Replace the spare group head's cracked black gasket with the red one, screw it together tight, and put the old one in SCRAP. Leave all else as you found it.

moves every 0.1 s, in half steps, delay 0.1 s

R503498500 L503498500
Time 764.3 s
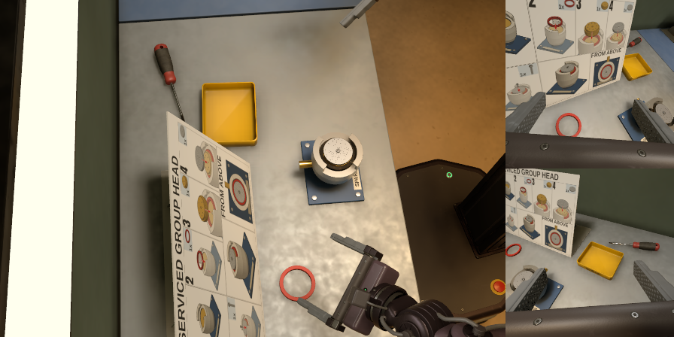C567 R535753444431554452443500582110e648748490 L529769319438557554547472584110e643746289

B503497502
B512489506
B523479512
B533471518
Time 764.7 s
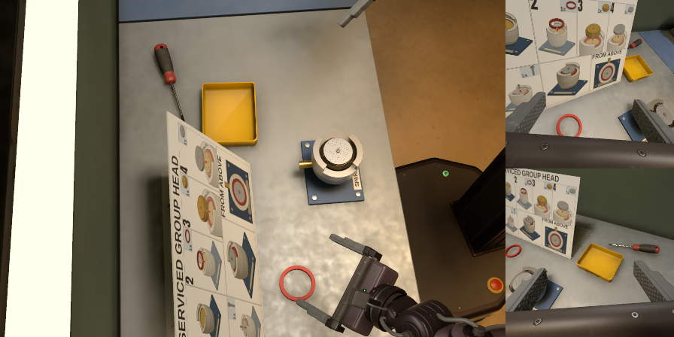C567 R532752443432554451442500581110e645748491 L527769319437556553546472584110e642746291

B539465521
B541462522
B540464522
R509496498 B535469519
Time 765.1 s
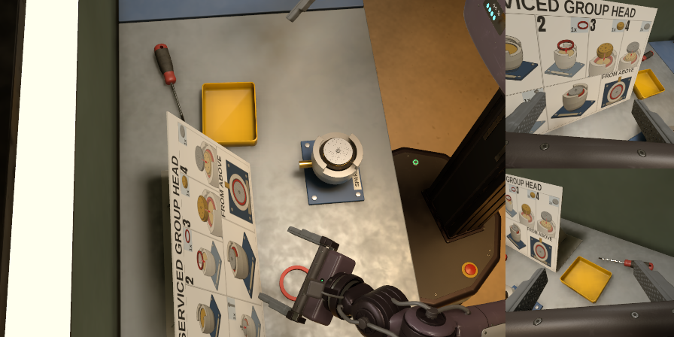C567 R505754446435555447437501577110e619748500 L509769322434557549540472587110e628746300

B527476515
B516486509
hold
hold
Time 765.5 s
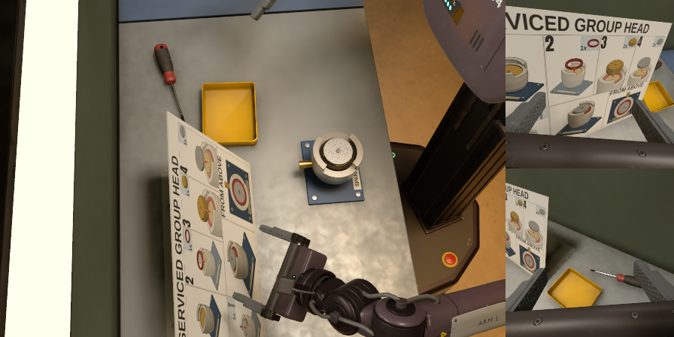C567 R491754446438555444434501575110e600748505 L500769322432557546537472589110e619746306

hold
hold
L493502504
hold
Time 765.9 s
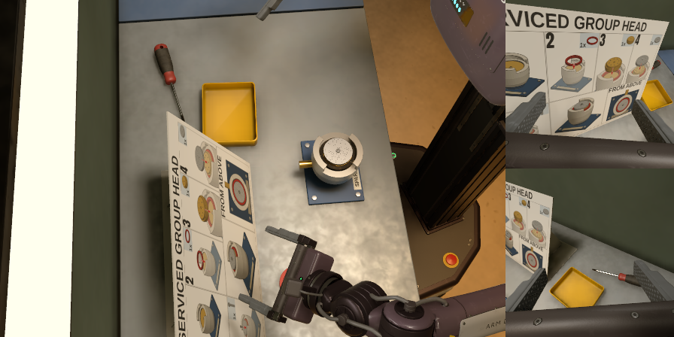C567 R494753446437554444434500575110e600748505 L502769321432557546537472589110e619746305

hold
hold
hold
hold
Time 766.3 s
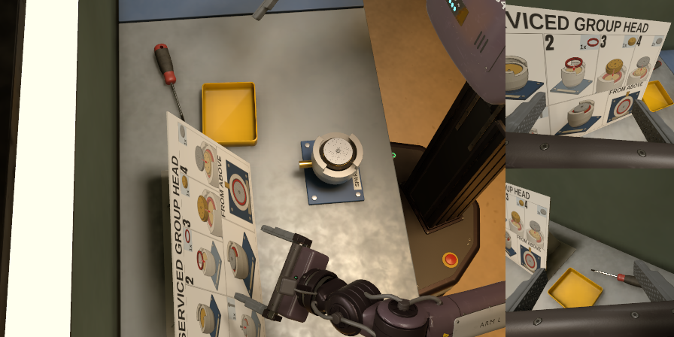C567 R493753446437554444434500575110e600748505 L501769322432557546537472589110e619746306

R496500501503496500460 L507496505498504501460
R487502503504490499460 L513490513496510501460
R478502505509482498460 L526482522491518502460e506480479
R470504507513474497500 L538474531490526503500e513466466
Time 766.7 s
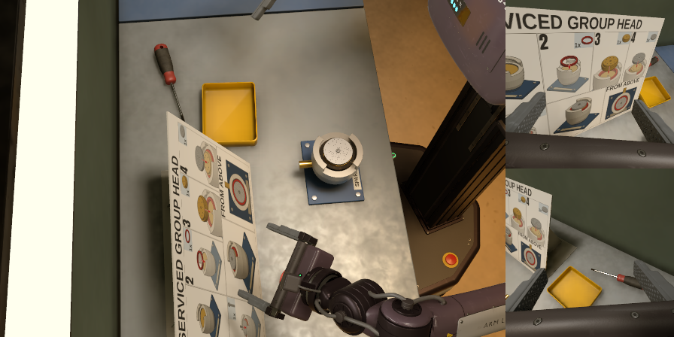C567 R491754446441556442430499571106e597747507 L503768323434558548542475587109e619745305

R456524510516466494460e399448566 L550468539487536503460e513452456
R448544512519460495470e393426568 L560464544484542503468e512440451
R451556512522460495500 L561464545483542504500e511436454
R459560510522460495500 L563462544484544506500e505436459
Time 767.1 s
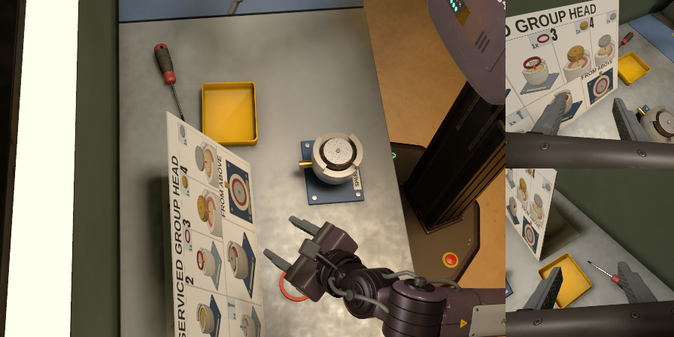C567 R480761448460566437413494549070e576737520 L514761332447562558565485575055e622735296

R464564509519462495500e404446512 L564464543485542504500e500440466
R463568512517464496500e407456497 L560466538484540503500e495444473
R466566513517466496500e412468485 L551470533487534503500e492454481
R469558513516470497500e420480473 L537476526491526502500e490470488
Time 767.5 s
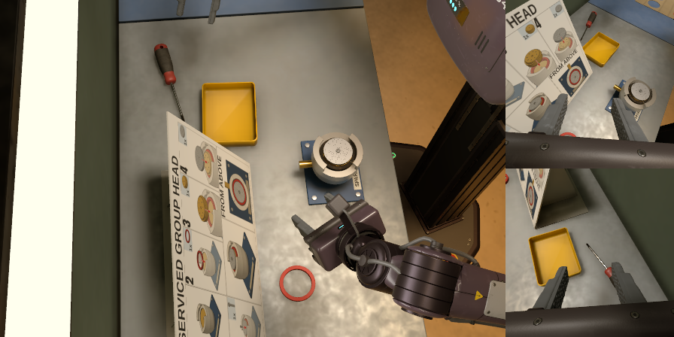C567 R471776450481577439402492521055e555725523 L527753341464569563585496553055e624722288

R471556511516472497500e426498460 L531482521493522501500e488478492
R469564510517470496500 L526486515494516502500e489482493
R468572506517468496500 L519488510497512503500e493488495
R473558499513474497500e429488442 L512494505498508501500
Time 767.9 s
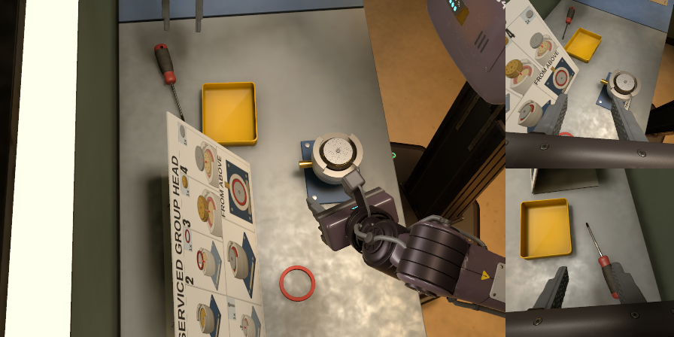C567 R464790453497584446400494497055e538723515 L533750346472572564591500540055e623716286

R483540498507484499500e444456474
R487530506506490501500e456450482
R492530506507492499500e457460473
R491530505507492499500e459466466
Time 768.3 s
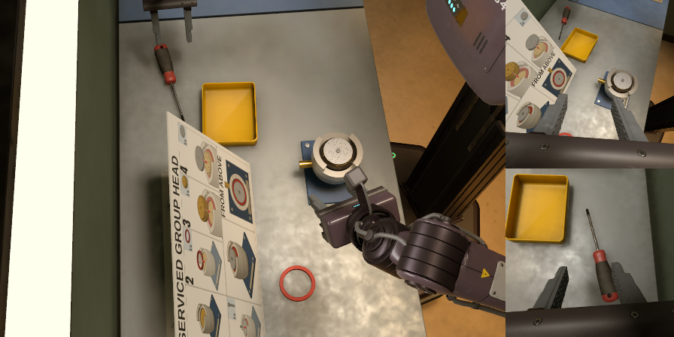C567 R459800453505587451401496484055e525717506 L533749346473572564592500538055e623715285

R490532503506490498500e460474455
R487540503506488498500e454480442 L502498499
R483548504509486498500e453486422
R484544506510486500500e461500418
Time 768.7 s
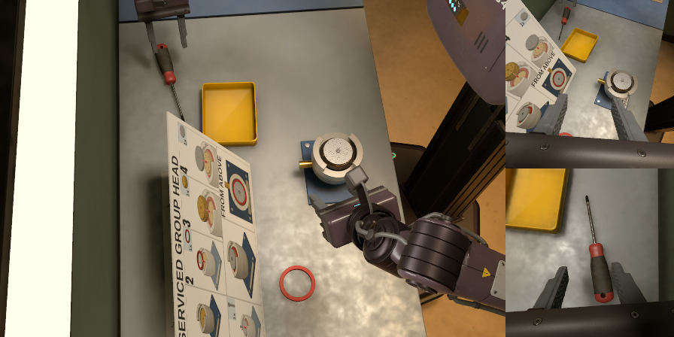C567 R455808454510589455403499476055e517711498 L533749346473572564592500538055e623715285

R488530505507488499500e474508428
R495518504504492499500e485506450
Re494504474
R504500502501500502500
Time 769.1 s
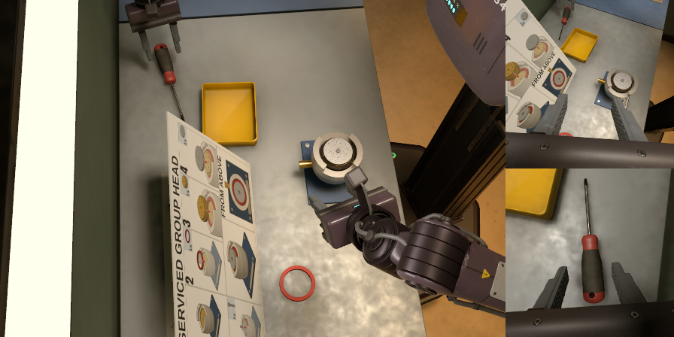C567 R452814455514590460405501468055e510711484 L533749346473572564592500538055e623715285

hold
L503500500
hold
R506498498
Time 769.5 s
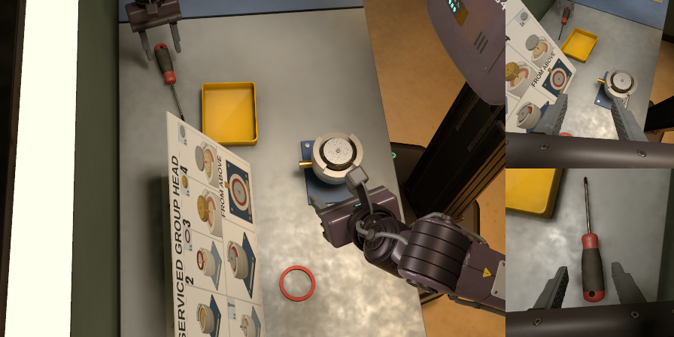C567 R452814455513591460405500468055e510711484 L533749346473572564592500538055e623715285

R509496498
L506498501
R506496501
hold
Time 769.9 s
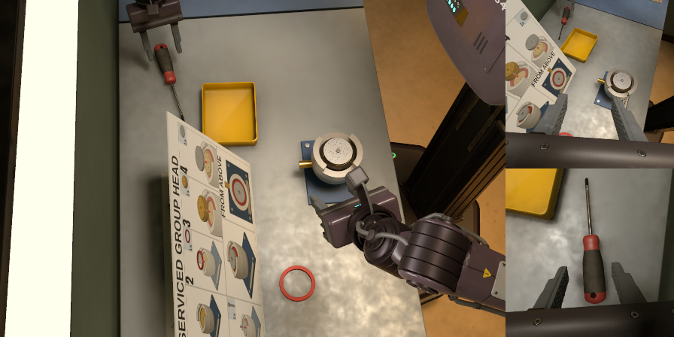C567 R453814455514591460405500468055e510710485 L534749346473572564592500538055e623714285

hold
R505500493500500500497
R507504484
R511508473
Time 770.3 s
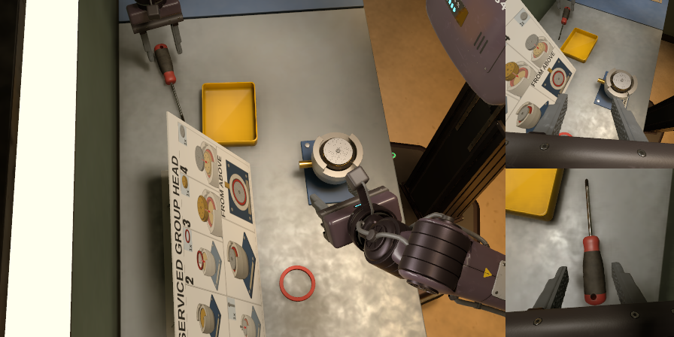C567 R453814454514591460405500468055e510710485 L534749346473572564592500538055e623714285

R510510465500502500500e497500487
R510514468e496500485
R508516472e496506480
R507524484e498514476
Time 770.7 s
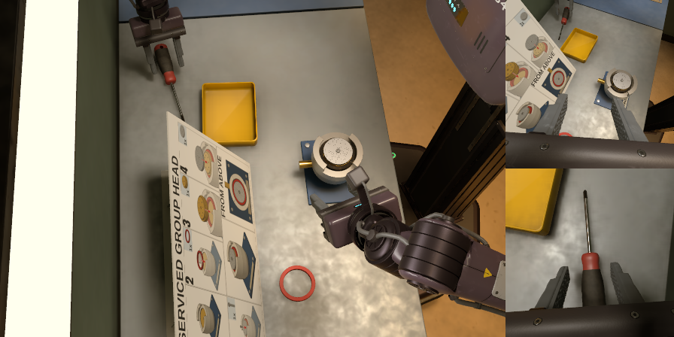C567 R454818447513591460405500469052e510710484 L534749346473572564592500538055e623714285

R505528496e498520473
R504526502
R501516502
hold
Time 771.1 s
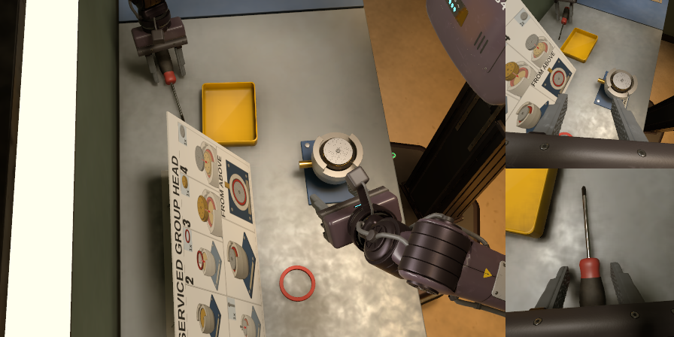C567 R455824446514591460405501469052e510714480 L534749346473572564592500538055e623714285

R503500500
R503498500500500500460
R503498500500500500460
R504498502500500500460
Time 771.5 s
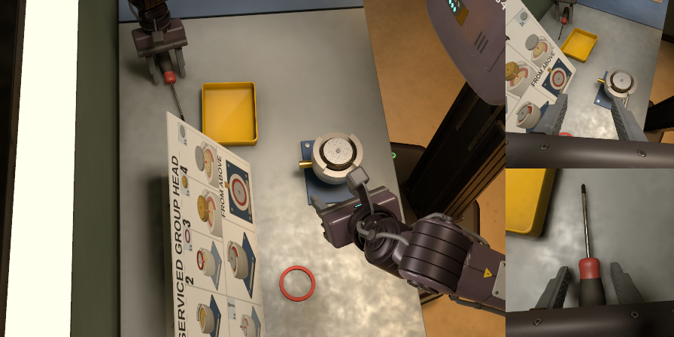C567 R454824446514591460405501469052e510715479 L534749346473572564592500538055e623714285

hold
R503496500500500500460
R503496500500500500470
hold
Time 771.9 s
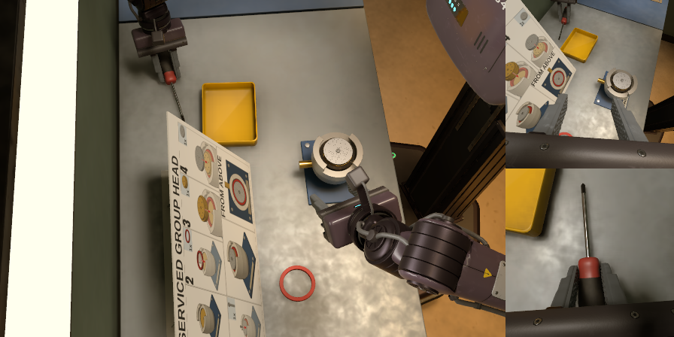C567 R454824446514591460405501469028e510715479 L534749346473572564592500538055e623714285

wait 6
R504496502
hold
hold
hold
R506486501
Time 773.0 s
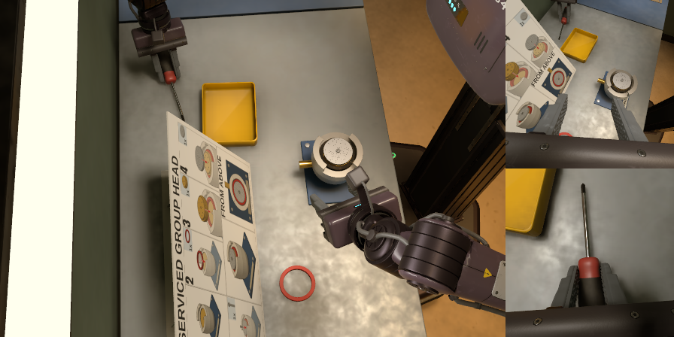C567 R454824446514591460405501469028e510715479 L534749346473572564592500538055e623714285

R508472501
R510452502
R514432501
R517414502
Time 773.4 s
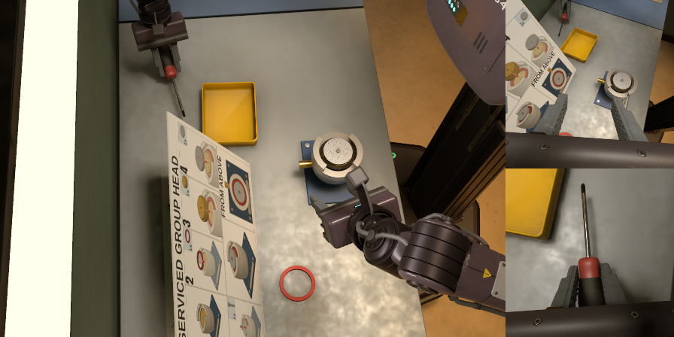C567 R456817446513591460405501469028e510710484 L534749346473572564592500538055e623714285

R521404501
R529400497500500500500
R535406489499504498500
R542420481501522494500
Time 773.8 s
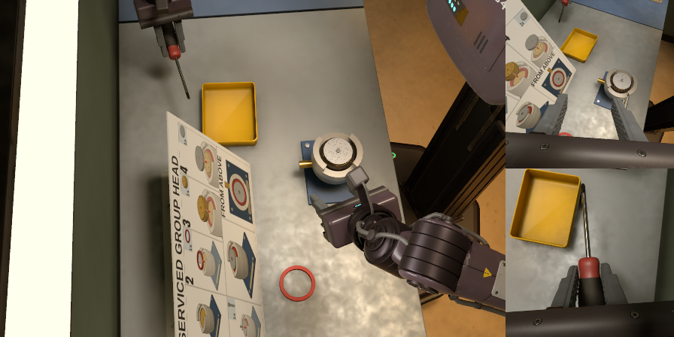C567 R460796446512591460405500470028e514697498 L534749346473572564592500538055e623714285

R546436474502542490500
R554448468504560486500
R562456462504574483500
R568462457504580483500
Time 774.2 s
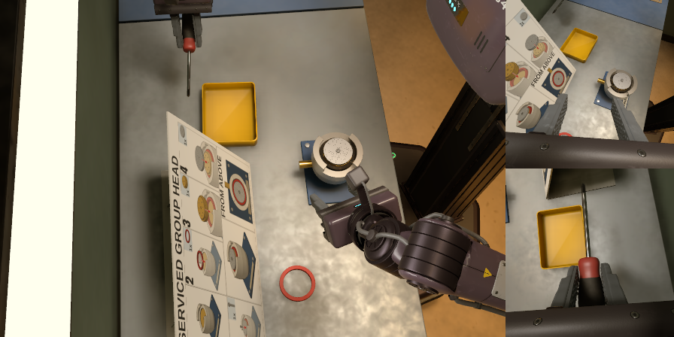C567 R471783440505591459401508506028e522693510 L534749346473572564592500538055e623714285

R571466451504580483500
R572470448506582482500
R570472447506582482500
R566474442504580483500e470496470
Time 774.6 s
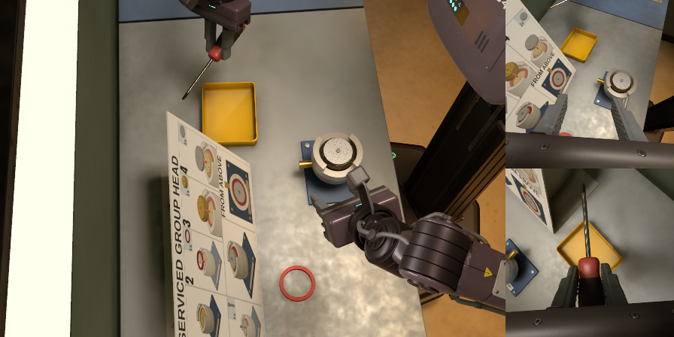C567 R486776429492593464425518564028e528693516 L534749346473572564592500538055e623714285

R562476440504578483500e454492455
R559478440506578482500e441494435
R557480437506578482500e433496416
R553484432504578483500e433492394
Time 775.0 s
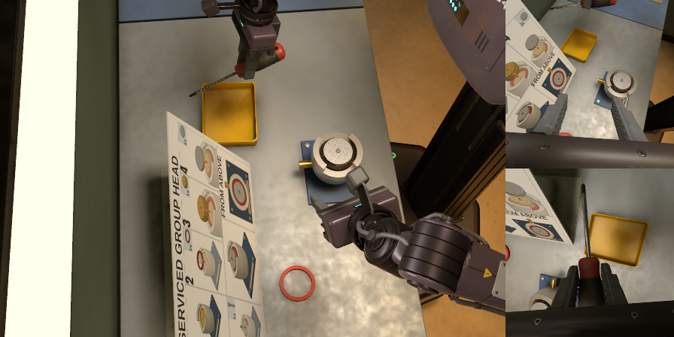C567 R499771416486596475477521595028e520692507 L534749346473572564592500538055e623714285

R551484429506580485500e437476378 Le496504501
R551484424506580482500e448450359
R549484418506582482500e465430355
R547486416504582483500e486424358
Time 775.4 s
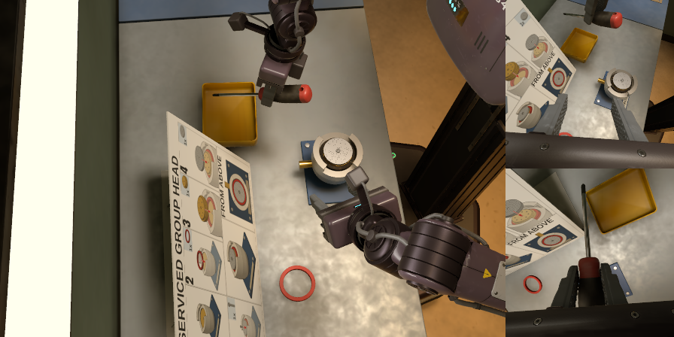C567 R510768399487598488537516591028e507686481 L534749346473572564592500538055e623714285

R547486416504582483500e505428366
R544486425506574485500e518440381
R537488435504564486500e521462407
R527492454502548490500e519476438
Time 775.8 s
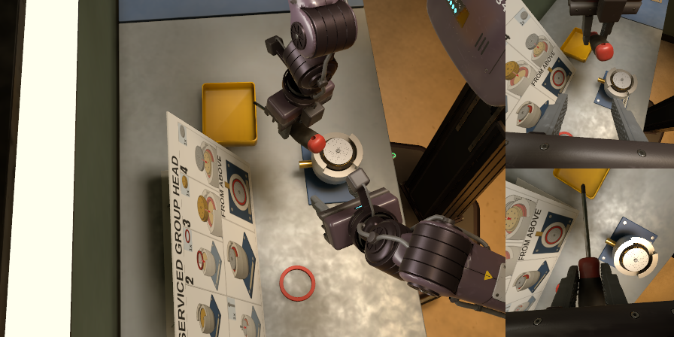C567 R520765381495600499583505556028e507671452 L534749345473572564592500538055e623714285

R517494473501530494500e512488461
R510496487500516497500e505498481
R504498499499506498500e502502490
hold
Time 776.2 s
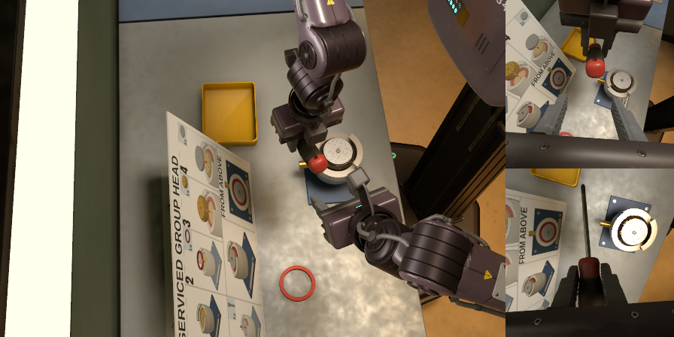C567 R523764375499600501593501537028e510667442 L534749346473572564592500538055e623714285

hold
hold
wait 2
R499500506
hold
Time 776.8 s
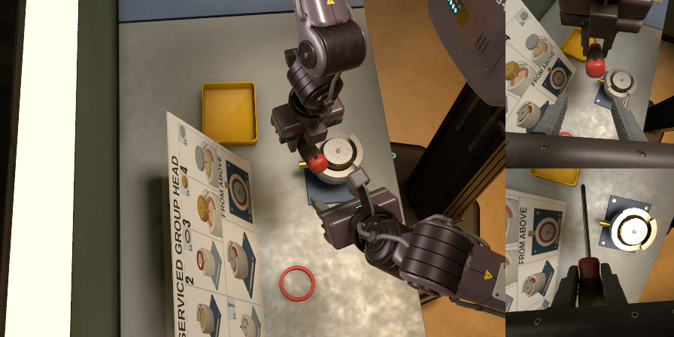C567 R523764375499600500593501537028e510667442 L534749345473572564592500538055e623714285

hold
R501498502
hold
B499501498
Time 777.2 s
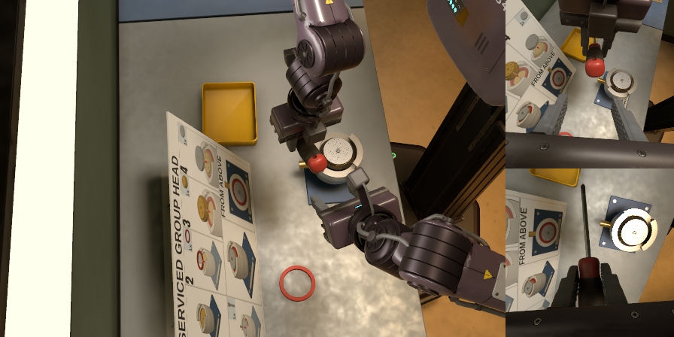C567 R523765375499600500593501537028e510667442 L534749345473572564592500538055e623714285

B495507487
B489516471
B484526455
B480532444
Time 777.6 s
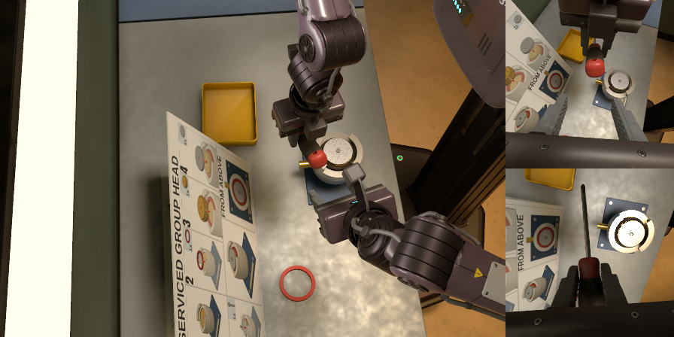C567 R525765378499600500595500532028e515667445 L533749348478572566595500533055e621714283

B478536438
B478535439
B480531446
B485523458
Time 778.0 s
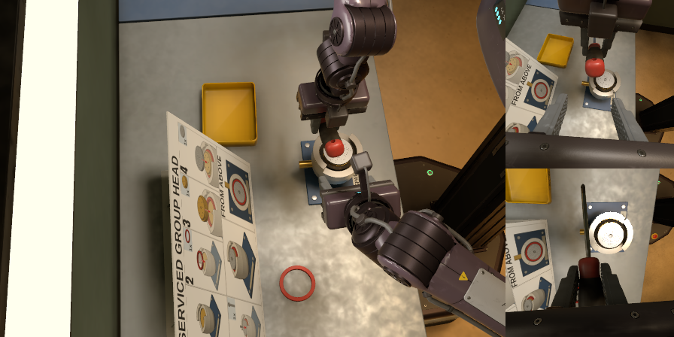C567 R535764384499600501599501514028e535667452 L538749352490572569599500515055e611714273

B491514474
B497505490
hold
hold
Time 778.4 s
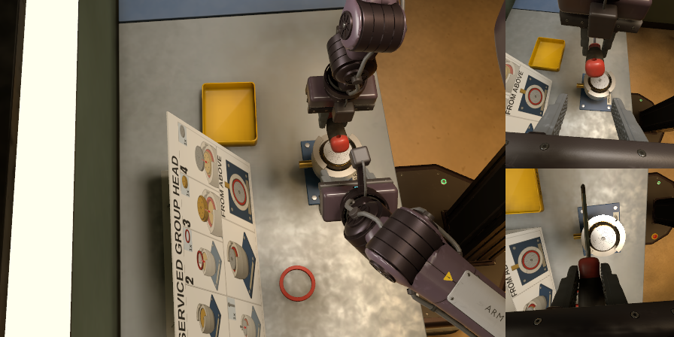C567 R537765386499600501600501507028e546667454 L539749354494572569600500508055e604715270

hold
hold
hold
hold
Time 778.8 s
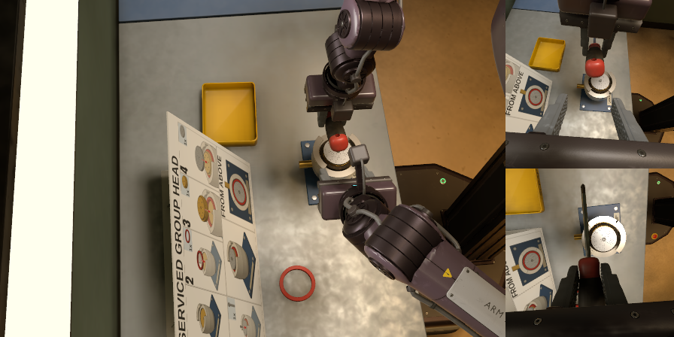C567 R537765386499600500600501507028e546667454 L539749354494572569600500508055e605714270

hold
hold
L502500512506500501500
R504498502 L505502519511500501500e510498497
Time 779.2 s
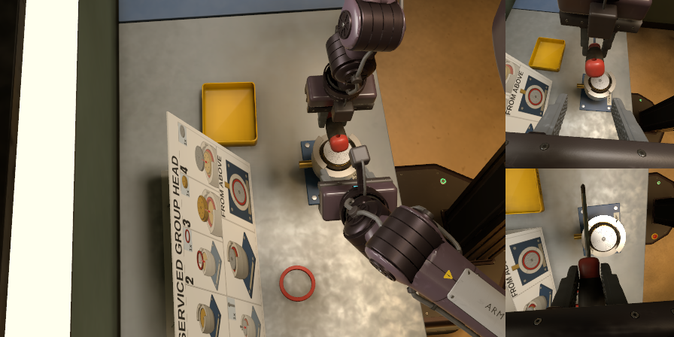C567 R537765386499600501600501507028e546667454 L539749355494571570600500508055e605715270

L506508532523500502500e516498494
L506510545533500502500e520512499
L505514553534500503500
L503518560531500503500
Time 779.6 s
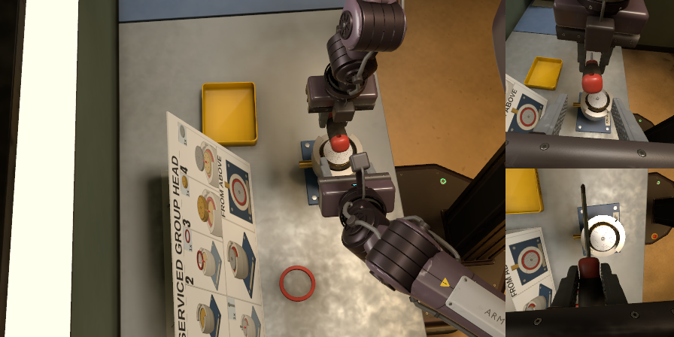C567 R538764386499600501600501507028e546667454 L539751362494557582600499508055e609715269

L500524562520500502500
L499526561
L498524554
L500520544
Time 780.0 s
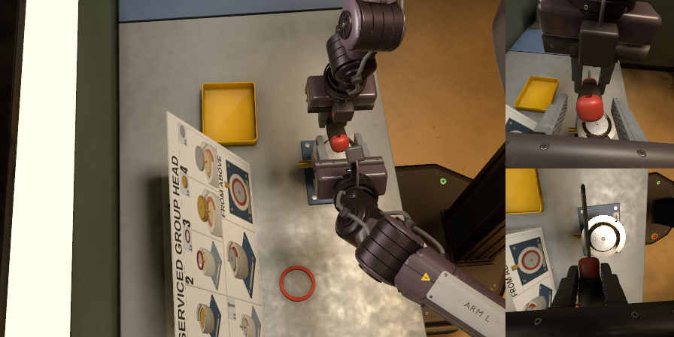C567 R537765386499600501600501507028e546667454 L539757375494547588600500507055e608724273

L503514529
L504508517
L502504509
hold
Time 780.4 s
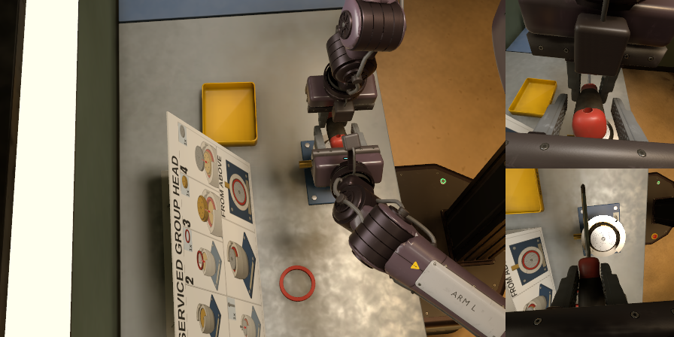C567 R538765386499600501600501507028e546667454 L538760381493547588600500508055e605728276

L503498503
L503498503500500500460
L503498503500500500460
L503498503500500500460
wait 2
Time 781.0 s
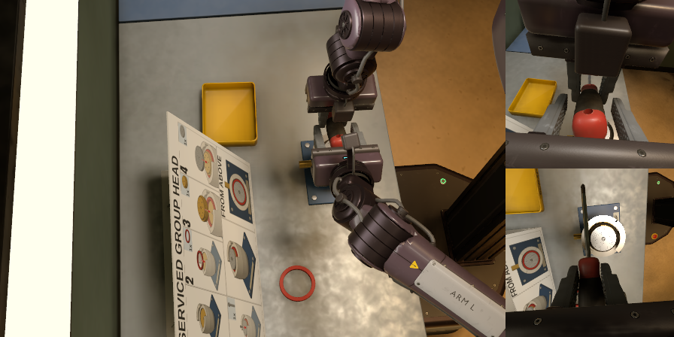C567 R538765386499600501600501507028e546667454 L538760381493547588600500508055e605728277

L503498500500500500460
L503498500500500500467
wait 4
R503500503500500500528
hold
hold
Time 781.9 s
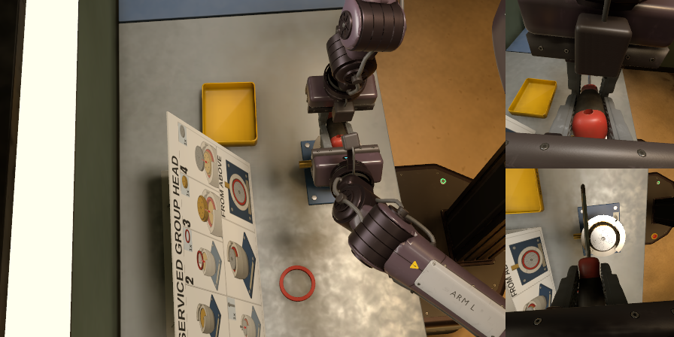C567 R538765386499600501600501507028e546667454 L538760381493547588600500508033e605728276

hold
R503498503 L503498503
hold
R501496502
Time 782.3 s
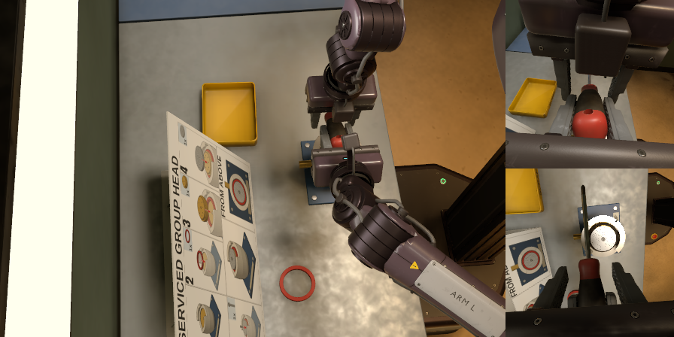C567 R538765386499600501600501507056e546667454 L538760381493547588600500508033e605728276

R501486502
R503472503
R502450506e512468508
R500434513500496503519e525444511 L503498503498500501500
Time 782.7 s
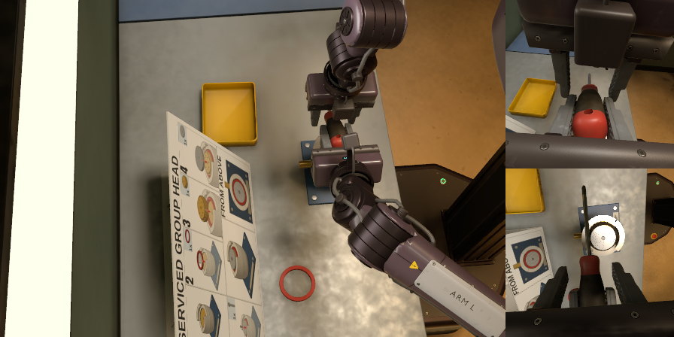C567 R537762386499600501600501507056e546666454 L538760381493547588600500508033e605728277

R492446530502474514500e529442520 L505498503493502501500
R484470550505450525500e527456535 L508498506487502500500
R475490570507434533500e526468554 L508498509474502500500
R468502581508424540500e529480572 L509498514462504501500
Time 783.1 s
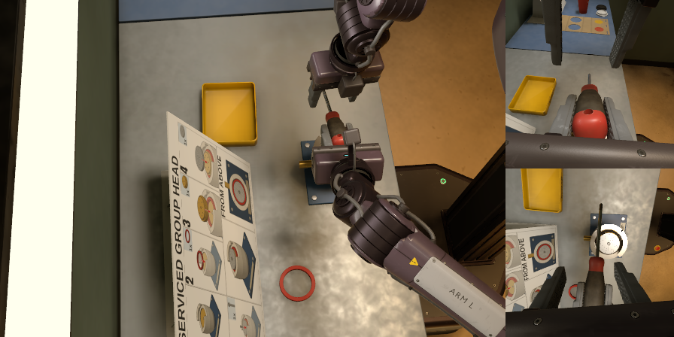C567 R535751392489599501596510527068e552654460 L539760381494551586600500507033e603728277

R467508585506420542500e535492593 L511498517453506500500
R470508582506422542500 L513498515448508499500e398460540
R481510571506428539500 L512496511450506500500e398438540
R490512557505436535500 L511494507454504501500e408430543
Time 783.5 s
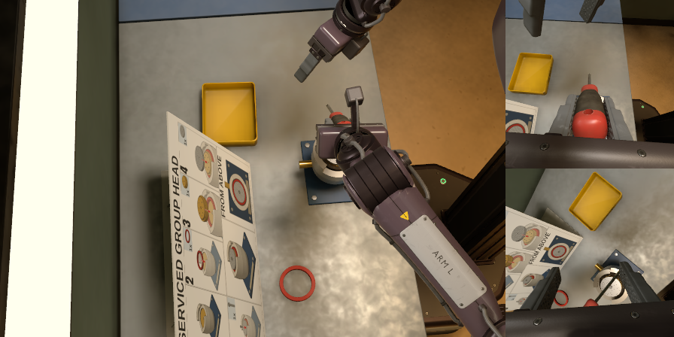C567 R527752409461591490557533575075e560652480 L541760384498577564600501502033e586723283

R497514544506442532500 L512494505459506500500e417430548
R503516532506448529500 L511492504463506499500e427422550
R509520524506452526500 L510494502466504500500e437410552
R511520519505452525500e583598590 L510494502469504500500e448406553
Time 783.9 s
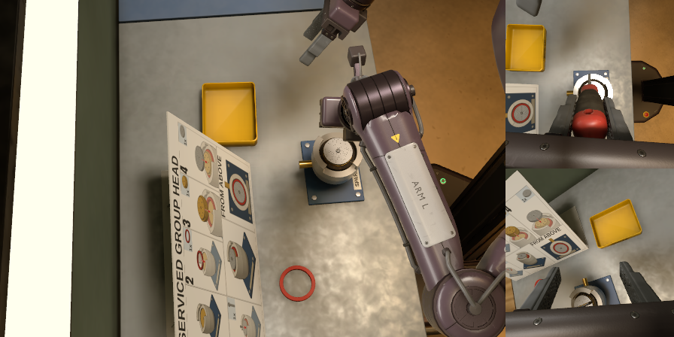C567 R526756420448581473510538592075e573663504 L543759385500593536600501498033e568707293

R516524516505452525500e599618584 L508494504472504500500e458414556
R521528516505452525500e604608562 L508494504474502500500e468426555
R523528515503450526500e601584541 L508492501474502500500e473432559
R527532514506446529500e590558524 L507492499479504499500e479440553
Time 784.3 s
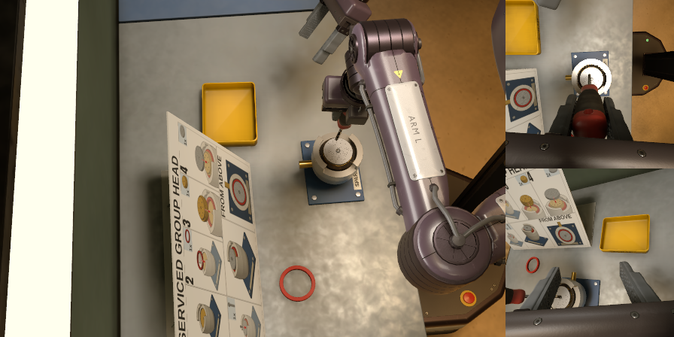C567 R529762424447572456470533590075e593685521 L544759386500599514600501495033e558688305

R533540514507440533500e573534512 L504496499484502500500e489454543
R536544515505434535500e550516507 L503496497488500502500
R537542516505434535500e524504504 Le500484518
R534540516506442532500e501498502
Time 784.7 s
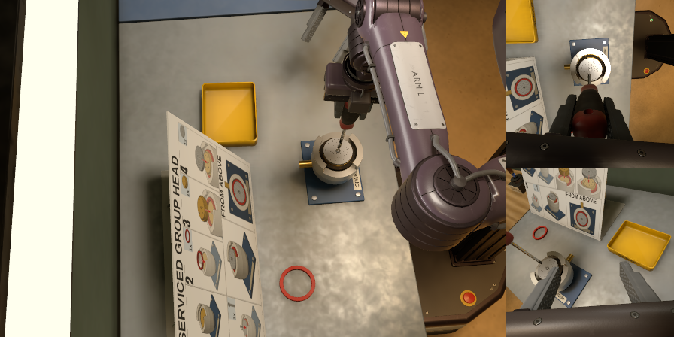C567 R535770428455562436428518567075e610694525 L545758387500600501600500494033e555678315

R527530511504458523500e490498500
R517516504503472516500
R511508501502486506500
hold
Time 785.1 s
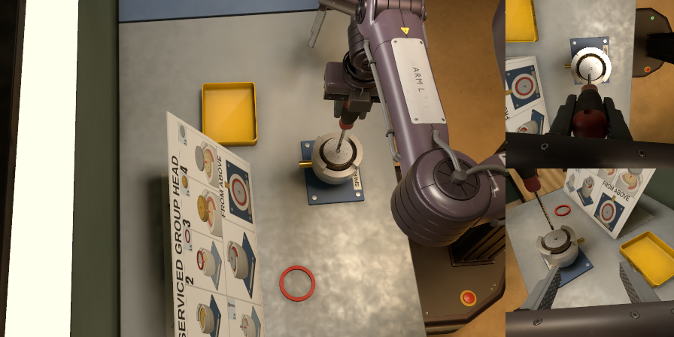C567 R541777431468557425408500540075e610694525 L545758387500600500600500494033e556677315

hold
hold
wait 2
R503500495
hold
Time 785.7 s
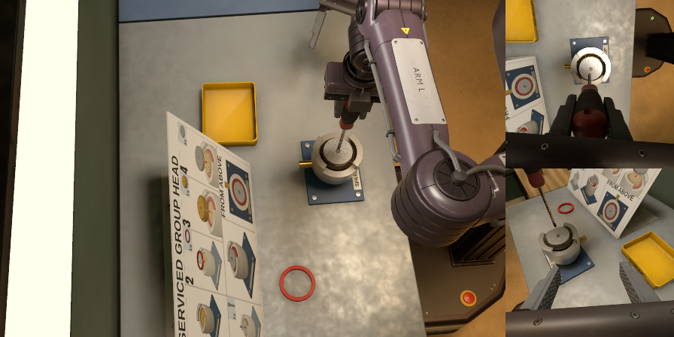C567 R541778431469557424408500538075e610694525 L545758387500600500600500494033e555677315

R502498496
hold
R503498497
L503500497499502498500
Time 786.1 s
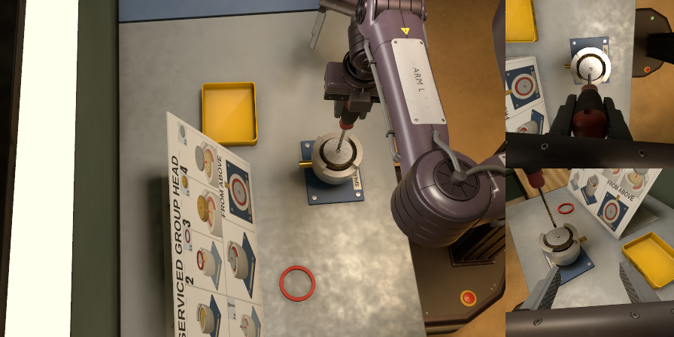C567 R541778430469557424408500538075e610694525 L545758387500600500600500494033e555677315

L503504497499504498500
L504510499500506500500e499494506
L504514499500506500500e501486507
L506512498500506500500e501488507
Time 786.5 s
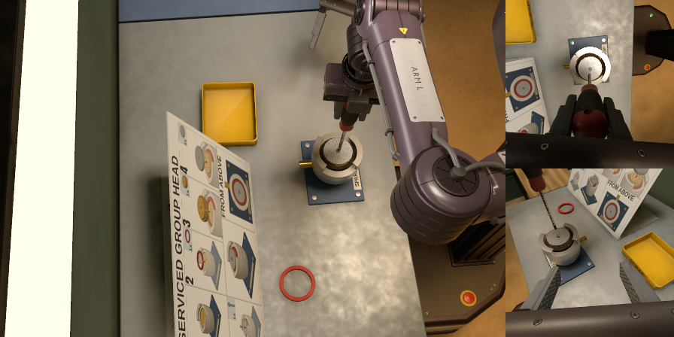C567 R541778430469557424408500538075e610694525 L545760387501600500600499490033e555676316

L504506499e499496506
Le499498506
hold
hold
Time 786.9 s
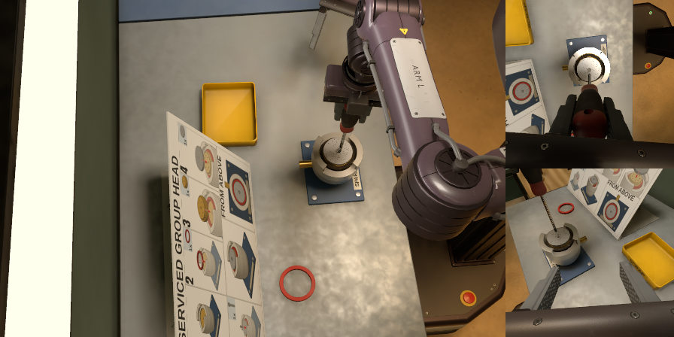C567 R541778430469557424408500538075e610694525 L545761387501600499599499488033e555675317

hold
hold
hold
L505498496
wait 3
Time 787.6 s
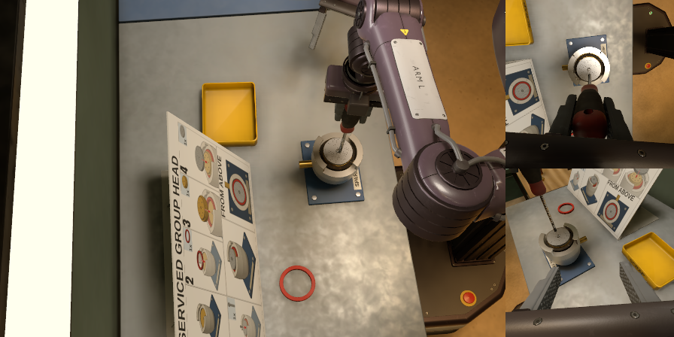C567 R541778430469557424408500538075e610694525 L545761387501600500599499488033e556675316

L501500507
L500504513e497490521
L500506510e498484517
L501504502e500488510
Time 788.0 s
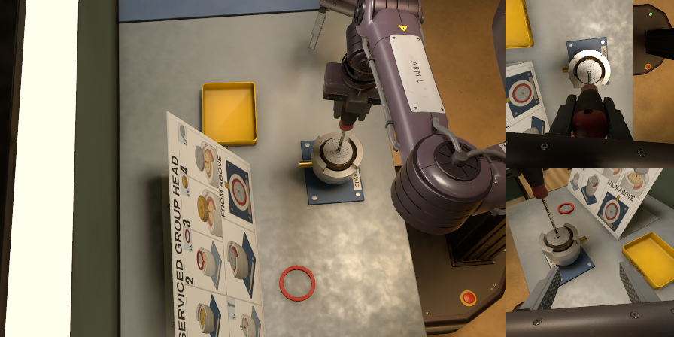C567 R541778430469557424408500538075e610694525 L545762388501600499599499489033e555674318

L503506497e501492504
L505506496500496500500e502486506
L503504497501474502500e506472511
L502502499500446500500e505476509
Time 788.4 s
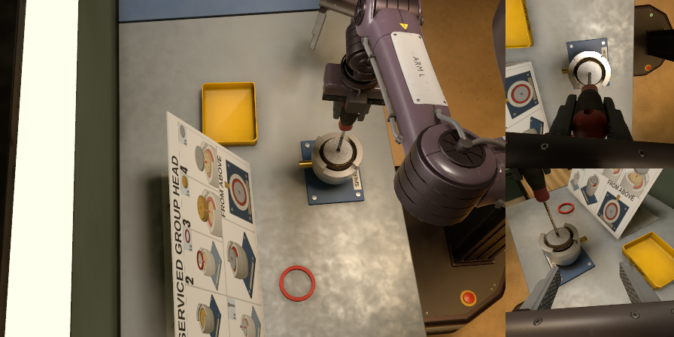C567 R541778430469557424408500538075e609694525 L545763389501600500600499492033e556671320

L502504499500420500500e503484510
L502504499500400500500e501496504
L502504499500392500500
L500502497501390502500e499506498
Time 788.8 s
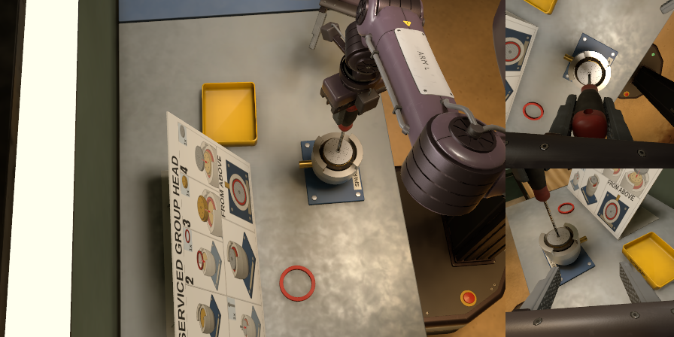C567 R541778431469557424408500538075e609694525 L545763389501600499584500554033e557666321

L500502497501390502500e499504498
L502504499501390502500e498510494
L502504499501390502500e500500500
L502502499501390502500
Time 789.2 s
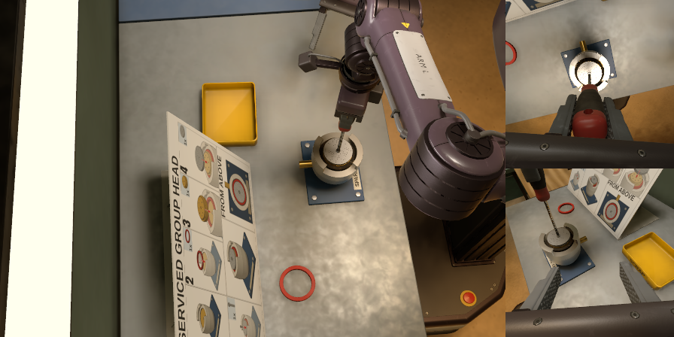C567 R541778430469557424408500538075e610694525 L544763388501600500516500599033e556668321

L502504499503390500500e500502497
L502504499503390500500
L502504499501390502500e498510494
L502502499501390502500e502498499
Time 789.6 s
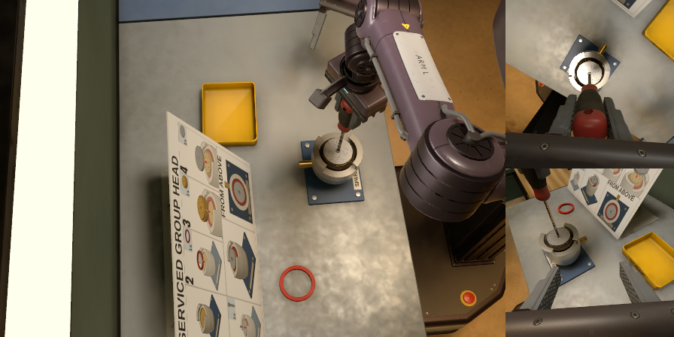C567 R541778430469557424408500538075e609694525 L545763388501600500437501578033e556668320

L502504499503390503500
L502504499503390503500e500500497
L502504499503390503500e500498497
L502504499503390503500e501496502
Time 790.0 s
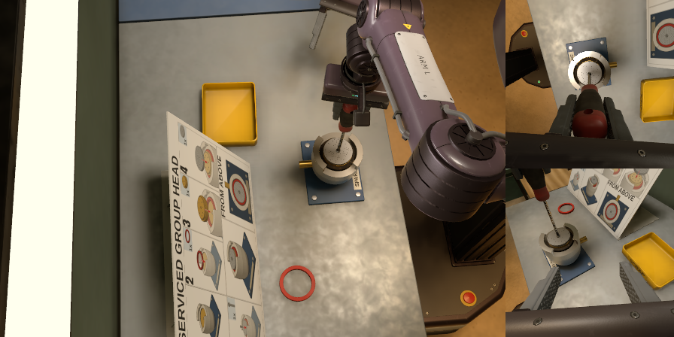C567 R541777430469557424408500538075e610694525 L545763388500600500400500506033e557667320

L502504499501390502500e500500500
L500504500501392502500
L502504499500408503500e494518499
L502504499503430503500e503494503
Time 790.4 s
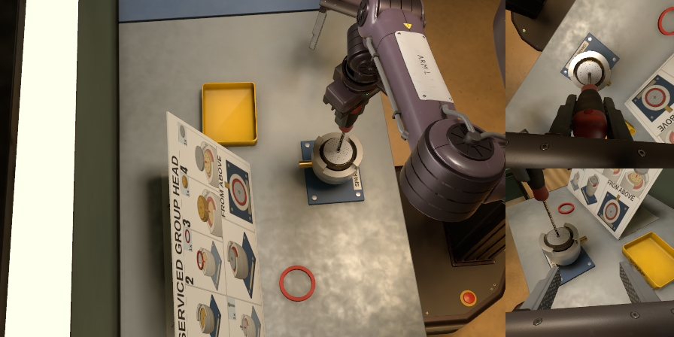C567 R541778431469557424408500538075e609694525 L545763388500600499427500432033e556668320

L500504497503462503500
hold
L500504497500498503500
hold
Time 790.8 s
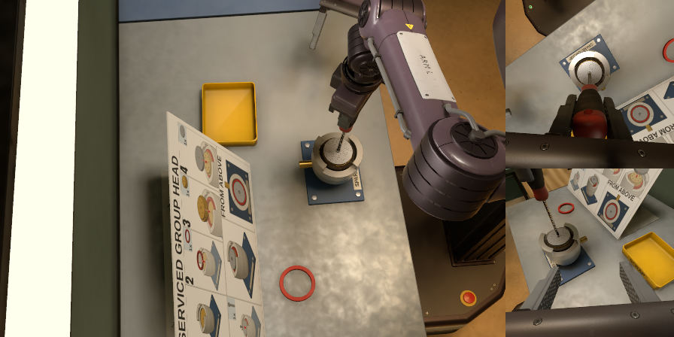C567 R541778430469557424408500538075e610694525 L545763388500600500445500416033e557667320

L500502497
L500494497
L500488497500504503500
L500488497500528503500e504484505
L503494497500556500500e505480506
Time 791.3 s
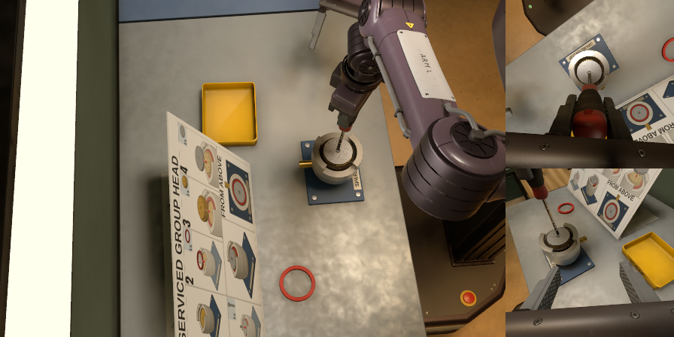C567 R541778430469557424408500538075e610694525 L545762388499600500445499417033e557666320

L502498499500582500500
L500498497500602500500
L500498497500610500500e509474508
L500498497500612500500
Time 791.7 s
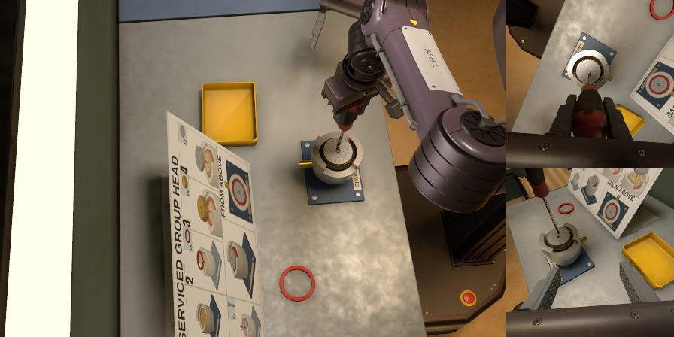C567 R541778430469557424408500538075e610694525 L545761388499600500408499462033e558662321

L500498497500610500500e510472512
L500498497500610500500
L502498499500612500500
L502498499501612502500e511472517
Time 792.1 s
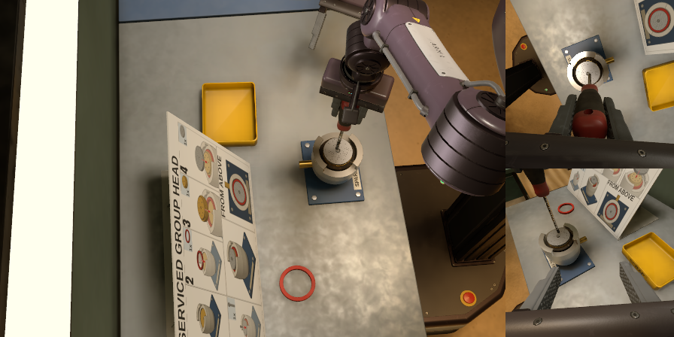C567 R541778430469557424408500538075e610694525 L544761388500600500410500545033e561656324

L500498497501612502500
L503498497500612500500
L503498497500612500500e515474524
L502498499500612500500
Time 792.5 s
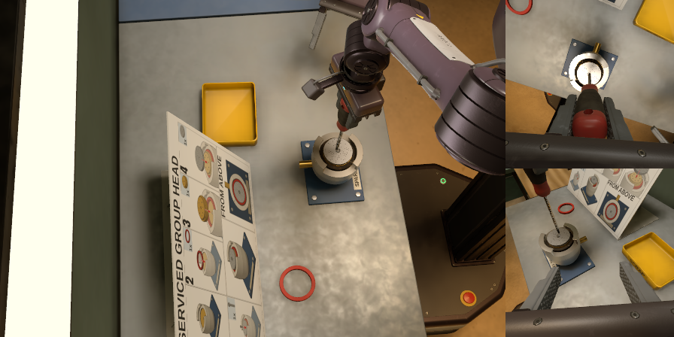C567 R541778430469557424408500538075e609694525 L544761388500600500476500597033e563650327

L502498499500612500500
L503498497500612500500e517474527
L505498496500612500500
L503498497500610500500
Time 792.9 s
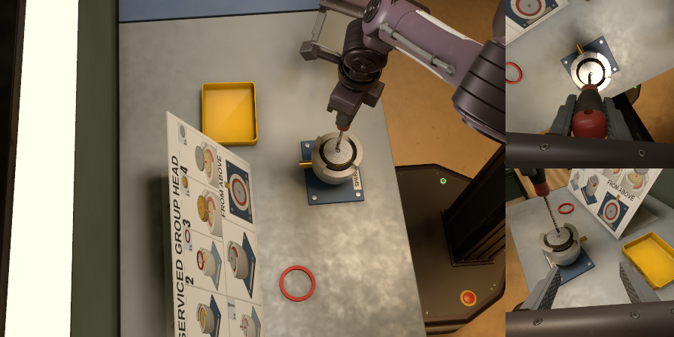C567 R541778430469557424408500538075e610694525 L544761388501600500558500582033e567644333

L503498497502612499500e520476530
L503498497502612499500
L502498496500610500500e510490515
L503498495501608502500e498502501
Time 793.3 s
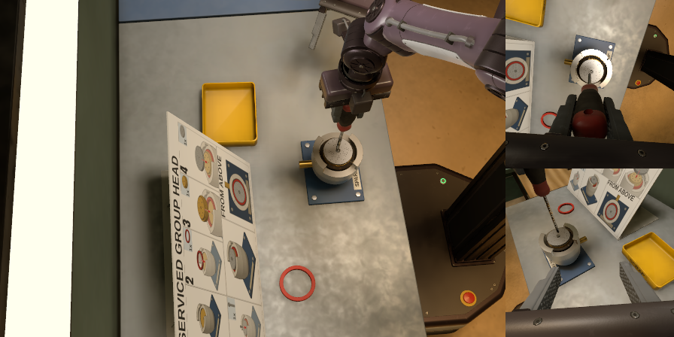C567 R541778430469557424408500538075e610694525 L544761388501600499600499510033e572638339

L503498495500592500500e495504497
L502498496500568500500
L503500497500538500500
L503498497500514500500
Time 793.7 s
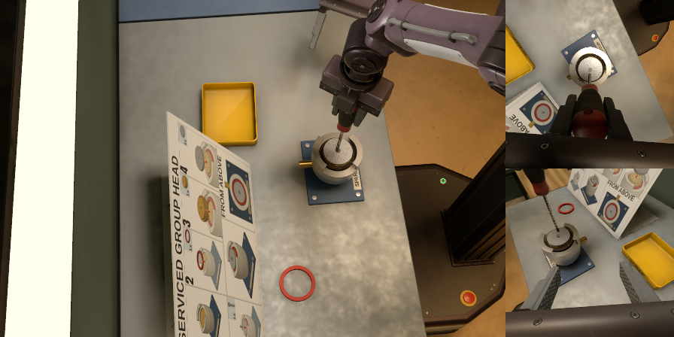C567 R541778430469557424408500538075e609694525 L544761387500600499583499444033e572638339

hold
hold
L508500504
L512502508
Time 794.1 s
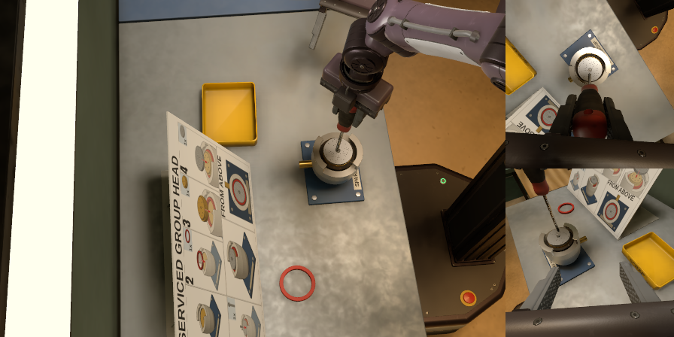C567 R541778431469557424408500538075e609694525 L544761387500600499579499439033e572637339

L509504505
L506506501
L502506499
L500506497500496500500
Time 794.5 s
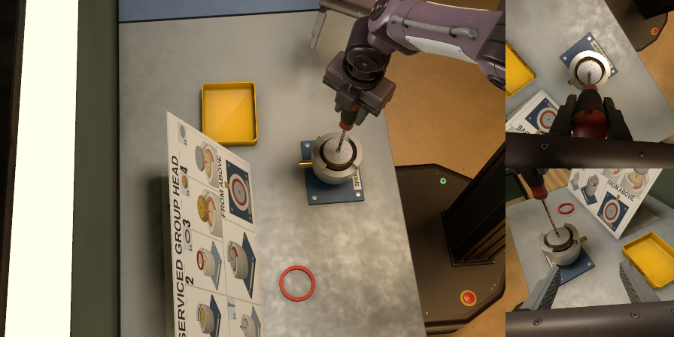C567 R541778430469557424408500538075e609694525 L545762389500600499579499439033e572638340

L503504497500474500500
L503502497501446502500
L503504497501418502500
L502504499502398499500e478526479
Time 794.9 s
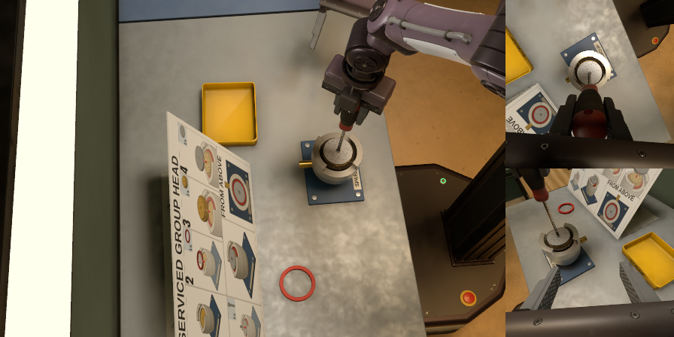C567 R541778431469557424408500538075e609694525 L545763389500600499590500457033e570640339

L500504497502392499500
L502504499502390499500
L502504499502390499500
L504504499501390502500
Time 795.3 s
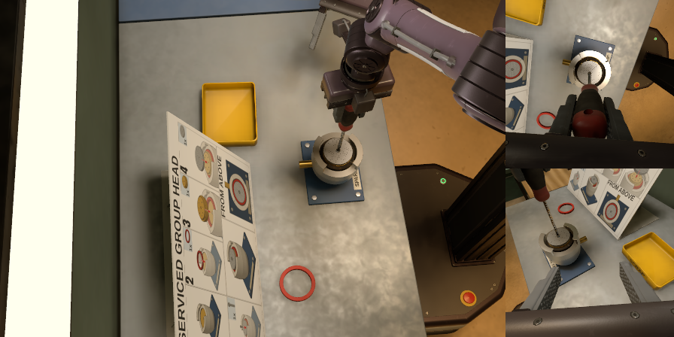C567 R541778430469557424408500538075e609694525 L545763389501600499594500534033e566645333

L504504499501388502500e483530480
L502504499503388500500
L502504499503390500500
L502504499503390500500e485532479
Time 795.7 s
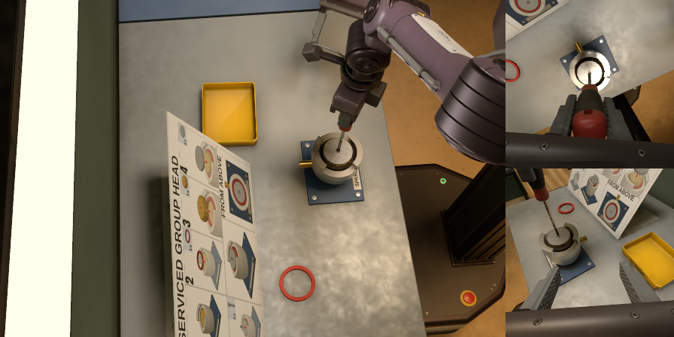C567 R541778430469557424408500538075e610694525 L545763389500600499537501593033e563651329

L502504499503390500500
L502504499503390500500
L502504499503390500500e487530482
L502504499503390500500
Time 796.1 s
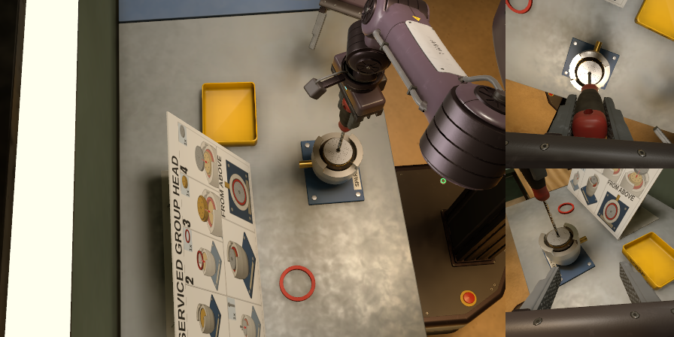C567 R541778430469557424408500538075e610694525 L545763388500600499456501590033e560657325

L502504499503388500500
L502504499503388500500e491530486
L503504500504390502500
L503504500503390503500
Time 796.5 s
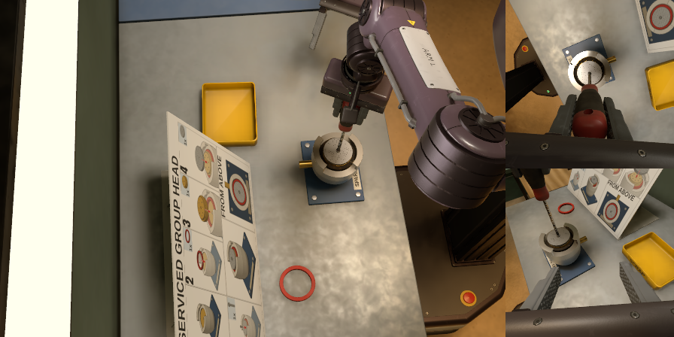C567 R541778430469557424408500538075e610694525 L545763388500600499404500527033e558663322

L502504499501390502500e492526494
L502504499503392500500e499504498
L502504499501408502500
L502504499501432502500e499504498
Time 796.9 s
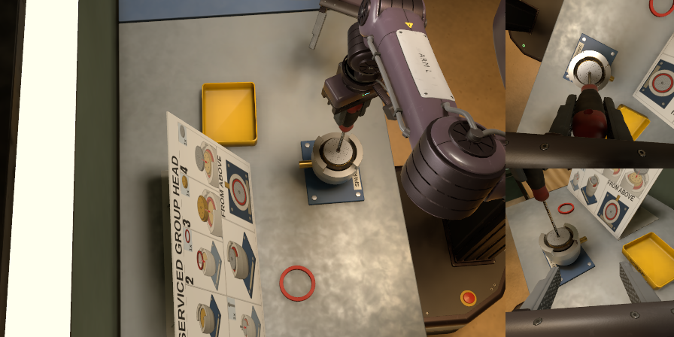C567 R541778430469557424408500538075e609694525 L545763388500600499415500448033e557666321

L502504499501462502500
L502504499501486502500
hold
hold
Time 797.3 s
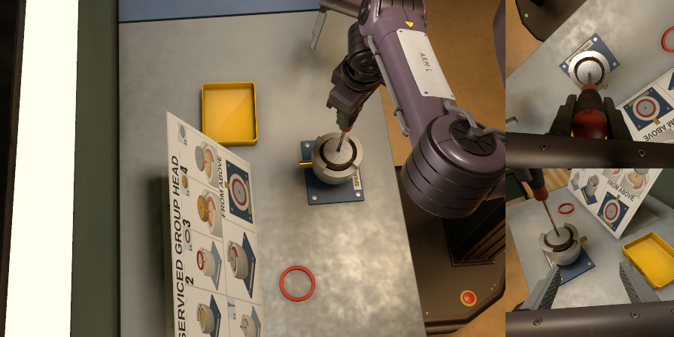C567 R541778430469557424408500538075e609694525 L545763388500600499436499423033e557667321

L502494499
L502488499501504502500
L500488497501528502500
L502494496501556502500
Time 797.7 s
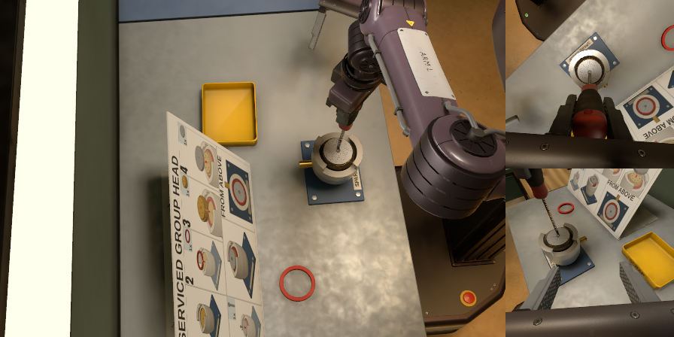C567 R541778430469557424408500538075e610694525 L545761388500600500433499426033e557666320

L502498496500582500500
L502498496500602500500e508476509
L502498499500610500500
L502498499500610500500
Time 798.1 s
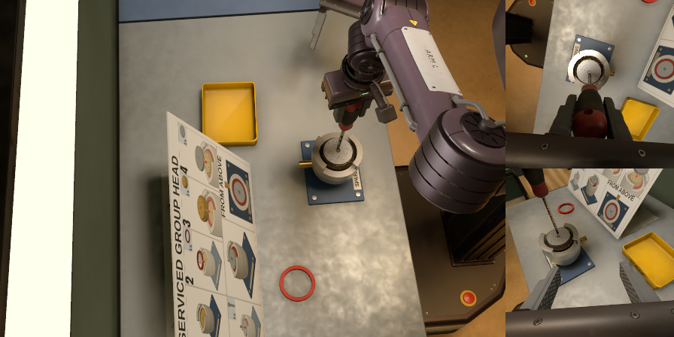C567 R541778430469557424408500538075e610694525 L545761388500600500401500484033e558662321

L500498497500610500500e510472512
L500498497501612502500
L500498497501612502500
L503498497500612500500e510472518
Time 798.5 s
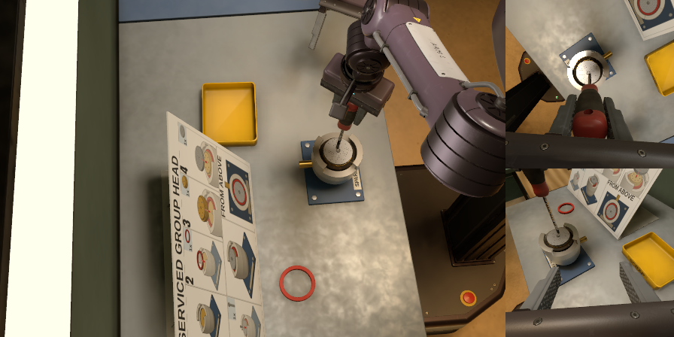C567 R541778430469557424408500538075e610694525 L544761388500600501423499564033e561657323

L502498499500612500500
L502498499500612500500
L502498499500612500500e514474520
L503498497501612502500
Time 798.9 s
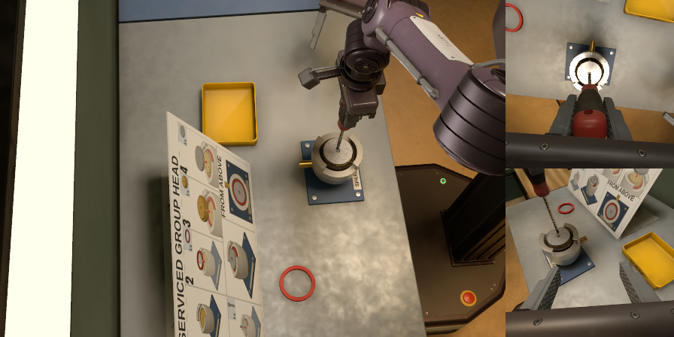C567 R541778430469557424408500538075e609694525 L544761388501600500498500600033e563651327

L503498497501612502500e518472524
L503498497500612500500
L502498496500612500500
L502498496500612500500e517476527
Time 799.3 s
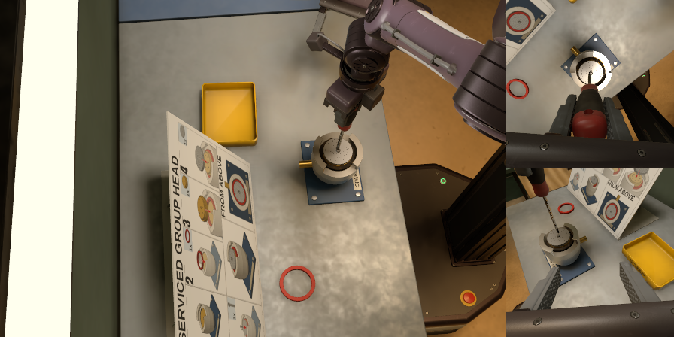C567 R541778430469557424408500538075e610694525 L544761388500600500575500567033e567644332

L502498496500612500500
L503498497500610500500
L503498497500610500500
L502498496500608500500e510490518
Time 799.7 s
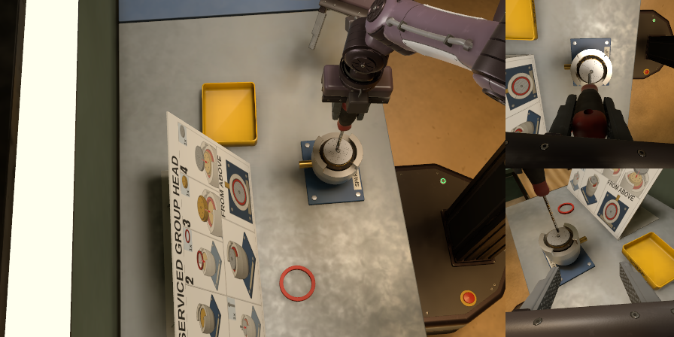C567 R541778430469557424408500538075e610694525 L544761388500600499599500488033e571639337

L502498496500592500500
L502498496500570500500e495506497
L502498496500538500500
hold
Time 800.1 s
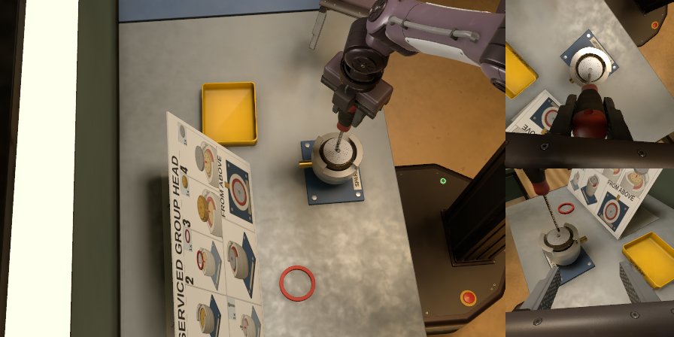C567 R541778431469557424408500538075e609694525 L544761387500600499573500432033e572638339

L503498497500502500500
hold
hold
L508500504
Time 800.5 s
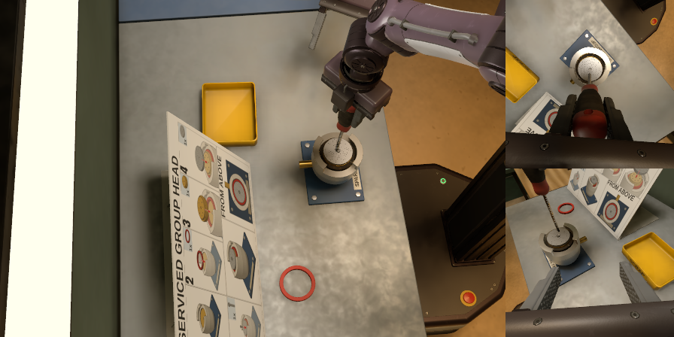C567 R541778430469557424408500538075e610694525 L544761387500600499572500430033e572638339

L512502505
L511504504
L506506501
L502506499
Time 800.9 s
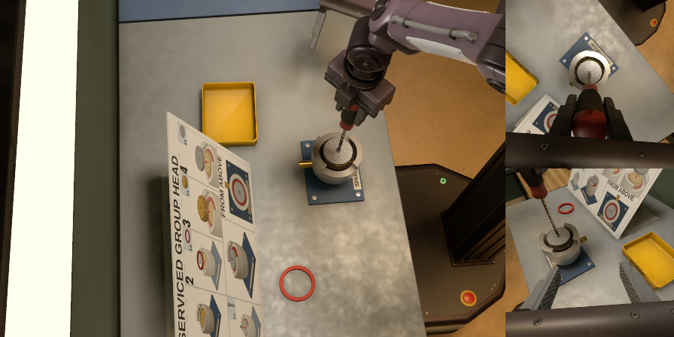C567 R541778430469557424408500538075e610694525 L546762389500600499572499430033e572638339

L502506499500496500500
L503506497500472500500
L503504497502444499500
L503504497502418499500
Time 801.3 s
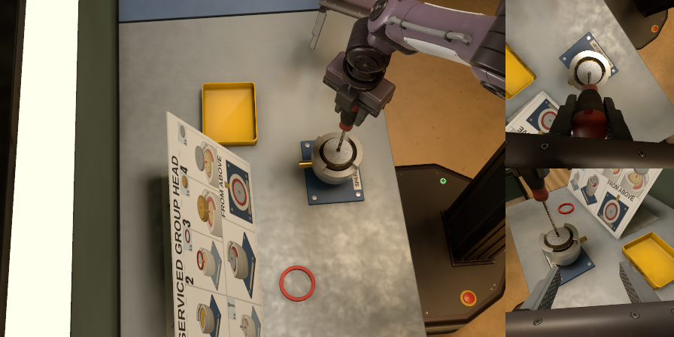C567 R541778431469557424408500538075e609694525 L545763389500600499581499442033e571639339

L503504497502398499500
L503504497502388499500
L504504499502386499500
L504504499502388499500e481530480
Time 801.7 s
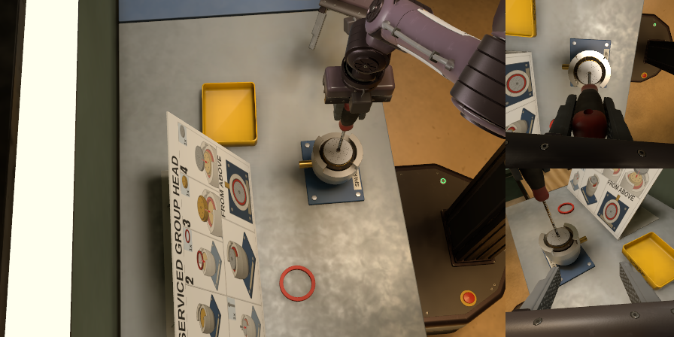C567 R541778430469557424408500538075e609694525 L545763389500600499599500515033e566645333

L504504499502388499500
L504504499502386499500
L504504499502386499500
L503504497503388500500e485532482
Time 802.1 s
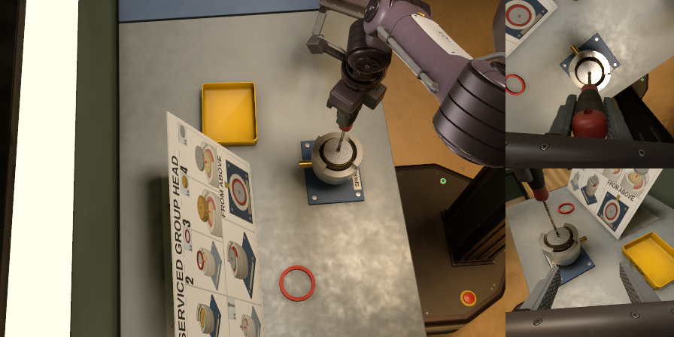C567 R541778430469557424408500538075e610694525 L545763389500600499553501585033e563651329

L503504497503386500500
L502504499503386500500
L502504499503388497500e487532485
L502504499504388499500
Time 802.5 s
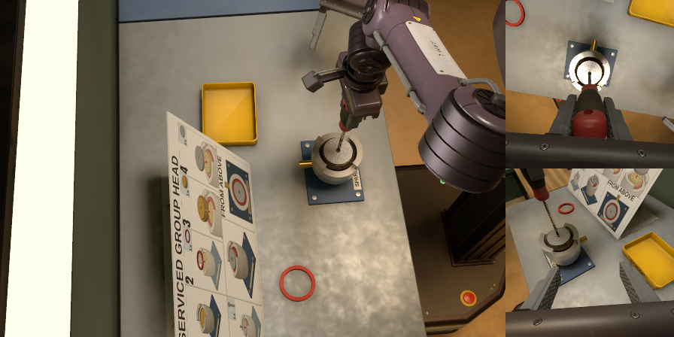C567 R541778430469557424408500538075e609694525 L545763388500600500471500596033e560657324

L503504500503386500500
L503504500503386500500
L503504500503386500500e492526491
L503504500503386500500
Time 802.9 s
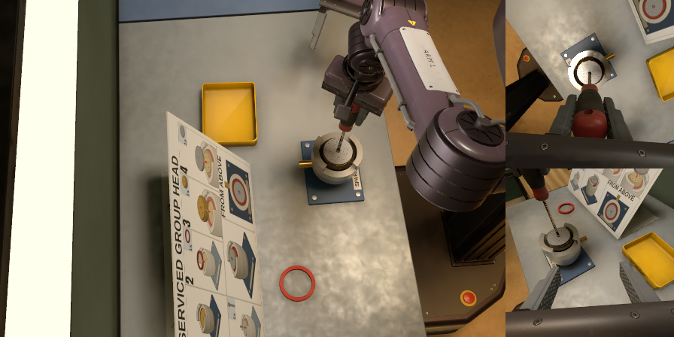C567 R541778430469557424408500538075e609694525 L545763388500600499409500541033e558663322

L503504500503386500500
L503504497503388500500e497512497
L503504497503392500500e500500500
L503504497501408502500
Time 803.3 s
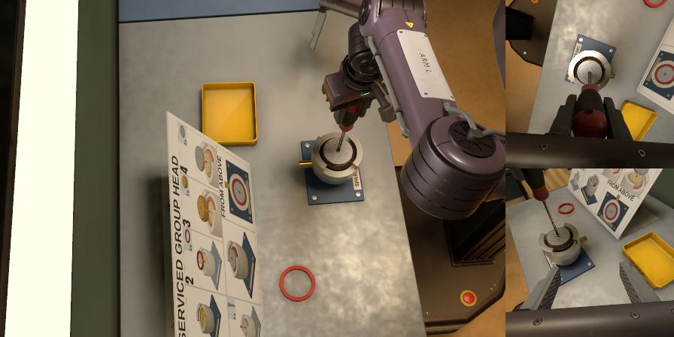C567 R541778430469557424408500538075e609694525 L545763388500600500409500458033e557667320

L504504499501428502500
L502504499503460500500
L502504499502486499500
hold
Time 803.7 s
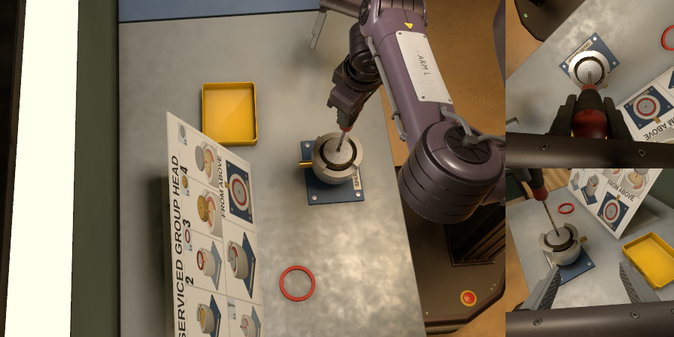C567 R541778430469557424408500538075e609694525 L545763388500600499435499424033e556669320

hold
L503496497e504488499
L503488497501506502500e508474501
L503488497501528502500e511468507
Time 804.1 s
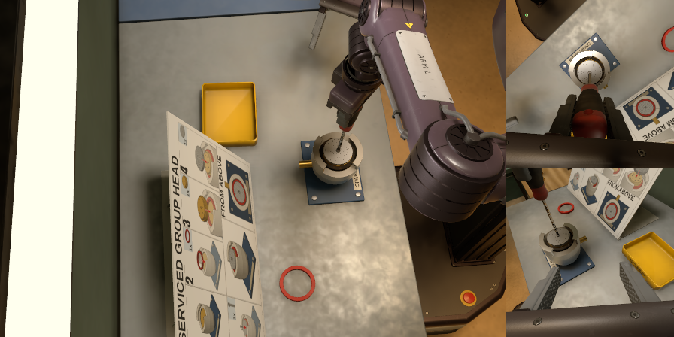C567 R541778431469557424408500538075e609694525 L545762388500600500435499424033e556668320

L503494497500554500500e508474509
L500496497500582500500
L500498497500602500500
L500498497500610500500
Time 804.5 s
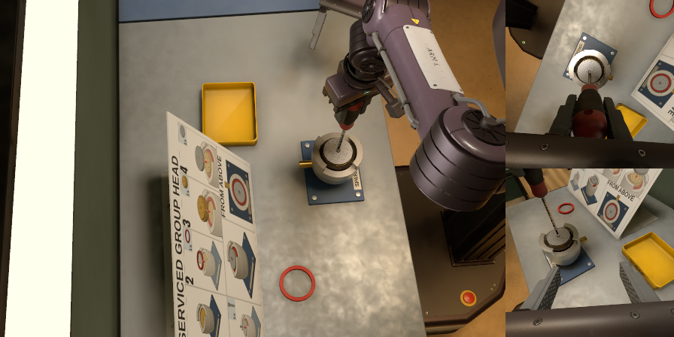C567 R541778430469557424408500538075e610694525 L545761388499600500407500464033e558662321

L500498497500612500500
L502498499500612500500
L500498497501612502500e510474512
L503498497501610502500
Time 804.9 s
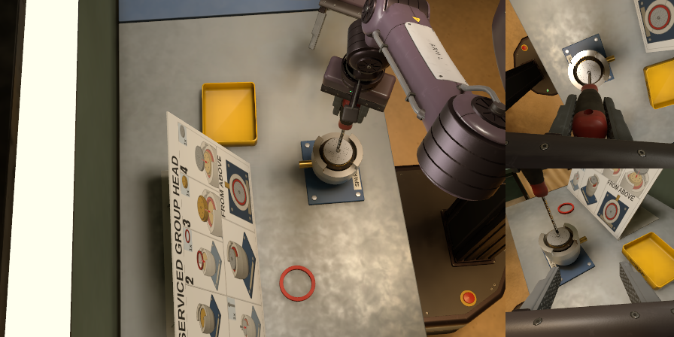C567 R541778430469557424408500538075e610694525 L545761388500600500412500547033e560658323

L503498497500610500500
L502498496500612500500e512474521
L500498497500612500500
L502498499501612502500
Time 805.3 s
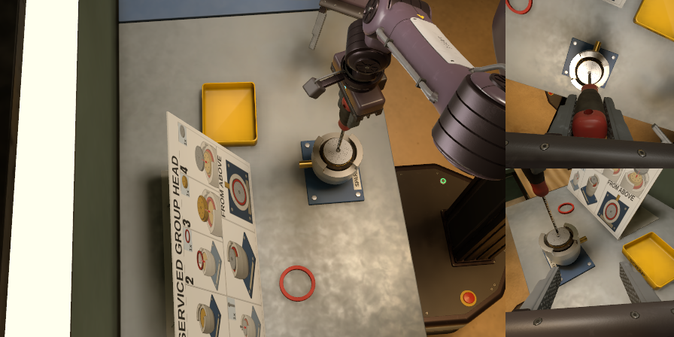C567 R541778430469557424408500538075e610694525 L544761388500600500477500597033e563652326

L503498497500612500500e515474524
L503498497500612500500
L503498497500612500500
L502498496500612500500e517474527
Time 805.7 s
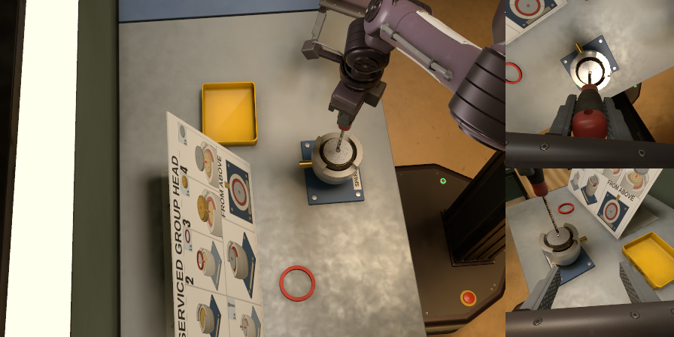C567 R541778430469557424408500538075e610694525 L545761388501600500559500581033e566646330

L502498496500612500500
L503498497502612499500
L502498496502612499500e520476530
L502498496500612500500
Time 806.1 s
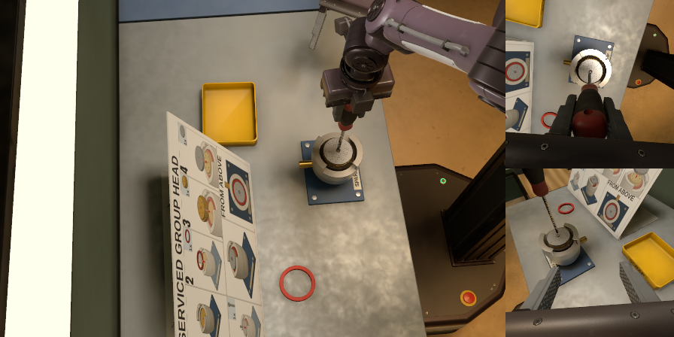C567 R541778430469557424408500538075e610694525 L544761388501600500600499508033e570640336

L502498496501608502500e507494512
L502498496500590500500e496506495
L502498496500568500500
L502498496500538500500
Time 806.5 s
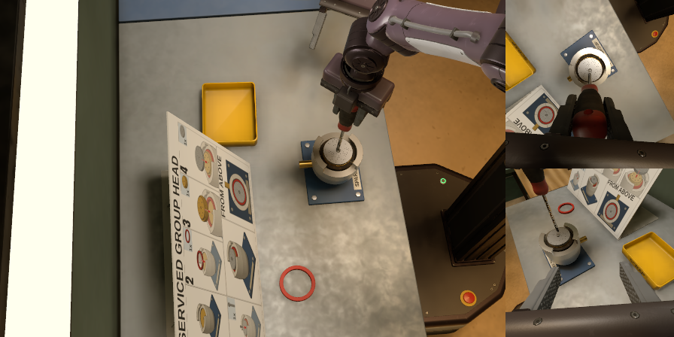C567 R541778431469557424408500538075e610694525 L544761387500600499579499438033e572638339

L503498497500512500500
L503498500500502500500
hold
hold
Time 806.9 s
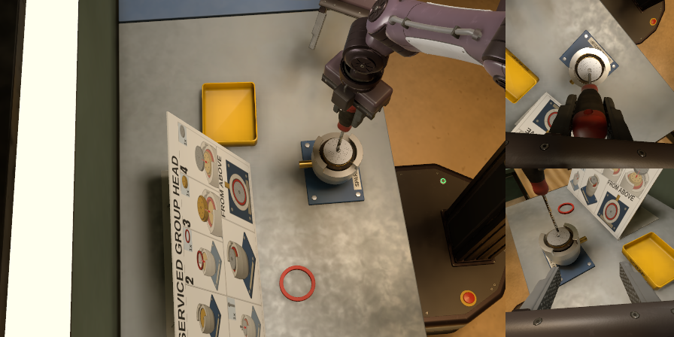C567 R541778430469557424408500538075e610694525 L544761387500600499571499430033e573637340

L507500502
L509502505
L507504505
L504504502
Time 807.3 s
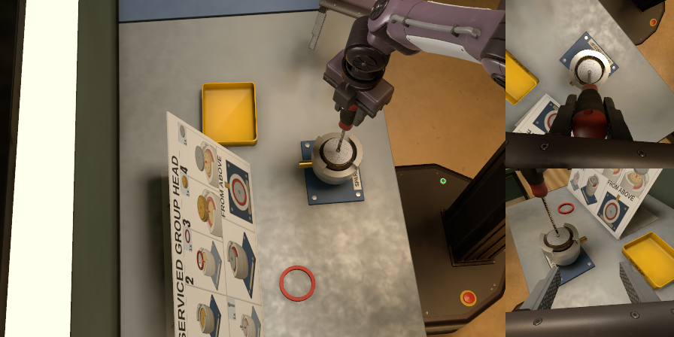C567 R541778430469557424408500538075e610694525 L545761388500600499571499430033e573637340

L503506497
L503508497500496500500
L503506497501474502500
L503504497501446502500
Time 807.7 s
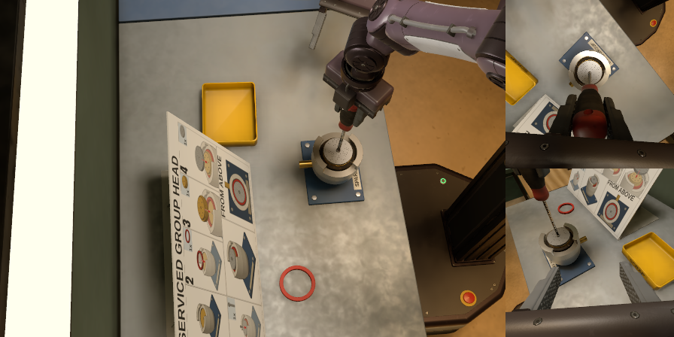C567 R541778430469557424408500538075e610694525 L545763389500600499574499433033e572638341

L502504499503416500500
L502504499502396499500
L502504499502388499500e478528477
L502504499503386500500
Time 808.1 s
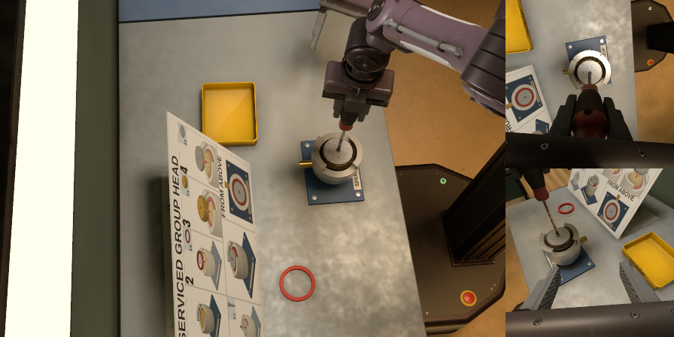C567 R541778430469557424408500538075e609694525 L545763389501600499600499493033e568642336

L504504499501388502500
L503504500501388502500
L502504499503386500500e480532475
L502504499503386500500
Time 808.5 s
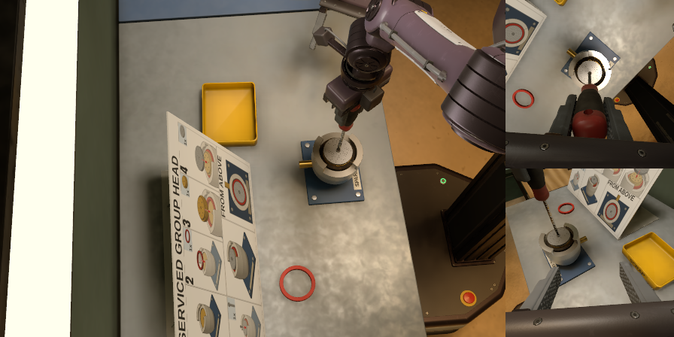C567 R541778430469557424408500538075e610694525 L545763389500600499571501571033e564648331

L503504500503386500500
L502504499503386500500e485532479
L502504499503388500500
L503504500503388500500
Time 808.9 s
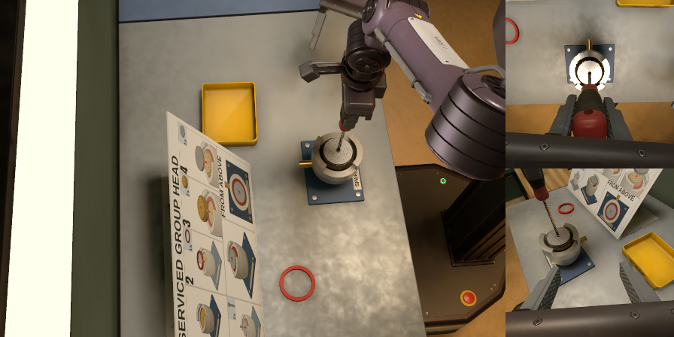C567 R541778430469557424408500538075e609694525 L545762388500600499492501600033e561654327

L503504500503386500500e487532482
L502504499503386500500
L502504499504386502500
L502504499504386502500e490532485
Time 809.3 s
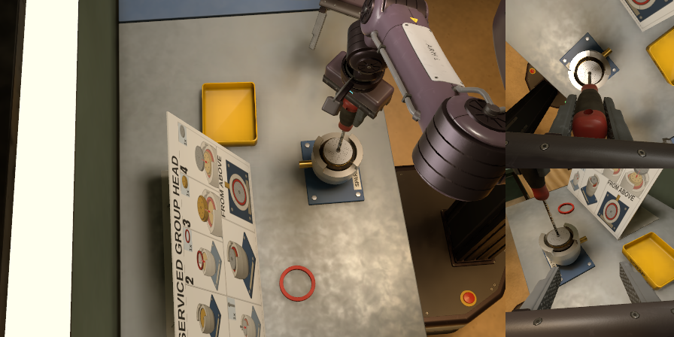C567 R541778430469557424408500538075e610694525 L545762388500600499419501559033e559660323

L500504500503386500500
L500504500503386500500
L502504499503388503500e494524492
L502504499503390503500e500500500
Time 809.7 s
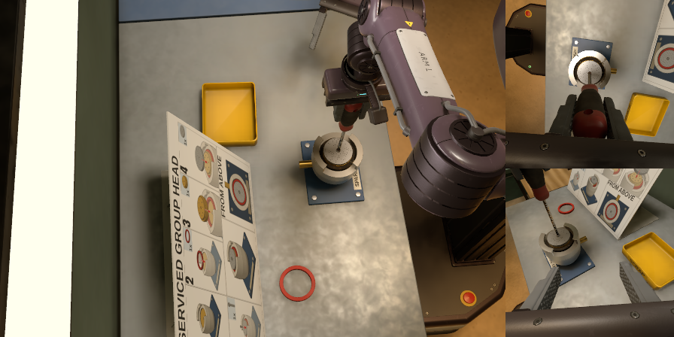C567 R541778430469557424408500538075e609694525 L545762388500600499403500477033e557666321

L502504499501406502500
L502504499501430502500
L502504499501460502500e499508498
hold
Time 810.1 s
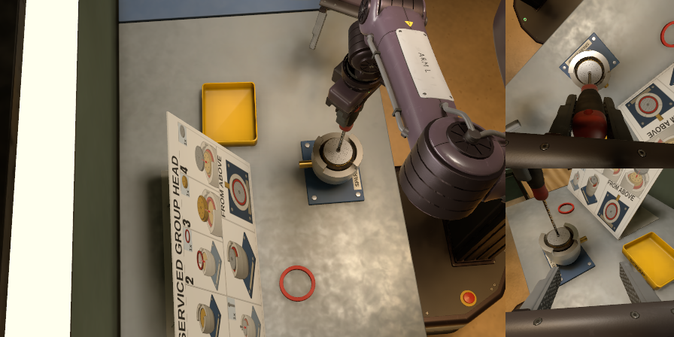C567 R541778431469557424408500538075e609694525 L545762388500600499434499425033e556668321

hold
hold
L502496499
L502488499501504502500
L500488497501526502500
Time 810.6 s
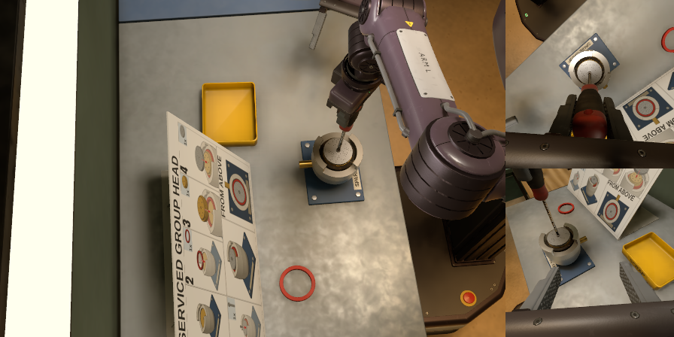C567 R541778430469557424408500538075e610694525 L545762388500600499436499423033e557667320

L502494496501554502500
L503496497500582500500e505480506
L502498499500602500500
L500498497500610500500e507474512
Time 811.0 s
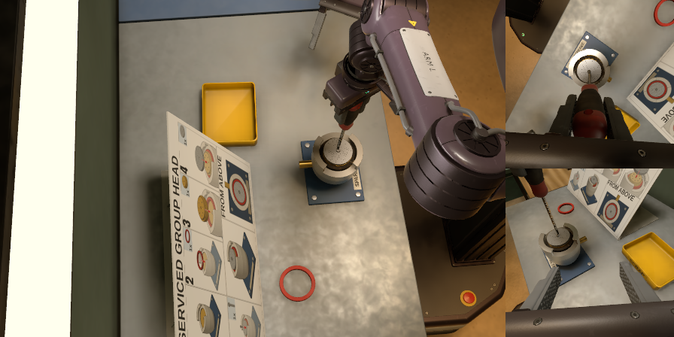C567 R541778430469557424408500538075e610694525 L545761388499600500412499453033e558664320

L500498497500612500500
L502498499500612500500
L503498497500612500500e510474515
L502498496501612502500
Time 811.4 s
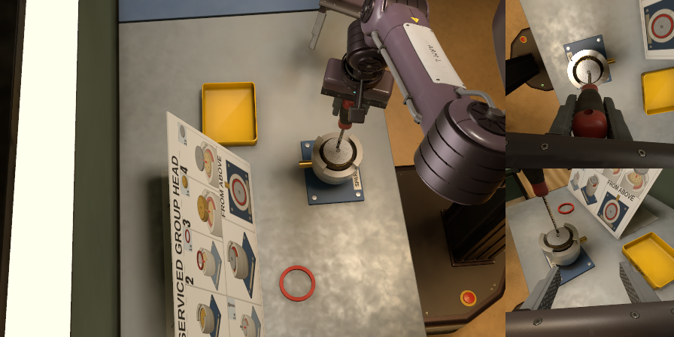C567 R541778430469557424408500538075e609694525 L545761388500600500407500536033e559659322

L503498497501612502500e513472515
L503498497500612500500
L500498497500612500500
L500498497500612500500e512474521
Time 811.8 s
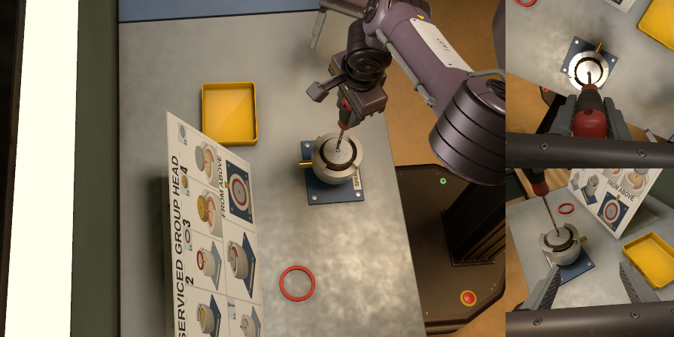C567 R541778430469557424408500538075e610694525 L545761388500600501467500594033e562652325

L502498496500610500500
L503498497500612500500e515472524
L503498497500612500500
L502498496501612502500
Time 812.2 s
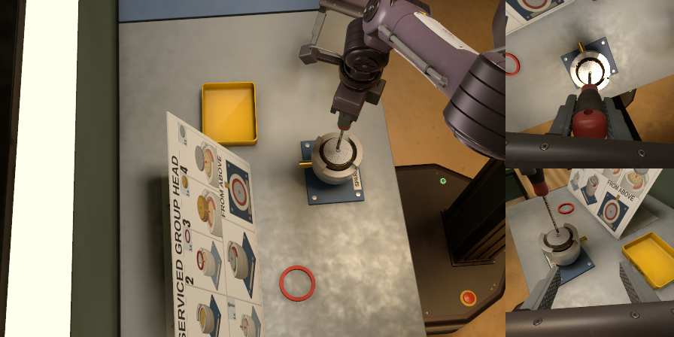C567 R541778430469557424408500538075e609694525 L544761388501600500549500587033e565646330

L502498496503612500500e520474525
L502498496500612500500
L502498496500610500500
L503498497500612500500
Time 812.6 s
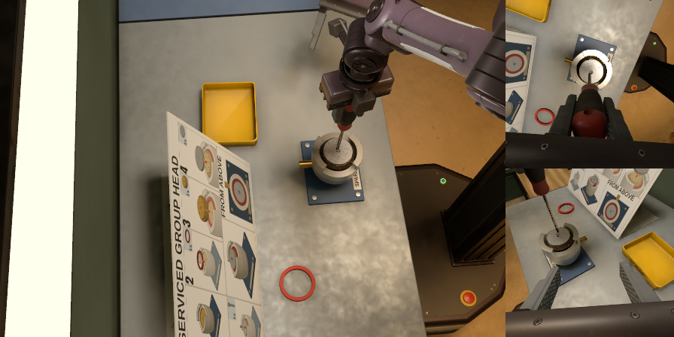C567 R541778430469557424408500538075e609694525 L544761388500600500598500519033e570640335

L502498496500608500500e510490518
L502498496500592500500
L502498496500568500500
L500498497500538500500
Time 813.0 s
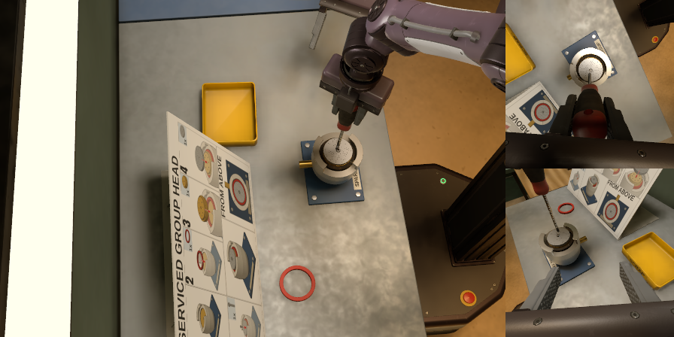C567 R541778431469557424408500538075e609694525 L544761387500600499583499444033e573637339

hold
hold
hold
L510500502
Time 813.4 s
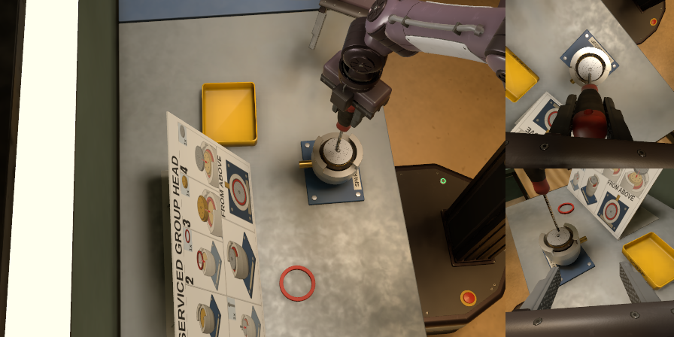C567 R541778430469557424408500538075e609694525 L544761387500600499572499431033e574636341

L515502506
L511504504
L506504501
L502506499
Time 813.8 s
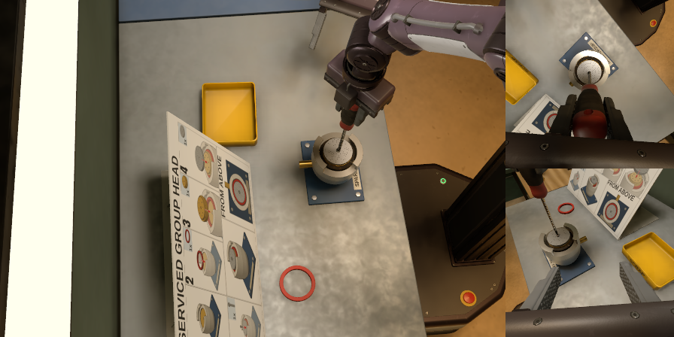C567 R541778430469557424408500538075e609694525 L545761388500600499572499431033e573637341

L502508499500496500500
L503506497500474500500
L503504497500446500500
L503504497502418499500
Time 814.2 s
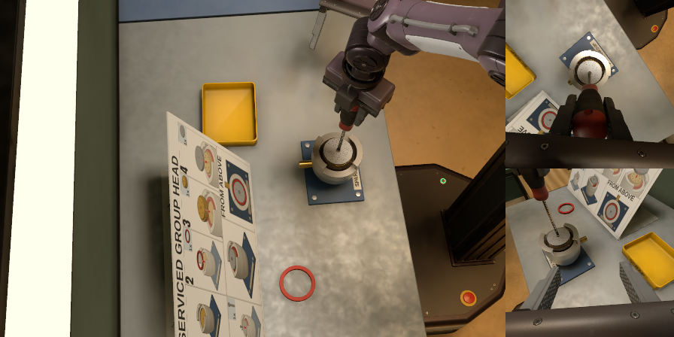C567 R541778430469557424408500538075e609694525 L545762389500600499581499442033e572638341

L503504497502396499500
L503504497502388499500
L504504499502388499500
L504504499501388502500e480530475
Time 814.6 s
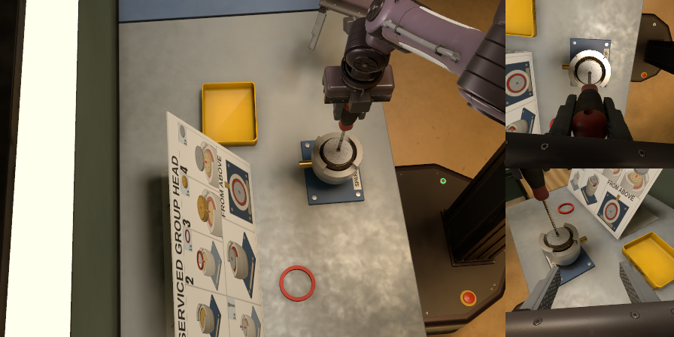C567 R541778430469557424408500538075e609694525 L545762388501600499599499515033e568643335

L504504499503386500500
L504504499502386499500
L503504500502386499500e481530480
L502504499502386499500
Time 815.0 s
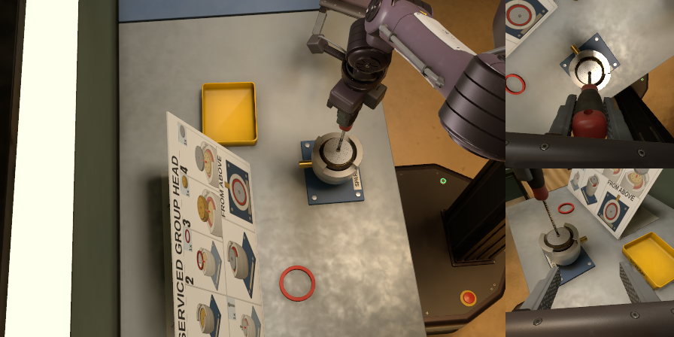C567 R541778430469557424408500538075e610694525 L545762389500600499553501585033e564649330

L504504499503386500500
L504504499503388500500e486532477
L502504499503388500500
L503504500503386500500
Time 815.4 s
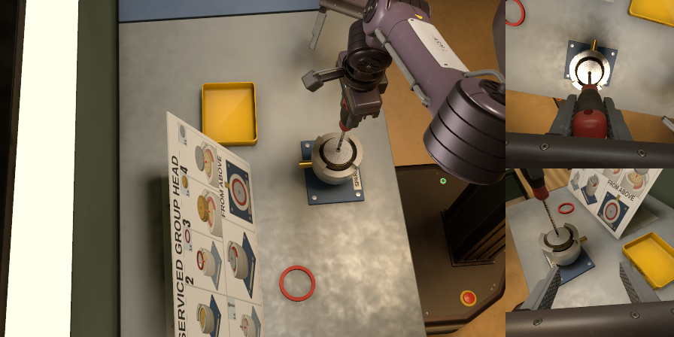C567 R541778430469557424408500538075e610694525 L545762388500600499471501596033e561655326

L503504500503386500500e486532483
L502504499503386500500
L502504499503388500500
L502504499503388500500e491530486
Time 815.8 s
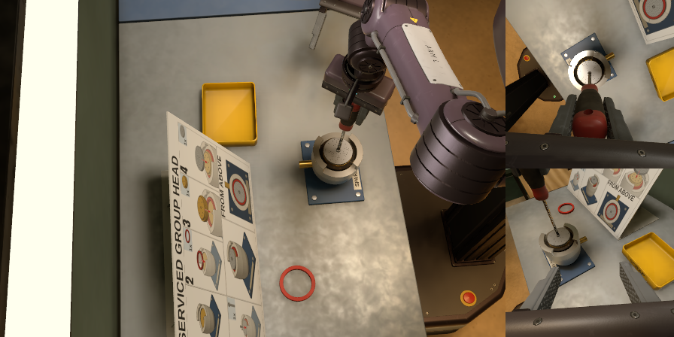C567 R541778430469557424408500538075e609694525 L545762388500600499408500540033e558661323

L502504499503386500500
L502504499503386500500e494528489
L502504499501390502500e499506498
L502504499501406502500e500498500
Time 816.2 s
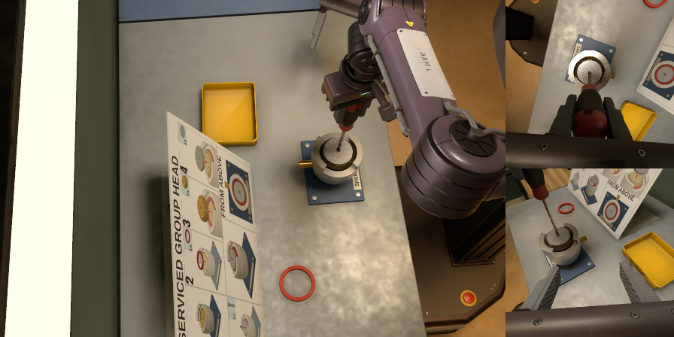C567 R541778430469557424408500538075e610694525 L545762388500600499409500458033e557666321

L503504497501430502500
L503504497501462502500
L502504499501486502500
hold
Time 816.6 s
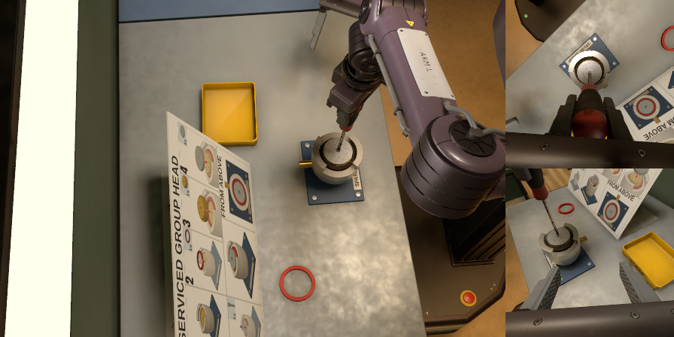C567 R541778430469557424408500538075e609694525 L545762388500600499435499424033e557667321

hold
L502496499
L502488499503504500500
L500488497503528500500
L502494496501556502500e505482503
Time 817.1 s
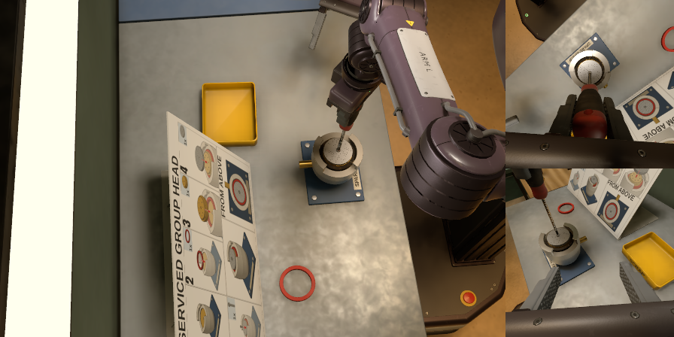C567 R541778431469557424408500538075e610694525 L545761389500600500435500424033e557667320

L505496496498582501500
L503498497498602501500
L502498499500610500500e509476511
L500498497500610500500
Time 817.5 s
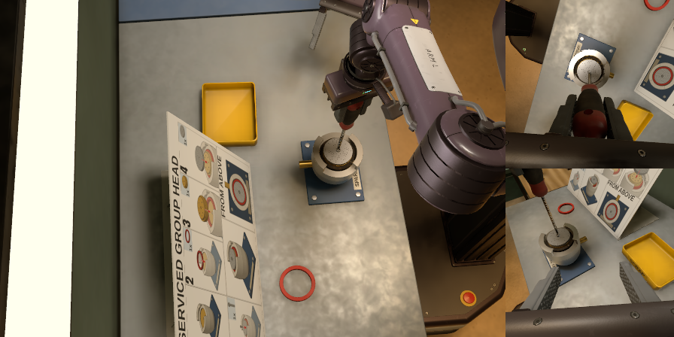C567 R541778430469557424408500538075e609694525 L545761388499600500404499474033e558662321

L500498497500610500500e509474511
L500498497500612500500
L503498497500612500500e512472514
L503498497500612500500
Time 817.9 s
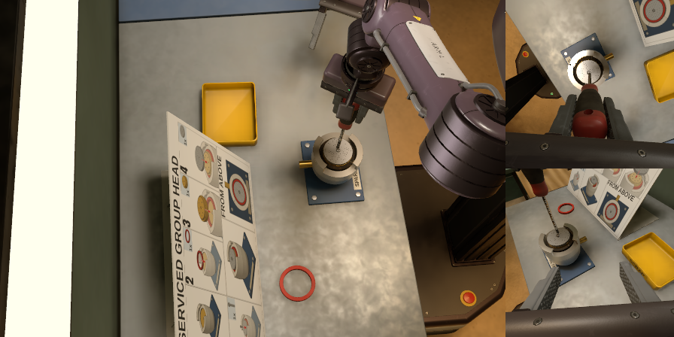C567 R541778430469557424408500538075e610694525 L544761388500600500417500555033e560656323

L503498497501612502500e513472515
L503498497503612500500
L502498496500612500500
L502498496500612500500e515474527
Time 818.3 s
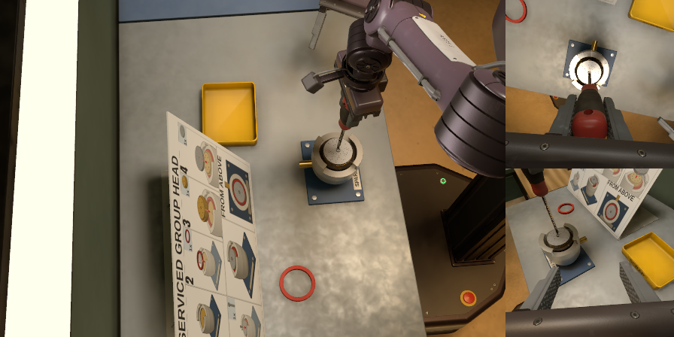C567 R541778430469557424408500538075e610694525 L545761388500600501488499599033e563650326

L502498499500612500500
L503498497500612500500
L502498496500612500500e517474527
L501498494500610500500
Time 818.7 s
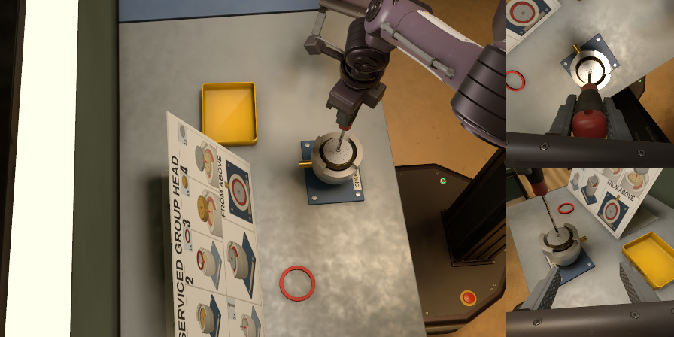C567 R541778430469557424408500538075e609694525 L545761388501600500567500574033e567644331

L502498496500610500500
L500498497503612500500e520478530
L502498496502612499500
L502498496500608500500e507494515
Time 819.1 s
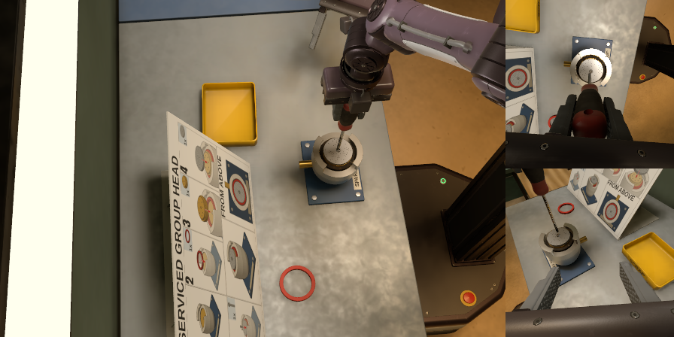C567 R541778430469557424408500538075e609694525 L544761388500600500600500498033e571638337

L503498497500592500500
L502498496500570500500e501500504
L502498496500538500500
L503500497500512500500
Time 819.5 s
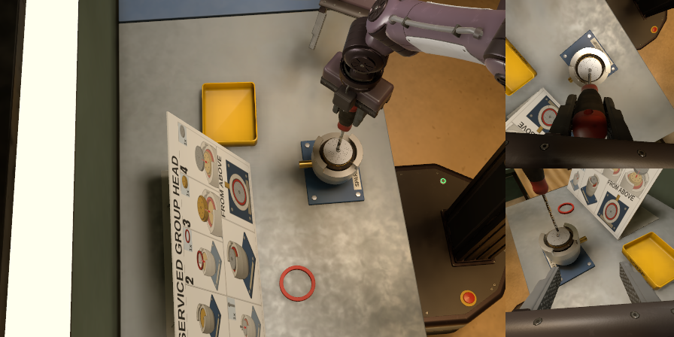C567 R541778430469557424408500538075e609694525 L544760387500600499575499434033e573637340

hold
L502498499
L503498500
L505498503
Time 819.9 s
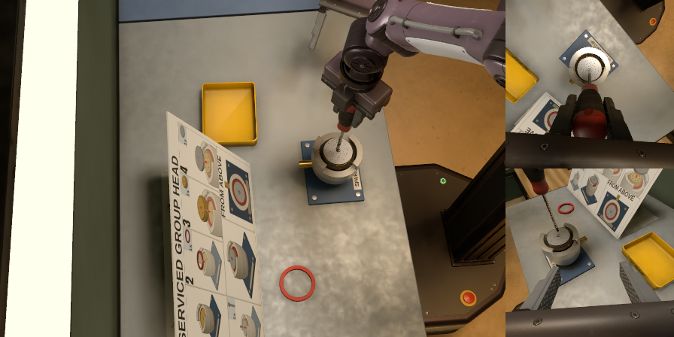C567 R541778430469557424408500538075e610694525 L544761387500600499572499430033e573637340

L508500506
L508502504
L506504501
L504506499
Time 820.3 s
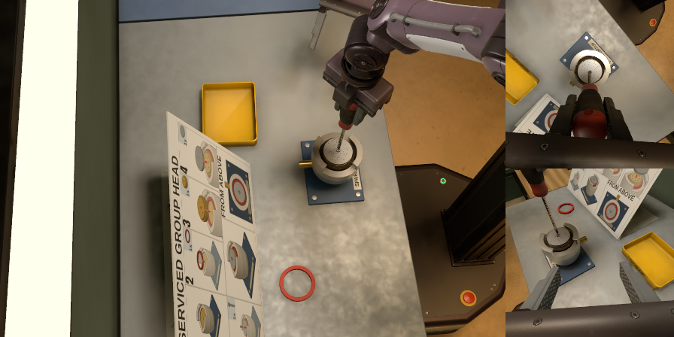C567 R541778430469557424408500538075e610694525 L545761388500600499572499430033e573637341

L502508499501496502500
L502504499501474502500
L502502499500446500500
L502502499500416500500
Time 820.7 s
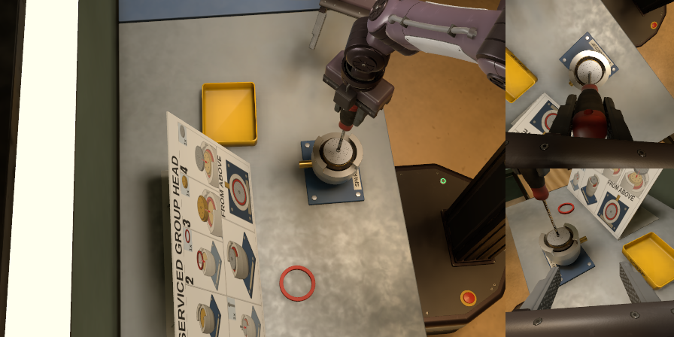C567 R541778430469557424408500538075e609694525 L545762389500600499577499437033e572638340

L503502497501396502500
L503502497503390500500
L502502499503388500500
L502502499503386500500e480530475
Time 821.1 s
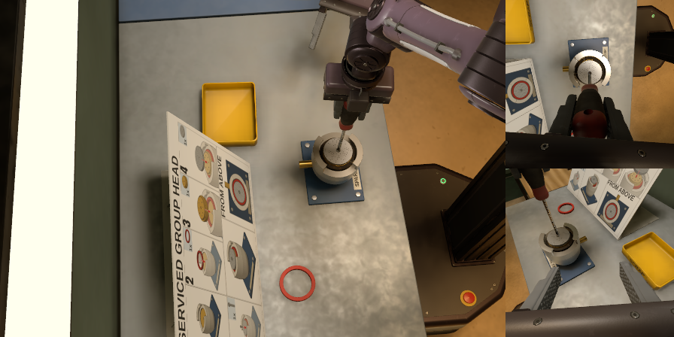C567 R541778431469557424408500538075e609694525 L545762389500600499600500504033e567643335

L503502500503386500500
L503502500503388500500
L503502500503388500500
L503502500503388500500e485530482
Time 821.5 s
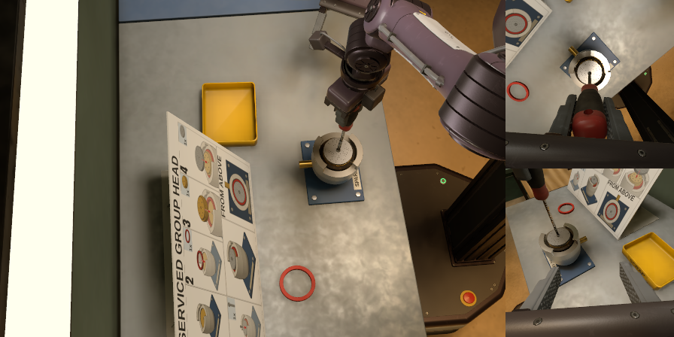C567 R541778430469557424408500538075e609694525 L545762388501600499562500578033e563649329

L501502502503388500500
L501502502503388500500
L502502499503386500500e487532482
L502502499503386500500
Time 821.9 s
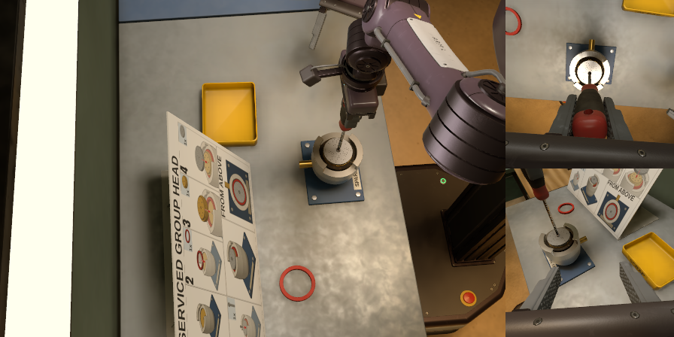C567 R541778430469557424408500538075e609694525 L545762388500600499482501598033e560656325

L500502500503388500500
L500502500504388502500e490530485
L503502500503386503500
L501502502503386503500
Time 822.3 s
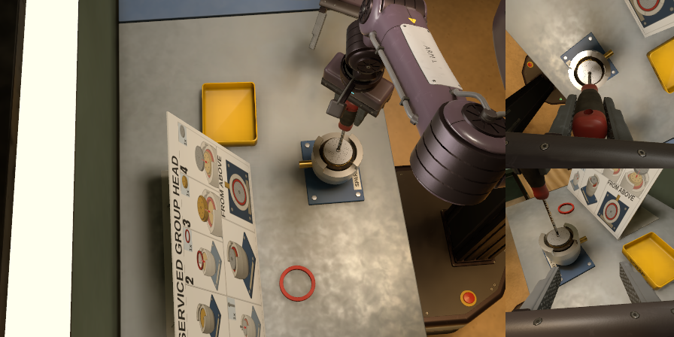C567 R541778430469557424408500538075e610694525 L545762388501600499414501550033e558662322

L500502500504388502500e493530488
L499502498504388502500e498512491
L500502500503390503500e500500500
L500502500501408502500
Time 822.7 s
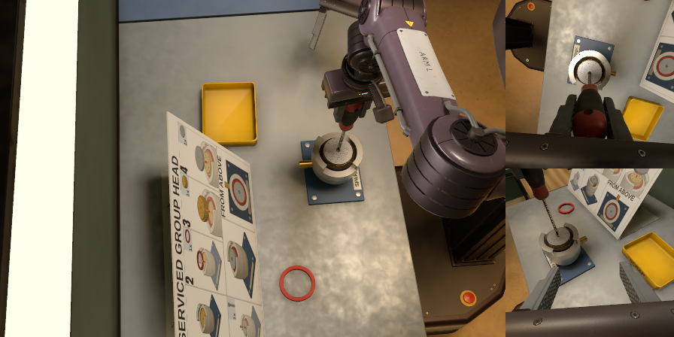C567 R541778430469557424408500538075e609694525 L545762388500600499405500468033e557666321

L500502500501430502500
L502502499503460503500
hold
hold
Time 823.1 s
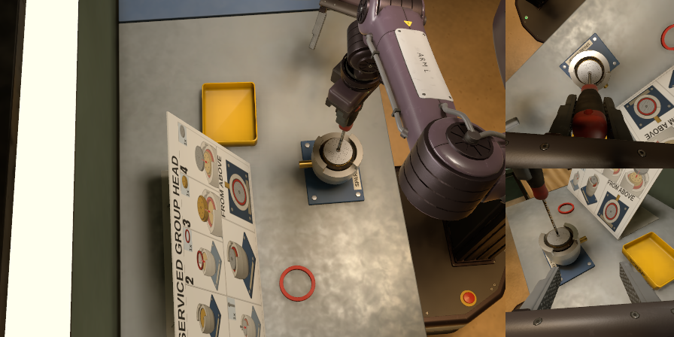C567 R541778431469557424408500538075e609694525 L545762388500600499435499424033e556668320

L500502500501500502500
hold
hold
L502494499
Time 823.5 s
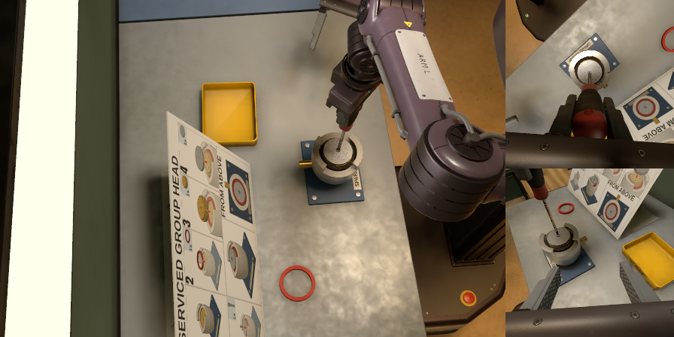C567 R541778430469557424408500538075e609694525 L545762388500600499436499423033e556668320

L502486499501506502500
L500486497501528502500e506482501
L502494496501554502500e507480505
L503498497500582500500
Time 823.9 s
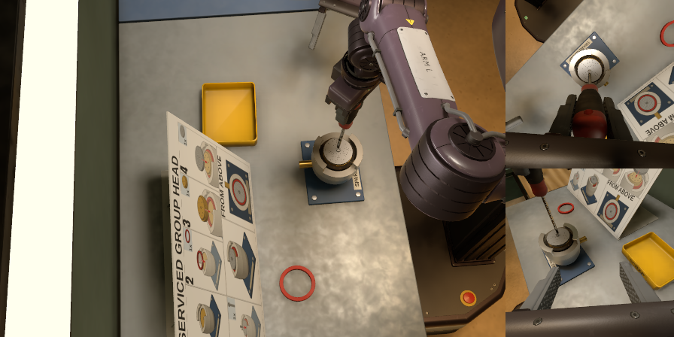C567 R541778430469557424408500538075e609694525 L545760388500600500429499430033e557666320

L503498497500602500500
L500498497500610500500e508474509
L500498497500612500500
L502498499500612500500
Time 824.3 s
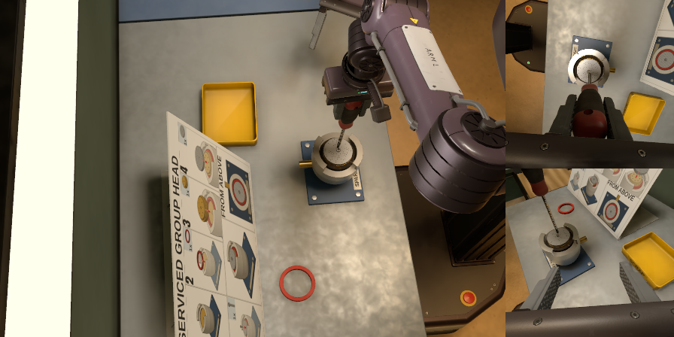C567 R541778430469557424408500538075e610694525 L544760388500600500400500495033e559661321

L503498497500610500500e510474512
L502498496501612502500
L503498497501612502500e513472515
L503498497500612500500
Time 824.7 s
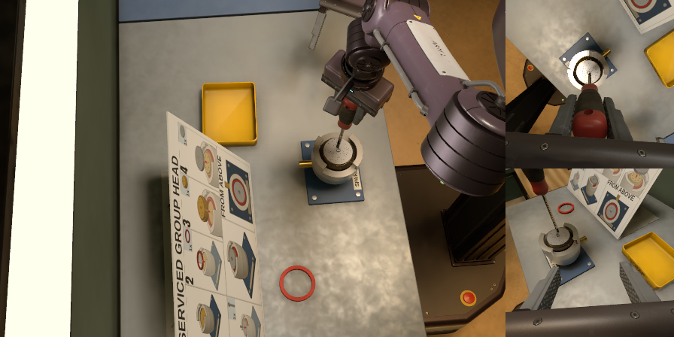C567 R541778430469557424408500538075e610694525 L544760388500600501431500572033e561656323

L502498496500612500500
L500498497500612500500e514474520
L502498496500612500500
L502498496500612500500e515472524
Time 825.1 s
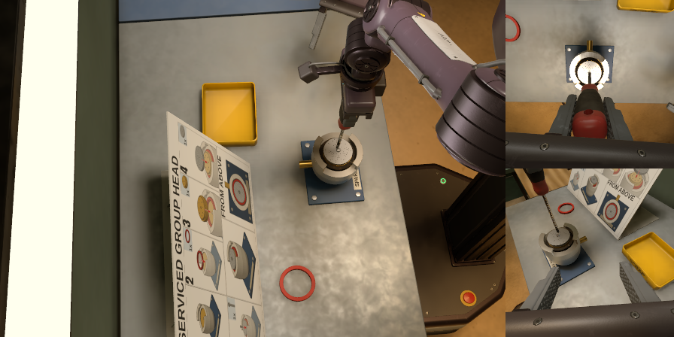C567 R541778430469557424408500538075e610694525 L544760388501600500510500600033e564649327

L503498497500610500500
L503498497501610502500
L502498496502612499500e517476527
L500498497500612500500
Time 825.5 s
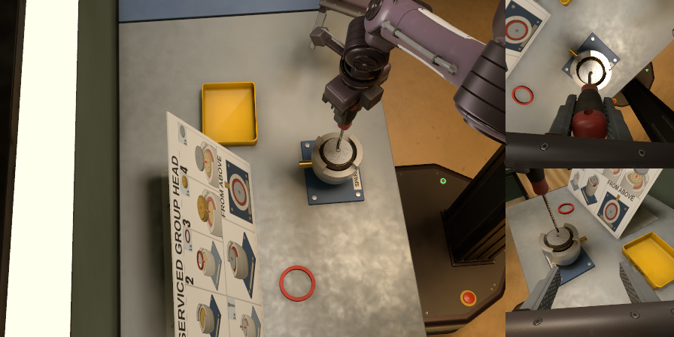C567 R541778430469557424408500538075e609694525 L544760388500600500581500558033e567644332

L500498497501612502500
L502498496500612500500e521478532
L502498496500608500500e515486524
L502498496500592500500e502498509
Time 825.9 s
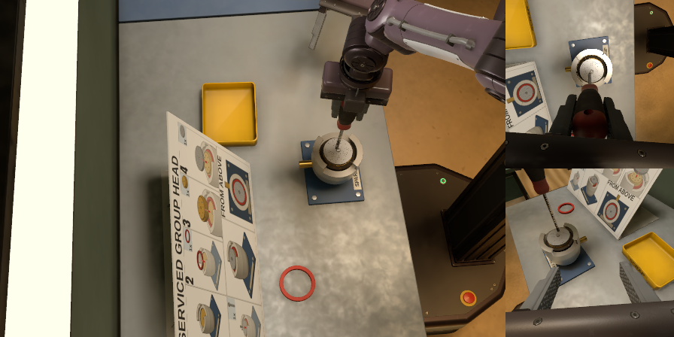C567 R541778430469557424408500538075e609694525 L544760387500600499597500476033e572638338

L502498496500570500500
L502498496500538500500
L503498497500512500500
hold
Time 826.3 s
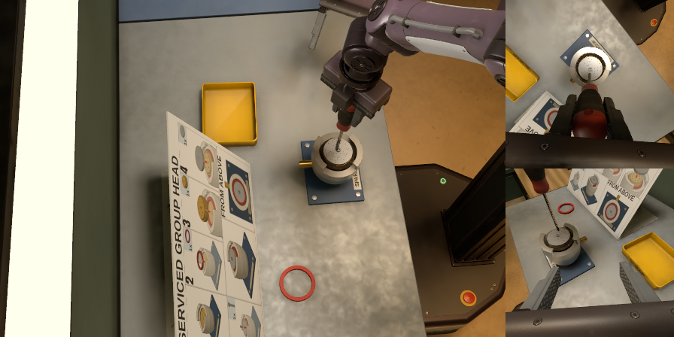C567 R541778430469557424408500538075e609694525 L544760387500600499572499430033e573636340

hold
L508502504
L512504505
L509504505
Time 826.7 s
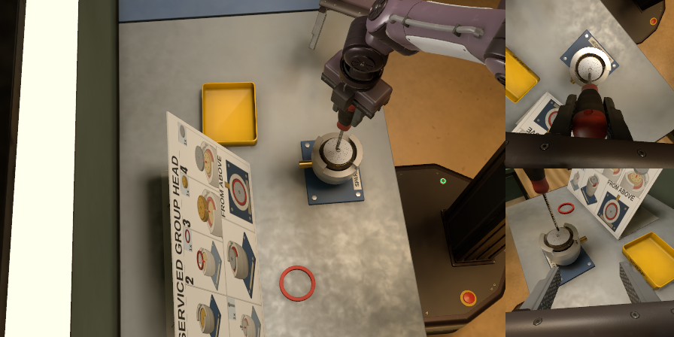C567 R541778430469557424408500538075e609694525 L544760388500600499571499430033e573637340

L506504501
L503506497
L503506497500496500500
L502504499500472500500
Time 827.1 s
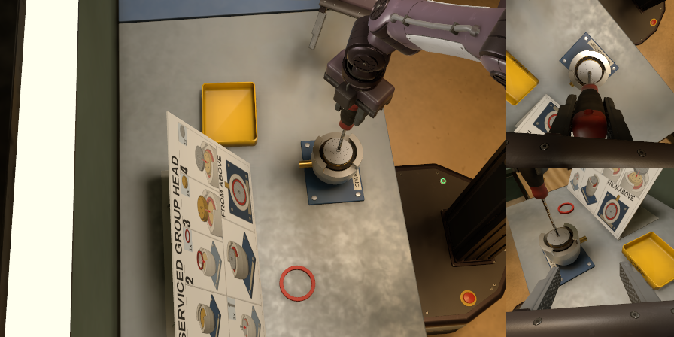C567 R541778431469557424408500538075e609694525 L545762388500600499571499430033e573637341

L502504499500444500500
L503504497503416500500
L503504497503396500500
L503504497502388499500e478528477
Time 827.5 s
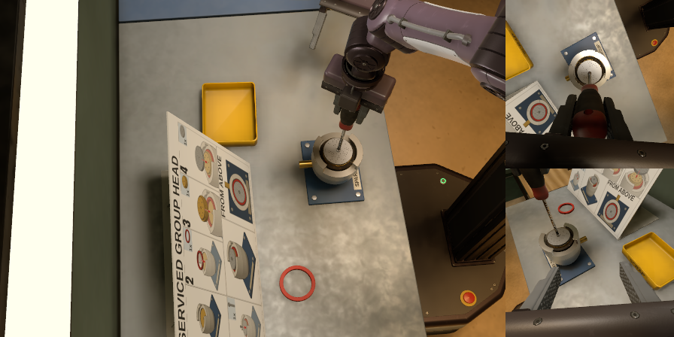C567 R541778431469557424408500538075e609694525 L545762388500600499593499463033e570640338

L503504500502386499500
L504504499500386500500
L504504499501386502500
L504504499503386500500e481532474
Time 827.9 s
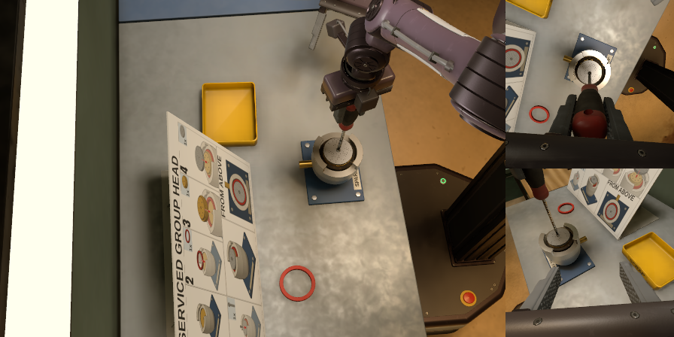C567 R541778430469557424408500538075e609694525 L545762389501600499589500546033e566646332

L502504499503386500500
L503504500503386500500
L503504500503384500500e483534480
L503504500503384500500
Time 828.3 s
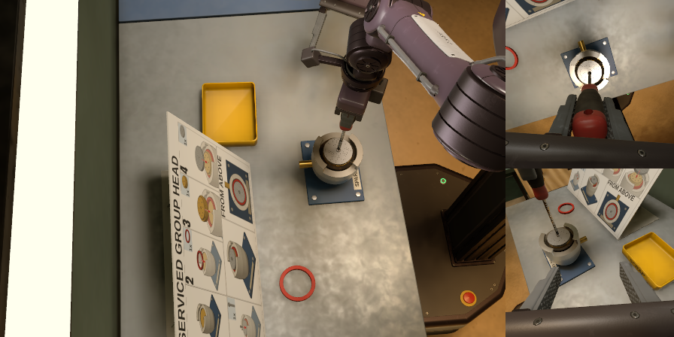C567 R541778430469557424408500538075e609694525 L545762388500600499522501597033e562652327

L503504500503386500500
L502504499503386500500e487532482
L502504499504386499500
L502504499503386500500
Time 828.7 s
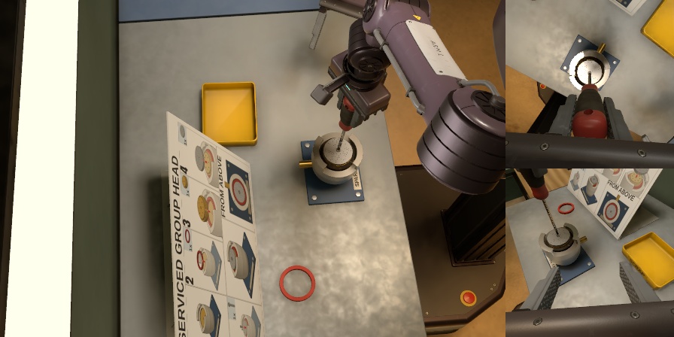C567 R541778430469557424408500538075e610694525 L545762388500600499440501580033e559658324

L501504502503386500500e490530491
L500504500503384500500
L502504499503384500500
L502504499503386503500e494524489
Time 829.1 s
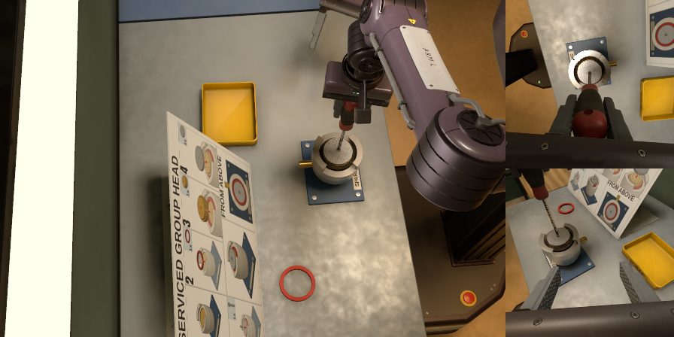C567 R541778430469557424408500538075e610694525 L545762388500600499400500506033e557664321

L502504499501386502500e500498500
L502504499501386502500
L502504499501388502500e495518497
L502504499501406502500
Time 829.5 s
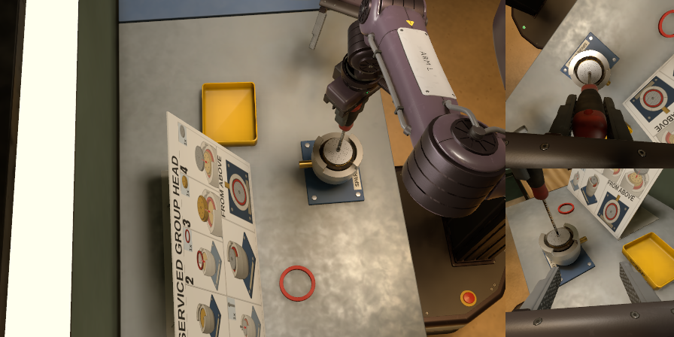C567 R541778430469557424408500538075e610694525 L545762388500600499431499428033e557667321

L502504499501428502500
L502504499501460502500
L502504499503486500500
hold
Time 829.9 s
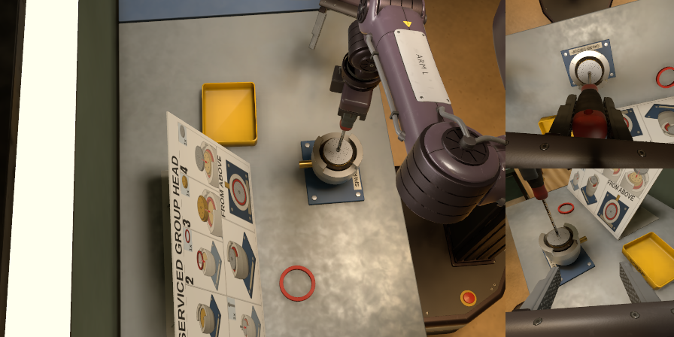C567 R541778430469557424408500538075e609694525 L545762389500600499478499403033e556670320

hold
L502492499e504488502
L502482499501502502500e508474501
L502480493501510502500e511468501
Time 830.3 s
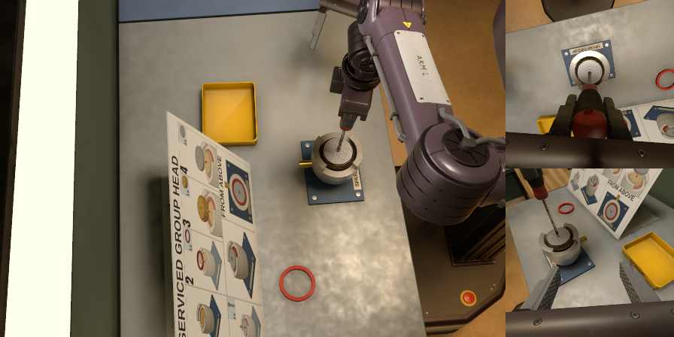C567 R541778430469557424408500538075e610694525 L545762388500600499479499402033e556669320

L503488485500524500500e509478495
L498490476500544500500e511482485
L495490465500564500500e515480477
L493486457500582500500e519476473
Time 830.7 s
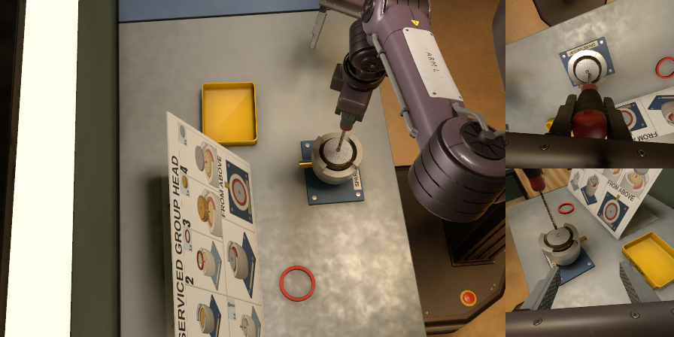C567 R541778431469557424408500538075e610694525 L545759386499600500461499408033e559663318

L492484452500594500500e524472470
R504502492500504500500 L490482451500600500500e526474468
R502502483502512499500 L492482450500600500500e523484465
R503504469502522499500 L492482450500602500500
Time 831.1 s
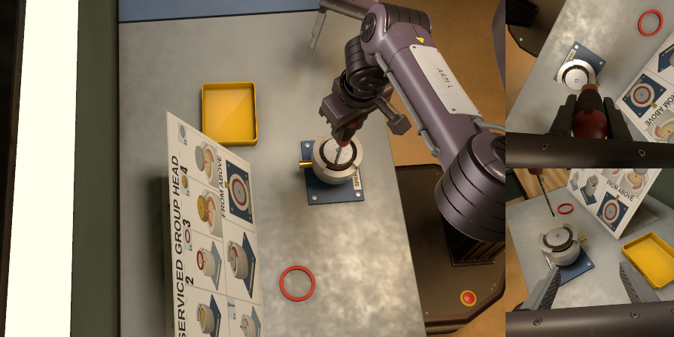C567 R541778430468558425408501539075e609694525 L542756376500600500411500454033e564657310

R503510456503530497500 L491484448498602501500
R504512445505538496500e435520484 L491484448498602501500
R501512439505546496500 L492484450500602500500
R504514436505550496500 L490486451500598500500e529478479
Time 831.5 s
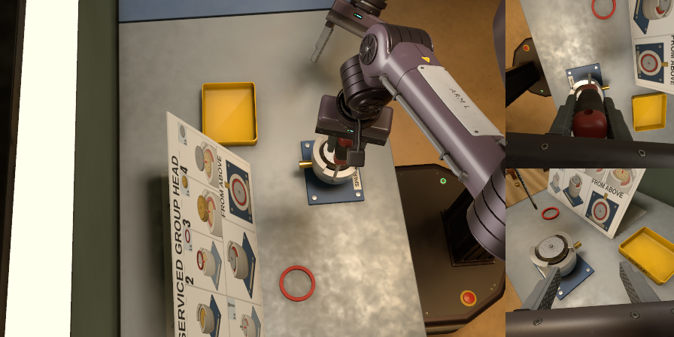C567 R541780421454560435419501558075e600695523 L540752365500600500405500530033e571654303

R504512436505550496500 L490488451500592503500e530478480
R506514438505548496500 L483488442498580517500e544486459
R505514441503546497500 L479488434500566531500e555516426
R509510451503538497500 L483490439500548534500e553540417
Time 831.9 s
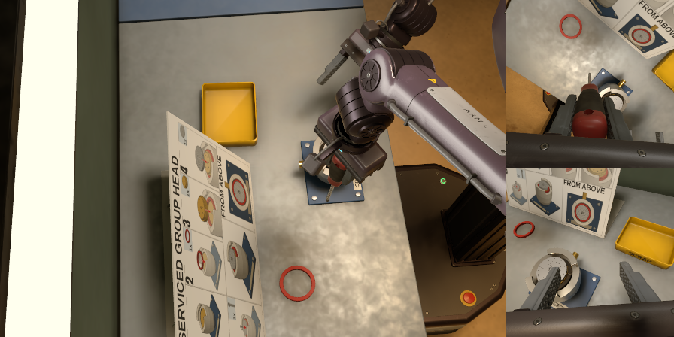C567 R541783408436564457446502584075e575710510 L536750354495600501446497584033e579650296

R509508461504530499500 L488492451500534528500e545550429
R507508468504524499500 L488494461500528526500e545548439
R506512469502522499500 L485494460500530526500e558554436
R505520465502518499500e437482368 L481492449500540534500e585578424
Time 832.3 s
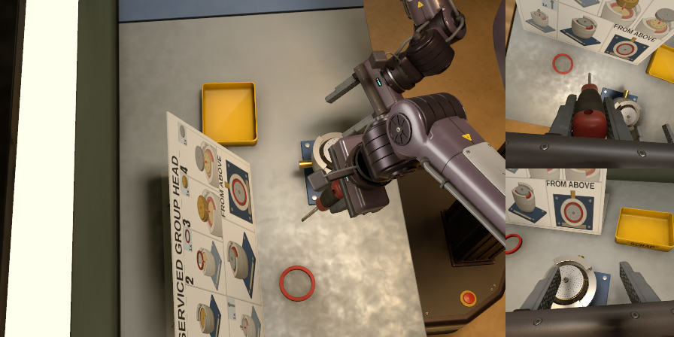C567 R543786398429566475468501595075e558723483 L533748342473596506476487596033e591660279

R502524459503512500500e476498421 L478490435502548543500
R503522463e504520471 L481488433503550544500
R510520474e516532500 L480486436503552544500
R507514486e516526510 L480486439500552544500
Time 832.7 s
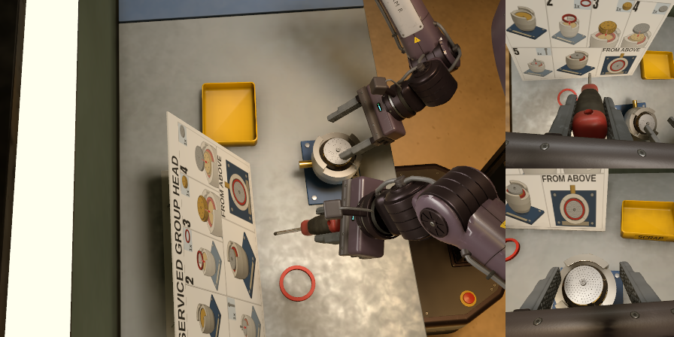C567 R543791390428567483477500597075e550722462 L527746329451585521514484598033e616681264

R503508497e513518513 L480486441500548544500e596570506
R500502500e510512512 L482488447501542538500
L489492455500534531500
L493490470499524524500
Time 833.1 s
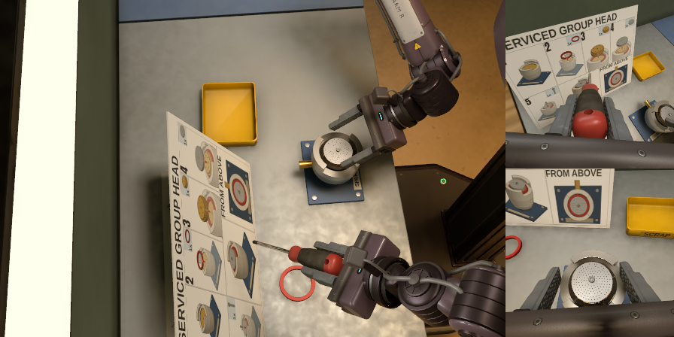C567 R544793388428567483477500597075e551725463 L523744315438567542551493586033e638698264

R504498502 L499494483499514514500
L501496494499506506500
hold
hold
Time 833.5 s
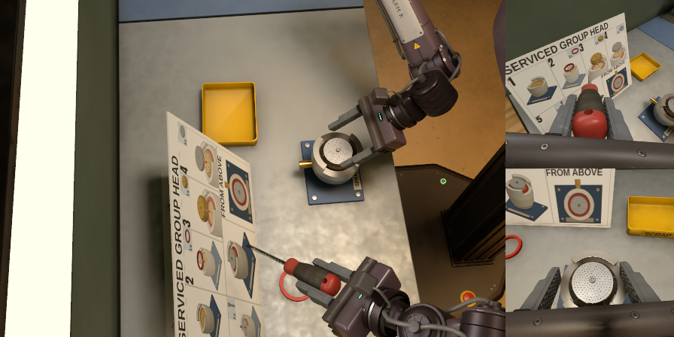C567 R544794387428567483477500597075e552725464 L522743310436559550562500579033e641699265

hold
L503498503500502500500
R504498505 L502498506
L502498509
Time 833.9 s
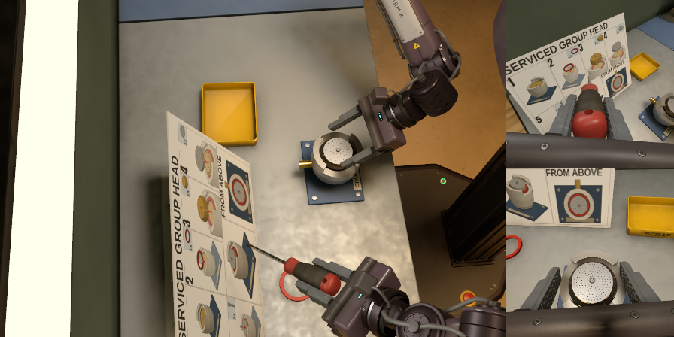C567 R544794387428567483477500597075e552725464 L522743310437559550562500578033e641699265

R504498505
hold
hold
hold
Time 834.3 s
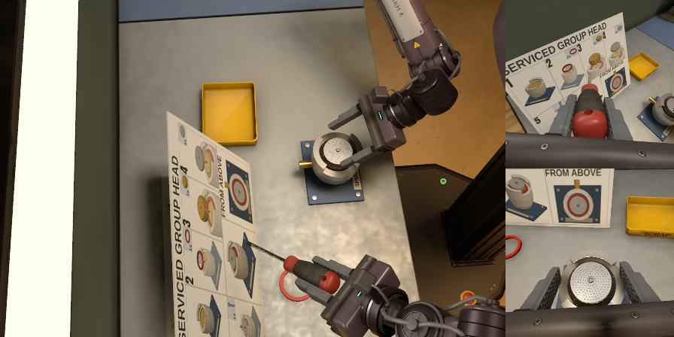C567 R544793388428567483477500597075e551725464 L522743311437559550563500578033e641699265

R504510502
R504520502
R503524503
R504524502
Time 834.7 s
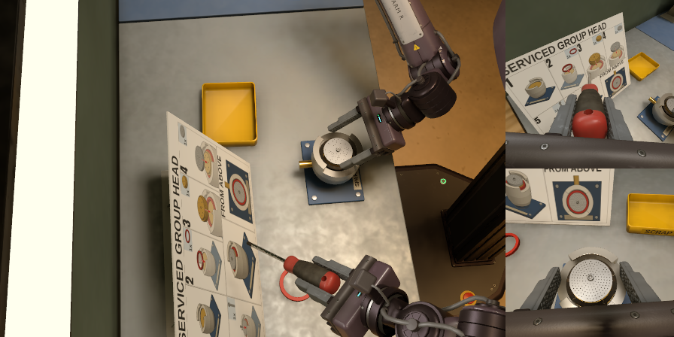C567 R544797388428567483477500597075e553727465 L522743311437559550563500578033e641699265

R504520502
R504510502
R503504503
hold
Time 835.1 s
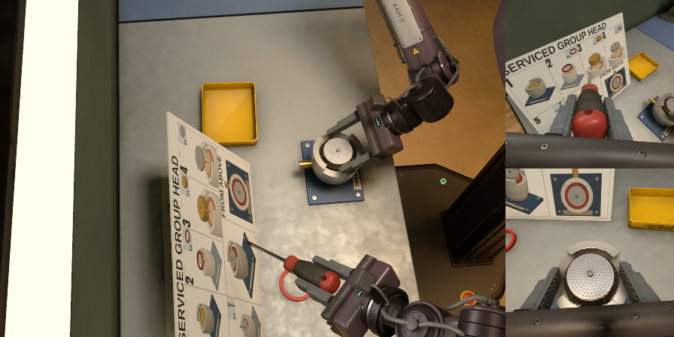C567 R544800388428567483477500597075e555731466 L522743311437559550563500578033e641699265

hold
R504498502500500500460
R504498502500500500460
R504498502498500501460
hold
R501498502500500500460
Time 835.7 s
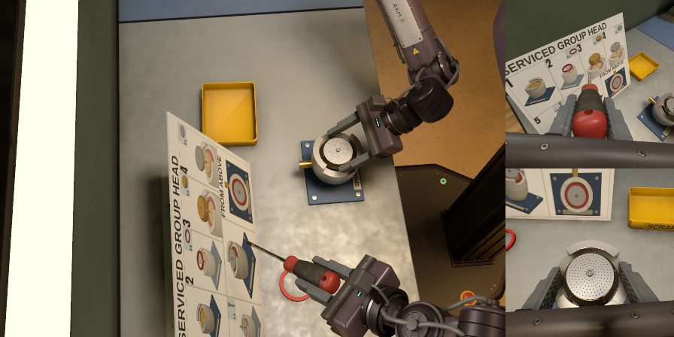C567 R544801388428567483477500597065e555731466 L522743311437559550563500578033e641699265

R503498503500500500490
R503498503500500500490
R501498502501502502490
hold
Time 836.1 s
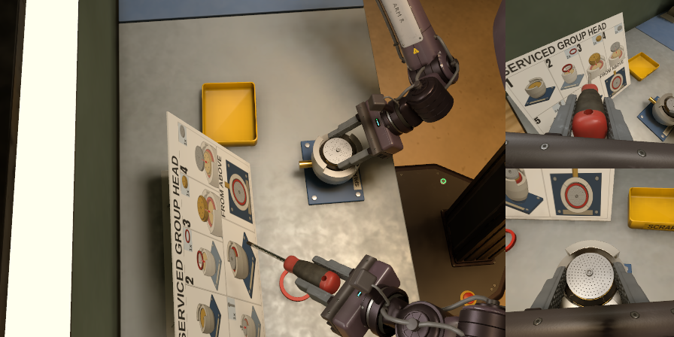C567 R544800388428567482477500597058e555731466 L522743311437559550563500578033e641699265

R503498500500500500500
R504498502
hold
hold
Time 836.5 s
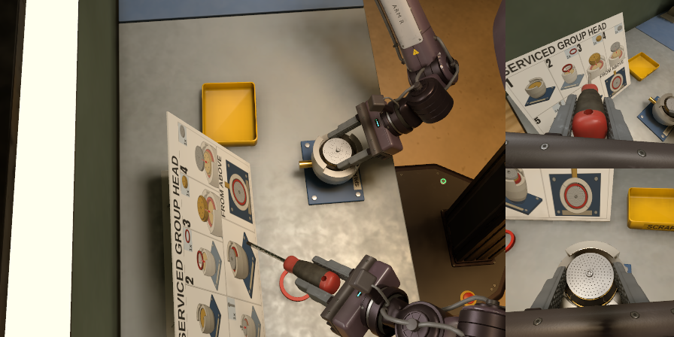C567 R543800388428567483477500597058e555731465 L522743311437559550563500578033e641699265

R504496502
R504492502
R504482502
R504470502
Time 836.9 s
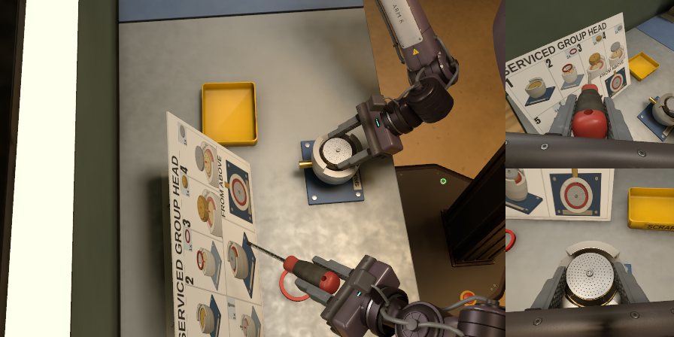C567 R544800388428567483477500597058e555730465 L522743311437559550563500578033e641699265

R503456500
R506448495500498500500
R515458472500484500500
R526476447498468501500
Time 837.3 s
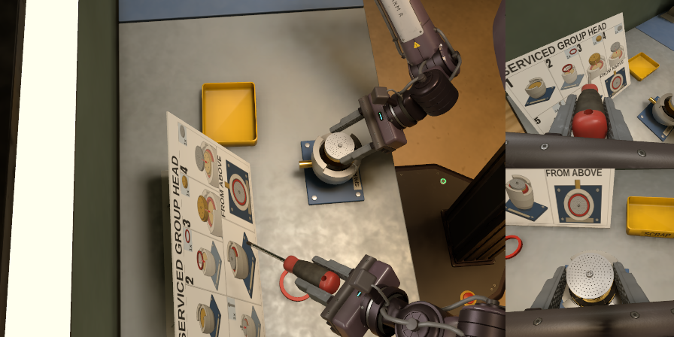C567 R544792387428567483476500597058e551724464 L522743311437559550563500578033e641699265

R533488431498458501500
R539494421498454501500
R540496417498452501500
R541496414498450501500
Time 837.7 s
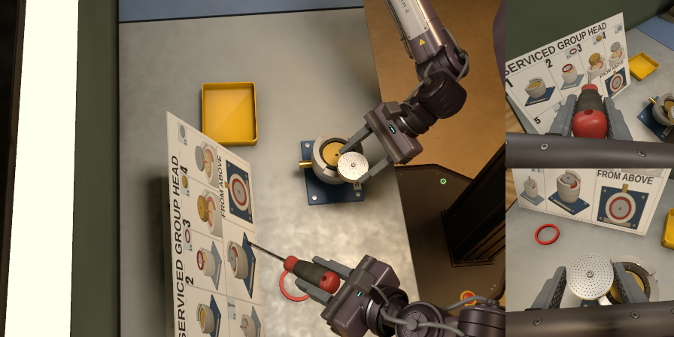C567 R550789372436567463450500586058e561735472 L522743311437559550563500578033e641699265

R540498417498450501500
R541502421498450501500
R539508431499452498500
R534520443499456498500
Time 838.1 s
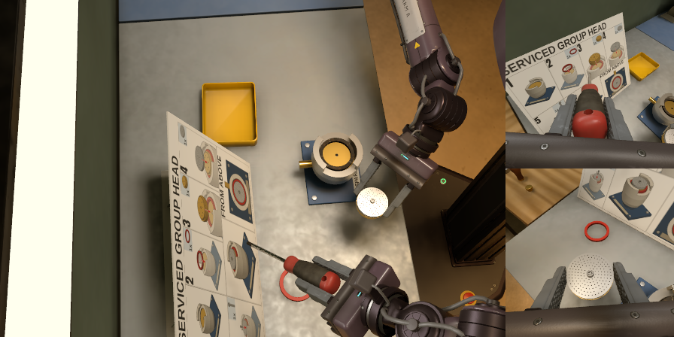C567 R558789353453567442422499562058e571745474 L522743311437559550563500578033e641699265

R525540461500474500500
R516558479
R511572491
R507578499
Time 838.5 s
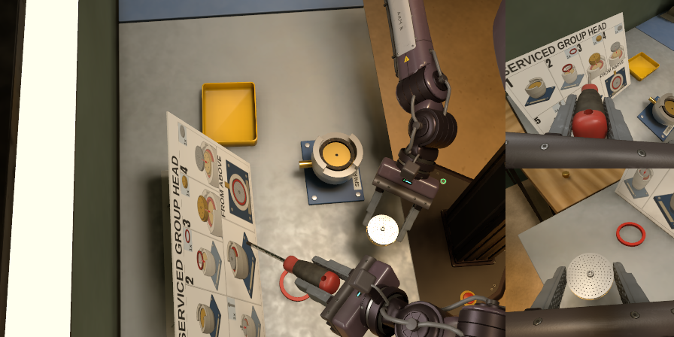C567 R563798344466567434411499545058e572748469 L522743311437559550563500578033e641699265

R503572503
R503558503
R504540505
R504524505
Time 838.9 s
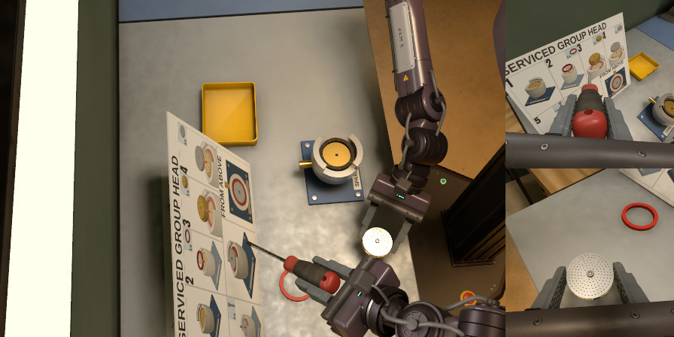C567 R563814343466567434411500545058e574750466 L522743311437559550563500578033e641699265

hold
R501500502
hold
hold
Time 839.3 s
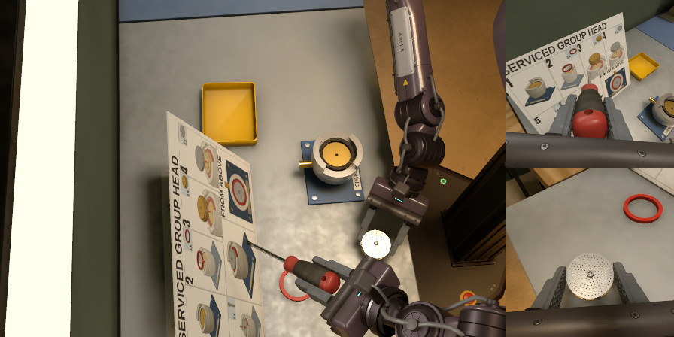C567 R564817343467567434411500545058e575751465 L522743311437559550563500578033e641699265

R503496503
hold
R503502503498498501500
R503510503
R501514502
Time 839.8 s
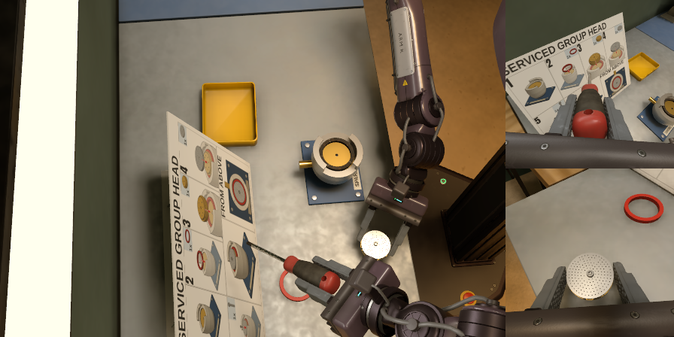C567 R564818343467567433410500544058e574751465 L522743311437559550563500578033e641699265

R503516503
R503514503499500498518
hold
hold
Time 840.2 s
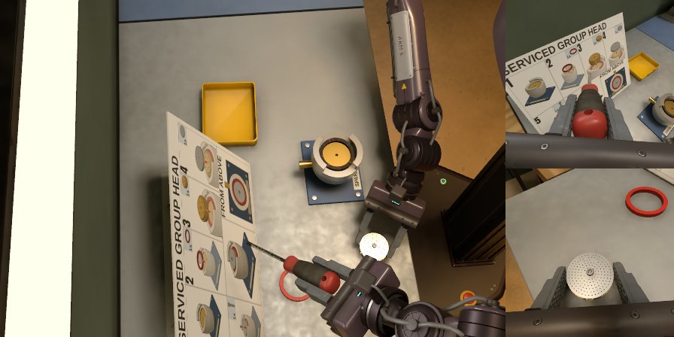C567 R563822343467567433410500544058e575752464 L522743311437559550563500578033e641699265

hold
hold
hold
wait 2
R501492502
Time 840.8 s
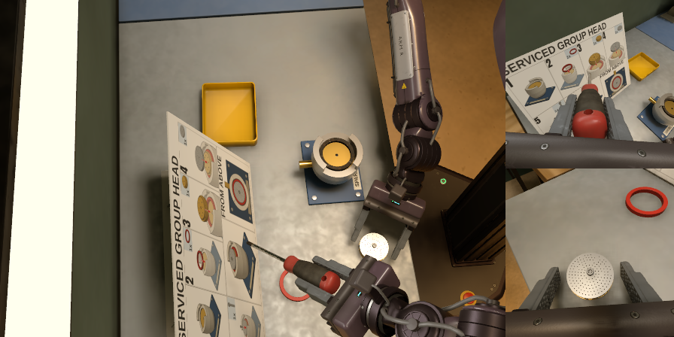C567 R564822343467567433410500544076e575752464 L522743311437559550563500578033e641699265

R501482502501500502509
R501466502
R501450502
R501430502
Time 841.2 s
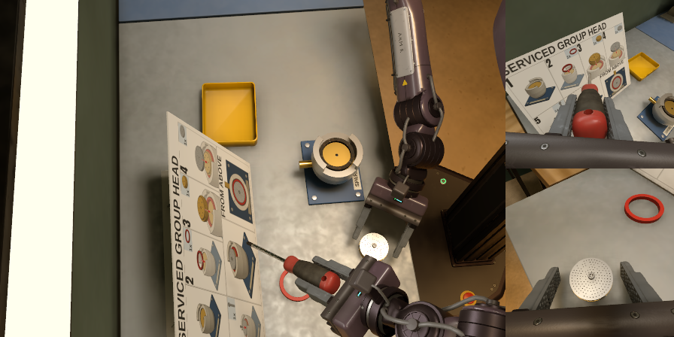C567 R564816343467567434410500544076e574751465 L522743311437559550563500578033e641699265

R501416504
R499412508e495488522
R496418517500504500500
R487440534500518500500
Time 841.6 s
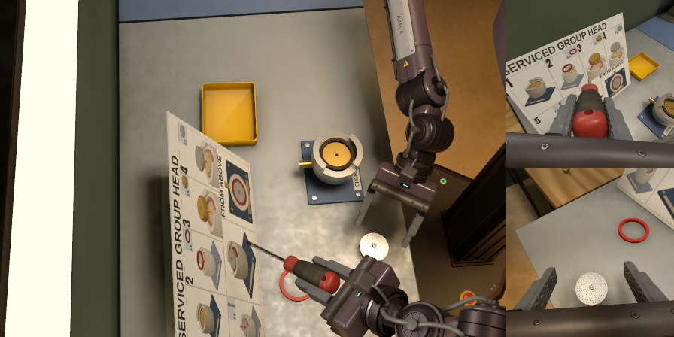C567 R563798344467567434411500545085e572748469 L522743311437559550563500578033e641699265

R475460552498534501500
R470480567498542501500
R466492581500546500500
R464496588500548500500
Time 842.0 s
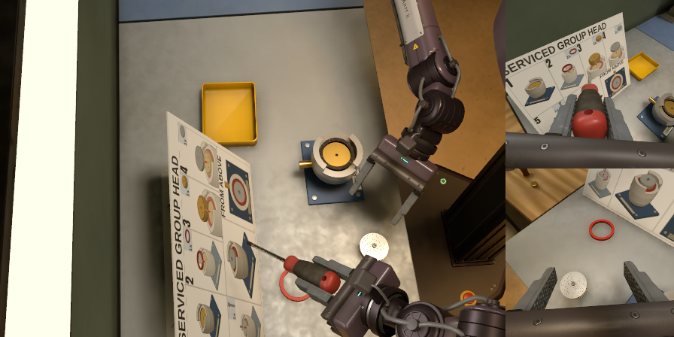C567 R557791356451567444425500566085e571745475 L522743311437559550563500578033e641699265

R464498588500550500500
R465500586500550500500
R467500585500548500500
R470500580501544502500
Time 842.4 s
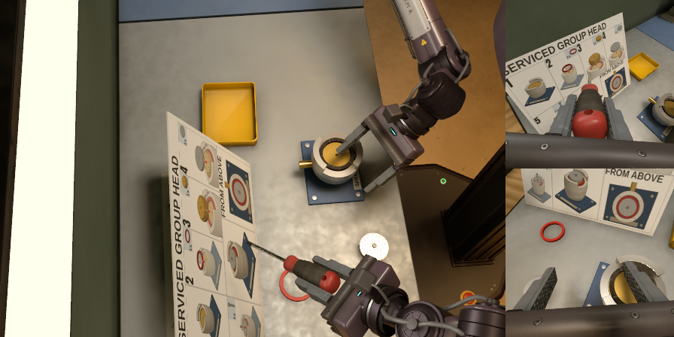C567 R549790375435567465453501588085e564738474 L522743311437559550563500578033e641699265

R474504569501538502500e429422434
R482514547501526502500e462452467
R490520526501514502500e496492498
R500518513e508508509
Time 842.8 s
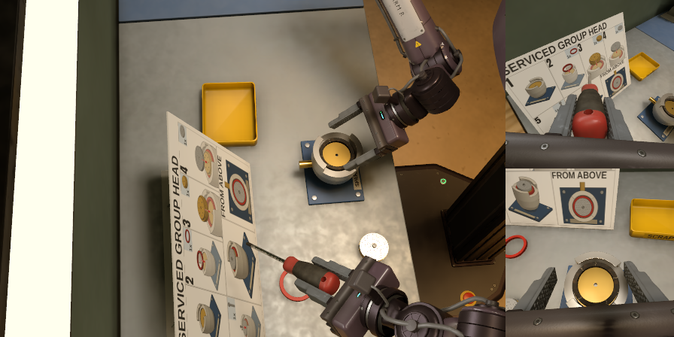C567 R544793387428567481475501597085e551724464 L522743311437559550563500578033e641699265

R502512506e509510511
R503506503
hold
hold
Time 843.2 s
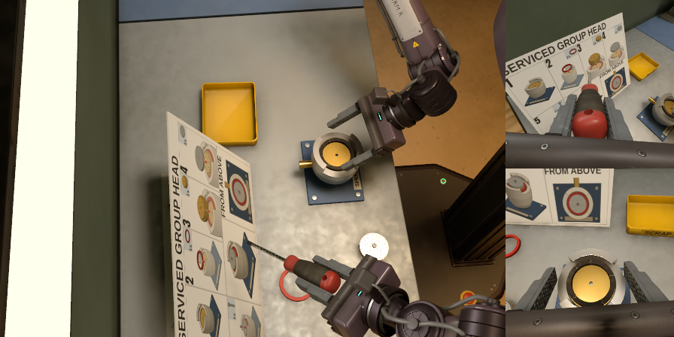C567 R544795388428567482477500597085e552725465 L522743311437559550563500578033e641699265

hold
R504508502
R504518502
R503524503
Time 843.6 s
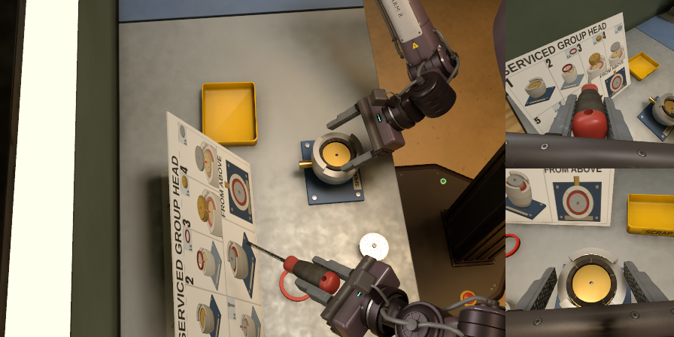C567 R543796388428567482476500597085e552726465 L522743311437559550563500578033e641699265

R503524503
R504520502
R501512502
hold
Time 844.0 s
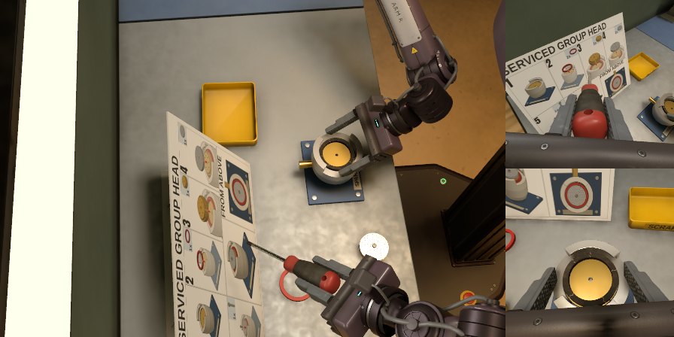C567 R543801388428567482476500597085e555730466 L522743311437559550563500578033e641699265

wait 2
R504498502500500500460
R504498502500500500460
R504498502500500500460
hold
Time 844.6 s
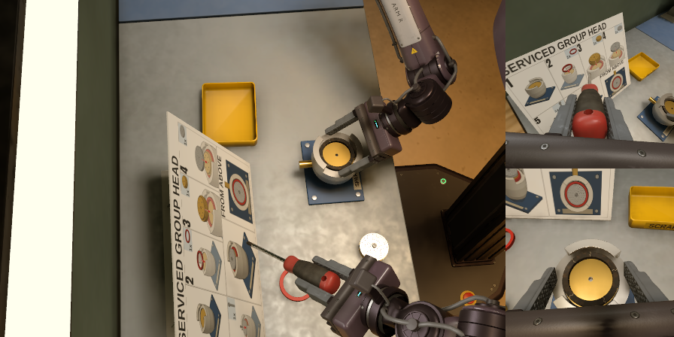C567 R543802388428567482477500597082e556731467 L522743311437559550563500578033e641699265

R503498503500500500460
R503498503500500500490
R503498503500500500490
R504498502500500500490
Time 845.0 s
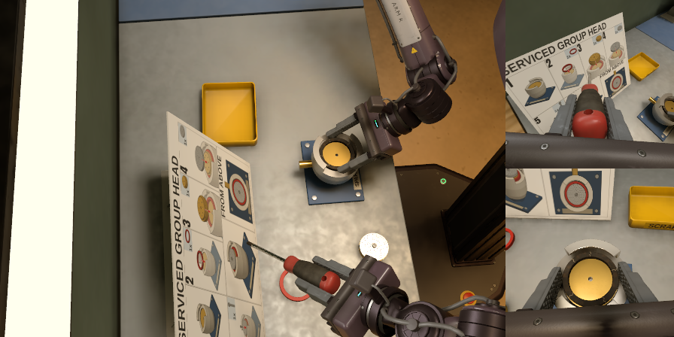C567 R543802388428567483476500597071e556731467 L522743311437559550563500578033e641699265

hold
hold
hold
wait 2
R503496503
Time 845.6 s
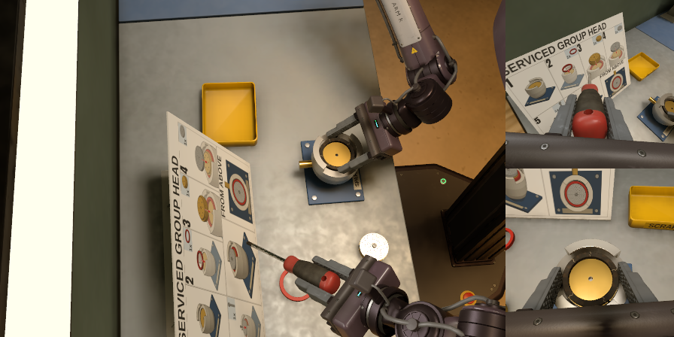C567 R543802388428567483477500597071e556731467 L522743311437559550563500578033e641699265

R503492503
R504486502
R504478502
R504466502
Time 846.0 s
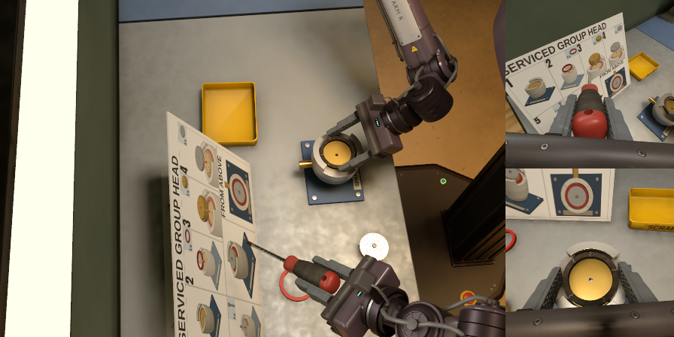C567 R544800388428567482476500597071e555730467 L522743311437559550563500578033e641699265

R502458506
R495460519
R484466537500498500500
R472480560498494501500
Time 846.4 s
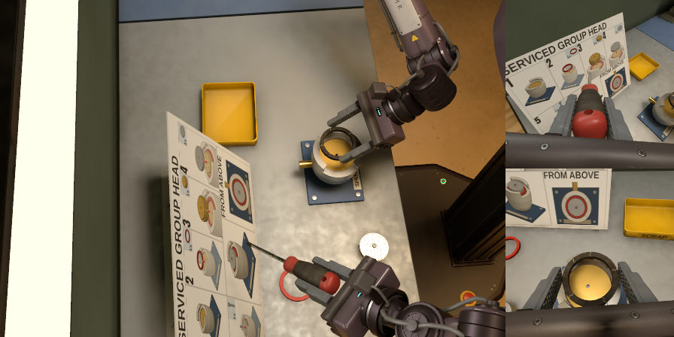C567 R542791390428567482476500597071e552723468 L522743311437559550563500578033e641699265

R461494582498494501500e597522654
R457498593498494501500
R457500593500492503500
R464512579498492501500
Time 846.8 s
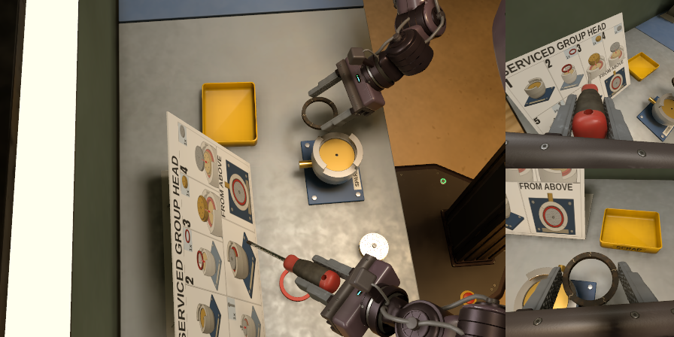C567 R533790408429567479472500596071e569725497 L522743311437559550563500578033e641699265

R470528564499494498500
R477546548
R486562530
R496576517
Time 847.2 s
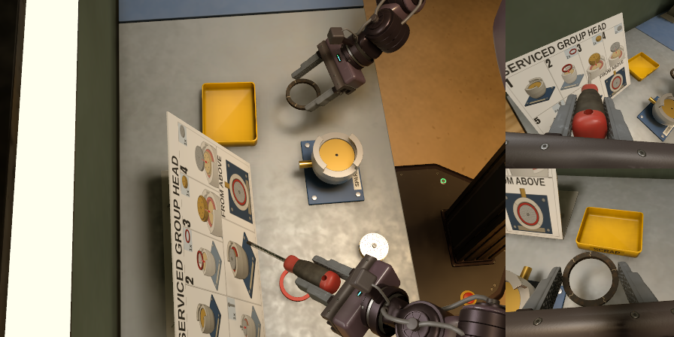C567 R526798420430567476469500595071e581718510 L522743311437559550563500578033e641699265

R501584507
R503582503
R503570500
R503552500
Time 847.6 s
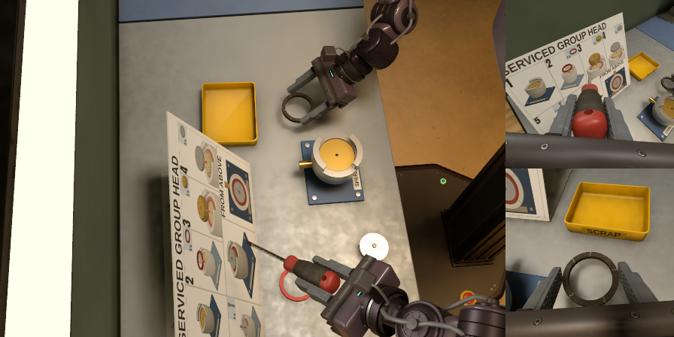C567 R526816421430567476469500595071e579726505 L522743311437559550563500578033e641699265

R504534502
R503518503
R501508502500500500514e491500492
R501502502
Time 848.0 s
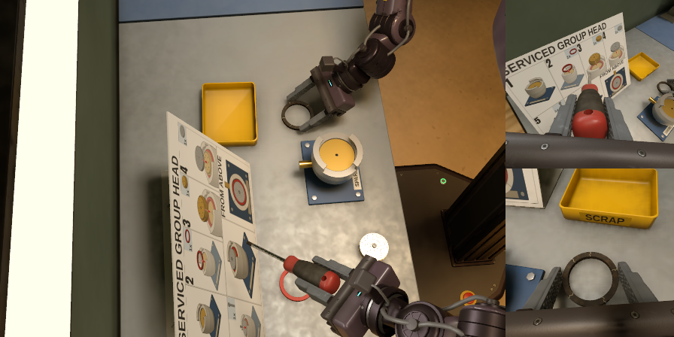C567 R526823421430567476469500595071e579730502 L522743311437559550563500578033e641699265

hold
hold
hold
hold
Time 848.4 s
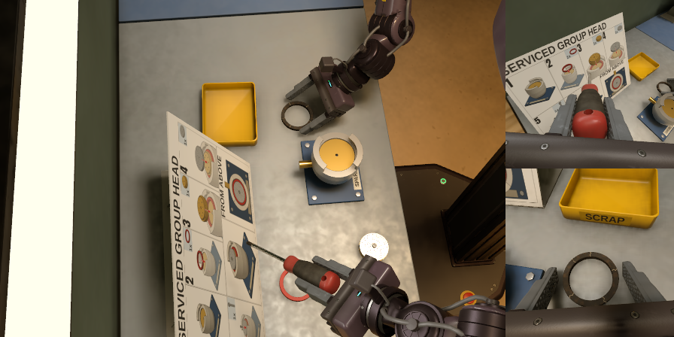C567 R526823421430567477469500595085e578730501 L522743311437559550563500578033e641699265

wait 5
R501500502
hold
hold
R501498502
hold
R501490502
R501478502500500500511
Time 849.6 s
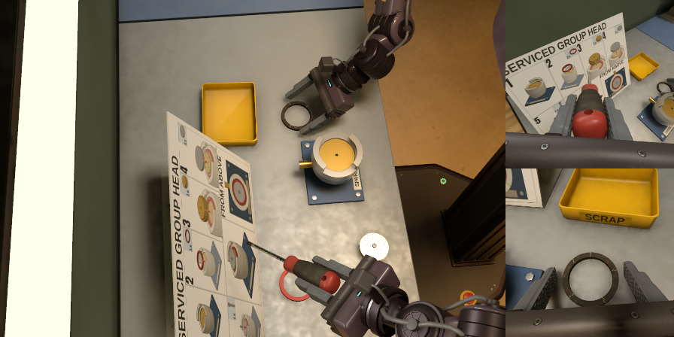C567 R526823421430567477469500595085e578730501 L522743311437559550563500578033e641699265

R501458502
R502440499
R502420493
R501406489
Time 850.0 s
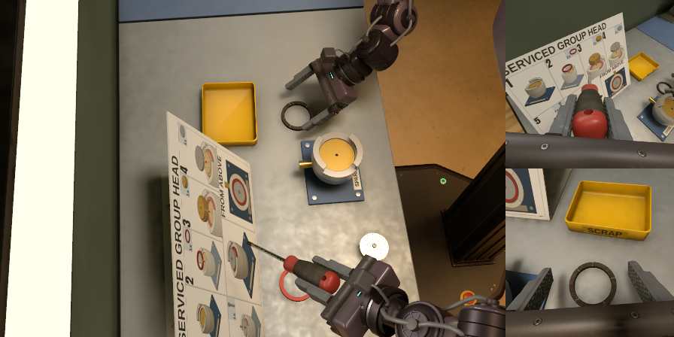C567 R526812421430567477469500595096e579726504 L522743311437559550563500578033e641699265

R502404483
R500410474
R500430456500494500500
R499452436500488500500
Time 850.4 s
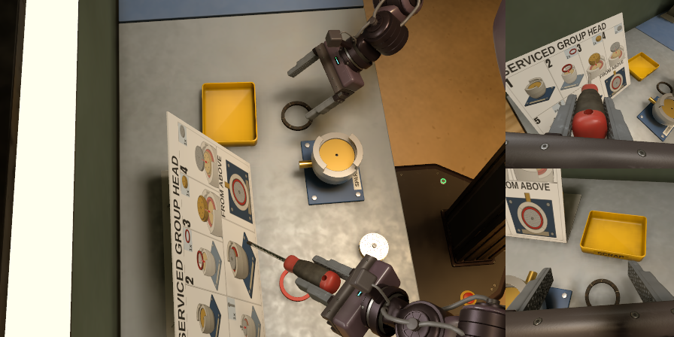C567 R525792416430567476468500595096e580719509 L522743311437559550563500578033e641699265

R498474416498484501500
R501488401498482501500
R500496393500482500500
R501498392500482500500
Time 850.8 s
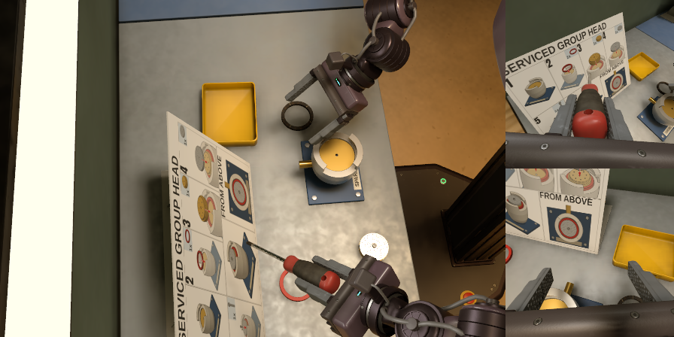C567 R525787396433567467456500590096e572723501 L522743311437559550563500578033e641699265

R503500394500482500500
R501500395500480500500
R501498395500480500500
R501498395500480500500
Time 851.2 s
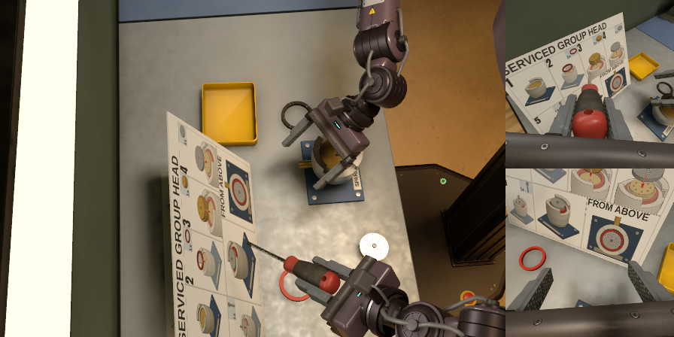C567 R524787371438567459444499583096e564732485 L522743311437559550563500578033e641699265

R500498393497482500500
R501498395497482500500
R502504402500480500500
R503514409500480500500
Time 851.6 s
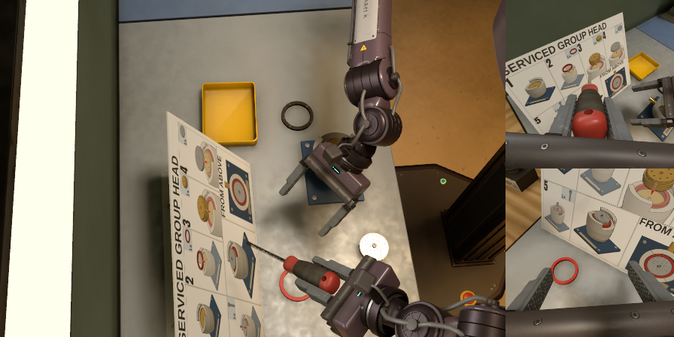C567 R524788347445567450433500574096e559736466 L522743311437559550563500578033e641699265

R501532426500484500500
R501552442498486501500
R501572460498488501500
R501586476498490501500
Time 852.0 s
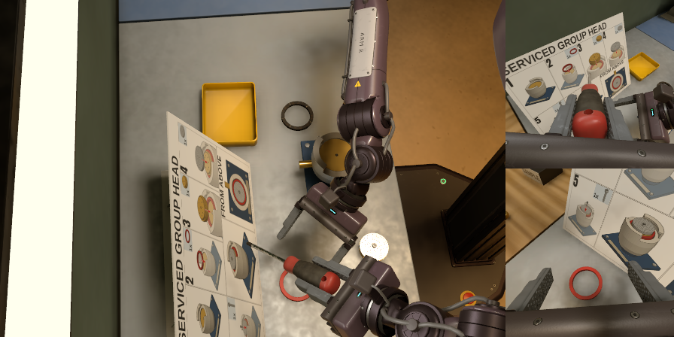C567 R524797331451567444424500565096e558737451 L522743311437559550563500578033e641699265

R501586486500492500500
R504576492500492500500
R505554496498494501500
R502532499498496501500
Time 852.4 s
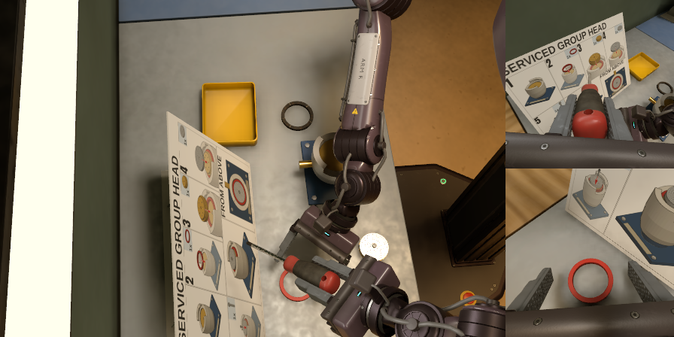C567 R525815327455567441420500560096e561740442 L522743311437559550563500578033e641699265

R501514502
hold
hold
hold
R499506498
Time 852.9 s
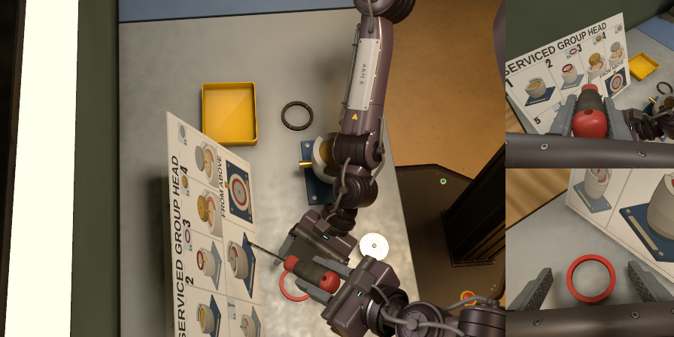C567 R525818327456567440420500560096e562741440 L522743311437559550563500578033e641699265

R495512494
R498516494
R500518497
R500516500
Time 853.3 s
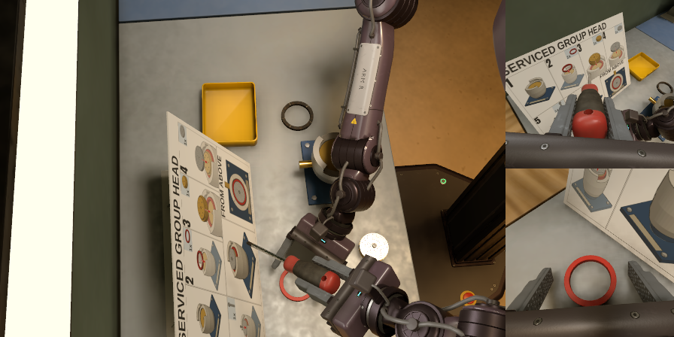C567 R524820325456567440420500560096e563742437 L522743311437559550563500578033e641699265

R501508502
R504502502
R503500503
hold
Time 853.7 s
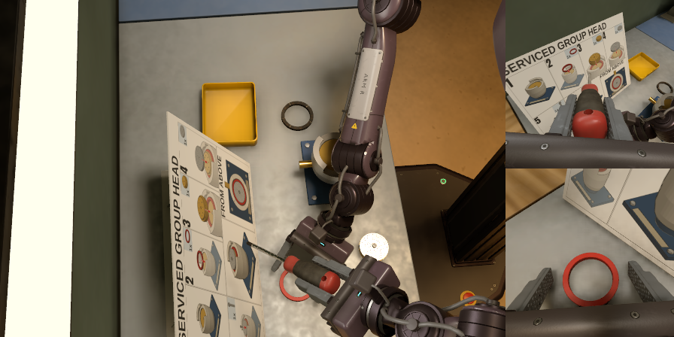C567 R524823325456567440420500560096e564742436 L522743311437559550563500578033e641699265

R501498502500500500460
R501498502500500500460
R503498503500500500460
hold
R501498504500500500460
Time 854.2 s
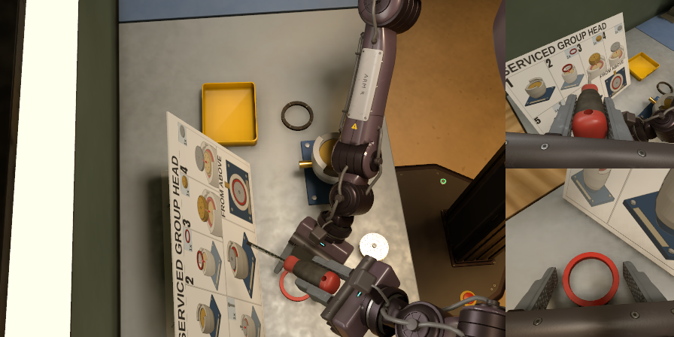C567 R524823325456567440420500560076e564742436 L522743311437559550563500578033e641699265

R501498502500500500460
R501496502500500500490
R501496502500500500490
R503498503500500500490
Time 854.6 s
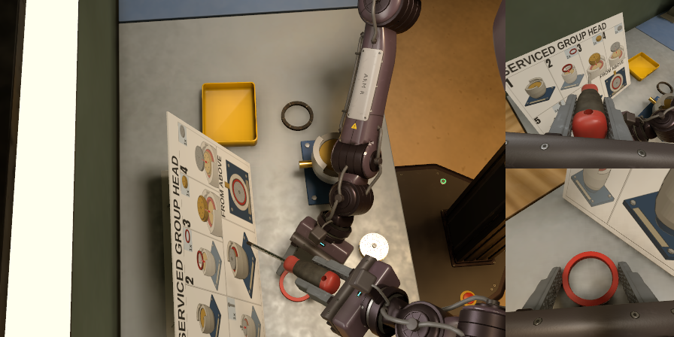C567 R523823325456567440420500559071e564742436 L522743311437559550563500578033e641699265

hold
hold
hold
R501498502
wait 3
R504486505
R505472506
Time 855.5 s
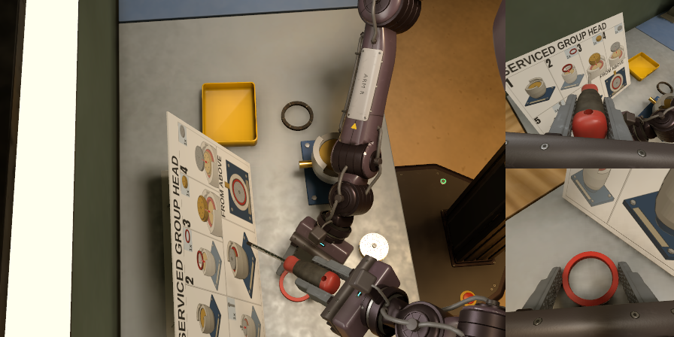C567 R523823325456567440420500559071e564742436 L522743311437559550563500578033e641699265

R506452508
R508434509
R510418512
R513408515
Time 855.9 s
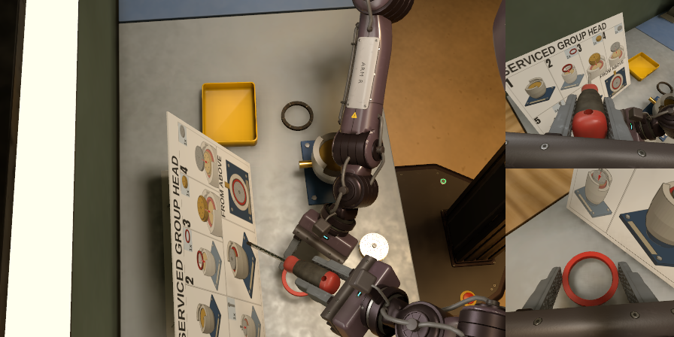C567 R525813326456567440420500560071e561740441 L522743311437559550563500578033e641699265

R516410523
R517420533500502500500e492490543
R518436547500510500500
R521452560500520500500
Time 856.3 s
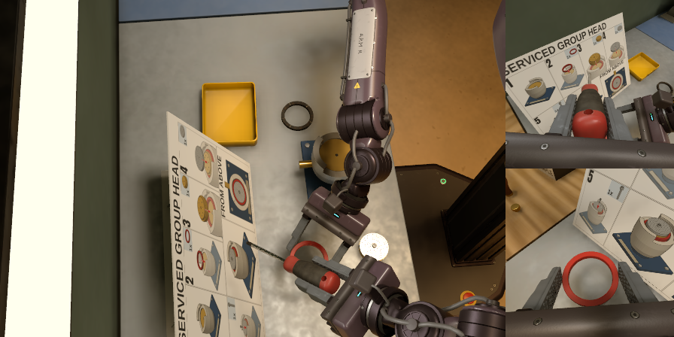C567 R527795331456567441420500560071e557736451 L522743311437559550563500578033e641699265

R523470575500530500500
R526486588500534500500
R529496598500536500500
R529500603500536500500
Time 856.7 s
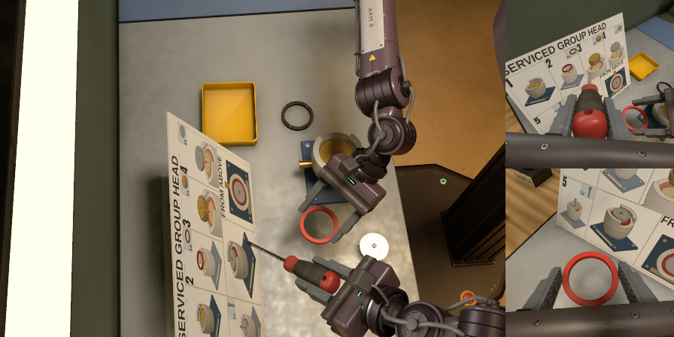C567 R532787347445567450433500575071e559736463 L522743311437559550563500578033e641699265

R530502605500536500500
R530504605500536500500
R530504602501536502500
R529506598501534502500
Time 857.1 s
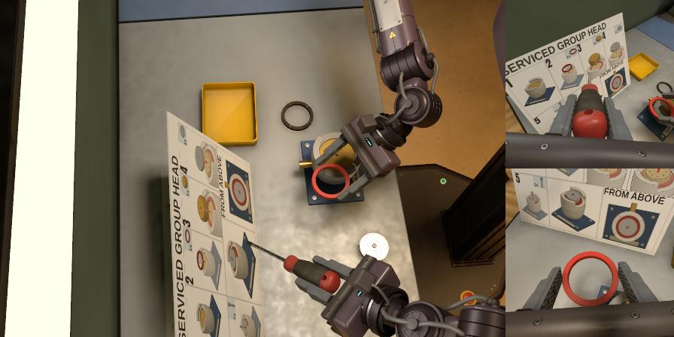C567 R538787369434567466456501590071e557729474 L522743311437559550563500578033e641699265

R525512580502528499500
R519520560502520499500
R511528535500512500500
R504528515
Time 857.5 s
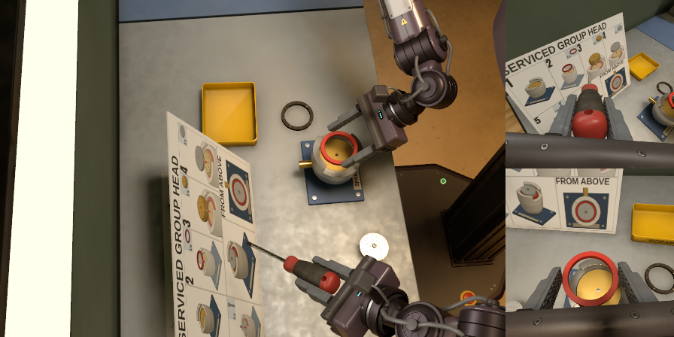C567 R543789386429567481475500597071e553720475 L522743311437559550563500578033e641699265

R504524505
R504514502
R503506503
hold
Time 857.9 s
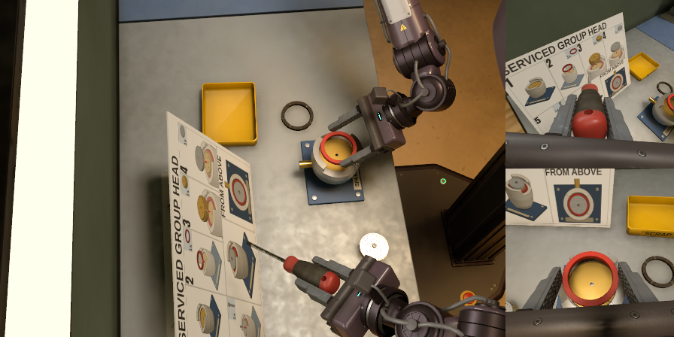C567 R543794388428567482477500597071e551719472 L522743311437559550563500578033e641699265

hold
hold
R503502500500500500507
R504506502
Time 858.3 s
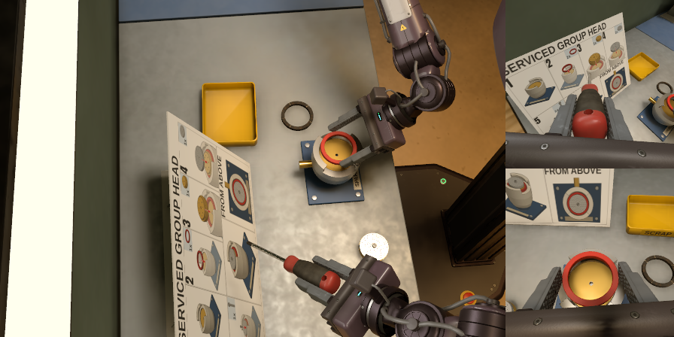C567 R543795388428567482477500597071e551719472 L522743311437559550563500578033e641699265

R504508502
R503510500
R503512500
R503514503
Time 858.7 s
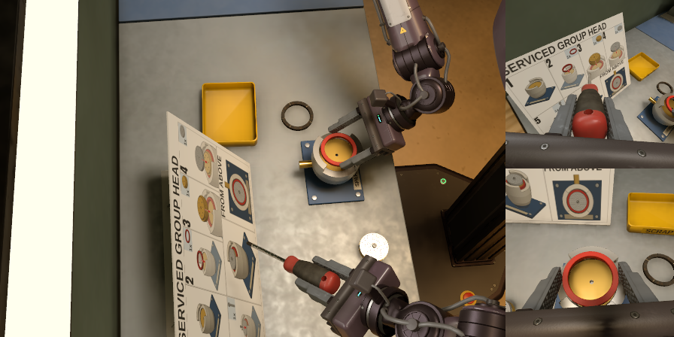C567 R544797388428567483477500597071e551720471 L522743311437559550563500578033e641699265

R503514503
R503514503
R503514503
R503514503
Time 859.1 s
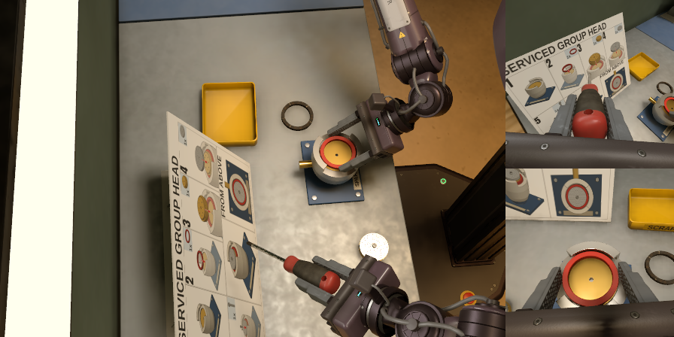C567 R544800388428567482477500597071e550720469 L522743311437559550563500578033e641699265

R503508503
hold
R501500502500500500500
hold
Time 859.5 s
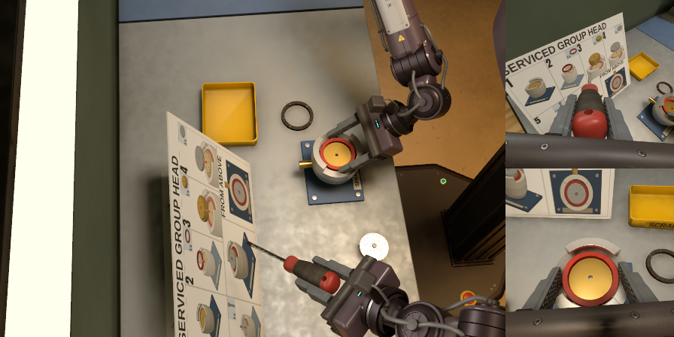C567 R544802388428567483477500597071e550720468 L522743311437559550563500578033e641699265

R501500502500500500514
R501500502500500500511
hold
hold
hold
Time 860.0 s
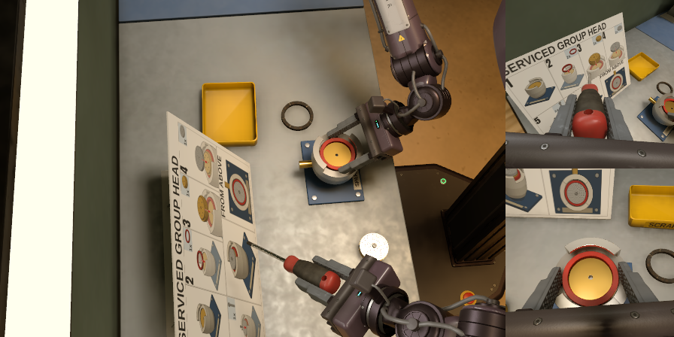C567 R544802388428567483477500597071e550721468 L522743311437559550563500578033e641699265

R503500503
R503498503
R503492503
R503484503
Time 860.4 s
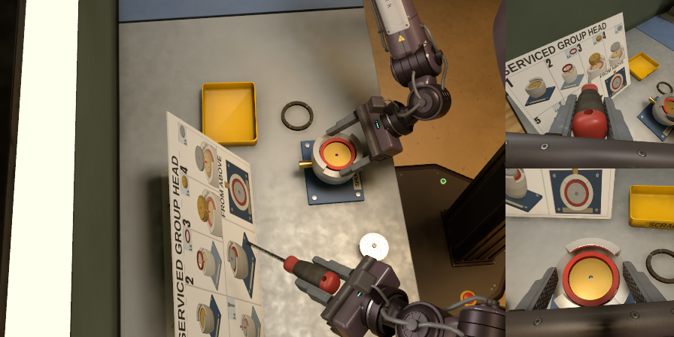C567 R544802388428567483477500597082e550721468 L522743311437559550563500578033e641699265

R501470502
R502458499
R507458484500490500500
R517466465500478500500
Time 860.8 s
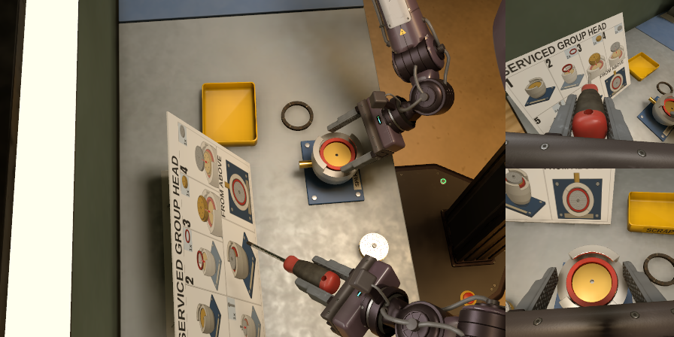C567 R544796388428567483477500597082e551720471 L522743311437559550563500578033e641699265

R525480443498468501500
R532494426498460501500e493502472
R536498418500454500500e498510476
R539500418500452500500e499510480
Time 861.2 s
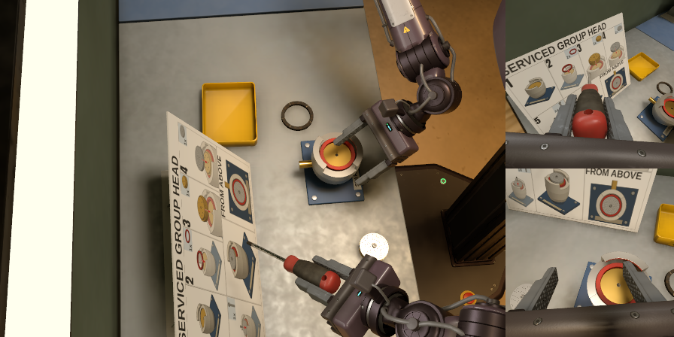C567 R549791375434567467455500589082e550719469 L522743311437559550563500578033e641699265

R539498418500452500500
R540500420499452498500
R540504426499452498500
R536510431500456500500
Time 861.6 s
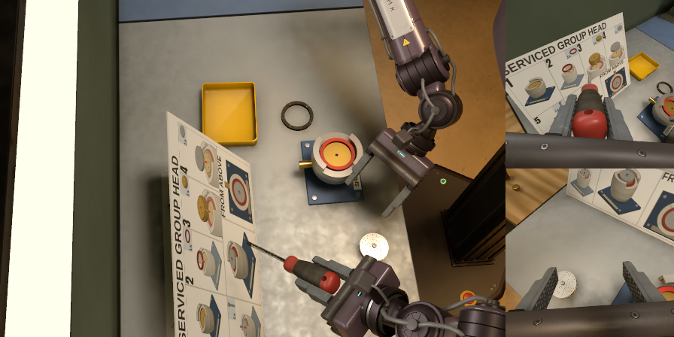C567 R557791357450567445426500567082e550722463 L522743311437559550563500578033e641699265

R528524446498466501500
R521542462499478498500
R513558481499488498500
R507570496
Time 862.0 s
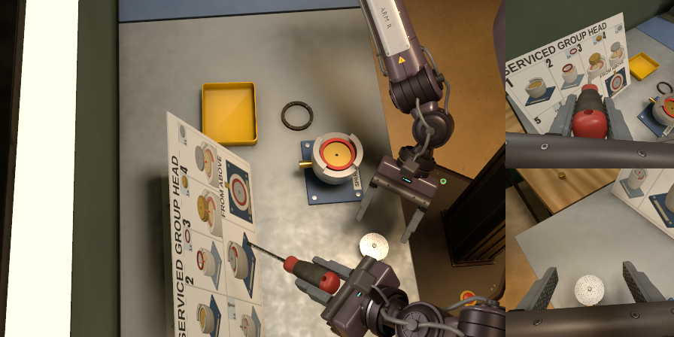C567 R563797344466567434411500546082e549722455 L522743311437559550563500578033e641699265

R503566503
R503556503
R503540503
R503524503
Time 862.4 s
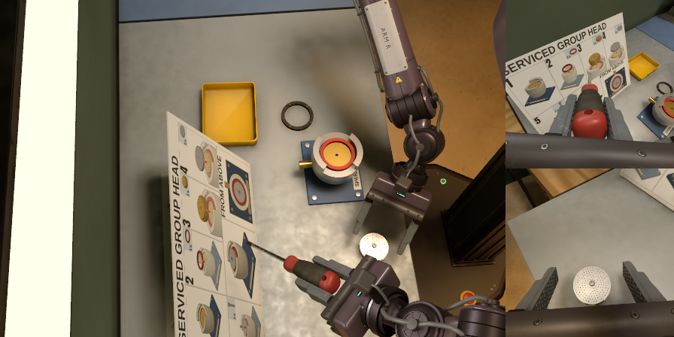C567 R563812343467567433410500544082e551727450 L522743311437559550563500578033e641699265

R500510503
hold
hold
R501508502
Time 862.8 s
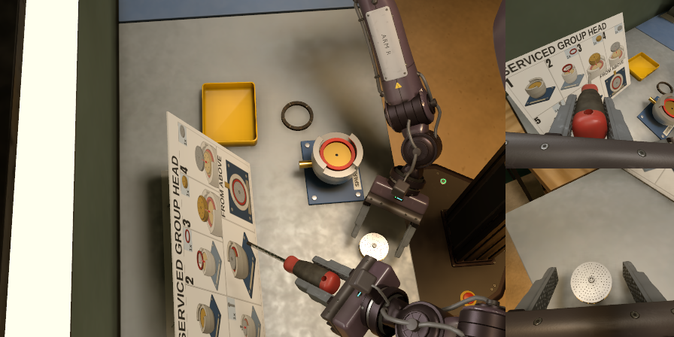C567 R563815343467567433410500544082e552729449 L522743311437559550563500578033e641699265

R501518502e513520503
R503524500e519530507
R501524502e517524502
R500518503
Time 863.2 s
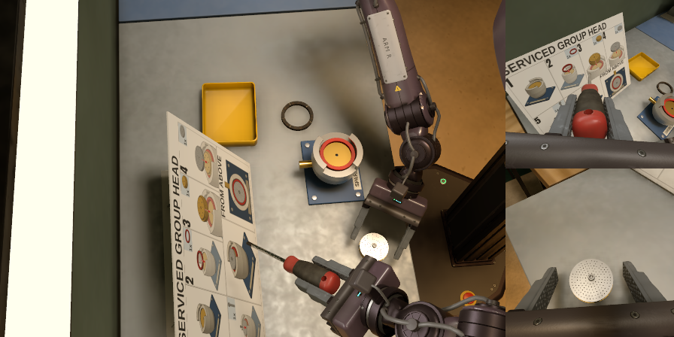C567 R563819343467567433410500544082e555733450 L522743311437559550563500578033e641699265

R501512502
hold
hold
R503498503500500500460
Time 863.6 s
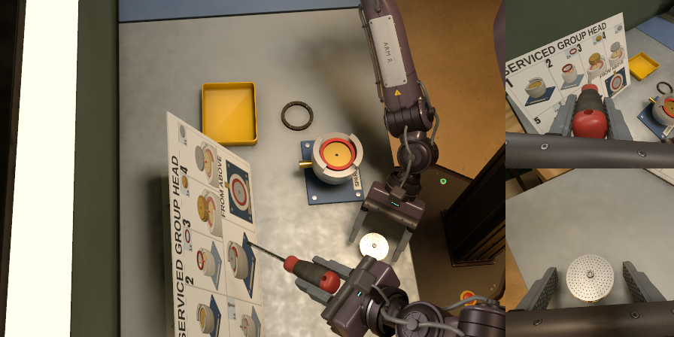C567 R563822343467567433410500544082e556734449 L522743311437559550563500578033e641699265

R503498503500500500460
R503498503500500500460
R501498502500500500460
R501498502500500500460
R501498502500500500490
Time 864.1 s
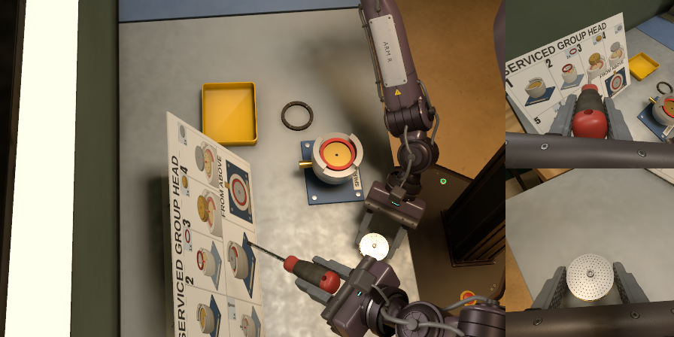C567 R563822343467567434410500544058e556734450 L522743311437559550563500578033e641699265

R501498502500500500490
R501498502498502501490
hold
R501498502500500500500
hold
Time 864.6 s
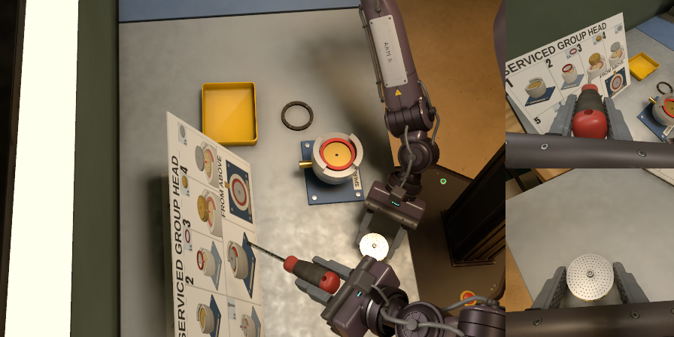C567 R563822343467567434411500545058e556734450 L522743311437559550563500578033e641699265

hold
hold
R501488502
R501474502
R501450502
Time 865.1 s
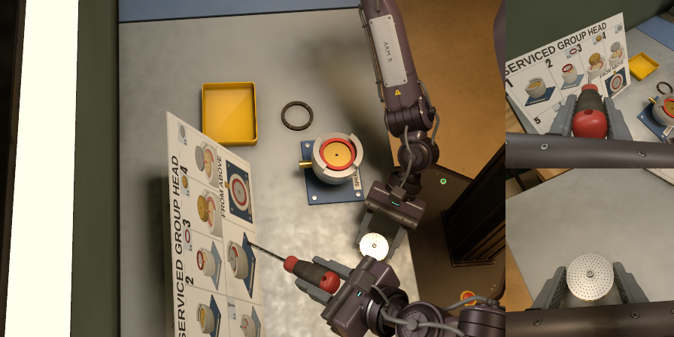C567 R563821343467567434411500545058e556734450 L522743311437559550563500578033e641699265

R503430503
R504412502
R503404503
R499406508
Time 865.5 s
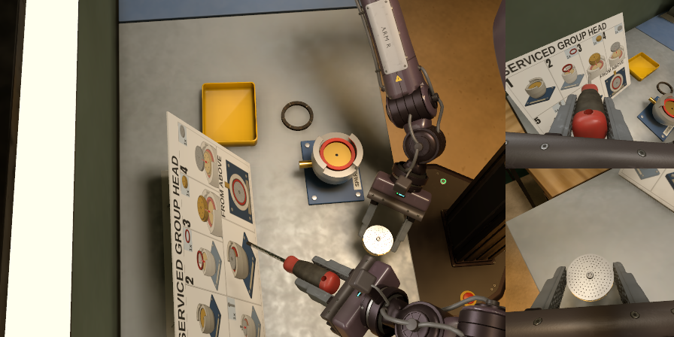C567 R563807343467567434411500545058e552729454 L522743311437559550563500578033e641699265

R494416518498504501500
R483444542498522501500
R471470566500540500500
R466488581500550500500
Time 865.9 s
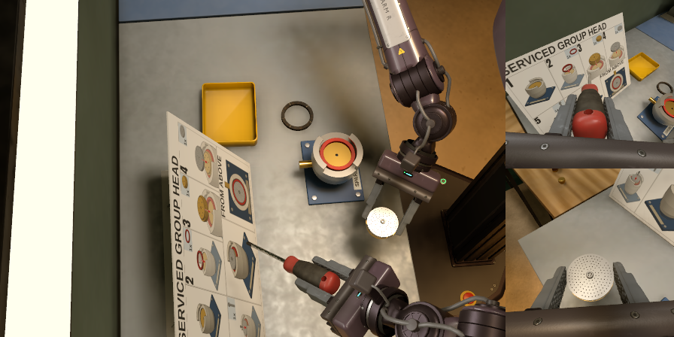C567 R561790348462567436414500551058e550723462 L522743311437559550563500578033e641699265

R463494590498552501500
R461498594498552501500
R461500594500552500500
R465500592501552502500
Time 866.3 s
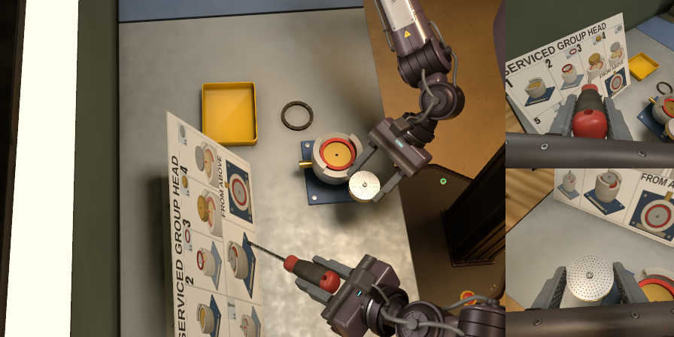C567 R552789366441567455439500579058e551721469 L522743311437559550563500578033e641699265

R468500589501548502500
R476506572500538500500
R485516554500528500500
R492524530500516503500
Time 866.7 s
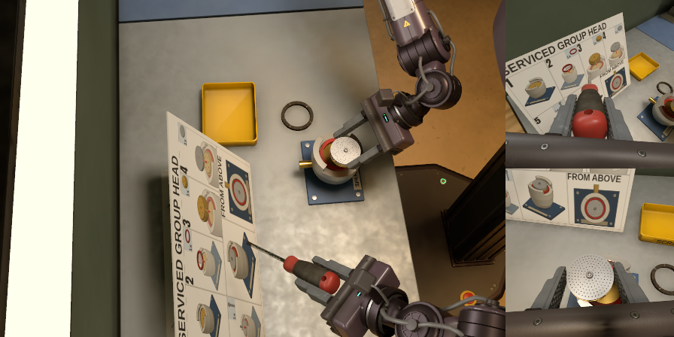C567 R545789384430567478470500595058e552720474 L522743311437559550563500578033e641699265

R498526510
R501520502500502500500
R504512502
R504504505
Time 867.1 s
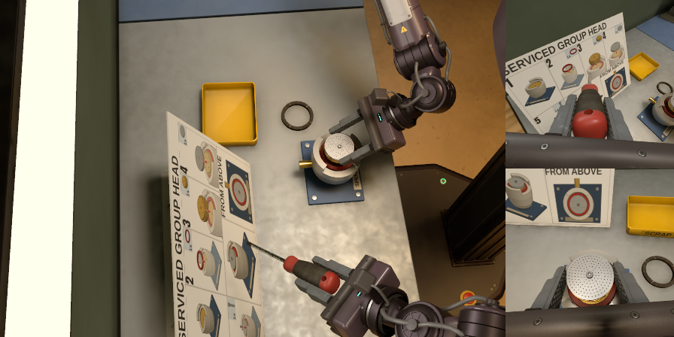C567 R544795387428567483477500597058e551720471 L522743311437559550563500578033e641699265

hold
hold
hold
R503500500500500500507
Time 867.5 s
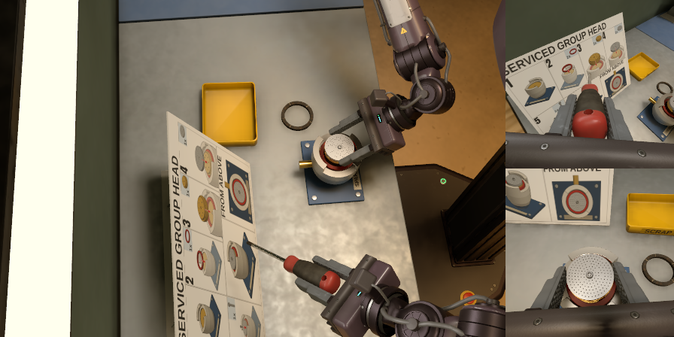C567 R544796388428567483477500597058e551720471 L522743311437559550563500578033e641699265

R501504502
R503506503498498501500
R505506503
R504506502
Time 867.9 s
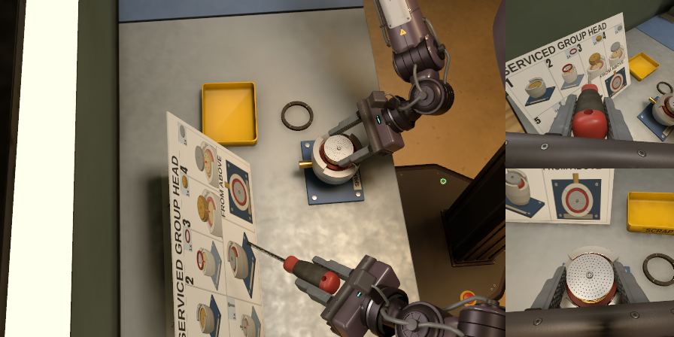C567 R544797388428567483477500597058e551720471 L522743311437559550563500578033e641699265

R503508503
R503510503
R503510503
hold
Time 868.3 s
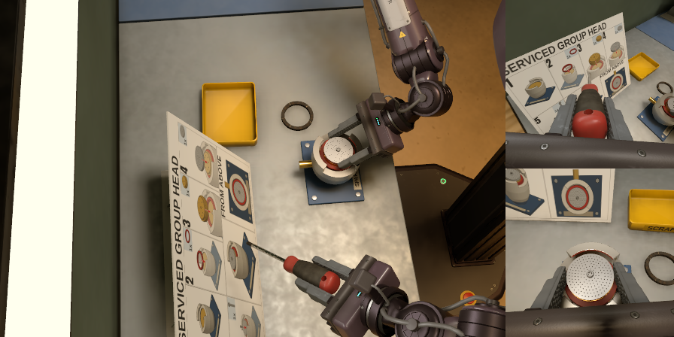C567 R544800388428567482476500597059e550720469 L522743311437559550563500578033e641699265

hold
hold
R503502503502500499516
hold
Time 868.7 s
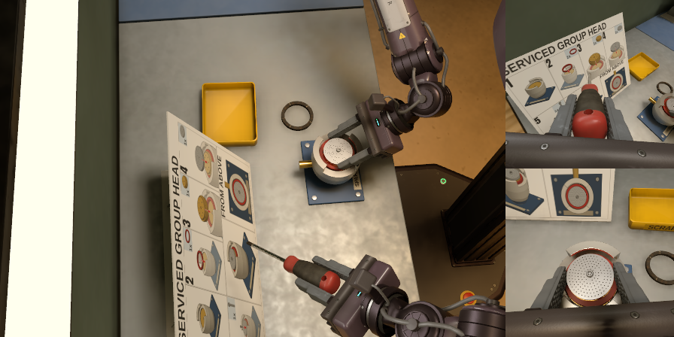C567 R544800388428567482476501597059e550720468 L522743311437559550563500578033e641699265

R503502503501500502500
hold
R501498502
R501498502
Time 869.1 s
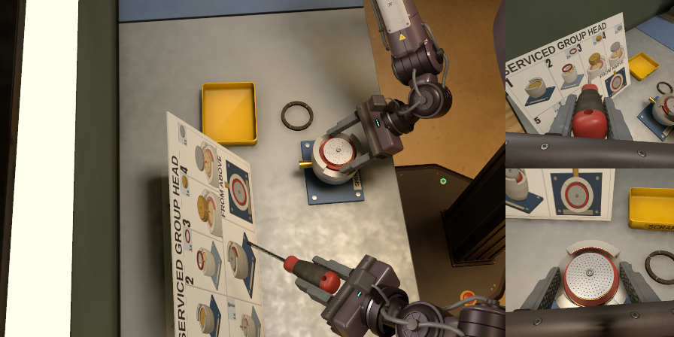C567 R544801388428567483476500597075e550720468 L522743311437559550563500578033e641699265

R503496503 L505498509500496497500
R503488503 L507500518499490493500
R503476503 L512502537499482483500
R503464503 L517506558498472473500
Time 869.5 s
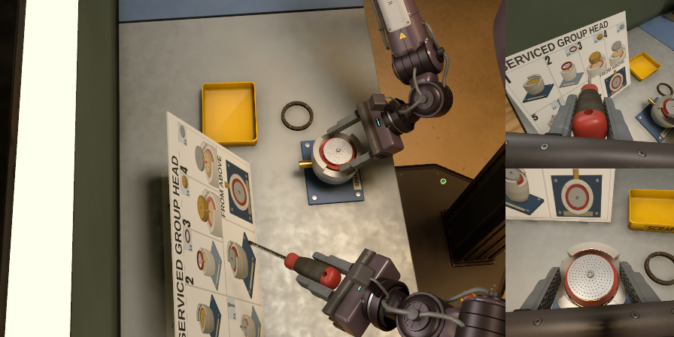C567 R544799388428567483476500597075e550720469 L522744313437562547558497581033e640699265

R501456507500496500500 L522508573497462466500
R500454518498490501500 L525510583496456461500
R499460527497486503500 L527510582496456461500
R498474533497480503500e488430523 L523508569497462466500
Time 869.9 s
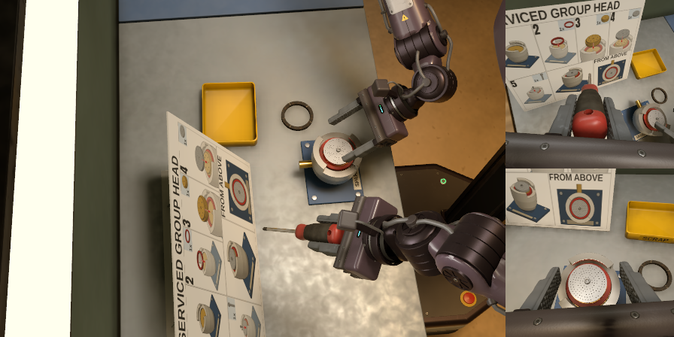C567 R544789390428566479472500596075e550716475 L527746329445579528530487595033e626690263

R500486534498476501500e486424514 L520506556498470473500
R503490534498476501500e509456536 L521504550498472476500
R502488540498476501500e547506591 L523504556500468474500
R498486551497472505500e578510628 L527506566499464470500
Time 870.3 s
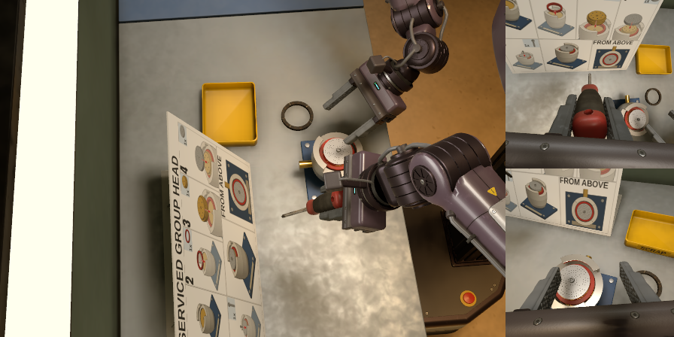C567 R543786397433566465455501589075e549701480 L531748341458590515503485599033e601675269

R497484559495468507500e595484629 L527506576497464466500
R499484561497462505500e618466626 L529506582498460463500e398452600
R500484562497458505500e640458615 L532508588497454459500e410448617
R502482566495456504500e655464595 L534510588498446463500e425462617
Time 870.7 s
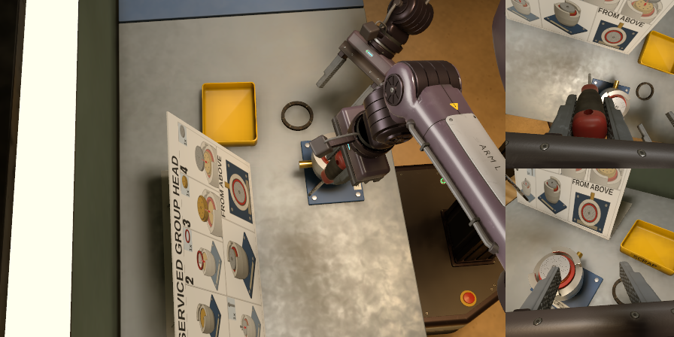C567 R541783410442562447433501575075e569699508 L537750359482598504470491595033e578663287

R504482567495454504500e656478568 L532512585500438472500e440490597
R504482564497456503500e630492540 L528516581502430483500e451506579
R503484557498462501500 L523518575502424493500e465504573
R500488544498472501500 L519518567502424499500e471508563
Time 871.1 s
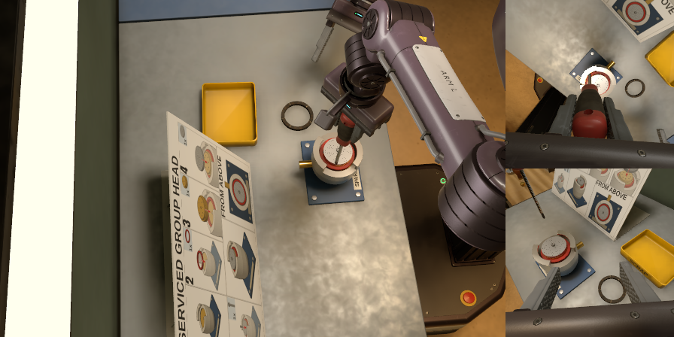C567 R542779424460558429413500549075e602694524 L543753378500600500428500569033e564659309

R499494530498480501500 L516518560501432502500e473518551
R500496516500488500500 L511514545501446502500e479520541
L509508529500464500500e486514527
L507502515500480500500e493508516
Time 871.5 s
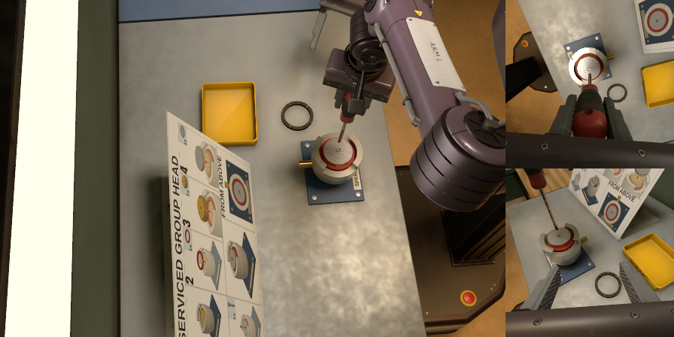C567 R541778431469557424407500537075e610694525 L545757390500600500404500529033e559662321

R503498497 Le497502505
hold
hold
hold
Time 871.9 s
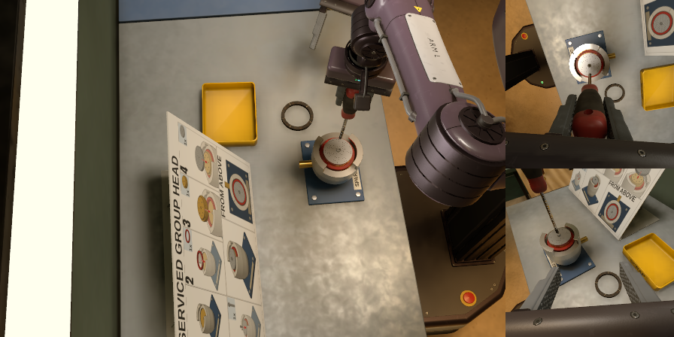C567 R541777430469557424407500537075e610694525 L546757392500600500403500523033e558663323

L502500499
hold
R502498496
R503498495
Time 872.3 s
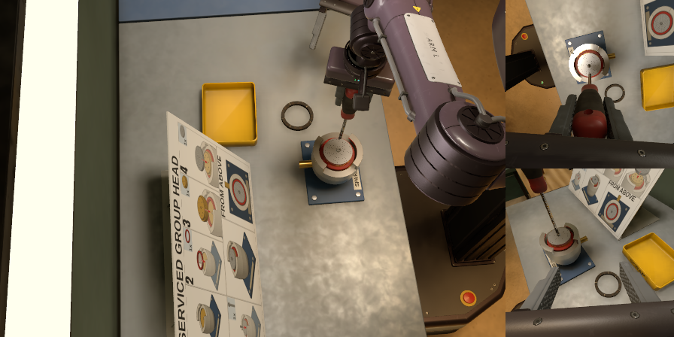C567 R541778430469557424407500537075e610694525 L545757392500600500403500524033e558663323

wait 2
L503498497
hold
L503504495501498502500
L502508493500496500500
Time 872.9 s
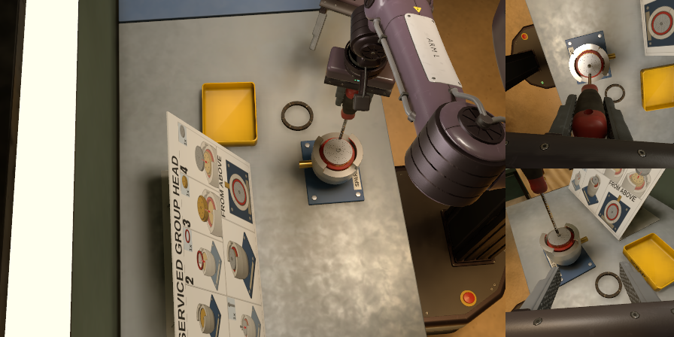C567 R541778430469557424407500537075e610694525 L546757392500600500403500524033e558663323

L502510490502496499500
L502510493500496500500
L503506495
L503500497500498500500
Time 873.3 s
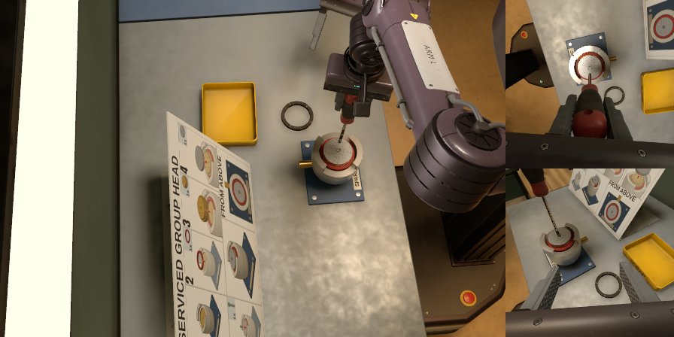C567 R541778430469557424407500537075e610694525 L545760390500600500402500521033e557664322

hold
hold
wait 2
L502498496
L502500493
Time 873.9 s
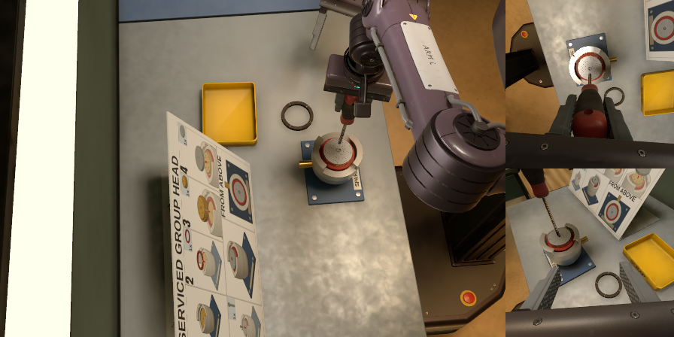C567 R541778430469557424407500537075e610694525 L545760390500600500402500520033e557665322

hold
L505498496
hold
L503498497
hold
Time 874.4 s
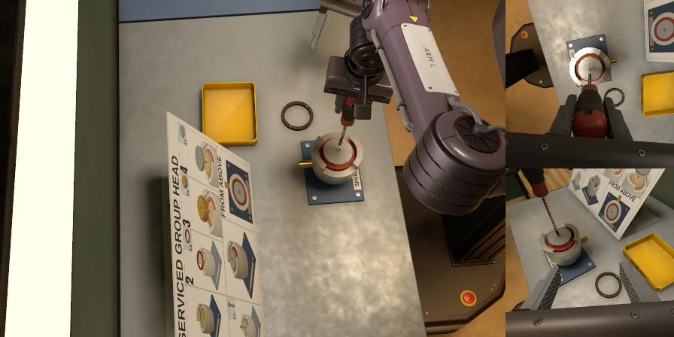C567 R541778430469557424407500537075e610694525 L546760389500600500402500520033e557665321

L501500492
L500502487
L501504489
L502506493
L503506497
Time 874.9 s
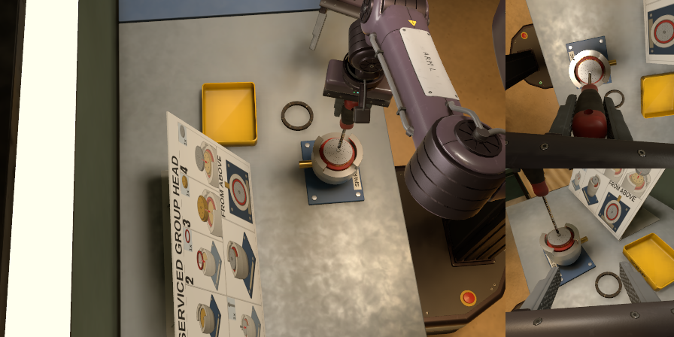C567 R541778430469557424407500537075e610694525 L545761388500600500402500520033e558665320

L502506499500506500500
L502506499500528500500
L502504499500556500500
L503504497501584502500e506478508
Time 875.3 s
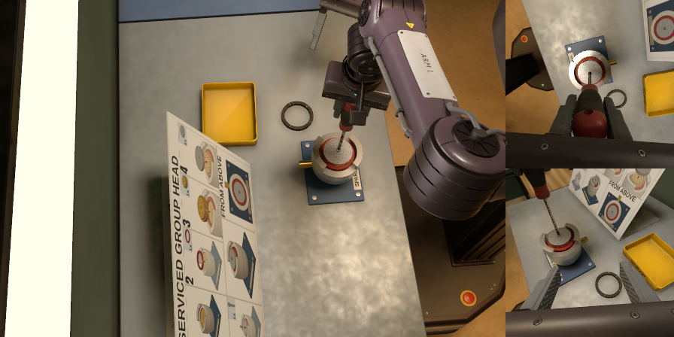C567 R541777430469557424407500537075e610694525 L545762388500600500404500529033e557665320

L503504497501606502500
L502504499500614500500
L502504499500616500500
L503504500500616500500e508474519
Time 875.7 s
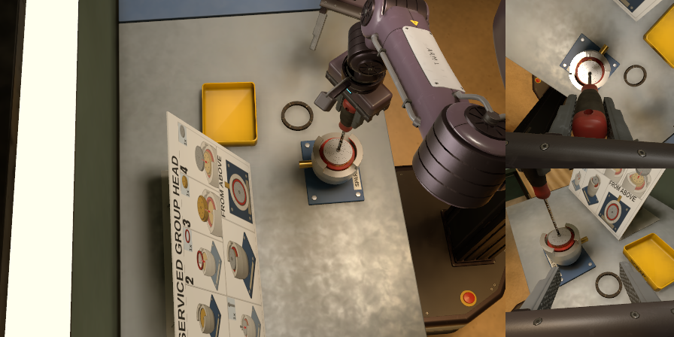C567 R541778430469557424407500537075e609694525 L545762388500600500449500586033e559660322

L504504499500616500500
L504504499500616500500
L504504499502616499500e511472519
L503504497502616499500
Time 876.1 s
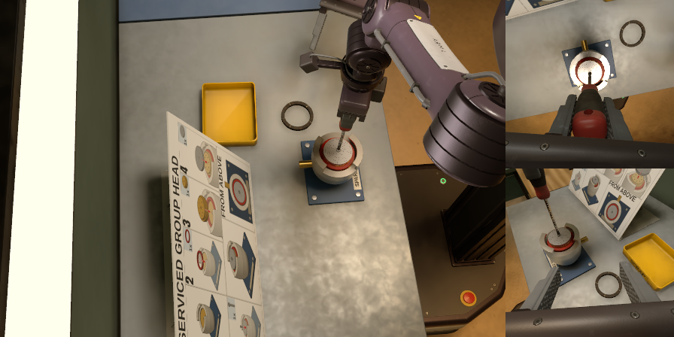C567 R541778430469557424407500537075e609694525 L545762388500600499533500594033e561654326

L506504498500616500500
L506504498500616500500e516474526
L506504498500616500500
L506504498500616500500
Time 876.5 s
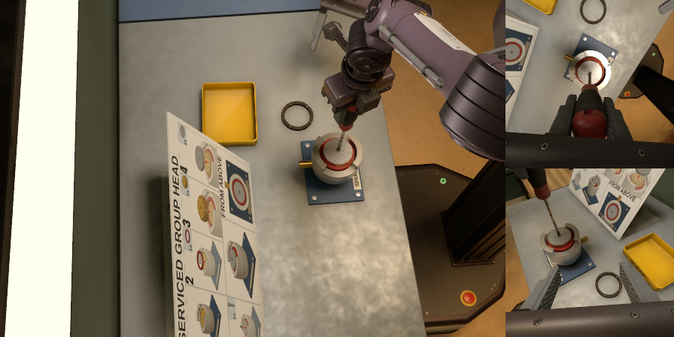C567 R541778430469557424407500537075e609694525 L545762388500600500594500534033e565648330

L505504496500616500500
L503504497499616498500e517474533
L503504497500614500500
L505504496500596500500
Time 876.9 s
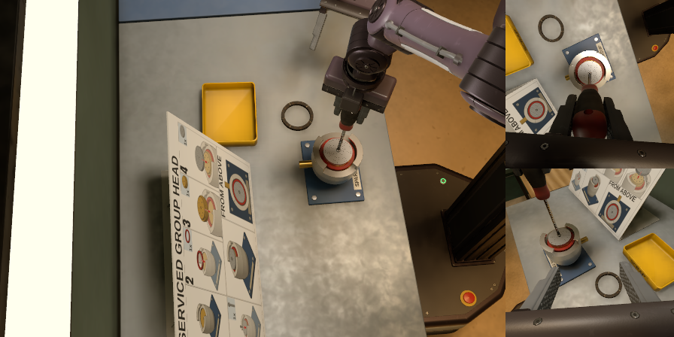C567 R541777430469557424407500537075e609694525 L545762388500600500586500450033e569642335

L505504496500572500500
L503504497500540500500
L503504497500514500500
hold
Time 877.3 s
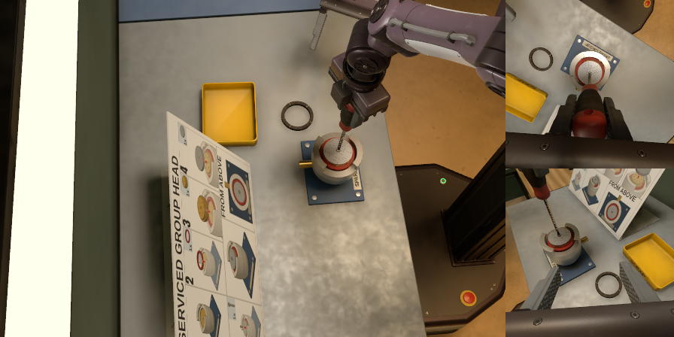C567 R541778430469557424407500537075e609694525 L545762388500600500548500412033e571639339

hold
L503496497
L503488497500496500500
L503488497500472500500
L503494497500444500500
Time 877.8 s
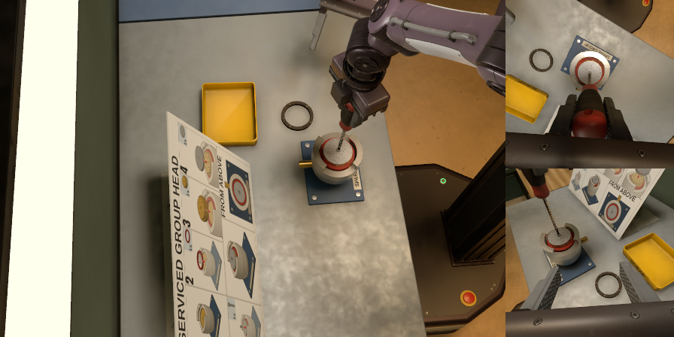C567 R541778430469557424407500537075e609694525 L545761388500600500548500412033e572638339

L503498500500418500500e485516489
L500498500500398500500
L500498500500390500500
L500498500498390501500
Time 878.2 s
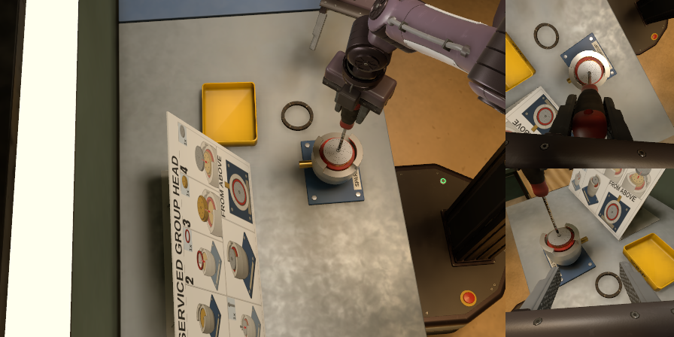C567 R541777430469557424407500537075e609694525 L545760388501600500589499454033e569641335

L502498499498390501500
L502498499501388502500e483526483
L502498499501388502500
L502500499500388500500
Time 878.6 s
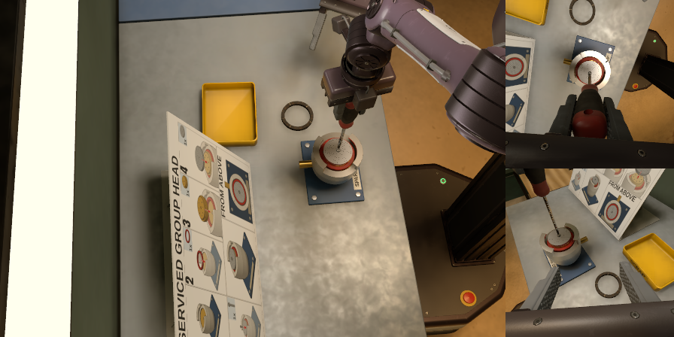C567 R541778430469557424407500537075e610694525 L545760389500600500593500537033e565647330

L502500499500388500500e484528487
L502498499500388500500
L502498499500388500500
L503500497500388500500
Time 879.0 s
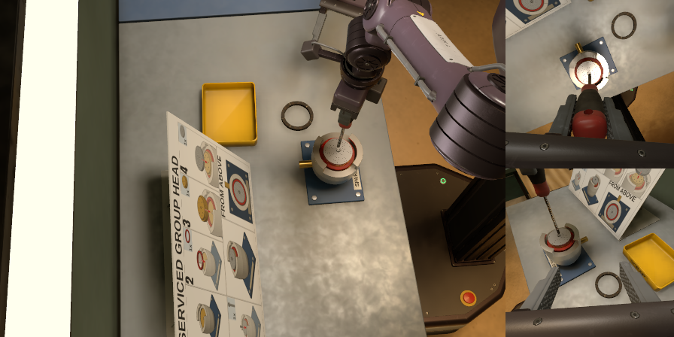C567 R541778430469557424407500537075e610694525 L544760389500600500533500594033e562653326

L503498497500388500500e490524491
L502498499500390500500
L502498499500390500500
L503500497500388500500e491526495
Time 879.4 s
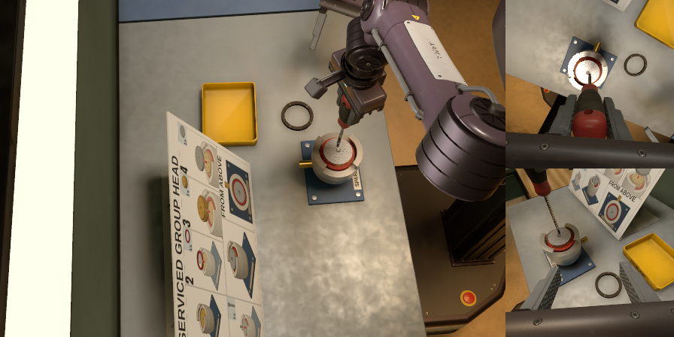C567 R541778430469557424407500537075e610694525 L544760389500600501450500587033e559659322

L503500497500388500500
L504498499500388500500
L503498500500388500500e497506505
L503498500500392500500e499496506
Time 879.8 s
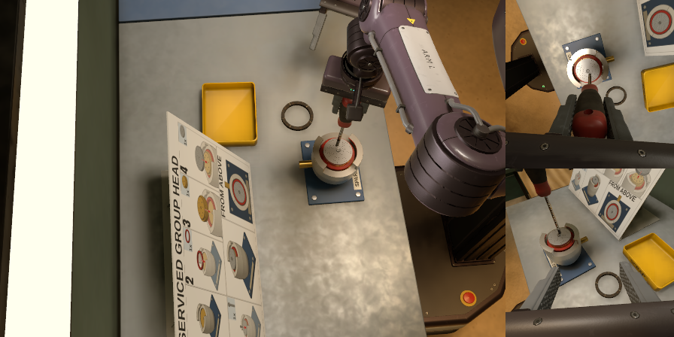C567 R541778430469557424407500537075e610694525 L544760389500600500402500519033e557665320

L503498500500408500500
L504500499500430500500e498504504
L502498499500462500500
L502498499500488500500
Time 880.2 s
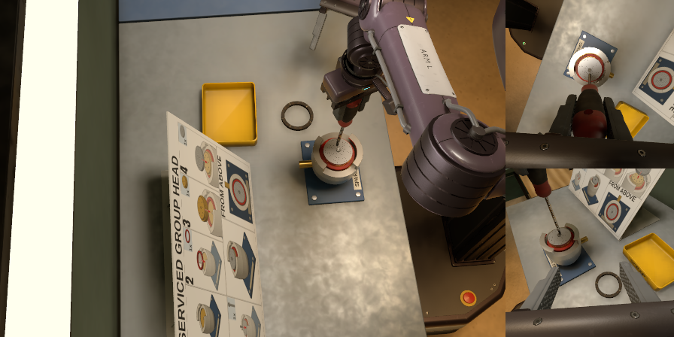C567 R541778430469557424407500537075e610694525 L544760389500600500413500451033e557665321

L503498497
hold
hold
L506498492
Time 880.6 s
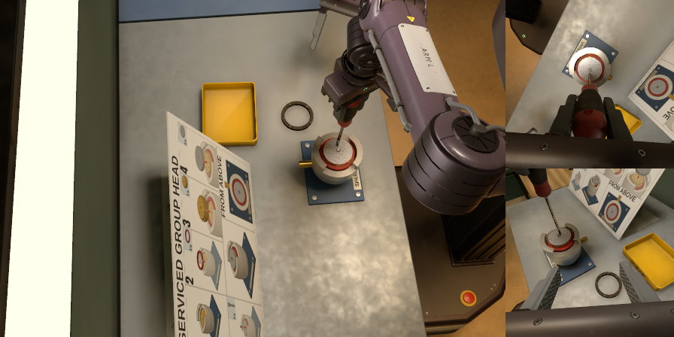C567 R541778430469557424407500537075e610694525 L544760389500600500415500447033e557665321

L510500487
L508502488
L505504493
L503506497
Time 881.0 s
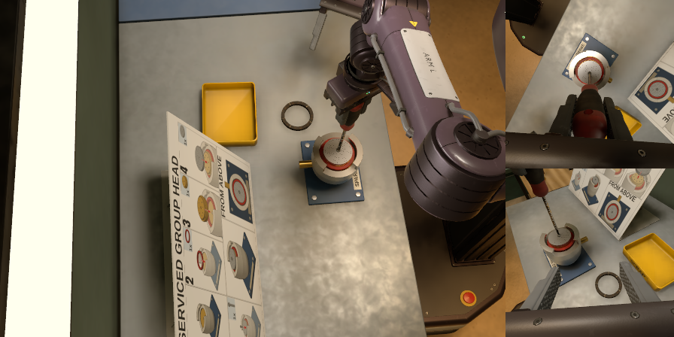C567 R541778430469557424407500537075e610694525 L546761388500600500415500447033e557665319

L503508500500504500500
L502506499500528500500e499496508
L503504497500556500500
L503502497500584500500e505480509
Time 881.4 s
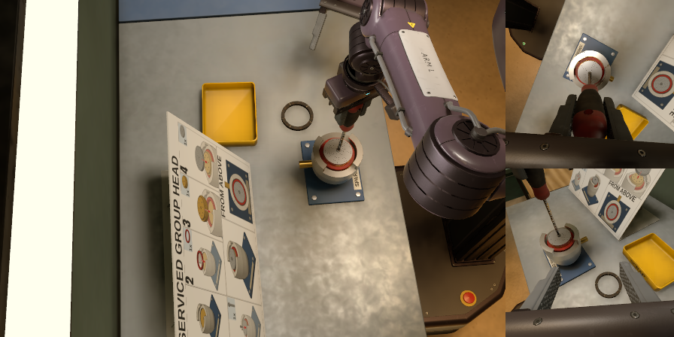C567 R541777430469557424407500537075e610694525 L545762388500600500408500460033e557665320

L503502497500606500500
L502504499500616500500e507474512
L502504499500618500500
L502504499500616500500e508474516
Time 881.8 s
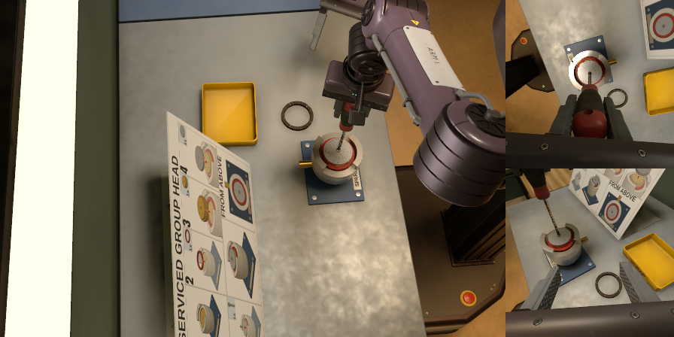C567 R541778430469557424407500537075e609694525 L545762388500600500407500538033e559660322

L503502497500616500500
L504502499500616500500e511472519
L504504499500616500500
L504504499500618500500
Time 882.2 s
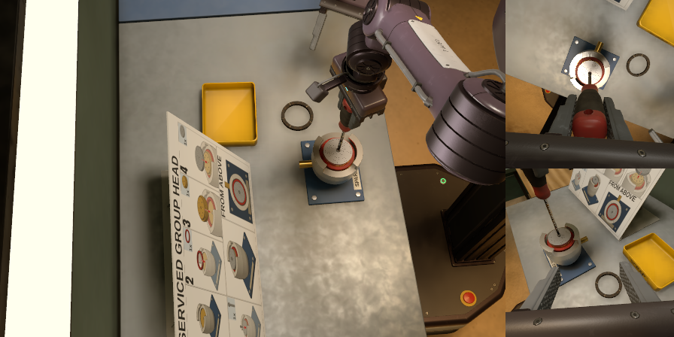C567 R541778430469557424407500537075e609694525 L545762388500600500471500596033e561654325

L504504499500616500500e514472523
L504504499502616499500
L504504499500616500500
L504504499500616500500e517474530
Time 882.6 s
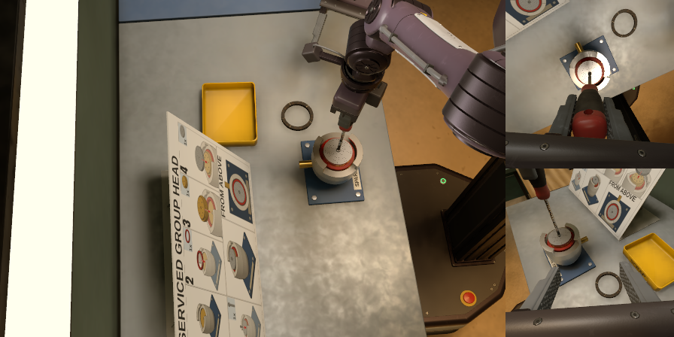C567 R541778430469557424407500537075e609694525 L545762388500600500556500583033e564648330

L506504498500616500500
L506504498500616500500
L506504498499618498500e517476533
L505504496499618498500
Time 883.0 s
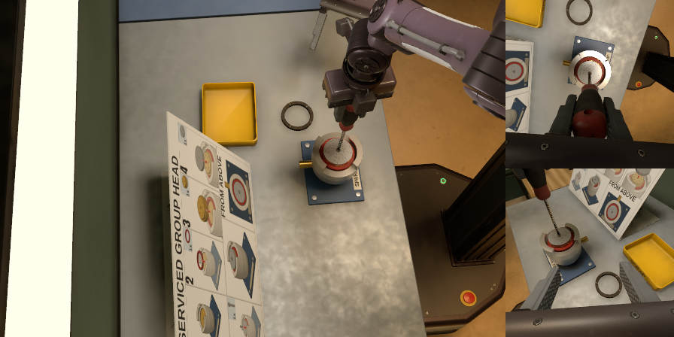C567 R541777430469557424407500537075e610694525 L545762388500600500600500510033e569642335

L505504496500616500500
L505504496500616500500e508492519
L505502496500612500500e500500510
L505502496499596498500e497504505
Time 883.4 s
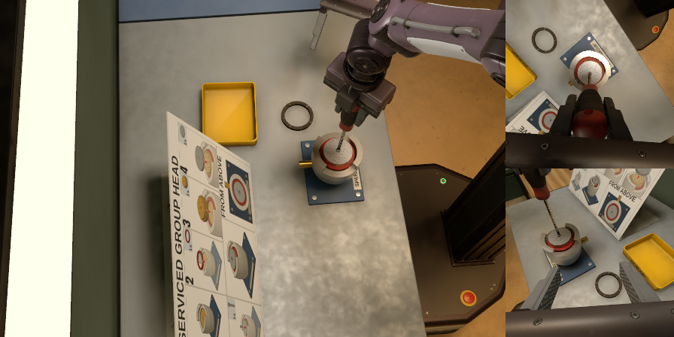C567 R541777430469557424407500537075e609694525 L545762388500600500570500429033e572637340

L503504497499572498500
L503504497500540500500
L505502496500514500500
hold
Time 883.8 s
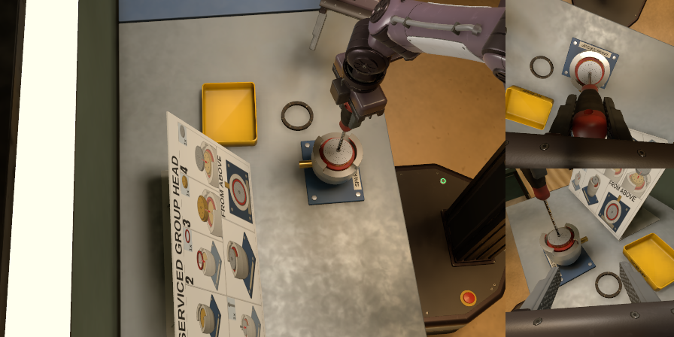C567 R541778430469557424407500537075e609694525 L545762388500600500533500406033e573637341

hold
L503494497
L503486497500494500500
L503488497500472500500
L504494499500444500500
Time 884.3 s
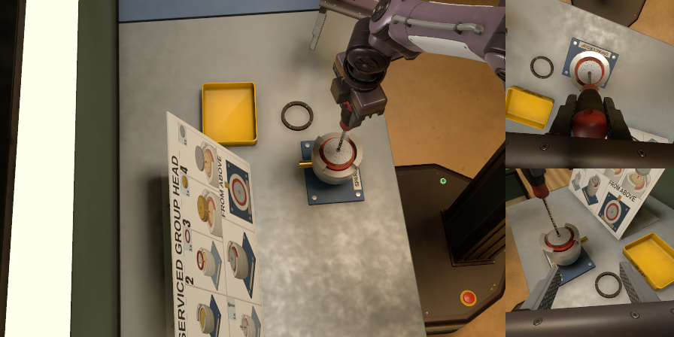C567 R541778430469557424407500537075e609694525 L545761388500600500534500406033e574636341

L503498500500418500500
L500498500500398500500
L500498500500390500500
L500498500500390500500e480524483
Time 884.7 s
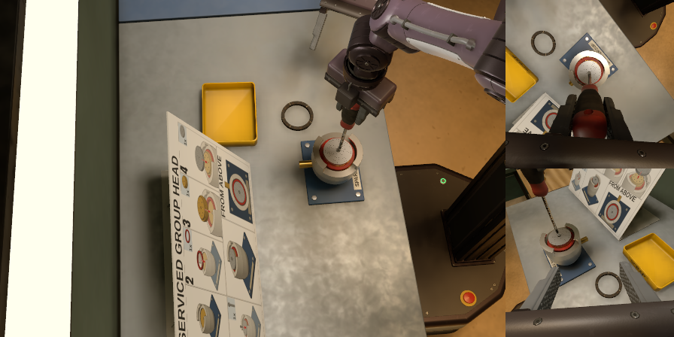C567 R541777430469557424407500537075e609694525 L545760388500600500581499441033e570640336

L503500500500390500500
L503498500498388501500
L502498499498388501500
L500498500501388502500e483528483
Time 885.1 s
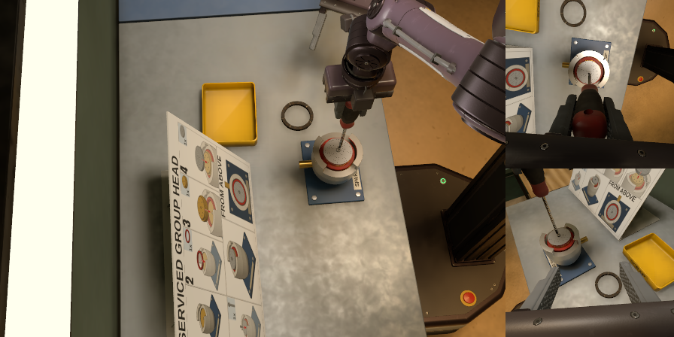C567 R541778430469557424407500537075e610694525 L545760389501600499598499522033e566645331

L502500499501388502500
L502500496500388500500
L502498499500388500500e484528487
L502498499500390500500
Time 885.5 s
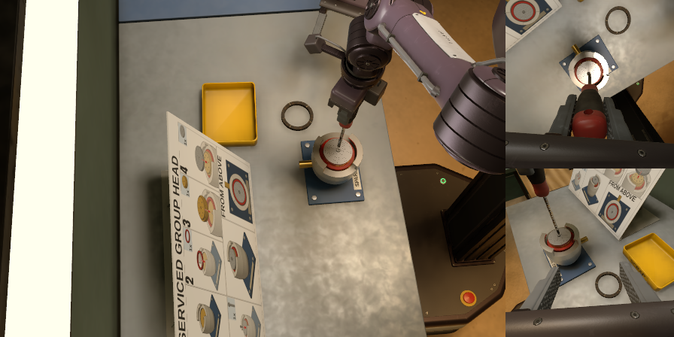C567 R541778430469557424407500537075e610694525 L545760389500600500547500589033e562652326

L502498499500390500500
L503498497500388500500e490526491
L503498497500388500500
L504498499500388500500
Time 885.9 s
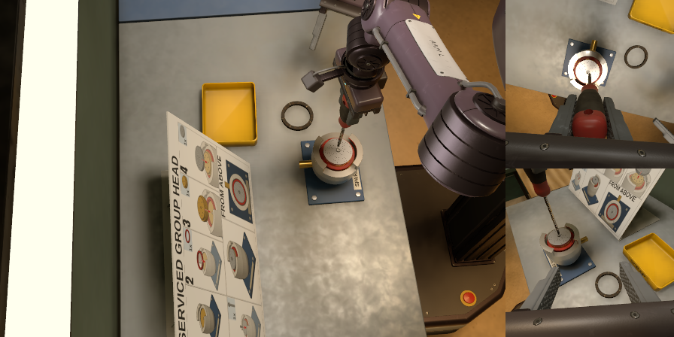C567 R541778430469557424407500537075e610694525 L544760389500600500464500593033e560658323

L502500499500388500500e489526496
L502500499500388500500
L504498499500388500500
L504498499500392500500e497510503
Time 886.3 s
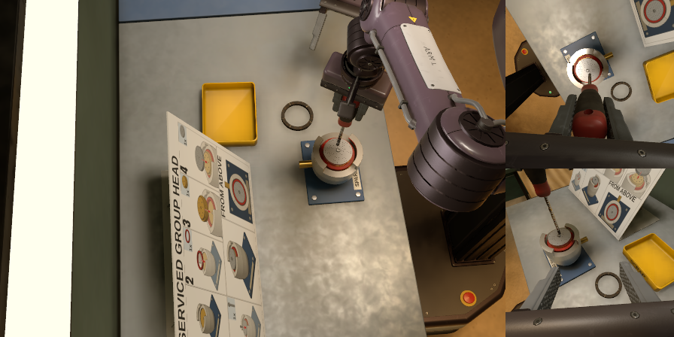C567 R541777430469557424407500537075e609694525 L545760389500600500406500533033e558663321

L504498499500408500500e502492509
L503498500500430500500
L503500500500462500500
L503500497500488500500
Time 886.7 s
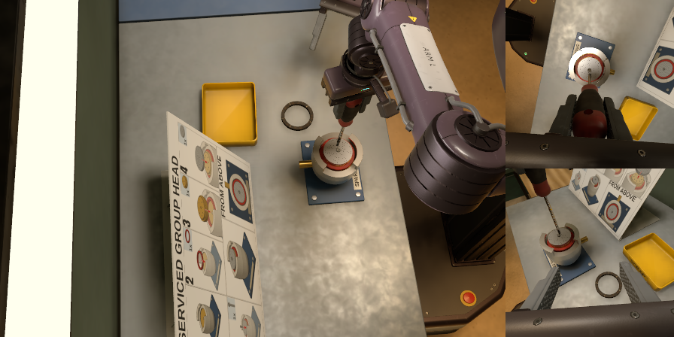C567 R541778430469557424407500537075e610694525 L545760389499600500406500465033e557665321

hold
hold
L505498491500514500500
L507500486500526500500
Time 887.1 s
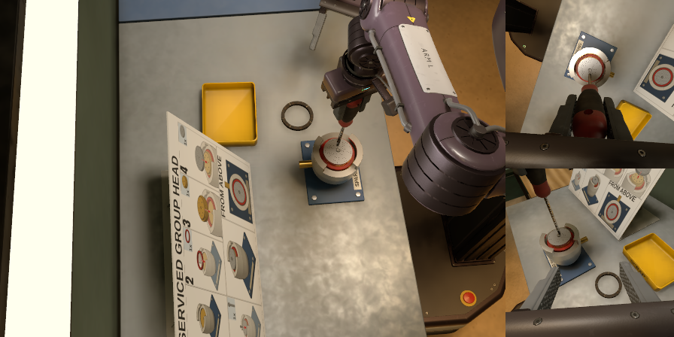C567 R541778430469557424407500537075e610694525 L545760389500600500408500460033e557665321

L507504489500518500500
L503506495
L502506499e498498504
L503506500500506500500e498500507
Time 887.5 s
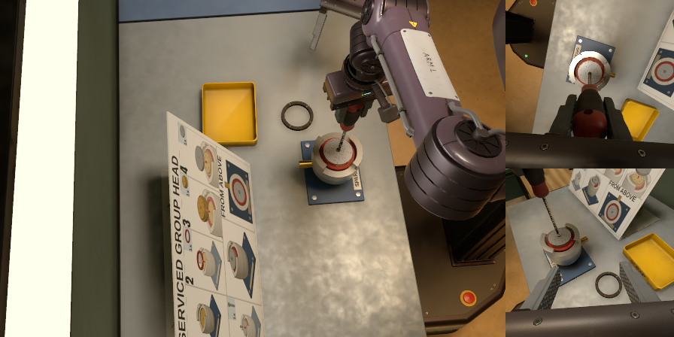C567 R541778430469557424407500537075e610694525 L545761388500600500404500471033e557665320

L502504499500528500500e499498506
L503504497500554500500
L503502497501582502500e506482508
L503502497501604502500
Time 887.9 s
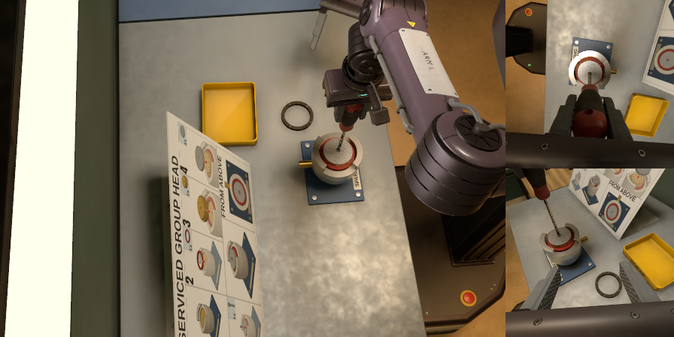C567 R541778430469557424407500537075e609694525 L545762388500600500400500493033e558664321

L502502499500612500500e507474515
L502502499500614500500
L502502499500614500500e508474516
L503502500500612500500
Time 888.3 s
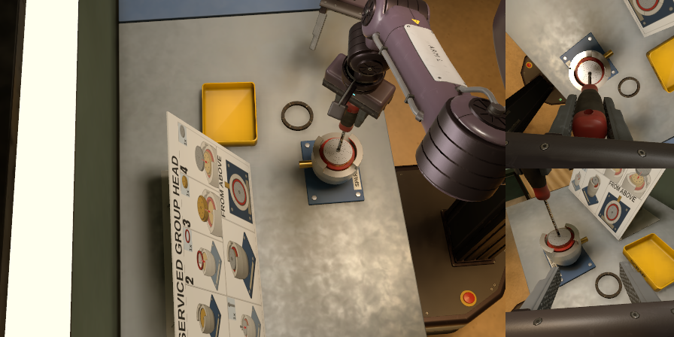C567 R541777430469557424407500537075e609694525 L545762388500600500427500568033e560658323

L503502500500612500500e511474519
L504502499502614499500
L504502499502612499500e512474521
L504502499500612500500
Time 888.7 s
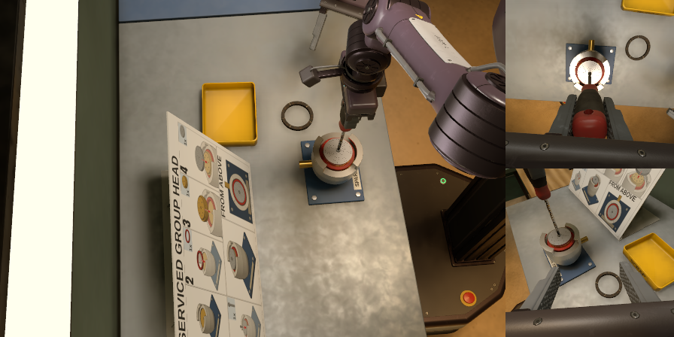C567 R541778430469557424407500537075e610694525 L545762388500600500505500600033e562652327

L504502499500614500500
L504502499500614500500e515476524
L506502498500612500500
L506502498502612499500e517476527
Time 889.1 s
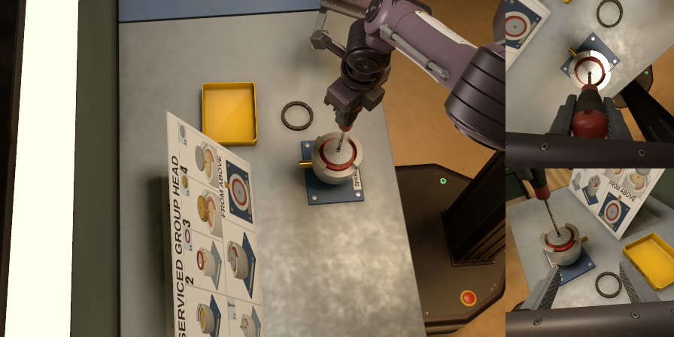C567 R541778430469557424407500537075e609694525 L545762388500600499579500561033e566646332

L505502496502612499500
L506502498500614500500
L506502498500614500500e519478536
L504502499500612500500
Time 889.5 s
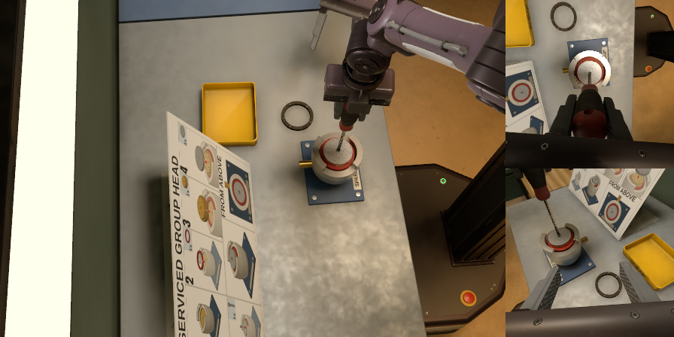C567 R541778430469557424407500537075e609694525 L545762388500600500598500480033e570640337

L503502497500612500500e505496519
L503504497500610500500
L503502497500592500500
L503502497500570500500
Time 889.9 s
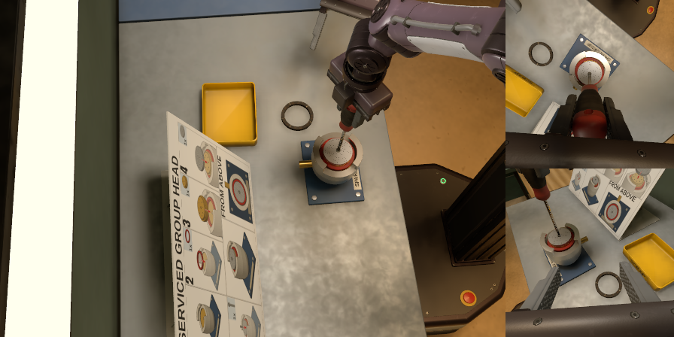C567 R541777430469557424407500537075e609694525 L545762388500600500549500413033e573637342

L503502497500538500500
L503502497500512500500
hold
hold
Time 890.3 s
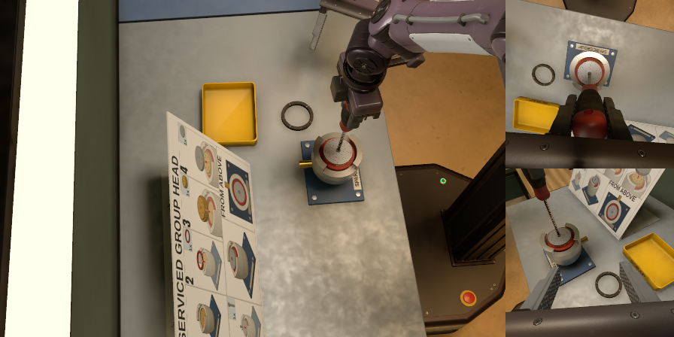C567 R541778430469557424407500537075e609694525 L545762388500600500518500402033e575635344

L503494497
L503486497500494500500
L504488499500472500500
L503494500500444500500
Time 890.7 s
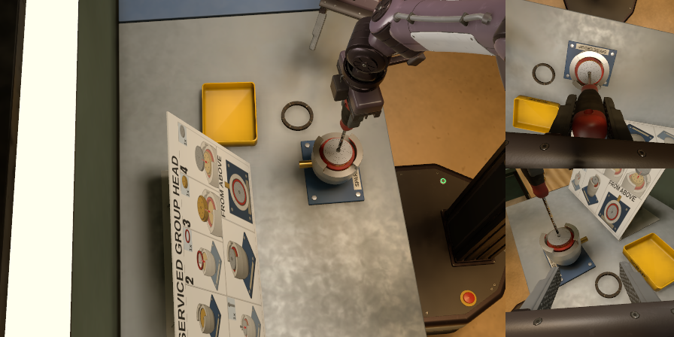C567 R541778430469557424407500537075e609694525 L545761388500600500522500402033e576635344

L501498502500418500500
L500498500500398500500
L500498500500390500500
L502498499498388501500e479524481
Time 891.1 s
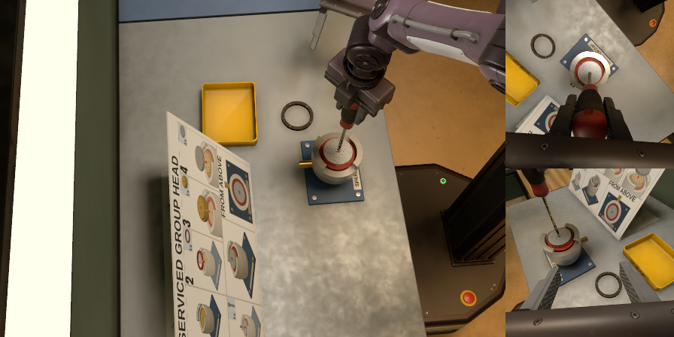C567 R541778430469557424407500537075e609694525 L545761389501600500578499437033e572638339

L503500500498390501500
L503498500501388502500
L502498499501388502500e481526480
L502498499500388500500
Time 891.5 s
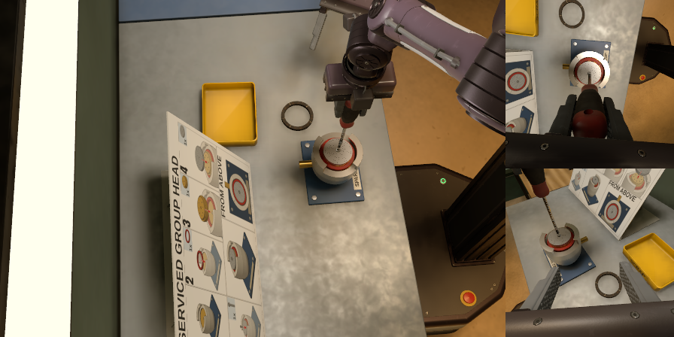C567 R541778430469557424407500537075e610694525 L545761389500600500598500518033e567643333

L500500500500388500500
L502500499500390500500
L502498499500390500500e486526486
L502498499500388500500
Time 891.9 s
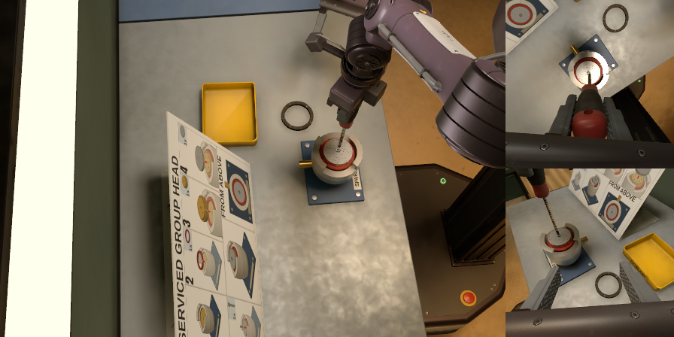C567 R541778430469557424407500537075e609694525 L545761389501600500551500586033e563650328

L504498499500388500500
L503498497500388500500e487528490
L502498499500388500500
L502498499500388500500
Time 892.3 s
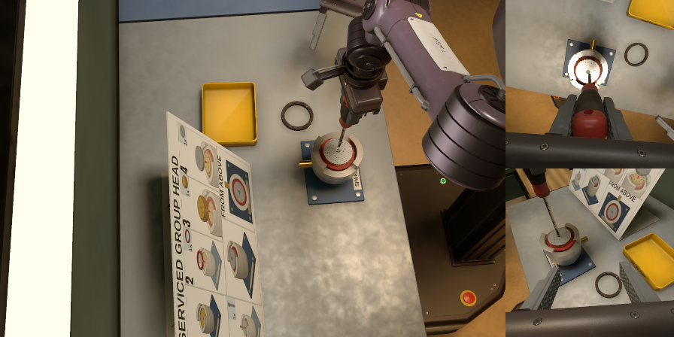C567 R541777430469557424407500537075e610694525 L545760389500600500468500595033e561655324

L503500497500388500500e489526493
L504500499500388500500
L503498500500388500500
L504498499500392500500e492524496
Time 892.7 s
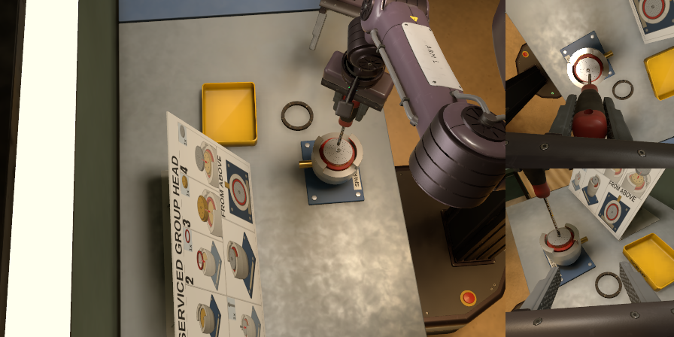C567 R541778430469557424407500537075e609694525 L545761389500600500407500537033e558661322

L503498497500410500500
L504498499500432500500
L504500499500462500500
L502500499500486500500
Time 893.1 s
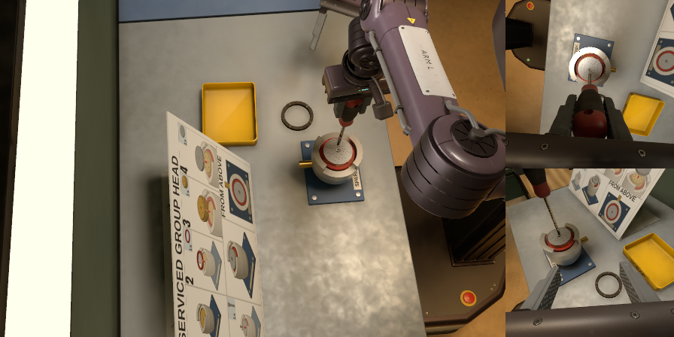C567 R541778430469557424407500537075e610694525 L545760390500600500403500477033e557666320

L502498499
hold
L503498497
L505500491
L506502485
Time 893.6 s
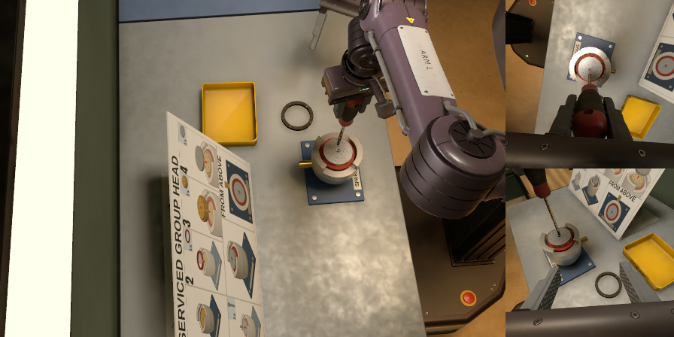C567 R541778430469557424407500537075e610694525 L545760390500600500403500474033e557667320

L505504488
L505504493
L503506497
L502508499500504500500
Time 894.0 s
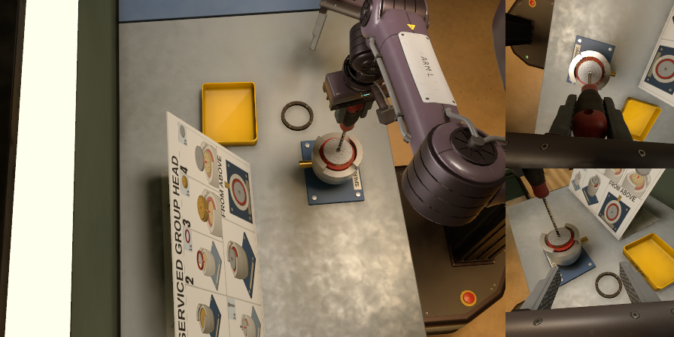C567 R541778430469557424407500537075e610694525 L545762388500600500403500474033e557667319

L502504499500526500500
L503504497500554500500e502486509
L503504497500582500500
L502504499500602500500
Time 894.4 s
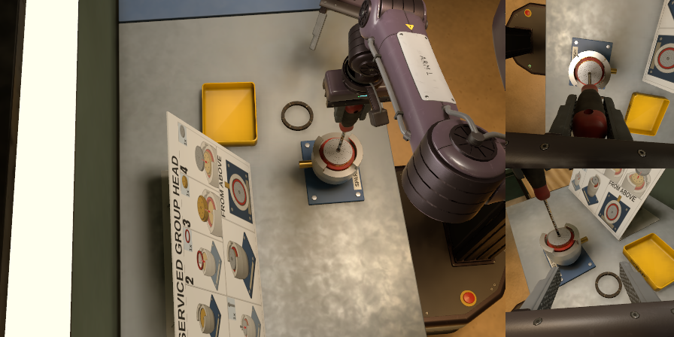C567 R541777430469557424407500537075e609694525 L545762388500600500400500495033e557666320

L502504499500610500500e507474512
L502504499500610500500
L504504499500610500500
L504504499500612500500
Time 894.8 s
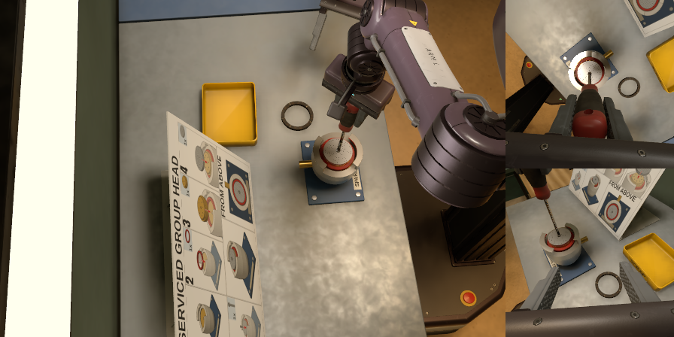C567 R541778430469557424407500537075e609694525 L545762388500600500426500568033e559660322

L504504499502612499500e510474518
L503504497502612499500
L504504499502612499500
L504504499500610500500e511476522
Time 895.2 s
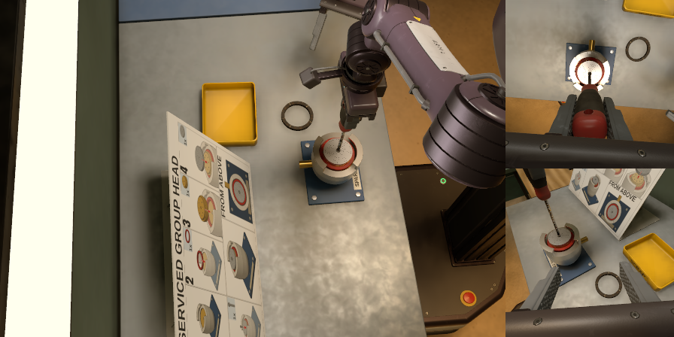C567 R541778430469557424407500537075e609694525 L545762388500600500502500600033e561654325

L506504501500610500500
L506504498500612500500
L506504498502612499500e513474525
L506504498502612499500
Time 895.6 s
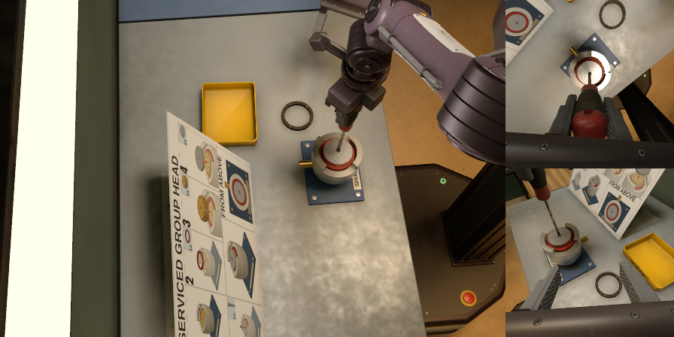C567 R541778430469557424407500537075e610694525 L545762388500600499576500565033e564649330

L506504498500612500500
L506504498499610498500
L506504498499610498500
L505504496500612500500e520478533
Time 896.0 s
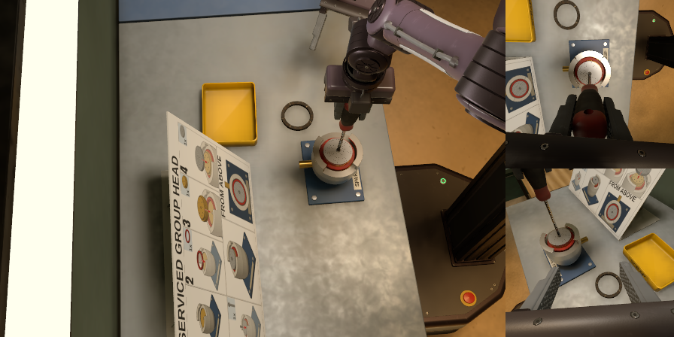C567 R541778430469557424407500537075e609694525 L545762389500600500599500487033e568643335

L506504495500612500500
L505504496500608500500
L505504496499592498500
L502504496499568498500
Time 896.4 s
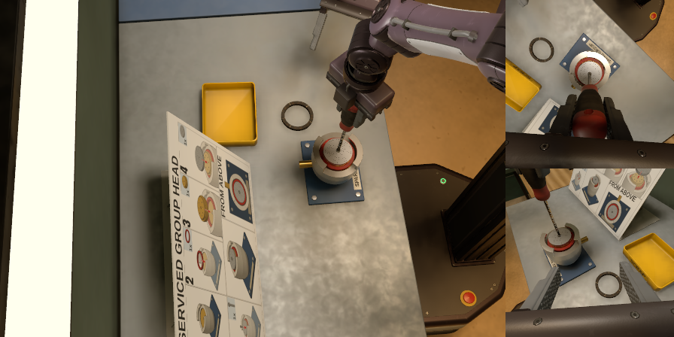C567 R542778430469557424407500537075e609694525 L546762388500600500557500418033e572638340

L505504496500538500500
L505504496500514500500
hold
hold
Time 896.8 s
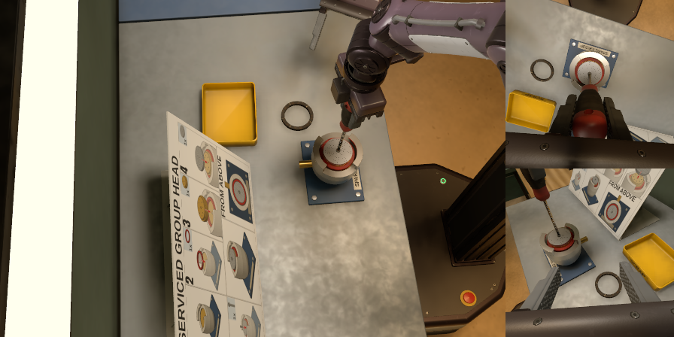C567 R541778430469557424407500537075e609694525 L546763388500600500527500404033e574636343

L503494497
L503488497500496500500
L503488497500472500500
L504492499500444500500e492506491
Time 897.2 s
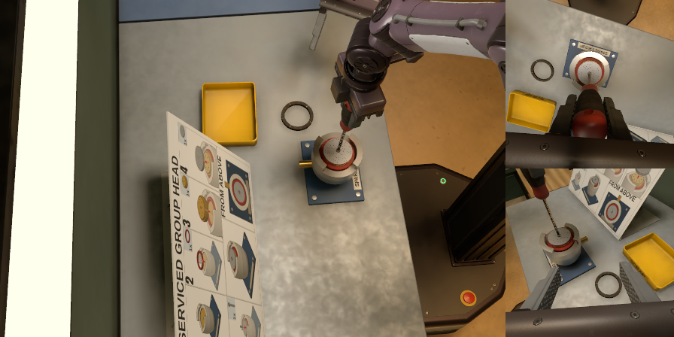C567 R541778430469557424407500537075e609694525 L546762388500600500528500404033e575636342

L503498500500418500500e484514487
L500500500500398500500
L500498500500390500500
L500498500500390500500
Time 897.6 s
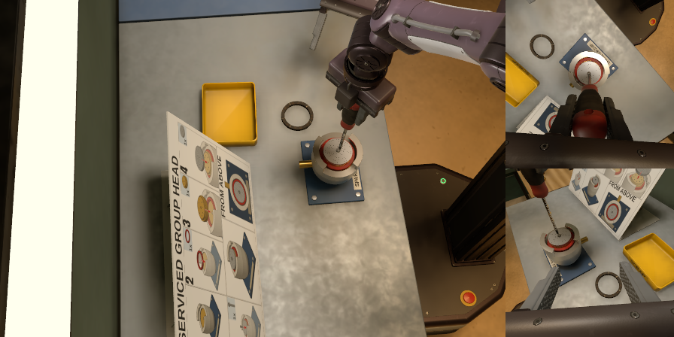C567 R541777430469557424407500537075e609694525 L546761388500600499577499436033e572638338

L500500500500388500500e479526481
L502498499501388502500
L503498500500388503500
L503498500500388500500
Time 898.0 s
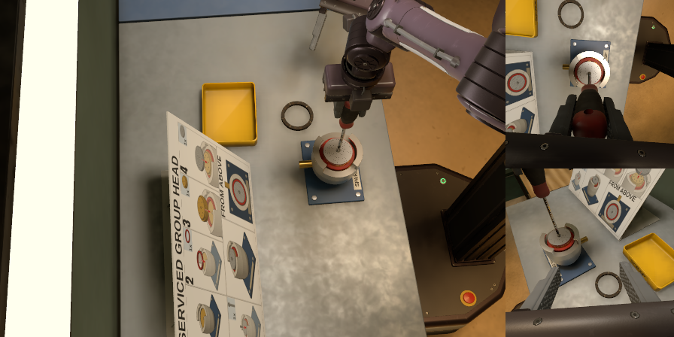C567 R541778430469557424407500537075e609694525 L545761389500600500599499517033e567644332

L500498500500388500500e483528486
L499500498500388500500
L500500497500390500500
L503498497500390500500e486526486
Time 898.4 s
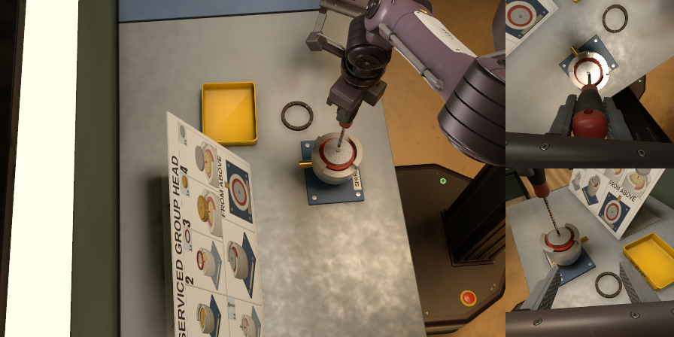C567 R541778430469557424407500537075e610694525 L545761389500600500552500586033e563650328

L503498497500388500500
L503498497500388500500
L503498497500388500500e488526492
L502498499500388500500
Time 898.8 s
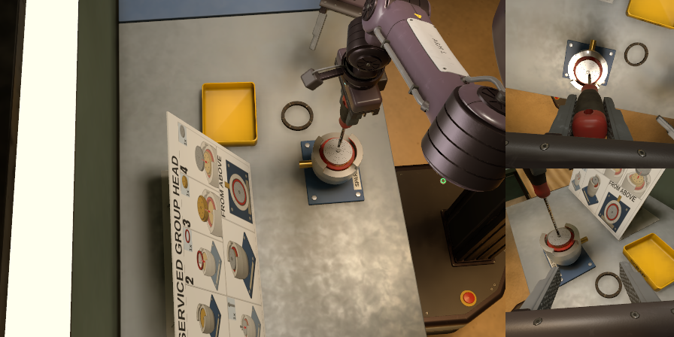C567 R541777430469557424407500537075e610694525 L545761389500600500469500595033e560657324

L503500500500388500500
L503500497500388500500e491526495
L503498497500388500500
L504498499500392500500
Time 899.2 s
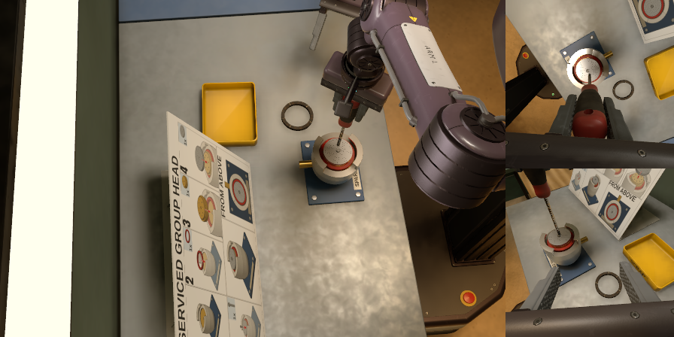C567 R541778430469557424407500537075e609694525 L545761389500600500408500539033e558662322

L504498499500410500500e493520498
L504498499500432500500e498502504
L503498500500460500500
hold
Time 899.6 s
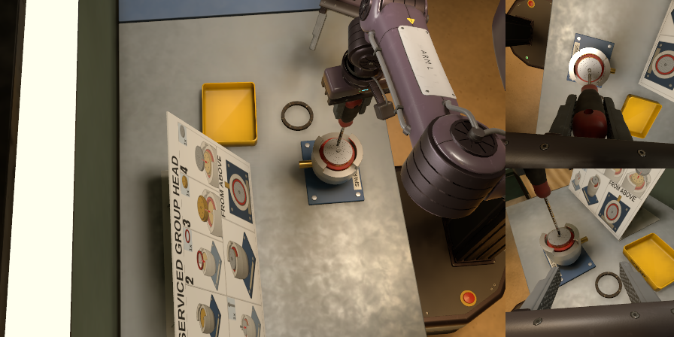C567 R541778430469557424407500537075e609694525 L545761389500600500404500471033e557666321

L503500497
hold
hold
hold
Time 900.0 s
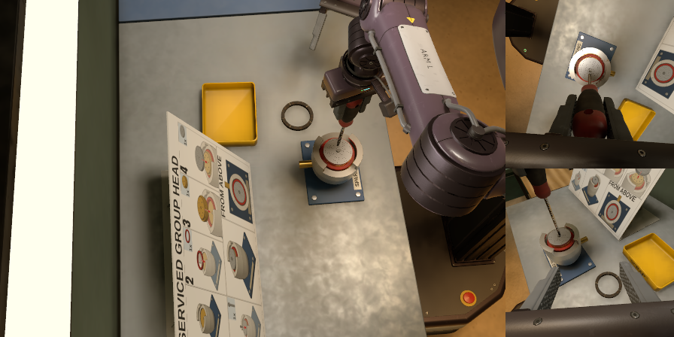C567 R541778430469557424407500537075e609694525 L545761389500600500406500465033e557666321

L504498492
L506500485
L505502488
L505506493
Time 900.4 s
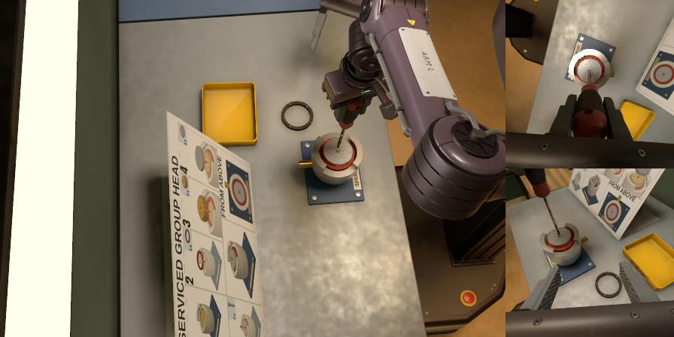C567 R541778430469557424407500537075e609694525 L545761388500600500406500466033e557666319

L503508497
L502508499500504500500
L502504499500526500500e501492507
L503502497500554500500
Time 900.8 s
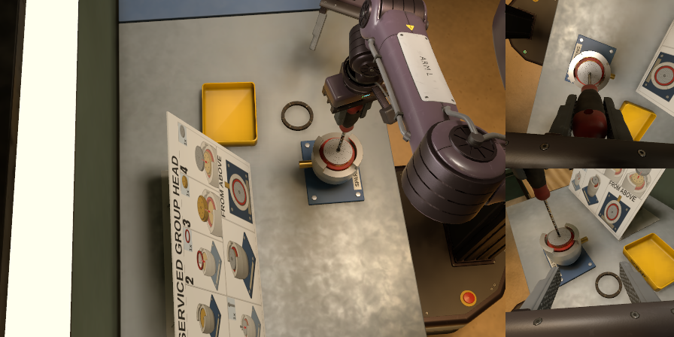C567 R541778430469557424407500537075e609694525 L545762388500600500406500467033e557667319

L503504497500582500500
L502504499500602500500e506478511
L502504499500612500500
L502504499500614500500e508474516
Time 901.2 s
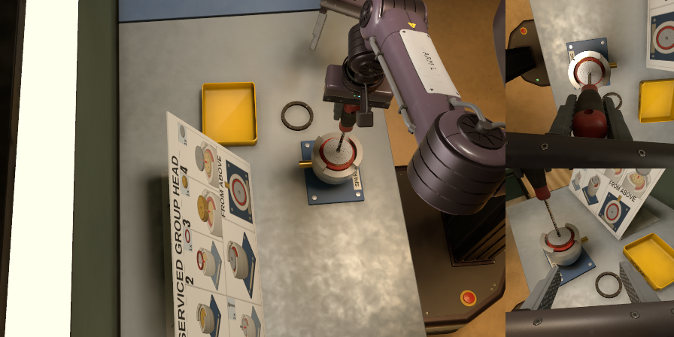C567 R541778430469557424407500537075e609694525 L545763388500600500403500524033e558662321

L502504499500612500500
L503504500500612500500
L503504500500614500500e508474519
L504504499500614500500
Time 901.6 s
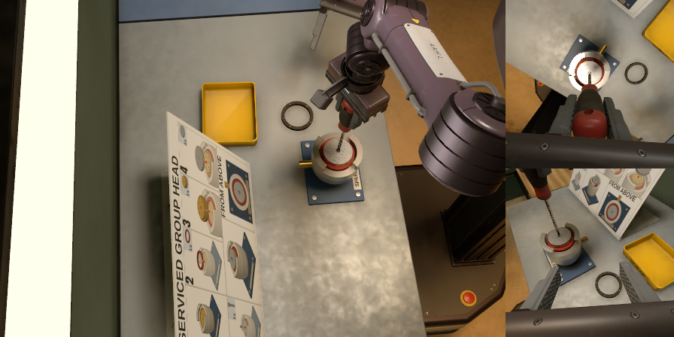C567 R541778430469557424407500537075e610694525 L545763388500600500454500589033e560657324

L504504499500612500500e512472521
L504504499500612500500
L504504499500614500500
L504504499500614500500e513474525
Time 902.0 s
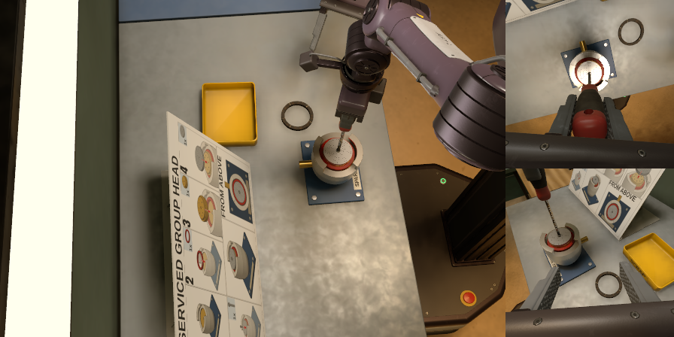C567 R541778430469557424407500537075e610694525 L545763388500600500537500593033e563650328

L506504498500612500500
L506504498500612500500
L506504498500612500500e517474530
L506504498500614500500
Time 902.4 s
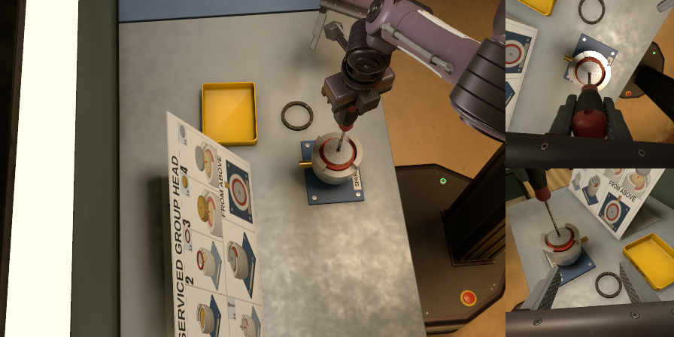C567 R541778430469557424407500537075e609694525 L545763389500600500595500533033e566645333

L505504496500614500500
L505504496500612500500
L505504496500612500500
L505504496500610500500e508492519
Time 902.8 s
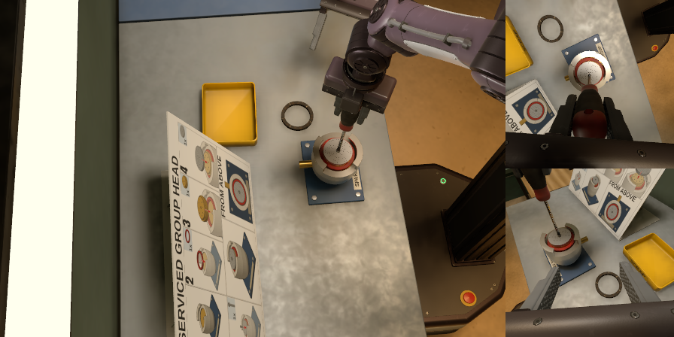C567 R541778430469557424407500537075e609694525 L545763388500600500587500450033e571639339

L505504496500594500500
L503504497500570500500
L503504497500538500500
L503504497500514500500
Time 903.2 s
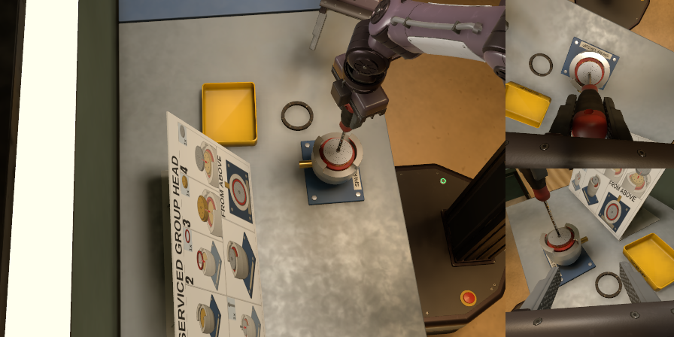C567 R541778430469557424407500537075e609694525 L546763388500600500534500406033e573637342

hold
hold
L503494497
L503486497500496500500
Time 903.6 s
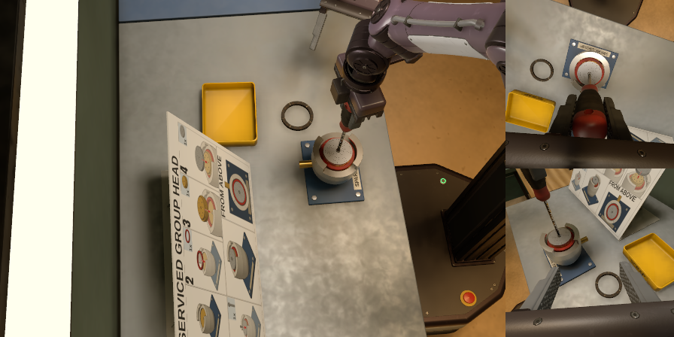C567 R541778430469557424407500537075e609694525 L546763388500600500529500404033e574636343

L504488499500472500500
L503494500500444500500
L503498500500418500500
L501498502500398500500
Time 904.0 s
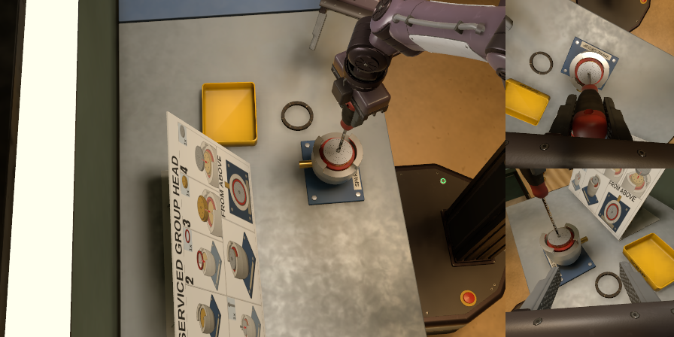C567 R541777430469557424407500537075e609694525 L546761388500600500549500413033e573637340

L500498500500390500500
L500498500498388501500e479524481
L500498500498390501500
L501498502500390500500
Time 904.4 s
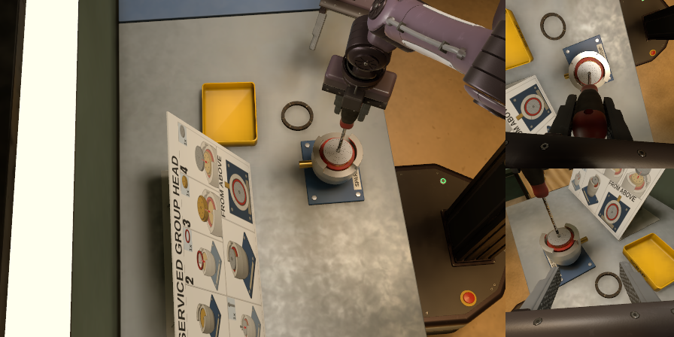C567 R541778430469557424407500537075e609694525 L545761389501600499597499476033e569642335

L502500499501388502500e481528480
L500500497501388502500
L502498499500388500500
L500498500500388500500e484528487
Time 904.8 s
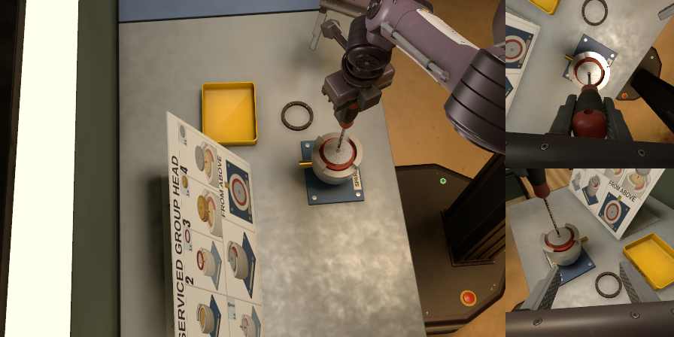C567 R541777430469557424407500537075e609694525 L545761389500600500582500557033e565648329

L500500497500388500500
L502498496500388500500
L502498499500388500500e487526490
L502498499500388500500
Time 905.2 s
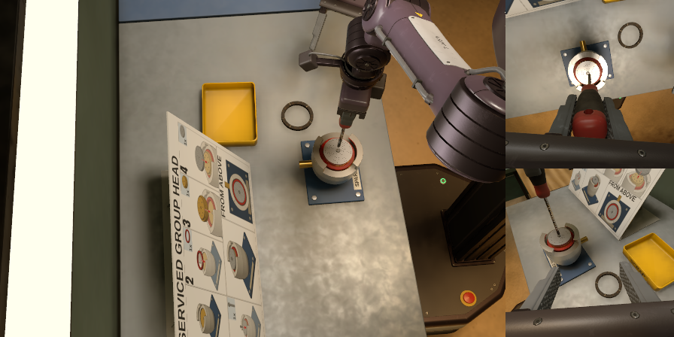C567 R541778430469557424407500537075e610694525 L544761389500600500510500600033e561654325

L503498497500390500500
L503500497500390500500e490528491
L503500497500388500500
L504498499500388500500
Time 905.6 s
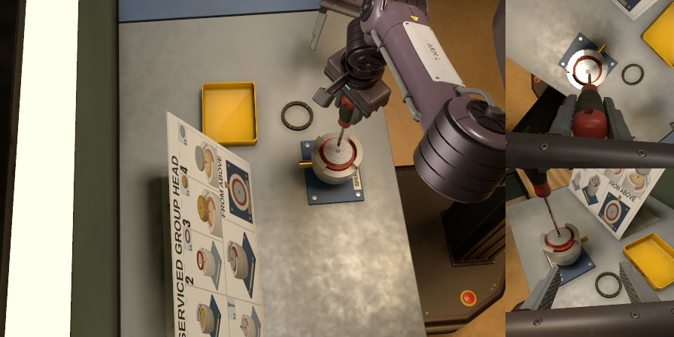C567 R541778430469557424407500537075e609694525 L544761389500600501431500573033e559660322

L504498499500388500500e492524496
L503498497500392500500
L504498499500408500500e497506503
L504500499500430500500e501490507
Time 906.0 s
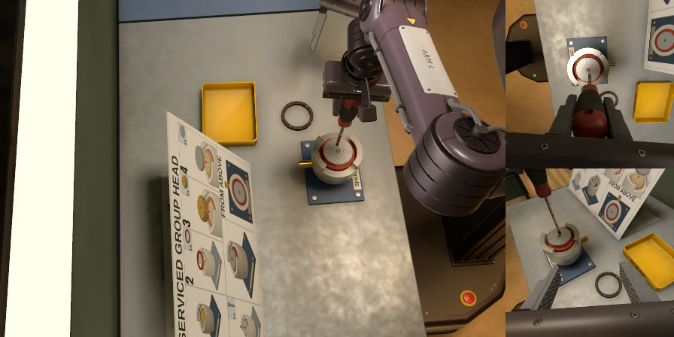C567 R541778430469557424407500537075e610694525 L545761389500600500400500497033e557666320

L504498499500462500500
hold
L503498497500498500500
hold
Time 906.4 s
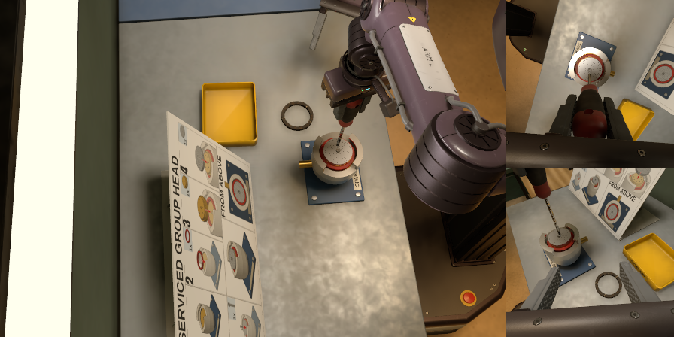C567 R541778430469557424407500537075e610694525 L545761389500600500407500464033e557664321

hold
L504502492500516500500
L507504486500530500500
L507504489500522500500
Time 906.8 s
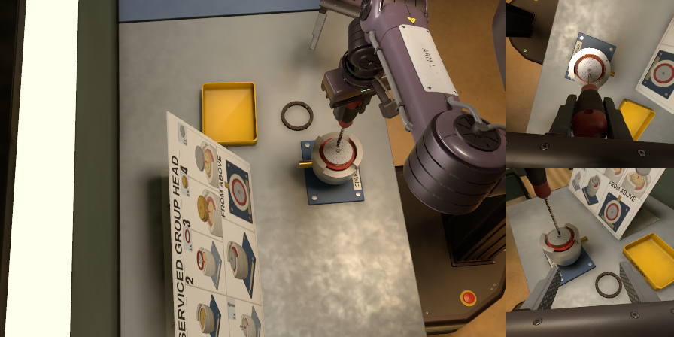C567 R541778430469557424407500537075e609694525 L545761389500600500405500468033e557664321

L503504495500508500500
L502506499
L502508499500504500500
L502506499500528500500e501492504
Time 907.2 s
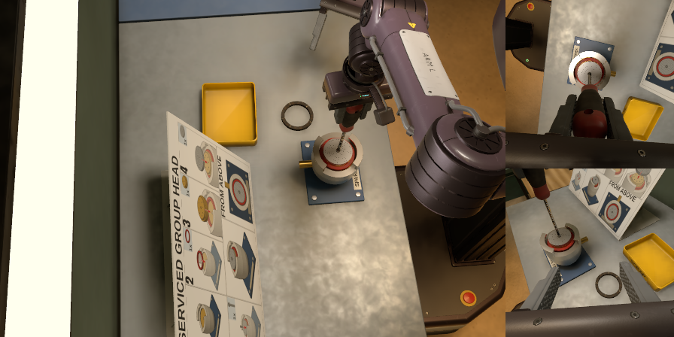C567 R541778430469557424407500537075e609694525 L545762388500600500402500478033e557665320

L503504497501556502500
L502504499501582502500
L500504500500602500500e506478513
L500504500500612500500
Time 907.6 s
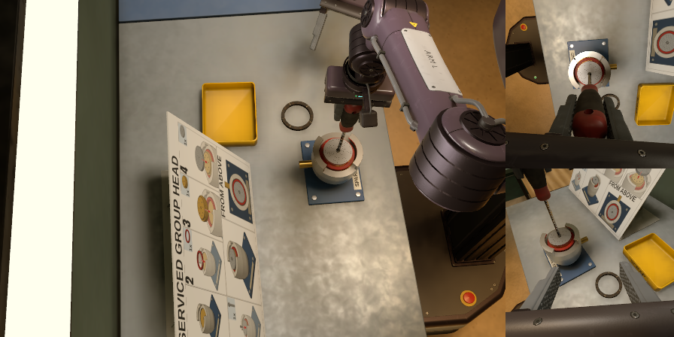C567 R542777430469557424407500537075e609694525 L545763388500600500401500517033e558662321

L502504499500614500500e508474516
L503504500501614502500
L503504500503612500500e511474517
L503504500502612499500
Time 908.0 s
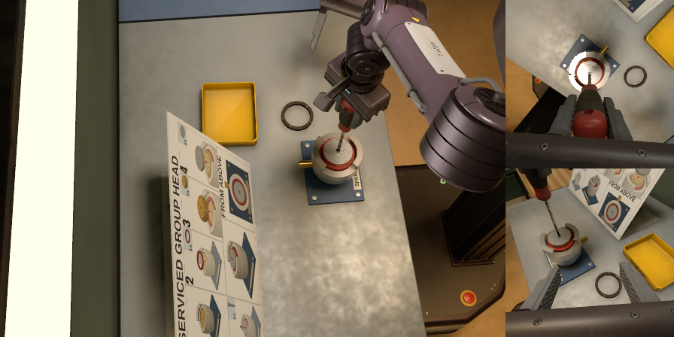C567 R541778430469557424407500537075e609694525 L545763388500600500448500586033e560656325

L503504500500614500500
L506504501500614500500e512476524
L504504499502614499500
L506504498502614499500e513474525
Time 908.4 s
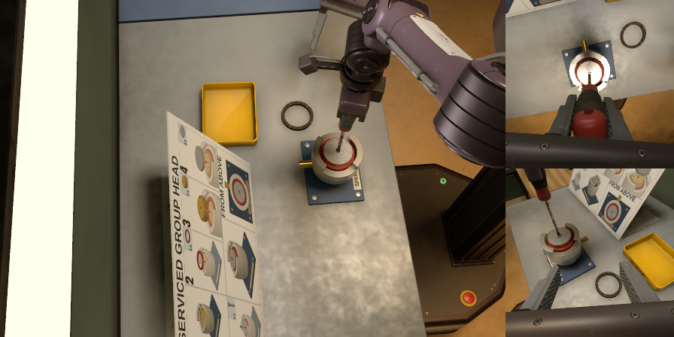C567 R541778430469557424407500537075e609694525 L545763388500600499531500595033e563650329

L507504499501614502500
L507504499500612500500
L506504498500612500500e518478532
L505504496502614499500
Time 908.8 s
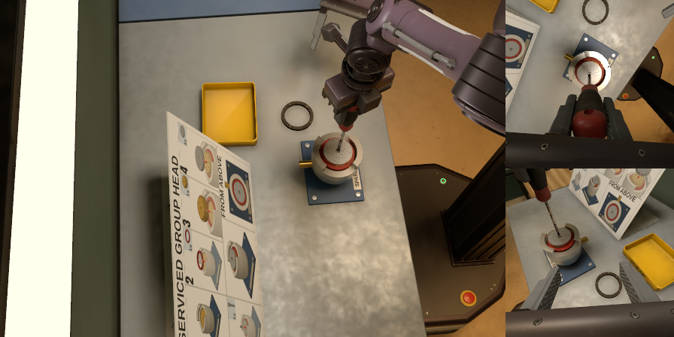C567 R541777430469557424407500537075e609694525 L545763389500600499592500539033e567644335

R502498499 L505504496500614500500
L506504498500612500500
L505504496500612500500e508492519
L505504496500614500500e502500512
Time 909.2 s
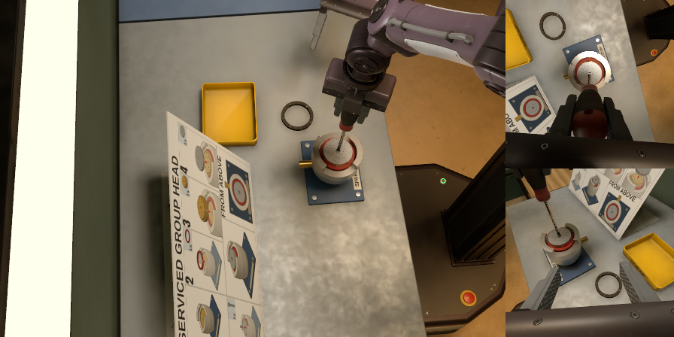C567 R541778430469557424407500537075e609694525 L545763389500600500590500456033e571639340

L503504495500610500500e498502507
L503504495500594500500
L503504495500570500500
L503504497500540500500
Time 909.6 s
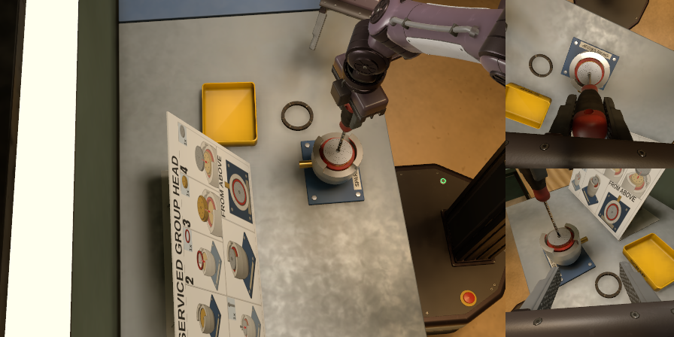C567 R541777430469557424407500537075e609694525 L546763388500600500531500405033e573637342

hold
hold
hold
L503496497
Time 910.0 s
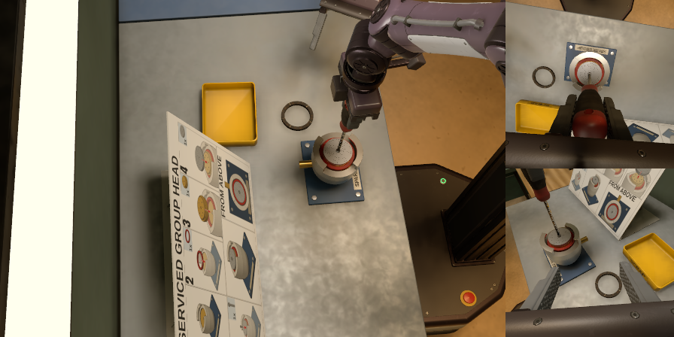C567 R541778430469557424407500537075e609694525 L546763388500600500514500401033e574636343

L503488497501496502500
L503488497500472500500
L504494499500444500500
L504498502500418500500
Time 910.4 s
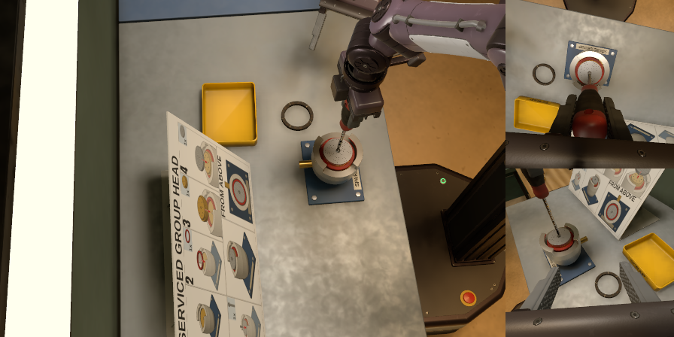C567 R541778430469557424407500537075e609694525 L546761388500600500523500403033e574636341

L501498502500398500500
L498498501500390500500
L498498501500390500500e480524483
L501500502500388500500
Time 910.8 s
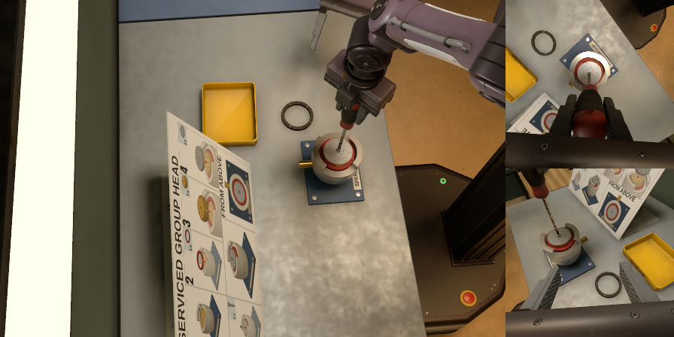C567 R541778430469557424407500537075e609694525 L545761389501600500582499443033e569641336

L503498500498388501500
L502498499498388501500
L500498500501388502500e482528481
L502500499501390502500
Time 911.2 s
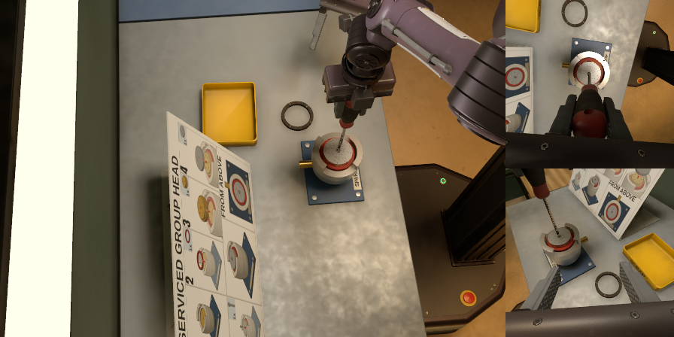C567 R541778430469557424407500537075e609694525 L545761389501600499597500525033e565646331

L500500497500390500500
L500498497500388500500e486528486
L502498499500388500500
L502498499500388500500
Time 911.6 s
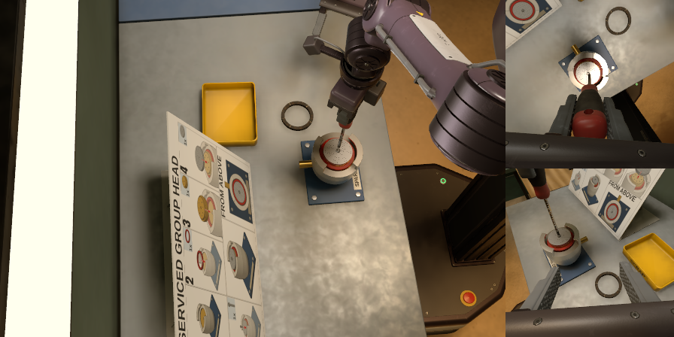C567 R541778430469557424407500537075e609694525 L545761389500600500545500589033e562652327

L503498497500388500500e488526489
L503498497500388500500
L503498497500388500500
L503500497500388500500e489526493
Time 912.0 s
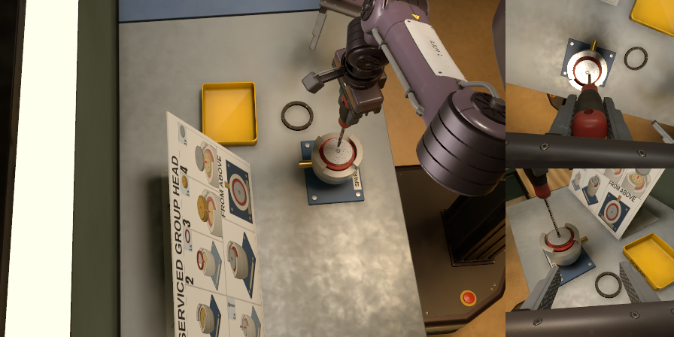C567 R541778430469557424407500537075e610694525 L544761389500600500461500592033e559659323

L503500497500388500500
L503498497500390500500
L504498499500392500500e492524496
L504498499500408500500e498504504
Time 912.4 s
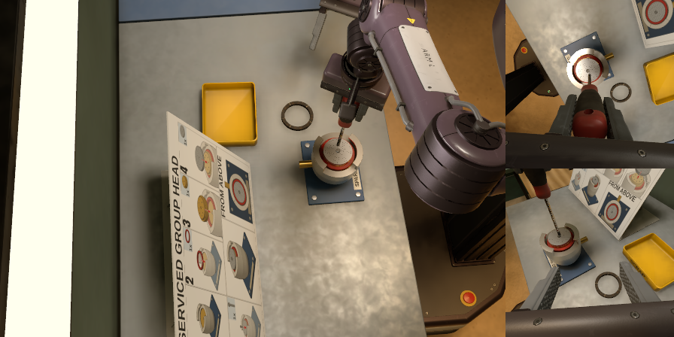C567 R541778430469557424407500537075e609694525 L545761389500600500405500531033e557665321

L504498499500432500500e502490509
L504498499500462500500
hold
hold
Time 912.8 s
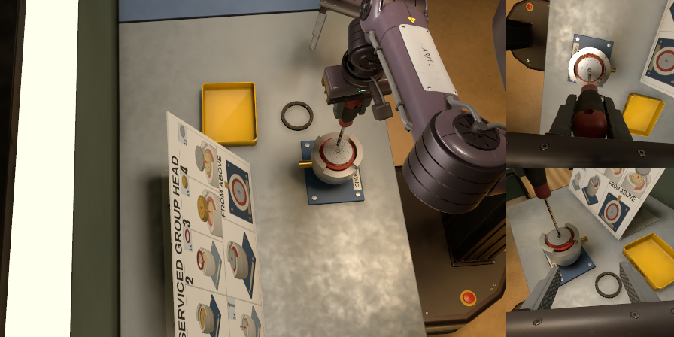C567 R541777430469557424407500537075e609694525 L545761389500600500402500479033e557664321

L502500496500500500500
hold
L504500492
L506500485
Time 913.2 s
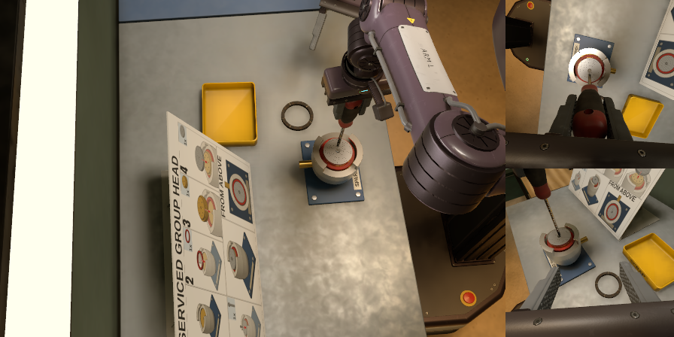C567 R541778430469557424407500537075e609694525 L545761389500600500402500478033e557665321

L505502488
L502504493
L502506496
L502508499500504500500
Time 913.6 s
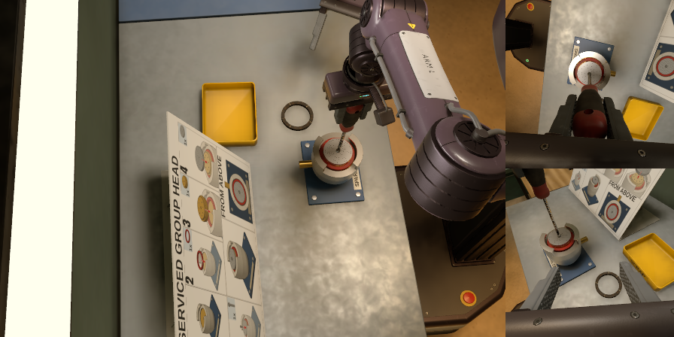C567 R541778430469557424407500537075e609694525 L545762387500600500402500479033e557665319

L502506499500526500500
L502504499500552500500e502488509
L502504499501580502500
L502504499501600502500e507478515
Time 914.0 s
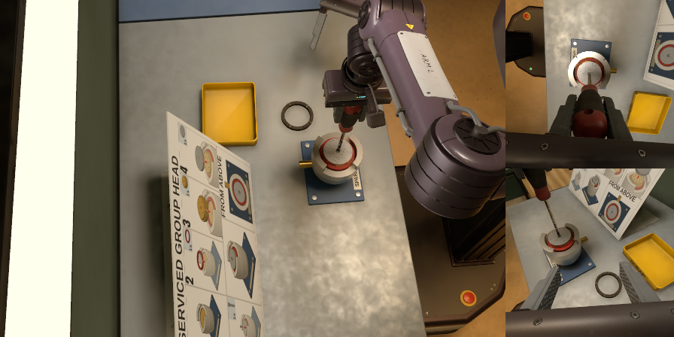C567 R541778430469557424407500537075e609694525 L545763387500600500400500498033e558664320

L502504499500608500500
L503504500500610500500
L503504500500610500500e507476518
L503504500500610500500
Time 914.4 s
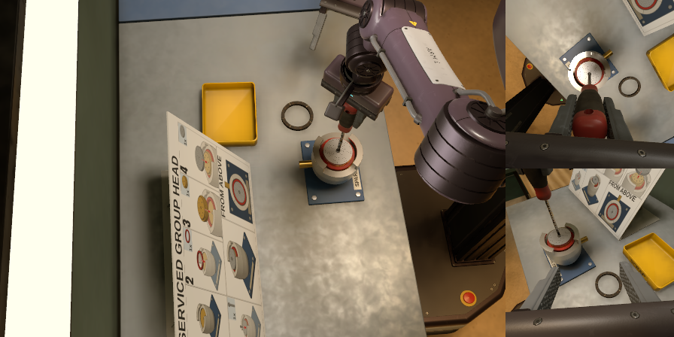C567 R541778430469557424407500537075e609694525 L545763388500600500428500570033e559659323

L504504499500610500500e509474521
L504504499500610500500
L504506499500610500500
L504506499500610500500e512474524
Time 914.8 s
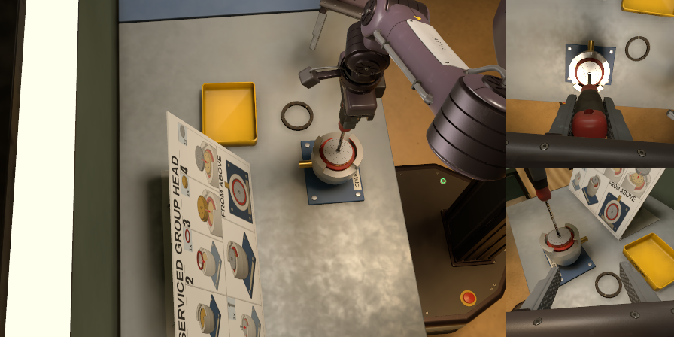C567 R541778430469557424407500537075e609694525 L544763388500600500503500600033e562653327

L506504498500610500500
L506504498500610500500
L506506498500610500500e514476530
L506506498500610500500
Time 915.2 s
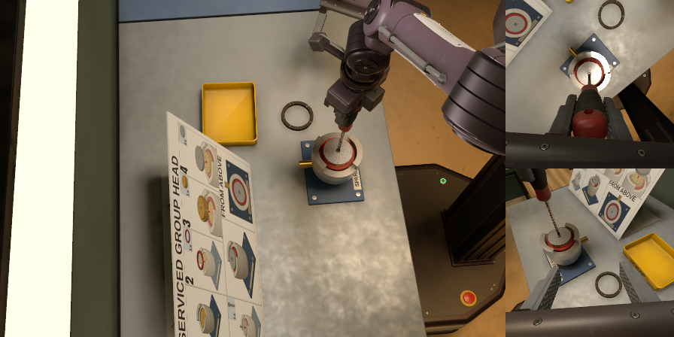C567 R541778430469557424407500537075e609694525 L545763389500600500576500565033e565647331

L506506498500610500500
L507504496500610500500
L506506495500610500500e518478534
L505506496500610500500e521478537
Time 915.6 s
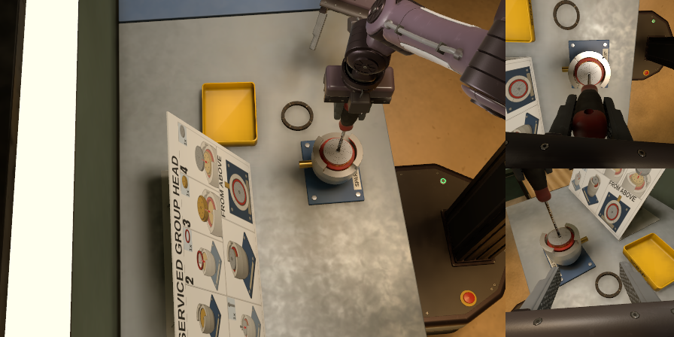C567 R541778430469557424407500537075e609694525 L545763389500600500599500487033e569642336

L505506496498612501500e510490525
L506506495498608501500
L503506495500592500500
L503506495500570500500
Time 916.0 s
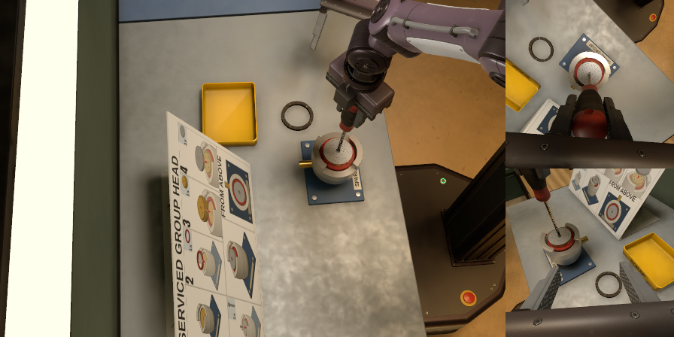C567 R542778430469557424407500537075e609694525 L546763388500600500559500419033e573638341

L503506495500540500500
L503506497498516501500
hold
hold
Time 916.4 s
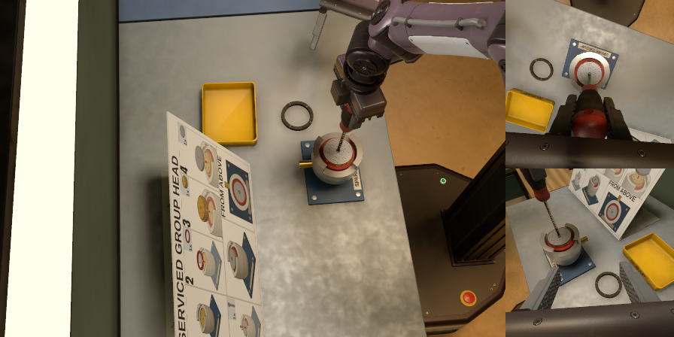C567 R541778430469557424407500537075e609694525 L546763388500600500531500405033e574636344

L502496496500504500500
L503488495500500500500
L503486495500478500500
L505486496498452501500
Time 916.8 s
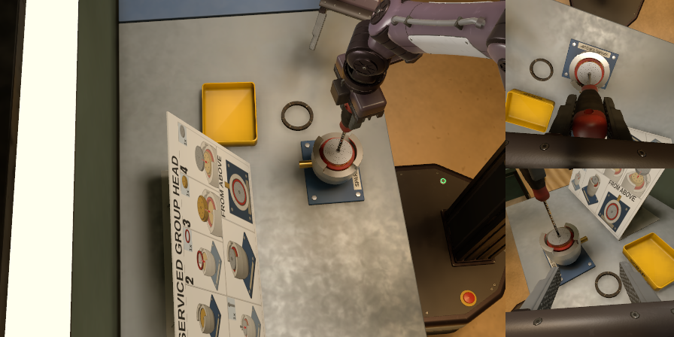C567 R541778430469557424407500537075e609694525 L546763388500600500531500405033e574636343

L507494496498424501500
L505500496500406500500
L500500497500398500500
L500500497500396500500
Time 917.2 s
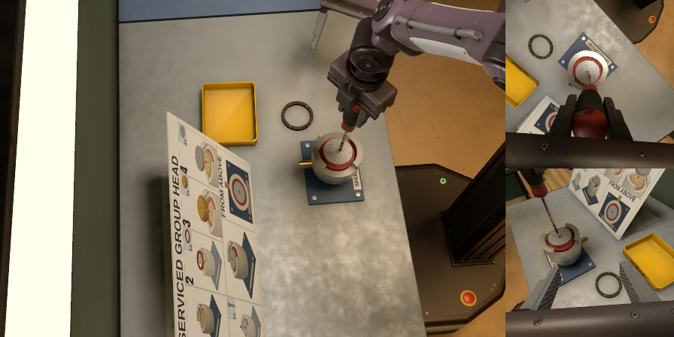C567 R542777430469557424407500537075e610694525 L546761388500600499575500434033e572638338

L500500497501398502500
L502498496501400502500
L505498496500416500500
L505498496500436500500e491512492
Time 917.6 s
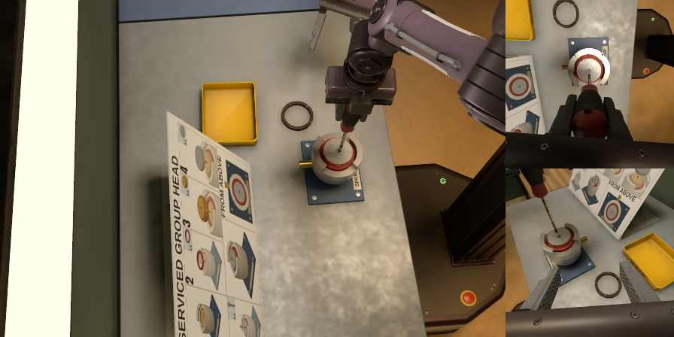C567 R541778430469557424407500537075e609694525 L546761387500600500600500506033e567643332

L503498497500464500500
hold
hold
L498500504
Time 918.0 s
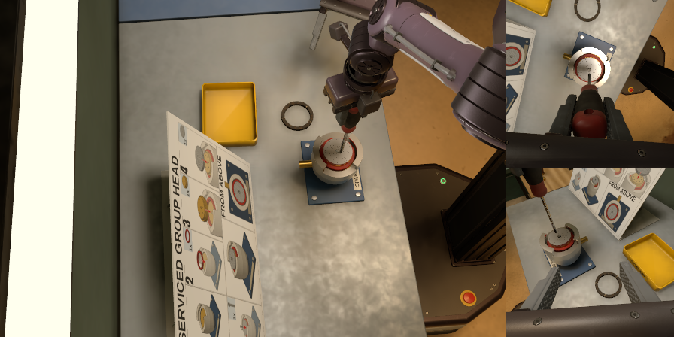C567 R541778430469557424407500537075e609694525 L546761387501600500593500536033e566645330

L496500511
L498502507
L500504500
L502508499
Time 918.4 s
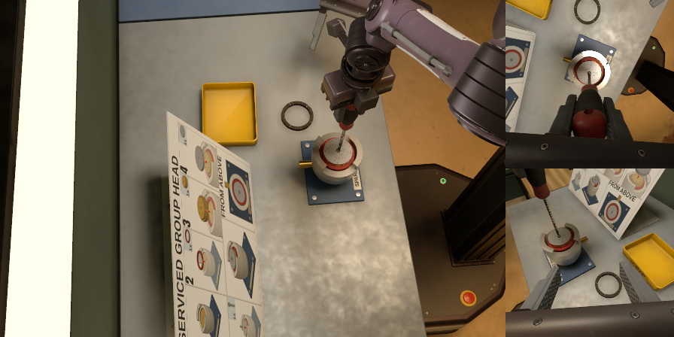C567 R541778430469557424407500537075e609694525 L545762389501600500593500536033e566646332

L503508497501502502500
L503506497501520502500
L503504497500540500500
L503504497500560500500
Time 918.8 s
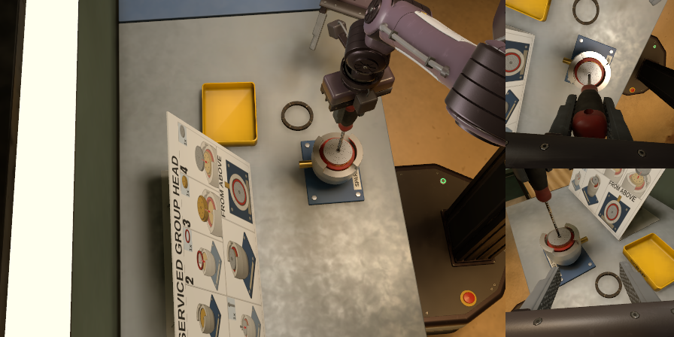C567 R541777430469557424407500537075e609694525 L545763389500600500595500530033e565646332

L504504499500578500500
L505504496501586502500e516480526
L505504496501586502500
L505504496500574503500
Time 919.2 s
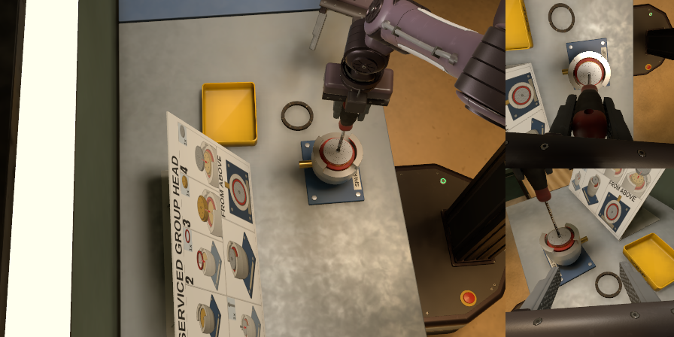C567 R541778430469557424407500537075e609694525 L545763389501600500598499480033e568642335

L505504496498558501500
L503504497500534500500
L503504497500516500500
hold
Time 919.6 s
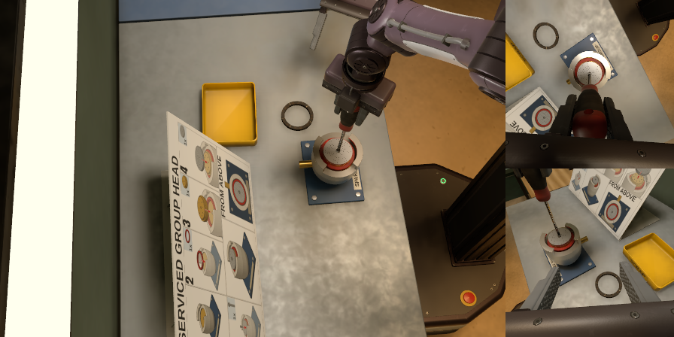C567 R541778430469557424407500537075e609694525 L545763389500600500584500445033e570640338

hold
L503492497
L505482496
L501476489500500500500
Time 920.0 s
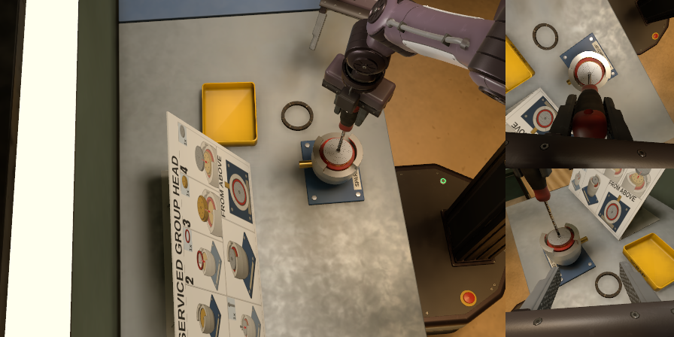C567 R541778430469557424407500537075e609694525 L545763388500600500583500444033e570640338

R505498496500502500521 L499470477498494501500
R505504496500506500500 L496464454498482501500
R501516494502510499500 L496480439503470500500e501510426
R488532489503518497500 L491492445519468495500e490542378
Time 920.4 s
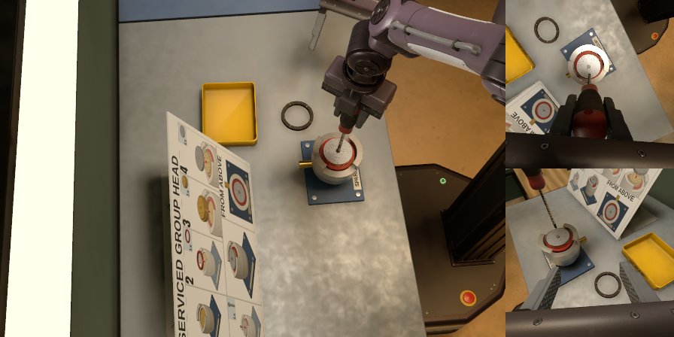C567 R541778430468557425408500539075e609694525 L545758384500600500586500449033e573637333

R480546485503528497500e441508489 L490502459536472491500e497568349
R476558484505538496500e432522484 L491506471549474490500e516582344
R477566485505542496500e426540476 L496506480556476490500e535594351
R480570485505546496500e426558468 L500506484559476490500e553614360
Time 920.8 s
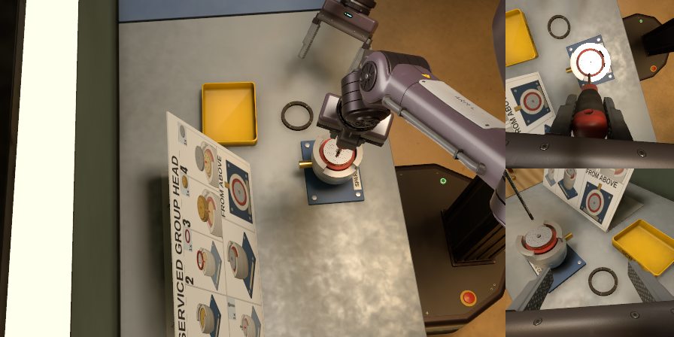C567 R537788427455560434418501557096e597696523 L542758374503597525595504470033e574650301

R480572488505548496500e436574460 L502506483559476490500e570632372
R480572488505548496500e445582452 L496504480559476490500e580630399
R479572487505546496500e448584444 L491504476559476490500e582608429
R480564488505542496500 L491504476553478492500
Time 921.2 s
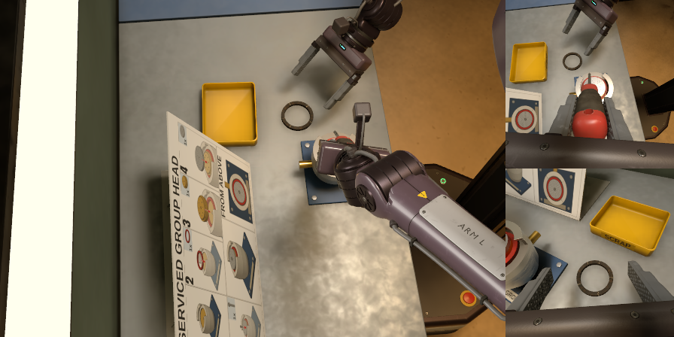C567 R532804424438564455443502582096e583711514 L541759371502576565599506491033e589677274

R485552492503536497500 L495502481546482493500
R491536495503526497500 L495502488532486494500
R496522498502516499500 L498500494519492497500
R498510501 L502498499509496498500
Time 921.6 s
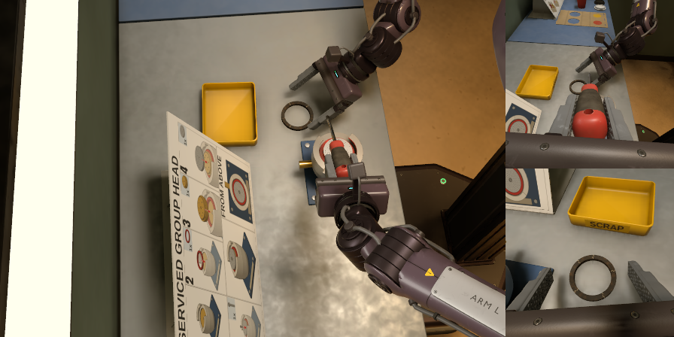C567 R528816422430567474466501594096e576724504 L539760366494549587600501506033e602689267

hold
hold
hold
hold
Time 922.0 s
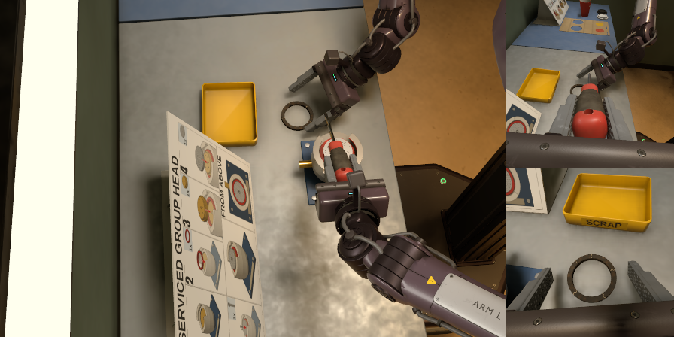C567 R528818422429567477469501595096e576726502 L539760366493546588600499508033e603690267

hold
L503498503
hold
L503498503
hold
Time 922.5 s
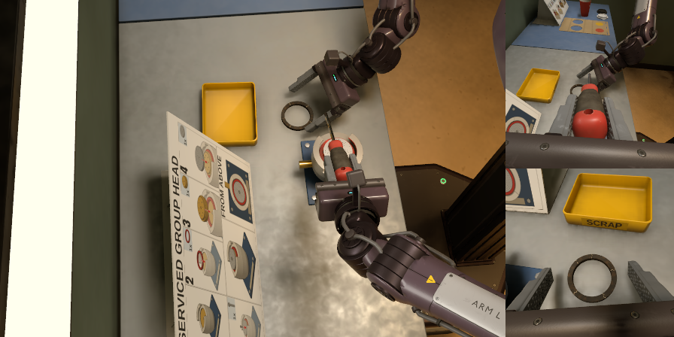C567 R528818422429567477469501595096e576726502 L539760366493546588600499508033e603690267

hold
R497506500
R492514499
R492518499502500499500
R496520498
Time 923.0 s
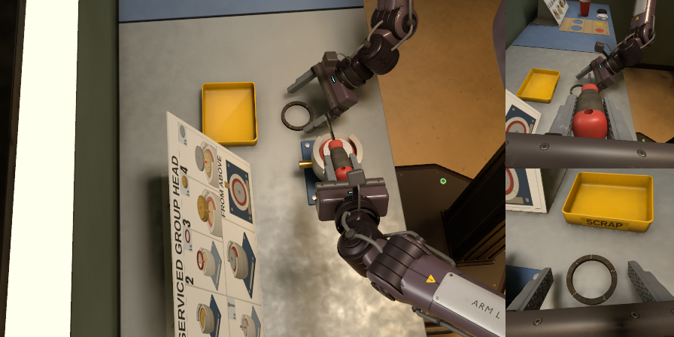C567 R527819421429567477469501595096e575727501 L539760366493546588600499508033e602690267

R500516500
R501510502
R501504502
hold
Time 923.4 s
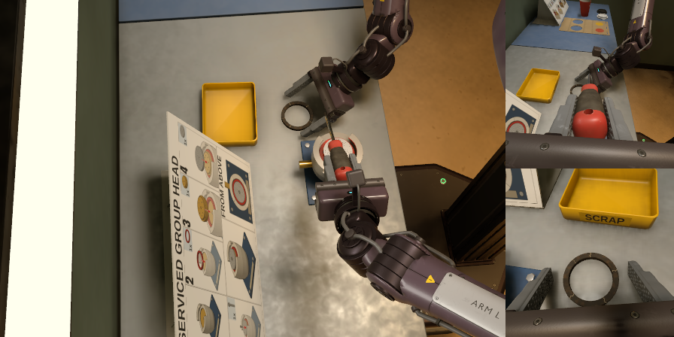C567 R526823421430567477469500595096e575728500 L539760366493546588600499508033e602690267

hold
R503498500501500502460
R501498502501500502460
R501500502500500500460
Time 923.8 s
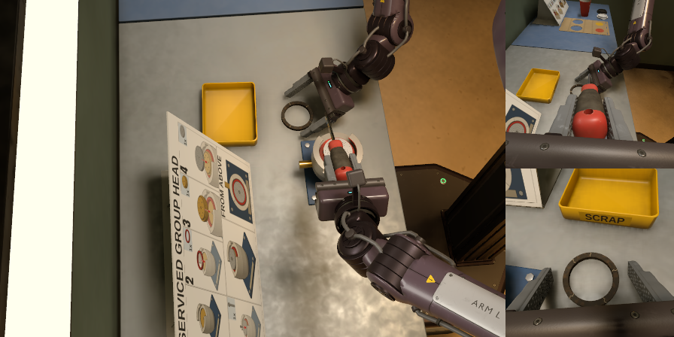C567 R526823421429567477469500595096e575729500 L539760366493546588600499508033e602690267

R501498502
R503498500498500501460
R503498500498500501460
R503500500500500500490
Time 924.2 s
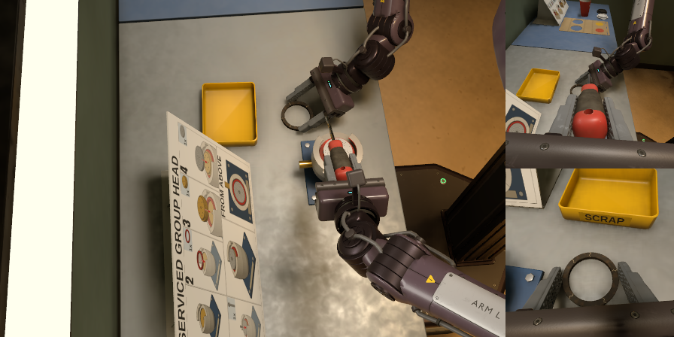C567 R526823421429567477469500595071e575729500 L539760366493546588600499508033e602690267

R501498502500500500490
R501498502500500500490
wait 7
R504500502
hold
hold
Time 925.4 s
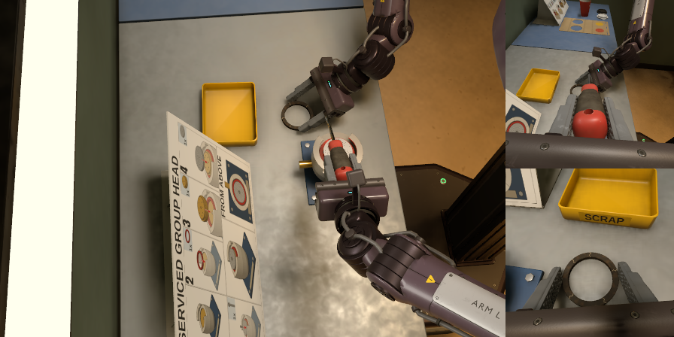C567 R526823421429567477469500595071e575729500 L539760366493546588600499508033e602690267

hold
R501492502
R501482502
R498466501
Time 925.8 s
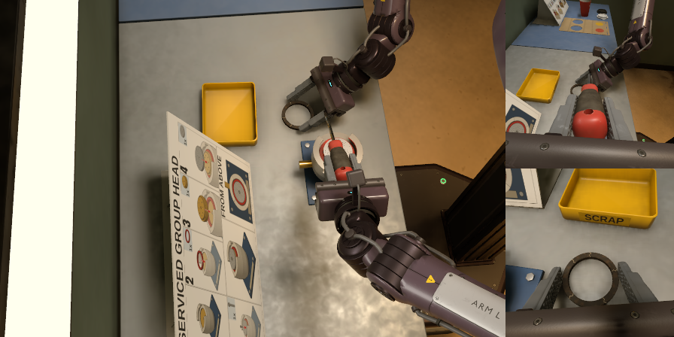C567 R526822421429567477469500595071e575728500 L539760366493546588600499508033e602690267

R494450499
R487434500
R477426501
R457438502500498500500e496462517
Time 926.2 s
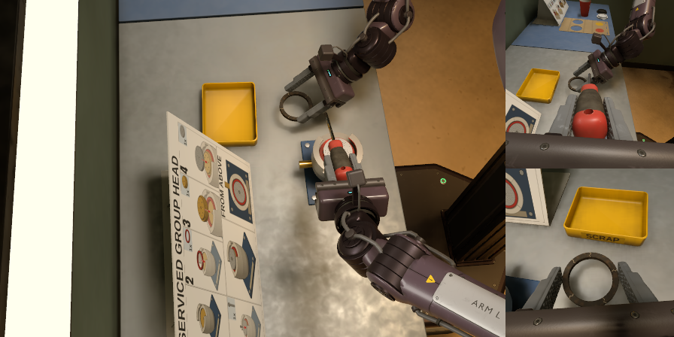C567 R523810421429567477469500595071e576723504 L539760366493546588600499508033e602690267

R439458499500496500500
R423478499500496500500
R416492499500494500500
R421498498500494500500
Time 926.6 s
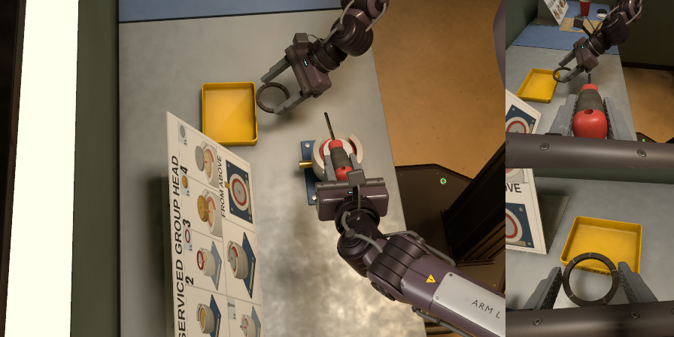C567 R508802421430567475467500594071e574717506 L539760366493546588600499508033e602690267

R429504499500494500500
R435516500 L504498502501500502500
R442528499500498500500
R463528499 L503498500
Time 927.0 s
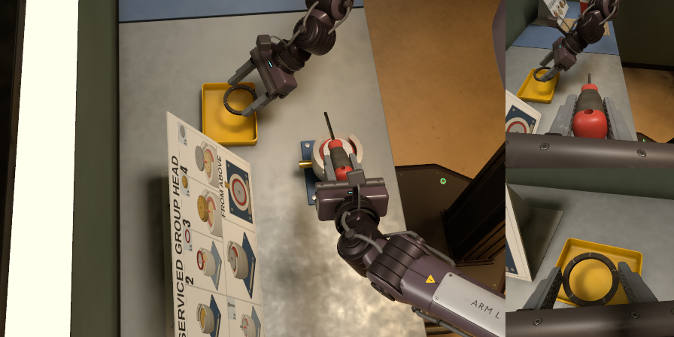C567 R492805421431567473463500593071e569718502 L539760366493546589600500508033e602690267

R480518501
R494508502
hold
hold
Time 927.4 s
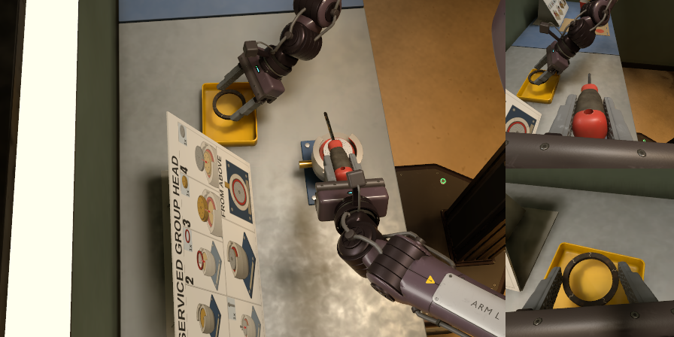C567 R488809421431567473463500593071e567720498 L539760366493546589600500508033e603690267

hold
R503504500
R504512502
R505522503
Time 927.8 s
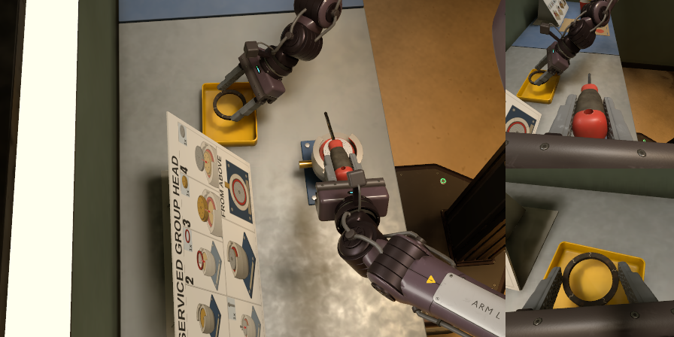C567 R488810420431567473463500593071e567720498 L539760366493546589600500508033e603690267

R504530505
R504536505e492514481
R504538502
R503530500
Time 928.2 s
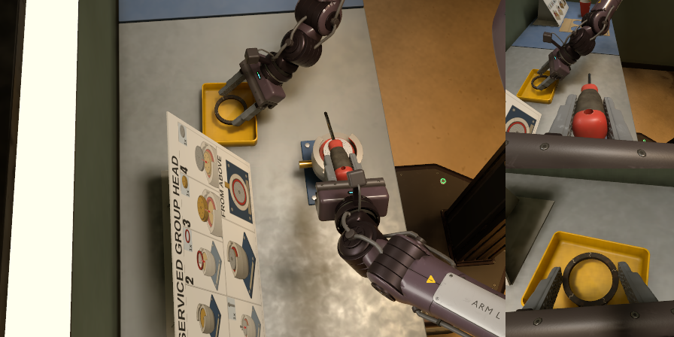C567 R488817421431567473463500593071e566723495 L539760366493546589600500508033e603690267

R503522500
R501512502
R503506503500498500514
R503500500500498500511
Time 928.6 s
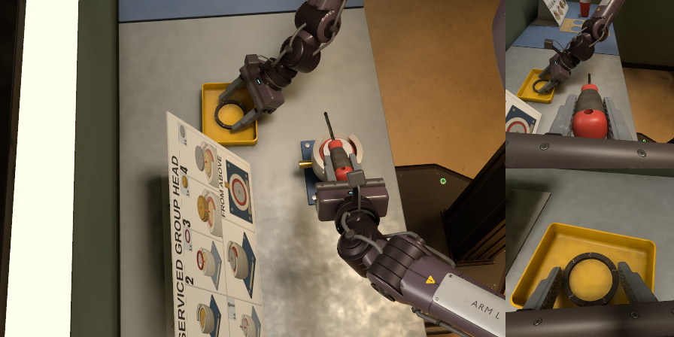C567 R488822421431567473463500593071e566725493 L539760366493546589600500508033e603690267

hold
hold
hold
hold
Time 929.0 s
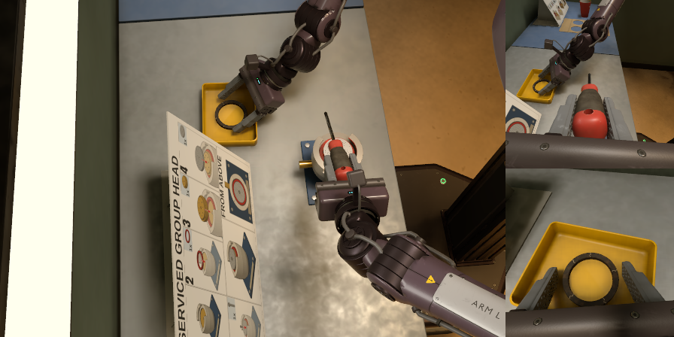C567 R488822421431567472462500593082e566725492 L539760366493546589600500508033e603690267

hold
hold
R501490502
R501478502
R501460502
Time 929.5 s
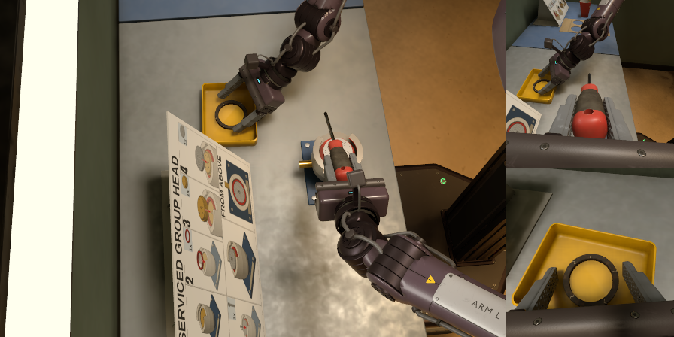C567 R488820421431567472462500593082e566725493 L539760366493546589600500508033e603690267

R501444502500502500500
R490428500496508495500
R476416502494516492500
R472410497494524489500
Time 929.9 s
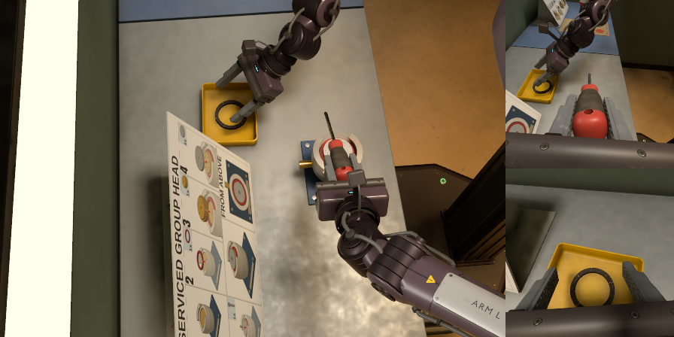C567 R486807421432568474466502594082e566720497 L539760366493546589600500508033e603690267

R478410492493528488474
R495422488490532485500
R516436484489538481500e476494478
R533444480489542481500
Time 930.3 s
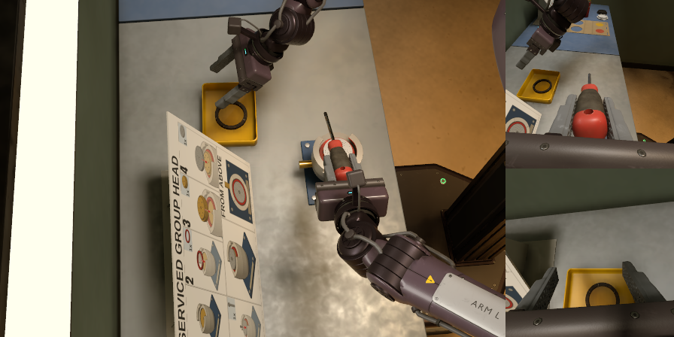C567 R483789419434574484489511599078e564715498 L539760366493546589600500508033e603690267

R546450477488544479500
R555456475486544477500
R558458473488544479500e458506431
R552462472490540482500e451478434
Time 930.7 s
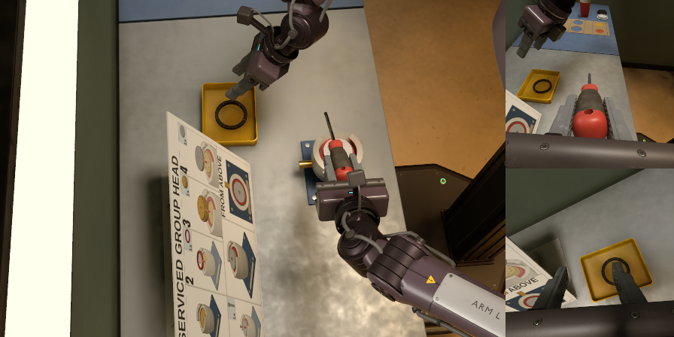C567 R493778414443582497524520595056e559718490 L539760366493546589600500508033e603690267

R546466474492534484500e445426447
R545470479492532484500e446384454
R551464481490536482500e456366451
R562458477489542478500e471376443 Le497502503
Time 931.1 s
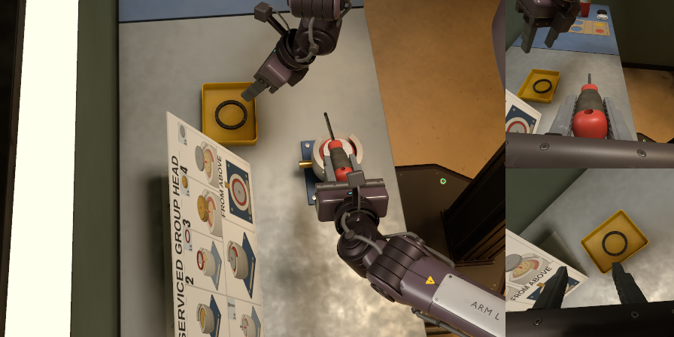C567 R503771409453588504550523584056e548703479 L539761366493546589600500508033e603690267

R565454475488546476500e484394443
R565454472488546476500e494412453 L503498503
R564456470486546477500e501430460 L502498512
R564456470486546477500e504444468 L501496520
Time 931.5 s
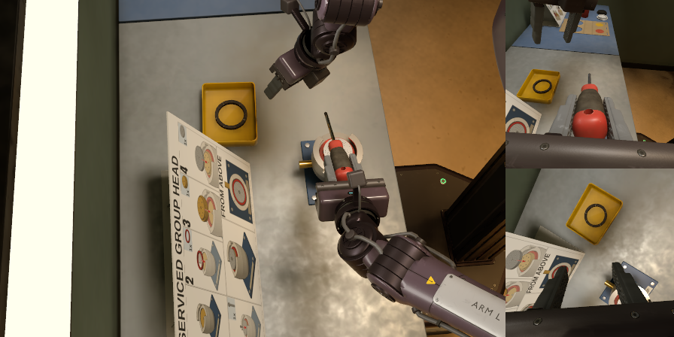C567 R516761402470595508578519560056e545679468 L539760366493546589600500508033e603690267

R565454469485546476500e507450474 L500494534
R564454468485544476500e511450478 L500496547
R561460467486544477500e512456483 L499500552
R556470467488542479500e511464485 L498500548
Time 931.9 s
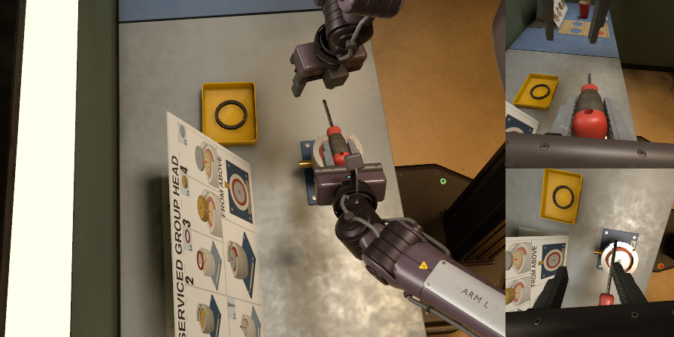C567 R529751395488599505596510528056e547667463 L539760374493546589600500508033e598690268

R543490464490530485500e506476479 L498500535
R532510463494516489500e501486470 L501500523
R520520471e499494470 L502498512
R509520482499502498500e499498477
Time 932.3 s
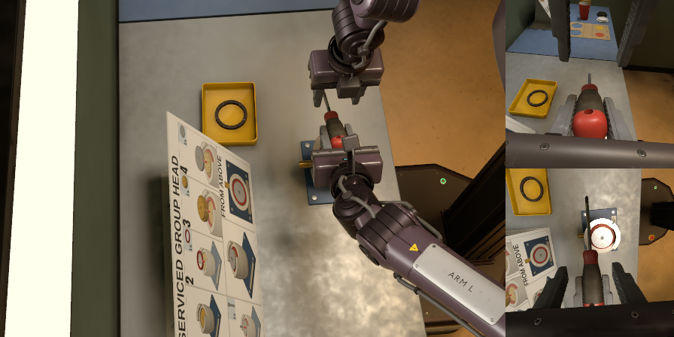C567 R538750388499600501600501508056e548661458 L538760381493546589600500508033e592691271

R505512493e498500488
hold
hold
hold
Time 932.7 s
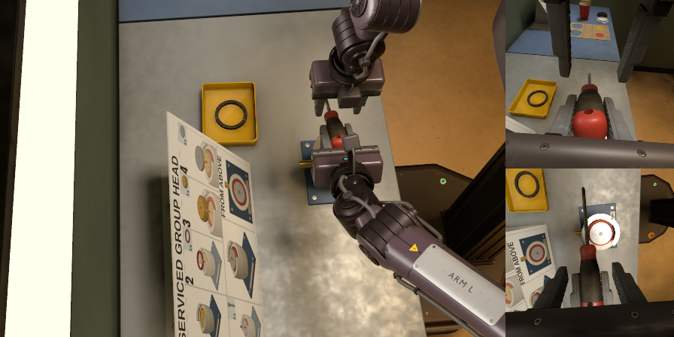C567 R538752386499600501600501508056e548661456 L538760381493546589600500508033e592691271

hold
hold
R501504502 L501498502
R503508503e502494493
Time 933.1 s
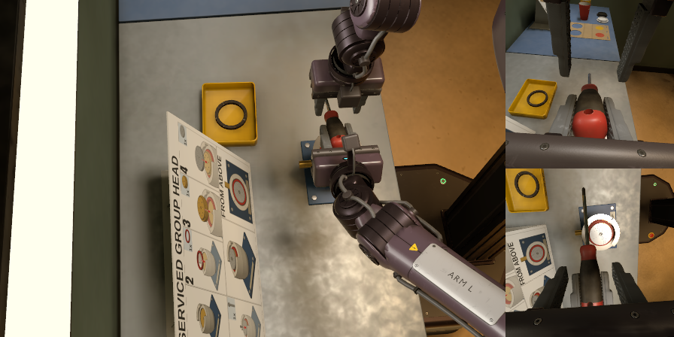C567 R538752386499600500600501508056e548661456 L538760381493546589600500508033e592691271

R503516503e504490492
R503522503e501498492
R503530503e495510491
R501536502
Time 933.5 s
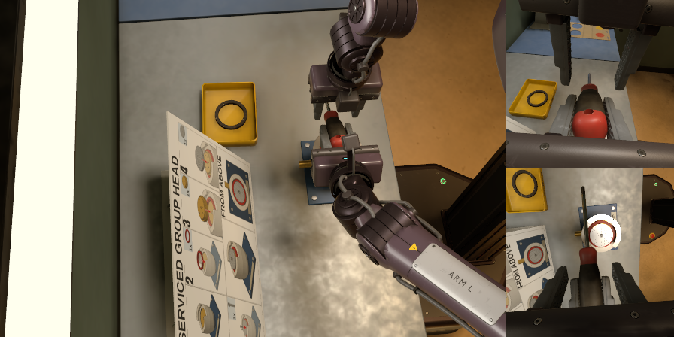C567 R538757386499600501600501508056e548660454 L538760381493546589600500508033e592691271

R501534502
R501526504
R503516503
R503510503
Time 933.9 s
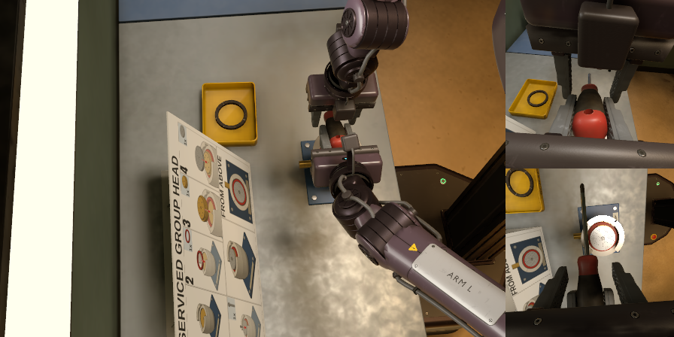C567 R538764386499600501600501508056e547663453 L538760381493546589600500508033e592691271

hold
R501500502
R501498502500500500460
R503500503500500500460
R503500503500500500460
hold
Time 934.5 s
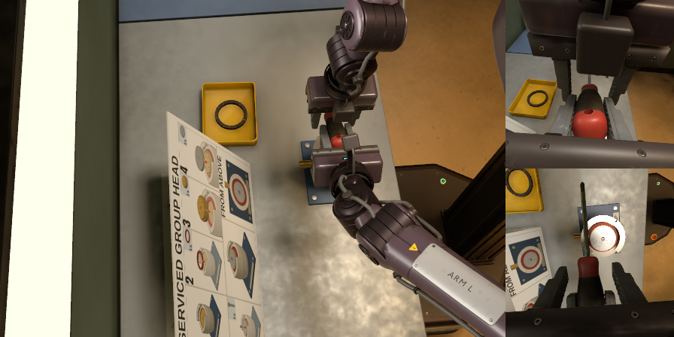C567 R538765386499600501600501508056e546664453 L538760381493546589600500508033e592691271

hold
R503498503498500501460
R503498503498500501467
hold
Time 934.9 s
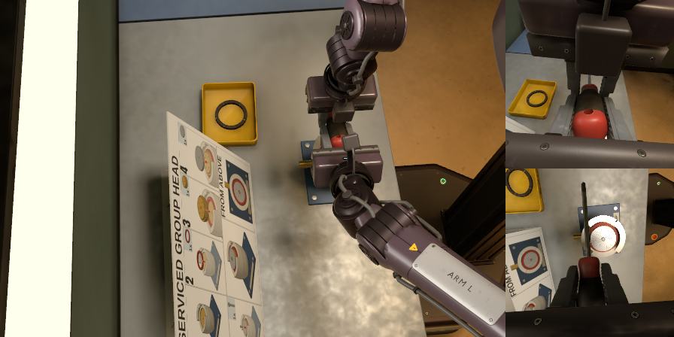C567 R538765386499600500600501508028e546664453 L538760381493546589600500508033e592691271

hold
hold
hold
R504498502
hold
hold
L501500502500498500522
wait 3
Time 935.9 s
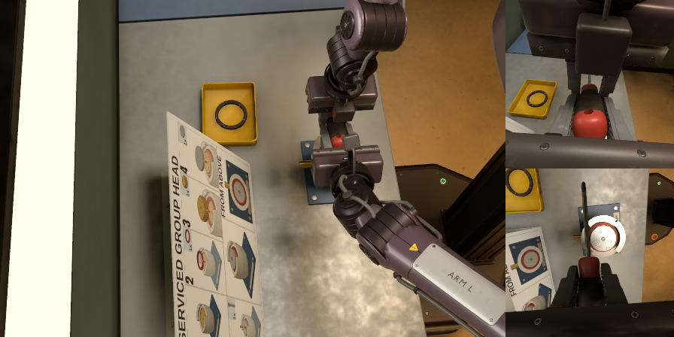C567 R538765386499600500600501508028e546664453 L538760381493546589600500508033e592691271

hold
R501498502500500500500
L504496499
L504492492
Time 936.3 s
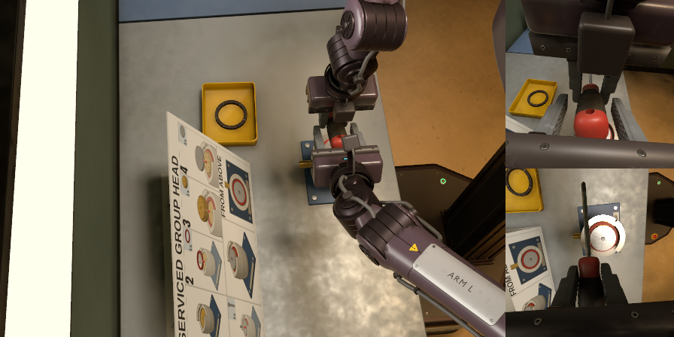C567 R538765386499600500600501508028e546664453 L538760381493546589600500508055e592691271

R503498503 L505486478
L505478462
L506470448
L509464435497502500500
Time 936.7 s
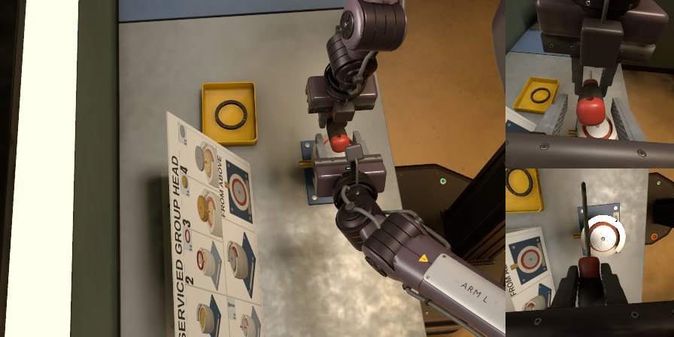C567 R538765386499600500600501508028e546664453 L538757374492546589600500509055e597690269

L509468433486502499500
L507476440472500497500
L503482451463500497500
L504486461465500498500
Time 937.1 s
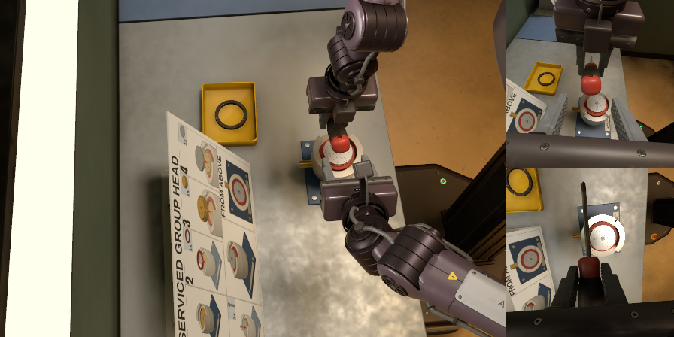C567 R538765386499600500600501508028e546664453 L540751359493558581600500509055e609687265

L504488471473502499500
L505492481482502497500
L502496490490500498500
hold
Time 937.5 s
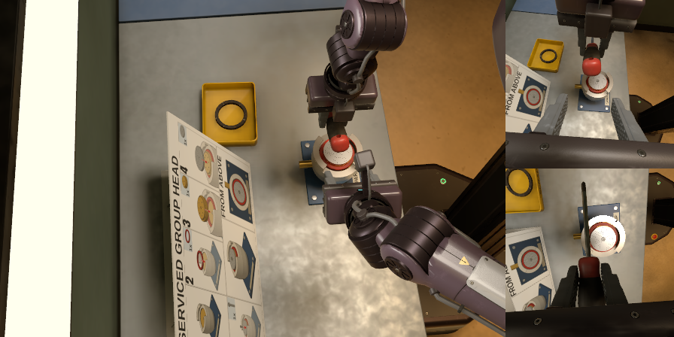C567 R538765386499600500600501508028e546664453 L540749353495571570600500508055e609684265

L504498502
L503498503498500501500
L503498503
hold
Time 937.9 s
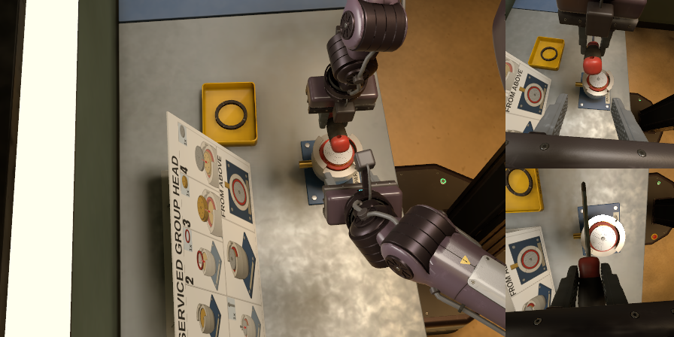C567 R538765386499600500600501508028e546664453 L540749353494572569600500508055e609684265

B502498505
B507491518
B515483535
B522476549
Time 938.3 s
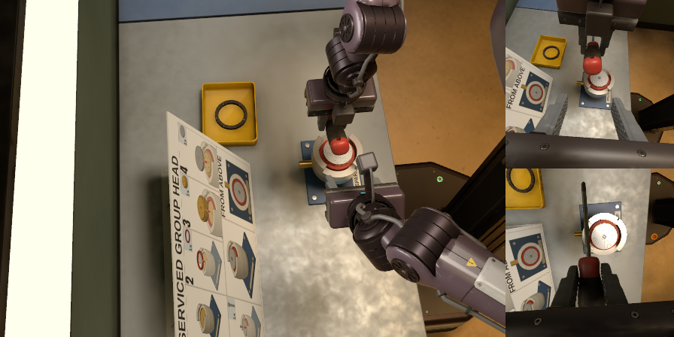C567 R537765384499600500599501512028e544664452 L540748351491572569599500512055e611684266

B527471559
B528469562
B527472559
B522477549
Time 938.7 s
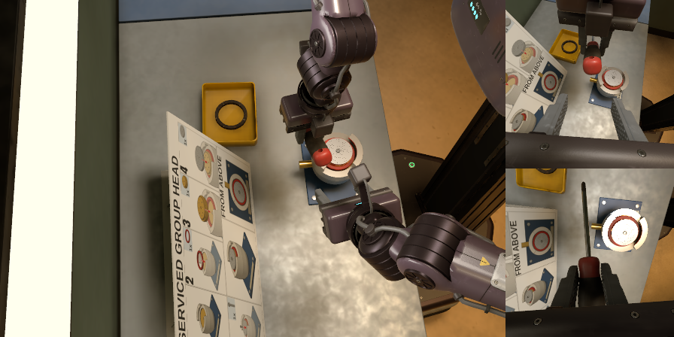C567 R526765378499600500596501529028e523664446 L535749346480572566596500530055e620683274

B515483535
B507492518
hold
hold
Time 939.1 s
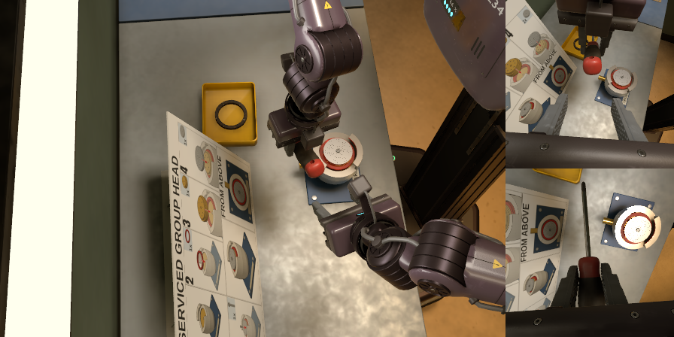C567 R522765373499600500593501538028e510664440 L534749342474572564592500538055e628684280

hold
hold
hold
hold
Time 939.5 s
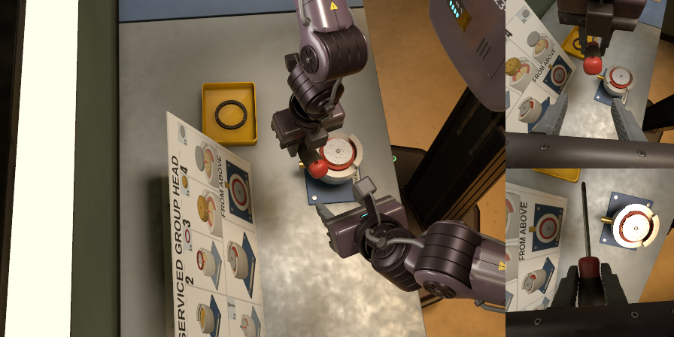C567 R523765373499600500593501538028e511664439 L535749342473572565593500538055e627684279

hold
hold
R499500511500492503500
R490502526498480504500
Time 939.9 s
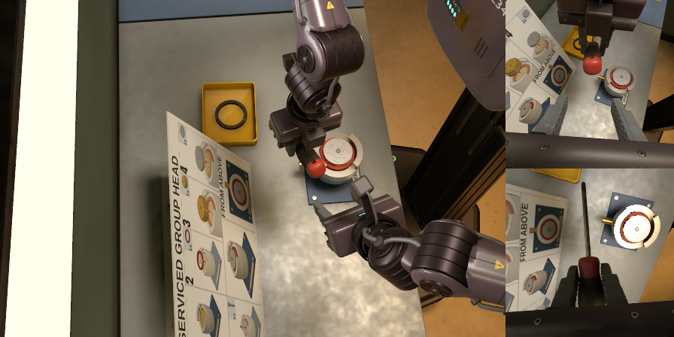C567 R522765373499600500592501538028e511664440 L535749342474572565593500538055e627684279

R479504546496462508500
R470506564496446511500
R463508580495432512500
R459508589494424515500e504480596
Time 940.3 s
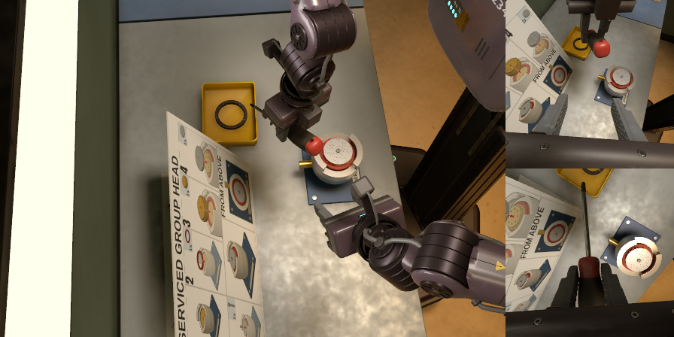C567 R517766384493600496574508567028e510662449 L535749342474572565593500538055e627684279

R459508589494420518500
R459508586494420518500e511516623
R457510583494422515500e518532631
R454514580494422515500e531530622
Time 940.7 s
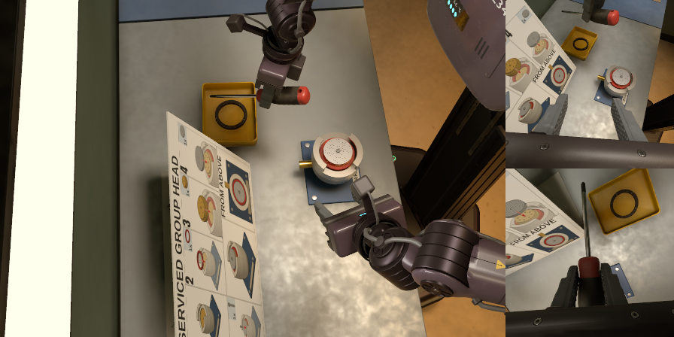C567 R507769403486598484522518596028e511661474 L535749342474572565593500538055e627684279

R452516577494420518500e542528610
R449516573494420518500
R446516566494420518500
R445520562494420518500e536546562
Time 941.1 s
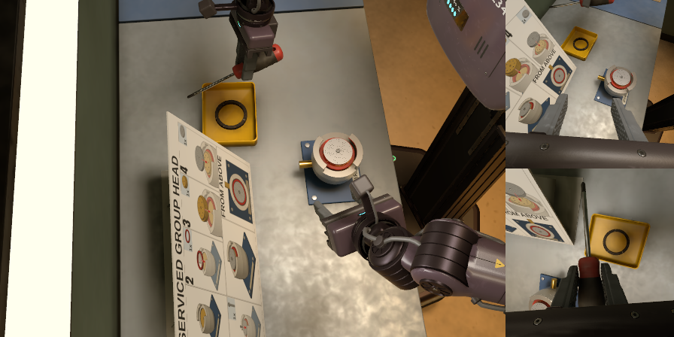C567 R496772419488595471461522589028e520668500 L535749342474572564593500538055e627684279

R439522558494420518500e526556546
R436524558494418518500e514554530
R432526556495416519500e497544505
R430528553495416519500e479536484
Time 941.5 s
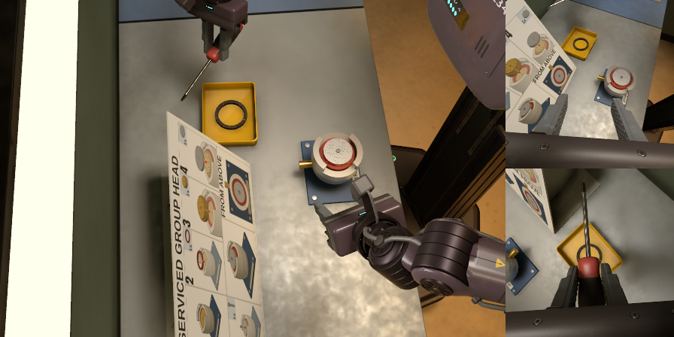C567 R481778432497592461414517548028e527679511 L535749343474572564593500538055e627684279

R433532548494418518500e466534468
R442536543494420518500e458524452
R450544537496430517500e453518443
R452554530497448513500e451518432
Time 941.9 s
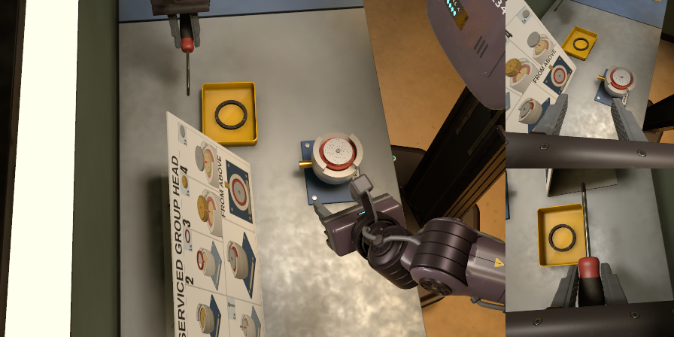C567 R467786442510591459401506489028e521686506 L535749343474572564593500538055e627684279

R460570523498468507500
R467582514
R475592508500498503500
R481592503
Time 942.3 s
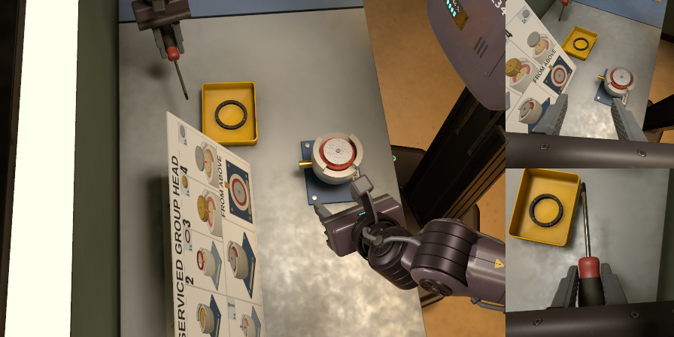C567 R458803446515590460405502469028e512693492 L535749342474572564593500538055e627684279

R487582500
R490568498
R496548498
R502528499
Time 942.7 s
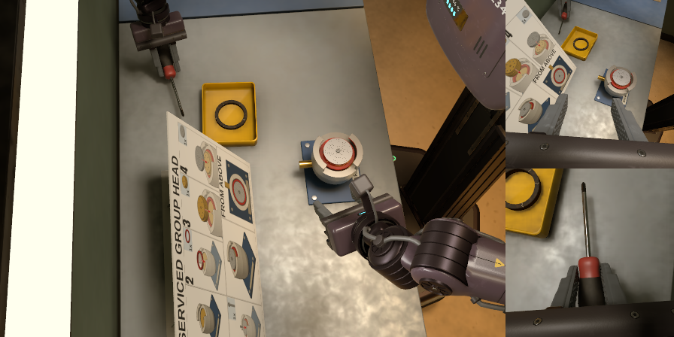C567 R455821446515590460405502469028e509707481 L535749343474572564593500538055e627684279

R503514500
R504506502
R501502502
hold
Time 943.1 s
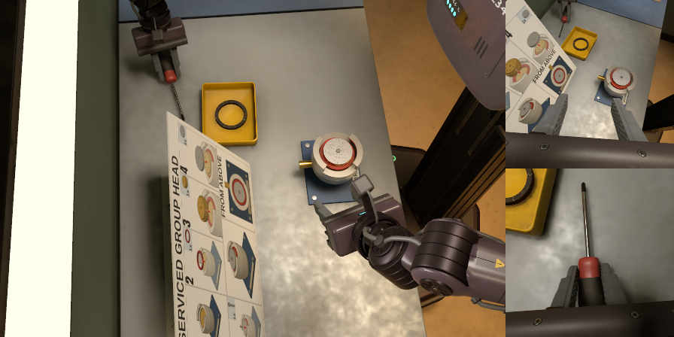C567 R455824446514590460405501469028e509711478 L535749343474572564593500538055e627684279

hold
hold
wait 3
R506494501
hold
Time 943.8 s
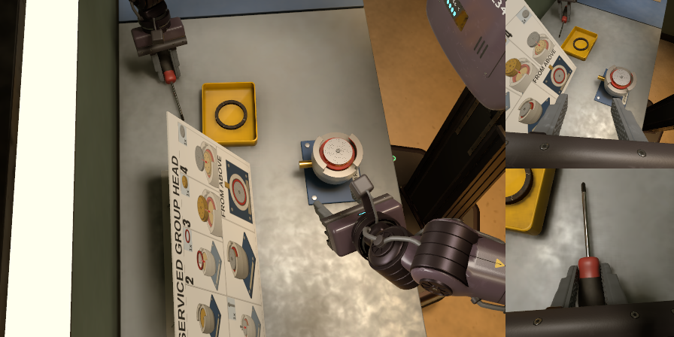C567 R454824446514591460405501469028e509712478 L535749343474572564593500538055e627684279

hold
R503498500500500500524
hold
hold
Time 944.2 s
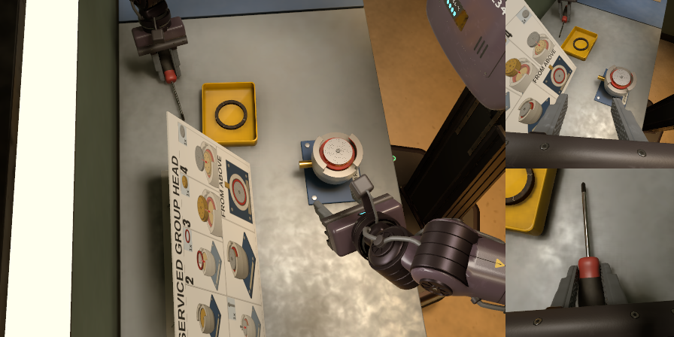C567 R455824446514591460405501469028e509711478 L535749343474572564593500538055e627684279

hold
hold
hold
hold
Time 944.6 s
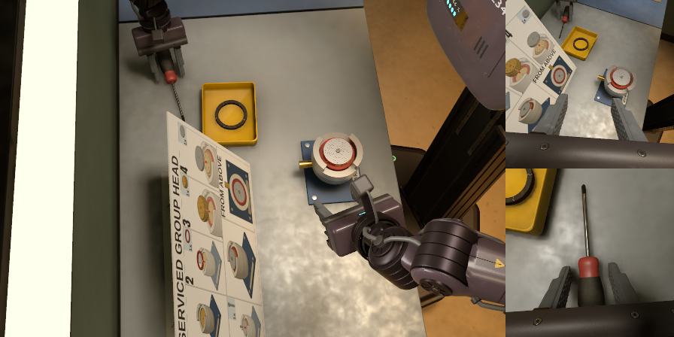C567 R455824446514591460405501469052e509711478 L535749342474572564593500538055e627684279

R503490500
R503480500
R506460501
R508440501
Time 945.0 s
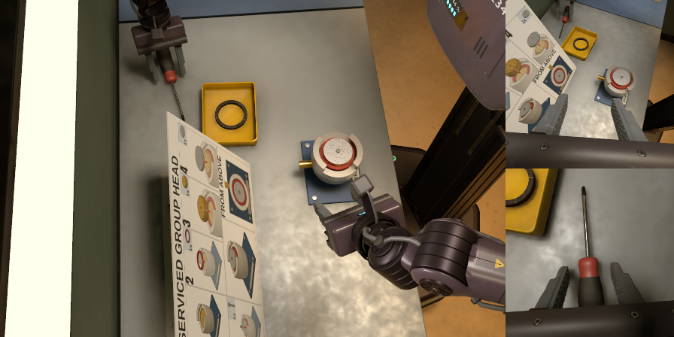C567 R455822446514590460405501469052e509709479 L535749342474572564593500538055e627684279

R514420501
R522408505
R528412508489508499500
R533426509473520496500
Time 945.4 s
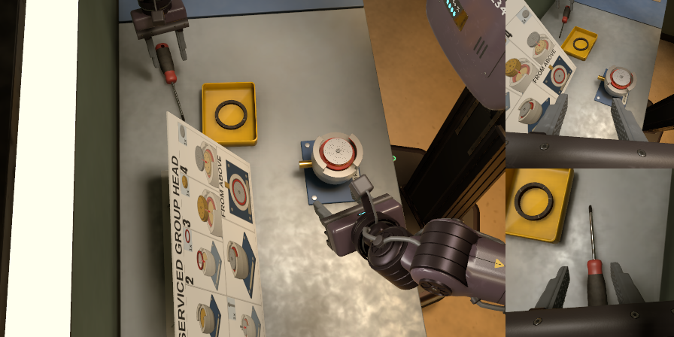C567 R457806447513591460405501470052e511696490 L535749343474572564593500538055e627684279

R537436513462526495500
R541438515459530495500
R541444515462528495500
R536450515468524496500
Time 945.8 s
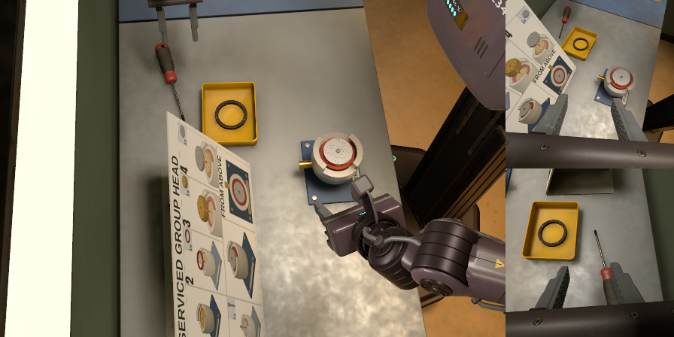C567 R465791449506578437401498488052e525693511 L535749343474572564593500538055e627684279

R526460510476516496500
R519474505483510498500
R511486501490506498500
R506494501496502498500
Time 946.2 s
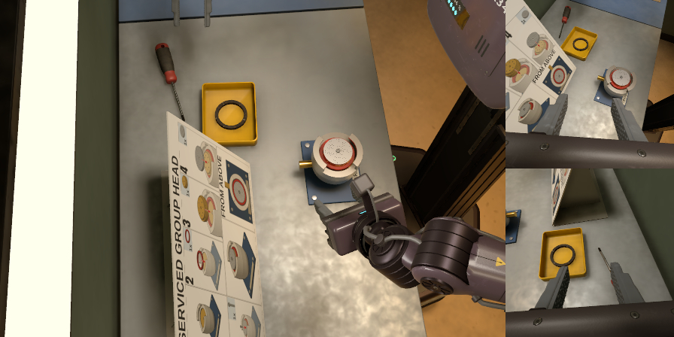C567 R470782452498564424400499502052e537694521 L535748343474572564593500538055e627684279

hold
hold
hold
hold
hold
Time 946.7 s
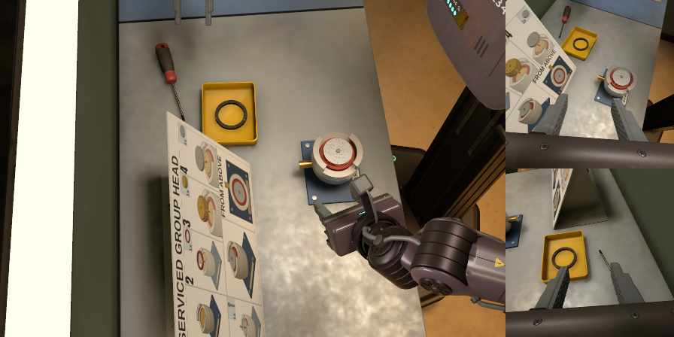C567 R471782452498563422400500503052e538694521 L535749343474572564593500538055e627684279

R503500497
hold
R502500499
hold
hold
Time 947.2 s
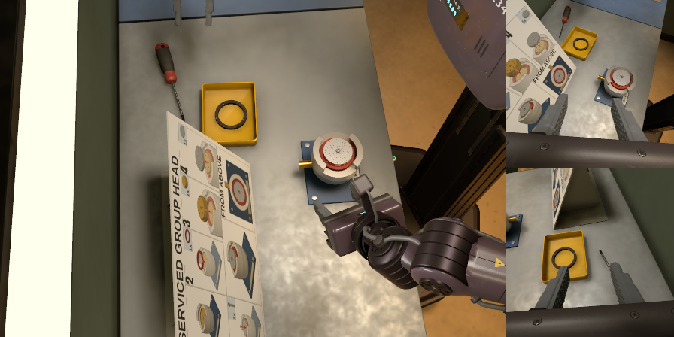C567 R471782452498563422400500503052e538694521 L535749343474572564593500538055e627684279

hold
hold
hold
hold
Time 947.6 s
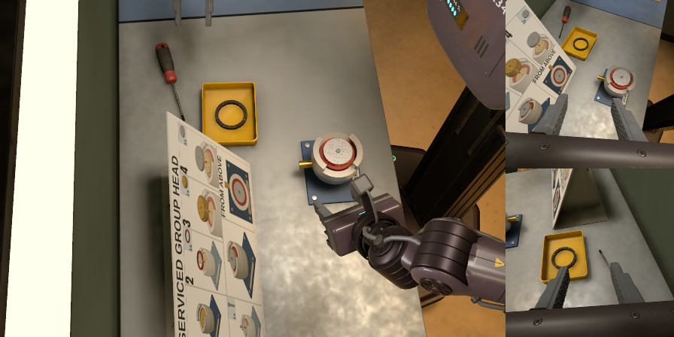C567 R471782452498563422400500503052e538694521 L535749343474572564593500538055e627684279

hold
hold
hold
hold
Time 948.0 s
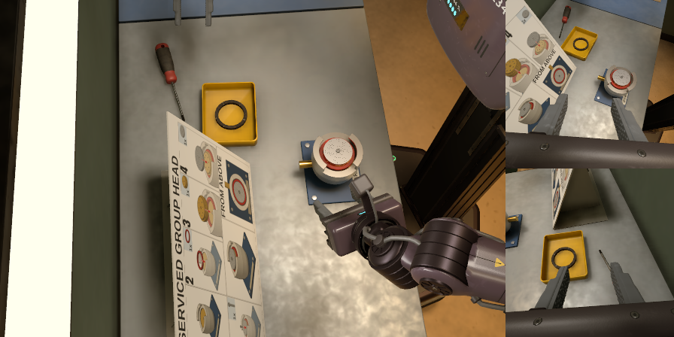C567 R471782452498563422400500503052e538694521 L535749343474572564593500538055e627684279

done
